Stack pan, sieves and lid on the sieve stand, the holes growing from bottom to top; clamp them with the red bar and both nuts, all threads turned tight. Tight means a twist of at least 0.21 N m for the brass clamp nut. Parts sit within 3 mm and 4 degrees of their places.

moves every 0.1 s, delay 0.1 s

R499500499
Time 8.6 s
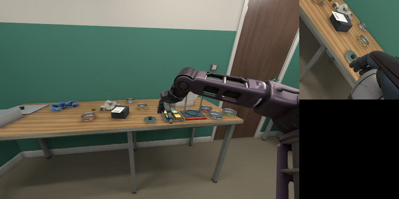C518 R518554351500600500463500593081t513490603i518589604m503590605r489590602l476588586e582524292 E477519

R499498499
R499493499e501495500
R499487499e501488500
R499482499e501481500
R499477499e500478500
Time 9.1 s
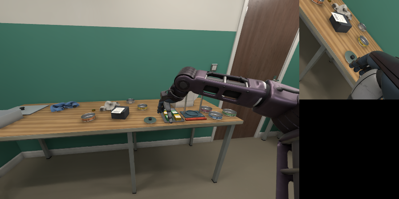C518 R518554350500600500463500593081t513490603i518589604m503590605r489590602l476588586e582524292 E477519

R499471499e499476499
R499472499e499477499
R499477500e500480500
R500479500e501481500
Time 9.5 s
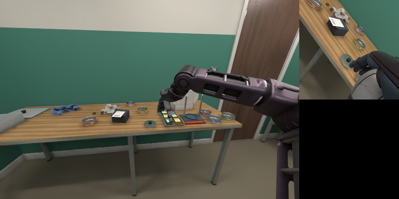C518 R518552350500600500463500593081t513490603i518589604m503590605r489590602l476588586e582523292 E477519

R500480500e501481500
R499480499e501481500
R499481499e501481500
R499479499e501480500
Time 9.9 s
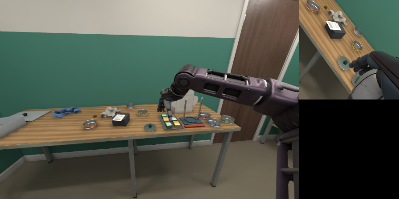C518 R518552351500600500463500593081t513490603i518589604m503590605r489590602l476588586e582523292 E477519

R499478499e501479500
R499477499e501478500
R499478499e501478500
R500478499e501478500
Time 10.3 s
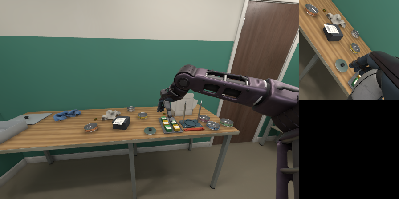C518 R518552350500600500463500593081t513490603i518589604m503590605r489590602l476588586e582523292 E477519

R500476499e501477500
R499476499e501477500
R499476499e500477500
R499479499e501479500
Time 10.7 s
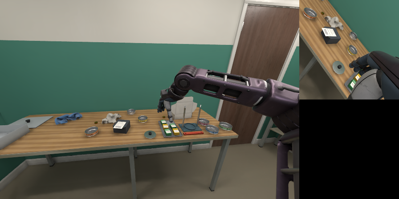C518 R518552350500600500463500593081t513490603i518589604m503590605r489590602l476588586e582522292 E477519

R499483499e502481500
R499490499e501487501
hold
hold
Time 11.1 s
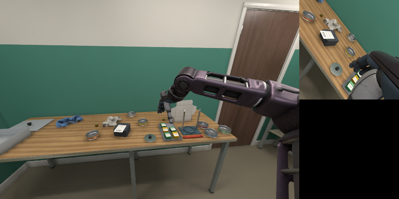C518 R518554350500600500463500593081t513490603i518589604m503590605r489590602l476588586e582524292 E477519

hold
hold
hold
E509512
E527538
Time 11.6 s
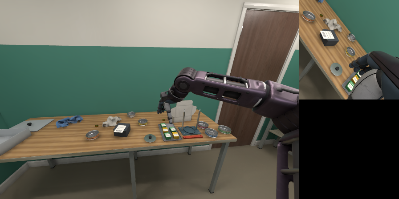C518 R518554350500600500463500593081t513490603i518589604m503590605r489590602l476588586e582524292 E477519

E549568
E562587
E560584
E543559
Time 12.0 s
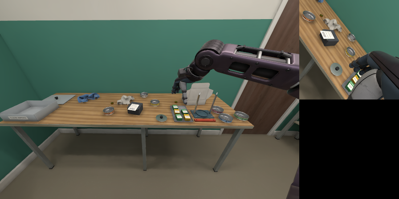C531 R539549347500600500479500598081t513490603i518589604m503590605r489590602l476588586e592518279 E486532

R499499500
hold
hold
hold
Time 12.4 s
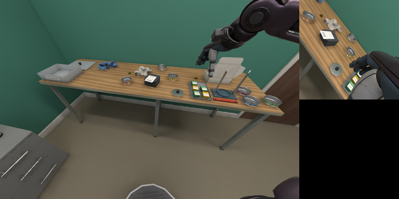C543 R556544342500600500493500600081t513490603i518589604m503590605r489590602l476588586e599514267 E495544

hold
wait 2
B503499501
B510498503
B518497505
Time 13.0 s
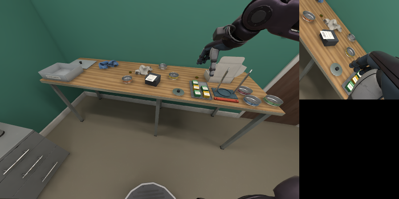C543 R556544342500600500494500600081t513490603i518589604m503590605r489590602l476588586e599514267 E495544

B526495507
B534493509
B541492511
B547491513
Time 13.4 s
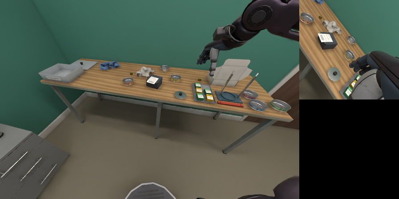C543 R556544342500600500494500600081t513490603i518589604m503590605r489590602l476588586e599514267 E495544

B553490515
B558489517
B561489517
B565488518
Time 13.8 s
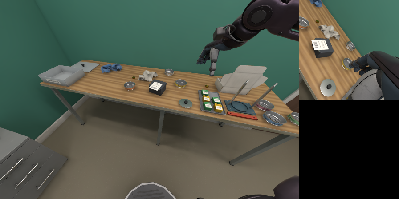C543 R556544342500600500494500600081t513490603i518589604m503590605r489590602l476588586e599514267 E495544

B568487519
B568487520
B569487520
B569487519
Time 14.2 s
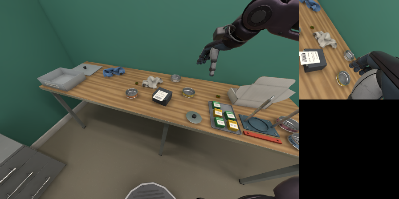C543 R556544342500600500494500600081t513490603i518589604m503590605r489590602l476588586e599514266 E495544

B567488518
B563489518
B561489517
B556489515
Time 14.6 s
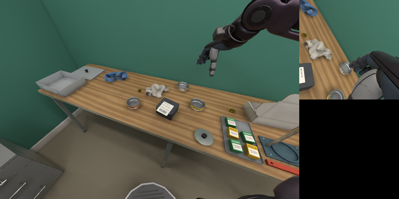C543 R556544342500600500494500600081t513490603i518589604m503590605r489590602l476588586e599514266 E495544

B552490514
B544491513
B538493511
B531494509
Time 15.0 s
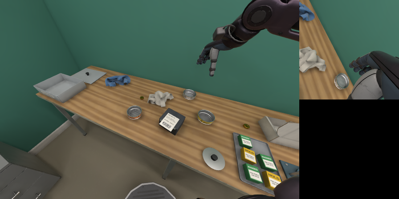C543 R556544342500600500494500600081t513490603i518589604m503590605r489590602l476588586e599514266 E495544

B524495507
B515497504
B507499502
hold
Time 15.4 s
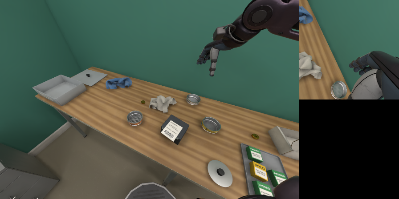C543 R556544341500600500494500600081t513490603i518589604m503590605r489590602l476588586e599514265 E495544

hold
hold
hold
hold
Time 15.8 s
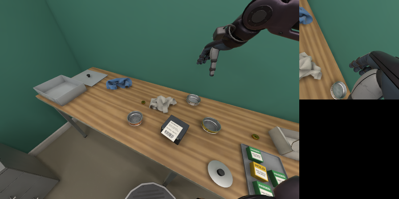C543 R556544342500600500494500600081t513490603i518589604m503590605r489590602l476588586e599514267 E495544

hold
hold
hold
R499501502500499500500
R499504507501497500500
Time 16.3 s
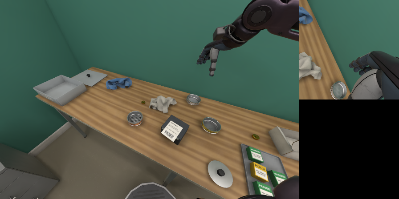C543 R556544342500600500494500600081t513490603i518589604m503590605r489590602l476588586e599514267 E495544

R499509514501494499500
R500514521502492498500e500513514
R502519527502490498500e500518518
R505525531503488498500e501522519
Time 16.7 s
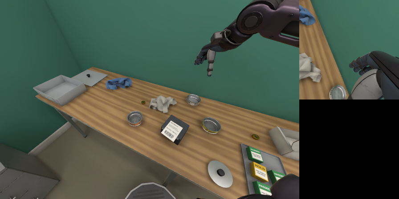C543 R556547347501600501486499599081t513490603i518589604m503590605r489590602l476588586e598516270 E495544

R508531534504487497500e501526520
R512538536505487496500e501530520
R517544537506488495500e501533518
R521550535507488494500e501536516
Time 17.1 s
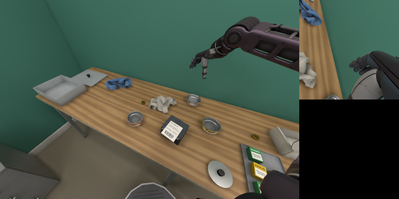C543 R561562363505600507467495594081t513490603i518589604m503590605r489590602l476588586e598529281 E495544

R526554531507489492500e502538512
R530555525506491491500e502537509
R533556520506493490500e502536506
R534555514505494490500e502534503
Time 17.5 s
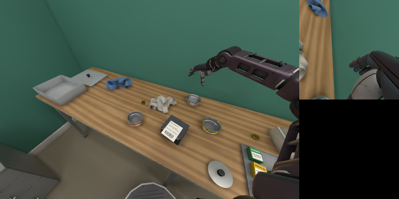C543 R571581374513598515454492589081t513490603i518589604m503590605r489590602l476588586e598540284 E495544

R534551509504495489500e502531501
R531544504503496490500e501525499
R526536500503497491500e502520497
R520527498502497493500e502516496
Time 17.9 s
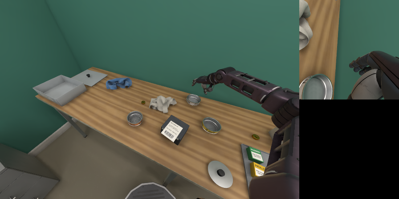C543 R585602378525594521447495584081t513490603i518589604m503590605r489590602l476588586e599552285 E495544

R513516498501498495500
hold
R500501499
hold
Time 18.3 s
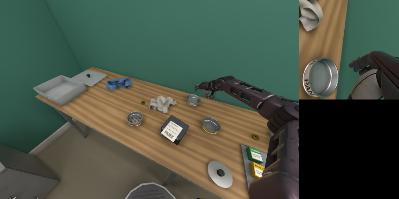C543 R591610378531592523444498583081t513490603i518589604m503590605r489590602l476588586e599557285 E495544

hold
hold
hold
R498498498
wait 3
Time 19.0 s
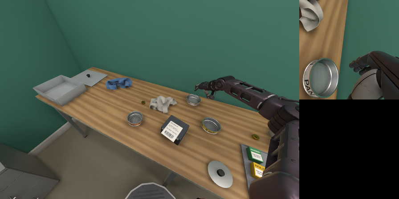C543 R591610378531592524444498583081t513490603i518589604m503590605r489590602l476588586e599557285 E495544

R498489499t500507501i500492501m500492500r500492500l500494503
R498483499t500512501i500488501m500488500r500488500l500491504
R499498499t500513501i500487501m500488500r500488500l500492504
R499521498t500512500i500489500m500488500r500488500l500494503
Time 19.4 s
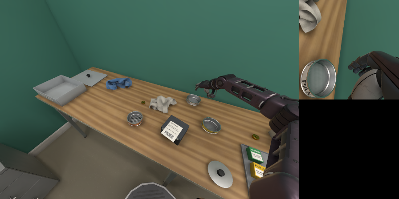C543 R591607378531592523444498583074t513496604i518582606m503583605r490583602l476583588e600556284 E495544

R499539499t500512500i500489500m500488500r500488500l501489502
R500542499t500502500i500501500m500499500r500494500l501493502
R499535499t501513499i500495499m500497499r500495500l500492500
R499523498501500500500t500504500i500496500m500495500r500496500l500496500
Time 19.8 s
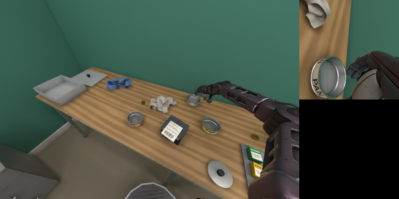C543 R591619378531592523444498583049t513509605i518570606m503570605r490569602l477572592e598561285 E495544

R499511498i500496500m500495500
R499503499i500497500m500496500r500498500l500499500
Rt501515497i500492499m500498499
R499499499t499500500i500499500m500499500
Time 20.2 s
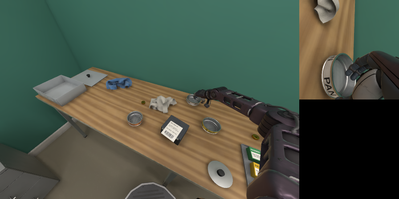C543 R591626378531592524444497583041t513513605i518567606m503567605r490566602l477568592e597564286 E495544

Rt500498500i500501500
R499502499t499498501i500497500m500496501r500495500l500495500
R499509499
R500517499m500495500r500495500l500495500
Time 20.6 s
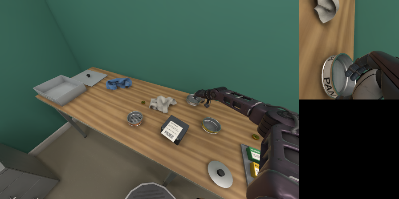C543 R591626378531592524444497583037t513516604i518564605m503565605r490565602l477567592e597565286 E495544

R500522500t500504500m500499500
R499521500t501513497i500494499m500496499
R499517499t501504499i500498500m500498499
R499510498t500497500i500501500m500499500
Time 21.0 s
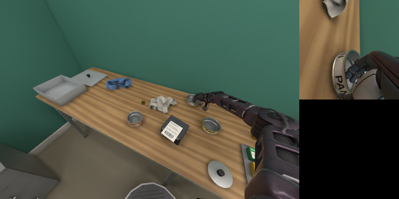C543 R591634378531592524444497583025t513522604i518558605m503561605r490560602l477562592e595569288 E495544

hold
R499500499
hold
hold
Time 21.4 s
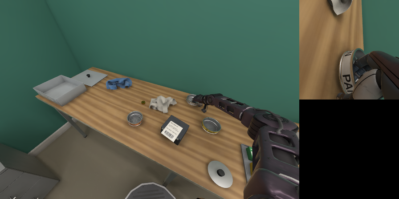C543 R591637378531592524444497583027t512519604i517559605m503560605r490560602l477562592e594571288 E495544

Rt500504501i500497501m500495500r500495500l500495500
Rt500504500
Rt500504500i500496500m500495500r500495500l500495500
Rt500505500i500494500m500495500r500495500l500495500
Ri500493500m500495500r500495500l500495500
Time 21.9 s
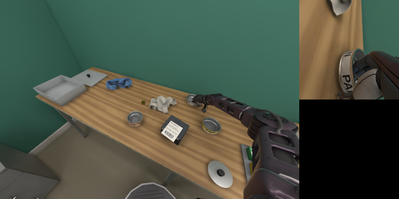C543 R591637378531592524444497583021t513523604i517557606m503555605r490556602l477557592e594571288 E495544

Rt500504500m500495500r500494500l500495500
Rt500505500i500493500m500495500r500494500l500495500
Rt500505500i500492499m500495500r500494500l500495500
Rt500505500i500492499m500495500r500494500l500495500
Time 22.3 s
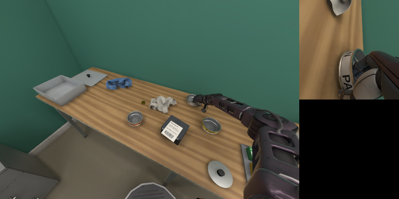C543 R591637378531592524444497583011t513527605i517551606m503550605r490549602l477551592e594571288 E495544

Rt500505500i501495499m500495500r500495500l500495500
Rt501507498i500494498m500498499r500495500l500494500
Rt501508497i500494498
R499495499t500510497i500492498m500498499r500497499l500495500
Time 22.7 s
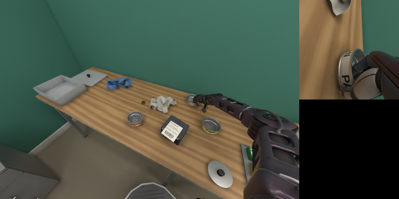C543 R591637378531592524444497583003t513530605i518547606m503544605r489543603l476545592e594571288 E495544

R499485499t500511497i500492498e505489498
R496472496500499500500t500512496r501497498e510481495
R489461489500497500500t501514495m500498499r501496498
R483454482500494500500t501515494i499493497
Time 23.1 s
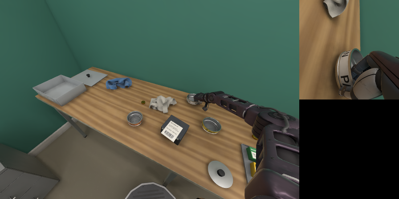C543 R591631377531592524444497583000t513531605i518544606m503543605r489543603l476540592e596566287 E495544

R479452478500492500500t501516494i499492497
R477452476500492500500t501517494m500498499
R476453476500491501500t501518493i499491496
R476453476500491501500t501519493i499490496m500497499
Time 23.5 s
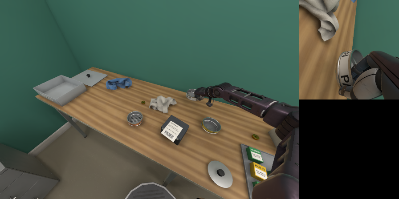C543 R583613370529592527436498577000t513531605i518544606m503543604r489543603l476540592e603558279 E495544

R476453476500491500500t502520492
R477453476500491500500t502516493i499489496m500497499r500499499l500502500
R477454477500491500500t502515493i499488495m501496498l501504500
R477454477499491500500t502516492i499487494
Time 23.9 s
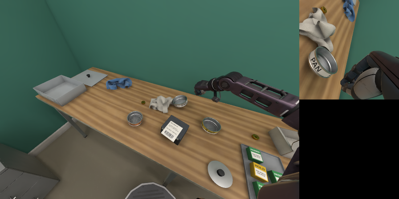C543 R574595361525592531427497569000t513539603i518544606m503542604r490539601l476540592e607553272 E495544

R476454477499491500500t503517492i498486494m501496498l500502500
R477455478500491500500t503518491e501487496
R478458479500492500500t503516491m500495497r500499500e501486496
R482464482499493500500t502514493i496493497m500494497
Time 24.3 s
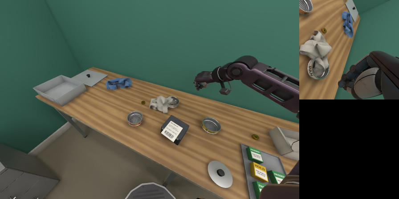C543 R565576352522592533419497559000t513543601i521538604m504542604r490540601l477544592e609548270 E495544

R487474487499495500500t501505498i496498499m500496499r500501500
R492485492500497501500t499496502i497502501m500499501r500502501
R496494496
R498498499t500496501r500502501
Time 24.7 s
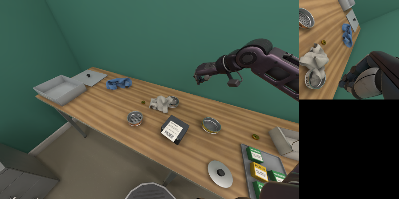C543 R560565347519592535415497553000t512542602i519540605m503541605r490540601l477544592e608544270 E495544

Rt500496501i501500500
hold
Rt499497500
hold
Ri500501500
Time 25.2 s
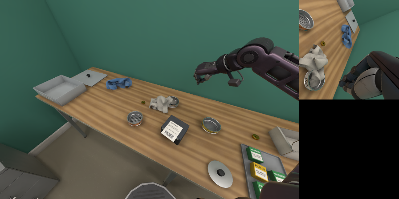C543 R559565347518592535415497553000t512541602i520540605m503541605r490542602l477544592e608544270 E495544

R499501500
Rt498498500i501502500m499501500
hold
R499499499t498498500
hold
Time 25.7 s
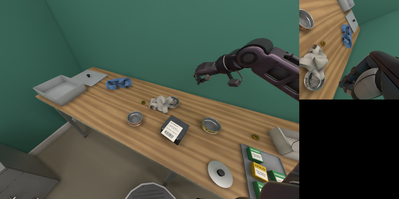C543 R559565347518592535415497553000t511540601i520539605m503541605r490542602l477544592e608544270 E495544

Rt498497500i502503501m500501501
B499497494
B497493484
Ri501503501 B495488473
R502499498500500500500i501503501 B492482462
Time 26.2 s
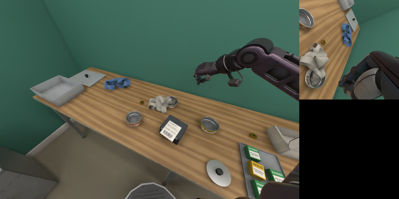C543 R560565347518592535415497553000t511539600i521540605m503540605r490542602l477544592e609544269 E495544

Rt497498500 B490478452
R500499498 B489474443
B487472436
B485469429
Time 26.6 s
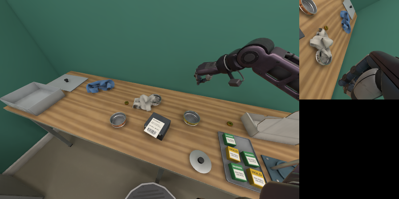C543 R560565347518592534415497553000t512539600i521542605m503540605r490542602l477544592e608544270 E495544

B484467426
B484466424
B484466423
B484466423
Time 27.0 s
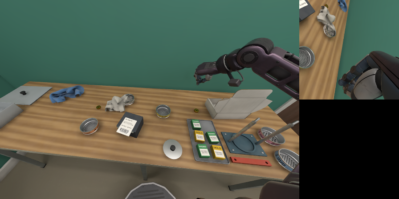C543 R559565347518592535415497553000t512539600i521542606m503540605r490542602l477544592e608544270 E495544

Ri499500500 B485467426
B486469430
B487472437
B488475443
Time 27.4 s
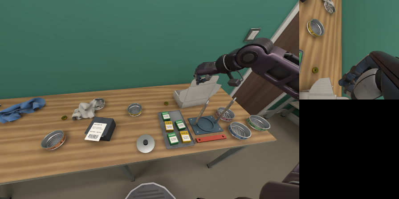C543 R559565347518592535415497553000t512539600i521542606m503540605r490542602l477544592e608544270 E495544

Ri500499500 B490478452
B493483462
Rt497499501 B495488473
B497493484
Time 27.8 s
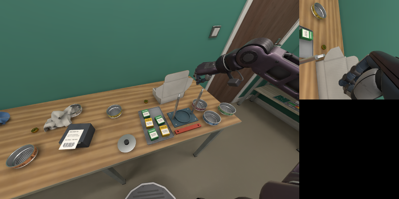C543 R559565347518592535415497553000t512539600i521542605m503540605r490542602l477544592e607544270 E495544

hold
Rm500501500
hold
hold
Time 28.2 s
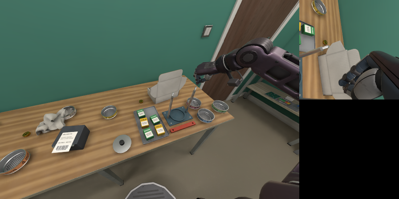C543 R559565347518592535415497553000t512539601i521542606m503540605r490542602l477544592e608544270 E495544

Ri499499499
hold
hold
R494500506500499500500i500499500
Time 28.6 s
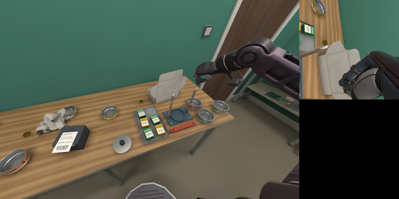C543 R559565347518592535415497553000t512539601i520542605m503540604r490542602l477544592e608544270 E495544

R488500514500497500500t497494501i500502501m499504501r500503500l499503500
R481501525500495500500t496483502i501510503m500513502r499511501l499512501
R476502532500493499500t496474502i500520502m499522503r500520501l499520500
R473503536500492499500t499476501i500520500m500517500r500521500
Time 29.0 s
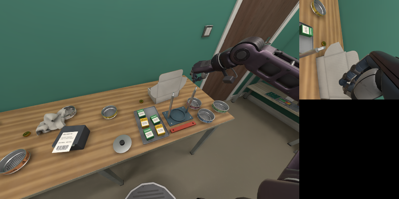C543 R555565353517592535413497550000t510535601i521545606m502544605r489545602l476547592e605544276 E495544

R472502537500492500500i498511498m501514499
R474502535500492500500t502494501i498508498l501507499
R477501531501493500500t502499501i498505499
R482501523501495500500i499503499l501503500
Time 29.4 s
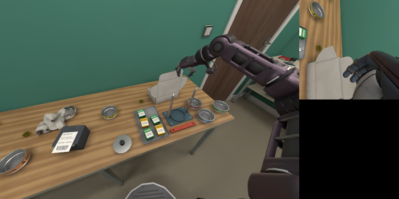C543 R545566368513592536408498540039t509512603i520562606m503564605r489566602l476564592e594543290 E495544

R488500515501497500500i499501499e486497511
R494500507t501500500
hold
Rt501500501
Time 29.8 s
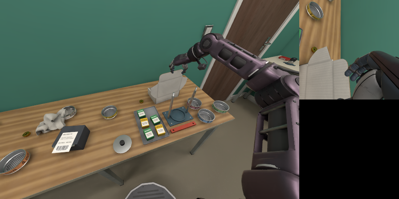C543 R540567375511592537406497535041t511512604i518565606m503566605r489566602l477567592e588542296 E495544

hold
Rt501501501
Rt501501500 B500502502
B501510508
B503520516
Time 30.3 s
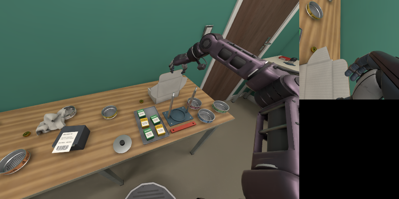C543 R540567375511592537406497535040t512513605i518566605m503566605r489566602l477567592e587542296 E495544

B505530525
B506540533
B506548540
B506554545
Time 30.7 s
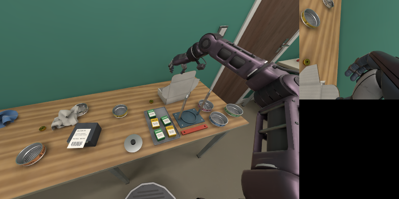C543 R540567375511592537406497535040t512513604i518566605m503566605r489566602l477567592e586542296 E495544

B506559550
B507564554
B507566555
B508566555
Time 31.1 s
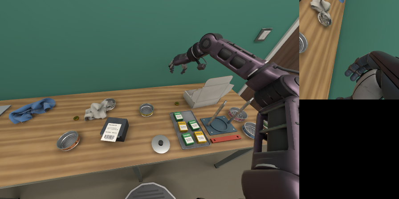C543 R540567375511592537406497535040t512513604i518566605m503566605r489566602l477567592e587542296 E495544

B507565555
B507562551
B507557547
B506550542
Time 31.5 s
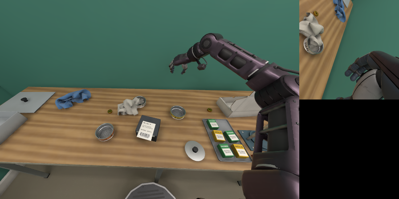C543 R541567375511592537406498535040t512513604i518566605m503566605r489566602l477567592e588542295 E495544

B505544537
B504535530
B504525521
B502515513
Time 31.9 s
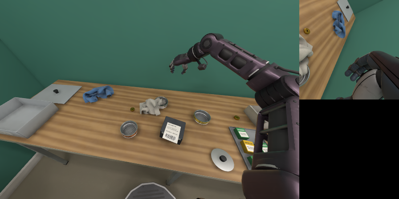C543 R541567375512592537406498535040t512513604i518566605m503566605r489566602l477567592e589542296 E495544

hold
hold
R502509498 B500500500
R501520499
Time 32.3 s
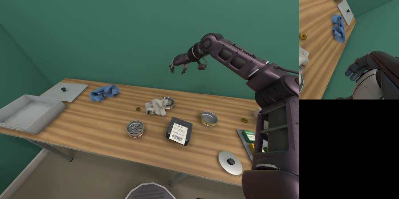C543 R541567375511592537406497535040t512513604i518566605m503566605r489566602l477567592e588542296 E495544

R499532500
R501541499
R504548498500501500500
R505551498e506521496
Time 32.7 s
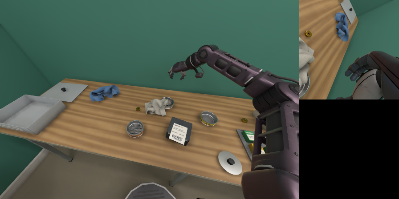C543 R542579375511592537406498535040t512513604i518566605m503566605r489566602l477567592e590548295 E495544

R504551498e504518497
R503551498
R503551498
R504551499501501500500
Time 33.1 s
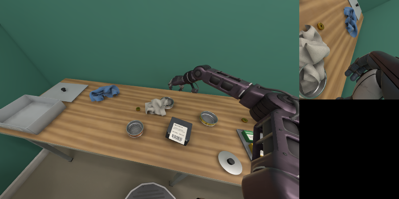C543 R543600375512592537407498536040t512513604i518566605m503566605r489566602l477567592e591556294 E495544

R504547499
R503542499
R501532498
R500521498
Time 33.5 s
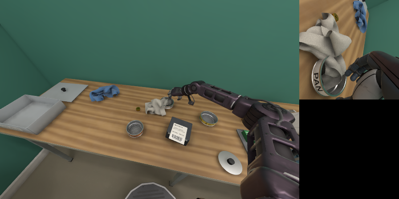C543 R545619375512592537407497536040t512513604i518566605m503566605r489566602l477567592e590565293 E495544

R500510499
hold
hold
hold
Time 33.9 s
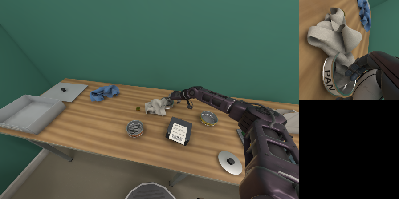C543 R545625375512592538407497536040t512513604i518566605m503566605r489566602l477567592e589569294 E495544

hold
hold
R499498499
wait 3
R497506499t500505500i500495500m500495500r500495500l500496500
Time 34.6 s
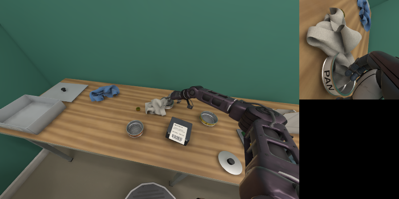C543 R545625375512592538407497536040t512513604i518566605m503566605r489566602l477567592e589568294 E495544

R496513499
R496520499i500495500m500495500r500495500l500495500
R497522499t501504500m500499500e494508502
R497520499t501514497i499492498m500496499
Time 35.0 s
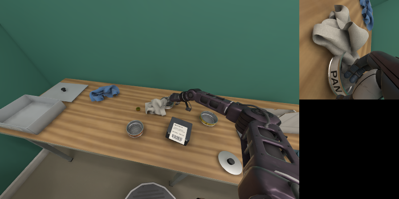C543 R544631375512592538407497536030t512518604i518560605m503561605r489561602l477563592e588571294 E495544

R499514499t501504499i500497499m500498499
R499508498t500498500i500501500m500499500
hold
Rm500501501
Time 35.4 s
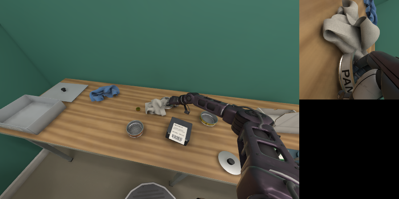C543 R544637375512592538407497536024t513522603i518558605m503559605r489561602l477562592e586574295 E495544

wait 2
Rt500504501i500496501m500494500r500494500l500495500
Ri500496500
Ri500495500m500494500r500494500l500495500
Rt500505500i500493500m500494500r500494500l500495500
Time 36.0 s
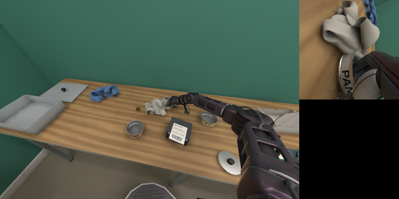C543 R544636375512592538407497536022t513522605i518557606m503555606r489556602l476558592e586574295 E495544

Rt500506500m500494500r500494500l500494500
Rt500506500i500494500m500494500r500494500l501494500
Rt500506499i500493499m500494499r500494500l501494500
Rt500506499i500493499m500494499r500494500l500494500
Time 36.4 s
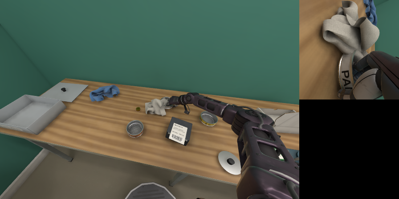C543 R544636375512592538407497536010t513527605i518551606m503549606r489550603l476552592e586574295 E495544

Rt500505500m500495500r500494500l500494500
Rt499500500i500498499m501500500r500494499l500494500
Rt500507497i499495498m500500499
Rt501510497i499494498m500498499l500496500
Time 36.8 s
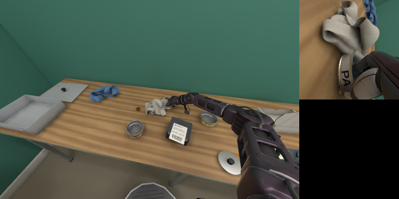C543 R544636375512592538407497536002t513531605i518547606m503543605r489543603l477545592e586574295 E495544

R504497499t501512496i500493498m500496499l500496500
R512493497t501512496i500493498
R521486495t501512496i500493498r501497499
R526479494t500514495i499493498
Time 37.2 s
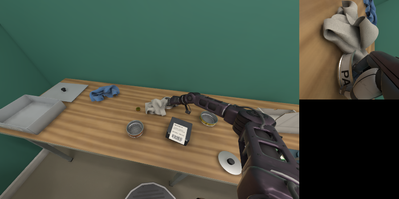C543 R546636374512592538407497536000t513532604i518545605m503542605r489542603l476540592e588573294 E495544

R524468495t501515494i499492497m500497498r501496498
R516457496500500500500t501516494
R508449497t501518493i500492496
R502446497t501519492i500491496m501497498e510474495
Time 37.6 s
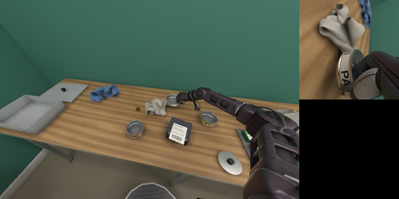C543 R556624372512592537407497536000t513532604i517544605m503542605r489542603l477540592e594568289 E495544

R500445494500501500500t501520492m501496498
R500445488500502500500t501520491i499490496
R501448481500504500500t501521491i499489496r501495498
R502450475500505500500t501522490i499488495m500495498
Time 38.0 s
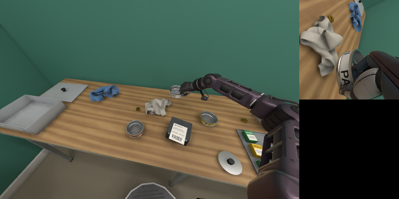C543 R557602370513592537407497538000t513532604i518544605m504542605r489543603l477539592e598558286 E495544

R502454470500505500500t502523489m500495497
R502457466500506500500t502525488r501494497
R503460464500507500500t501526487i496488494m500495497
R503462465500506500500t501527486
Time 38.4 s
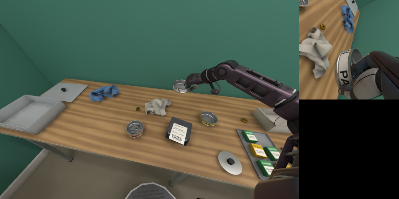C543 R558583359516592536411498545000t515532605i520543605m504541604r489543603l477539592e605551277 E495544

R502468471500505501500t501528486i497486493m500494497
R501478480499504501500i502484492
R500487488t501527486i501482492m501494497
R499494495t499529484
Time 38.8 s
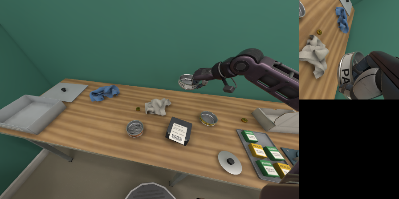C543 R559571347518592535414497552000t516533604i519544605m503541604r489541602l477539592e609548270 E495544

R499498498500500500500
Rt499531482i498482490m501493496
hold
Rt500532481i498481490r501495497
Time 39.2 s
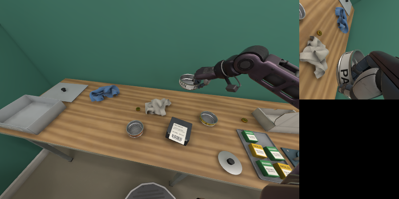C543 R559570346518592534415497552000t516533604i518544605m504541604r489542602l477539592e609548269 E495544

Rt500533480i499480489
R498500500
Rt500534478i499479488m499492495r501496498
hold
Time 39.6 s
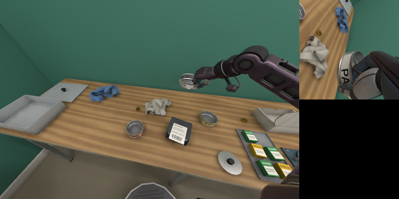C543 R559570346518592534415497552000t516534604i517544605m505541604r490541602l477539592e609548269 E495544

Rt500536477i499478488m499491495
Rt500536476i499477487
hold
hold
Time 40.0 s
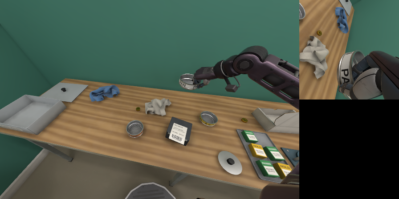C543 R559570346518592534415497552000t515534604i517544605m502540604r490541602l477539592e609548269 E495544

B499496496
B498489490
B497480483
Rt500536476i499476486m503491494 B496472476
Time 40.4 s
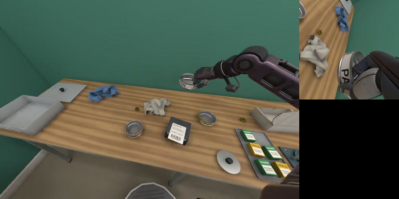C543 R559570346518592534415498552000t515534604i517544605m502540604r490541602l477539592e610548269 E495544

B494465470
B493458465
B492453460
B491449455
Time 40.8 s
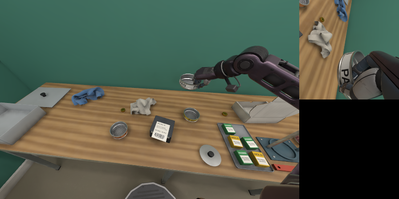C543 R559570346518592534415498552000t515534604i517544605m502540604r490541602l477539592e610548269 E495544

Rt499536476 B489445452
B489443451
B489441449
B489441449
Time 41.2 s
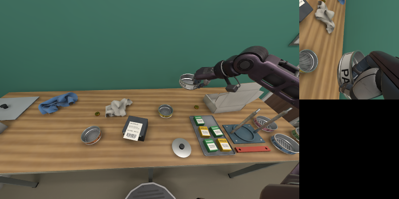C543 R559570346518592534415497552000t515534604i517544605m502540604r490541602l477539592e609548269 E495544

B489443451
Rt498536476m503490494 B490446453
B490448454
B491453459
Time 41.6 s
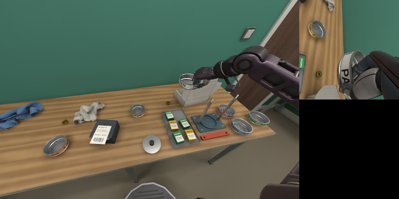C543 R559570346518592534415497552000t515534604i517544605m502540604r490541602l477539592e608548269 E495544

B492458464
B494465469
B496473476
B497479482
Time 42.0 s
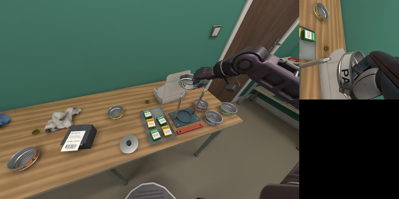C543 R558570346518592534415497552000t515534604i517544605m502540604r490541602l477539592e607548270 E495544

B498487489
Rt497536476r501496498
hold
hold
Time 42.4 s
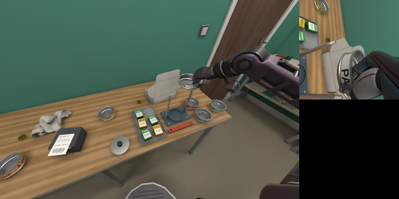C543 R558570346518592534415497552000t515534604i517544605m502541604r490542602l477539592e608548270 E495544

hold
hold
hold
Rt497536476m502489493r500496498
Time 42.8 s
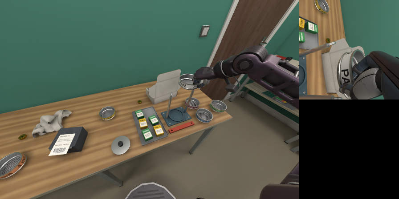C543 R559570346518592534415497552000t514534604i517544605m502541604r490542602l477540592e609548269 E495544

hold
hold
Rt496536476m501490494
hold
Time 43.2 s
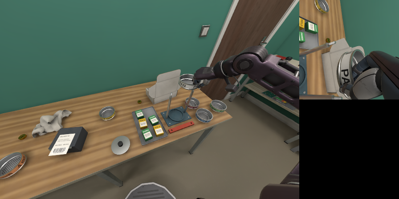C543 R559570346518592534415497552000t514534604i517544605m504541604r489542602l477540592e609548269 E495544

R498501499
R493507498501500501500m502489492
R489517498
R488529498501500501500
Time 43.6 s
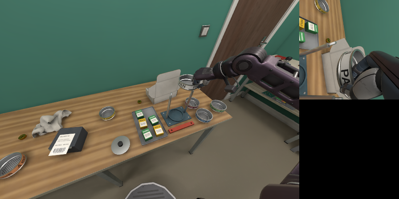C543 R558571346518592535415497552000t513534604i517544605m502541604r489543602l477540592e609548269 E495544

R490539498502500501500
R494546498
R497550499
R499551499
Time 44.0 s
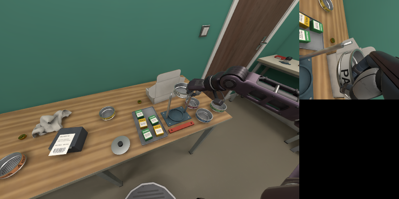C543 R555586345517592536415495552000t513534604i517544605m503541604r489543602l477540592e609552268 E495544

R499550499
R499550499
R499549499i498475485m502488493
R499546499e496510506
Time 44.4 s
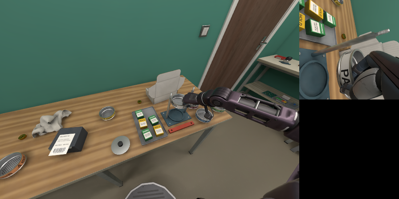C543 R554607346517592536415495552000t513534604i517544605m503541604r489543602l477540592e609558268 E495544

R499541499e496509506
R498530499e496510505
R499520499
R499509499
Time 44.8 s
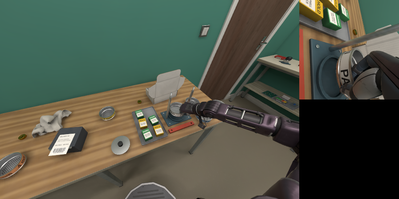C543 R554624345517592536415495552000t513534604i517544605m503541604r489543602l477540592e608563270 E495544

hold
hold
hold
hold
R501505500501500501500
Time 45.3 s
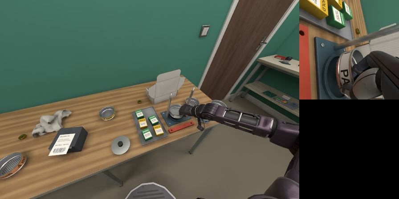C543 R554627345517592536415495552000t513534604i517544605m503541604r489543602l477540592e607564271 E495544

R501512501501500502500
R501514501501500502500
R500513500
R499510499
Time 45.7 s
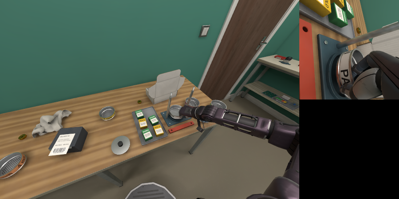C543 R555630346515592537415493552000t513534604i517544605m503541604r489543602l477540592e607565271 E495544

R499508499
hold
hold
hold
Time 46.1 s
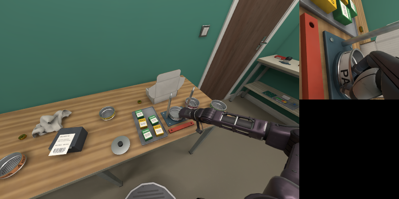C543 R555634346515592538415492552000t513534604i517544605m503541604r489543602l477540592e606567272 E495544

R499500499t497520491i499487494m501494497r501497499
Rt500499500i500499500m500499500r500499500
Rt500498500i500502500m500502500r500502500l500501500
Rt499496500i500504500m500504500r500505500l500505500
Rt499491499i500513500m500510500r500511500l500512500
Rt499479500i500519500m500518500r500518500l500527500
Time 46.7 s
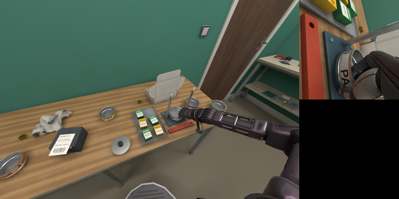C543 R555634346515592537415492552003t514530604i518547605m503544605r489547603l477542592e606567272 E495544

R499499500t499483500i500519499m500515500r501514500l500523500
Rt499490500i500511499m500514500r501509499
Ri500504500r500506499l501506499
hold
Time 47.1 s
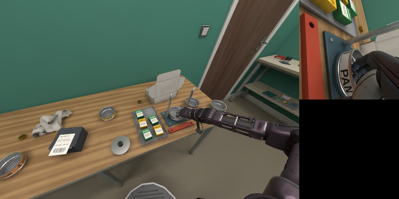C543 R555634346515592537415492552038t513513604i518566605m503562605r490562602l477566592e606567272 E495544

Rr500503500
hold
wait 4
R499494499
R499483499
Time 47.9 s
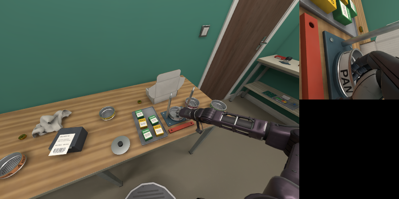C543 R555634346515592537415492552040t512513604i518566605m503565605r490566602l477568592e606567272 E495544

R499468500
R499455500
R499446499
R499442499
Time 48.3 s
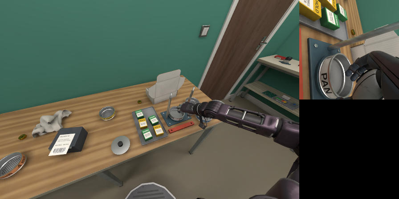C543 R555620346515591538415492552040t512513604i518566605m503565605r490566602l477568592e608563270 E495544

R499441500
R499441500
R498440500
R496441499
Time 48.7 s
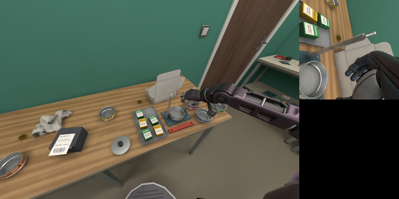C543 R555596346515592538415492552040t512513604i518566605m503565605r490566602l477568592e610556267 E495544

R489444500500499500500e495483508
R478448501500497500500
R464459502500495500500
R452472503500494499500
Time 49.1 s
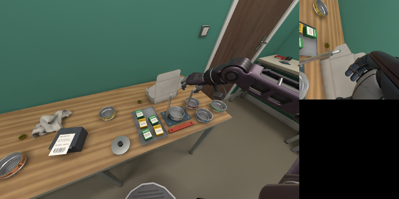C543 R549573346513591538413492549040t512513604i518566605m503565605r490566602l477568592e608549271 E495544

R445485503500493499500
R441494503500492499500e472491536
R441499502500492500500e468491535
R441500502500492500500e466492533
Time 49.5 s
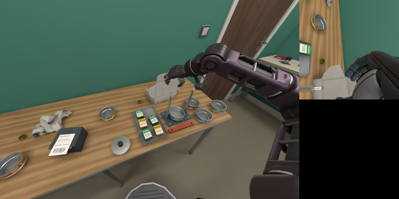C543 R527568348511592539409494540040t512513604i518566605m503565605r490566602l477568592e599545285 E495544

R441500502500492499500
R440500502500492499500
R440499502500492500500
R440499502500492500500
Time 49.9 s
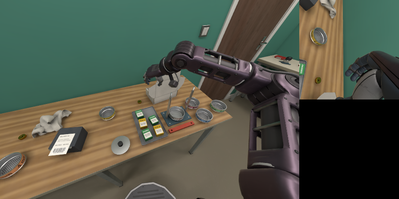C543 R503568350508592539405495530040t512513604i518566605m503565605r490566602l477568592e584542299 E495544

R441501502500492500500e453495522
R441503502500492499500
R441506502500492499500
R443511501500492500500
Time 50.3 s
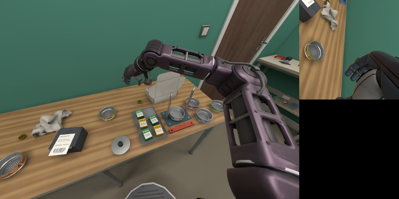C543 R476569352504592539402497518040t512513604i518566605m503565605r490566602l477568592e559540311 E495544

R445518501500493500500
R447524502501493500500
R451532502501493500500e456516504
R456539501501494500500
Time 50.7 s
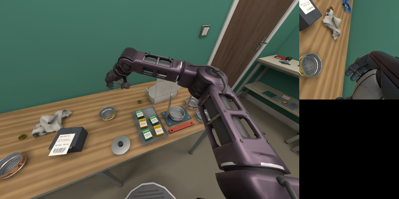C543 R458577353501592539400497509040t512513604i518566605m503565605r490566602l477568592e545544314 E495544

R464545501500495500500
R472550501500496500500
R480554501
R486556500501498500500
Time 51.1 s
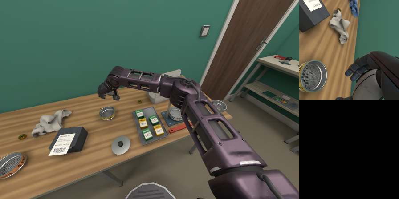C543 R444596354499592539400498502040t512513604i518566605m503565605r490566602l477568592e530554314 E495544

R491557499e488532494
R495555499e490528494
R498546499
R499533499
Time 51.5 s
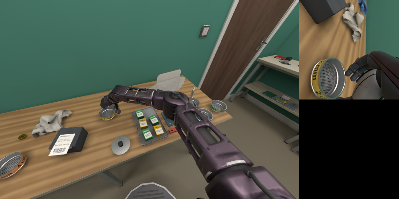C543 R440618354498592539400498501040t512513604i518566605m503565605r490566602l477568592e524566312 E495544

R500519499
hold
hold
R500500499
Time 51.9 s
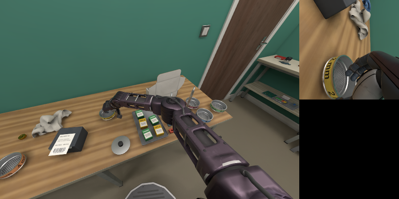C543 R440625354498592539400498501040t512513604i518566605m503565605r490566602l477568592e523572310 E495544

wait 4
R500499498
hold
hold
R500499499
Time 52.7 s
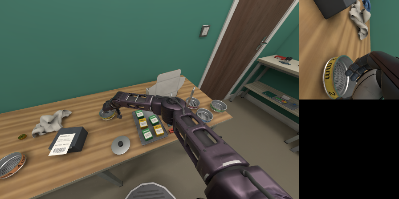C543 R440625354498592539400498501040t512513604i518566605m503565605r490566602l477568592e523572310 E495544

hold
R500500500t500505500i500495500m500495500r500495500l500496500
R500506502
R500513503i500495500r500495500l500496500
R500520503t500504500m501500500l500497500
R499523502t501516496i500492498m501497499
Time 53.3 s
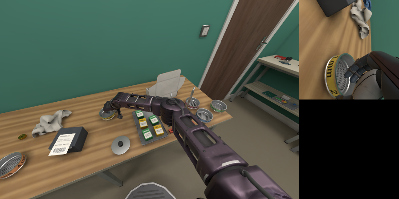C543 R441628355498592539400498501031t513517604i518561605m503561605r490561602l477564592e522574310 E495544

R500520500t500504500i500497500m500499500
R500514500t501513496i500492498m500495499
R500507499t500492502i500504501m500500501
Rm500501501
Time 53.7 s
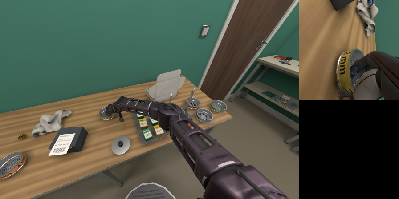C543 R441636356498592539400498501018t513526603i518556605m503559604r490560602l477562592e520578308 E495544

hold
R500500499
hold
Rt500505500i500495500m500495500r500495500l500495500
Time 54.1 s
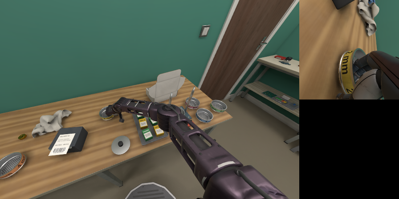C543 R441636356498592539400498501028t513519604i518560605m503560605r490560602l477562592e519579307 E495544

hold
Rm500495500l500495500
Rt500504500i500495500m500494500r500495500l500495500
Rt500503500i500495500m500495500r500495500l500495500
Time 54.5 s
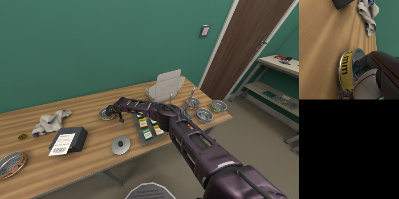C543 R441636356498592539400497501018t513524604i518555605m503555605r490555602l477557592e519579307 E495544

Rt500503500i500495500m500494500l500495500
Rt500504500i500495500m500494500r500495500l500495500
Rt499504500i500495500m500494500r500495500l500495500
Rt499504500i500494500m500494500r500495500l500495500
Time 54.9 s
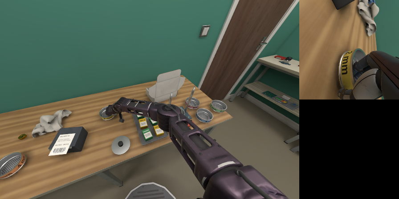C543 R441636356498592539400497501008t513528604i517550606m503547606r490550602l477551592e519579307 E495544

Rt500504500i500494500m500495500r500495500l500494500
Rt500504500i500499499r500495500
Rt501507498i500494498m500498499r500492500l500494500
R500495500t501508497i500494497m500498498r500494500l500495500
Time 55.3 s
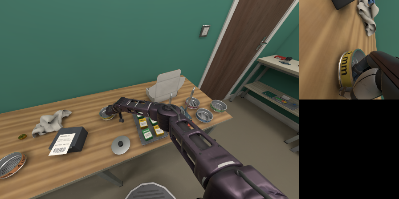C543 R441636356498592539400497501001t513531605i518547606m503542606r489543603l477544592e519579307 E495544

R500483500t501509497i500492498m500496498r500498499
R502467499t500511496r501497498
R506453499500501500500t500512496e515471513
R513446498500502500500t500514495
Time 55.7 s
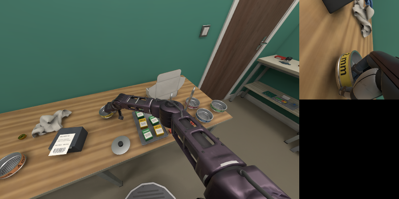C543 R441628356498592539400498501000t513531605i518544605m503541605r489542603l477540592e522575309 E495544

R521445497500503500500t500515495i499494498
R531450497500504500500t501516494i499493497
R540456497500505500500t501517493m501496498
R547463496500506500500t501518493i499492497
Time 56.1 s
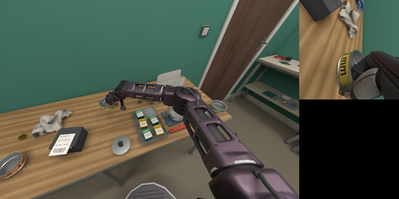C543 R451607355500592540400498506000t513531605i518544605m503541605r490542603l477540592e534563314 E495544

R551468495499507500500t501519492r501496498e550479499
R553473495499507500500t501519492i499491497e551480495
R554475495500507500500t501520491i500490496m500495497
R554475496500507500500t501521490
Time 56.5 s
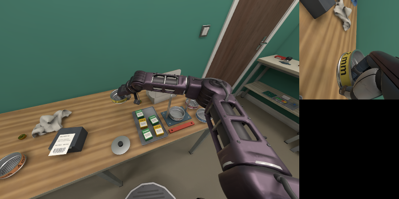C543 R472595353504592539401498515000t513532604i517544606m504541605r490542603l477540592e554554313 E495544

R554474496500508500500t501523490i500490495
R553474496499508500500
R553476495499507500500t501525488i498489495m500495497r500495497
R553475495500507499500e541486476
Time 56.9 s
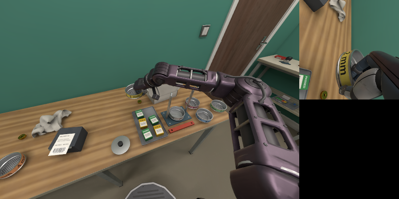C543 R494584351507592538403497526000t514532604i518544605m503541605r490542603l477540592e573549306 E495544

R554475495500507499500t501526487i499487495m501494497
R554474496500508500500t501527487i500485494m501493497
R554475496500508500500t501527486i499485493l501498499
R553475496500507500500t500530484i496487494r502493497
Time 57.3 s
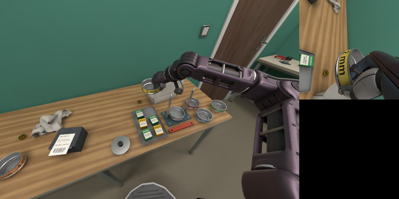C543 R516575349511592538407497536000t515531605i521542605m503540605r489543602l477540592e589545296 E495544

R553474496500507499500t500532482m501494496
R553474496500507499500
R553474496500508500500t501534481i496487493m502493496r502492496
R550485496500507500500t501534480i496485492e521499470
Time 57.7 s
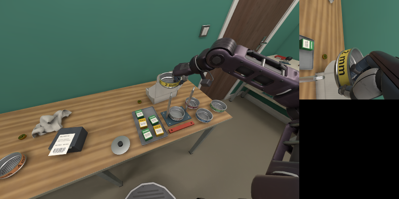C543 R538565347516592536411498545000t515532604i520542605m503540605r489543603l478538591e600543283 E495544

R544501496500506500500
R533515497500505500500t500533479i500481490m499492495r500496498
R517521498
R504517499500501499500t500534478i500480489
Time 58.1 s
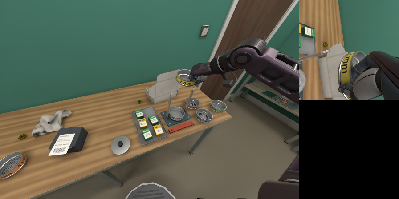C543 R554566346518592535414497552000t516534604i516544605m506540605r490539601l478538591e607545272 E495544

R498509500t500535477m498491495
Rt500536476i499479489r501495497
hold
Rt500536475i499477488m501490494r501494497
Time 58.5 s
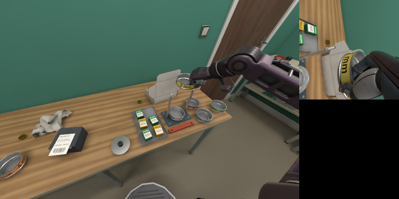C543 R555570346519592535415498552000t515534604i517545605m503540605r490540601l478538591e608547271 E495544

hold
hold
hold
R498499499
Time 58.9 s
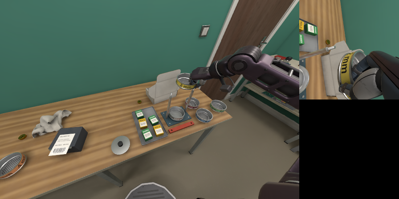C543 R555570346519592535415498552000t515534604i517545606m504540605r490540601l478538591e608547271 E495544

hold
Rt499536475m500491495
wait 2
R497508499498500500500
R496519499497500500500
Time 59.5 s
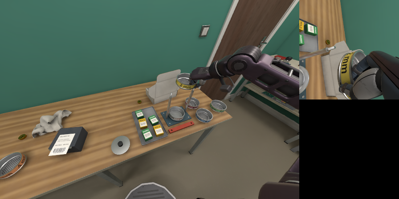C543 R555570346519592535415498552000t515534604i517545606m503540605r489540601l478538591e608546271 E495544

R496533499497500499500t498536475r502494497
R497543498498500499500
R499549498
R499551498499500500500
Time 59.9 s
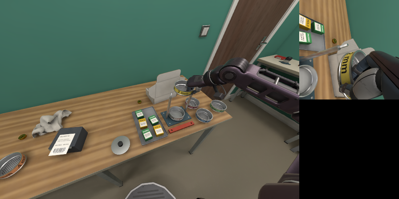C543 R554582346519593531415501552000t515534604i517545606m503540605r491540602l478538591e608550271 E495544

R499553499t497536475r500495497
R499552499e500512500
R499549499e499511501
R499544499e497511504
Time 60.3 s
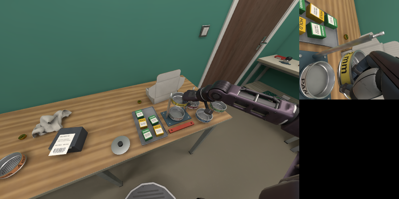C543 R554603345520593530415501552000t514534604i517545606m503540605r490541602l478538591e608556271 E495544

R499533499
R499522499
R499510499
R499503499
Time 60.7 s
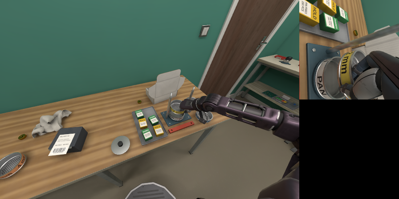C543 R554618345519593530415501552000t514534604i517545606m503540605r490541602l478538591e607559273 E495544

hold
hold
R500506499502500501500
R501513499
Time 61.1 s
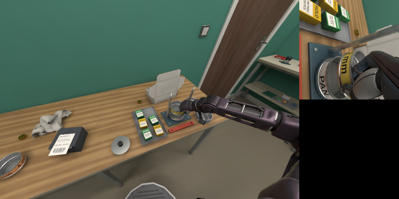C543 R554619345519593530415501552000t514534604i517545606m503540605r490541602l478538591e607560273 E495544

R501515498502500501500
R500513499
R499510499
R499507500t497536476m502490494r501493496
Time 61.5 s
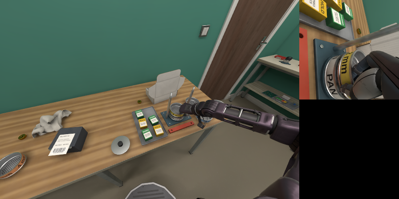C543 R554625345518593532415499552000t514534604i517545606m503540605r490541602l478538591e607562272 E495544

R498504500
hold
Rt497536475m503489493r501494497
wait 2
Rt497520491i500488495m501494497r501497498
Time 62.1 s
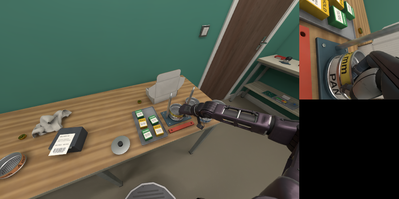C543 R554627345518593532415499552000t513534604i517544606m502540605r490541601l478538591e607563273 E495544

Rt501500500i500499500m499500500r500499500
Rt500498500i500502500m499502500r500502500l500502500
Rt499497500i499505500m499505500r500505500l499504500
Rt498491500i500511500m499515500r500511500l499512501
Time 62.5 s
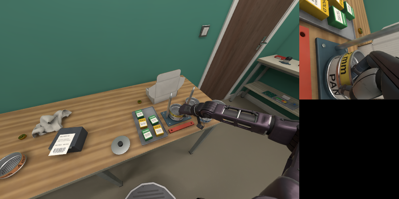C543 R554627345518593532415499552000t515531604i517545606m502541605r490541602l478539591e607563273 E495544

Rt498478499i500521499m500524500r499520501l499526501
Rt499482500i500520499m500517501r500516501
Rt499490500i500512499m502512500r500509500
Rt500498500i500503500r501507500l501507499
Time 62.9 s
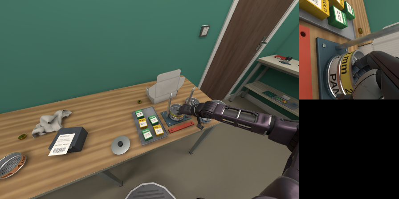C543 R554627345518593532415499552034t513515604i517563605m501561605r489559602l476560593e607563273 E495544

Rm502503500r500505500
Rm501501500
hold
hold
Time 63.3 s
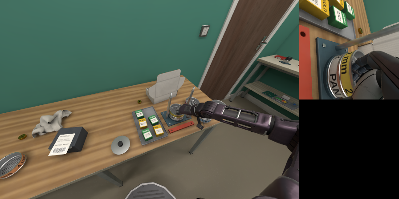C543 R554627345518593532415499552040t513513604i517566605m503565605r489566602l477567592e607563273 E495544

Ri501500500
R499493499
R499483499
R499469499
R500456500
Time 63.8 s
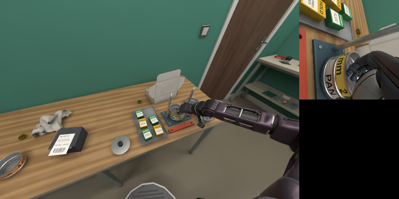C543 R554622345518593532415499552040t513513604i518566605m503565605r489566602l477567592e607562272 E495544

R499446500
R499442499
R499441499
R499442500
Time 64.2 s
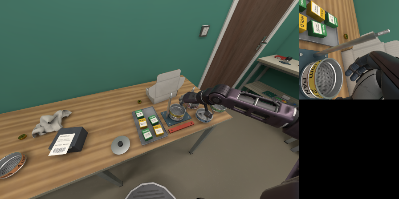C543 R554601345518593532415499552040t513513604i518566605m503565605r489566602l477567592e609556270 E495544

R503443501500501500500e499483500
R511445502500503499500e499482500
R524456505500507499500
R538476509500511500500
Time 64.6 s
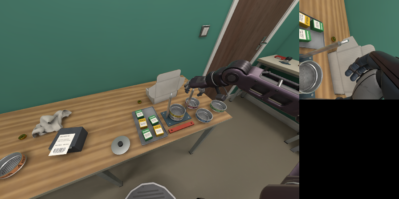C543 R557578346520593532416499554040t513513604i518566605m503565605r489566602l477567592e609549270 E495544

R549496512500514500500
R553511512501514500500
R552518512501514499500
R551521512501515499500
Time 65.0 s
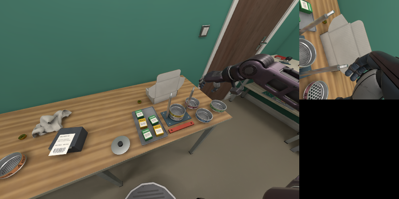C543 R577578350524593528427498569040t513513604i518566605m503565605r489566602l477567592e611549265 E495544

R551521512501515499500
R551521512501514499500
R551522511501514499500
R550523511501514499500
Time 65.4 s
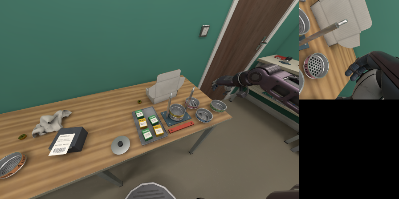C543 R599586355530592523443498582040t513513604i518566605m503565605r489566602l477567592e612552262 E495544

R548526511501513499500
R544532511501512500500
R538539509500511500500e496506512
R531546508500509499500
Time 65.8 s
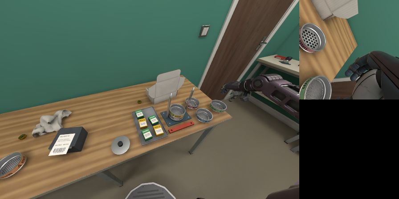C543 R619598359534592518458498591040t513513604i518566605m503565605r489566602l477567592e611554264 E495544

R522549506501507499500
R513552503501504499500
R506545501
R501533500
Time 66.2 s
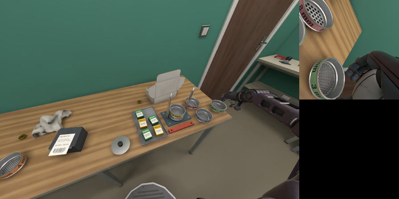C543 R628618360536592515466498594040t513513604i518566605m503565605r489566602l477567592e609559269 E495544

R499519500500501500500
R498508499
hold
hold
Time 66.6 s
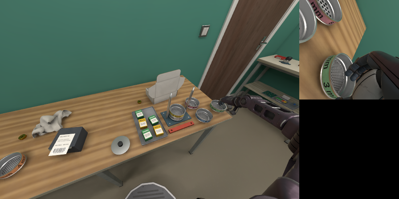C543 R628626360536592515467498594040t513513604i518566605m503565605r489566602l477567592e607563272 E495544

hold
R499506499t500505500i500495500m500495500r500495500l500495500
R498513498
R498520498m500495500r500495500l500495500
R498522498t500504500m500499500
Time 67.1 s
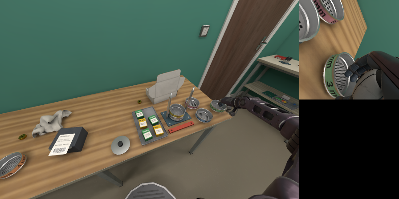C543 R628628360536592515467498594034t513516604i518562605m503562605r489562602l477564592e607564272 E495544

R499519499t501515497i499493499m500496499
R499513499t500505500i500497500m500498500
R498507499t501514497i500492499m500495499
Rt499493502i500503501m500502501
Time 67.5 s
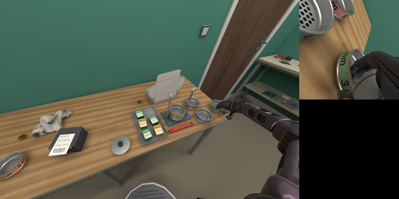C543 R628636360536592515467498594019t513526603i517557605m503558605r489560602l477562592e605568274 E495544

Rt499493501m500502500
R499499499i500506501
hold
Rt500505500i500496500m500495500r500495500l500495500
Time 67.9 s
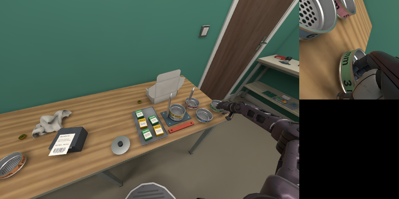C543 R628637360536592515467498594025t512521604i517558605m503559605r489560602l477562592e605569274 E495544

Rt500505500m500496500
Rm500496500r500495500l500495500
Rt500504500i500494500m500495500r500494500l500495500
Ri500495500r500495500l500495500
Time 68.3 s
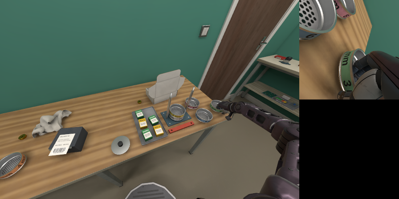C543 R628637360536592515467498594019t512524604i517555605m503556605r489555602l477557592e605569274 E495544

Rt500504500i500495500m500495500r500494500l500495500
Rt500504500i500494500m500495500r500494500l500495500
Rt500504500i500494500m500495500r500494500l500495500
Rt500504500i501493499m500495500r500494500l500495500
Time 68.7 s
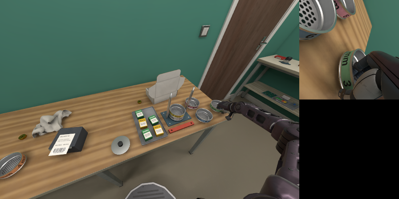C543 R628637360536592515467498594009t512528604i517550606m503550605r489549602l477551592e605569274 E495544

Rt500504500i501493499m500495500r500495500l500495500
Rt500499500i500498499m500495500l500496500
Rt501511496i499493497m500498499r500497500l500495500
R499495499t501509497i499494498m500501499
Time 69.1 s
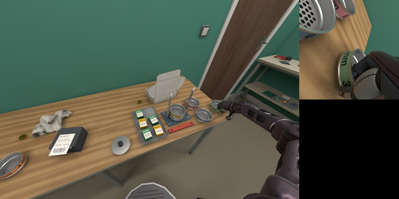C543 R628637360536592515467497594003t513530605i518546606m503544605r489543603l477545592e605569274 E495544

R499484499t501510497i500493498m500500499r501497499l500496500
R499469499t500510497r501496498e507481492
R498455499t500512497i500494498m500498500
R497446499t500513496i499494498
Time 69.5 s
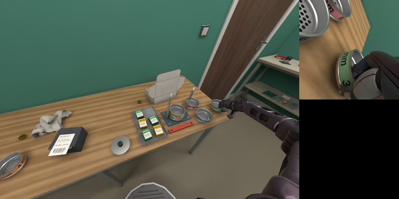C543 R628631360536592515467498594000t513531604i518544605m503543604r489543603l477541592e606565272 E495544

R496443499500499500500t501514495i499493497m500499499
R494443498500498500500t501515494i499492497m500498499
R490443497500497500500t501516494i499491497r501496498
R485445496500496500500t501517493i499491496
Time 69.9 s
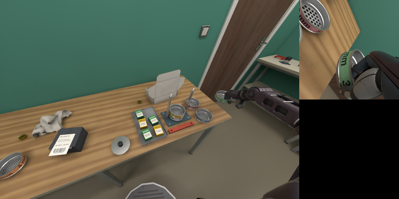C543 R627609360536592515466498594000t513532605i517544605m503543604r489542603l477540592e609557267 E495544

R480445495501495500500t501518493i499490496m501498499
R473449494500493500500t501519492i500489495
R466455492500491500500
R459460491500490500500t501521491i500488495m500497499r501496498
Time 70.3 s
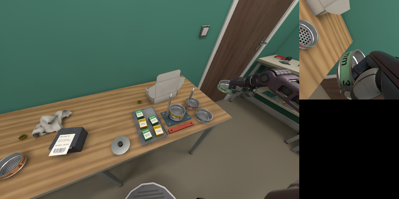C543 R619588358535592518459498591000t513532604i517544605m504542604r489542603l477540592e611552264 E495544

R454466490500488500500t501522490m500497498r501495498
R451474489500487500500t501523489
R447480488500485501500t501524488i498487494m500497498
R445486488500485501500
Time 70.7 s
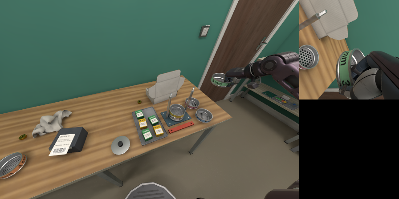C543 R600573354532592524443498582000t514532604i518543605m504542604r489543603l477540592e611549263 E495544

R443492488500485501500t501526487i498486493m500496498r501494497e498495503
R443496488500485500500e497495506
R443498487500485501500t501528486i497485493r501492496e496495508
R446499488500485501500t502529485i499484492m501496498r501494497
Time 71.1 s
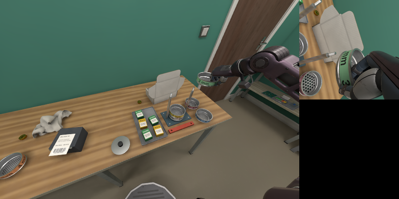C543 R580570351527592529429498571000t514532604i517543605m503542604r489542603l477540592e611548265 E495544

R449499488500486501500
R456500490500488500500t502530484i499482491m501495498
R467500492500491500500t502531483i499481491
R480499495500495500500t502532482i499481490m500495497
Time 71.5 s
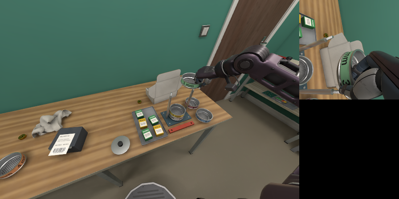C543 R560569347520592534417498556000t514533604i517544605m504542604r489542603l477540592e609546269 E495544

Rt502533481i499480490
R498499499500499501500t503533480i499480489m500494497
Rt503534479i499479489
Rt503535478i499478488m500494497
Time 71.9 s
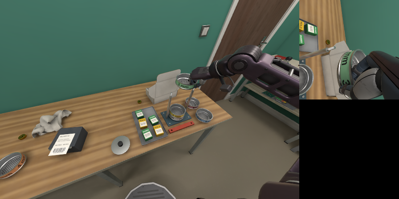C543 R555569346519592535414498552000t514533604i517543605m504541604r489541603l477540592e608546271 E495544

R498501499
R498510499499500500500t503536476i498477487m500493496r501494497
R498522500498500499500
R498537500498500499500t503538475i498476486
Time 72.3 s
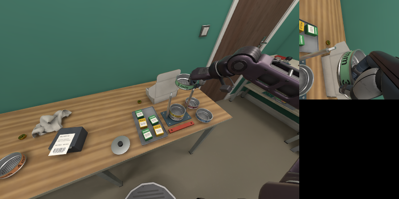C543 R554571346518592534414498552000t514533604i517543605m504541604r489541603l477540592e608546271 E495544

R498547500
R499554499
R499555499
R499554499e500512500
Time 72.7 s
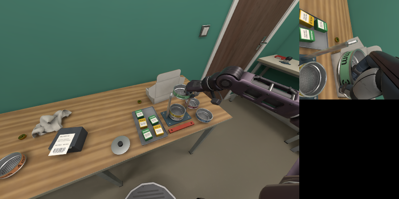C543 R554589346519593532414500552000t515533604i518543605m505541604r489541603l477540592e608552270 E495544

R498549499500500500500
R498538499
R499526499
R500512499
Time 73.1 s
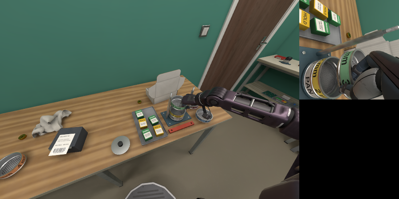C543 R554609346519593532414500552000t515533604i518543605m505541604r489541603l477540592e608557271 E495544

R499504499
R499499499
hold
hold
R500505499501500500500
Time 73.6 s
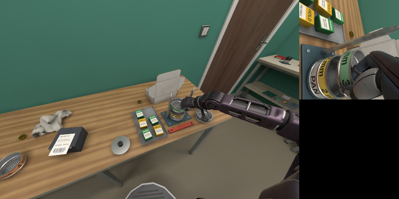C543 R554613346519593532414500552000t515533604i518543605m505541604r489541603l477540592e608558271 E495544

R500512498502500500500
R500514498
R499512499
R499510500
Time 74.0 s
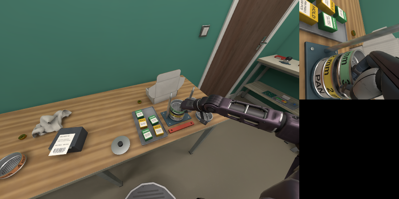C543 R554617346519592533414499552000t515533604i518543605m505541604r489541603l477540592e608559271 E495544

R499507500
R499503500
R499501499
Rt502537475
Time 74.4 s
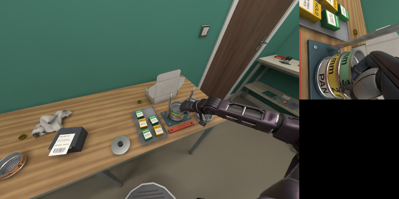C543 R554620346519592533414499552000t515533604i518543605m505541604r489541603l477540592e607560272 E495544

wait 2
Rt499521490i499487494m499496498r501497499
Rt501500500i500499500m500499500r500499500
Rt500498500i500502500m500502500r500502500l500502500
Rt500497500i500505500m501504500r500505500l500504500
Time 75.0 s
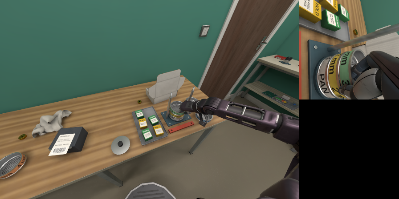C543 R555620346519592534414499552000t515531605i518544606m505542604r489542603l477540592e608560272 E495544

Rt499491499i500513500m501512500r499516501l500512500
Rt498479499i500524499m500521501r500525500l499523500
Rt498483500i500519500m499518501r500519499
Rt499490500i500510499m498512500r501510498
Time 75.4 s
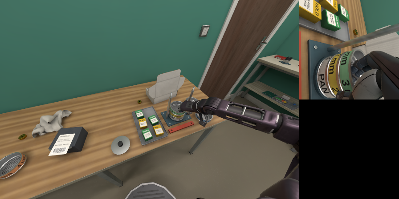C543 R555620346519592534414499552028t514518604i518560605m506557605r489561604l476556592e608560271 E495544

Ri500502500m498505500l501508500
Ri500499500l501504500
hold
hold
hold
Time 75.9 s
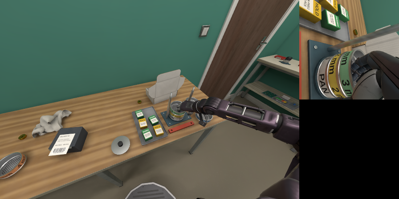C543 R555620346519592534414499552040t513513604i518565605m503565605r490566602l477567592e608560271 E495544

hold
R499493500
R499483500
R499469499
R499456499
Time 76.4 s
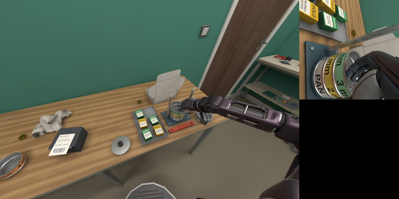C543 R554615346519592533414499552040t513513604i518565605m503565605r490566602l477567592e608559271 E495544

R499447499
R499444500
R497443500
R493443500500499500500e497482504
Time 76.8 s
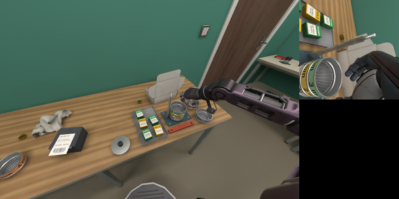C543 R555594346519592534414499552040t513513604i518565605m503565605r490566602l477567592e609554270 E495544

R484445500500497500500e492480513
R474449501500494499500e488482520
R462462502500491500500e484485525
R452478503500488500500e479489530
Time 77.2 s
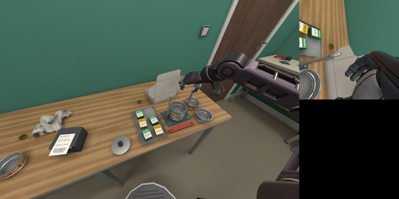C543 R547573346517592535411499546040t513513604i518565605m503565605r490566602l477567592e606547274 E495544

R445493504500487500500e476493532
R443505504500486501500e474496531
R444513503501487501500
R445517502501487501500
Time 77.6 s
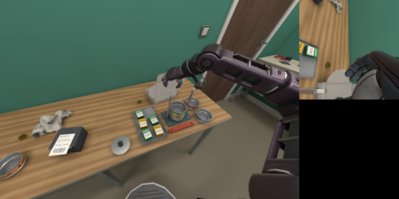C543 R526571348510592537404499529040t513513604i518565605m503565605r490566602l477567592e597543287 E495544

R446521502501487500500
R449527503500487500500
R455534502500489501500
R463541501501491501500
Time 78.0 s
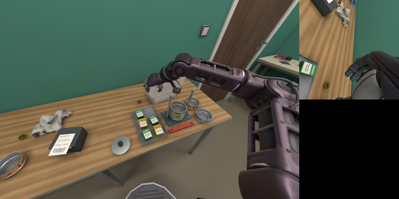C543 R504581350503592538401499512040t513513604i518565605m503565605r490566602l477567592e585546299 E495544

R473546500501493501500e482523511
R482549500e487523507
R490543500500498500500e493521503
R496532499e496517501
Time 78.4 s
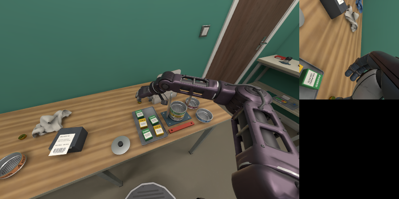C543 R494600351499592539400498504040t513513604i518565605m503565605r490566602l477567592e577555304 E495544

R499519498e500511499
R499508498e501505499
Re500501500
hold
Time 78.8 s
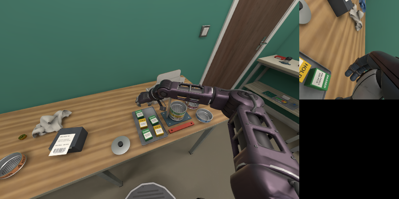C543 R494607351499592539400498503040t513513604i518565605m503565605r490566602l477567592e576560305 E495544

hold
hold
B499505505
B497515513
B495526522
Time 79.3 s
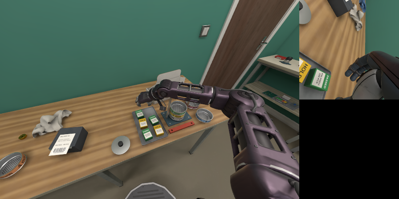C543 R494607351499592539400498503040t513513604i518565605m503565605r490566602l477567592e575560305 E495544

B493536530
R497499499 B491544538
B490551544
B488557550
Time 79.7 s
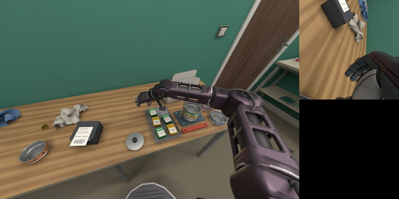C543 R493607351499592539400498503040t513513604i518565605m503565605r490566602l477567592e575560305 E495544

B486562553
B485565556
B485566557
B486564556
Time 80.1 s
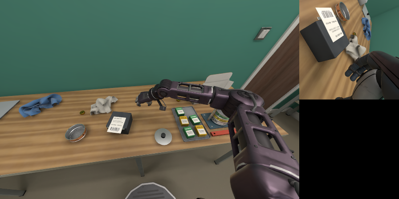C543 R494607351499592539400498503040t513513604i518565605m503565605r490566602l477567592e575560304 E495544

B486563555
B487558550
B489552545
B491546540
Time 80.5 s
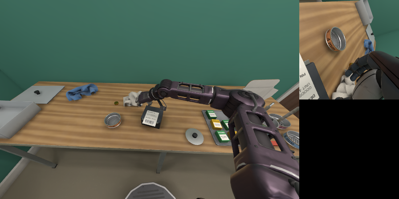C543 R494607351499592539400498503040t513513604i518565605m503565605r490566602l477567592e577560304 E495544

B493537532
B494528525
B496518516
hold
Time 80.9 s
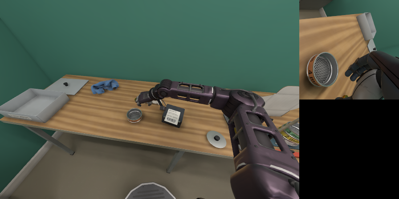C543 R494607351500592539400498503040t513513604i518565605m503565605r490566602l477567592e577560305 E495544

hold
hold
hold
hold
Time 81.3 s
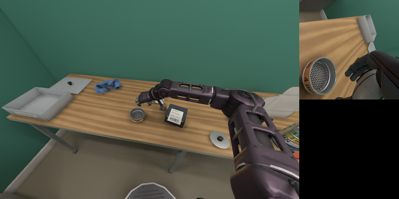C543 R494607351499592539400498503040t513513604i518565605m503565605r490566602l477567592e575560305 E495544

hold
hold
hold
R498510499
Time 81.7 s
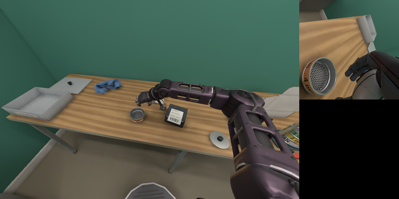C543 R494607351499592539400498503040t513513604i518565605m503565605r490566602l477567592e576560305 E495544

R496522499
R495534500500499500500
R495540500
R497536499501499500500
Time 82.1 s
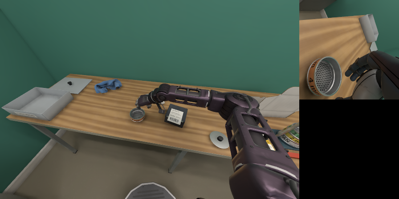C543 R493616351499592539400498503040t513513604i518565605m503565605r490566602l477567592e574567305 E495544

R498525499
R499512499
hold
R499500499
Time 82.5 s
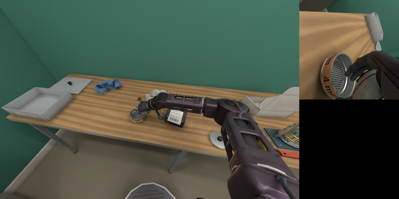C543 R492625351499592539400498502040t513513604i518565605m503565605r490566602l477567592e573571304 E495544

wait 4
R500499499
hold
hold
hold
R499507499t500505500i500495500m500495500r500495500l500496500
R499514500
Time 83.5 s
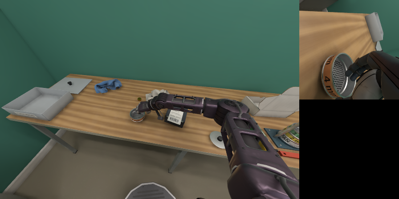C543 R492626351499592539400498502040t513513604i518565605m503565605r490566602l477567592e573571304 E495544

R499521499i500495500l500496500
R499523499t500504500i500498500m500499500r500498500l500497500
R499520499t501515497i500493499m500497499
R499514499t500504500i500497500m500499500l500499500
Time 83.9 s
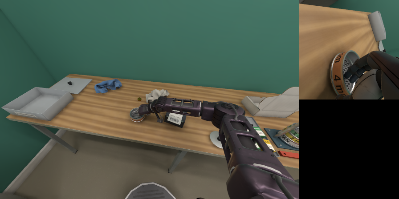C543 R492633351499592539400498502030t513518604i518560605m503560605r490561602l477563592e571575304 E495544

R499507499t501513497i500492498m500495499
Rt499493502i500504501m500501501
hold
Rt499491502i500507502
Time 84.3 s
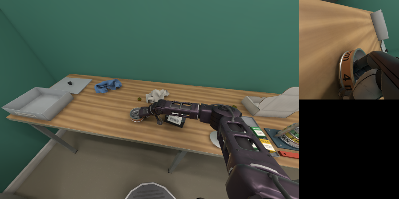C543 R492637351499592539400498502015t514528603i518554604m503557605r490561602l477562592e570577304 E495544

Ri500506501
Rt500506500i500496500m500495500r500496500l500496500
Ri500494500
Rm500494500r500496500l500495500
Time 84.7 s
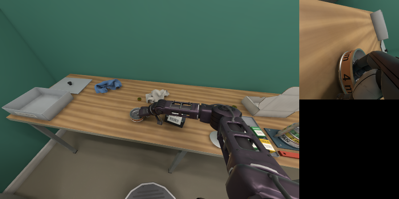C543 R492637351498592539400497502026t513520605i517559606m503559606r490560602l477561592e570577304 E495544

Rt500505500i500493500m500494500r500496500l500495500
Rt500505500i500493500m500495500r500496500l500495500
Rt500505500i500493500m500494500r500496500l500495500
Rt500505499i500492499m500494499r500496500l500494500
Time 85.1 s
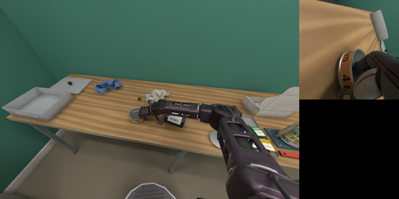C543 R492637351498592539400497502011t513528605i517552606m503551606r490555602l477555592e571577304 E495544

Rt500505500i500492499m500494500r500496500l500494500
Rt500501500i500497499m500495500r500496500l500494500
Rt500501499i500496499m500499500r500493500l500493500
Rt501509497i500493498m500500499r500490500l500494500
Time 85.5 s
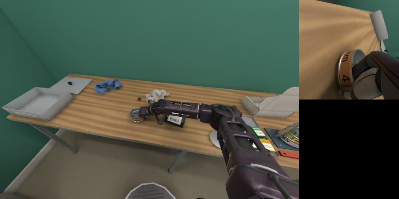C543 R492636351498592539400497502003t513530605i517547607m503545606r490550602l477548592e571577304 E495544

Rt501510497i500492498m500499499r500490500l500495500
R500496500t500510497l500496500
R501486500i500492497r500498499e502489503
R506473500500501500500t500511497i500494498r501497498
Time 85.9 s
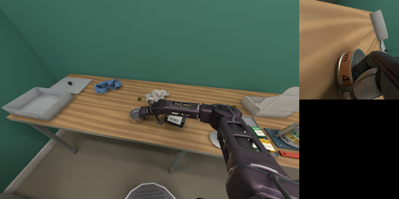C543 R492636351499592539400498502001t513531605i517545606m503543605r489542603l476541592e571577304 E495544

R515463500500504500500t500513496r501496498
R524457500500507500500t500514495m500499499
R530456501500508500500t500515494i499493497
R533456502500509500500t500516494i499492497m500498499
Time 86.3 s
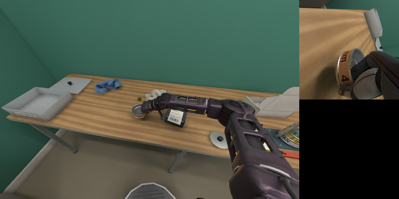C543 R498623352501592539400498507000t513531605i518544606m503543604r489543603l477540592e577569302 E495544

R534457502500509500500t500517494r501495497
R533458501500509500500t500518493i499491497r501494497
R533457501500509500500i499490496
R534457502500510500500t501520492m500498499e522476483
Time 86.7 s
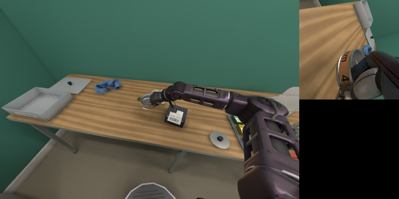C543 R514604352506592539402498521000t513532605i517544606m503542604r489542603l477540592e590558295 E495544

R535457502500510500500t501521491i500489495
R534457502500509500500
R534457502500509500500t501523490i500488495m500497499r502494497
R533459502500509500500t500524489
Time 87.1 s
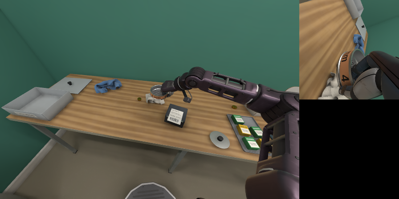C543 R528586353511592538406497534000t514532605i518544606m503542604r488542603l477540592e597550288 E495544

R530461502500509500500t500525488i498487495
R525467501500507499500t500526487i497487494m501497498
R518476500500505499500t500527486i497486494
R510486500500503500500
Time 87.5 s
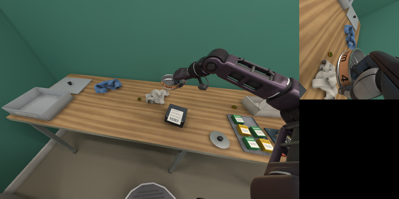C543 R539573354515592536410497544000t514532605i518544606m503542604r489542603l476540592e600546284 E495544

Rt501528486i500484493m500496498r502494497
R500498500t501528485i499483492
Rt501530484
hold
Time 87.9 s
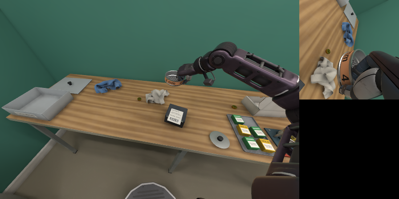C543 R542570354516592535411498546000t514533604i516544606m503542604r490541602l476540592e601545283 E495544

Rt501531482i499482491m501495497
Rt501532481i499481491 B500496497
Rt501533481m501494497r501494496 B500489493
Rt501534480i498480490 B500481487
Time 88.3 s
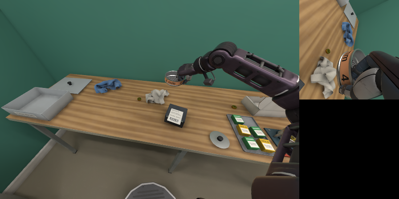C543 R543570354516592535411498546000t514533604i517544606m504542604r490541602l476540592e601545283 E495544

B500474482
Rt502535478i499479489m500494496 B500467477
Rt502536477m500493496l501500499 B500461473
Rt502537476i498478488 B500456470
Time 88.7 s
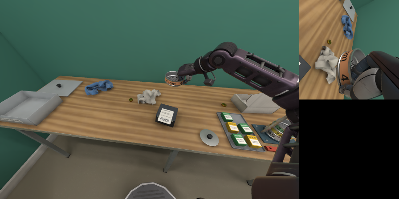C543 R543570354516592535411498546000t514533604i518544606m504542604r490542602l476540592e601545283 E495544

B500450466
Rt502538475i499477488m499493496 B499446463
B499443460
B499442459
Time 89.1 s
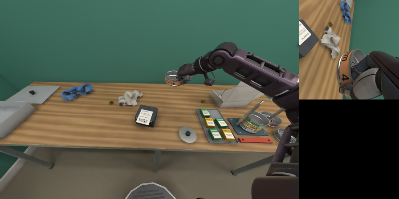C543 R543570354516592535411498546000t514534604i517544606m505542604r490542602l477540591e601545282 E495544

B499440459
B499439458
R499499498 B499440459
B499441459
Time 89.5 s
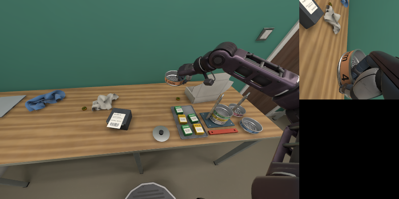C543 R542570354516592535411498546000t514534604i517545606m503542604r490542602l477540591e601545283 E495544

B499444461
B499448464
B499453468
B500458471
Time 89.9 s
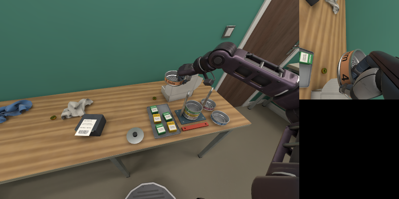C543 R542570354516592535411497546000t514534604i517545606m503542604r490542602l477540591e600545283 E495544

B500464474
B500471479
B500477484
Rt501537475i498476487m501492495 B500485490
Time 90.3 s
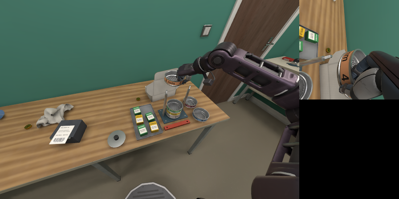C543 R542570354516592535411497546000t514534604i517545606m503542604r490542602l477540591e600545283 E495544

B500492495
hold
hold
hold
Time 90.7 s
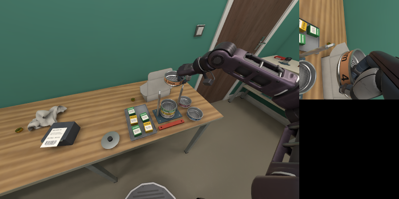C543 R542570354516592536411497546000t514533604i518544606m502541604r490542602l477540591e600545283 E495544

hold
R500501498
R499507496499500500500
R497516493
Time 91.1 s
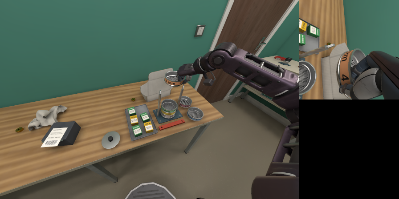C543 R542570354516592536411497546000t514533604i518544606m502541604r490542602l477540591e601545283 E495544

R497529492498500501500
R498539493
R499546496
R499548498
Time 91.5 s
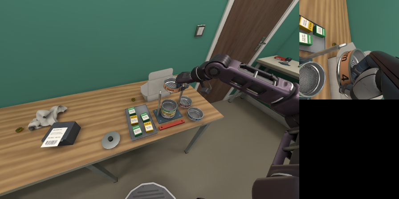C543 R542581351515593533411498546000t514533604i518544606m502541604r490542602l477540591e602549281 E495544

R499546499
R499541499t500538475i498477488
R499530499
R499520499e500503500
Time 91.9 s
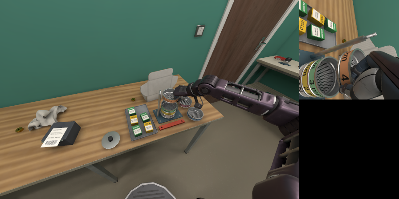C543 R542599351515593533411498546000t514533604i518544606m502541604r490542602l477540591e603556280 E495544

R499510499
hold
hold
hold
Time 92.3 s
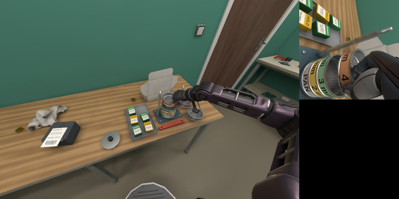C543 R542605351515593533411498546000t514534604i517544606m502541604r490542602l477540591e603557280 E495544

R498505498500500499500
R498512497499500499500i498477487m502491494
R498515497
R499513499
R499509500
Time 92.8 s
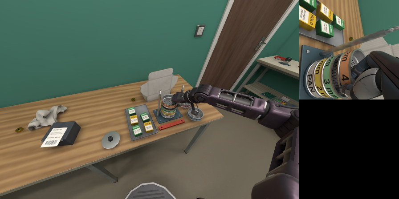C543 R541609351516593532411499546000t514533604i518544606m503541603r490542602l477540591e602559281 E495544

R499507500
R499504500
hold
hold
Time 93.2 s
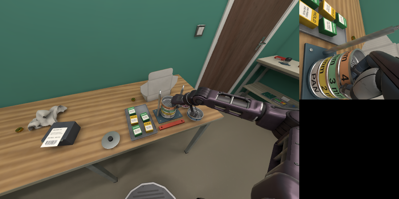C543 R541612351516593532411499546000t514533604i518544606m503541603r490542602l477540591e602560281 E495544

Rt500530483i498482491m501493496r500495497
Rt498511496i499494498m501498499r500498499
Rt500499500i500501500m500501500r500501500l500501500
Rt500497500i500504500m500503500r500503500l499503500
R499500499500500499500t500496500i500506500m499505500r500505500l500505500
Rt499485499i500521500m499519501r500516501l499520501
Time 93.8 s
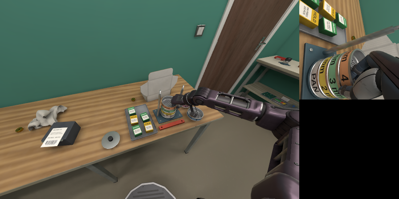C543 R541612351516593532411499546001t514531605i517546606m502543604r490543602l477541591e602560281 E495544

Rt499481499i500520498m500520501r500522501l500524501
Rt499485500i500517499r499518500
Rt499493500i500505499m501508500r500509499
Rm501503501r500503499l501504499
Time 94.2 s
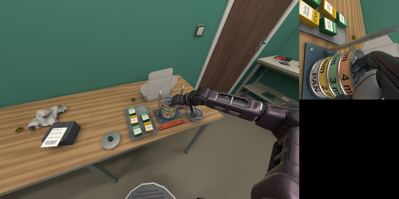C543 R541613351516593532411500546037t513514604i518565605m502562605r490563603l476563592e602560281 E495544

hold
hold
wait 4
R499497500
R499489499
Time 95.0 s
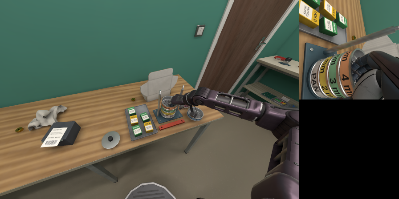C543 R541612351516593532411500546040t513513604i517566605m503565606r490566602l477567591e602560281 E495544

R499477499
R499463499
R499452499
R501446499
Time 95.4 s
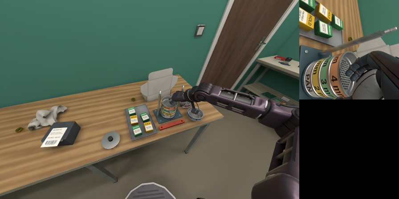C543 R541604351516593532411500546040t513513604i517566605m503565606r490566602l477567591e602557281 E495544

R504445499500499500500
R513447500500498500500
R524454499500496500500
R538475498501494500500
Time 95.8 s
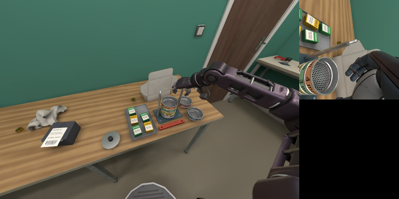C543 R544582351516593533411499545040t513513604i517566605m503565606r490566602l477567591e603550280 E495544

R548497497501493500500e516501473
R552516498501493500500
R549526498501493500500
R545533498501493500500
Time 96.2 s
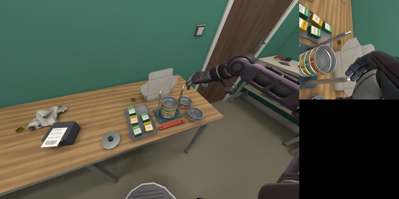C543 R561579350512593535407498536040t513513604i517566605m503565606r490566602l477567591e608550271 E495544

R542536498501493500500
R539540499501494500500
R534544499501495499500
R527549499501496499500
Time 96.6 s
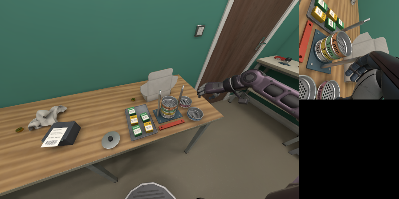C543 R579593349508593537404497527040t513513604i517566605m503565606r490566602l477567591e611554264 E495544

R521552498501496499500
R513551499
R507547499
R502537500e496509507
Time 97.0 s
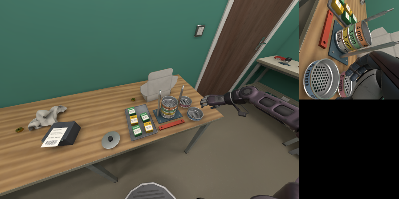C543 R589614349506592539403497522040t513513604i517566605m503565606r490566602l477567591e610560265 E495544

R500525499
R499512500
R499504499500499500500
hold
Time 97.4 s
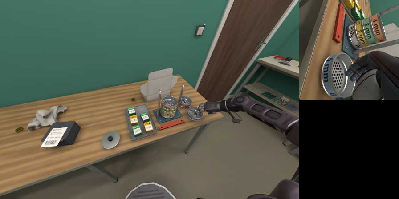C543 R589625349507592539403498522040t513513604i517566605m503565606r490566602l477567591e609562267 E495544

hold
hold
R499506499t500506500i500496500m500495499r500495500l500495500
R498513499
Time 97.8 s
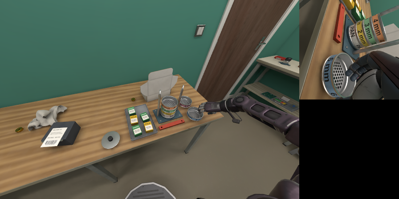C543 R590625349506592539402497522040t513513604i517566605m503565606r490566602l477567591e609563267 E495544

R498520499i500496500m500495500
R499522500i500496500r500498500l500498500
R499519500t500508499i500496500m500498500
R499513500t500501500i500498500m501500500
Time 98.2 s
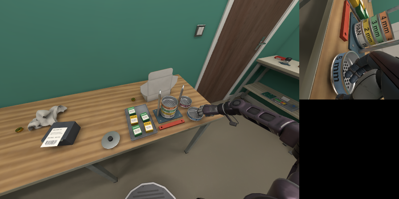C543 R589633349506592539402497522030t513518604i517562605m503560605r490561602l477562591e608566269 E495544

R499506499t501509498i500497499m500497499
R499502499t500497500i500500501m500501500
hold
hold
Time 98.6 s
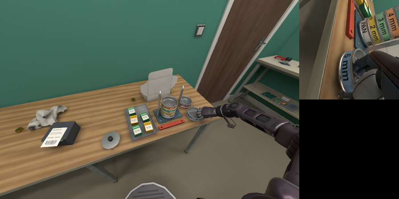C543 R589636349506592539402497522021t513524603i517558605m503558605r490561602l477562591e607568269 E495544

Rt500502501i500495500m500496500r500496500l500495500
Rt500503501i500494500
Ri500493499m500495500r500495500l500495500
Rt500504500i500494500m500495500r500496500l500495500
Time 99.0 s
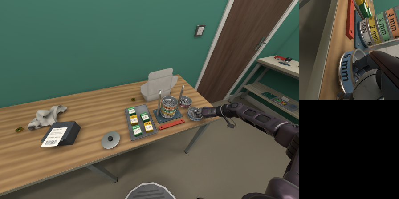C543 R589636349506592539402497522022t513522604i517556606m503557605r490558602l477558592e607568269 E495544

Rt500505500i500494500m500495500r500496500l500495500
Rt500505500m500495500r500496500l500495500
Rt500505500i500494500m500495500r500496500l500495500
Rt500505500i500494500m500495500r500496500l500495500
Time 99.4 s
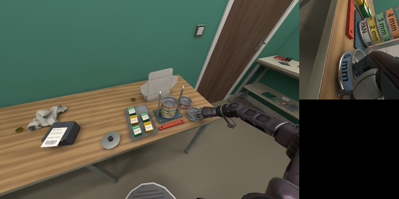C543 R589636349506592539402497522011t513527605i517550606m503551605r490553602l477553592e607568270 E495544

Rt500505500i500498499m500495500r500495500l500495500
Rt499500500m500495500r500495500l500495500
Rm500495500r500495500l500496500
Rt501510497i500491498m500499499r500492500l500494500
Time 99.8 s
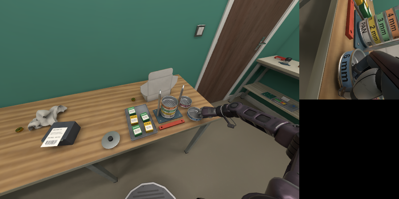C543 R589636349506592539402497522005t513529605i517548606m503545605r490548602l476547592e607568269 E495544

R499498499r500493500
R499488499
R499476500t500510497r500498499l501499500
R498460500t500511496i500494498r501497498
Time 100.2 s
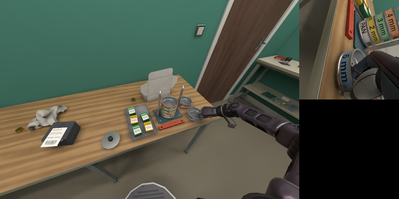C543 R589635348506592539402497522001t514530605i518544606m503544604r489542603l476541592e608567269 E495544

R499448500t500513496i500494498r501496498
R499441499t500514495i499493497m500499499
R499439499t500515495i499492497
R498439500t500516494e504482494
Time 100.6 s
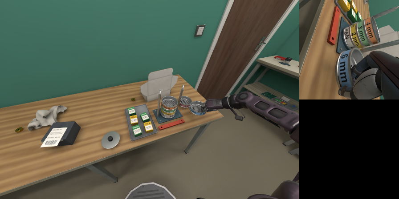C543 R589616349506592539402498522001t513531605i518544606m503544604r489543603l477541592e610560265 E495544

R496440500t501517494i499491497m501499500e502483498
R492440500500501500500t501518493i499490496r501495497
R487441500500502500500m500498500
R478444501500502500500t501520492i499489495m500498499
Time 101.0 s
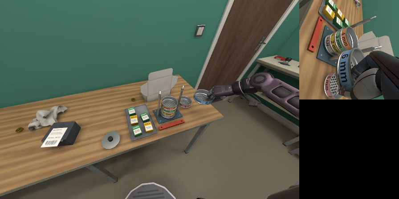C543 R588589349507592539403498523000t514531605i517544606m504543604r489542603l477541592e611553264 E495544

R469450501500503501500
R459460501500505501500t501522490i499488495
R451470502500506500500
R444481502500506500500t501523489i501486494m500497498e491490517
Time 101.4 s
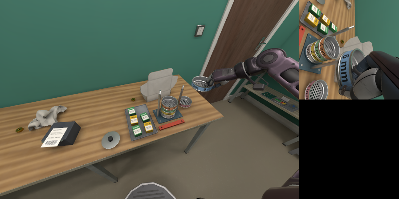C543 R577572349508592538404497527000t514532605i516544606m504543604r490542602l477541592e610550267 E495544

R441491502500506500500
R442500502500506501500t501523489i502484493m500496498
R447505501500506501500t501524488i502483492
R459506500500505501500
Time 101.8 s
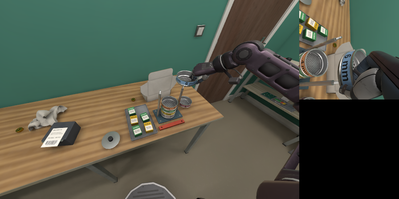C543 R555568351512592537406498535000t514533604i514544606m503543603r490542602l477541592e605547276 E495544

R472505500t500526486
R485503500t499528485r501495497
Rt499529484m501496498r501494497
Rt499530484i497483492m501495498
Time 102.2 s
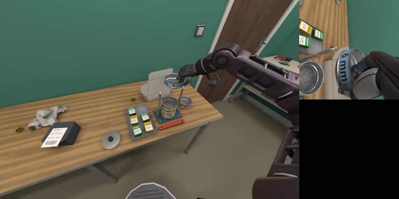C543 R542570352513592536408498539000t515532604i519543606m503543603r490543603l477541592e602546281 E495544

R500499498501500500500t499531483i497482491m500495497
hold
R499499499t500532481i497481490m500494497
Rt500533480i497480490
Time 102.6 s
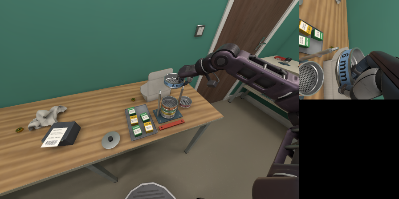C543 R542570352513592537408497539000t515532604i518544606m503543603r490543602l477541592e602546281 E495544

hold
R499501499t500534479i498479489m500493496r501493497
R499509500501500501500t500535478i497478488r501493496
R499519501
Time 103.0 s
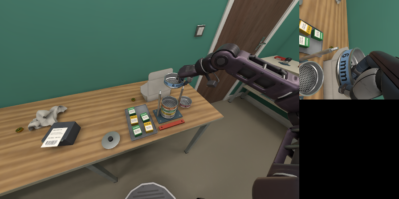C543 R542570352513592537408497539000t515533604i518544606m503542604r490543602l477541592e602546281 E495544

R500533502501500501500t501537476i498477487m502493496e505510494
R500543501501500501500
R499546499
R499544499
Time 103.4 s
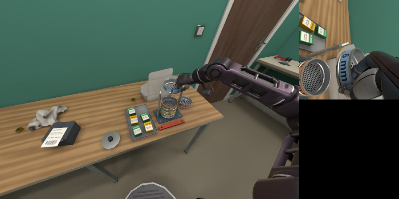C543 R542582353512592538408496539000t515533604i518544606m504542603r490542602l477541592e603550280 E495544

R499534499
R499523499
R499511498
R499503499
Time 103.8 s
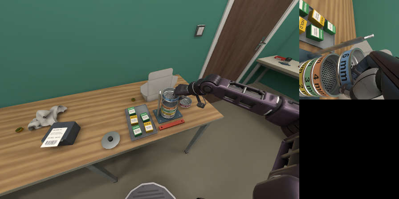C543 R542597353512592538408495539000t515533604i518544606m505542603r490542602l477541592e603556279 E495544

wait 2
Rt500537476r501494497
R499500499
R498506497
R498512496499500500500
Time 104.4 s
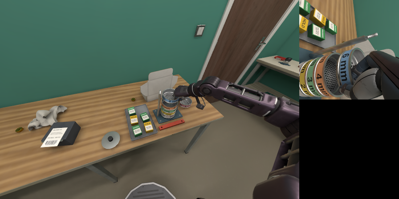C543 R542598353512592538408495539000t515533604i518544606m505542603r490542602l477541592e603556279 E495544

R499514497
R499512499
R499510499
R499507500
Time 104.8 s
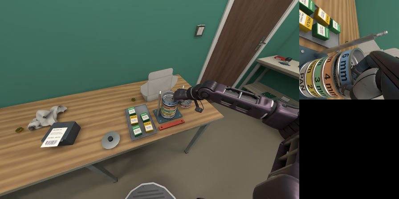C543 R542604352512592537408496539000t515533604i518544606m505542603r490542602l477541592e603558279 E495544

hold
R499501500t499537476r500495497
hold
hold
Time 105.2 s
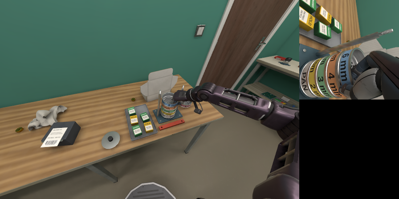C543 R542606352512592537408496539000t515533604i518544606m505542603r490542602l477541592e603559279 E495544

hold
Rt498529484i498482491m499494497r501495498
Rt498511496i500494498m500498499r500498499
Rt500499500i500501500m500501500r500501500l500501500
Rt500497500i500503500m501503500r500503500l500503500
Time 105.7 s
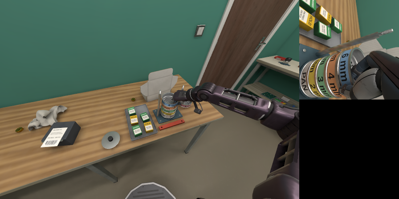C543 R542605352512592537408496539000t515532604i518544606m505543604r489543602l477541592e603559280 E495544

Rt500496499i500507500m501505500r500505500l499505500
Rt498484499i500520499m501518501r500518500l499520500
Rt498481499i500522498m499516501r500518500l499521501
Rt498486500i500516499m498516501l500517500
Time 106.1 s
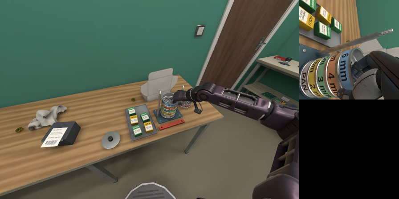C543 R542606352512592537408496539019t514523604i518556606m506553604r489554602l475553592e603559279 E495544

Ri500506500r500508500l500510499
Rt500499501l501505499
Ri500499501
hold
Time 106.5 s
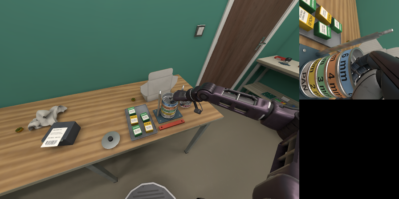C543 R542606352512592537408496539041t513512604i518566605m504565605r489565602l476567592e603559279 E495544

Rt500501500
hold
R499497499
R499488499
R499476499
R499461499e501484500
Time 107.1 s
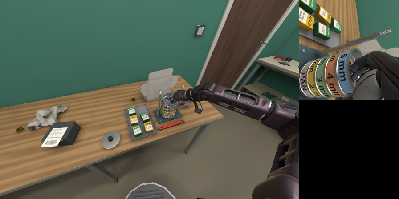C543 R542604352512592537408496539040t513513604i518566606m504565605r489566602l477567592e603558279 E495544

R499450499e500481502
R500444500500501499500e498479502
R503444503
R516455512500505500500
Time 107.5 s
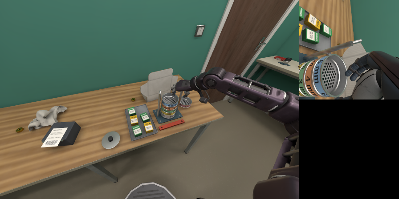C543 R543583352513592537408496540040t513513604i518566606m504565605r489566602l477567592e603549280 E495544

R531469522499510500500
R541485529499513500500
R545496533500514499500
R545508532500514499500
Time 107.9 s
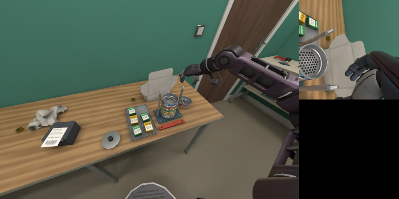C543 R554572360516592535413496550040t513513604i518566606m504565605r489566602l477567592e602547281 E495544

R543517530500513499500
R535532525501511499500e498507503
R525545518501508499500e499511503
R514554510501505499500e501517501
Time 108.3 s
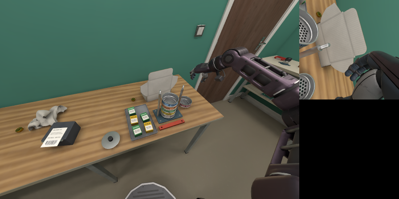C543 R571578371522592531424497564039t513513604i518566606m504565605r489566602l477567592e601549283 E495544

R506558503
R501558500
R499558499
R498556499
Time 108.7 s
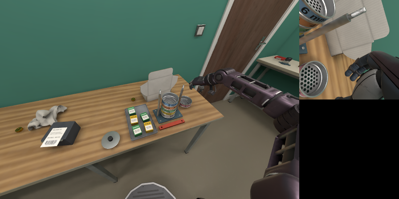C543 R575601374524592530426497568039t513513604i518566606m504565605r489566602l477567592e601556283 E495544

R499551499
R499539499
R499527498
R499513498
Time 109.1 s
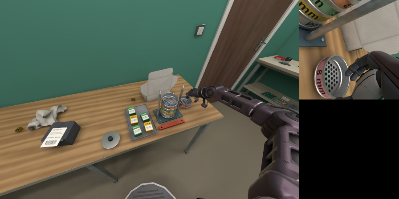C543 R575622374524592530426497568039t513513604i518566606m504565605r489566602l477567592e599564284 E495544

hold
hold
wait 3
R498499499
hold
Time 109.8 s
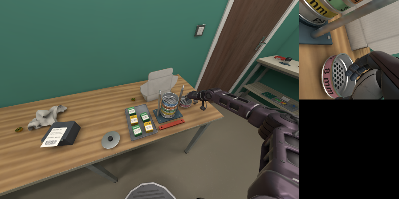C543 R575625374524592531426497568039t513513604i518566606m504565605r489566602l477567592e598566285 E495544

hold
hold
R499506500t500505500i500494500m500496500r500495500l500495500
R499513500
R499520499m500496501
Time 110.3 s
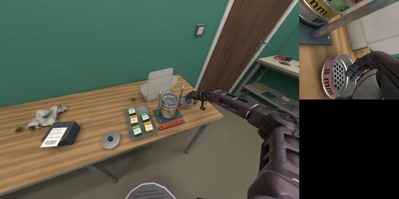C543 R575626374524592531426497568038t513514604i518565606m504564605r489565602l476566592e598566285 E495544

R500522499t500505499i500497499m500499500
R500519499t501515497i500492498m500496499
R499513499t500504499i500497499m500498499e496503503
R499507499t499497501i500502501m500499501e497501503
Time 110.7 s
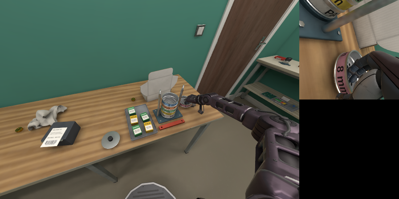C543 R575634374524592531426497568025t513522604i518558605m504560605r489561602l476562592e596571286 E495544

Rm499501501
hold
hold
Rt500506500i500495500m500494500r500495500l500494500
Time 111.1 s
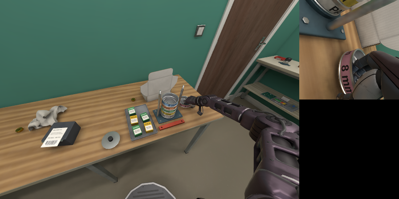C543 R575637374524592531426497568027t512519605i518559606m503560605r489561602l476562592e595571287 E495544

Ri500494500
Rt500506500i500494500r500495500
Rt500505500i500493500m500494500r500495500l501495500
Rt500505500i500494500m500494500r500495500l501495500
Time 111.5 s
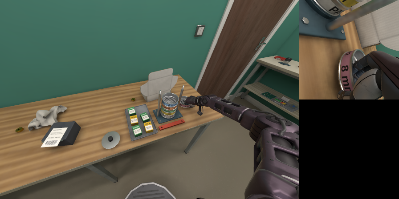C543 R575637374524592531426497568016t513525605i518554606m503554606r489556602l476557592e595571286 E495544

Rt500505500i500493500m500494500r500495500l500495500
Rt500505500i500493500m500494500r500495500l500495500
Ri500492500m500494500r500495500l500495500
Rt500502500i500495499r500494500l500494500
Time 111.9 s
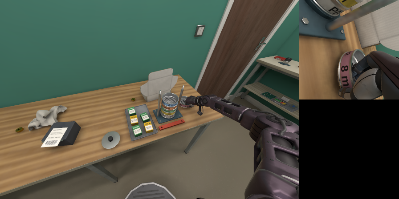C543 R575636374524592531426497568005t513529605i518548607m503547606r489550602l477550592e595571287 E495544

Rt502517493i499489495m501497497r500491500l500492500
Rt505533482i498483491m501494495
Rt507541472i498480488m501492494r501492497
R499499499r502492496
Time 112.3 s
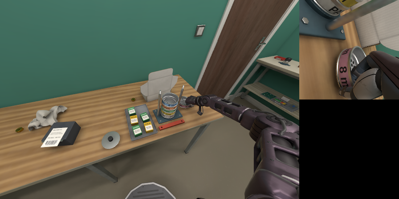C543 R575636374524592531426497568000t513532604i518542606m504542603r488543603l476543592e595571287 E495544

R499490499t505539474i497479488m500492496r502491496l500498500
R499477499t504535478i498479489m499493497r502493497
R499459500t501528485i498482492m499495498r501495498
R499448499i498483492m500496498r501495498
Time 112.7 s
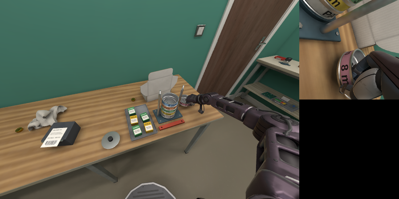C543 R575631374525592530426497568000t515533604i517544606m503541603r489542603l476541592e596569285 E495544

R499441499t502531482i499480490m502495497r501495497
R499441499t503535478i498479488m501494496r502494497
R499440499t504538475i497478488m501493496r502493496e505477498
R498441499i498477487l501500500e503477499
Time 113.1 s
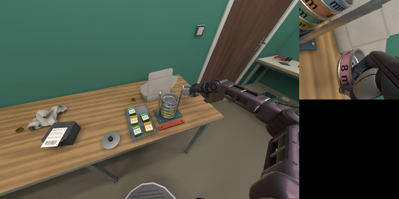C543 R575608374525592531426497568000t514533604i517544605m503541603r490542602l476541592e600561283 E495544

R499440499t503538475r501494497e502479500
R499441499e499480501
R496441497500499500500e498478501
R490445493500498500500e497480503
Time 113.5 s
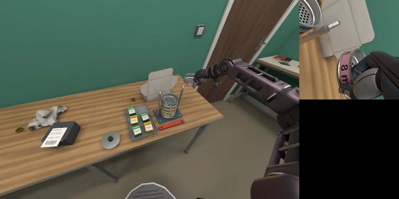C543 R575584374524592530426497568000t515533604i518544606m506541603r490542602l477541592e601552283 E495544

R476459483500494500500
R463477473500489500500
R454491466500486500500
R453497465500486500500
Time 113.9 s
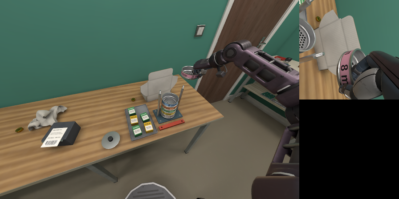C543 R564570367521592533420498559000t515533604i518544606m506541603r490542602l477541592e601546282 E495544

R453499466500486500500
R457500469500487500500
R466500476500490501500e501497498
R477501483500494501500t502537476i498478488m498492496l501499499
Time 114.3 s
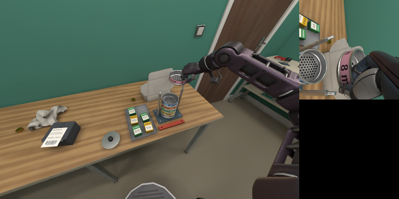C543 R547569355516592536410498544000t515533604i518544606m506541603r490542602l477541592e602546281 E495544

R488500491500497501500
hold
hold
Rt501537476m498492495l499501501
hold
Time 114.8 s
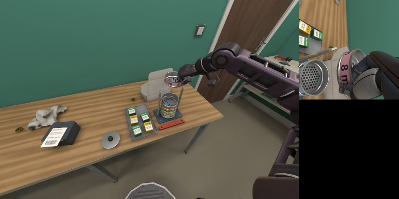C543 R542569352513592537408497540000t515533604i517544606m506541603r490541602l478540591e602545281 E495544

hold
R498507499499500500500
R497516499499500499500
R497526499
R498533499499500499500
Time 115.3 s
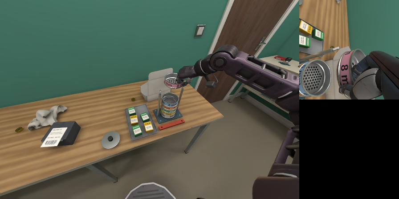C543 R542572352514592536408498540000t515533604i517544606m506541603r490541602l477541592e602546281 E495544

R499535499m498491494r501493496l501499500
R499533499
R499526499
R499516499t501537476m500493496l502500499
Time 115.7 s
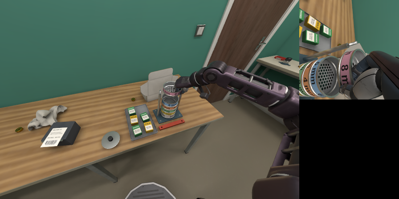C543 R542586352514593535408499540000t514533604i517544606m504541603r490541602l477540592e602551281 E495544

R498508499
hold
Rt501537476m502494497
hold
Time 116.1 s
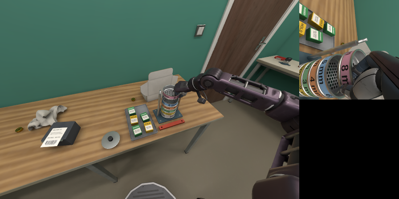C543 R542591352514593535408499540000t514533604i517544606m502540603r489541602l478540591e602553281 E495544

Rl500499500
R499502498t500537476m500492495
R499509497
R499513497
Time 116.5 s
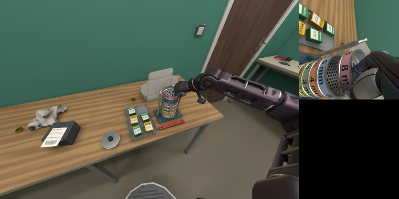C543 R541591352514593535408499540000t514533604i517544606m505541603r489541602l478540591e602553281 E495544

R499513498
R499511499
R500508500
R500506500
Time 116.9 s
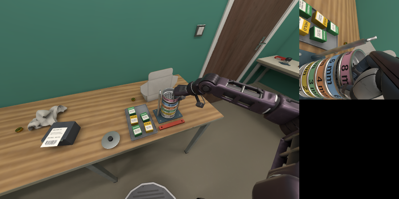C543 R541597351514593535408499540000t514533604i517544606m504541603r489541602l478540592e603555280 E495544

hold
Rl499500500
hold
hold
Rt498520491i499489495m500496498r501497498
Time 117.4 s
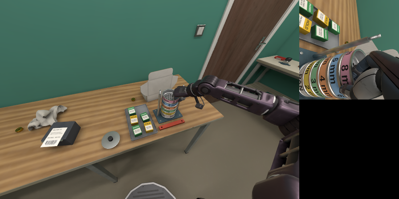C543 R542598351514593535408499540000t514533604i517544606m504541603r489541602l477540592e603555280 E495544

Rt501500500i500499500m500499500r500499500l501500500
Rt500498500i500502500m500502500r500502500l500503500
Rt500496500i501504500m500504500r500504500l500504500
Rt499491499i500512499m500513501r499515500l499513501
Rt499477499i500523499m500522501r500522501l499523501
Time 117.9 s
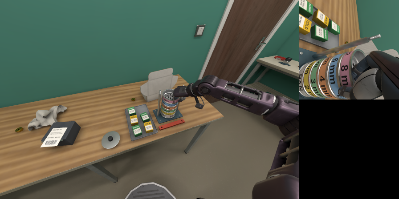C543 R542598351514593535408499540002t514530604i517546606m504542603r489543602l477542591e603555280 E495544

Rt499478500i501526499m500524502r500524500l499524501
Rt499485501i501517500m499518501
Rt499494500i501507500r500509499l501512499
Rr500504500
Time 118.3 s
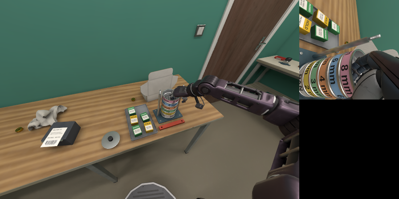C543 R542598351514593535408499540048t513509604i517571605m504567605r489568602l476567593e603555280 E495544

Ri500499500l501504499
Rm500501500
hold
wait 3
R499493499
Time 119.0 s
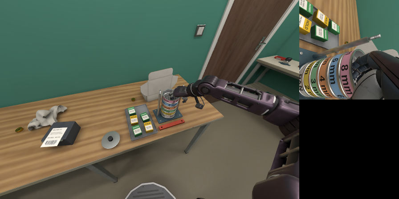C543 R542598351514593535408499540051t513507604i518571605m503571605r489572602l477573592e603555280 E495544

R499483499
R498469499500499500500
R495456498500498500500e498483502
R488450494500496500500e496480505
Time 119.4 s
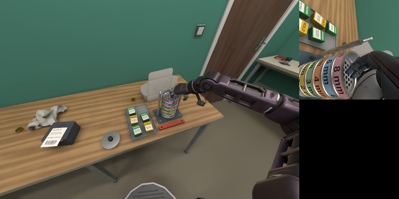C543 R541590351514593535408499539051t513507604i518571605m503571605r489572602l477573592e602551281 E495544

R478450490500492500500e492480509
R467464485499488500500e489486513
R456482480499484500500e486492516
R451502478499482500500e484498518
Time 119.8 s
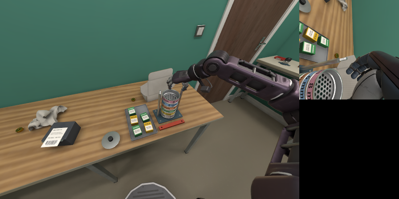C543 R533574348510593536405499530051t513507604i518571605m503571605r489572602l477573592e600546284 E495544

R450516478499481501500e484505518
R451524478499481501500
R453529479499482501500
R454530479500483500500
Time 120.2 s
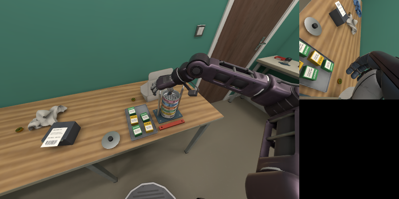C543 R514578340500593536400499504051t513507604i518571605m503571605r489572602l477573592e593547292 E495544

R454530479500483500500
R453529479499482500500
R454529479499482501500e468514520
R454530479499483501500
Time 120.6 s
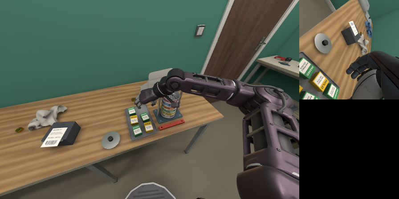C543 R495590332492593535402499480051t513507604i518571605m503571605r489572602l477573592e582553301 E495544

R454530479500483501500
R454529480500483500500
R454529480500483500500
R454530479499483500500
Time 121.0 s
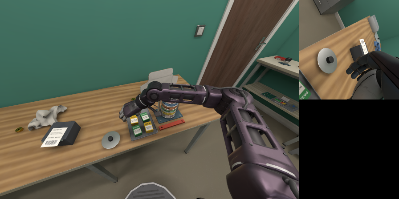C543 R476603324483594531410498457051t512507604i518571605m503571605r489572602l477573592e567560309 E495544

R454530479499482501500
R455528480500483501500
R457527481500484501500e454519500
R465524484500487500500
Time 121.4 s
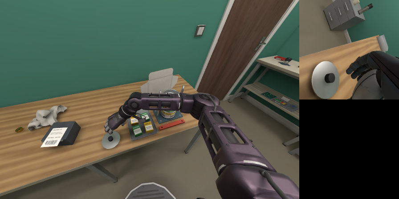C543 R457615316476594524423497436051t512507604i518571605m503571605r489572602l477573592e549570312 E495544

R478521490500492500500
R490514495
R497507498500499500500
hold
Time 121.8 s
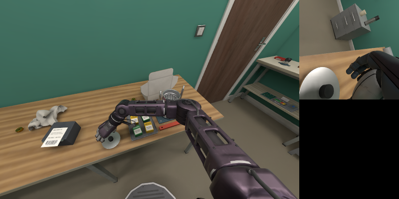C543 R447624312473594521432496427051t513507604i518571605m503571605r489572602l477573592e538576311 E495544

hold
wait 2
R501500499
hold
hold
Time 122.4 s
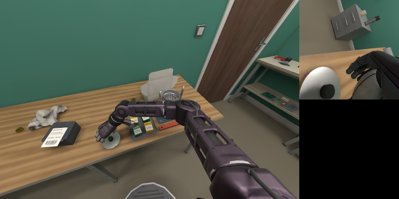C543 R447624312473594521432496426051t513507604i518571605m503571605r489572602l477573592e537576311 E495544

hold
R499507501t500505500i500497500m500499500r500496500l500497500
R499514503t501517499i500492500m500496500
R499521503t500508500i500496500m500498500
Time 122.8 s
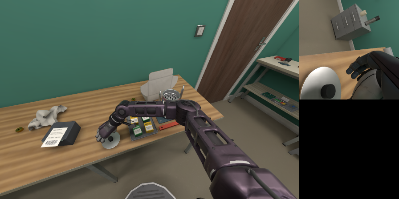C543 R447625312473594521432497426050t513508604i518571605m503571605r489571602l477573592e537577311 E495544

R499523502t501518497i500490499m500494499l500499500
R499520500t500493501i500502500m500499500
R499514500
R500508499t499488501
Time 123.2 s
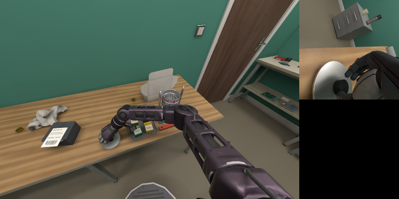C543 R447633313473594520432496426029t513523603i518562605m503566605r489568602l477570592e536582309 E495544

R500503499
Rt500496500
hold
Rt501497500
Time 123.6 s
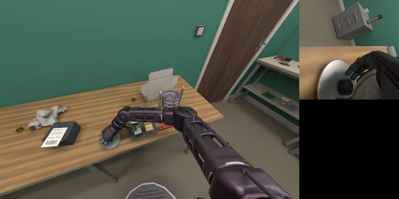C543 R447635313473594521432496426043t512512604i518567605m503567605r489568602l477570592e536583308 E495544

Rt501511500i500488500m500488500r500488500l500489500
Rt501512500
Ri500488500m500488500r500488500l500489500
Rt500504500i500494500l500496500
Rt500498500i500494500m500499500l500496500
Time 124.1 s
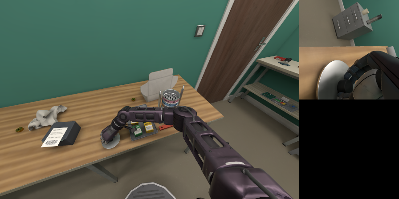C543 R447635313472594520432496426023t512522604i517558606m503556606r489555603l477558592e536583309 E495544

Rt500504499i500498499m500498499r500496500l500495500
Rt501510497i500496498m500497498
Rt501513497i500494498m500496498
R500496500
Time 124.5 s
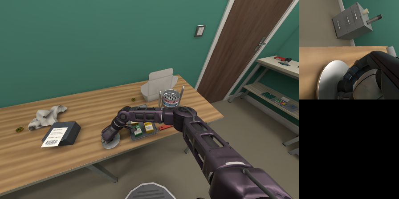C543 R447635313472594520432496426021t513523604i517556605m503556605r489551603l477553592e536583308 E495544

R500485500i500493498m500494498l500499500e502488505
R502469501500501500500t500508498i500494499r500499500e507479508
R507456503500503500500t500506499i500495499m501495499e513472510
R514450507500507500500t500508498
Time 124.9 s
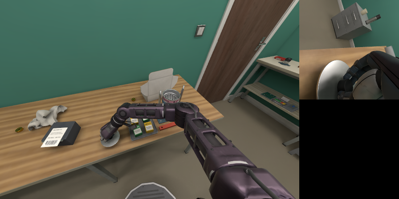C543 R448627314473594521432496427020t513523604i517555605m503556605r489550603l477552592e537579310 E495544

R522451511500512500500t501510498i500495499
R530454515500515500500t501512497m500495498
R535459518500518500500i500494499
R537462519500519500500t500513496i500493498m500493498r500499500l500498500
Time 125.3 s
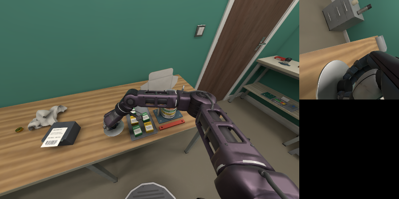C543 R458608319477594525420496440020t513523604i518555605m504556606r489550603l477552592e548567313 E495544

R537463520500520500500e540472494
R537463520500519500500e537471492
R537463520500519500500
R538463520500520499500
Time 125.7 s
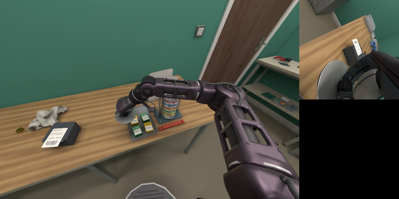C543 R473594327484594531407496464019t513523604i518555605m503555606r489549603l477550592e564556310 E495544

R537463520500520499500
R536463520500519500500
R536463520500519500500
R537463521500519499500
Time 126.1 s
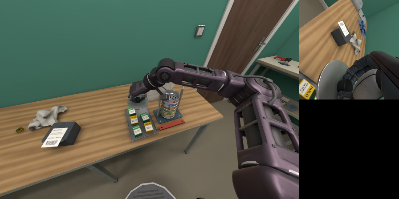C543 R489579336493594534400496491019t513523604i518555605m503555606r489549603l477550592e576547305 E495544

R538462521500520499500
R537463520500520500500e516480485
R537463520500520500500e514480485
R537466520500519499500e511483487
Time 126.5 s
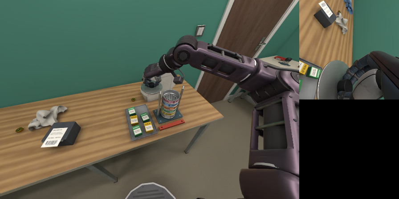C543 R506563344503594534402496519019t513523604i518555605m503555606r489549603l477550592e584539299 E495544

R537469521501519499500e509486489
R537478521501520500500e509491490
R537489521500520500500e509495491
R534508519500518500500
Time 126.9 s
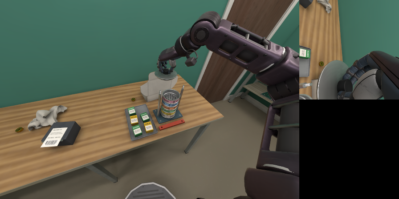C543 R522552353512594532411496545019t513523604i518555605m503555606r489549603l477550592e588533294 E495544

R528530516500515499500t502513496
R518545510501510499500
R509550505501506499500
R503544501
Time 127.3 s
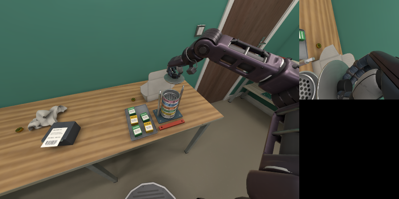C543 R533568359519594529421497562019t514523604i518555605m503555606r489549603l477550592e593540291 E495544

R500532499
R499518499500500500500
R498508498
hold
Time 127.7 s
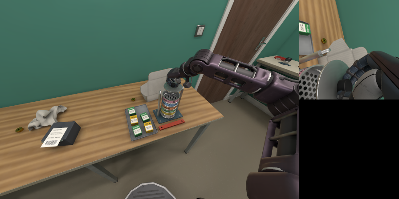C543 R533577359519594529422497562019t514523604i518555605m503555606r489549603l477550592e594544290 E495544

R499499499
Rt500513497i499493498m500493497
R499501499
R499510498
R499520498501500501500e504508497
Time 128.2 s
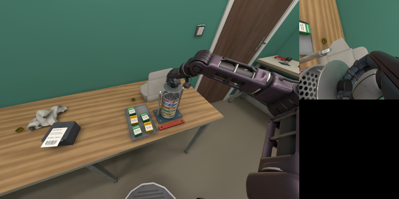C543 R533577359519594529422497562019t514523604i518555605m503555606r489549603l477550592e594545290 E495544

R499525498e504508497
R498525499
R498519499
R498513500
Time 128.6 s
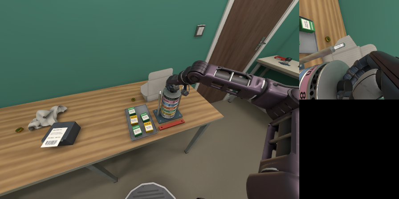C543 R533587359518594530422495562019t514523604i518555605m503555605r489549603l477550592e595548290 E495544

R499506499
R499502499
Rt499513496
R499500500
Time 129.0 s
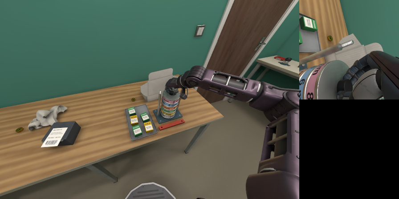C543 R533590359518594530422495562019t513523604i518555605m503555605r489549603l477550592e595550290 E495544

hold
Rt500507499i500497500m501496499
Rt501500500i500501500m500499500
Rt501498500i500502500m500502500r500502500l500502500
Rt501496500i500504500m500504500r500505500l500505500
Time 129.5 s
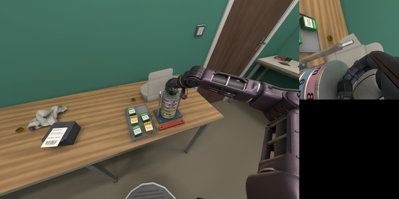C543 R533590359518594530422495562021t513522605i518556605m503556606r489549603l477550592e595550290 E495544

Rt500492500i500509500m500510499r500512500l500513500
Rt500492500i500507500m500508499
Rt500492500r500510500l500510500
Rm500501500r500506500l500506500
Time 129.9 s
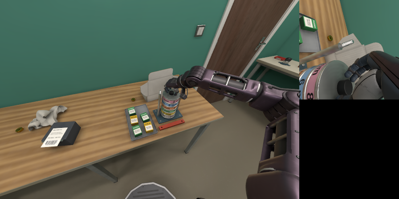C543 R533590359518594530422495562036t513515604i518563605m503564605r489560603l477562592e595550290 E495544

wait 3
Rt500501500
hold
hold
R499493499t500502500
R499483499
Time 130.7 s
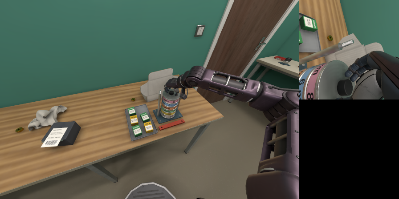C543 R533590359518594529422495562039t512512604i518564605m503564605r489564603l477567592e595550290 E495544

R497472494499503501500t500502500
R495466485497508504500
R492471476495512506500
R491483470493515507500
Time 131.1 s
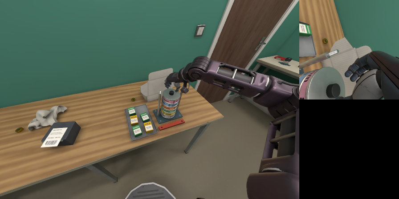C543 R532580355516595526427494568037t513514604i518564605m503564605r489564603l477567592e595546290 E495544

R491493468492517507500
R491498467492517508500e503493495
R490502467492517508500
R490506467492517508500e502492496
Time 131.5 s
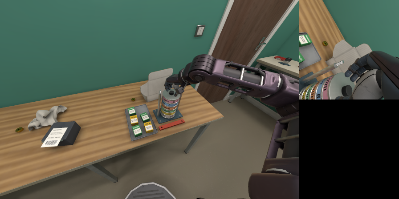C543 R528577342510599513445495583037t513514604i518564605m503564605r489565603l477567592e596543288 E495544

R490516469493517507500e502496498
R491530471493516507500e502501499
R493544478494512505500e500508502
R496553488497506503500e500517503
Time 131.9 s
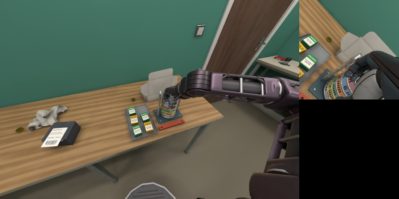C543 R524586330502600502465499594037t513514604i518564605m503564605r489565603l477567592e597542287 E495544

R498557495499502501500
R499559498
R499557499
R499554499
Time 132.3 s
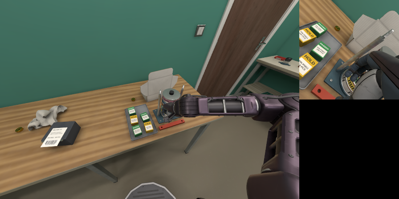C543 R523609328500600500469500595037t513514604i518564605m503564605r489565603l477567592e596551289 E495544

R499546499
R499534499
R499520499
hold
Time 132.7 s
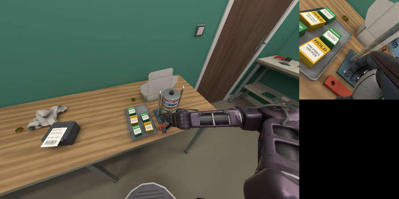C543 R523626328500600500468500595037t513514604i518564605m503564605r489565603l477567592e594562290 E495544

hold
R499499500
hold
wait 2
R497507504
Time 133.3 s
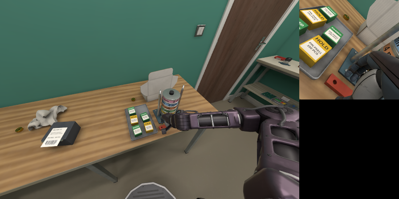C543 R523627328500600500468500595037t513514604i518564605m503564605r489565603l477567592e594563290 E495544

R496515508500501500500
R495520508
R496521506
R497518504
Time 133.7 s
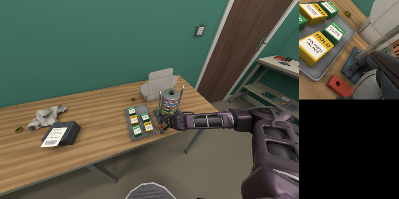C543 R522633331500600500469500595037t513514604i518564605m503564605r489565603l477567592e592566292 E495544

R499514501
R499508499
R499503499
hold
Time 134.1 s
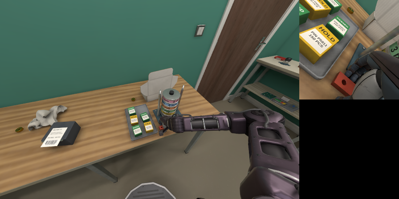C543 R522638331500600500469500595037t513514604i518564605m503563605r489565603l477567592e590570292 E495544

hold
Rt500505500i500495500m500496500r500494500l500497500
hold
Ri500495500m500496500r500494500
Rt500506500i500495500m500495500r500494500l500497500
Ri500495500r500494500
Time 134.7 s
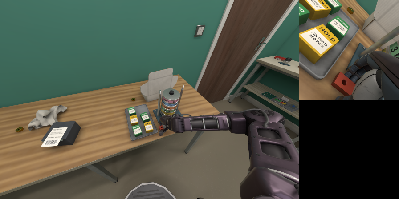C543 R522638331500600500469500595032t512515605i518559605m503560605r489559603l477564592e590570293 E495544

Ri500495500m500495500r500494499l500497500
Rt500507499i500495500m500495500r500499499l500497500
Rt500508499i500495500m500495500l500496500
Ri500495500m500495500l500496500
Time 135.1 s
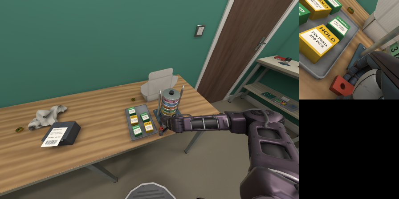C543 R522638331500600500469500595025t512516605i518554605m503554605r489554602l477561592e590570293 E495544

Rt500502500i500495500m501500500l500496500
Rt501506499i500498499m501499499l500490500
Rt501511498i500497498m500498499
Rt501513497i500496498r501499500
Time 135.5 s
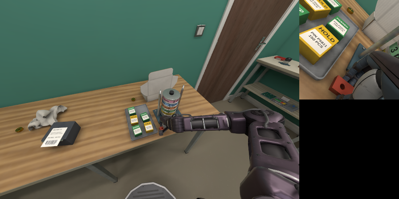C543 R522638332500600500469500595022t512517605i518551606m504552605r489555602l477555592e590570292 E495544

Ri500495498m500497499l500497499
R500501497
R502501491
R504501487i499494499m500496499
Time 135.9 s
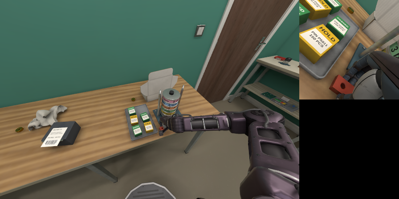C543 R522638331500600500469500595020t512520604i518552605m503553605r490554602l477548592e591570292 E495544

R505501485
R504501487
hold
R500501497499501500500
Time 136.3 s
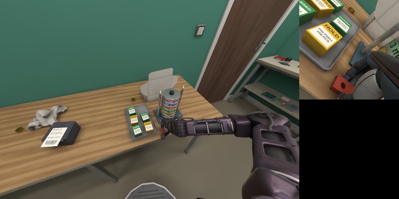C543 R523638327500600501469499595020t512520604i517552606m503553606r490555602l477548591e593570290 E495544

hold
hold
Rt501507499i500494498m500496499
Rt500502500i500498500m500499500
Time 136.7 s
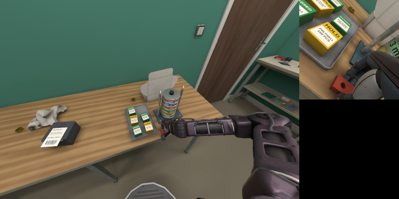C543 R523638326499600500470499595020t512520604i517552606m503553606r490555602l477548591e593570289 E495544

Rt500499500i500501500m500501500r500501500l500501500
R500501498t500497500i500504500m500504500r500504500l500504500
Rt500496500i500506500m500506500r500506500l500506500
Rt500492499i500515499m500513499r500509500l499514501
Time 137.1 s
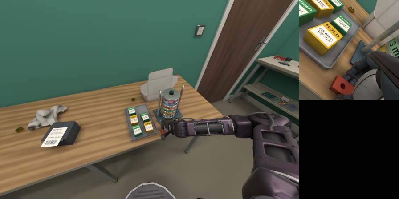C543 R523638326500600500470500595023t512518605i517553606m503554606r490555602l477549591e593570289 E495544

Rt500494500i500516499m500513499l498515501
Ri500514499m501512499l500511500
Rt500502500i500508499m500502500l501506499
Rt501505500m500500501
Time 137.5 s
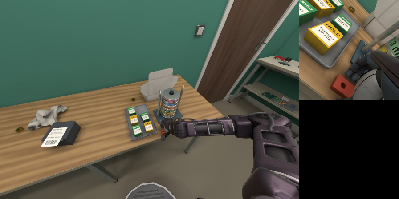C543 R523638326500600500470500595044t512511604i517567605m503567604r490564602l475564592e593570289 E495544

Rt501510500i500496501m500498501
Rt501514499i500492501m500497500
hold
Rt500508498i500494499m500496499r500497500l500496500
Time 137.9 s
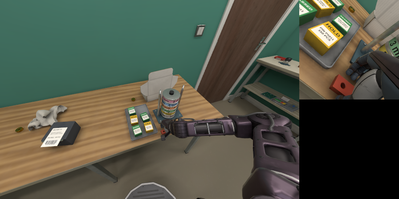C543 R523638326500600500470500595036t513518604i517567605m503567605r490564602l477566591e593570289 E495544

Rt500504499i500496500m500497500r500495500l500494500
Rt500491501i500501500m500499500r500501500l500501500
R501500500i500502501l500503500
R509499502500498500500
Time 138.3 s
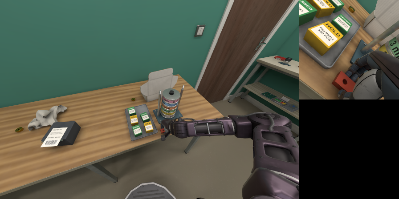C543 R523638326500600500470500595026t513524603i517562605m503563605r490561602l477562592e593570289 E495544

R517499506500497500500t499494500i500502500e512490490
R524499508i500501500e515487487
R526500509500498500500t500499500
R523500507
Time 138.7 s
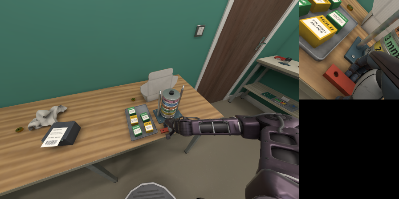C543 R530638328500600500467500595037t513514604i518565605m503564605r490565602l477566591e597567286 E495544

R519501506i500499500
R511501504
hold
Rt499500500
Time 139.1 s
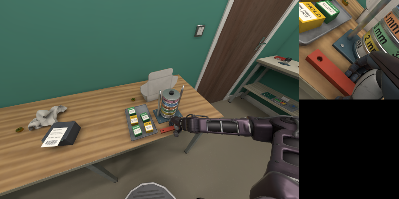C543 R538638330499600500466500594037t513514604i518564605m503564605r490565602l477566591e601565281 E495544

hold
R500501499
Rt499505500i500495500m500496500r500495500l500494500
hold
Rm500496500l500494500
Rt500505500i500494500m500496501r500495500l500495500
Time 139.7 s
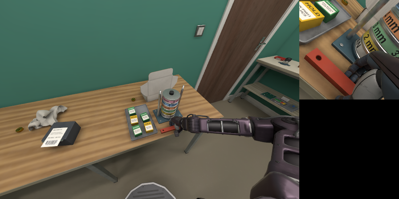C543 R538638330499600500466500594033t513516605i518562606m503561605r490561602l477562592e601565281 E495544

R499501500i500494500m500496501r500495500l500495500
Rt500505500i500494500m500495500l500495500
Rt500505500i500493500m500494500r500495500l500495500
Rt500505500i500493500m500494500r500495500l500495500
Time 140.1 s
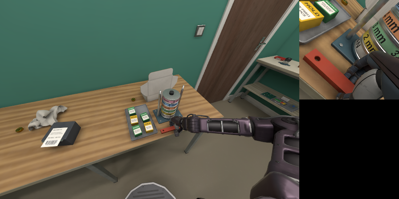C543 R538638330499600500466500594024t513521605i518558606m503557606r490556602l476556592e601565281 E495544

Rt499500500i500492499m500499500l500495500
Ri500490499r500501500l500495500
Rt500507498i499495498m500497498r500499500
Rt501513497i499493498m500496499
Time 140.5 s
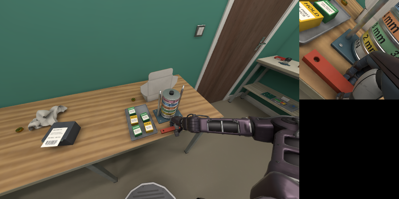C543 R538638331499600500466499594022t513520605i518554607m503554606r490553602l476550592e601565281 E495544

Rt501515496i499493497
Rt501513497r500498499
R499496499m500496499
R499486499
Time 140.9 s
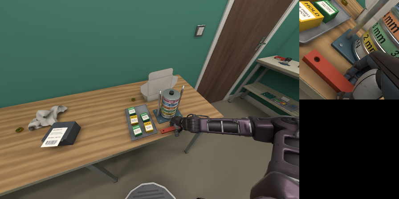C543 R538638330499600500466499594020t513522605i518555606m503554606r490553603l476548592e601565281 E495544

R498471500
R498458499
R499449499
R499445499e507473493
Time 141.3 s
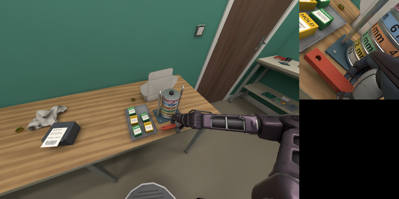C543 R538628330499600500466500594020t513522605i518554606m503553606r490552602l476548592e603561279 E495544

R499444500
R499445500
R499444500
R499444502
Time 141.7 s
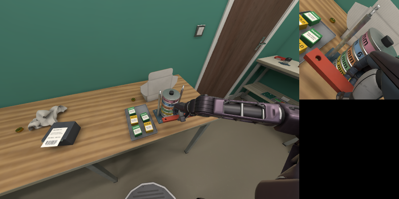C543 R538606330499600500466500594020t513522605i517554606m503553606r490552602l476548592e605551277 E495544

R497446508
R495448516500501499500
R492455527500502499500e485478517
R490466538500503500500e480480522
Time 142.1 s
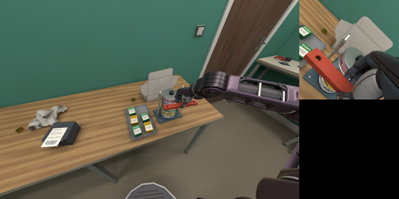C543 R537584334500600500467500594020t513522605i517554606m503553606r490552602l476548592e604543278 E495544

R489479545500503500500e477485525
R489490547501503500500
R490498540501503500500
R493501530
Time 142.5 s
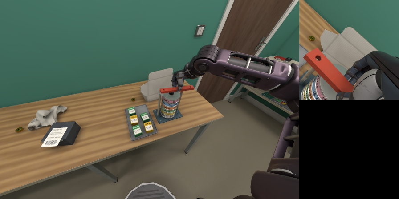C543 R534574350500600499470501595020t513522605i517554606m503553606r490552602l476548592e595536287 E495544

R496502517501502500500
R498501506
Rt499512497m501496498
hold
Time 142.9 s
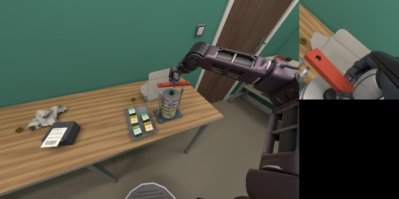C543 R533574359500600500473500596020t513522605i517554606m503553606r490552602l476548592e590536292 E495544

R499499499
R499499499500499499500
R498501499500497499500
R497504500501494498500
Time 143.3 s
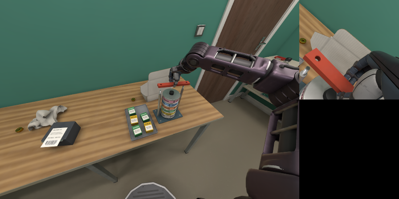C543 R532575359500600500472500596020t513522605i517554606m504553605r490553602l476548592e590536292 E495544

R497506500501492497500
R497507499501491496500
R497508499500493497500
R498508499500496499500
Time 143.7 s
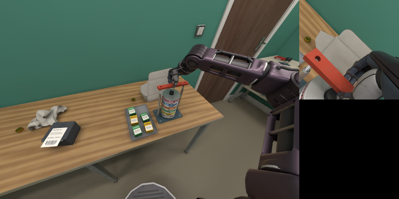C543 R532577359504600501463500593020t513522605i517554606m504553605r490553602l476548592e590538293 E495544

R499507499
R500506499
R499504499
hold
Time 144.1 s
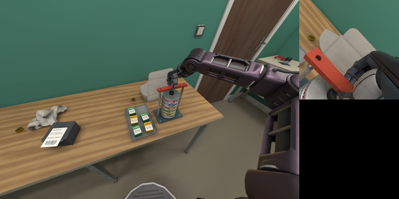C543 R532580360504600501460501592020t513522605i517554606m504553605r490553602l476548592e590539293 E495544

hold
hold
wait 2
R498498498
Rt500512497i500494499r499500500
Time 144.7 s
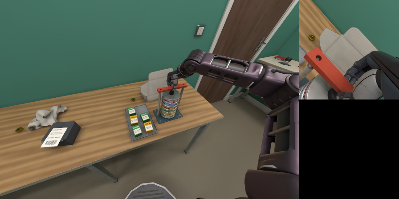C543 R532581360504600501460501592020t513522605i517554606m504553605r490552602l476548592e590540293 E495544

hold
hold
R499504498501500499500
R499509498501500498500
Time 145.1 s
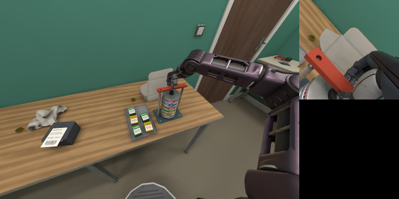C543 R531581359504600501460501592020t513522605i518554606m504553605r489553602l476548592e590539293 E495544

R499513498501500498500
R499512499501500498500
R499507499
R499502498500500499500
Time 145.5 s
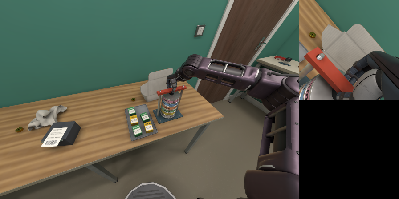C543 R532585359507600503460500592020t513522605i518555606m504554605r489553602l476548592e590541294 E495544

hold
hold
R499499499t500509498i500494498m500496498r501499500
Rt500503500i500498500m500499500
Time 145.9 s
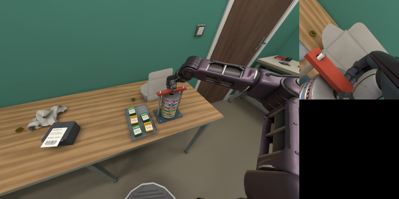C543 R532586359507600502460501592020t513522605i518555606m504554605r489553602l476548592e590541294 E495544

Rt500499500i500501500m500501500r500501500l500501500
Rt500497500i500504500m500504500r499504500l500504500
Rt500495500i500505500m500505500r499506500l500506500
Rt500484499i500518498m500516499r500513500l499520501
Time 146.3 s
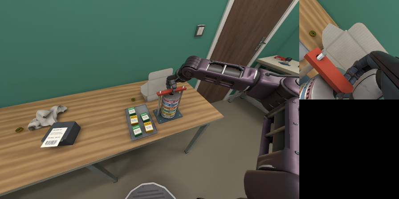C543 R532586359507600502460501592024t513519605i518557606m504556606r489555602l476550592e590542294 E495544

Rt500488500i500515499m500515500r501512500l500521500
Ri500510499m500511500r501512500
Rt500498500l501508499
Rr500504500
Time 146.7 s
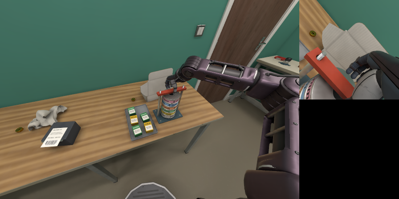C543 R532586359507600502460501592052t513507605i518572605m504571606r489569602l476571592e590541294 E495544

hold
Ri500499500
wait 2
R499497499
R499489499e499491499
R498480501500501500500
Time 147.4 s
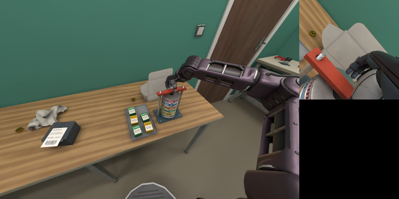C543 R532585359507600502460501592052t513507605i518571605m504571606r489571602l476573592e590541294 E495544

R493472509500506501500
R487471519500511502500
R481474529500515502500
R478479533500517502500
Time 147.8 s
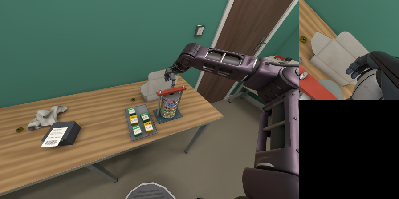C543 R528575365506600501470500595052t513507605i518571605m504571606r489571602l476573592e585536297 E495544

R478481534500519502500
R478481533501519503500
R480483531501518503500
R482485529501516502500
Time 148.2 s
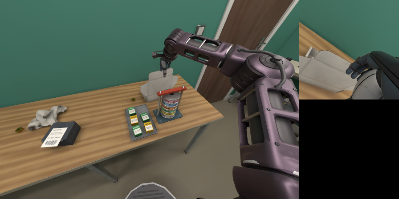C543 R520567379502600500495500600052t513507605i518571605m504571606r489571602l476573592e569532305 E495544

R486488522500513501500
R490492515501509501500
R495496507
R498498501
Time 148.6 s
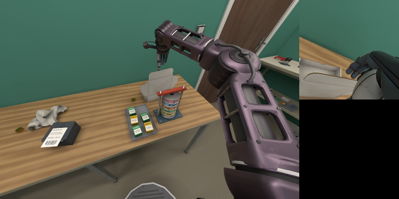C543 R516563387500600500511500599052t513507605i518571605m504571606r489571602l476573592e554531309 E495544

hold
hold
hold
B501504500
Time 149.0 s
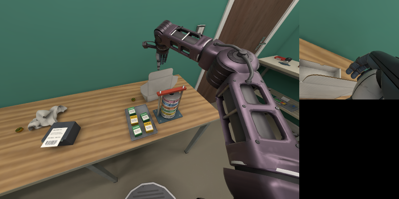C543 R515563388500600500511500599052t513507605i518571605m504571606r489571602l476573592e553531310 E495544

B503514500
B506528500
B509540501
B512550501
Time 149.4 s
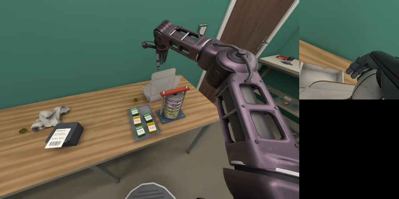C543 R514563388500600500511500599052t513507605i518571605m504571606r489571602l476573592e551530310 E495544

B513557501
B513557501
B512553501
B510545500
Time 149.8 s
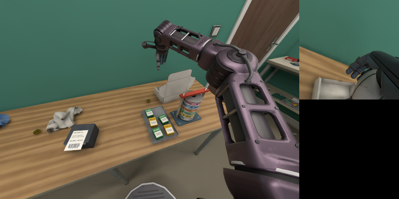C543 R515563388500600500511500599052t513507605i518571605m504571606r489571602l476573592e556531309 E495544

B508535500
B505521501
hold
hold
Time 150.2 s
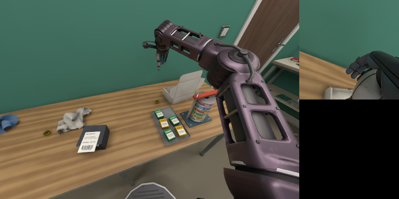C543 R516563387500600500511500599052t513507605i518571605m504571606r489571602l476573592e555530309 E495544

hold
hold
hold
hold
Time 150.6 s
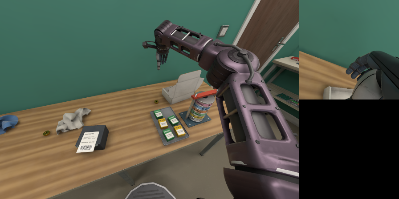C543 R515563388500600500511500599052t513507605i518571605m504571606r489571602l476573592e553531310 E495544

hold
hold
hold
Rt500498500i500504501m500502500r500498500
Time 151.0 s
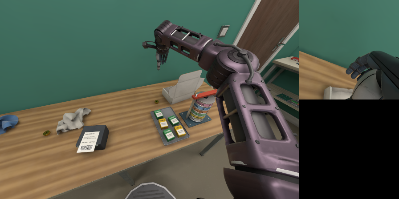C543 R516563388500600500511500599052t513507605i518571605m504571606r489571602l476573592e553531310 E495544

Rt500492500i501510500m500507500r500483494l502491501
Rt500486499i502514499m501513500r501468479l504473494
Rt500485499i502513499m501516500r502467463l506461476
Rr503479463l504470460
Rt500495499i500504499l503487465
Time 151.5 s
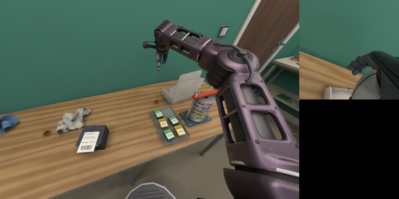C543 R515563388500600500511500599077t513495604i520585605m504583606r490541583l479546586e553531310 E495544

Rm501502499l501498483
Ri500501500r500500495l501500495
Rt500499500r500500496l500500497
Rr500501497
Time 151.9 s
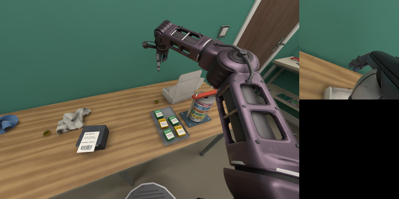C543 R515563388500600500511500599081t513490603i520589604m505589605r492533559l482532553e553531310 E495544

Rr500500499l500500499
R498502499t500512501i500492501m500491500
R498512499i500488501m500487500e502502500
R499524499t500513500i500487500m500487500e505504500
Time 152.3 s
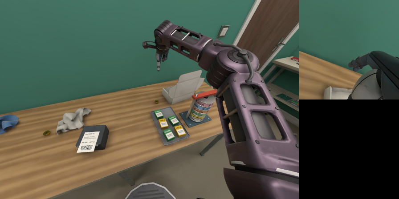C543 R515563388500600500511500599081t513491604i520587605m506588605r492534556l482532550e553531310 E495544

R500537499t500507500i500489500m500489500e507512502
R500547499t500506500i500498500m500497500r500500499l500501499e507519504
R499552500t500503500i500498500m500499500e506527505
R499554500t500504500i500499500m500499500
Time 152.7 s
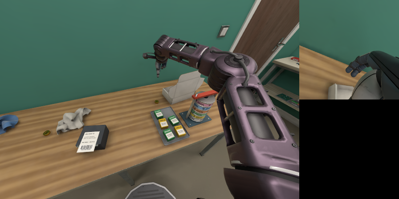C543 R516577388500600500511500599056t513505604i520573605m505573605r492533556l482532550e555535311 E495544

R499555499t500502500i500499500
R500556499t500504500i500499500m500498500
R500555499t500500501i500499500m500498500
R500554499t500499500
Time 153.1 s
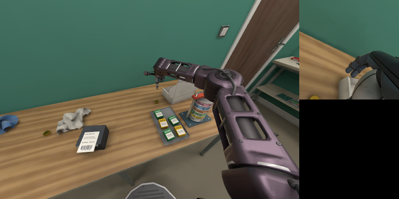C543 R516600388500600500511500599052t513508604i520573605m505573605r492533555l482533550e556547312 E495544

R499551499t500499500i500499500l500500501e493528501
R499545499e490522501
R499533500e491517500
R500521499
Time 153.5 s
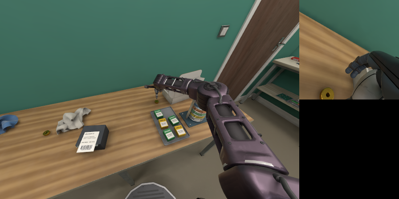C543 R516621388500600500511500599051t513508605i520572605m505571605r492533555l482533550e554558313 E495544

R500510499
R500502499
hold
hold
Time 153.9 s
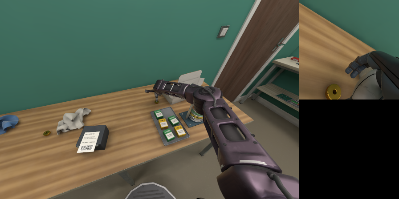C543 R516627388500600500511500599051t513508604i520571605m505571605r492533555l482533550e552562313 E495544

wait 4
R500499499
hold
hold
R499506500t500502500i500498500m500498500
R499514500t500503500m500499500l500500499
R499521499t500508500i500496500m500496500r500501498l500500498
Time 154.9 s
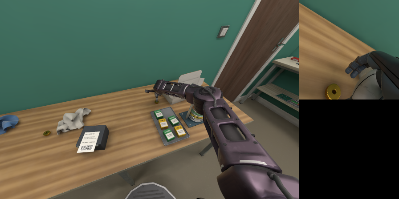C543 R516628388500600500511500599050t513508604i520571605m505571605r492533555l482533550e552563313 E495544

R499522499500500500500t500502500i500499500m500499500r500501500l500499500
R499519499t500506500i500496500m500496500r500500499l501500499
R499514499t500498500i500499500m500499500r500500501l501500501
R499507499
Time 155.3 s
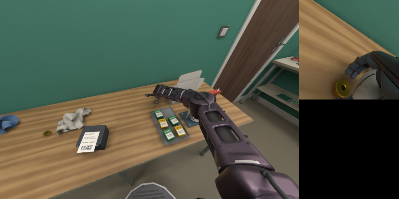C543 R516636388500600500511500599043t513513605i520568605m505568605r492534554l482533550e549568312 E495544

Rr500500501l500500501
hold
Rt500498500
Rt500497500
Rt500510500i500489500m500489500
Rt500505500i500498500m500498500
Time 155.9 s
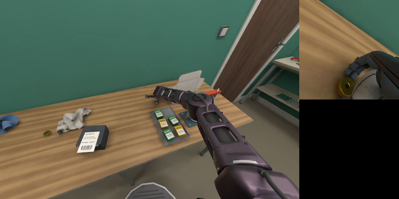C543 R516638389500600500511500599043t513512604i520567605m505567605r492534555l482533550e548570312 E495544

Rt500511498i500496499m500496499r500500498l500500498
Rt501516496i499494498m500494498
R499494500t501515497r500500497l501500498
R499483499t501510498l501500498
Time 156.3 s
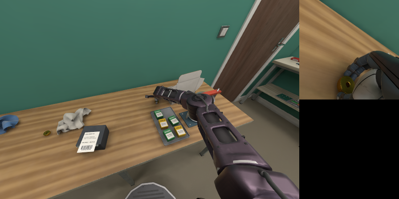C543 R516638388500600500511500599026t513522603i520561605m505561604r492534554l482533549e548570312 E495544

R499467499i500494500r500500498
R499453497500499500500t500510498m500494499r500500498l500500498e515471503
R499444495500496500500r500500498l500500498e518466502
R498442491500492500500t500511498i499494499m500493499r500500498e521464499
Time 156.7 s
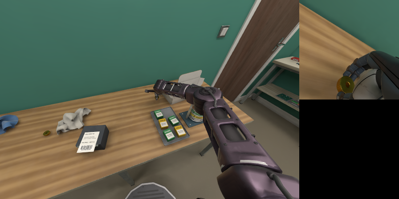C543 R516624388500600500510500599026t513522604i520560605m505560605r492534551l482533546e552562312 E495544

R497443488500487500500e522466496
R497447484500483500500t501512497m500493498r500500498l500501498
R496454481499481500500
R496460481499479500500
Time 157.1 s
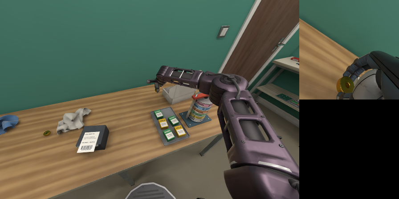C543 R515600382500600501488499599025t513522604i520560605m506560605r492534549l482534544e564547310 E495544

R496467481500479500500
R495473481500479500500r500501499l500501499
R495477481500480500500
R495479481500480500500
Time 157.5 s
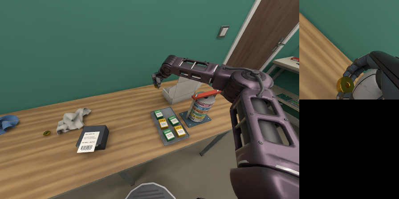C543 R513590376500600500463500593025t513522604i520560605m506560605r492534548l482534543e570543307 E495544

R496481481500480500500
R496483481499480500500r499501499
R496485480499479500500e508495495
R496486481500479500500
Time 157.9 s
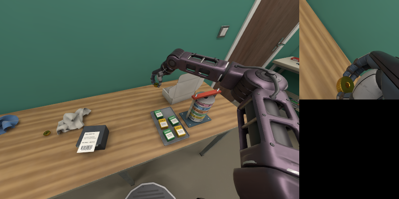C543 R512583369500600500438500579025t513522604i520560605m506560605r492535547l482535543e575542305 E495544

R496487481500480500500
R496488481500480500500
R496489481500480500500
R496490480500480500500
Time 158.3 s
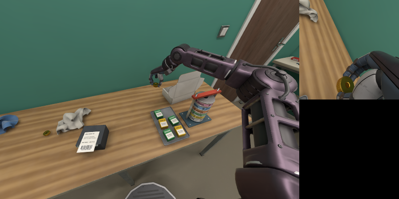C543 R510577361500600500419500558025t513522604i520560605m506560605r491535547l482535543e577541303 E495544

R496491480500479500500
R496491481500479500500
R495492481500480500500
R495492481499480500500
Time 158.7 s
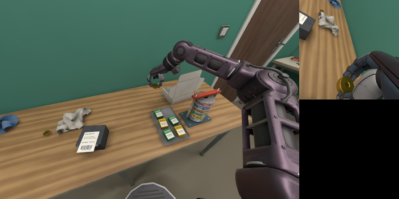C543 R509574354499600501405499532025t513522604i520560605m506560605r491535547l482535543e578542303 E495544

R495493481499480499500
R496494481500480499500e497496501
R496494481500480500500e498492500
R496494481500480500500e497486499
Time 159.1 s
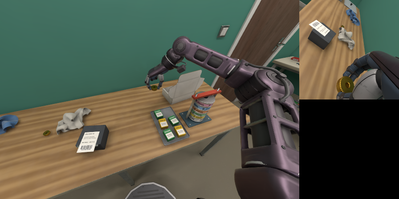C543 R507572346500600500400500504025t513522604i520560605m506560605r491535547l482535543e577542303 E495544

R496495481500480500500e496485499
R496495481500480500500e495484499
R496495481500480500500e494486500
R495495480500479500500e493489501
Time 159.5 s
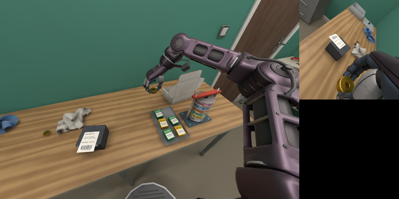C543 R506570339500600500403500476025t513522604i520560605m506560605r491535547l482535543e576536303 E495544

R495495481500480500500e492489501
R496496481500480500500e492489501
R496496481500480499500e492488500
R496495481499481499500e490483499
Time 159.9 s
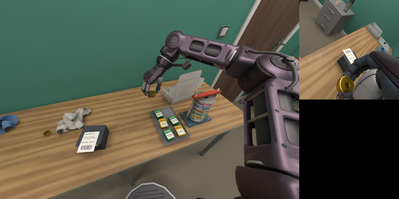C543 R504568331500600500416500446025t513522604i520560605m506560605r491535547l482535543e572530303 E495544

R496496484499484500500e490480497
R497497489500489500500e493482496
R498498493500494500500e495488497
R499498496500497500500
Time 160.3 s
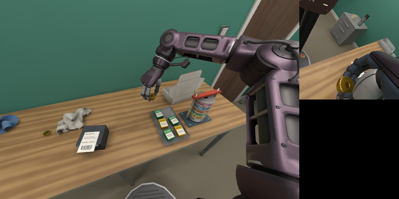C543 R503567326500600500426500433025t513522604i520560605m506560605r491535547l482535543e570525302 E495544

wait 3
R499500499
hold
R498501499
hold
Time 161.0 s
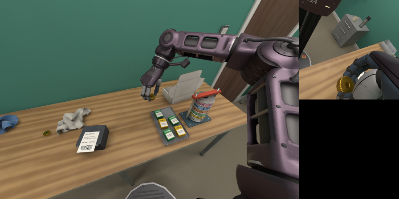C543 R503567326500600500427500432025t513522604i520560605m506560605r491535547l482535543e569523302 E495544

hold
hold
B501497500
B503489500
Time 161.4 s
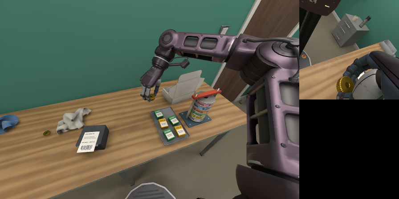C543 R503567326500600500427500432025t513522604i520560605m506560605r491535547l482535543e569524302 E495544

B506478500
B509467500
B512457499
R503500500 B514449499
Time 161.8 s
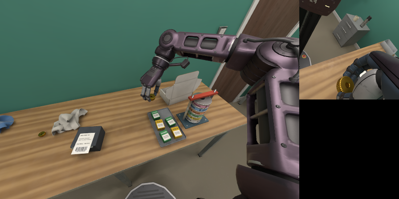C543 R504567326500600500427500432025t513522604i520560605m506560605r491535547l482535543e570524303 E495544

B515445499
B516443500
B516444500
Rt502512497m499493497r500501500 B515445499
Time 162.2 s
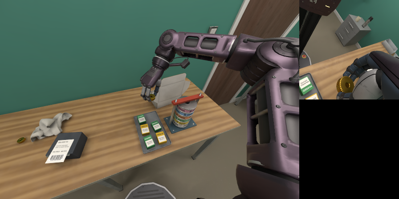C543 R503567326500600500427499432025t513522604i520560605m506560605r491535547l482535543e569523302 E495544

B514450499
B512457500
B509468500
B506478499
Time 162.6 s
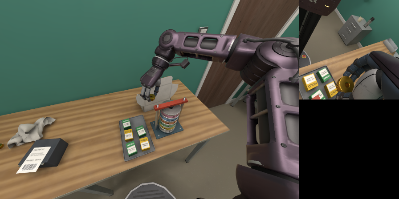C543 R503567326499600500427499432025t514522604i520559605m505559605r491536547l482535543e567523302 E495544

B503489500
hold
hold
hold
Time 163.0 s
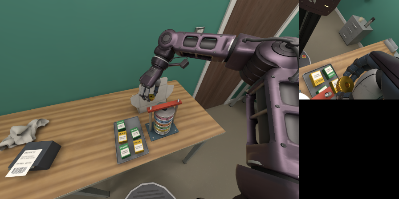C543 R503567326500600500427500432025t514522604i520559605m505559605r491536547l482535543e568523302 E495544

Rt499512497
hold
hold
hold
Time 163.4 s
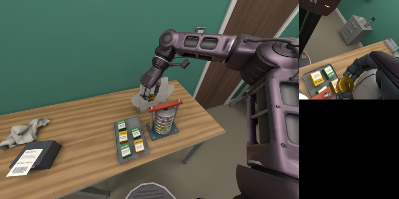C543 R503567326500600500427500432025t513522604i520559605m505559605r491536547l482535543e569524302 E495544

R499506499499497498500e495496500
R500512500499493497500e487490501
R499514500499489497500e478481499
R499511500499487498500e471473496
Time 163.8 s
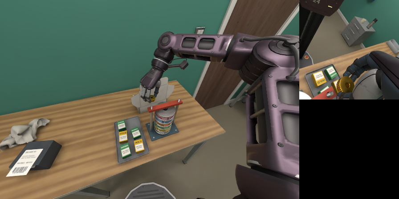C543 R504570326502600499430500429025t513522604i520559605m505559605r491536547l482535543e566522302 E495544

R499507498500489499500e476478495
R499503497501493500500e487488497
R500502498501496500500
R500500499
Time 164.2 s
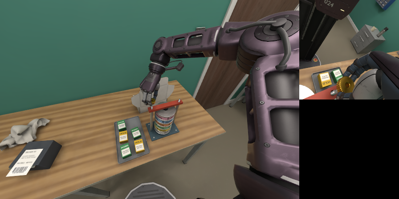C543 R504573326503600498441501419025t513522604i520559605m505560605r491536547l482535543e558514301 E495544

hold
hold
Rt499512497m501494499
hold
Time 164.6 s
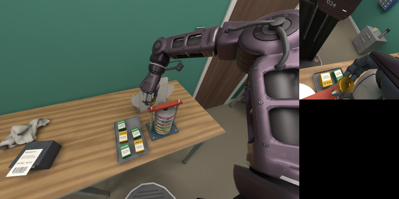C543 R504574326503600499442501419025t513522604i520559605m505560605r491536547l482535543e557514301 E495544

R499502500
R500509502
R500513502500500501500
R500512500e505512505
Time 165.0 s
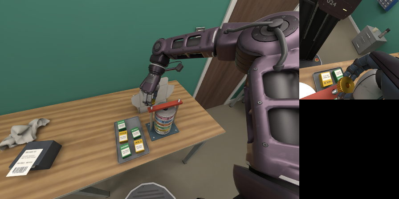C543 R504575327503600499442501419025t511522604i520559605m506560605r491536547l482535543e557515302 E495544

R499509499t502512497m500493497e506511504
R499506499e504509504
R499503499e502505502
Re501503501
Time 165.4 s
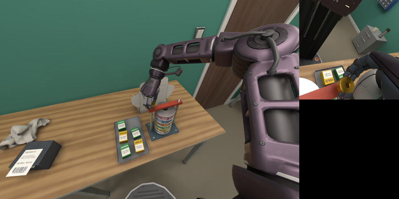C543 R504579327502600499442500418025t512522604i520559605m506560605r491536547l482535543e559519304 E495544

hold
hold
R499493499
R499486499e498491496
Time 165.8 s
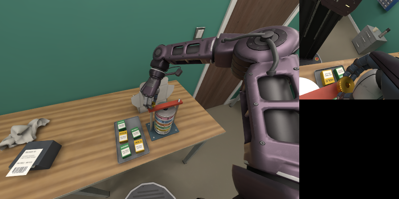C543 R504579327502600499442500419025t512522604i520559605m506560605r491536547l482535543e559519304 E495544

R499483498e495485494
R498486497501500500500e494484493
R498491497e496490496
Re499496498
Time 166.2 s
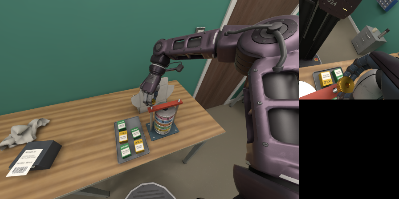C543 R504574327502600499442501419025t512522604i520559605m506560605r491536547l482535543e558515302 E495544

hold
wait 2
R499499499
R499500499
R500506500499500500500
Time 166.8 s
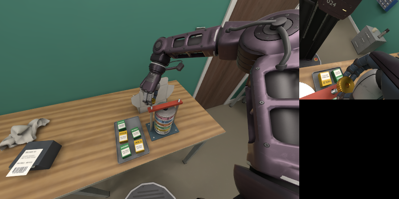C543 R504573326502600500442501419025t512522604i520559605m506560605r491536547l482535543e558514301 E495544

R500512501498500499500
R500513501t502512497m499494499
R499511500e503511505
R499508498e506511504
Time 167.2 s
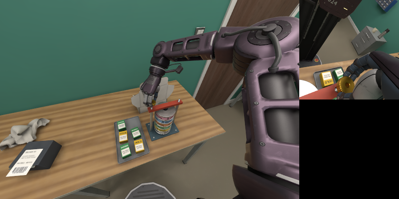C543 R504577327503600498442500419025t512522604i520559605m506560605r491536547l482535543e557516303 E495544

R499505498e505509503
R499502499
R499501499
hold
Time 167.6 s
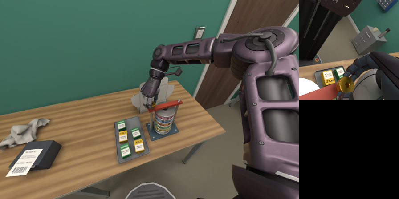C543 R504579327503600498442500419025t513522604i520559605m505560605r491536547l482535543e559520304 E495544

hold
R499493499e497492497
R499487499e493484494
R499487498e494485494
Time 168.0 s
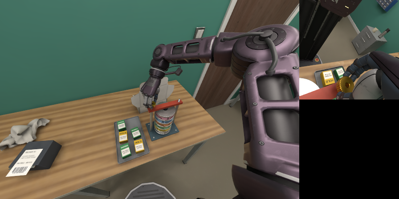C543 R504578327503600498442500419025t513522604i520559605m505560605r491536547l482535543e559519304 E495544

R499493497
R499497498
hold
hold
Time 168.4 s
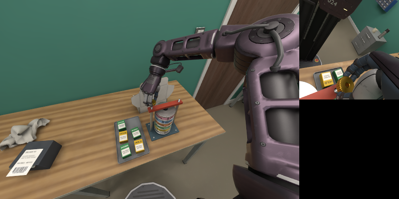C543 R504576327503600498442500419025t513522604i520559605m505560605r491536547l482535543e557515302 E495544

hold
Rt500512497m501494498
hold
R499499499500503500500
R499499499500506500500
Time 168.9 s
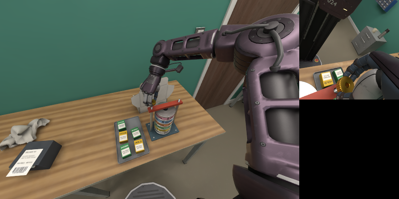C543 R504576327503600498442500419025t513522604i520559605m505560605r491536547l482535543e557515302 E495544

R500498499500510500500e513505499
R499498499501512500500
R500497499500514500500e518507498
R499496499500513500500
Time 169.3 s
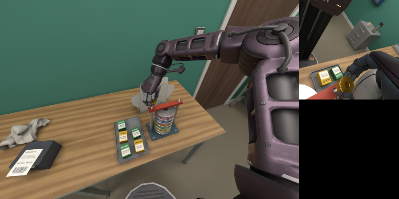C543 R504575327503600498432500426025t513522604i520559605m506560605r491536547l482535543e561516301 E495544

R499496499500510500500e513506498
R498497499500506500500e510506499
R499498499500503500500
hold
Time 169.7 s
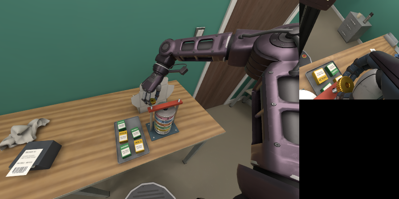C543 R504574327502600497422500437025t513522604i520559605m506560605r491536547l482535543e566518301 E495544

hold
hold
R498506498501500500500
R497512497e505512504
R497513497501500500500e506515505
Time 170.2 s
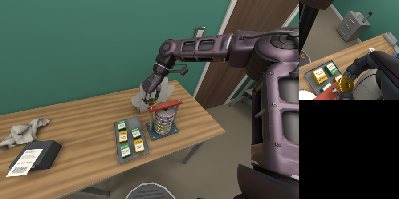C543 R504575327502600497422500438025t513522604i520559605m506560605r491536547l482535543e567519301 E495544

R498510498e504512504
R499507498e504509502
R499505498e503508502
hold
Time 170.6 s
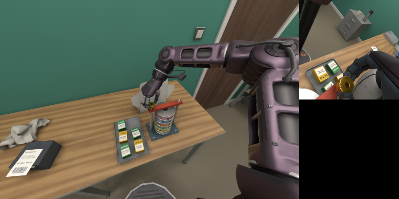C543 R504580326502600498422501438025t513522604i520559605m506560605r491536547l482535543e569525303 E495544

hold
hold
R499499499
hold
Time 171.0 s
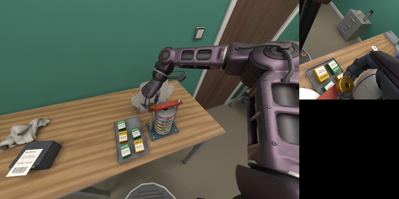C543 R504580326502600498422500438025t513522604i520559605m506560605r491536547l482535543e569525303 E495544

R499501499t501518494i499491498m499491497
R499504499t501521493i499490497m499490496
R499505499t501522493i499489497m499488496
R499504499m500488496
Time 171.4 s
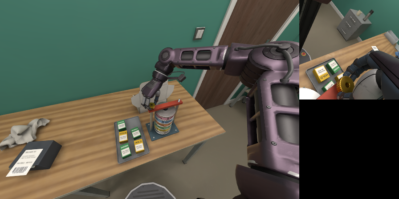C543 R504581326502600498422501438025t513522604i520559605m505560605r491536547l482535543e569525303 E495544

R499502499500504500500
R499500499500512500500e512504496
R499499499500525500500e522507492
R499500499501539500500
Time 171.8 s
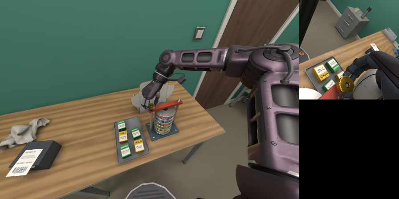C543 R504582326502600498418501443024t512522604i520559605m505559605r491536547l482535543e571527302 E495544

R499499499501550500500e529491479
R499499499500554500500
R499499500500552501500
R498500500500548500500t503522492e484443474
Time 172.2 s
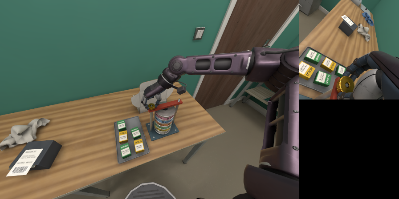C543 R504582326501600498400501503024t512522604i521559605m505559605r491536547l482535543e581523295 E495544

R499499500500545500500e462433473
R499499500499537500500e465450479
R499499500499530500500e478474488
R500500500500525500500e494494497
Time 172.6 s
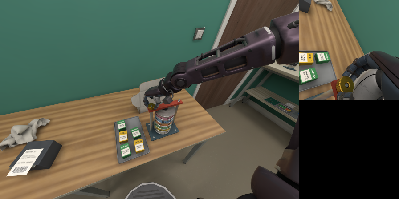C543 R504582326500600498420501560024t512522604i521559605m505559605r491536547l482535543e571501286 E495544

R500500500500524500500t503521493m500489496e503505504
R499500500500532500500e508516512
R499499500500544500500e503523521
R500499501501552501500e488520524
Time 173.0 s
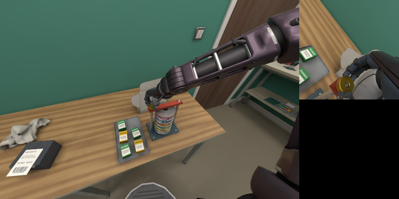C543 R504582326499600497447502585024t513522604i521559605m506559605r491536547l482535543e570502287 E495544

R500499500501554500500
R499499500500555500500e450487509
R499499500500555499500t501520494m499491497e440478499
R500499500500554499500e442482496
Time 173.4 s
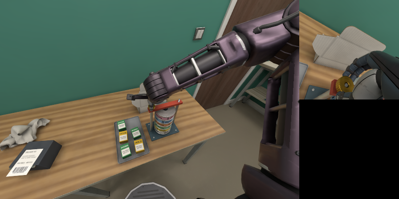C543 R504582326497600499518501598024t514522604i521559605m506559605r491536547l482535543e559505294 E495544

R501499500500555499500e443486493
R501499500500555500500i498491498e447490491
R501499499501555500500e451496492
R501499499501554500500t501520493i498492498e461504498
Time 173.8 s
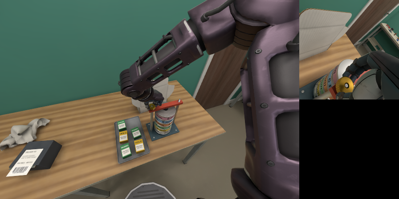C543 R504582326498600501581501559024t514521605i520558605m505558605r491536547l482535543e537498292 E495544

R501499499500553500500t501519494m500492498e462505496
R501499499500541500500e468503494
R500499499500521500500t501522493
hold
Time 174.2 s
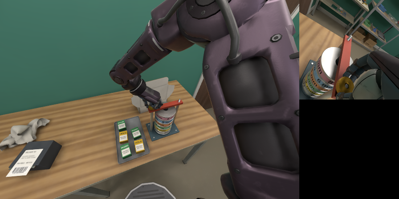C543 R504582326500600503600501493025t513521604i520558605m505558605r491536547l482535543e521500290 E495544

R501499499
hold
R501499499500498500500t501515496i499494499m500494498
R501499498500491500500t500504499i500498499m500498499
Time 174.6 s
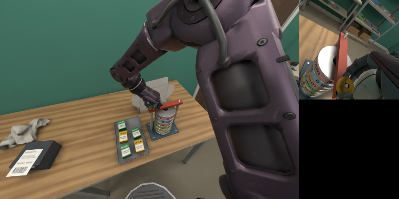C543 R504582326500600503599501487025t513521604i520558605m505558605r491536547l482535543e520500290 E495544

R501499498500480500500t500499500i500501500m500501500e514497502
R502500499500463500500t500497500i500503500m500504500e530497506
R501500500500450500500t499494500i500505500m500506500
R500499499500443501500t499494500i500505500r500500501l500499501e537491497
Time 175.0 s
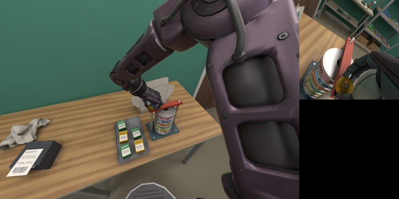C543 R504583326499600502597501523031t514517605i520560605m505561605r491536547l482535543e529498291 E495544

R499499498500441501500t498496500r500498505l500498504
R499499498500441500500t499499500r500499504l500499503e554503504
R499500499500441500500r500498506
R499500501500442501500t500501500l501499503e567521507
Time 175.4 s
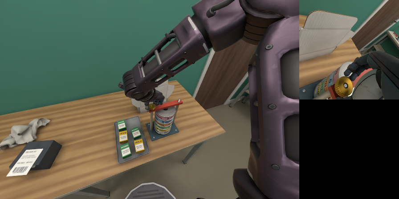C543 R504582326498600500558501581039t512513605i520564605m505565605r491535551l482533546e543497291 E495544

R499500500500442501500r500499504e569528504
R500499500501442501500r500500502e567535501
R500499500501443500500l500500502e559537498
R500500500500448500500
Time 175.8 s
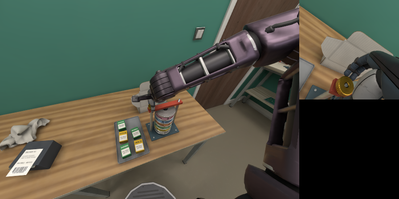C543 R504582326498600498480501598038t513514605i520564605m505565605r492534555l482532549e569507292 E495544

R499501500500453500500
R498500501500455501500e523529502
R498499501501455501500e520541509
R500500501501454500500
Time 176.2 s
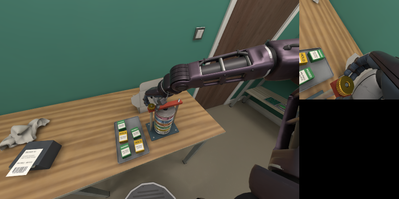C543 R504582326499600497422501563038t513514605i520564605m505565605r492534555l482532550e582518291 E495544

R500500500501451500500
R498500499500447500500
R498500498500443500500
R498500499500442500500e469519524
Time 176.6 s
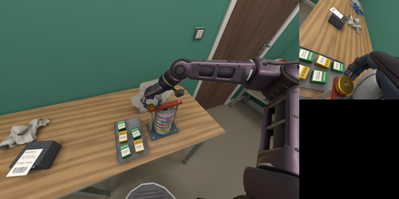C543 R504582326501600497400501501038t513514605i520564605m505565605r492534555l482533550e583534297 E495544

R498500499500449500500e467504519
R498500498500456500500e466489514
R499500497500461500500e463465506
R499499499501472500500e466458500
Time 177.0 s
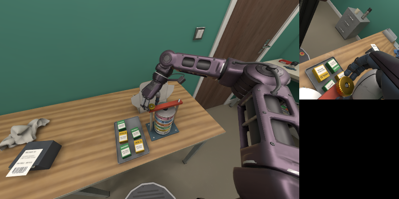C543 R504582326502600498425500434038t513514605i520564605m505565605r492534555l482533550e571537305 E495544

R500498500501486500500
hold
hold
hold
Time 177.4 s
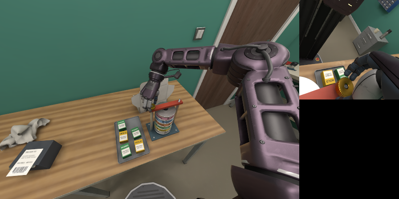C543 R504582326502600499444500417038t513514605i520564605m505565605r492534555l482533550e563526306 E495544

R498500499t500505500i500496500m500495500
R497501499501501499500
R498501499501503500500t500505500i500496500m500495500
R499500499500504500500t500505500i500496500m500495500e502497498
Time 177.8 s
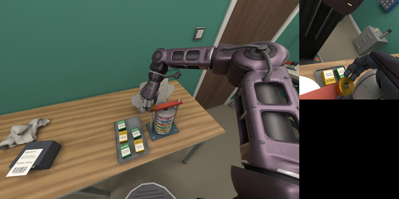C543 R504582326503600499443501418032t513517605i520562605m505561605r492534555l482533550e562526306 E495544

R500499499500508500500t500505500i500496500e505496497
R499499499500515500500t500504499i500499500m500498499
R500500499500532500500t501512497i499495499m500494498r500500498l500501499e527501490
R500500500500548500500t503520494i499491498m500491496l501500498e540507485
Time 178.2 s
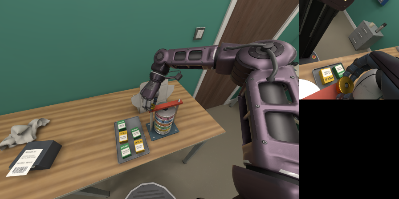C543 R504583326502600499434501425027t512519605i520559605m505559606r492534555l482533550e565525305 E495544

R500499499500557500500t504521493i499490497m500490496r500500497e543504480
R500499499500559500500t504522493i499488497m500488496l501500498e536493476
R499499499500557500500r500500498l501500498
R498499498501554500500t503520494r500500498
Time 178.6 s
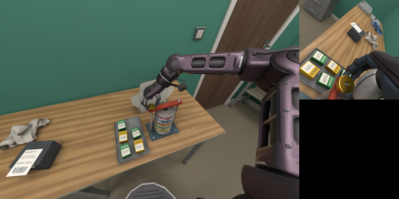C543 R504583327502600497401501488024t512522604i521559605m505559605r492534553l483533548e579525297 E495544

R498499498501545501500t503521493i498488497r500500498l500500498e482444475
R498498498500533501500
R499499499500526500500t504519494i498490498m499490497r500500498l500500498e470459483
R499499499500524499500t505518495i498491498r500500498e478475489
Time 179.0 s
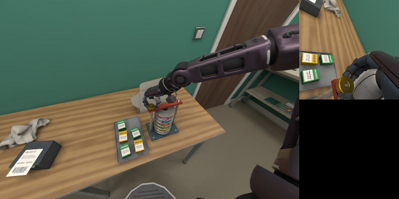C543 R503583326499600497413500549024t511521604i521558605m506558605r492533551l482533546e574506288 E495544

R499499498499525500500t504517495i498492498m499491497l500501498e489488494
R499500499499531500500t504516496m500492497r500501498e500502502
R499499499500537500500t504515496i499492498e506514511
R499499499501543500500l500501499e502520518
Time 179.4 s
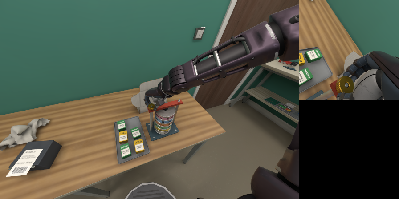C543 R504583326499600497436502577025t512521604i520559605m505558605r492534548l482534544e569500285 E495544

R499499500501550500500t503516496r500501499e489518523
R498499499500557499500
R498499499500560499500t502518495i499491498m500492497r500501500l500501500e448490512
R498499499500560499500e437480500
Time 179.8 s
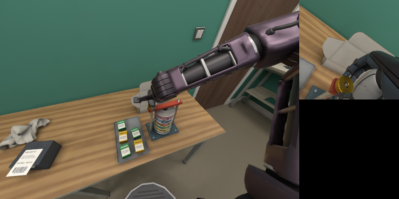C543 R503583326497600499497501600025t513520605i520559605m505557605r492535547l482535543e564506293 E495544

R499499500500559499500e438483496
R499499500500560499500e439487493
R499499500500560499500e443493492
R499499500500560499500e453501496
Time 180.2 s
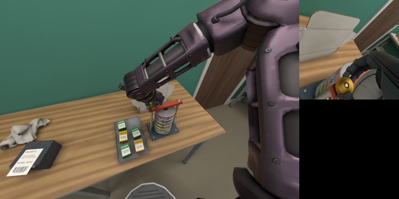C543 R504583327497600501571501570025t512520605i520558605m505557605r492535547l482535543e540499293 E495544

R500499500500560500500t504517495i499493498m500493498r499501499e458505497
R500499500499555500500e458504493
R499498500499535500500
hold
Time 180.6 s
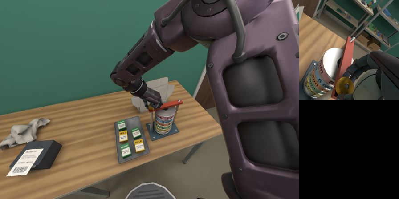C543 R504583326499600503600501496025t511519605i520557605m505557605r491536547l482535543e522500291 E495544

Rt506518495
hold
hold
R500499500499496500500t503509498i499496499m500496499
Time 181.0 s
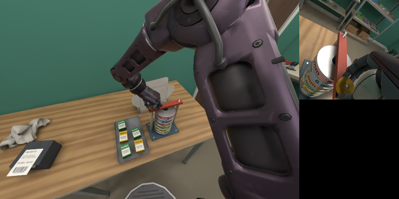C543 R504583327500600503599501485025t511520604i520558605m505558605r491536547l482535543e520500291 E495544

R500499500499488500500t499500500i500501500m500501500e507498500
R500499499499473500500t499498500i500502500m500503500e521497504
R500499499500456500500t499496500i500504500m500505500e532494504
R500500499500445500500t500495500i500506500m500507500r500499502l500499502
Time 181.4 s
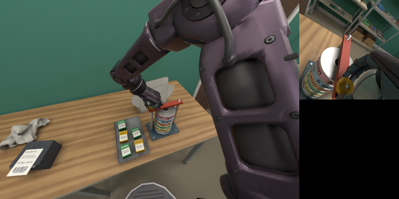C543 R504583327500600503600500503028t511518605i520559605m505559606r491536547l482535543e523499291 E495544

R499499499500441500500t501495500m500505500r500499503e538491497
R499499498499441500500r501497504l501498505e547498501
R499499499500441500500t501500500r500499505l500499502e556505504
R499500500500441501500l501498503e563513506
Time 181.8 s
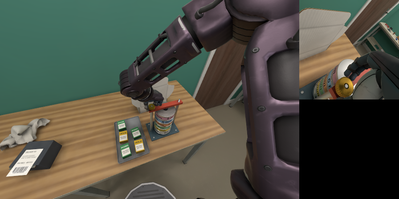C543 R504583326498600500560501580040t512513605i520565605m505565606r492534550l482534546e544497291 E495544

R499500500500441501500m500499500r500500503l501499502e571526508
R499500500500442500500l501499502e571534506
R500500500501442500500r500500502e565537500
R500499501501445500500l500500501e552533496
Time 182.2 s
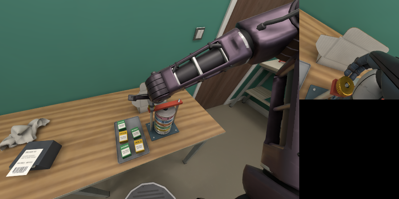C543 R503583326498600498492502600038t512514605i520565605m505565606r492534554l482532548e565505293 E495544

R499499501500451501500
R499500501500455500500l500500501
R498500501501457500500e519529504
R498500500501456500500e519546511
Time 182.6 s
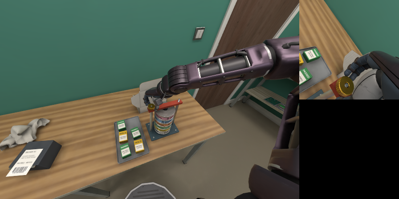C543 R503582326499600497429501570038t512514605i520565605m505564606r492534555l482532549e580516291 E495544

R500500500500455500500
R501500500500451500500
R499500499500446500500
R498500498500442500500
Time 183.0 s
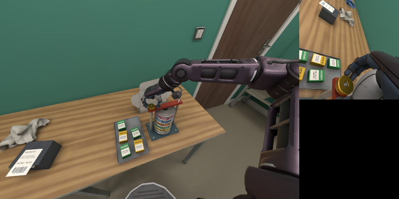C543 R504582327501600497401501515038t512514605i520565605m505564606r492534555l482532550e584532296 E495544

R498500499500443500500e467516524
R498500499500450501500e466502519
R498500498500458500500e465480512
R498500498500464500500e461457504
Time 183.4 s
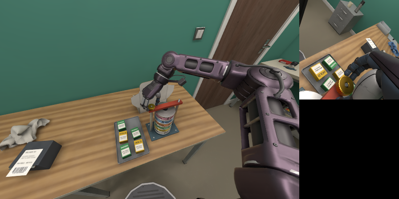C543 R503583326502600498418500442038t512514605i520565605m505564606r492534555l482532550e573539305 E495544

R499499499501475500500e468458499
R500498500
hold
R501500499
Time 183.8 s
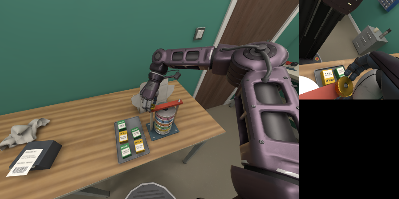C543 R504583326502600499443500418038t512514605i520565605m505564606r492534555l482532550e562526306 E495544

hold
Rt500505500i500496500m500495500
hold
R499500499500501499500t500505500i500495500m500494500
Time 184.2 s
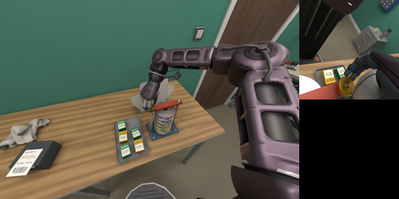C543 R504583326502600499443500418037t512514605i520564605m505563606r492534555l482532550e562526306 E495544

R499500499500503499500t500505500i500496500m500495500
R499500499500505500500t500504500i500496500m500499500
R500500499500509500500t501503499i500499500m500498499
R500500500500520500500t502511497i499496499m500494497r500500499l500501499
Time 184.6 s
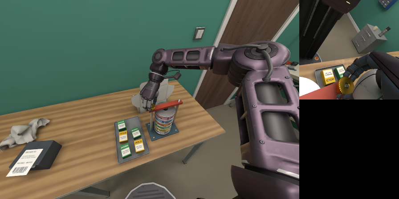C543 R504583326503600499440501420028t512519605i520559605m505559606r492534555l482532550e563526306 E495544

R500500499501537500500t503519494i499492498m500489496r500500497l501500498e531501488
R500500499501551500500t503521493i499490497m499488495e542506483
R500499499500557500500t502521494i499489498m499487496l501501498
R499499499500559500500i499489497r500500498l501500498e531487476
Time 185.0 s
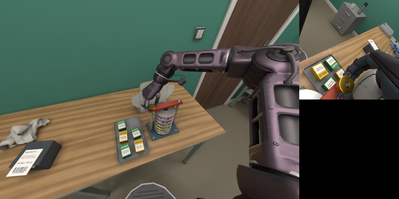C543 R504583326503600498411501454025t512521604i520559605m505559605r492534553l482533548e574527301 E495544

R499499499501556501500r500500498
R498499499501553501500r500500498l500500498e495451474
R498499499500541501500
R499499500500531500500t503520494i498490498m500489496r500500498l500500498
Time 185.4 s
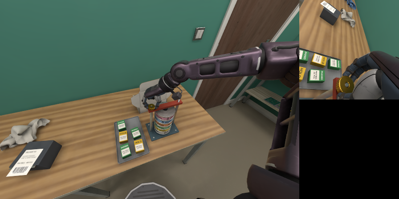C543 R503583326500600498405501531025t512521604i520558605m505558605r492534551l483533546e579516292 E495544

R500499500500525500500e472464484
R500499499500524500500e482480490
R500500498499527500500t502519494i499491497m500490496r500501498l500501499e494494497
R499500499499534500500t502518495i499492498e503508506
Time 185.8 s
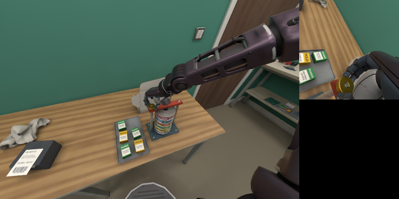C543 R504583326499600498423501564025t513521604i520558605m505558605r492533549l482533544e570500285 E495544

R499499500500540500500t502516495e505518515
R499499500501547500500t502518495i499491498r500501499l500501499e499523522
R499499500501553500500t502519494i499490497e480514523
R498499500500558500500e458497516
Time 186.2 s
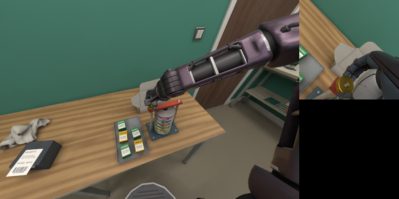C543 R504583326498600498467501594025t513521604i520559605m506558605r492535548l482534543e569506290 E495544

R498499500500560500500r499501499l500501500e441482505
R499499500500559500500e436478496
R500499499500559499500t503522493e438483494
R500499499500559499500m499489496e441489492
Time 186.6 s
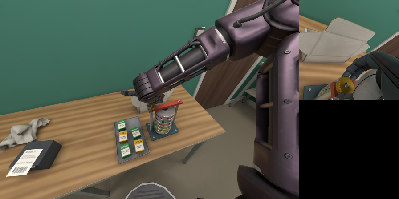C543 R504583326497600500546501589025t512520604i520558605m506558605r491536547l482535543e549501294 E495544

R500499500500560499500e446495492
R500499500501559500500i498491498e457504497
R500499500501559500500e458506495
R500499500500547500500e464503492
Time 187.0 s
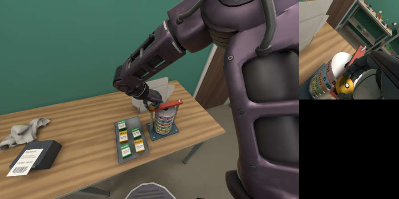C543 R504583326499600502596501526025t512520604i520558605m505557605r491536547l481535543e529499292 E495544

R500499500500524500500t503521494i499492498m500491497
R500499500500507500500
Rt503519495
Rt503518495i499492498m500491497
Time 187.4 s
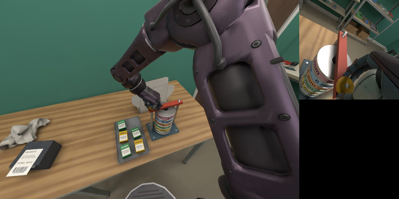C543 R504583326500600502599501484025t512520604i520558605m505558605r491536547l481535543e519500291 E495544

R500499500500498500500t502514497i499494499m500493498
R500499500500492500500t501505499i500498499m500498499
R500499499500483500500t500499500i500501500m500501500e513497501
R501499499500466500500t500497500i500503500m500503500e528497506
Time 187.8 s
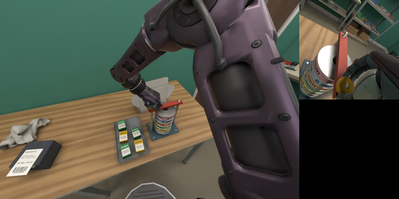C543 R504583326500600502599500489026t512520605i520558605m505558606r491536547l481535543e519500290 E495544

R501500500500451501500t499495500i500505500m500505500
R500500500500443501500t500494500i500507500m500506500r500500503l501498502e535489497
R499499499501442500500i500503500r500499503l500499502e539492497
R499499499501441500500t500498500i500501500r500498506l500499504e551501504
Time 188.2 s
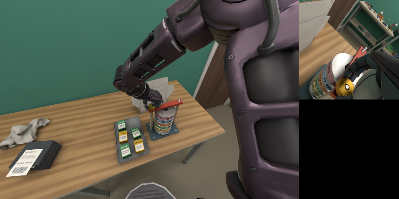C543 R504583326498600501588501547036t512515605i520563605m505563606r491536547l482535543e531497290 E495544

R499499499500442500500t500501500r500499503l500499503
R499500500500442501500l501498503e565518507
R499500500500442501500r500500502l501499503e573532508
R500500500500441500500l501499502e572538504
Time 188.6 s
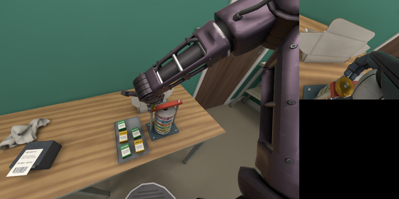C543 R504583326497600499525501597039t512514605i520564605m505565606r491534552l482533547e553500292 E495544

R500499500501443500500e561538499
R499499500501447500500r500500502l500500501
R499500500500453500500
R499500501500456500500e521521499
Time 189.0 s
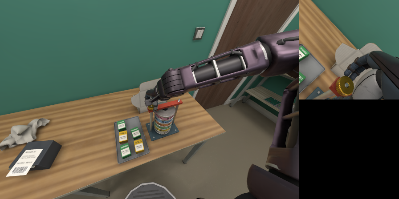C543 R503583326499600498448501586038t512514605i520564605m505565606r491534554l482532549e577513292 E495544

R498499501500457501500e520536506
R499500501500457501500e517548512
R500501500500453500500
R500500500501448500500
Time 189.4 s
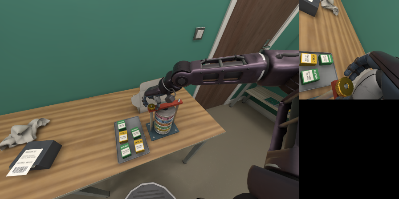C543 R503582326500600497409501541038t512514605i520564605m505565606r491534555l482532550e585526293 E495544

R498500499501444500500
R498500499500442500500
R498500498500446500500e467509521
R499500498500454500500e467492515
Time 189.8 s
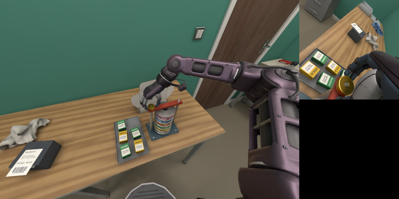C543 R504583327502600498406501467038t512514605i520564605m505565606r491534555l482532550e579539302 E495544

R498500498500461500500e464470509
R499499498500468500500e463456502
R499498500501481500500e474465498
R500499500
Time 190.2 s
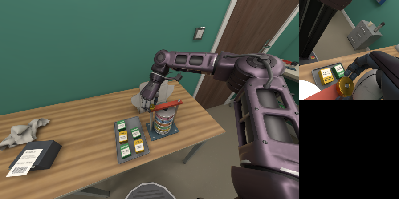C543 R503583326502600498439500421038t512514605i520564605m505565606r491534555l482532550e564530306 E495544

hold
hold
Rt500503500i500498500m500497500
R498500498500501500500t500505500i500496500m500494500
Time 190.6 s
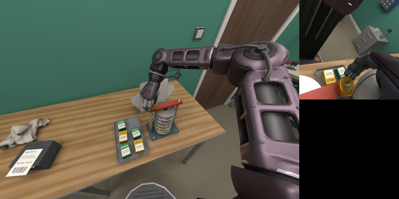C543 R504583326502600499443500418038t512514605i520564605m505565606r491534555l482532550e562526306 E495544

R498500498500502500500t500505500i500496500
R499500499500504500500t500505500i500496500m500494500
R500500499500508500500t500505500i500496500
R500500499500515500500t500500499i500498500m500499499
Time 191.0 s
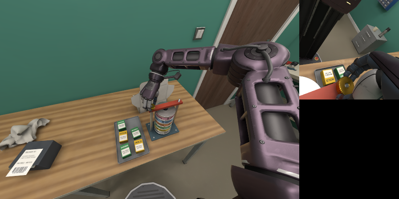C543 R504583326502600499441500419029t512519605i520560605m505560606r491534555l482532550e563526306 E495544

R500500499501532499500t501508498i500497499m500495498r500500499e526499490
R500500500501548499500t502517495i499494498m499490496r500500497l501501498e539505485
R500499500501556500500t503520495i499492498m499488496
R500499500500559501500t503520494i499491498m499487495e535492476
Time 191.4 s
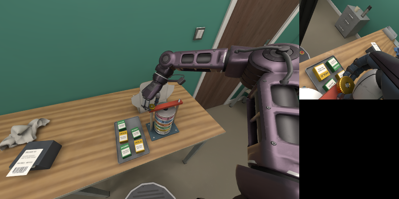C543 R504583326503600498414502449026t512521604i520559605m505560606r491534554l482533549e572527302 E495544

R499498499500557501500r500500498l501500498
R498499499500553501500t502518494i498489497m500487495r500500498
R498499499501544501500t501518494r500500498l500500498e482445476
R498498499500534500500r500500498l500500498
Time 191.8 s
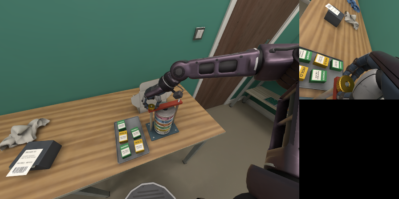C543 R504583326501600497403501526024t513522604i521559605m504559605r491534552l483533547e580518292 E495544

R499498500500527500500t501515496i498493499m500491497r500500498e470459483
R499499500500525500500t501513497i499494499m501492498r500501498l500500498e480476489
R500499499500525500500t501514496r500501498l500501498e490489495
R499500499499531500500t501513496e501504503
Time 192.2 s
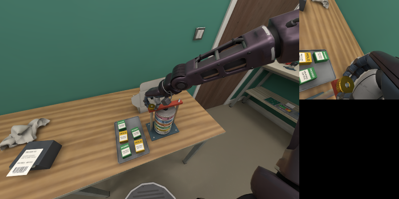C543 R504583326499600498422501563025t513521604i520559605m505559605r492534549l482533545e570501286 E495544

R499499500500539500500t501513496m500490496r500501498e506516512
R499499500501546501500t502514496i498493498l500501499e502522520
R499499500501553500500t502517495i498491498m499489496r500501499e486518524
R499499500500558500500t502519494m499488496e463501518
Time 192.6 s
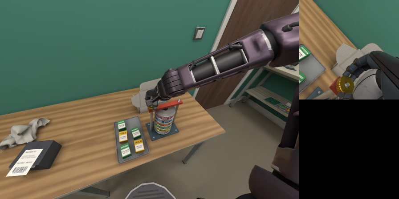C543 R504583326498600498462501593025t512521604i520559605m506559605r492535547l482534543e570505290 E495544

R499499500500559500500t502520494i498491498e447486509
R499499500500559499500m500489496e438478499
R500499500500559499500e437481494
R500499499500559499500e438485489
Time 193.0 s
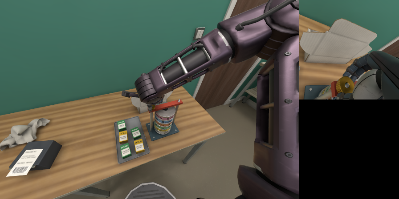C543 R504583326497600500541501591024t513521604i520558605m504558605r492536547l482535542e551502295 E495544

R500499500501559500500e444492490
R500499500501560500500t501519494m500491496
R501499499500559500500e460506497
R501499499499552500500e459503491
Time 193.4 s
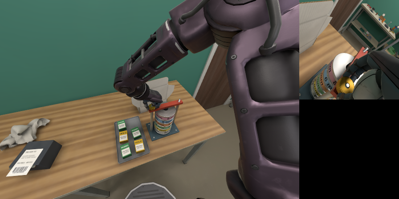C543 R504583327498600503595501531024t512521604i520558605m505558605r492536547l482535542e530499293 E495544

R500498499500532500500
Rt503521494m500490497
Rt503516496i499494498m501491497
Rt503514496i499495498m501492497
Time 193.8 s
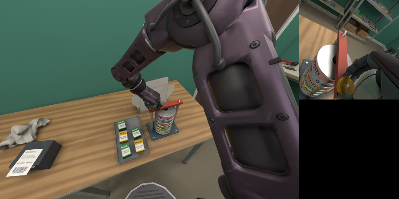C543 R504583326499600503598501482024t511521604i520558605m505558605r492536547l482535542e519500291 E495544

Rm500493497
R500499499500494499500t501507499i500498500m500497499
R500499499500486499500t499500500i500500501m499500500e507497500
R501499499500471500500t499498500i500502500m500503500e523497505
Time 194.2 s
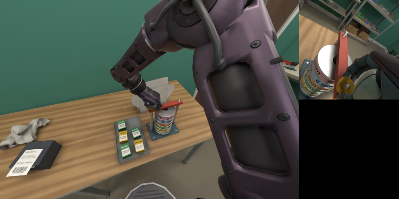C543 R504583326500600502599500488026t512520604i520558605m505558605r492536547l482535542e519500290 E495544

R501499499500455501500t499496500i500504500m500504500e533494504
R500499499500445501500t500494500i500506500m500506500r500499502l500500501
R499499499500441500500m500504500r500498505l501498504e536490495
R499499498500441500500t501498500r500500504l500499503e547498501
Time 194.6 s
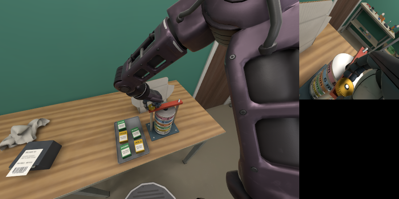C543 R504583326498600502587501549036t512515604i520563605m505563605r492535548l481535543e530498291 E495544

R499500499500441500500r500499503l501499505e562510510
R500500500501441501500r500500502l500499503
R500500501501441501500l500499503e570527507
R499499500500442500500m501500500r500500502l500499502
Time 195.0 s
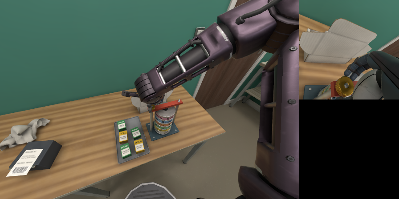C543 R504583326497600499522501598038t512514604i520565605m505564605r492534552l482533548e552500292 E495544

R499499500500441500500e564536499
R499500500501445500500r500500502l501500501
R500500501500452501500r500500502
R499500501500456500500
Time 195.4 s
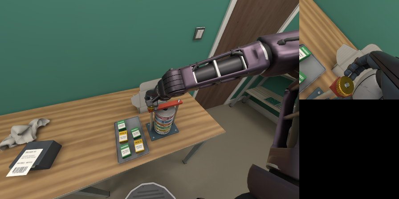C543 R503583326499600498446501584038t512514604i520565605m506564605r492534554l482532550e576512292 E495544

R498499501501457500500e521530504
R498499500501457500500e521547511
R500500500500456500500
R500501500500451500500
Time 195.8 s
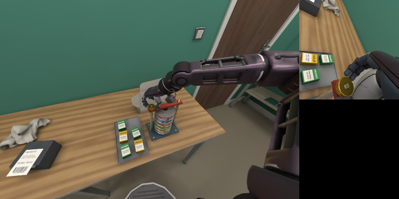C543 R503583326500600497408501539038t512514604i520565605m506564605r492534555l482532550e584524293 E495544

R499500499500446500500
R498500499500442500500
R498500499500443501500e468516523
R498500499500449501500e465501519
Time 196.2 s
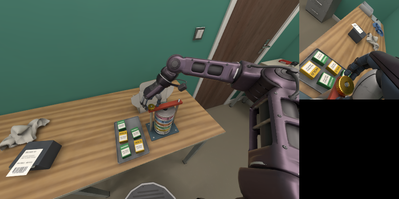C543 R504583326502600498406501466038t512514604i520565605m506564605r492534555l482532550e580538301 E495544

R498500498500458500500e466483512
R499500497501464499500e462460505
R500499498501476500500e469461500
R500498500501489500500
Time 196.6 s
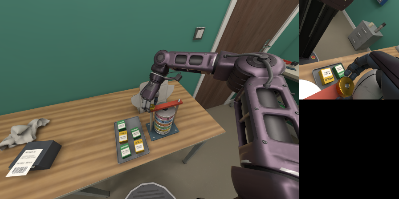C543 R503583326502600499440500420038t512514604i520565605m506564605r492534555l482532550e566532306 E495544

hold
hold
hold
Rt500505500i500495500m500495500
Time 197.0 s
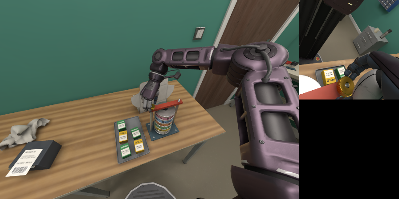C543 R504583326502600499444500417038t512514604i520565605m506564605r492534555l482532550e562526306 E495544

R498500499500501500500
R499501499500502500500t500505500i500495500m500495500
R499500499500504500500t500504500i500495500m500495500
R500500499500508500500t500504500m500499500
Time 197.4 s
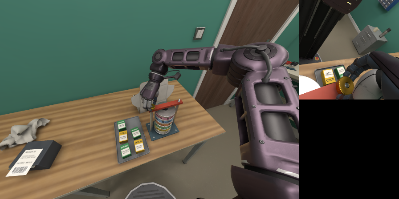C543 R504583326502600499442500419029t512518604i520560605m506560606r492534555l482532550e562527306 E495544

R500500499500515500500t501500500i500499500m500499500
R500500500500532499500t501508498i499496499m499495498r500500499
R500500500500548499500t502515496i499492498m499491497r500500497l500500498e539505485
R499499500501557500500t502516496i499491498m499490497
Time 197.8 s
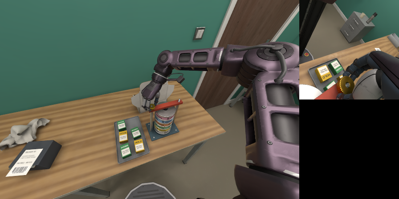C543 R504583326503600498419501441027t512520604i520559606m505560606r492534555l482532550e568526304 E495544

R500499499501559501500t502516495i499489497m500490496l501500498e535491476
R499499499501557501500t502518495i498488497m500489496r500500498l501500498
R498499500500553501500t503519494m500487495r500500498
R498498500500544500500m500489496r500500498l500500498
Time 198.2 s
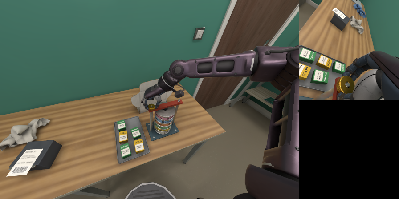C543 R504584326501600497401501517025t512521604i521559605m505559605r492534552l483533547e581523295 E495544

R499498499500534500500r500500498l500500498
R499499499500527500500e470458482
R500499499500525500500r500500498l500501498e478473488
R500499499500525500500e489488494
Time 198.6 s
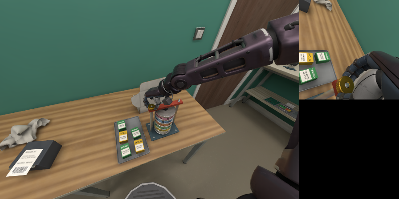C543 R504583326499600497419501559025t513521604i520558605m506558605r492534550l483533545e572503287 E495544

R499499499499531500500e501504504
R499499499500539500500r499501499l500501499e507517513
R499499500501547500500e502523521
R499498500501553500500t503518495m499490497e486519523
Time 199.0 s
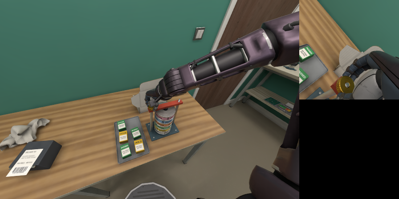C543 R504584326498600497454502589025t512521604i520558606m506558605r492534548l482534544e570503288 E495544

R499498500500557500500e463501518
R499499500500559500500t501518495i498490497m499492497r500501499l500501499e447486509
R499499499501560500500t501517495i499491497m500493497e436478499
R499499499501559499500t501516496i499492498m500495498e437481494
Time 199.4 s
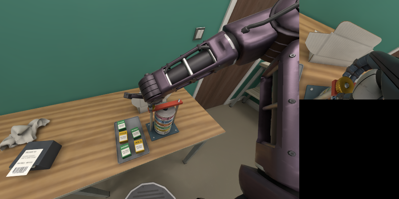C543 R504584326497600500531501595025t513520604i520558605m505557605r491535547l482535543e558505295 E495544

R500499499500560499500m500494498e438484490
R500499500500560500500t502517495m500493498r500501500e444492490
R500498500500559500500e457502496
R500499499500559500500e459505496
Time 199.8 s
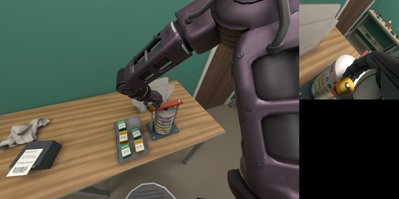C543 R504583326498600502591501541025t511520604i520558605m505558605r491536547l482535542e534499293 E495544

R500499499500553500500e459504492
R500499499500531500500
R500498499
R500499499500501500500
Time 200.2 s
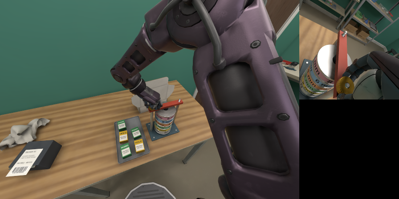C543 R504583326500600502599501483025t511520604i520558605m506558605r491536547l482535542e520500291 E495544

hold
Rt504516496
R500499499500495500500t502507499i499496499m500497499
R500499499500487500500t500499500i500501500m500501500e508496500
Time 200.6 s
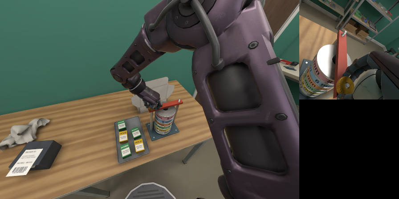C543 R504583326500600502599501483025t511520604i520558605m506558605r491536547l482535542e519501291 E495544

R501499499500471500500t499497500i500503500m500503500e523496505
R500499500500454500500t499496500i500504500m500505500e532494504
R500499500500444501500t500495500i500506500m500506500r500500501l500499501
R500499499500441500500t501495500r500498505l500498504e537490495
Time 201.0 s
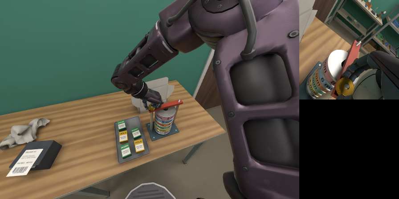C543 R504583326499600502595501530033t511516604i520561605m506562605r491536547l482535542e526499292 E495544

R499499498500441500500t501498500i500502500m500502500r500499503l500499503e547497501
R499500499500441500500t501500500r500498505l501499505e561510509
R499500500500441501500r500499504e567517509
R500500501500442501500r500499504l501499503e570526507
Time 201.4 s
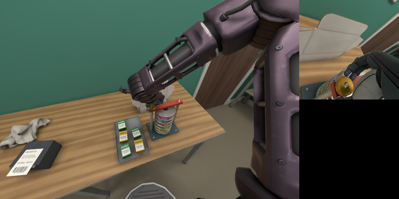C543 R504583326498600500542501591039t512513604i520564606m506565606r492534552l482533547e545498292 E495544

R499499500501441501500r500500502
R499500500501442500500r500500501l500500501e563534498
R499500500501446500500r500500501l500500501
R500500501500452500500
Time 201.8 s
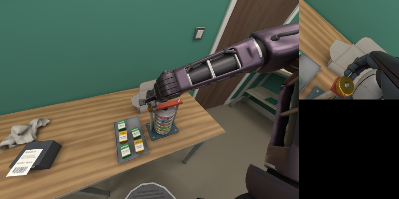C543 R503583326498600498462501592038t513514604i520564606m506565606r492534555l482533549e571509292 E495544

R499500500500455500500
R498499500500457501500e521530504
R498499501501458501500e520546511
R501500501500456500500
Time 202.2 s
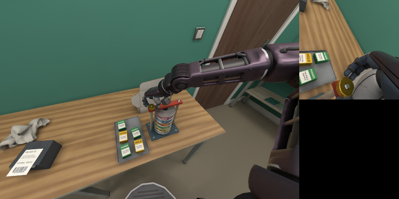C543 R503583326499600497415501553038t513514604i520564606m506565606r492534555l482533550e582519292 E495544

R501501500500450499500
R498500499500445500500
R497500499500442500500
R498500499500443501500e468516523
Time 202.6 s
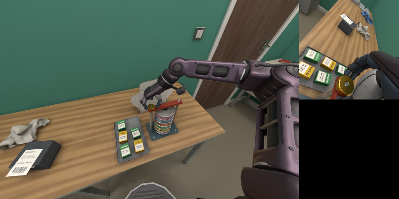C543 R504583327502600497401501486038t513514604i520564606m506565606r492534555l482533550e583535298 E495544

R499500498500449501500e467501518
R498499498501458500500e467484512
R498500498501464500500e462461505
R499499499501476500500e469461500
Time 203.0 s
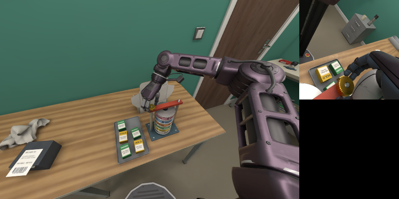C543 R503583326502600498431500427038t513514604i520564606m506565606r492534555l482533550e570537306 E495544

R500498500501490500500
hold
hold
R500500499500500499500
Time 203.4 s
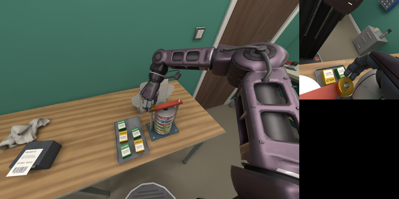C543 R504583326502600499443500418038t513514604i520564606m506565606r492534555l482533550e562527306 E495544

hold
hold
R498500499t500505500i500494500m500494500
R498501499500501500500
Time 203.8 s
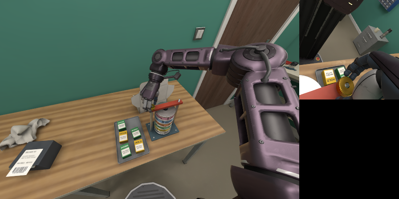C543 R504583326503600499443501418036t513515604i520563606m506564606r492534555l482533550e562527306 E495544

R499501499500502500500t500505500i500494500m500494500
R499500499500504500500t500504500i500499500m500496500
R500499499500508500500t500504500m500499500
R500500499500515500500t500503499i499496499m500497499
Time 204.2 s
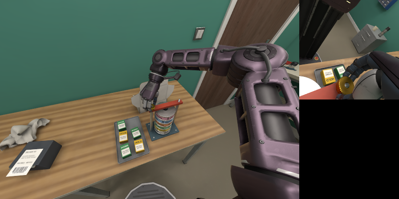C543 R503583326503600499440500420028t512519605i520560606m506559606r492534555l482533550e563527306 E495544

R499500499501532500500t501511497i499492498m499493497r500500498l500500499
R499500499501548499500t503519495i498488497m499488496l501500498e540505484
R500499499500557500500t503521494i499488497m499488496r500500497
R500499500500559501500t503521494i499488497m500488496l501500498e535491476
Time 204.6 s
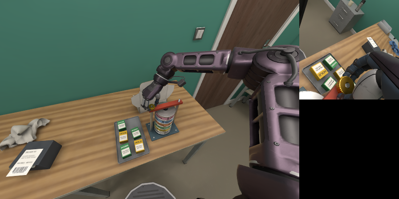C543 R504584326503600498409502458025t512520604i520558605m505558605r492534554l482533549e572527302 E495544

R499499500500556501500r500500498l500500498
R499499500501553500500i498488497m499486495r500500498l500500498
R499499500501545500500t504520494i498490497m498487495r500500498l500500498
R499499500500534500500t505518495i498491498m498487495r500500498
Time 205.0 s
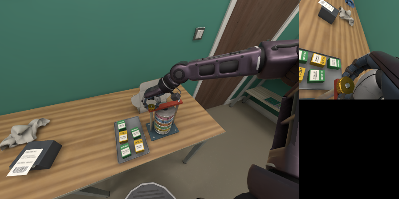C543 R503584326500600497406501533024t511521604i521557605m506559606r492534551l482533546e580518293 E495544

R500499500500527500500t504516496i498492498m500491497r500500498l500501498e470459483
R500499499500525500500t504509498i498495499m501494498r500500498e477473488
R499499498500525500500r500501498e489488494
R499500498499531500500m500494498l500501499e502505504
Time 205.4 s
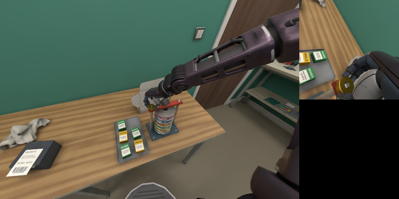C543 R504584326499600497425501566025t512520604i520558606m505558606r492534549l482534544e570501286 E495544

R499499499500541500500t503510497i499493498m500493497e507518514
R499499500501548500500t503514497i499491498m500490497r500501499l500501499e499521521
R499499500501555500500t503519495i498489497m500488496
R499499499500558500500t502521494i498488497
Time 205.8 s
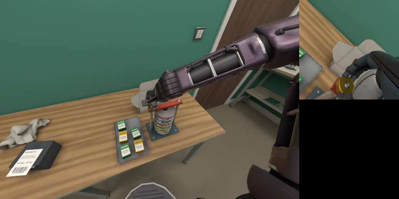C543 R503584326498600498472501596025t513520604i521557605m505558605r492535548l482535543e569506290 E495544

R499499499500560500500i498489497r499501499e443485506
R499499499500560500500t502519494i498490497m500491496
R500499498500559499500t503517495i498493498m499490496e441487497
R502500498499560499500t505514496i499495498m497490496e441489492
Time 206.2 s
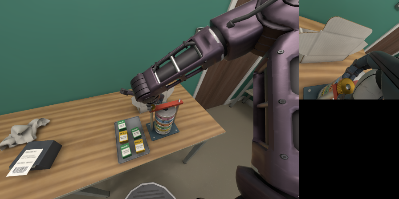C543 R503583327497600501552501585025t510520604i520555605m508561606r491536547l482535543e551502294 E495544

R504500496499560499500t506512497i500496499e445493490
R505499494500561500500t502511497i500497499e457503497
R507500490499561500500t500510497i500496499m495486496e459505497
R507500487498552500500t497492503i501505502m496495499r500499504l501499503e462504493
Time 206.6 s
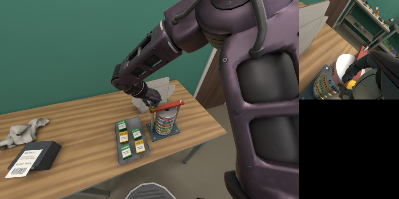C544 R503583327498600504598501521012t515531601i519551604m511560606r491536547l482535543e530499290 E495544

R505499483498532500500i501506502m495496499r500498509l501498507e475503494
Rm495498499e491503499
Rm495495499r500499505
hold
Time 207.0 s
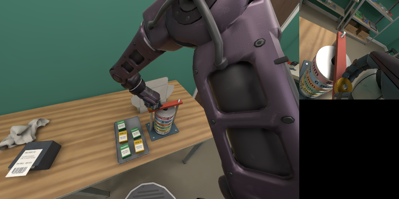C543 R503583326500600504599501483027t515517605i521558606m506557605r491534555l482533549e518500290 E495544

Rt498506499i499498499m499500500
hold
Rt500506499i499497499
Rt501507499
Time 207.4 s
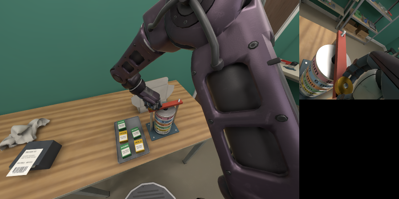C543 R504583326500600503599500483026t511519605i520558605m505557605r491534556l482533550e518500290 E495544

R500500500500496500500t502498499i499505500m501508500
R500500500500488500500t502496499i499507500m501510500e508499502
R500500500500474500500t502495499i500507500e521499506
R500501500500458500500i501503500m500503500e534499509
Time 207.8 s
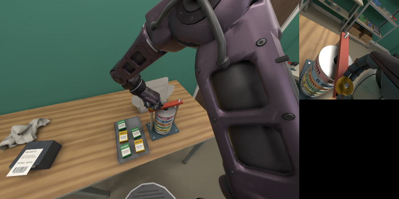C543 R504583326500600503600500494034t512517604i519563605m505565605r491534556l482533550e520500290 E495544

R500500501500446500500m500499500
R499500500500441500500
R499500499500441500500t500499501m500499500e541492497
R499500499500441501500e557506506
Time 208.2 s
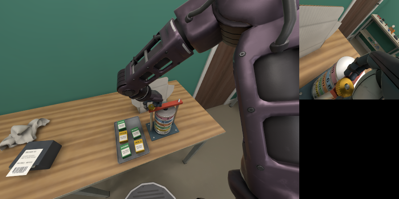C543 R504583327498600501577500563038t512514604i520565605m505565605r491534556l482533550e533498291 E495544

R500500500500442501500e566516509
R500500501501441501500e571526508
R499500501501441501500e568530503
R499500500500442500500e565535499
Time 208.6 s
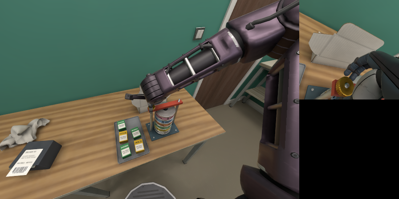C543 R503584326497600499505501600039t512514605i520565605m505564605r491534556l482533550e557503293 E495544

R500499500500445500500
R500500500500452500500
R499500500500456500500
R498500501501458500500e519523501
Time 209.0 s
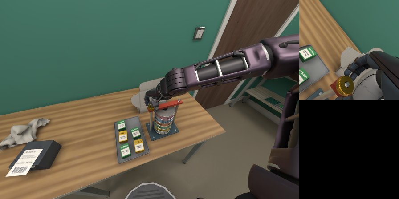C543 R503584326499600497437502578039t512514605i520565605m505564605r491534556l482533550e578514291 E495544

R498499502501458501500e520540509
R499500501500457501500e517553514
R500500500500452500500e504551518
R500500499500444500500
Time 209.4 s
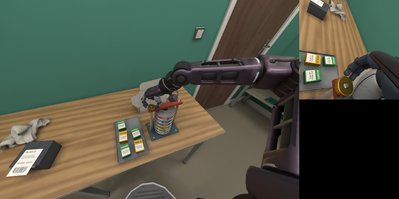C543 R503583327500600497404501529039t512514605i520565605m505564605r491534556l482533550e585528294 E495544

R498500499500441500500
R498500498500441501500e467513523
R498500498501449501500e466497518
R498500498501456500500t500501500e466484513
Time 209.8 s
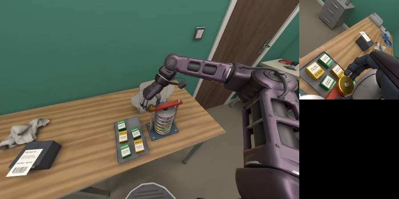C543 R503584326501600497412500452039t513514605i520565605m505564605r491534556l482533550e577540303 E495544

R498501498501462499500e460462507
R499500499500472500500e465458501
R500500501501487500500t498501499
hold
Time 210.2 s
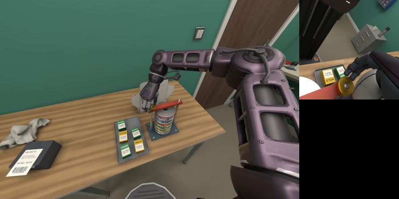C543 R503584326502600498443500418038t513514605i520565605m505564605r491534556l482533550e563529307 E495544

hold
Rt500499500
hold
hold
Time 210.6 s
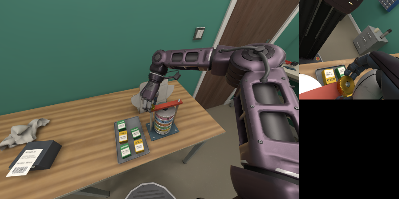C543 R504584327502600499443500418038t512514604i520565605m505564605r491534556l482533550e562527306 E495544

R499499498
R499499498
hold
R499499499
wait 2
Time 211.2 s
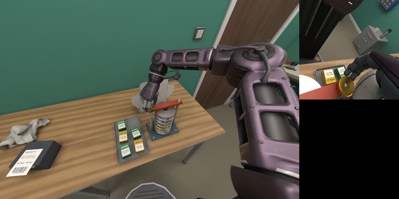C543 R503583326502600499443500418038t512514604i520565605m505564605r491534556l482533550e562527306 E495544

Rt500505500i500495500m500495500
R499500499500501500500
R499500499500502500500i500495500
R499499499500504500500t500504500i500495500m500495500
R499499499500508500500t500503500m500496500
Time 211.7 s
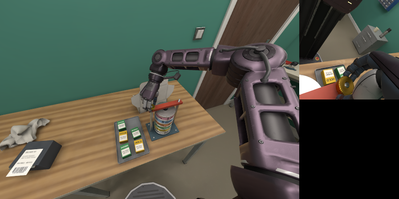C543 R503583326502600499442500418030t512518604i520561606m505560605r491534556l482533550e562527306 E495544

R499499499500515500500t500503500i500499500m500501500e511495494
R500500499500528500500i499497499m500499499e522498491
R500500499500540499500t502507499i499495499m500496499r500500498l500500498e534504487
R500499499500546500500m500495499e538506484
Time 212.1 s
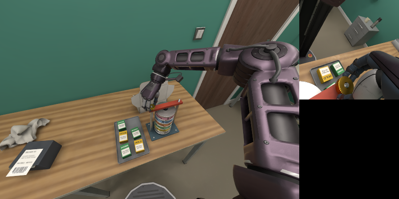C543 R504583326502600498426501433028t511519604i520559606m505560605r491534556l482533550e567526304 E495544

R500499500500548500500i499495499m500494499r500500497
R499499500500549500500l501500498e527489479
R499499499501549500500r500500498
R500499499501545501500r500500498l501500498e508474480
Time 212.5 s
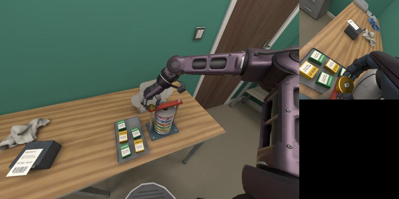C543 R504583326502600497400501493026t512520604i520558606m506560606r491533553l482533548e580525297 E495544

R500499500500541501500e500472484
R500499500500538500500r500500498l500500498e493473487
R499499499500536500500e490478492
R499500498500537499500r500501498l500501499e493492499
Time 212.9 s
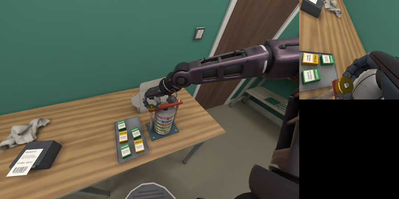C543 R504584326499600497413501549026t513520604i520558605m506559606r492533551l483533546e580514290 E495544

R499499499500538500500e497506507
R499499500500540500500l500501499
R500499500500540500500r500501499l500501499
R499499500501540500500
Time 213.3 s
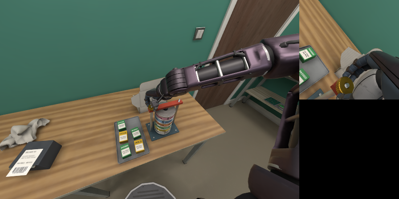C543 R503584326498600498449501586026t512520604i520558605m506559606r492534549l482534544e577513292 E495544

R498499499501539500500m499497499r500501499
R498499499500540500500t504507498m499496498e462485506
R498500499499540500500t506507499e458482503
R498500499500539500500i499497499m500498499e453478497
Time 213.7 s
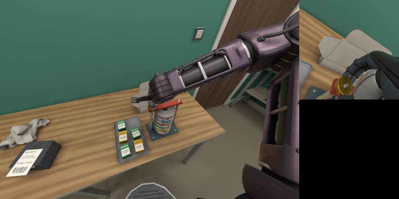C543 R503583326497600500501500600026t510519604i520558605m505557605r492535548l482535544e565509295 E495544

R499500498500539499500t505508499e449475492
R499499499500539499500e452481492
R499499499500539500500m500496499
R500500499500527500500t502505499i500497500m500497499
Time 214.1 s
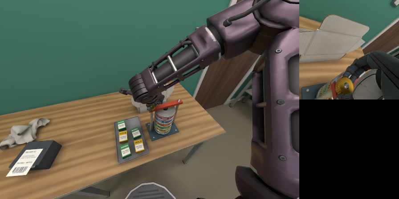C543 R504583326497600501553500585026t513520604i520558605m505558605r492535548l482535544e546500294 E495544

R500500499500512500500r500500501l500500501
Rt503506499m500496499
Rt503508498
Ri499497499
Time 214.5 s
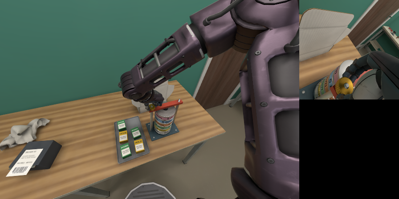C543 R504583326498600502572500570026t513519604i520558606m505558605r492535549l482535545e541500294 E495544

Rr500500499
Rt501507499l500500499
R500500500t501505499m500497499l501500500
Ri500498500r500500501
R500500500
Rt501507499l500499501
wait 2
R498500498500502500500t500509498i499497499r500500501e494496497
R497500497500503500500t501515497i499494499m500494499e489494495
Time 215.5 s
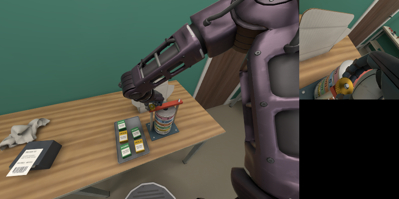C543 R504583327498600502572500569027t513518604i520558606m505558605r492535550l482534545e541501294 E495544

R496500496500505500500t501522494i498490498m500490497r500500499l500501499e487494494
R495500495500508500500i499489497e486496495
R494500494500512500500t502521493i498487496m499486495r500500498l500501498e484498497
R493500494499516500500t503523492i498484495m499483493r500501498e481499496
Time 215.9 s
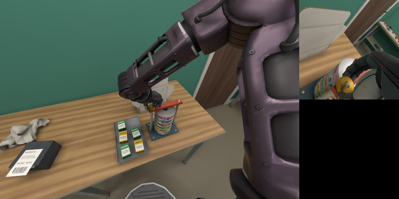C543 R503583326498600503578500563025t512523604i521559606m506560606r492535549l482535544e536498292 E495544

R494500494499518500500t504524490i497482494m499481492e482501498
R494500495500518500500t505523491
R494500495500518500500t506522491m499480492
R495500495500518501500t508521492
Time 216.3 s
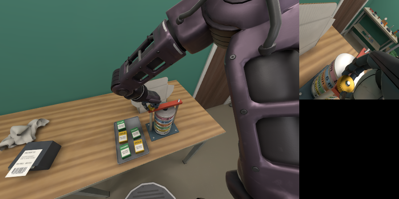C543 R502583325499600503591499542023t509525603i523559606m506562606r492536547l482535543e529498291 E495544

R495500495499519501500
R494500495499518501500e490504501
R494500495499512501500t509521492i494481494
R494500495500505501500
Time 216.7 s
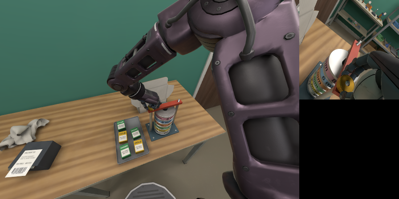C543 R502583325500600503598500520023t509526603i523560606m506562606r492536547l482535543e526500292 E495544

hold
hold
Rt510521492i496480494
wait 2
Ri495479493m499479491
R496500496t506513496i496487497m499487496
R499500498t501502500i499498500m500497500
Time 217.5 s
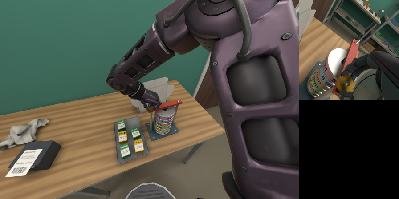C543 R501583325500600504598500518023t512526603i523560606m506562606r492536547l482535543e525500292 E495544

R501500499t500498500i500502500m500502500
R503500501t500497500i500504500m500504500
R504501502t500492500i499506499m500506499r500499501l500500501
Rt501491500i498504499m500506499r500499504l500499503
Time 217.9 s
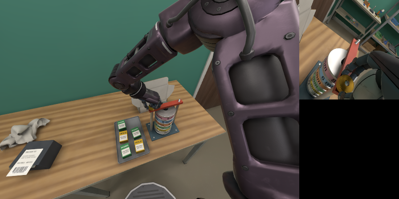C543 R503583326499600503598500518028t511523604i523563606m506564606r492536547l482535543e527500293 E495544

R502500500t502491500i498502499r500499503l500499502
Rt501495501i498499500m499503500l501499504
Rt501499501r500498503l500500503
Rm500497500
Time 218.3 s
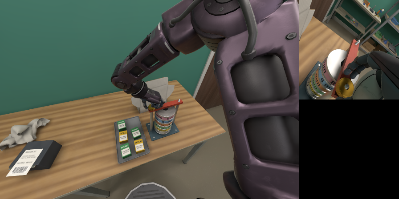C543 R504583326499600503598501517042t512513604i521566605m506569605r492535551l482534546e528500293 E495544

R499500499500494500500l500500501
R499500499500485500500m500495500r500501503l501499502
R499500499500474500500
R500500499500465500500r500500501l500500501
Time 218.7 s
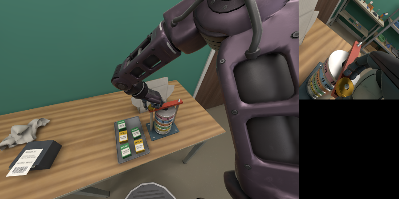C543 R504583326499600503596501526039t513514605i520565605m505566605r492533554l482534549e529500293 E495544

R499499500500459500500r500500501l500500501
R499499500500458500500
R499500499500471500500
hold
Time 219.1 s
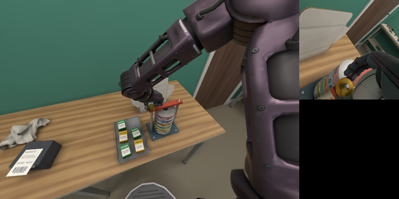C543 R504583327498600501569501572038t513514605i520565605m505564605r492534555l482533550e538497291 E495544

hold
R499500500500500500500
hold
hold
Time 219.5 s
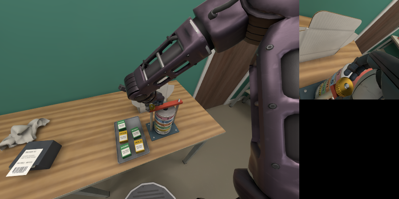C543 R504583327497600501561501579038t513514605i520565605m505564605r492534556l482533550e540497290 E495544

R499500499t500510500i500490500m500491500
R498500499500501500500t500512500i500488500m500489500
Rt500512500i499487500m500488500
R499500499500502500500t500504499i499500500m500501500
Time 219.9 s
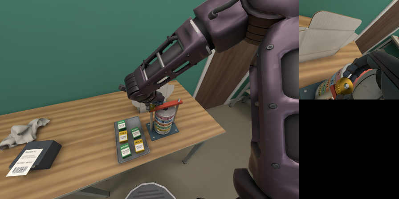C543 R504583327497600501561501579027t513518605i521558606m505558605r492534556l482533550e540497291 E495544

R499500499500502500500t501515496i498496498m500496498r500500498l500500498
R498500499500503500500t503526490i498491495m500492495
R498500498500503500500t504529488i498487495m500488494r500500497l501500498
R497500497500504500500t504527489m500487494l501500498
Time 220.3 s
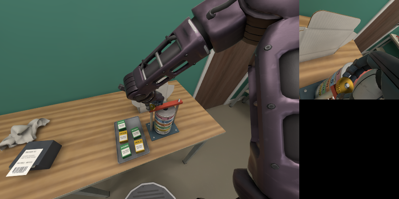C543 R504583326497600501564501577025t512521605i520558605m505558605r492534554l482533549e539497291 E495544

R497499496500506500500t504528489i498483495m499484494r500500498
R495499495500508500500r500500498l500500498
R494499494500511500500r499500498l500500498
R493499493500514500500
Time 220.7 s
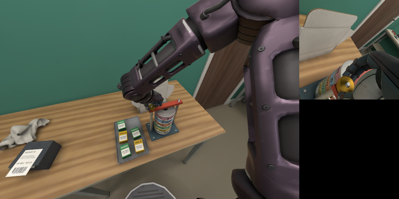C543 R503583325498600502569500572023t512523604i521559605m504559605r492534552l483533547e537497290 E495544

R494499493500516500500t504525490i497481494m500482493r500500498l500500498
R494500494500516500500
R494500495499516501500
R494500495499516501500t506523491i496479493m501480492r500501498l500501499e488502500
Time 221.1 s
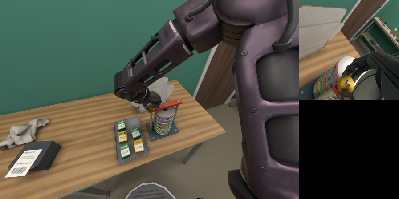C543 R502583325499600503583499556023t511525604i522560606m504561605r492533550l482533545e531498290 E495544

R495500495499517501500
R494500494500516501500e494505504
R494500495500510501500t508522491m499481493r499501499l500501499e499506506
hold
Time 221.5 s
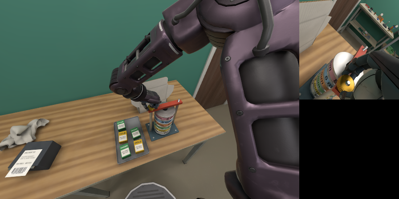C543 R502583325499600503593500537023t509526603i523560606m507562605r492534548l482534544e528499291 E495544

R494500494499502501500t510522491i494479493
R495500494499501501500m498479492r500501499
hold
R494500494499505501500t511522491m498478492
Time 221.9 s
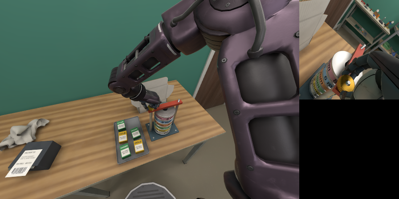C543 R501583325500600503594499534023t510526603i523560606m507562605r491535547l482535543e527500292 E495544

R494500495499512501500
R493500496500514501500i495480493m498477491r500501500e490502500
hold
Rt511522491i494478493
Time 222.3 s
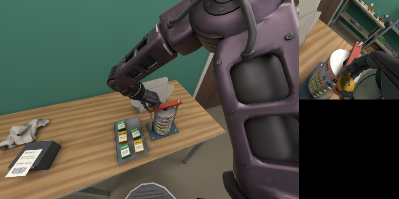C543 R501583325500600503597500523023t511526603i523560606m506562605r492536547l482535543e525501292 E495544

Ri494477492m499478491
hold
R494500495t508517494i496484496m499483494
R497500496t502506499i499494499m499494499
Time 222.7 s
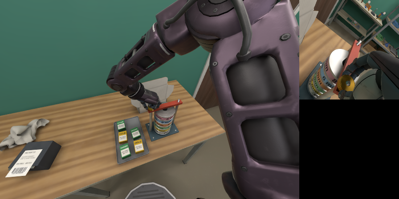C543 R501583325500600504598500521023t512526604i522561606m506562605r492536547l482535543e525500292 E495544

R500500498t499499500i500501500m500501500
R503500500t500497500i500503500m500503500
R504500501t500495500i500505500m500505500
R504500501t501490500i498505499m500506500r500498502l500500501
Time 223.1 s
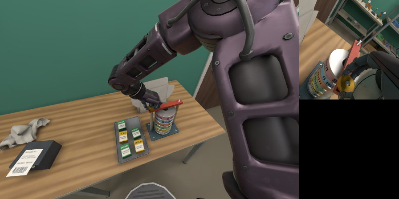C543 R503583326499600503598500521027t511524604i522563606m506564606r492536547l482535543e527501293 E495544

Rt502490500i498502499r500499502l500498505
Rt502491500i498499499m500504499r500498506l500499503
Rt501497501i499498500m500503500r500499504l501498503
Rt500501501l501499502
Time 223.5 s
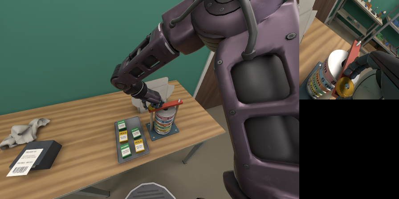C543 R504583327499600503598500520042t512513604i520566605m505569605r492535550l482533546e528501293 E495544

R499500499500496500500m500496500r500500502l501499502
R499500499500489500500t500502500m500494500e502495496
R499500500500476500500m500493500r500500502l500500501e506491492
R500500499500462500500r500500502l500500501
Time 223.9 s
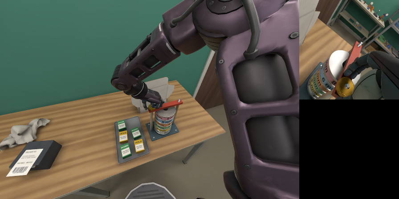C543 R504584327499600503596500526040t512514605i520565605m505568605r492534553l482532548e528500293 E495544

R500499499500454500500l500500501
R500500499500450500500e543500503
R499500500500449500500
R500500500500450501500m500501500e559515509
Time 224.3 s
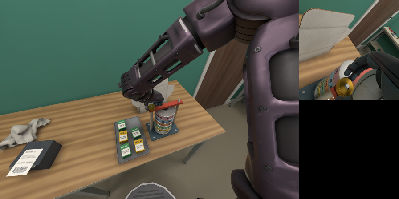C543 R504583327498600501565500576037t513514605i520565605m505564605r492534555l482532549e539497291 E495544

R499499499500450501500e564524509
R500500500500450500500e565530506
R500500500500450500500e560534502
R499500500500449500500
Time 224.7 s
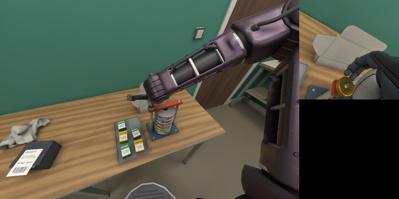C543 R503583326497600499500501600038t513514605i520565605m505564605r492534555l482532549e563505293 E495544

R499499500501460501500
R499499500501479500500
hold
hold
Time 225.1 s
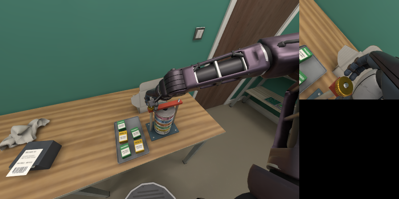C543 R503583327497600498448500586038t513514605i520565605m505565605r492534555l482532550e577513292 E495544

hold
R499500499t500505500i500495500m500495500
R499500499500501500500
R498500499500502500500t500505500i500495500
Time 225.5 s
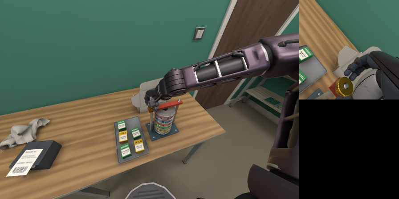C543 R503583327498600498448500585036t513515605i520564605m505564605r492534555l482532550e577513292 E495544

R498500499500502500500t500505500i500495500m500495500
R499500500500503500500t500503499i500499500m500499500
R499500500500504500500t501507498i500498499m500498499r500500498l500501499
R499500500500507500500l501500498
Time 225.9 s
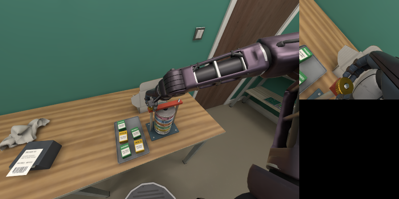C543 R503583327498600498451500587028t512518605i520558605m505559605r492534555l482532550e577513292 E495544

R499500499500512500500t501509498i499497499m500497499r500500497
R498499499500520500500l501500498
R498499500500527500500r500500498l500500498
R498500500500531500500t503507499m500497499r500500498
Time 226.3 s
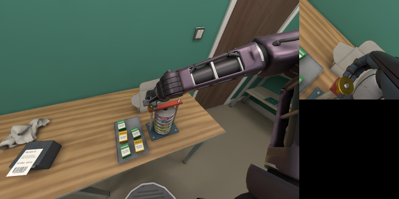C543 R503584326497600498466501594026t511520604i520558605m505559605r492534553l483533547e574512293 E495544

R499500500500533500500r500500498l500500498e469488506
R498500500500533499500i500497500r500500498l500501498
R497499499500533499500t506508499e463484501
R497500499500533499500e460481497
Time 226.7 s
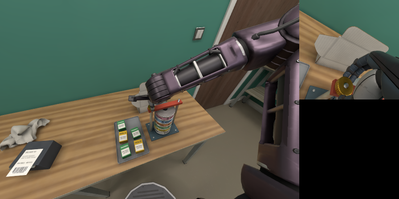C543 R503584327497600500509501600026t509519604i520558605m505558604r492534550l482533545e562508296 E495544

R499500499500531500500r500501499l500501499e459478491
R500500500500520500500
hold
hold
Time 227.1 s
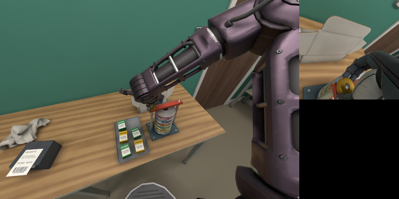C543 R503583327497600501547501588026t513520604i520558605m506559605r492534549l482534544e549501294 E495544

R500499499t501507499m499496499r499501499
hold
R499500499500501500500t501514496i499494498m499493498r500501500l500500501
R498500497500502500500t502524492i498489497m500488496
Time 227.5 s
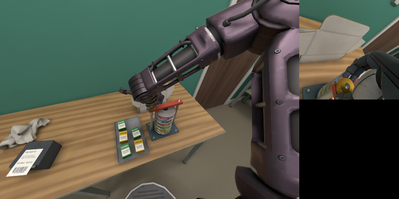C543 R503583326497600501548501588026t513520604i520558605m505559605r491535548l482534544e548501294 E495544

R498500495500505500500t503529489i498487496m500486495l500501500
R497499494500507499500i498486496m500485495r500500499
R496499493500510499500t503526490m499484494l500500499
R495500492500514500500i498485495m499483493l500500499
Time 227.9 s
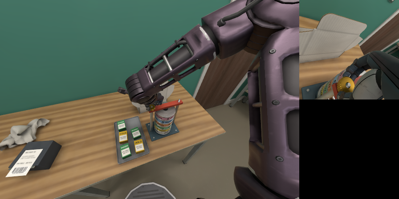C543 R503583325498600501554500584024t512523604i520558605m506561605r492536548l482535544e546501294 E495544

R496500491500517500500t504524491i498484495m499481493r500501499e481496497
R496500492499518500500e477492493
R496500492499518500500t506522492m498478492e478494493
R496500493499519501500e480496495
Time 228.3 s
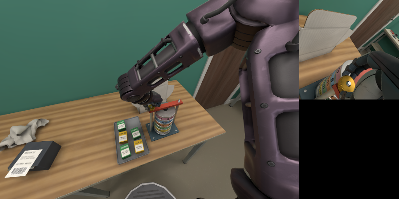C543 R502583325498600502572500570023t509526603i522559605m507563606r492536547l481535543e538499292 E495544

R496500493499519501500t509520492i495482494m498480493e480497495
R496500493499519500500e481498496
R497500492499515500500e486501498
R497500492499509500500t507522491i495485496m499480494
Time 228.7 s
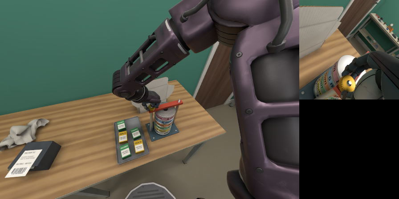C543 R501583325499600503586500551022t511527603i523559605m505565606r492537547l481535543e531497290 E495544

hold
hold
hold
R502501494t503515494i496488497m499483495
R504501497t501505498i499496499m500494499
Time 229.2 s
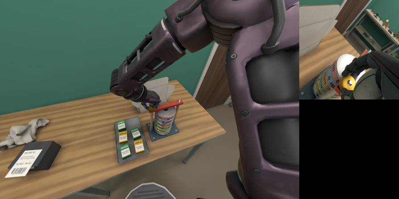C543 R501583325499600503588499547021t512529602i523560606m506566606r492537547l481535543e529498289 E495544

R505501499t500499500i500501500m500501500
R506500500t500498500i500504500m500504500
R505501501t500497500i500506500m500506500
R503501501t500492501i499506500r500498502l501498502
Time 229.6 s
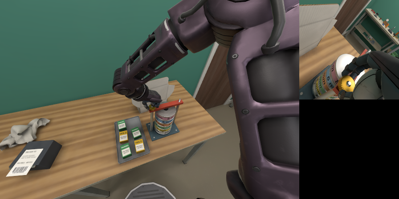C543 R503583326499600502588500547027t512524603i524561606m506567606r492537547l481535543e531498291 E495544

Rt499491501i498503500m500499500r500499503l500499502
Rt500491501i497500500m499497500r500498505l501498505
Rt500495500m499497499r500499503
R499500499500496501500t501499500m499497499r500500502l500500502
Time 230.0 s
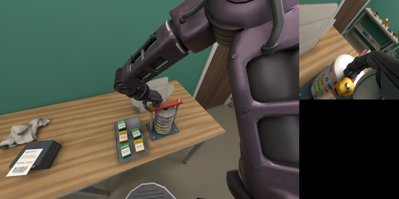C543 R503583327499600502589500546040t512515604i522566606m506569606r492535550l482534545e531498292 E495544

R499500499500489501500r500500502l500500501
R499500499500479500500l500500502
R500500499500469500500m500498500
R500499499501470500500r500500502
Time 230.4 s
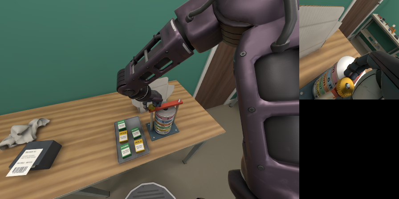C543 R503583327498600502581501559039t513514604i520565606m505566605r492534553l482533548e534498291 E495544

Re515500501
R499500499500495500500
R498500500r500499501
hold
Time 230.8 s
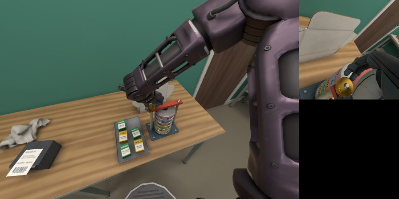C543 R503583327497600502562500578038t513514604i520565606m505564605r492534555l482533550e540497291 E495544

hold
Rt500506500i500493499m500495500
Rt500512500i500487499m500489500
R499500499500501500500t500512500i500487500m500489500
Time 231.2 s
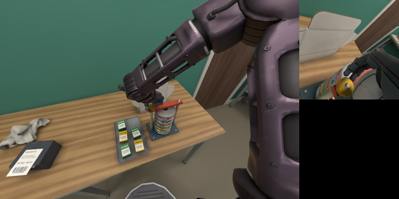C543 R503583327497600501562501578033t513516605i520562605m505562605r492533556l482533550e540497291 E495544

R499500499500502500500i499495500
R499500499500502500500t501510497i498498499m500497498r500500499
R499501499500503500500t502521492i498493496m500492495r500500497l500500498
R498501497500503500500t503529488i498488495m500488493l501500498
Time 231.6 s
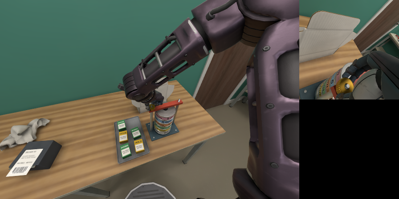C543 R503583327497600501564501577026t513520605i520557606m505558606r492533555l482533550e540497291 E495544

R497500496500504500500
R496499495500506500500t504527490i498485496m500484495r500500498l501501498
R496499495500508500500i497484495m500483494r500500498
R495499494500511500500i497483495r500500498l500500498
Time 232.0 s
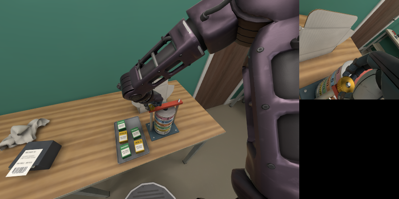C543 R502583326497600502569501572023t511523604i521558605m505561605r492533552l483533547e538497291 E495544

R494500493500514500500t505524491m499481493r500500498l500500498
R494500493500516500500
R494500493499517500500t507523491i496482494m498479492r500500498l500500498
R495500493499517500500e485501498
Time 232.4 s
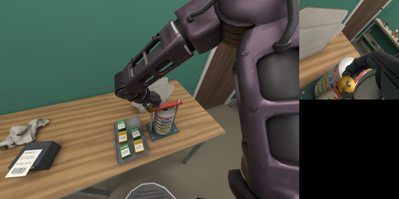C543 R501583325499600503583500555023t508526603i522559605m506563606r492533550l482534545e532498291 E495544

R495500493499517501500t511522492i496481494m498479493r499501498l500501498e485500497
R496500493499517501500t506523490i496484495m499480493l500501499e489503501
R496500492499516501500e495507507
R497501492499511500500e498507507
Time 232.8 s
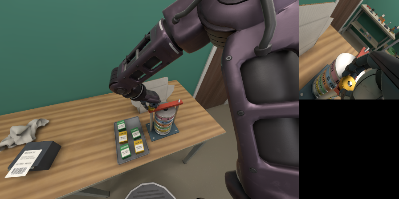C543 R501583325499600503592500538022t511528603i522559605m506565606r491534548l482534543e528498290 E495544

hold
Rt505521491r500501499l500501499
hold
hold
R497500492499509501500
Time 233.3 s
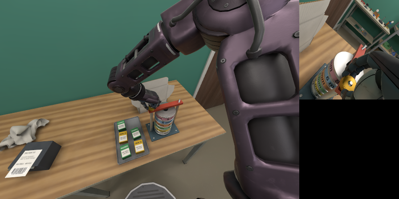C543 R501583325499600503594499533021t509528602i522559605m507566606r491535547l482535542e528500291 E495544

R496500492499516501500e489503500
R496500492499514501500e489502498
hold
hold
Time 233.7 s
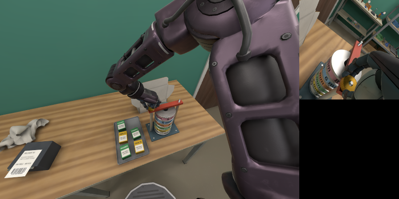C543 R501583326500600504598500520021t507529602i523558605m508567606r492535547l482535542e525500291 E495544

hold
R501500492t506515495i496488497m497482496r500501500
R504500494t502505498i499496499m499493499
R506501495t500499500i500501500m500501500r500499500
R507501496t500498500i500504500m500504500r500499500
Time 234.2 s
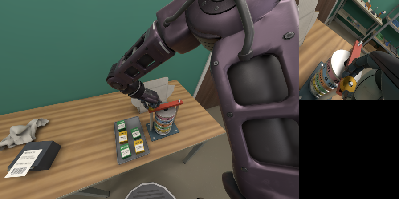C543 R502583326499600504598500520022t506528603i523557605m508566606r492536547l482535542e526500291 E495544

Rt500497500i500505500m500507500
Rt502491501i499506500m499507500r500500503l501498502
Rt505490501i497505500m498505500r500499503l500498504
Rt507489501i497502500m497504499r500499506l501498504
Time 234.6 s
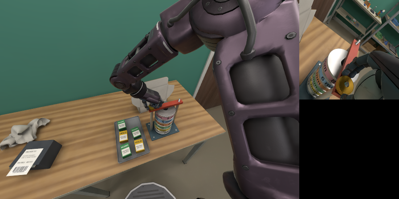C543 R503583326499600503598501518033t507521603i523563605m508571606r492535547l482535543e527500293 E495544

Rt504496501l500499505
R500494499t501493500i499505500m498509499
R499483500t500495500m498509499r500500502l500500503e499489489
R499471503500497500500m500502500r500500502e498482482
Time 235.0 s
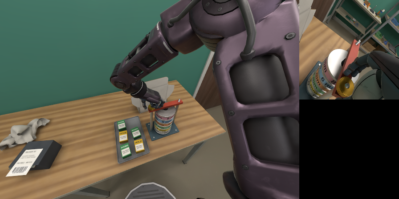C543 R503583326499600503598501518046t513512605i520566605m505576605r492534553l482533548e527500293 E495544

R499462509500490499500m501494501e500479478
R500463515500485499500m501491501e507484484
R501473519500482500500e512492492
R501484521500480500500m500496500
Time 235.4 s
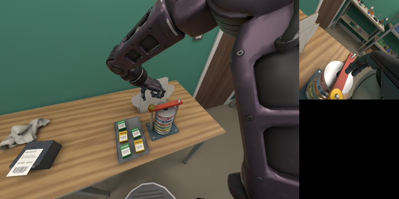C543 R504570330499600502596500529053t513508604i520571605m505575605r492534555l482533550e528493286 E495544

R501490522501479500500
R500493521501479499500
R500494521500480499500
R499495521500480500500
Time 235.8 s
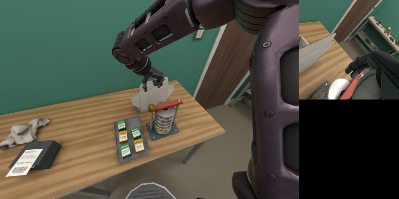C543 R504564339499600502583500555051t513507604i520571605m505571605r492534555l482533550e534493286 E495544

R500495521500479500500
R500495521501479500500
R500495521501480500500e520509510
R500495521500480500500e524514514
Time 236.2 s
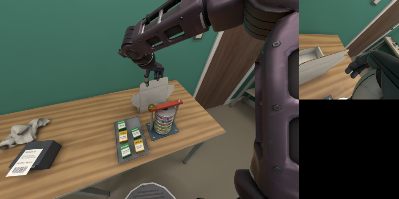C543 R505562348499600501564500577051t513507604i520571605m505571605r492534555l482533550e540495289 E495544

R500495521500479500500e523515513
R501495521500480500500
R500494521501480500500
R500494520501480500500
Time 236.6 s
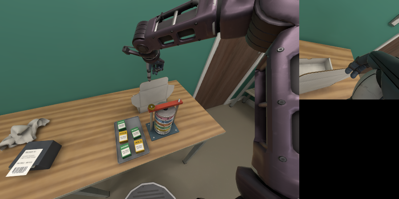C543 R505560357499600500539500592051t513507604i520571605m505571605r492534555l482533550e549500293 E495544

R499495520500479500500e516516511
R500495521500479499500e515520513
R500495522501479499500
R500495521501480500500
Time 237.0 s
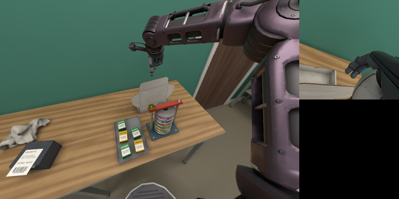C543 R506558366499600500512500599051t513507604i520571605m505571605r492534555l482533550e555507297 E495544

R500495520500480500500
R500498519500480500500
R500504519500480500500
R500511515500484499500
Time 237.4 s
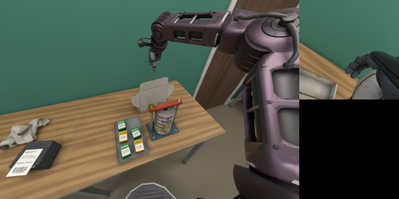C543 R506557374499600500483500599051t513507604i520571605m505571605r492534555l482533550e557514302 E495544

R499516509501491499500
R498514503501496500500
R499508499
hold
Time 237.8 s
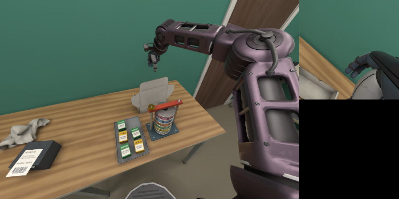C543 R506562379500600500468500595051t513507604i520571605m505571605r492534555l482533550e557521305 E495544

hold
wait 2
R499499499
B499503501
B497510505
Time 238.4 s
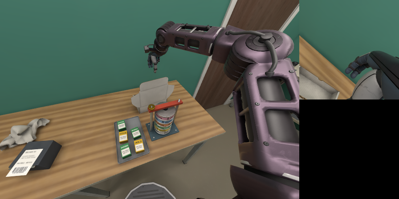C543 R507563379500600500468500595051t513507604i520571605m505571605r492534555l482533550e558521305 E495544

B495521511
B493533517
B490543522
B488551526
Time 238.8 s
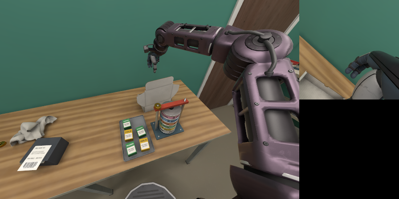C543 R506563379499600500468500595051t513507604i520571605m505571605r492534555l482533550e556521305 E495544

B487557529
B486561531
B485564533
B485563532
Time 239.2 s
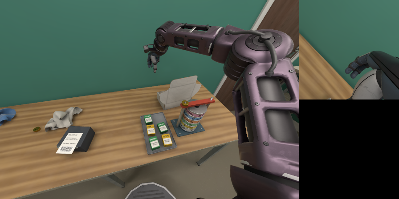C543 R506563379499600500468500595051t513507604i520571605m505571605r492534555l482533550e557521305 E495544

B485561531
B486556529
B488550526
B490542522
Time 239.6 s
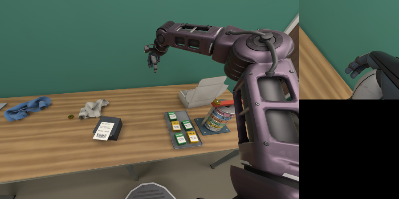C543 R507563379500600500468500595051t513507604i520571605m505571605r492534555l482533550e559521305 E495544

B493534517
B495523512
B497512506
B499506503
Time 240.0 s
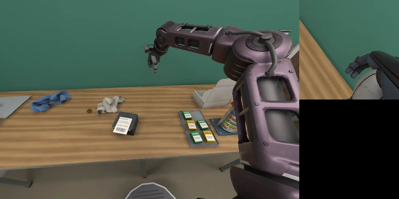C543 R507563379500600500468500595051t513507604i520571605m505571605r492534555l482533550e559521305 E495544

B501511505
B502523511
B501535517
B501545522
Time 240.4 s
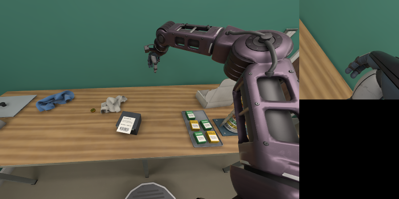C543 R506563379499600500468500595051t513507604i520571605m505571605r492534555l482533550e552521305 E495544

B501554526
B501560529
B501563531
B501565532
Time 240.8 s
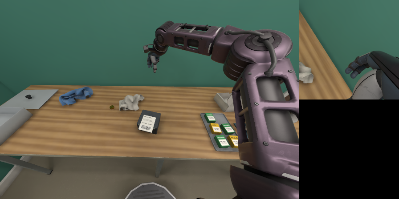C543 R506563379500600500468500595051t513507604i520571605m505571605r492534555l482533550e557521305 E495544

B501564531
B501561530
B502556528
B502548524
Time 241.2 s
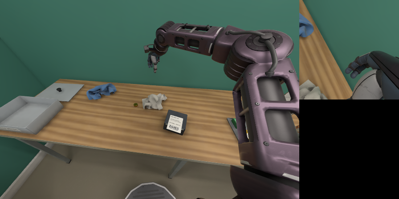C543 R507563379500600500468500595051t513507604i520571605m505571605r492534555l482533550e558521305 E495544

B501540519
B500530514
B500519509
hold
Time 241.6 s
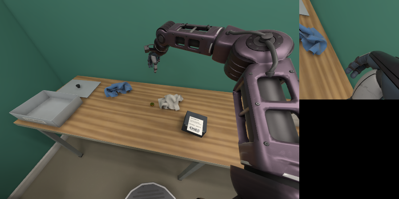C543 R507563379500600500468500595051t513507604i520571605m505571605r492534555l482533550e559521305 E495544

hold
hold
hold
hold
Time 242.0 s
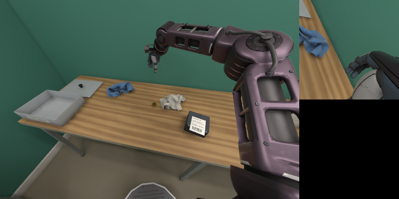C543 R507563379499600500468500595051t513507604i520571605m505571605r492534555l482533550e557521305 E495544

hold
hold
hold
R500510499
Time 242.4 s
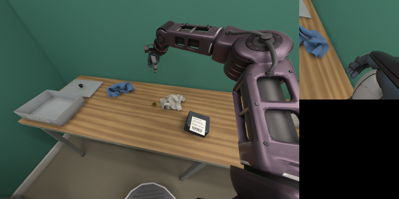C543 R507563379500600500468500595051t513507604i520571605m505571605r492534555l482533550e558521305 E495544

R500522499
R501536500
R502545501
R503552501e503520507
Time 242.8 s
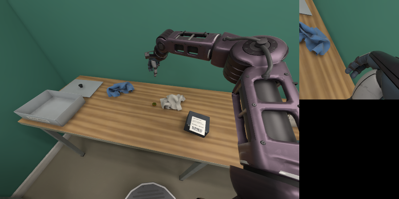C543 R507571379500600500468500595051t513507604i520571605m505571605r492534555l482533550e559524306 E495544

R503554502
R503555501
R503556501
R503555501e496527507
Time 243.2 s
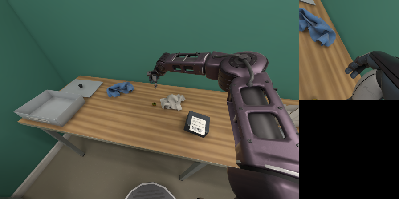C543 R509593380500600500468500595051t513507604i520571605m505571605r492534555l482533550e560534309 E495544

R503554502e494528506
R503552501e494529505
R502547501e495532504
R501536500e498529503
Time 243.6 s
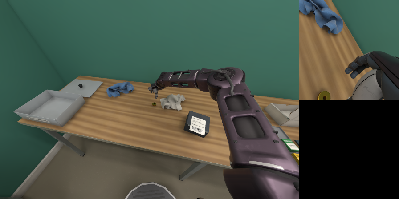C543 R510615381500600500468500595051t513507604i520571605m505571605r492534555l482533550e558545312 E495544

R500524500e498522501
R500511499
R499503499
hold
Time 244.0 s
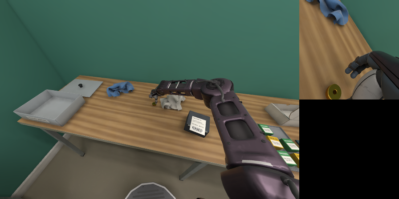C543 R511626381500600500468500595051t513507604i520571605m505571605r492534555l482533550e557554312 E495544

hold
R500506500t500504500i500498500m500498500
R500513500t501514499i499494500m500494499r500500499l500500499
R500520500t500506500i500497500m500497500r500501500l501500500
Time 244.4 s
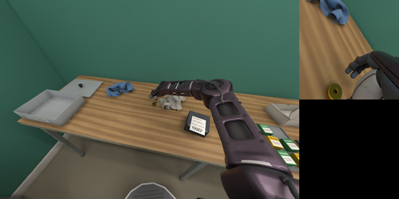C543 R511628382500600500468500595049t513509604i520570605m505570605r492534555l482533550e557555312 E495544

R499522499t501516498i499491499m500491499r500501499l500500499
R499520499500499499500t499495501i500501500m500501501r500500501l500500501
R499514499
R500507499t499490500i501504500
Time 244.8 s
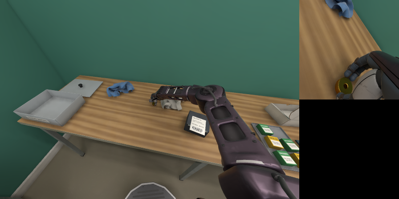C543 R511636382500600500467500594034t513518604i519565605m505565605r492534555l482533550e555561312 E495544

Rt500495500
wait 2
Rm501501500
Rt500512500i500489500m500489500
Rt500505500i500498500m500498500
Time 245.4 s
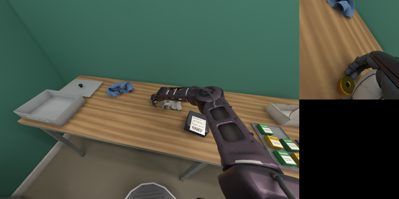C543 R511637382500600500467500594044t512511605i520567605m505567605r492534555l482533550e554562312 E495544

R499500499t501510499i499496500m500495499r500500498l500500498
Rt501515497i499494499m500493498l501500498
R499494499m500492498r500500497
R499484499i500493499l501501498
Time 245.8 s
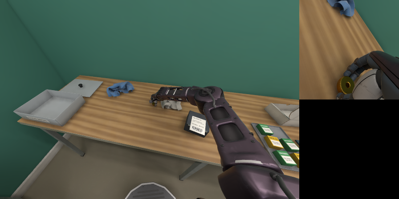C543 R511637382500600500467500594027t513521604i520561605m505561605r492534554l482533549e554562312 E495544

R499473495500496500500t501511498i500493499m500493499r500500498l501500498
R498469488500489500500t501511497r500500498e516477498
R497469482500483500500t501512497r500500498l500500498e520476496
R496473480500481500500i499494499m500493498r500500498l500500498
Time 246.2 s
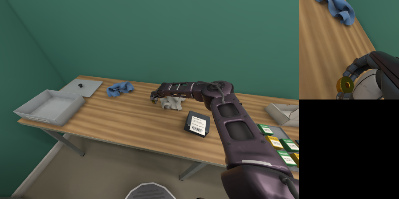C543 R511628379500600500458500591026t513521604i520559605m505560605r492534551l483533547e558556312 E495544

R496476479500480500500
R496477480500480500500r500500498l500500498
R496477479500480501500
R496477479500480501500
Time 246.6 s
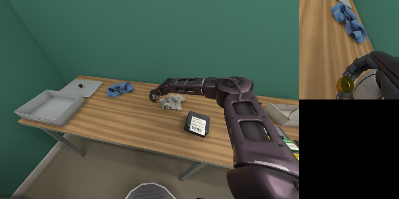C543 R509619371500600500435500576026t513521604i520559605m506560605r492533549l482533544e566550309 E495544

R496477479500480500500
R496477479500480500500r499501499l500501499
R496477479499480500500
R497477480499480500500
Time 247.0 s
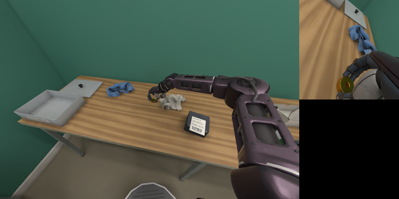C543 R508609363500600501417499555026t513521604i520559605m506560605r492534548l482534543e573549306 E495544

R497477480500480500500
R496477480500480500500r500501499l500501500e505494497
R496477479500480500500
R496478479500480499500
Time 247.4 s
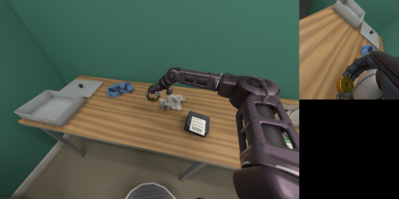C543 R507600355500600500405500530026t513521604i520559605m506560605r491535547l482535543e576548305 E495544

R496478479500480500500
R496477480500480500500
R497477480499480500500
R497478480499480500500
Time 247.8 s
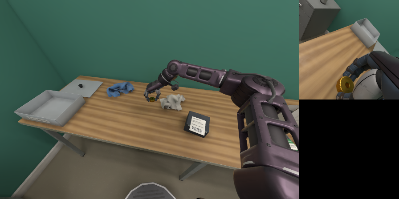C543 R505591347500600500400500502026t513521604i520559605m506560605r491535547l482535543e577546304 E495544

R496478480500480500500e496492501
R495477479500480500500e495489501
R496477479500480499500
R496477479500480499500e493486501
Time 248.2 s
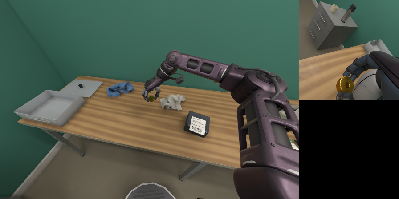C543 R504582339500600500404500474026t513521604i520559605m506560605r491535547l482535543e575543304 E495544

R496478480500481500500e492480500
R496478479499481500500e491476499
R497478480499481500500e491476498
R497479481500481500500e490475497
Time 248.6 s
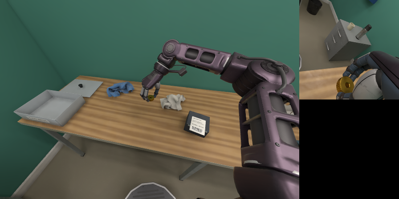C543 R503573331500600500414500448026t513521604i520559605m506560605r491535547l482535543e572535305 E495544

R497483484500485500500e491476496
R497487488500489499500e492478495
R498491492500493499500e493483496
Re497492498
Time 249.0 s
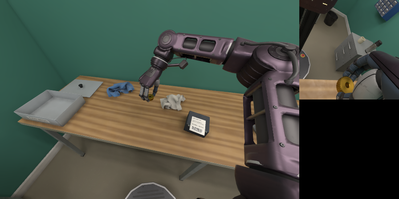C543 R502567326500600500426500432026t513521604i520559605m506560605r491535547l482535543e569526303 E495544

hold
hold
hold
hold
B500495498
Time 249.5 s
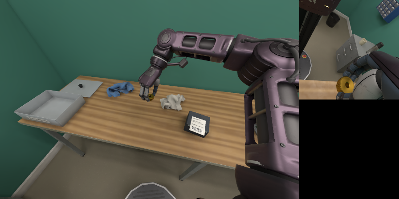C543 R502567326500600500427500431026t513521604i520559605m506560605r491535547l482535543e568524303 E495544

B499488495
B499479492
R502499499500500501500 B499471489
B498463486
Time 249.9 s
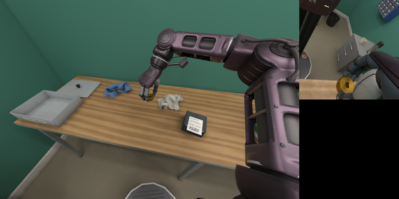C543 R502567326501600500427501432026t513521604i520559605m506560605r491535547l482535543e569524303 E495544

R501500499 B497456483
B497451481
B497447479
B497442478
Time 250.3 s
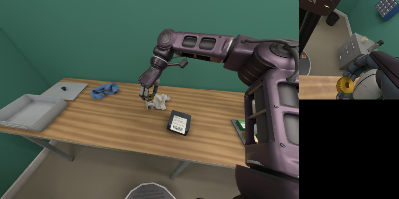C543 R502567326500600500427500431026t513521604i520559605m506560605r491535547l482535543e568524303 E495544

B496439477
B496437476
B496437475
B496438475
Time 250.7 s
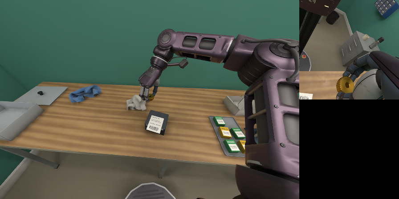C543 R502567326500600500427500431026t513521604i520559605m506560605r491535547l482535543e568524302 E495544

B496441477
B497444479
B497448480
Rt501512497i498493498m500492497r500501500 B497454482
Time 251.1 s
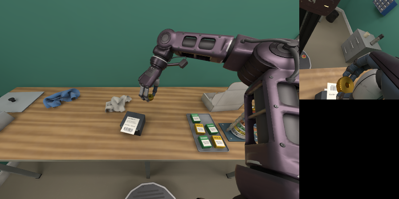C543 R502567326500600500427500431026t513521604i520559605m506560605r491535547l482535543e568524303 E495544

B497459484
B498466487
B499474490
B500483493
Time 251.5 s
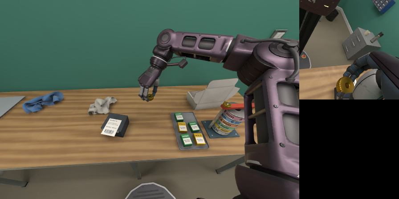C543 R501567326499600500427500431026t513521604i519559605m506559605r491536547l482535543e567524303 E495544

B500492497
B500496498
Ri500494499 B502492497
B504483494
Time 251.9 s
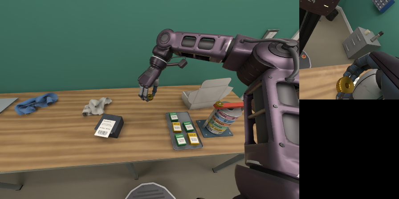C543 R501567326500600500427500431026t513521604i519559605m506559605r492536547l482535543e567524303 E495544

B505474491
B507466487
B509459485
B510452482
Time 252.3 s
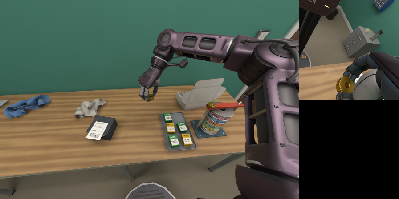C543 R502567326500600500427500431026t513521604i520559605m506559605r492536547l482535543e571524303 E495544

B510447481
B511443479
B512440478
B512439477
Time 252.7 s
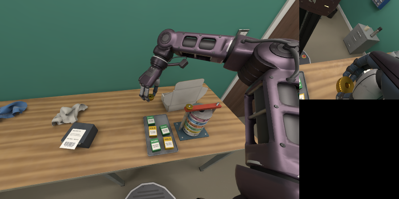C543 R502567326500600500427500431026t513521604i520559605m506559605r492536547l482535543e568524303 E495544

B512438477
B513438477
B512440478
B511443479
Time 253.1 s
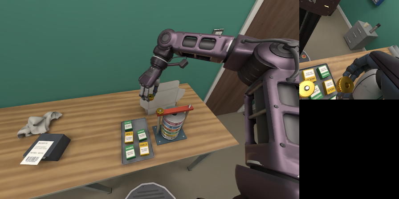C543 R502567326500600500427500431026t513521604i520559605m506559605r492536547l482535543e568524303 E495544

B511447480
B510453482
B508460485
B507466488
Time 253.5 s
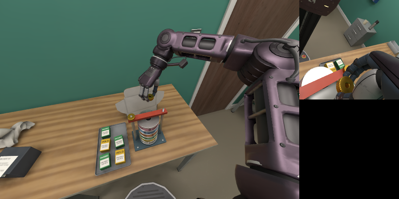C543 R501567326500600500427500431026t513521604i520559605m506559605r491536547l482535543e567524303 E495544

B506474490
B504482493
B502491496
hold
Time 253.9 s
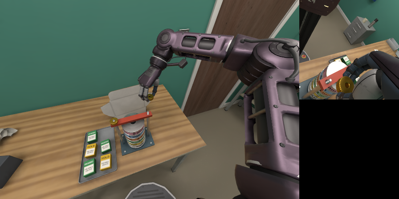C543 R501567326500600500427500431026t513521604i520559605m506559605r492536547l482535543e567524303 E495544

hold
hold
hold
hold
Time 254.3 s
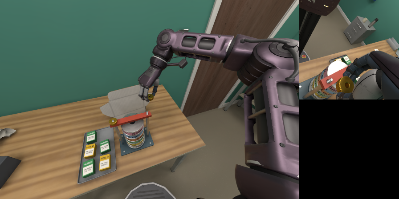C543 R502567326500600500427500431026t513521604i520559605m506559605r492536547l482535543e568524303 E495544

hold
hold
hold
R495505490501501500500
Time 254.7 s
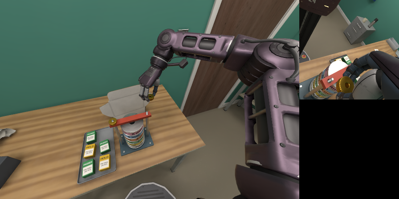C543 R502567326500600500427500431026t513521604i520559605m506559605r491536547l482535543e568524303 E495544

R492511482502502500500
R491513480502503499500
R493512484
R495507490
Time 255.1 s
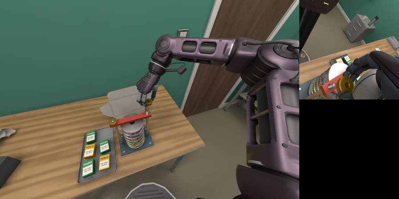C543 R500571321500600502426502433026t513521604i520559605m506559605r492536547l482535543e570524302 E495544

hold
hold
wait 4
R498500499
hold
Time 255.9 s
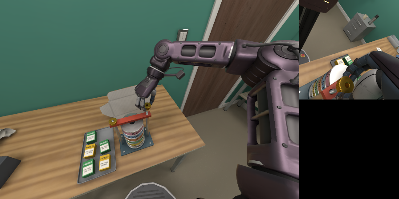C543 R499573319501600502425502434026t513521604i520559605m506559605r492536547l482535543e570525302 E495544

hold
R499499499
hold
R499503499
R500511499
R500515499e501506502
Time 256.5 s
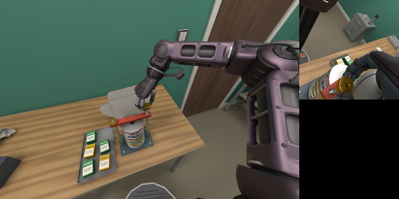C543 R498573319501600502425502434026t513521604i520559605m506559605r492536547l482535543e570525302 E495544

R500514499e501504501
R499510499500501500500e500503501
R499508499e500503501
R499505499
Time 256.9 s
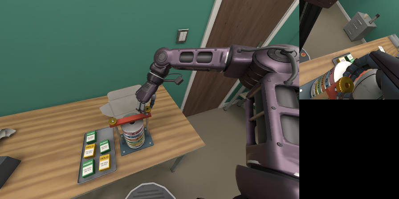C543 R499579319501600502425502434026t513521604i520559605m506559605r492536547l482535543e570527303 E495544

hold
hold
hold
R499502499t500519494i498491498m499490496
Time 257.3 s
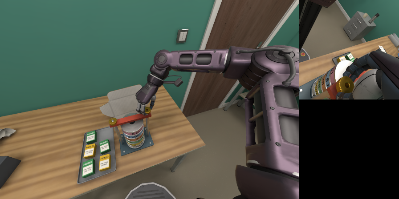C543 R499580319501600502425502434026t513521604i520559605m506559605r492536547l482535543e570527303 E495544

R499505499t501521494i498490498m499489496
R499505499t501522493i498489497m499488496
R499504499500501500500
R499501499500507500500
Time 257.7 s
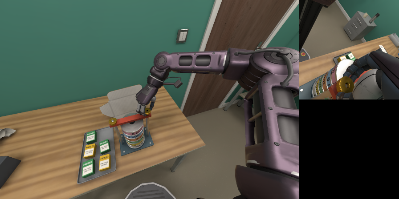C543 R499582319501600502425502434025t513521604i519559605m505559605r492536547l482535543e570528303 E495544

R499500499500517500500
R499499500500533500500e518485485
R500499500500548500500
R500499500500555500500e517469475
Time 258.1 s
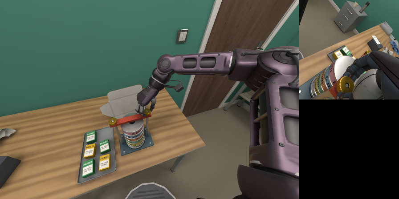C543 R498582318501600501411502454024t513522604i519559605m505558605r492536547l482535543e574526301 E495544

R499499500500554500500
R499499500500542501500
R499499500500529500500
R499499500500521500500
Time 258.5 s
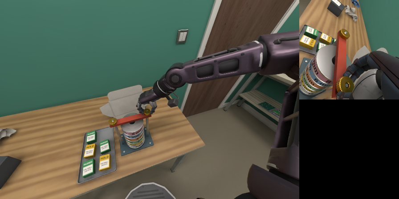C543 R498583319501600500402501522024t513522604i520559605m505559605r492536547l482535543e576511291 E495544

R499499500500520499500
R500499500500520499500t500521493e472471483
R500499500500521499500e484485490
R500499500500523500500e500499499
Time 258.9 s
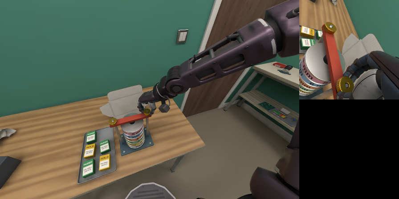C543 R499582319502600499413502549024t513522604i520559605m505558605r492536547l482535543e564496284 E495544

R500499500500525500500e508509507
R500499501501526500500e512516512
R500499501501529500500t500520494i499490498e508518515
R500499501500539500500e494513516
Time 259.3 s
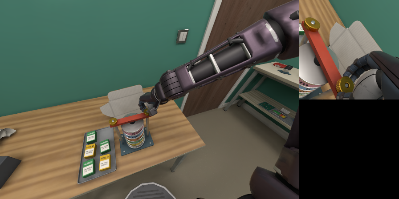C543 R498582318502600499434502575024t513522604i520559605m505558605r492536547l482535543e566499286 E495544

R500499501500549500500
R500499501500555500500t499519494m501490496
R500499500500557499500t499518495i498491498e447487503
R501499500500558499500t499517495i499493498m500492497e444487498
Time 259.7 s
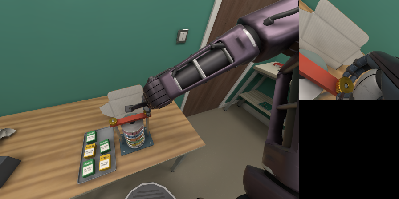C543 R498582319500600498500502600025t512520605i520558605m506558605r491536547l482535543e552499292 E495544

R501499500500557499500t500516495i499494498m499493497e446490495
R501499499500556499500t501515496i499495499e449493492
R501499499500557500500e453497493
R501499499500557500500t503521494i499494499m500492497
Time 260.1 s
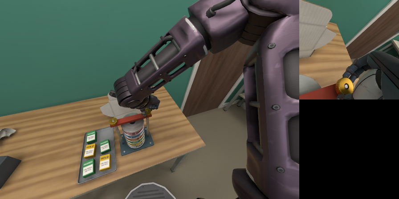C543 R499582319499600498564502577025t511519605i520557605m506557605r491536547l482535543e536496290 E495544

R501499499499556500500t503523493i499493498e471509502
R501500499499556500500e467505495
R500499499500553500500t503521494e462502487
R500498499500534500500t504520494e472500489
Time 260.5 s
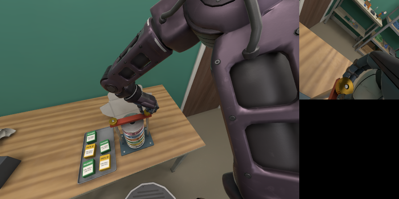C543 R499582319498600499600502508025t511520604i519557605m506557604r492536547l482535543e522498289 E495544

R500499499500513500500t505522493
hold
Rt504522493i499492498m499490496
R501499499500500500500
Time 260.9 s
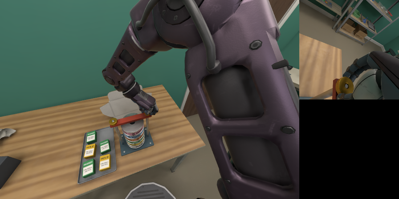C543 R498583319498600500598502478025t511520604i520558605m506558605r491536547l482535543e515499287 E495544

R501499499500496500500t502511497i499496499m499495498
R501499499500489500500t499500500i500499500m501500500e508499502
R501499499500475500500t500498500i500502500m501502500e520499507
R501499499500460500500t499496500i500504500m501505500e533501513
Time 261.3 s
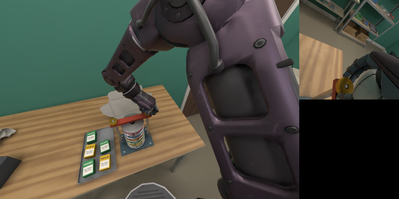C543 R499582319499600500599501484026t512519604i519558605m506558604r492536547l482535543e516498287 E495544

R500500500500449500500t500495499i500507500m500507500r500500501l500500501e538500513
R499500500500446501500i500505500m499505500r500499504l500500503e528491499
R499500499500446500500t501497500m499502501r500499503l500499503
R499499498500446500500t501499500r500498505l501498505
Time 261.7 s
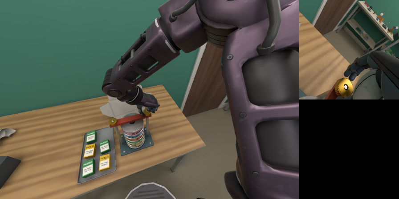C543 R499582319499600498588502547038t512514604i520564605m506564605r492536548l481535544e528497289 E495544

R499499499500445500500t501501500r500500503l501498503e547503506
R499499500500445501500t500501500r500501503
R500500501501446501500r500500502l500500501
R499500500501446500500l500500502
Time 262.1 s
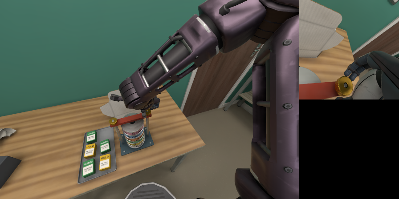C543 R499582319500600498531502595038t513514604i520565605m506564605r492535553l482533548e544496290 E495544

R499499499500446500500e557521503
R499499499500446500500r500499501e558529503
R500500500500447500500e553535504
R500500500501451500500
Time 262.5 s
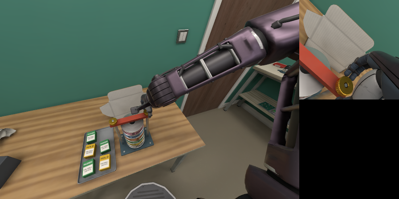C543 R499582318501600498457502590038t513514604i520565605m506564605r492534555l482533550e567504291 E495544

R499500501501455500500e530531504
R498500500500457500500e524537509
R499500500500456500500
R500500500500453500500
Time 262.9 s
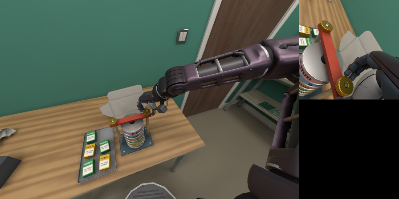C543 R498582319502600500411502546038t513514604i520565605m506564605r492533555l482533550e580518293 E495544

R499500500500449500500
R498500499500445500500
R498500498500444501500e477526522
R499500498500444501500
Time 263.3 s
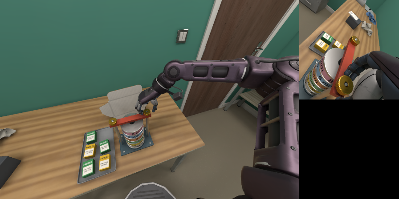C543 R498582319502600501405502469038t513514604i520565605m506564605r492533555l482533550e577535302 E495544

R499500499501445500500e462499518
R499500499501456500500e466488512
R498499499500477500500
R500499498500493500500
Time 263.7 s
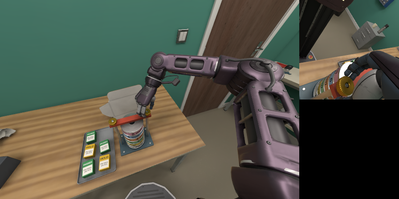C543 R498582319500600501441501419038t513514604i520565605m506564605r492533555l482533550e567535307 E495544

hold
R500500499
Rt500505500i500495500m500495500
Re499495499
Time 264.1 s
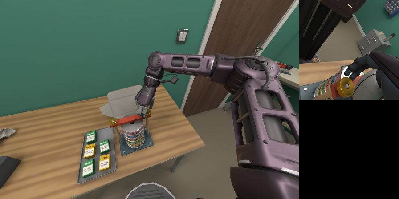C543 R499582319500600501446501416038t513514604i520565605m506564605r492533555l482533550e566534307 E495544

R498501499500501499500m500494500
R499501499501503499500t500504500i500495500m500499499
R499500499501504500500
R500499499500508500500t500503500i500501500
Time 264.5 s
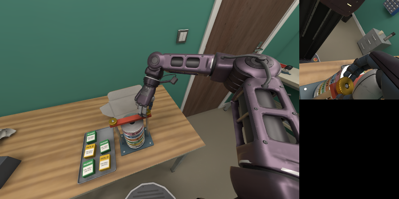C543 R498583319500600501445501417029t513518604i520560605m506560606r492533555l482533550e565533307 E495544

R499500499500515500500t501503499i500498499m500496499e511495494
R499500500500530500500t502512497i499494498m499492498r500501498l500500498
R499500499500544500500t502518495i499489497m499489497r500500497l501500498e528485482
R500499499500553500500t502515496i499492498m499492498
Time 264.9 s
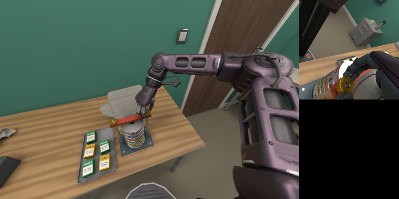C543 R498583318501600501427502431027t512520604i520559605m506559605r492534555l482533550e570531304 E495544

R499499499500555500500t502516496i499491498m500491498r500500498l501500498e522469474
R499499499500555500500t502518495i499490498m500490497r500500498
R498499499501553500500t503519494i499489497m500489496r500500498l500500498e487439469
R498499499501541500500r500500498l500500498
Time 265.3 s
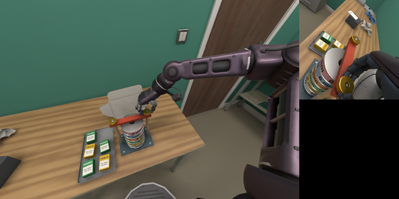C543 R498583319502600500400502499025t512521604i520559605m505559605r492534552l483533547e578519295 E495544

R499499499500529501500r500500498
R500499500500522500500e469463480
R500499500500520500500i498491498r500501498l500501498e477476486
R500499499499519500500e488488493
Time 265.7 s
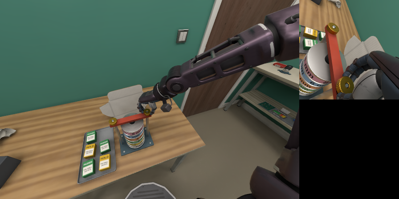C543 R498583319502600500410501544025t513521604i521558605m505558605r492534550l482533545e566499285 E495544

R500500499499524500500e503503503
R499500499500535499500e513519515
R499499500501545500500i498489497r499501499l500501499e511528523
R500499501501551501500e492520523
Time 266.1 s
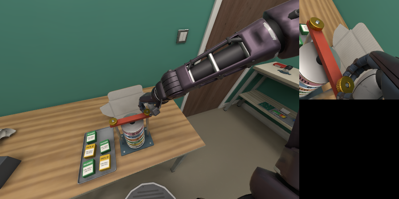C543 R499583318502600499431503573025t513522604i520559605m505559605r492534548l482534544e566499286 E495544

R499499500500554500500
R499499500500556500500
R499499500500556500500t500519494i499489497r500501499e445484499
R500499500500555500500
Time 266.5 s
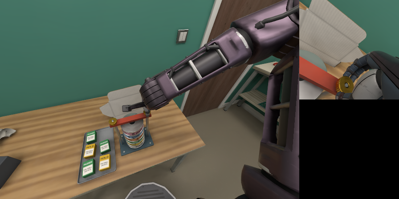C543 R498583319501600498497502600025t514521604i519558605m505558605r491535547l482535543e556502293 E495544

R500499499500555499500e446488492
R500499499500554499500e449490489
R500499499501555500500e456496492
R501499499500555500500
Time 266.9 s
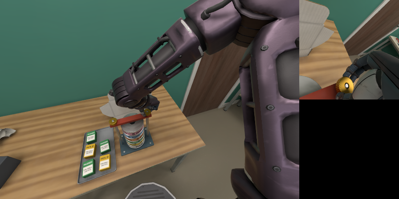C543 R499583319500600498568502574025t514520604i520558605m505558605r491536547l482535543e535497291 E495544

R501499499500554500500e471506499
R501499499499554500500e465502491
R500499498500549500500t500521494i499492498m500491497e463500485
R500498499500531500500
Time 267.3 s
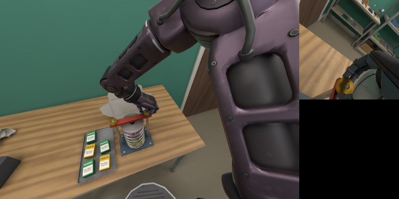C543 R499583318498600499600502505025t513520604i520557605m505557605r491536547l482535543e521499289 E495544

Re490500495
R500499499500502500500
hold
Rt503519494
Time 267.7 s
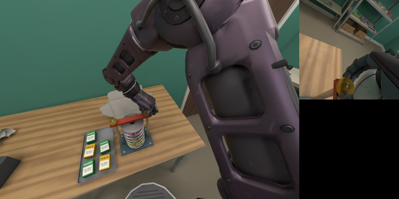C543 R498583319498600499598502478025t511520604i520557605m506558605r491536547l482535543e515499287 E495544

R500499498500495500500t501509498i499496499m500495498
R500499498500487500500t500499500i500501500m500501500e509498502
R501499498500474500500t500498500i500502500m500502500e521498508
R501499499500459500500t499496500i500504500m500505500e534500514
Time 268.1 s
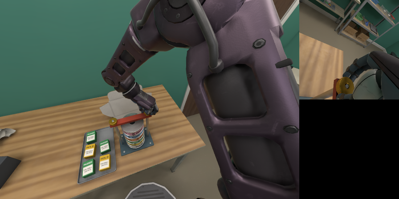C543 R499583319499600499599501486027t512519604i520558605m506559605r491536547l482535543e516498287 E495544

R500499499500449500500t499495500i500506500m500506500r500499502l500499502e537500512
R499499500500446501500t500495500i500505500m500504500r500499503l500499503e527491497
R499500499500446501500t501498500r500498506l501498503
R499499499501445500500r500500504l501499504
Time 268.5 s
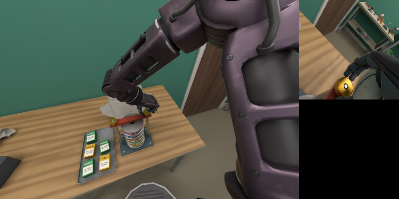C543 R499582319499600498588502548037t511514604i520564605m506564605r491535548l482534544e528497290 E495544

R499500499501445500500m499500500r500500502l500500503e547504508
R499500500500446500500r500500502
R500500501500446500500l500500501
R500499500500446500500l501499502
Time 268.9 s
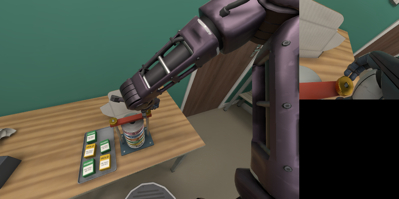C543 R499583319500600498529502596038t512514604i520565605m505565605r491535552l482533548e545497290 E495544

R499499498500445500500r500500502e559522502
R499500499500445501500e558530503
R499500500501449501500e551534503
R499500501501454500500
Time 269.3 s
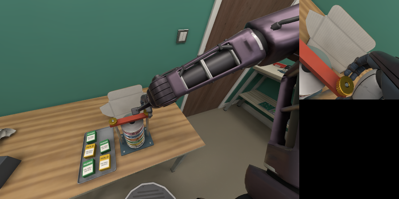C543 R498583318502600498455502589038t512514604i520565605m505565605r492534555l482532550e567505291 E495544

R499500500500457500500e524524502
R498499500500458500500
R499499500500459500500
R500500500501457500500
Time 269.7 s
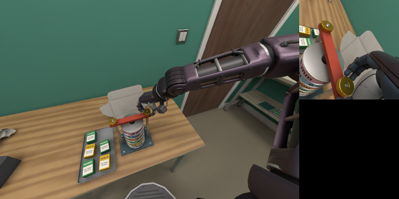C543 R498583318502600499411502546038t512514604i520565605m505565605r492534555l482532550e579515292 E495544

R500500500501451500500
R499500500500447500500
R498500499500445500500e479529523
R498500498500445500500
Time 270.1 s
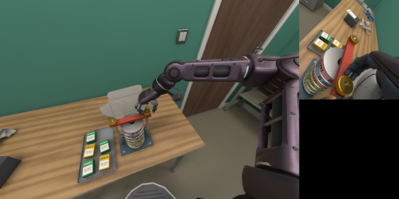C543 R498582319502600501402502482038t512514604i520565605m505565605r492534555l482532550e580531299 E495544

R499500498500445500500e464508520
R499500498500452500500e465495514
R499500499500472500500
hold
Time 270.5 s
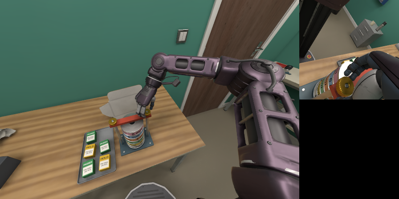C543 R498583318500600501439501421038t512514604i520565605m505565605r492534555l482532550e567535307 E495544

hold
hold
Rt500503500i500497500m500497500e499495499
R498500499501501500500t500505500i500496500m500495500
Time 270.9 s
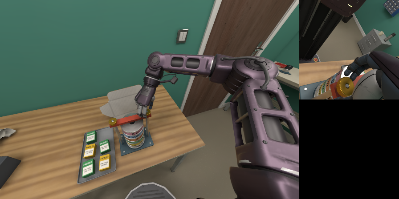C543 R498583319500600501446501416038t512514604i520565605m505565605r492534555l482532550e565535307 E495544

R498500499501502500500i500496500
R499500499500504500500t500504500i500496500m500495500
R500500499500508500500t500504500i500496500m500496500e506497497
R500500499500515500500i500496500m501500500
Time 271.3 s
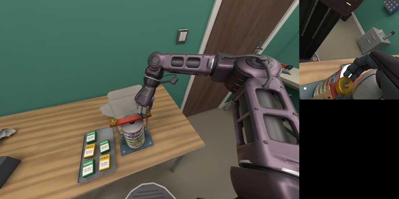C543 R498583319500600502444501417029t512518604i520560605m505560605r492534555l482532550e566533307 E495544

R499500499500530500500i500499500m500498499e521490488
R499500500500545500500t502511498i499496499m500493498r500500499l500501498
R499499500500553500500t502518495i499493498m499489496r500500498l501500498
R499499499500554500500t503520494i498490497m500488496e522470475
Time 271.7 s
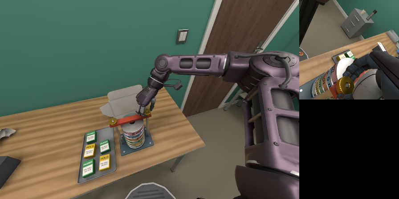C543 R498583319501600501416502445027t512520604i520559605m505559605r492534555l482533550e573530302 E495544

R499499499500554500500i498489497r500500498l501500498
R498499499501551500500t502520494i498488497m500487496r500500498e489441471
R498498499500540500500r500500498l500500498
R499498499500528501500r500500498l500500498
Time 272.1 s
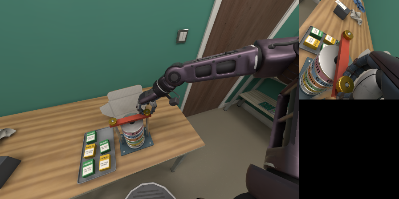C543 R498583319502600501401502517024t513521604i520558605m505558605r492534552l483533547e576513292 E495544

R499499500500522500500e467460479
R500499500500520500500t503519494i498491498m500489496r500500498l500500498e473472484
R500499499500519500500t502517495m500490497r500500498e486486491
R500500498499522500500t502516495i499492498m500491497l500501498e501501501
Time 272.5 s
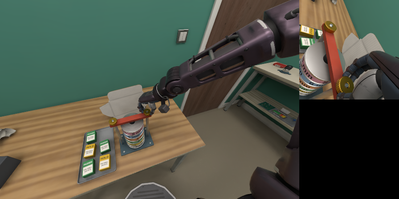C543 R499583319502600500413502550024t512521604i520558605m505558605r492534550l482533545e564497284 E495544

R499500499499533499500t502514496m499491497r500501498e513518514
R499499500500545500500t502513497i499492498m499491497e510526522
R499499500501553500500l500501499
R499499500501555500500t502514496r500501499
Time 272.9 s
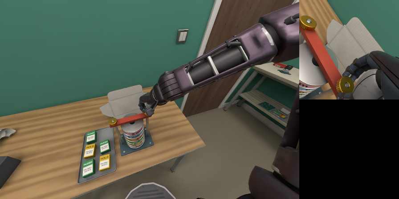C543 R498583318502600498442503582025t513521604i521558605m505558606r492535548l482534543e566501288 E495544

R499499499501555500500t500515496
R499499500500555500500l500501500e449489501
R500499500500555500500e447489497
R500499500500555500500e450492495
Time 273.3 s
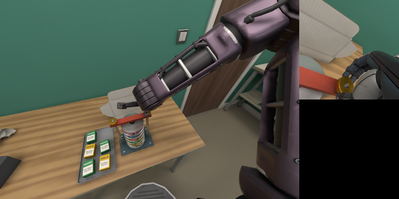C543 R499583319500600498515502599025t513520605i521558605m504557605r492535547l482535543e550499292 E495544

R500499499500555500500e452494493
R500499499500555500500
R500499500500554500500
R500499500500554500500e471508500
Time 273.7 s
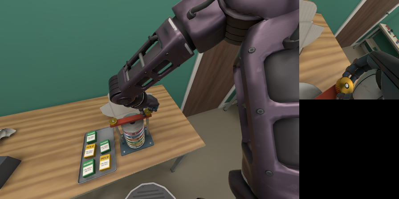C543 R499583319499600499580502560025t512520604i521558605m504557605r492535547l482535543e531497290 E495544

R500499499500554499500e464502491
R500499499500550500500e462500485
R499499499500533500500
R499498499500513501500t502514497i499495499m501494498r499501500e490500495
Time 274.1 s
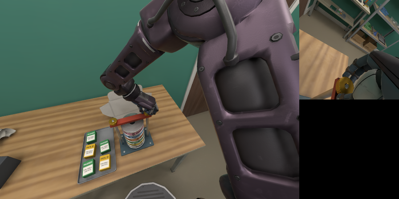C543 R499583319499600499599501490025t512520604i520557605m504557605r492535547l482535543e517499288 E495544

hold
R500499499501500500500
hold
hold
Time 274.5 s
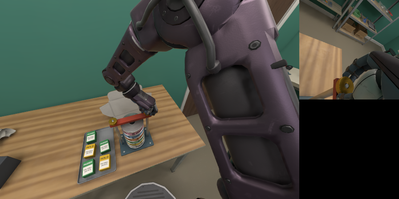C543 R498583319498600500598502478025t512520605i521558605m505558606r491536547l482535543e514499287 E495544

R500499499499492500500t501507499i499497500m500496499e506499502
R500499499499482500500t500500499i499500500m500499500e513499505
R501499499500467500500t500498500i500502500m500502500e525499510
R500499500500454500500t499496500i500504500m500505500e536501515
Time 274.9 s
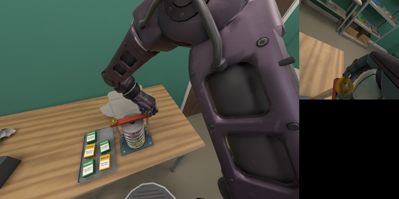C543 R499583319499600499600501494027t513519605i520559606m505558606r491536547l482535543e520498289 E495544

R499499500500447500500t499494500i500507500m500508500r500500501l500500501
R499500500501445501500i500505500m500506500r500498505l501498504
R499499499501446501500t500498500m500503500r500499503l500499503
R499499498500446500500m500500499r500498505l501498504
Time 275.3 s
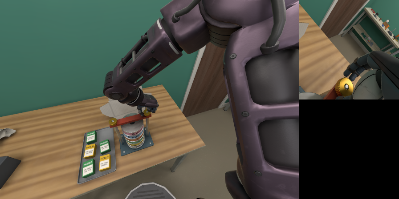C543 R499583319499600498583502555038t512514605i520564606m505565606r491536549l482535544e529497290 E495544

R499499499500445500500t501501500r500499504l500500502e547504505
R500500500500446500500
R500500500500446500500l500500501
R500500500500445500500r500500501l500500501
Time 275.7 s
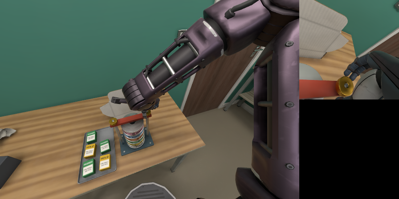C543 R498583319500600498522502597038t512514605i520565606m505565605r491534554l482534548e547498291 E495544

R499500499500446500500l500500501e557525502
R499500499501447501500l500500501e555532502
R499500500501450501500e544530501
R499499501500454500500e530523500
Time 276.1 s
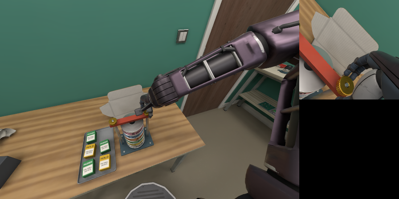C543 R498583318502600499448502585038t512514605i520565606m505565605r491534555l482534549e569507291 E495544

R499499500500457500500
R498499500501458500500
R499500500501459500500
R500501500500455500500
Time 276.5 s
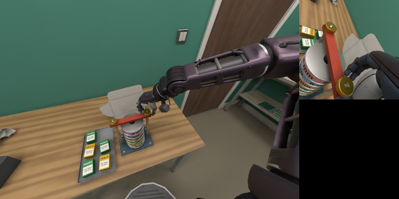C543 R498583319502600500408502539038t512514605i520565606m505565605r491534555l482534549e579516292 E495544

R500501500500449500500
R499500499500445500500
R498500499500445500500e476524522
R498500499500444500500
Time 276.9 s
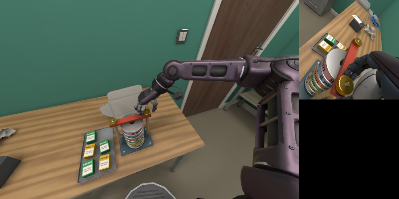C543 R498583319502600501404502473038t512514605i520565606m505565605r491534555l482534549e579532300 E495544

R498500498500445500500e461500518
R499500498500463500500e471491510
R499499499501483500500
hold
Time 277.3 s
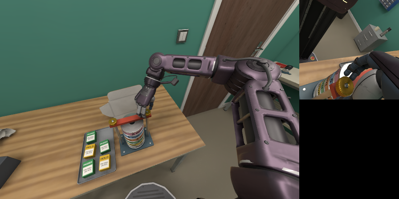C543 R498583318500600501443501418038t513514605i520565606m505565605r491534555l482534549e566535307 E495544

hold
hold
R499500499500501500500t500505500i500494500m500495500l501499501
Re501495498
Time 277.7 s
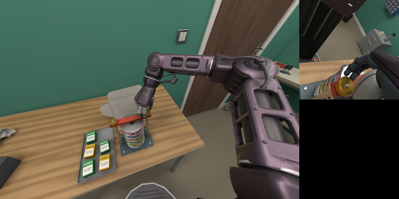C543 R498583319500600502446501416038t513514605i520565606m505565605r491534555l482534549e565534307 E495544

R499500498500502500500t500505500i500494500
R499500499500504499500t500505500i500495500m500495500
R499500499500509499500t500500499i500498500m500499500
R499500499500515500500t501508498i499495499m500497499l500500499
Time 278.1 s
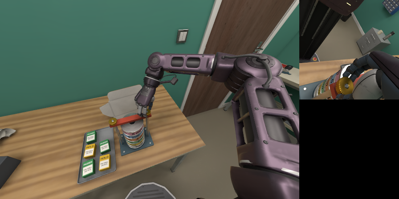C543 R498583319500600501444501417028t513519605i520559606m505560605r491534555l482533550e566533307 E495544

R500500500501530500500t502516495i498491497m500493497r500500498l500500498e522492488
R500500500501544500500t502515497i498492498m500494498l501500498
R499499499500553500500t502514497i498491498m500494498r500500497l501500498e529478477
R499499500500555500500t502516496i498490497m500492497l501500498
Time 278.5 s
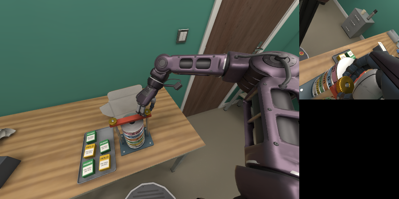C543 R498583319501600502417502445025t513521604i520559605m505559605r491534554l482533549e573530303 E495544

R499499500500554500500t502518495i498488497m500491497r500500498e509456473
R498499500501551501500t502519494r500500498l500500498
R498499499501541501500r500500498l500500498
R499499500500528501500r500500498
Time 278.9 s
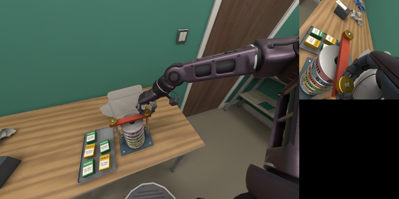C543 R498583319502600500401502517025t513521604i520558605m505558604r492533552l483533546e576513292 E495544

R499499500499521500500e467461480
R500499500500520499500r500501498l500501498e473473485
R500499499500520499500e485485491
R500500499499523500500e502502502
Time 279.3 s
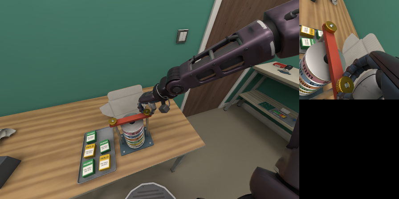C543 R499583319502600500413502549024t513521604i520558606m505559605r492533550l482533545e564497285 E495544

R499500500500533500500e514519514
R499499500501544500500t502518495r500501499l500501499e510526522
R500499501501552500500
R499499501500554500500
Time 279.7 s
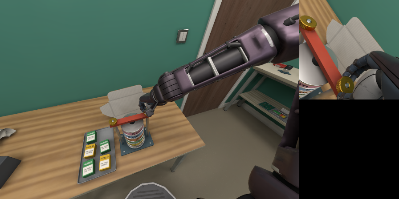C543 R498583318502600499443502582024t512522604i520559606m505559605r492534548l482534543e566502288 E495544

R499499500500555500500
R500499500500556500500e448488501
R500500500500555500500t502517495i499490497m499493498r500501499e446488496
R500499500501555499500i499491497m499494498
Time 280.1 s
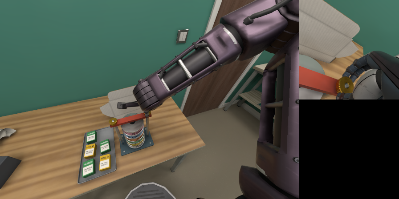C543 R498583319500600498515502599025t513521604i520558606m505558605r492535547l482535543e550499292 E495544

R500499499500555499500t502516495e451495493
R500500499500555500500m500495498
R500499500501554500500t501517495m500494498
R501499499500554500500t502519494i498490497m500493497e470506499
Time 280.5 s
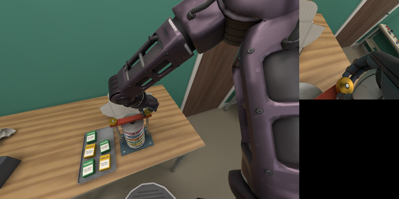C543 R499583319499600498580502560025t513521604i521557605m504558605r492536547l482535542e531497290 E495544

R501499499500554500500t502520494e465501491
R500499499500551500500e463499486
R500499499500533500500e475500489
hold
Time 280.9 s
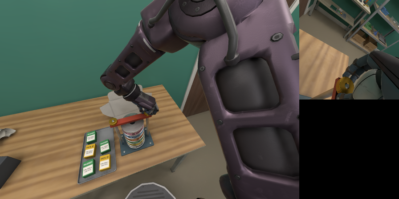C543 R499583319499600499599501490024t512521604i520557605m504558604r492536547l482535542e518499288 E495544

R500499499500502500500
hold
hold
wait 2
R501498498
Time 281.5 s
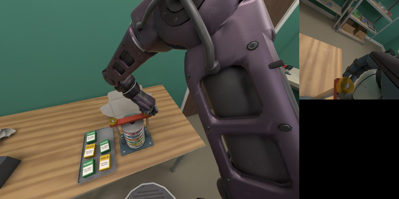C543 R498583319498600500598501478024t512521604i520558605m504558604r492536547l482535542e515499287 E495544

R502498498
hold
hold
R501499498500492500500t502510498i499495499m500496499e505499501
R501499498500482500500t500501500i500500501m500500501e512498504
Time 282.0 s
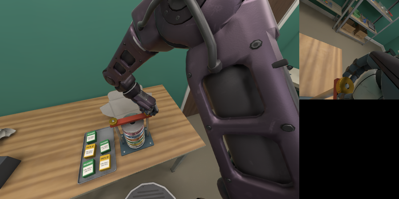C543 R499583319498600500598502479024t512521604i520557605m504558604r492536547l482535542e515499287 E495544

R502499498500467500500t500498500i500502500m500502500e525499509
R501499499500455500500t498496500i500504500m500505500e536502514
R500499500500447500500t499495500i500506500m500506500r500500501l500500501
R500499500501445500500i500505500r500498505l500499502e524487493
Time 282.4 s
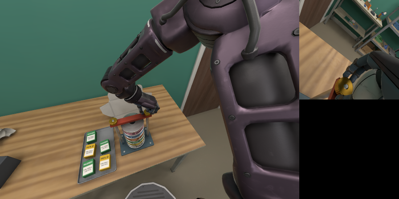C543 R499583319499600499596501528032t512516604i520560605m504561605r492536547l482535542e524498290 E495544

R499499498500445500500m501502501r500499504l500498505
R498499497500445500500m501501500l500499503e539495500
R499500499500445501500t501500500r500500502e553508510
R500500501500445501500l501500501
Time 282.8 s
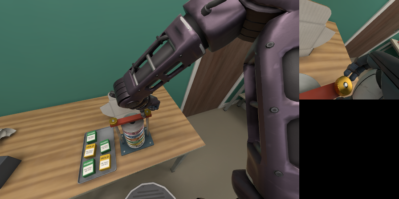C543 R499583319500600498549501587038t512513605i520564605m505564605r492535551l481533546e536495289 E495544

R500500501500445500500t500501500r500500502
R499499499500446500500l500500501
R498500498500446500500r500500502l500500501e557524502
R499500499500446500500l500500501e556532503
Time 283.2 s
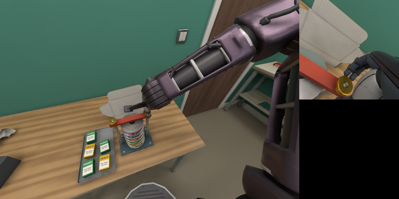C543 R499583318501600498474502597038t512514605i520564605m505564605r492535553l482533547e558500291 E495544

R500500501501451501500r500500502l500500501e545530501
R500500501500455501500l500500501
R498499500500457500500l500500501e521521502
R498499500501459500500r500499501l500500501
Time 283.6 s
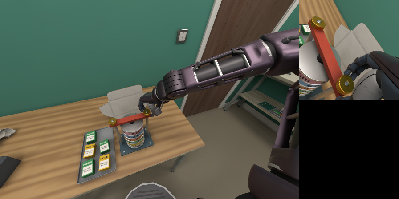C543 R499583318502600499415502553038t512514605i520564605m505564605r492534555l482533549e577513291 E495544

R499500500501459500500
R500500500500455500500l501500501
R499500499500449500500
R499500499500445500500
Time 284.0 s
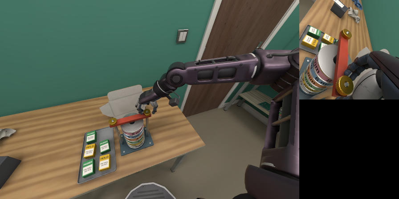C543 R499583319502600500400502503038t512514605i520564605m505564605r492534556l482533550e581524295 E495544

R499500499500445500500e477525522
R498500499500444500500
R498500498500445500500e462501518
R499500499500460500500e471492510
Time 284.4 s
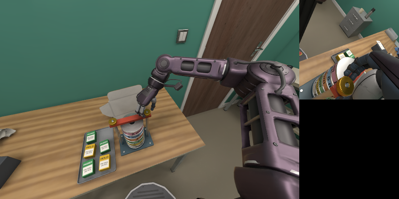C543 R498583319501600501426501433038t512514605i520564605m505564605r492533556l483533550e573536304 E495544

R499499499501481500500
hold
hold
hold
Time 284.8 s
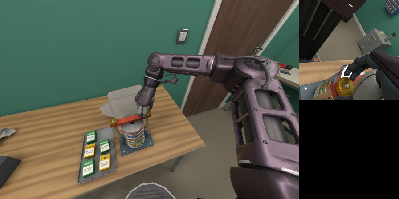C543 R499583319500600502446501416038t512514605i520564605m505564605r492533556l483533550e566534307 E495544

R499500499500500500500
Rt500503500i500498500m500498500
Rt500505500i500495500m500496500
R499500499500501500500t500505500m500496500e499494499
R498501499500502500500t500505500i500495500m500496500
R498500499500503500500t500502500i500498500m500500501
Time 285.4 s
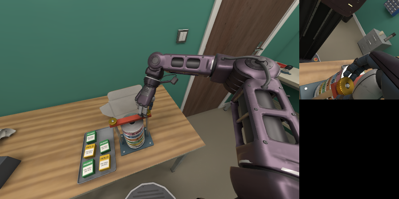C543 R499583319500600501446501416031t512518605i520560605m505562605r492533556l483533550e566534307 E495544

R499500499500507500500t501506499i499497500m500498500r500500499
R500500499500512500500t501514496i499494498m500494498r500500498l500500498
R500500499501525499500t502518495i499492498m500492497r500500497e518493490
R499500499501541499500t502513496i499493498m500494498
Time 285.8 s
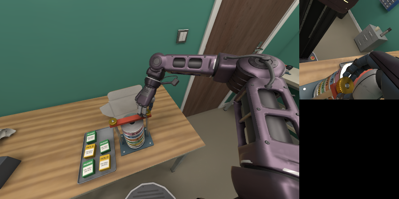C543 R499583318500600501435501424025t512521604i520559605m505560605r492533555l482533549e569532305 E495544

R499499499500551500500t502514496i499491498m500492498r500500497l500500498e530481478
R499499500500554501500t502516496i498490498
R499499500500555500500t502517495i498489497m499490497r500500498l501500498e511460474
R498499500500554500500t503519494i498488497m499489497r500500498l500501498
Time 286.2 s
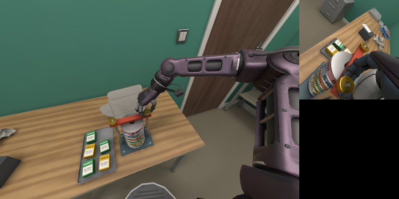C543 R498583319502600501403502475025t512522604i521559605m506560605r492533552l482533547e577525298 E495544

R498499500500545501500t503520494i498487497r500500498e476437471
R499499500500531501500r500500498l500500498
R500499500500523500500t502521493i498488497r500501498l500500498e466458479
R500499500500520499500t502520494i498489497m500491497e475473485
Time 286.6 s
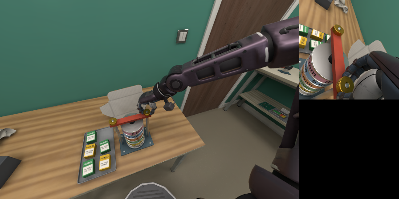C543 R498583319501600500407501535024t513521604i521558605m505559605r492533550l482534545e570503288 E495544

R500500500500520499500t501518495i498490497m500492497l500501499e485486491
R500500499500523499500t501517495m500493497r499501499e500501501
R500500499500534500500t501515495i498491497e514519514
R500500501500546500500t502514496e511527523
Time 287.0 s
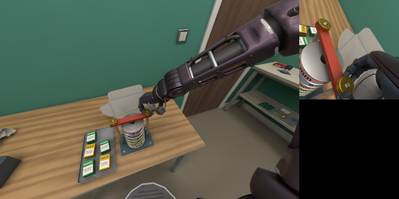C543 R499583318502600499420502561024t512522604i520558605m505560605r492534548l482534543e564497284 E495544

R500499502501553501500t503516495i498489497m500491497r500501499
R500499501501555500500t502519494i498487497m500490497
R499499500500556500500t500520493r500501499
R500499500500555499500t500521493e448488502
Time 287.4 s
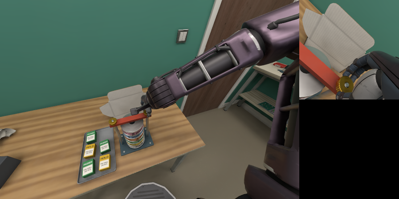C543 R498583319501600498476502597024t514522604i520558605m505558605r492535547l482535543e561502291 E495544

R500499500500556499500e445487497
R501499500500555499500e448491495
R501499500500555500500t500520494i498489497m500493498e451493491
R501499500500555500500
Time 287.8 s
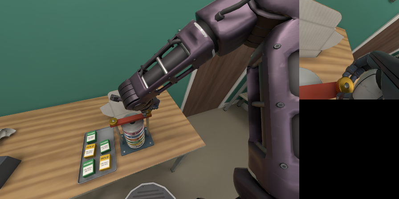C543 R499583319500600498551502586024t513521604i520557605m505558605r492536547l482535543e540498292 E495544

R501499499500554500500t500518495i498491498m500495498
R502500499500554500500t501516496i498492498e472507501
R502499498500555500500t502514496i499493498m501496498e465502492
R501499498500551500500t502514496i499495498m501497499e463500486
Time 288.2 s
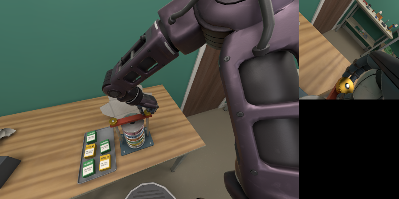C543 R499583319499600499596502527025t512520605i520557605m505558605r492536547l482535543e526499291 E495544

R500499498500533500500t502513497
R500499499500514500500t502517496i498493498m500496499e489501496
Rt502521493i498489497m499492497
Rt503523493
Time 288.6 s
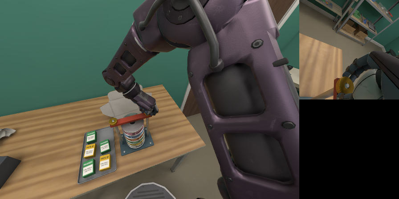C543 R499583319499600500598501478025t512520604i520557605m506559605r492536547l482535543e516499288 E495544

Ri498488497m500491497
R501499498500495500500t502512498i499494499m500495499
R501499498500488500500t500499500i499500500m501500500e508498502
R501499498499475500500t500498500i500503500m500503500e519499507
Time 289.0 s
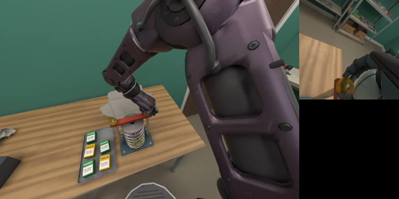C543 R499583319499600500598501479025t512520604i520557605m505558605r492536547l482535543e515499287 E495544

R501500499499460500500t499496500i500504500m500505500e532501513
R500499499500450501500t499495500i500506500m500507500r500500501l500500501e537500512
R499499500501446501500m500504500r500497503l500499503e527490498
R499499499500445500500r500498505
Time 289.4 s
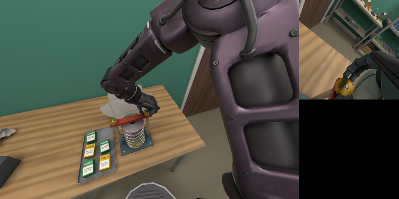C543 R499583318499600498596501529034t512516605i520561605m505563605r492536547l482535543e526499291 E495544

R499500498500445500500t500499500r500499503l500499505
R499500499500446500500t501500500r500500502e546503506
R500500500500446500500r500501503l501499503
R500500501500447501500l501499502
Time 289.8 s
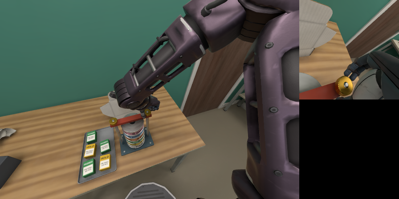C543 R499583319500600498548502588038t512513605i520564605m505565605r492534551l482533548e539496290 E495544

R499499500500445501500r500500503
R499499499501445500500
R499500499501446500500e557528503
R499500500500448500500r500500501e553534504
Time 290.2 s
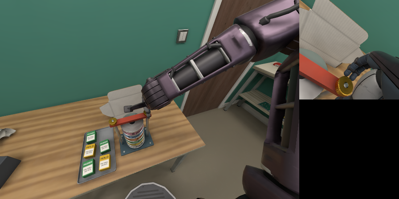C543 R498583318501600498474502597038t513514605i520564605m505565605r492534555l482532550e561501291 E495544

R500500501500453500500
R499500501500457500500e524519500
R498499500501458500500e522530506
R498499500501458501500e523547513
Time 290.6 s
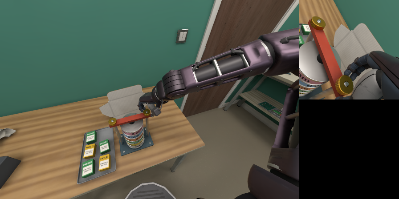C543 R498583318502600499419502559038t513514605i520564605m505565605r492534555l482532550e576512291 E495544

R500500500500456500500e516555518
R501501500500451500500
R499500499500447500500
R498500498500444500500e478525521
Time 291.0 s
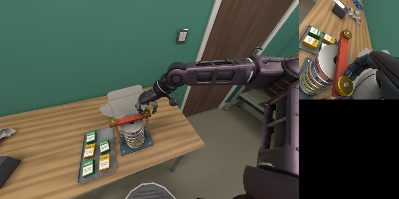C543 R498583319502600500400502502038t513514605i520564605m505565605r492534555l482532550e582531297 E495544

R498500498500444500500e469515521
R499500499501444500500e463499518
R499500499501453500500e464488513
R499499499500472500500
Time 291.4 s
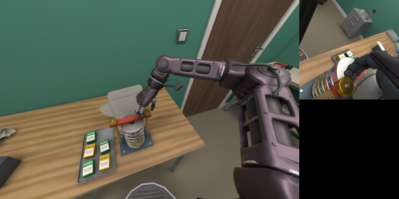C543 R499583318501600501427501432038t513514605i520564605m505565605r492534555l482532550e571537306 E495544

hold
hold
hold
hold
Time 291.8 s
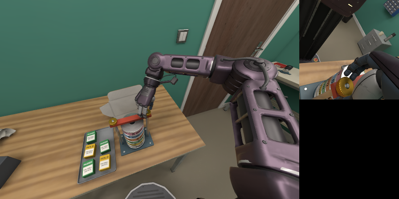C543 R499583319500600501446501416038t513514605i520564605m505565605r492534555l482532550e566535308 E495544

hold
R498500499
R497500499
hold
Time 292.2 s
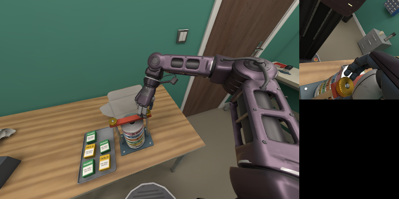C543 R499583319500600501446501416038t513514605i520564605m505565605r492534555l482532550e566535308 E495544

hold
hold
Rt500506500i500495500m500495500e500494498
R499500499501501500500
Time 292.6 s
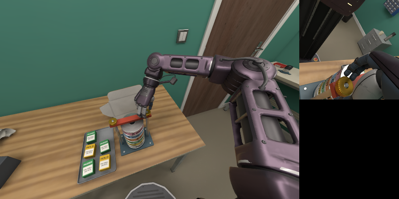C543 R498583319500600501446501416038t513514605i520564605m505565605r492534555l482532550e565535308 E495544

R499500499501502500500i500495500
R499500499500504500500t500505500i500495500m500495500
R500500499500508500500t500505499i500498500m500499500
R499500499500515500500t501511498i499495499m500496499r500500498l500501498e511496495
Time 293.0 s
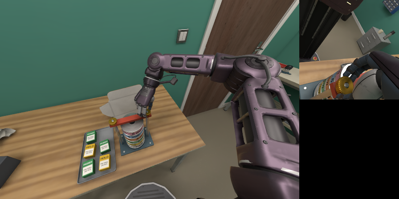C543 R498583319500600502443502418028t513519605i520560606m505560605r492534555l482532550e566533307 E495544

R499500499500530500500t502516496i499493498m500494498l501500498
R499500499500544500500t502515496i499492498r500500497e529485482
R499499499500553500500t502517495i499490497m500492497l501500498
R499499499500554500500r500500498e521468475
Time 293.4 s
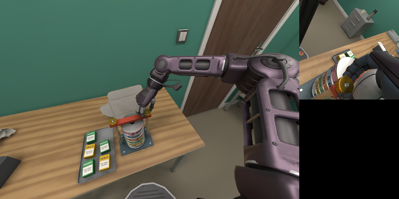C543 R498584319501600501416502445025t512521604i520559605m505558605r492534553l483533548e573530303 E495544

R498499499500554500500t503519494i498489497m500490497r500500498l500500498
R498499499500552501500t504522493i498488497m500489497r500500498l500500498e489441471
R498499499500541501500r500500498
R498499499500528501500r500500498l500500498
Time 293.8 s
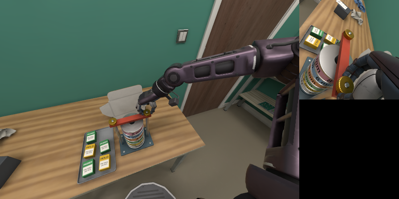C543 R498584319502600500401502517024t512521604i521558605m505558605r492534551l483533546e576513292 E495544

R498499500500521500500t504522493i498489497m499491496r500500498e467461480
R499499499500519500500t505520494i498491498m499492497l500501499e475475486
R499499499499519499500t504518495i498492498m499493497r500501498l500501499e487488492
R499500499499522499500t504516496e502502502
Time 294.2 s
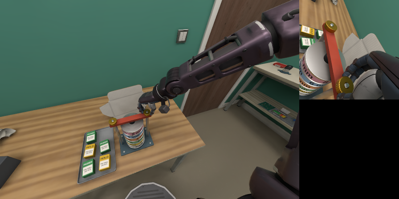C543 R498583319502600500413501549024t512521604i521558605m505557605r492534549l482533544e564497285 E495544

R498500499500533500500t504515496m500493498l500501499e515520515
R498499500501546500500r499501499e511527523
R499499500501553501500
R498499500501555500500
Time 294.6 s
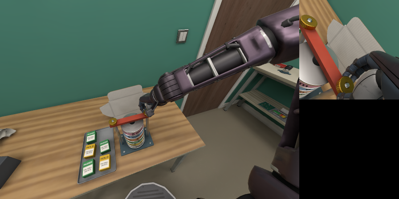C543 R498584319502600498442502581025t513521604i520558605m504558605r492535547l482534543e566502289 E495544

R497499500500556500500
R498499500500556500500e448488502
R499499500500556500500e445487497
R498499500500556499500
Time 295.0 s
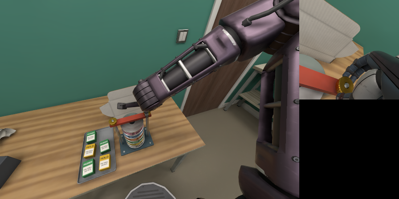C543 R498583319500600498514502599025t513520605i520558605m505557605r491535547l482535543e550500293 E495544

R498499500500555499500e450493491
R499499500500555500500
R499499500500556500500
R499500500500556500500t502515496i499493498m501495498r500501500l500501500e470507500
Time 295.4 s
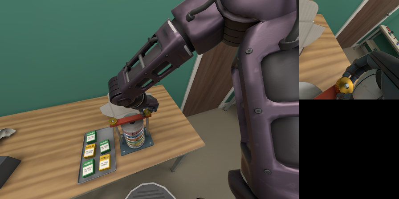C543 R499583319500600499579501561025t513520605i520558605m505557605r491535547l482535543e531497291 E495544

R499499500500555500500e464502491
R499499500500551501500e463499486
R498499500500534501500t503516496
R499499500500515501500t504517495i498492498m500494497e490500496
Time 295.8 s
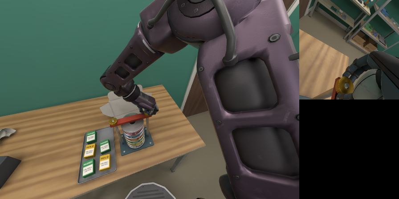C543 R499584319499600500599501484025t512520604i520558605m505558605r491536547l482535543e516499288 E495544

Rt504518495i498490498m499492497
R499499500t504519495m499491497
Rt504521494i498489497
R500499500500496500500t502510498i499494499m500495499
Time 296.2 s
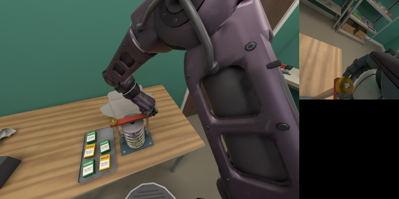C543 R498584319499600500597501478025t512521604i520558605m505558605r491536547l482535543e515499288 E495544

R500499500500488500500t500499500i500500499m501500500e508499502
R500499499500475500500t500497500i500502500m501502500e519499507
R500500500499460500500t499496500i500504500m501504500e532501513
R500500500500450501500t499494500i500506500m500506500r500500501l500500501e536500512
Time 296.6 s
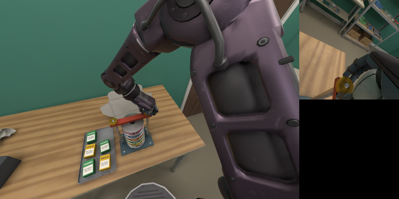C543 R499583319499600500600501495028t513519605i520560605m505559605r491536547l482535543e518499289 E495544

R499500500500446501500t500495500i500504500r500499504l501498504
R499499499500445500500t500497500m500503500r500499503l500499503e526489494
R498499499501445500500r500498505l501498505
R499499499500446500500r500500503e542499502
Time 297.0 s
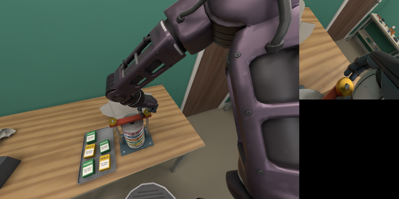C543 R498584319499600498578502563038t512514605i520564605m505565605r491535550l482534546e531497290 E495544

R499499499500446500500t500501500r500501503
R500500500500446500500r500500502
R500500500500445501500l500500501
R499500499500446501500
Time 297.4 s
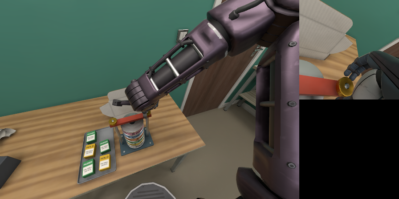C543 R498583319501600498513502599038t512514605i520564605m505565605r492535554l482533549e548498291 E495544

R499500499500446500500r500499501e557528503
R499499500501449500500e552534504
R500500501501453500500
R500500501500456500500e524518499
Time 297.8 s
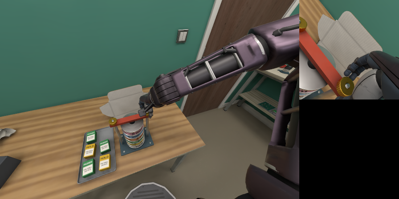C543 R498583318502600499441502581038t512514605i520564605m505565605r492534555l482533550e571508292 E495544

R498500500500458500500e522528505
R498499500501459501500e523546513
R500500500501457500500e517555518
R501500500500452500500
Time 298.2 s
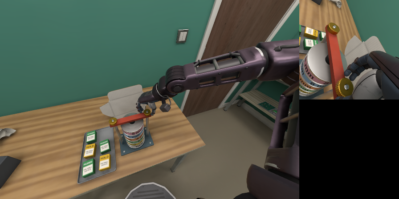C543 R498583319502600500406502534038t512514605i520564605m505565605r492533555l482533550e581520294 E495544

R499500499500447500500
R498500499500446500500e478526521
R498500499500445500500e471515520
R499500498500445500500e464501518
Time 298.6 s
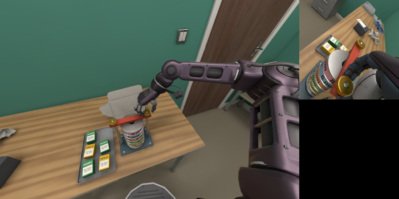C543 R498583319501600501406502466038t512514605i520564605m505565605r492533555l482533550e578537302 E495544

R499500498500451500500e464489513
R499499499501470500500
hold
hold
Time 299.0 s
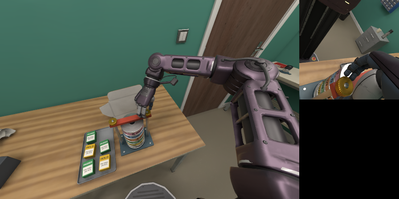C543 R498583319500600501445501417038t512514605i520564605m505565605r492533555l482533550e566535307 E495544

hold
Rt500503500i500498500m500497500e499495499
R498501499500501500500t500505500i500495500m500495500
R498501499500502500500t500506500i500495500m500495500
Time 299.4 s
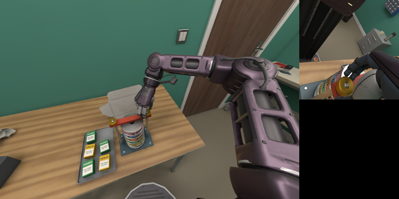C543 R498583319500600502446501416037t512515605i520564605m505564605r492533555l482533550e565534307 E495544

R499500499500504500500t500505500i500495500m500495500e503496498
R500500499500508500500t500502500i500499500m500499500
R499500499500512500500t501506499i500497500m500497499r500500499l500500499
R499500499500514500500t501507498i499497499r500500497l500500498
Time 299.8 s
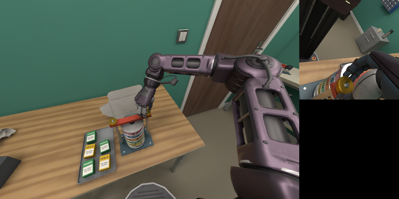C543 R498584319500600501441501419028t512519605i520560606m505560606r492533555l482533550e566533307 E495544

R499500499500516500500t501509498i499495499m500495499l501500498
R499499499500522500500i499495499l501500498e515492491
R499499499500529500500r500500498l501501498
R499499499500533499500t502508499r500500498l500500498
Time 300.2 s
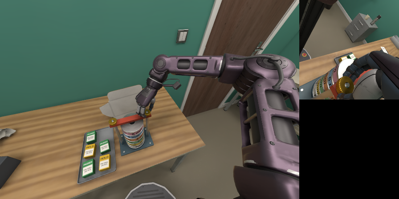C543 R498584319500600501423501436026t512520604i520559605m505559605r492533553l482533548e571532304 E495544

R499499499500535500500r500500498l500500498
R499500499501535500500e513478483
R499500499500535500500r500501498l500501498
R499499500500535500500
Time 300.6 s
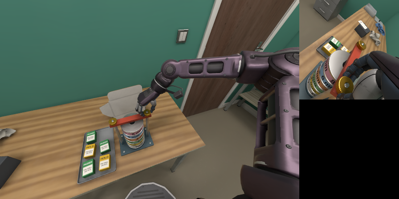C543 R498584319501600501402501478026t512520605i520559605m505558605r492533550l482533545e578526298 E495544

R499500500500535500500e498468483
R499500500500535500500e492469485
R499500499500535500500t503507498m500497499r500501499e488471487
R499500498499534500500t505506499i499497499r500501500e488479491
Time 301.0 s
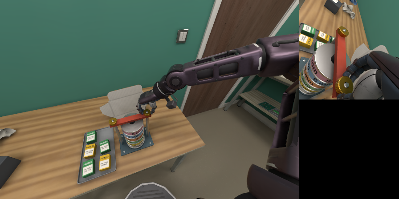C543 R498584319502600501404501526026t511520605i520559605m505558605r492534549l482534544e577513292 E495544

R498500498499534499500t506507499l500500501e494494499
R499500500500535500500t506508498i499496499m499495498e497506506
R499499502501534500500t502508498
R499499501501524501500l500500499
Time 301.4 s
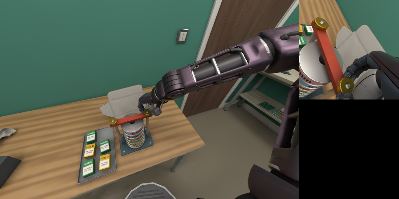C543 R498584318502600499426502567026t513520605i520558605m505560606r492535549l482534545e574509291 E495544

Rr500500499
R499499500m500497499
hold
hold
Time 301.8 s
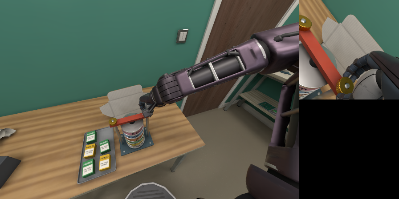C543 R498583319501600500441501581026t513520604i520558605m505558605r492535548l482534544e572509292 E495544

R500499498500502500500t502512498i499495499m500495499
R501500497500504500500t503521494i499490498m500491497r500500501l501500501
R502500496500506500500t504530489i498485496m500486495r500501500
R503499495500508500500i498484495m500485494l500501500
R503499493499512499500i497482495m500484494r499501499l500501499
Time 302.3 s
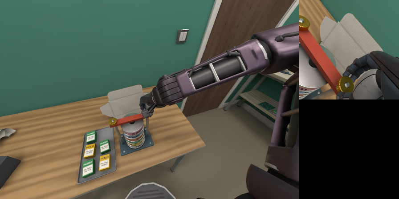C543 R499583318501600500445501584024t513522604i521559605m505559605r492535549l482534544e572509292 E495544

R503500492499515499500t503526489i497481494m500483493
R502500493500517499500t503525490m500481493r500500499l500500499
R502500493500517500500
R502500493499517500500
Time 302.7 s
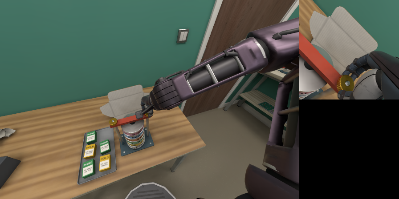C543 R499583317501600500462501592023t512525604i522561606m505561606r491536548l482535543e569507292 E495544

R502500493499517500500e482492501
R502500493499518499500t505523490i496479493m499479491
R502500493499518499500
R501500493499518499500t507523491
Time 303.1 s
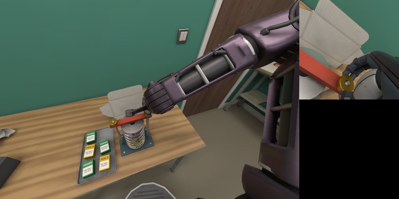C543 R499583316500600500484500599024t510525604i522561606m506562606r492536547l482535543e562505292 E495544

R501500493499518499500
R501500493499517500500e482494499
R501500493499516500500t509523491m497478491e481491496
R502499492499511500500e486492496
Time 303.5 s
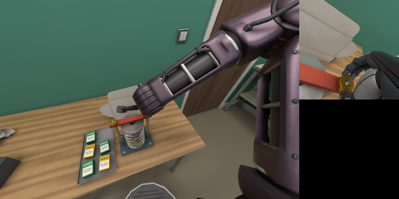C543 R499583316500600500508500600023t509526604i523561606m507563606r492536547l482535543e554503293 E495544

R502499492498506499500t511523491
hold
Rt510521491i494476493
hold
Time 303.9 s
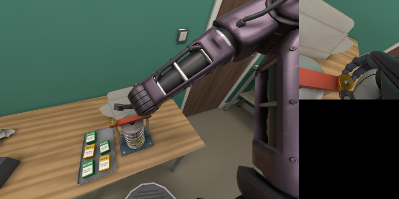C543 R499584316500600499517501598022t511527604i524562606m504560605r492536547l482535543e551501292 E495544

R499500496t505511497i496487498m501490497
R498500500t499500500i500499500m500499500
R498500502t499498500i500502500m500502500
R498500504t499497500i500505500m500504500
R497500505t500491499i499507499m500507499r500500501l500500501
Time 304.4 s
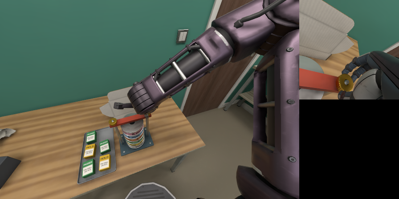C543 R499584317500600499518501598026t511524604i524563606m503561606r492536547l482535543e550501294 E495544

R498500504500500500500t501490500i497503500m501505500r500499504l500500503
Rt502491500i497499500m501500500r500499503l500499502
R499500499t502496500i497497500r500498505l501498504
Rt501500501i498497500m501498500r500499504l500499503
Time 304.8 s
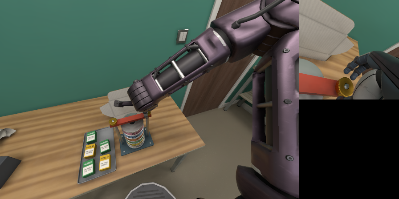C543 R498584319500600498518502598041t512514604i522568606m504567605r492535550l481535545e551502294 E495544

Rt500507501i499493500m501494500r500499505l501499504
Rt500512501i500487500m501488500
R499500500500501500500t500512500i500487500m500487500
Rt500504499i500497499m500498499l500500501
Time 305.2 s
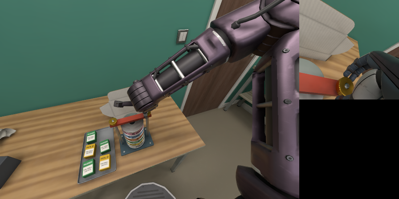C543 R498584319500600498518502598030t512518605i520560606m505560606r492534555l482533549e550502294 E495544

R499500499500502500500t501515496i499496498m499495497r500500498l500500499
R499500498500502500500t503526491i498491496m499491495l500500498
R499500499500502500500t504531488i498487495m499487494r500500497
R499499498500503500500t503525491i498488497m500487495l501500498
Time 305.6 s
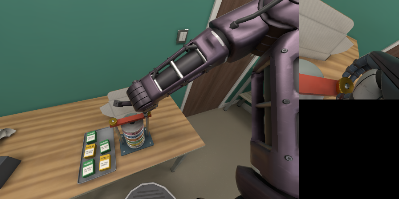C543 R498584319500600498520502598025t512520605i520557605m505559606r492534554l482533549e550502295 E495544

R499499496500504500500t503526490i498488496m500486494r500500498l501500498
R499499495500506500500t504527489i498486496m500486494r500500498
R498499493500508500500t503523491i498487496m500487495r500500498l500500498
R498499492500512500500t504525490i497484495m499485494r500500498l500500498e485495497
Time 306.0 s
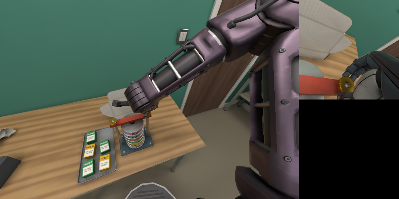C543 R498584318500600498525501597024t512523604i521558605m505559605r492533552l483533546e548501294 E495544

R497499491500514500500m499483494r500500498e480491493
R497499492499516500500t506523491m499482493r500500498l500501498e477489490
R498499492499517500500t507521492i496482494m500481493r500501498e480493492
R499499492499517500500e483497496
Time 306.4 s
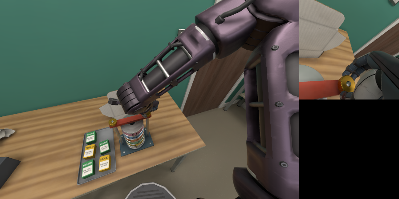C543 R497584316500600499542501591023t509526603i521560606m505562606r492533550l482533544e541498291 E495544

R499500493499517500500t509520492i496481494m499479492l500501499e482496495
R499500492499517500500t507522491i496483495m498482494r499501499e480494492
R499500492499516499500e482496494
R500500492499511500500
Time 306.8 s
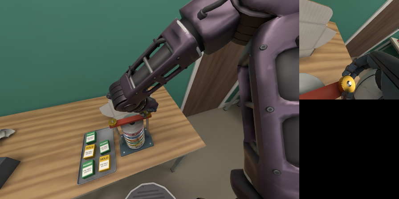C543 R497583316499600499561501579023t506527603i522560606m506564606r492534548l482535543e534496288 E495544

R501500492499506500500
hold
hold
R501500492499509500500
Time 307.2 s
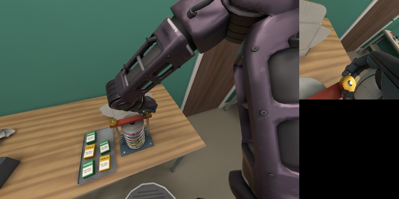C543 R497583316499600500568501574022t508528602i523560606m506566606r491535548l482535543e532496288 E495544

R500500492499515500500e487501498
R501500492498513499500e488500497
R501500491499507499500
R502500491499503500500
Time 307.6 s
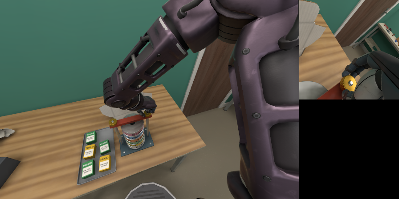C543 R496583317499600499576501565021t507529602i522559606m506567606r491535548l482535543e529495287 E495544

hold
hold
R504500494t504510497i498492498m499488498
R506500497t499500500i500499500m500499500
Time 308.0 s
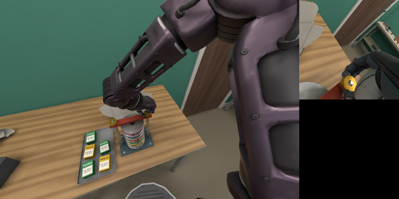C543 R496583317499600500577501564021t507529602i522559606m506567606r491535548l482535543e528495286 E495544

R507500499t500498500i500502500m500502500
R507500501t500497500i499505500m500505500
R505501502t501491500i499505499m500506499r500500502l500500501
Rt504490501i498504499m499501499r500500503l501498502
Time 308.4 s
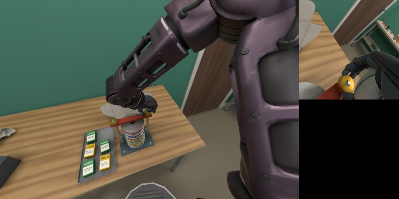C543 R498583318499600499577501563029t507524603i523562606m506569606r491535548l482535543e530496289 E495544

Rt505490501i498502500m499495499r500499503l500499504
Rt505494501i498500500m499493499r500499505l500499503
Rt502498501m500494500
R499493499t501488500i499512500m500510500r500500504l500500501
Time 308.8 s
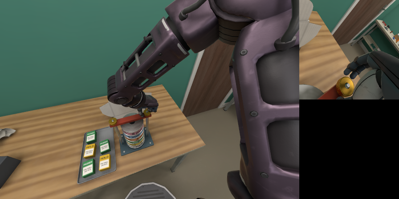C543 R498584319499600499578502563041t512513604i521566605m505568605r491534551l482533546e530496289 E495544

R499483500t500477499i499520500m500524500r500500502l500500501
R501474499500496499500t500478499i499519500l500500501
R503471497501490498500r500500501l500500501
R504475496502484498500i500506499l500500501
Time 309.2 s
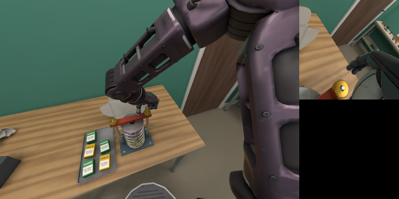C543 R498578319500600499577501564077t512494604i520583606m506585606r492534555l482533548e532494287 E495544

R504482496502481497500l500500501
R505487497502480497500l501500501
R505491497502481497500
R505493497502481497500l501500501e517494491
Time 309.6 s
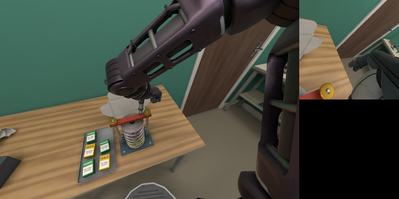C543 R500570318503600501559497581081t512489603i520589604m505590605r492534556l482533549e540490282 E495544

R504494496501480497500
R504494496501480497500
R505495496502481497500
R505495497502481497500
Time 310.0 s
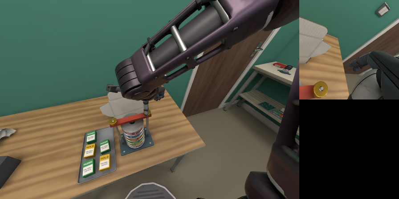C543 R503567317507600505534493594081t512489603i520589604m505590605r492534556l482533549e548488279 E495544

R505495497502480497500
R505495496502480497500
R505495496502480496500
R504495496502480496500e529511501
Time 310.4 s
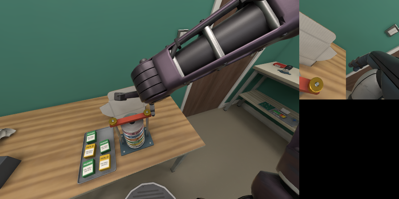C543 R505565315509599510507490599081t512490603i520589604m505590605r492534556l482533549e557489277 E495544

R504495496502481497500e531514503
R505496497501481497500
R505496497501480497500e532517501
R505495496502480497500e533520501
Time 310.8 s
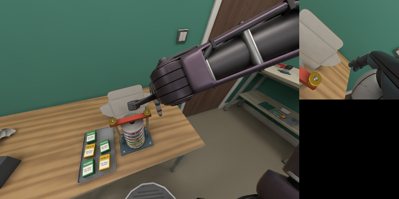C543 R507563314510598515479488597081t512490603i520589604m505590605r492534556l482533549e569494277 E495544

R505495496502481497500e530519498
R505495497502481497500e527516494
R504495496501480497500
R505495496502480497500
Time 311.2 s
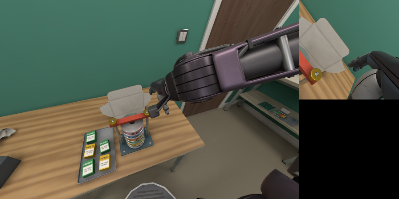C543 R510561313510597520452487587081t512490603i520589604m505590605r492534556l482533549e581501276 E495544

R505495496502481497500
R505495497502481497500
R505495497501480497500
R505496497501480497500
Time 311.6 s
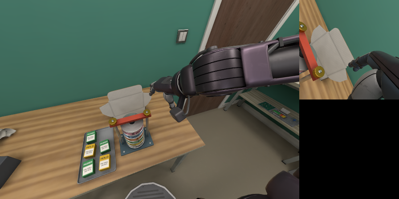C543 R512559312507597525430487570081t512490603i520589604m505590605r492534556l482533549e591507273 E495544

R505496497502480497500
R505495497502480496500
R505495497502480496500e512512493
R505495497502481497500
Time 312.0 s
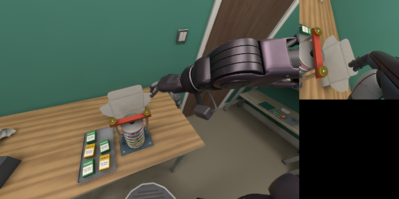C543 R514558311504596529413490547081t512490603i520589604m505590605r492534556l482533549e597514270 E495544

R505495497502480497500
R505495497502480497500
R505496497502480496500
R505496497502480496500
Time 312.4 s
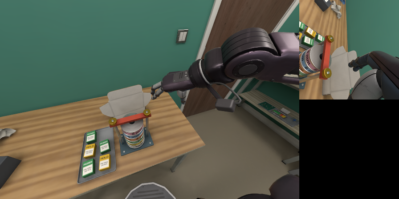C543 R517555310500595532403492521081t512490603i520589604m505590605r492534556l482533549e601519269 E495544

R505495497502480497500
R505495497502481497500
R505496497501482497500
R504497498501485497500
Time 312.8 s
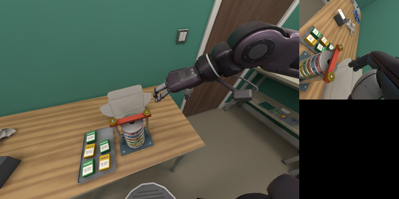C543 R519553308495594533400497494081t512490603i520589604m505590605r492534556l482533549e603524270 E495544

R502497498501489498500
R501498498501493499500
hold
hold
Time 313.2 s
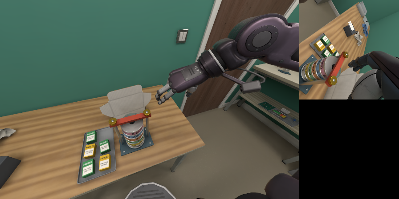C543 R520552308492594533403500477081t512490603i520589604m505590605r492534556l482533549e603525271 E495544

hold
hold
hold
hold
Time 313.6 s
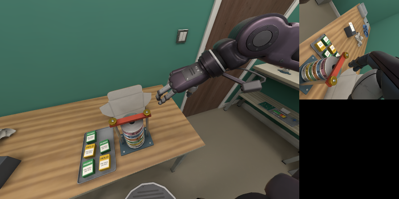C543 R521552308491594533403500476081t512490603i520589604m505590605r492534556l482533549e603525271 E495544

hold
hold
hold
hold
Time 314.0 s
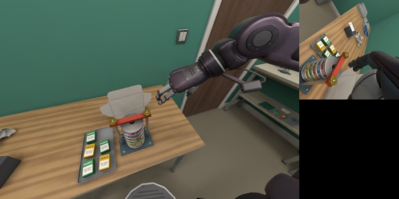C543 R521552308491594533403500476081t512490603i520589604m505590605r492534556l482533549e603525271 E495544

done
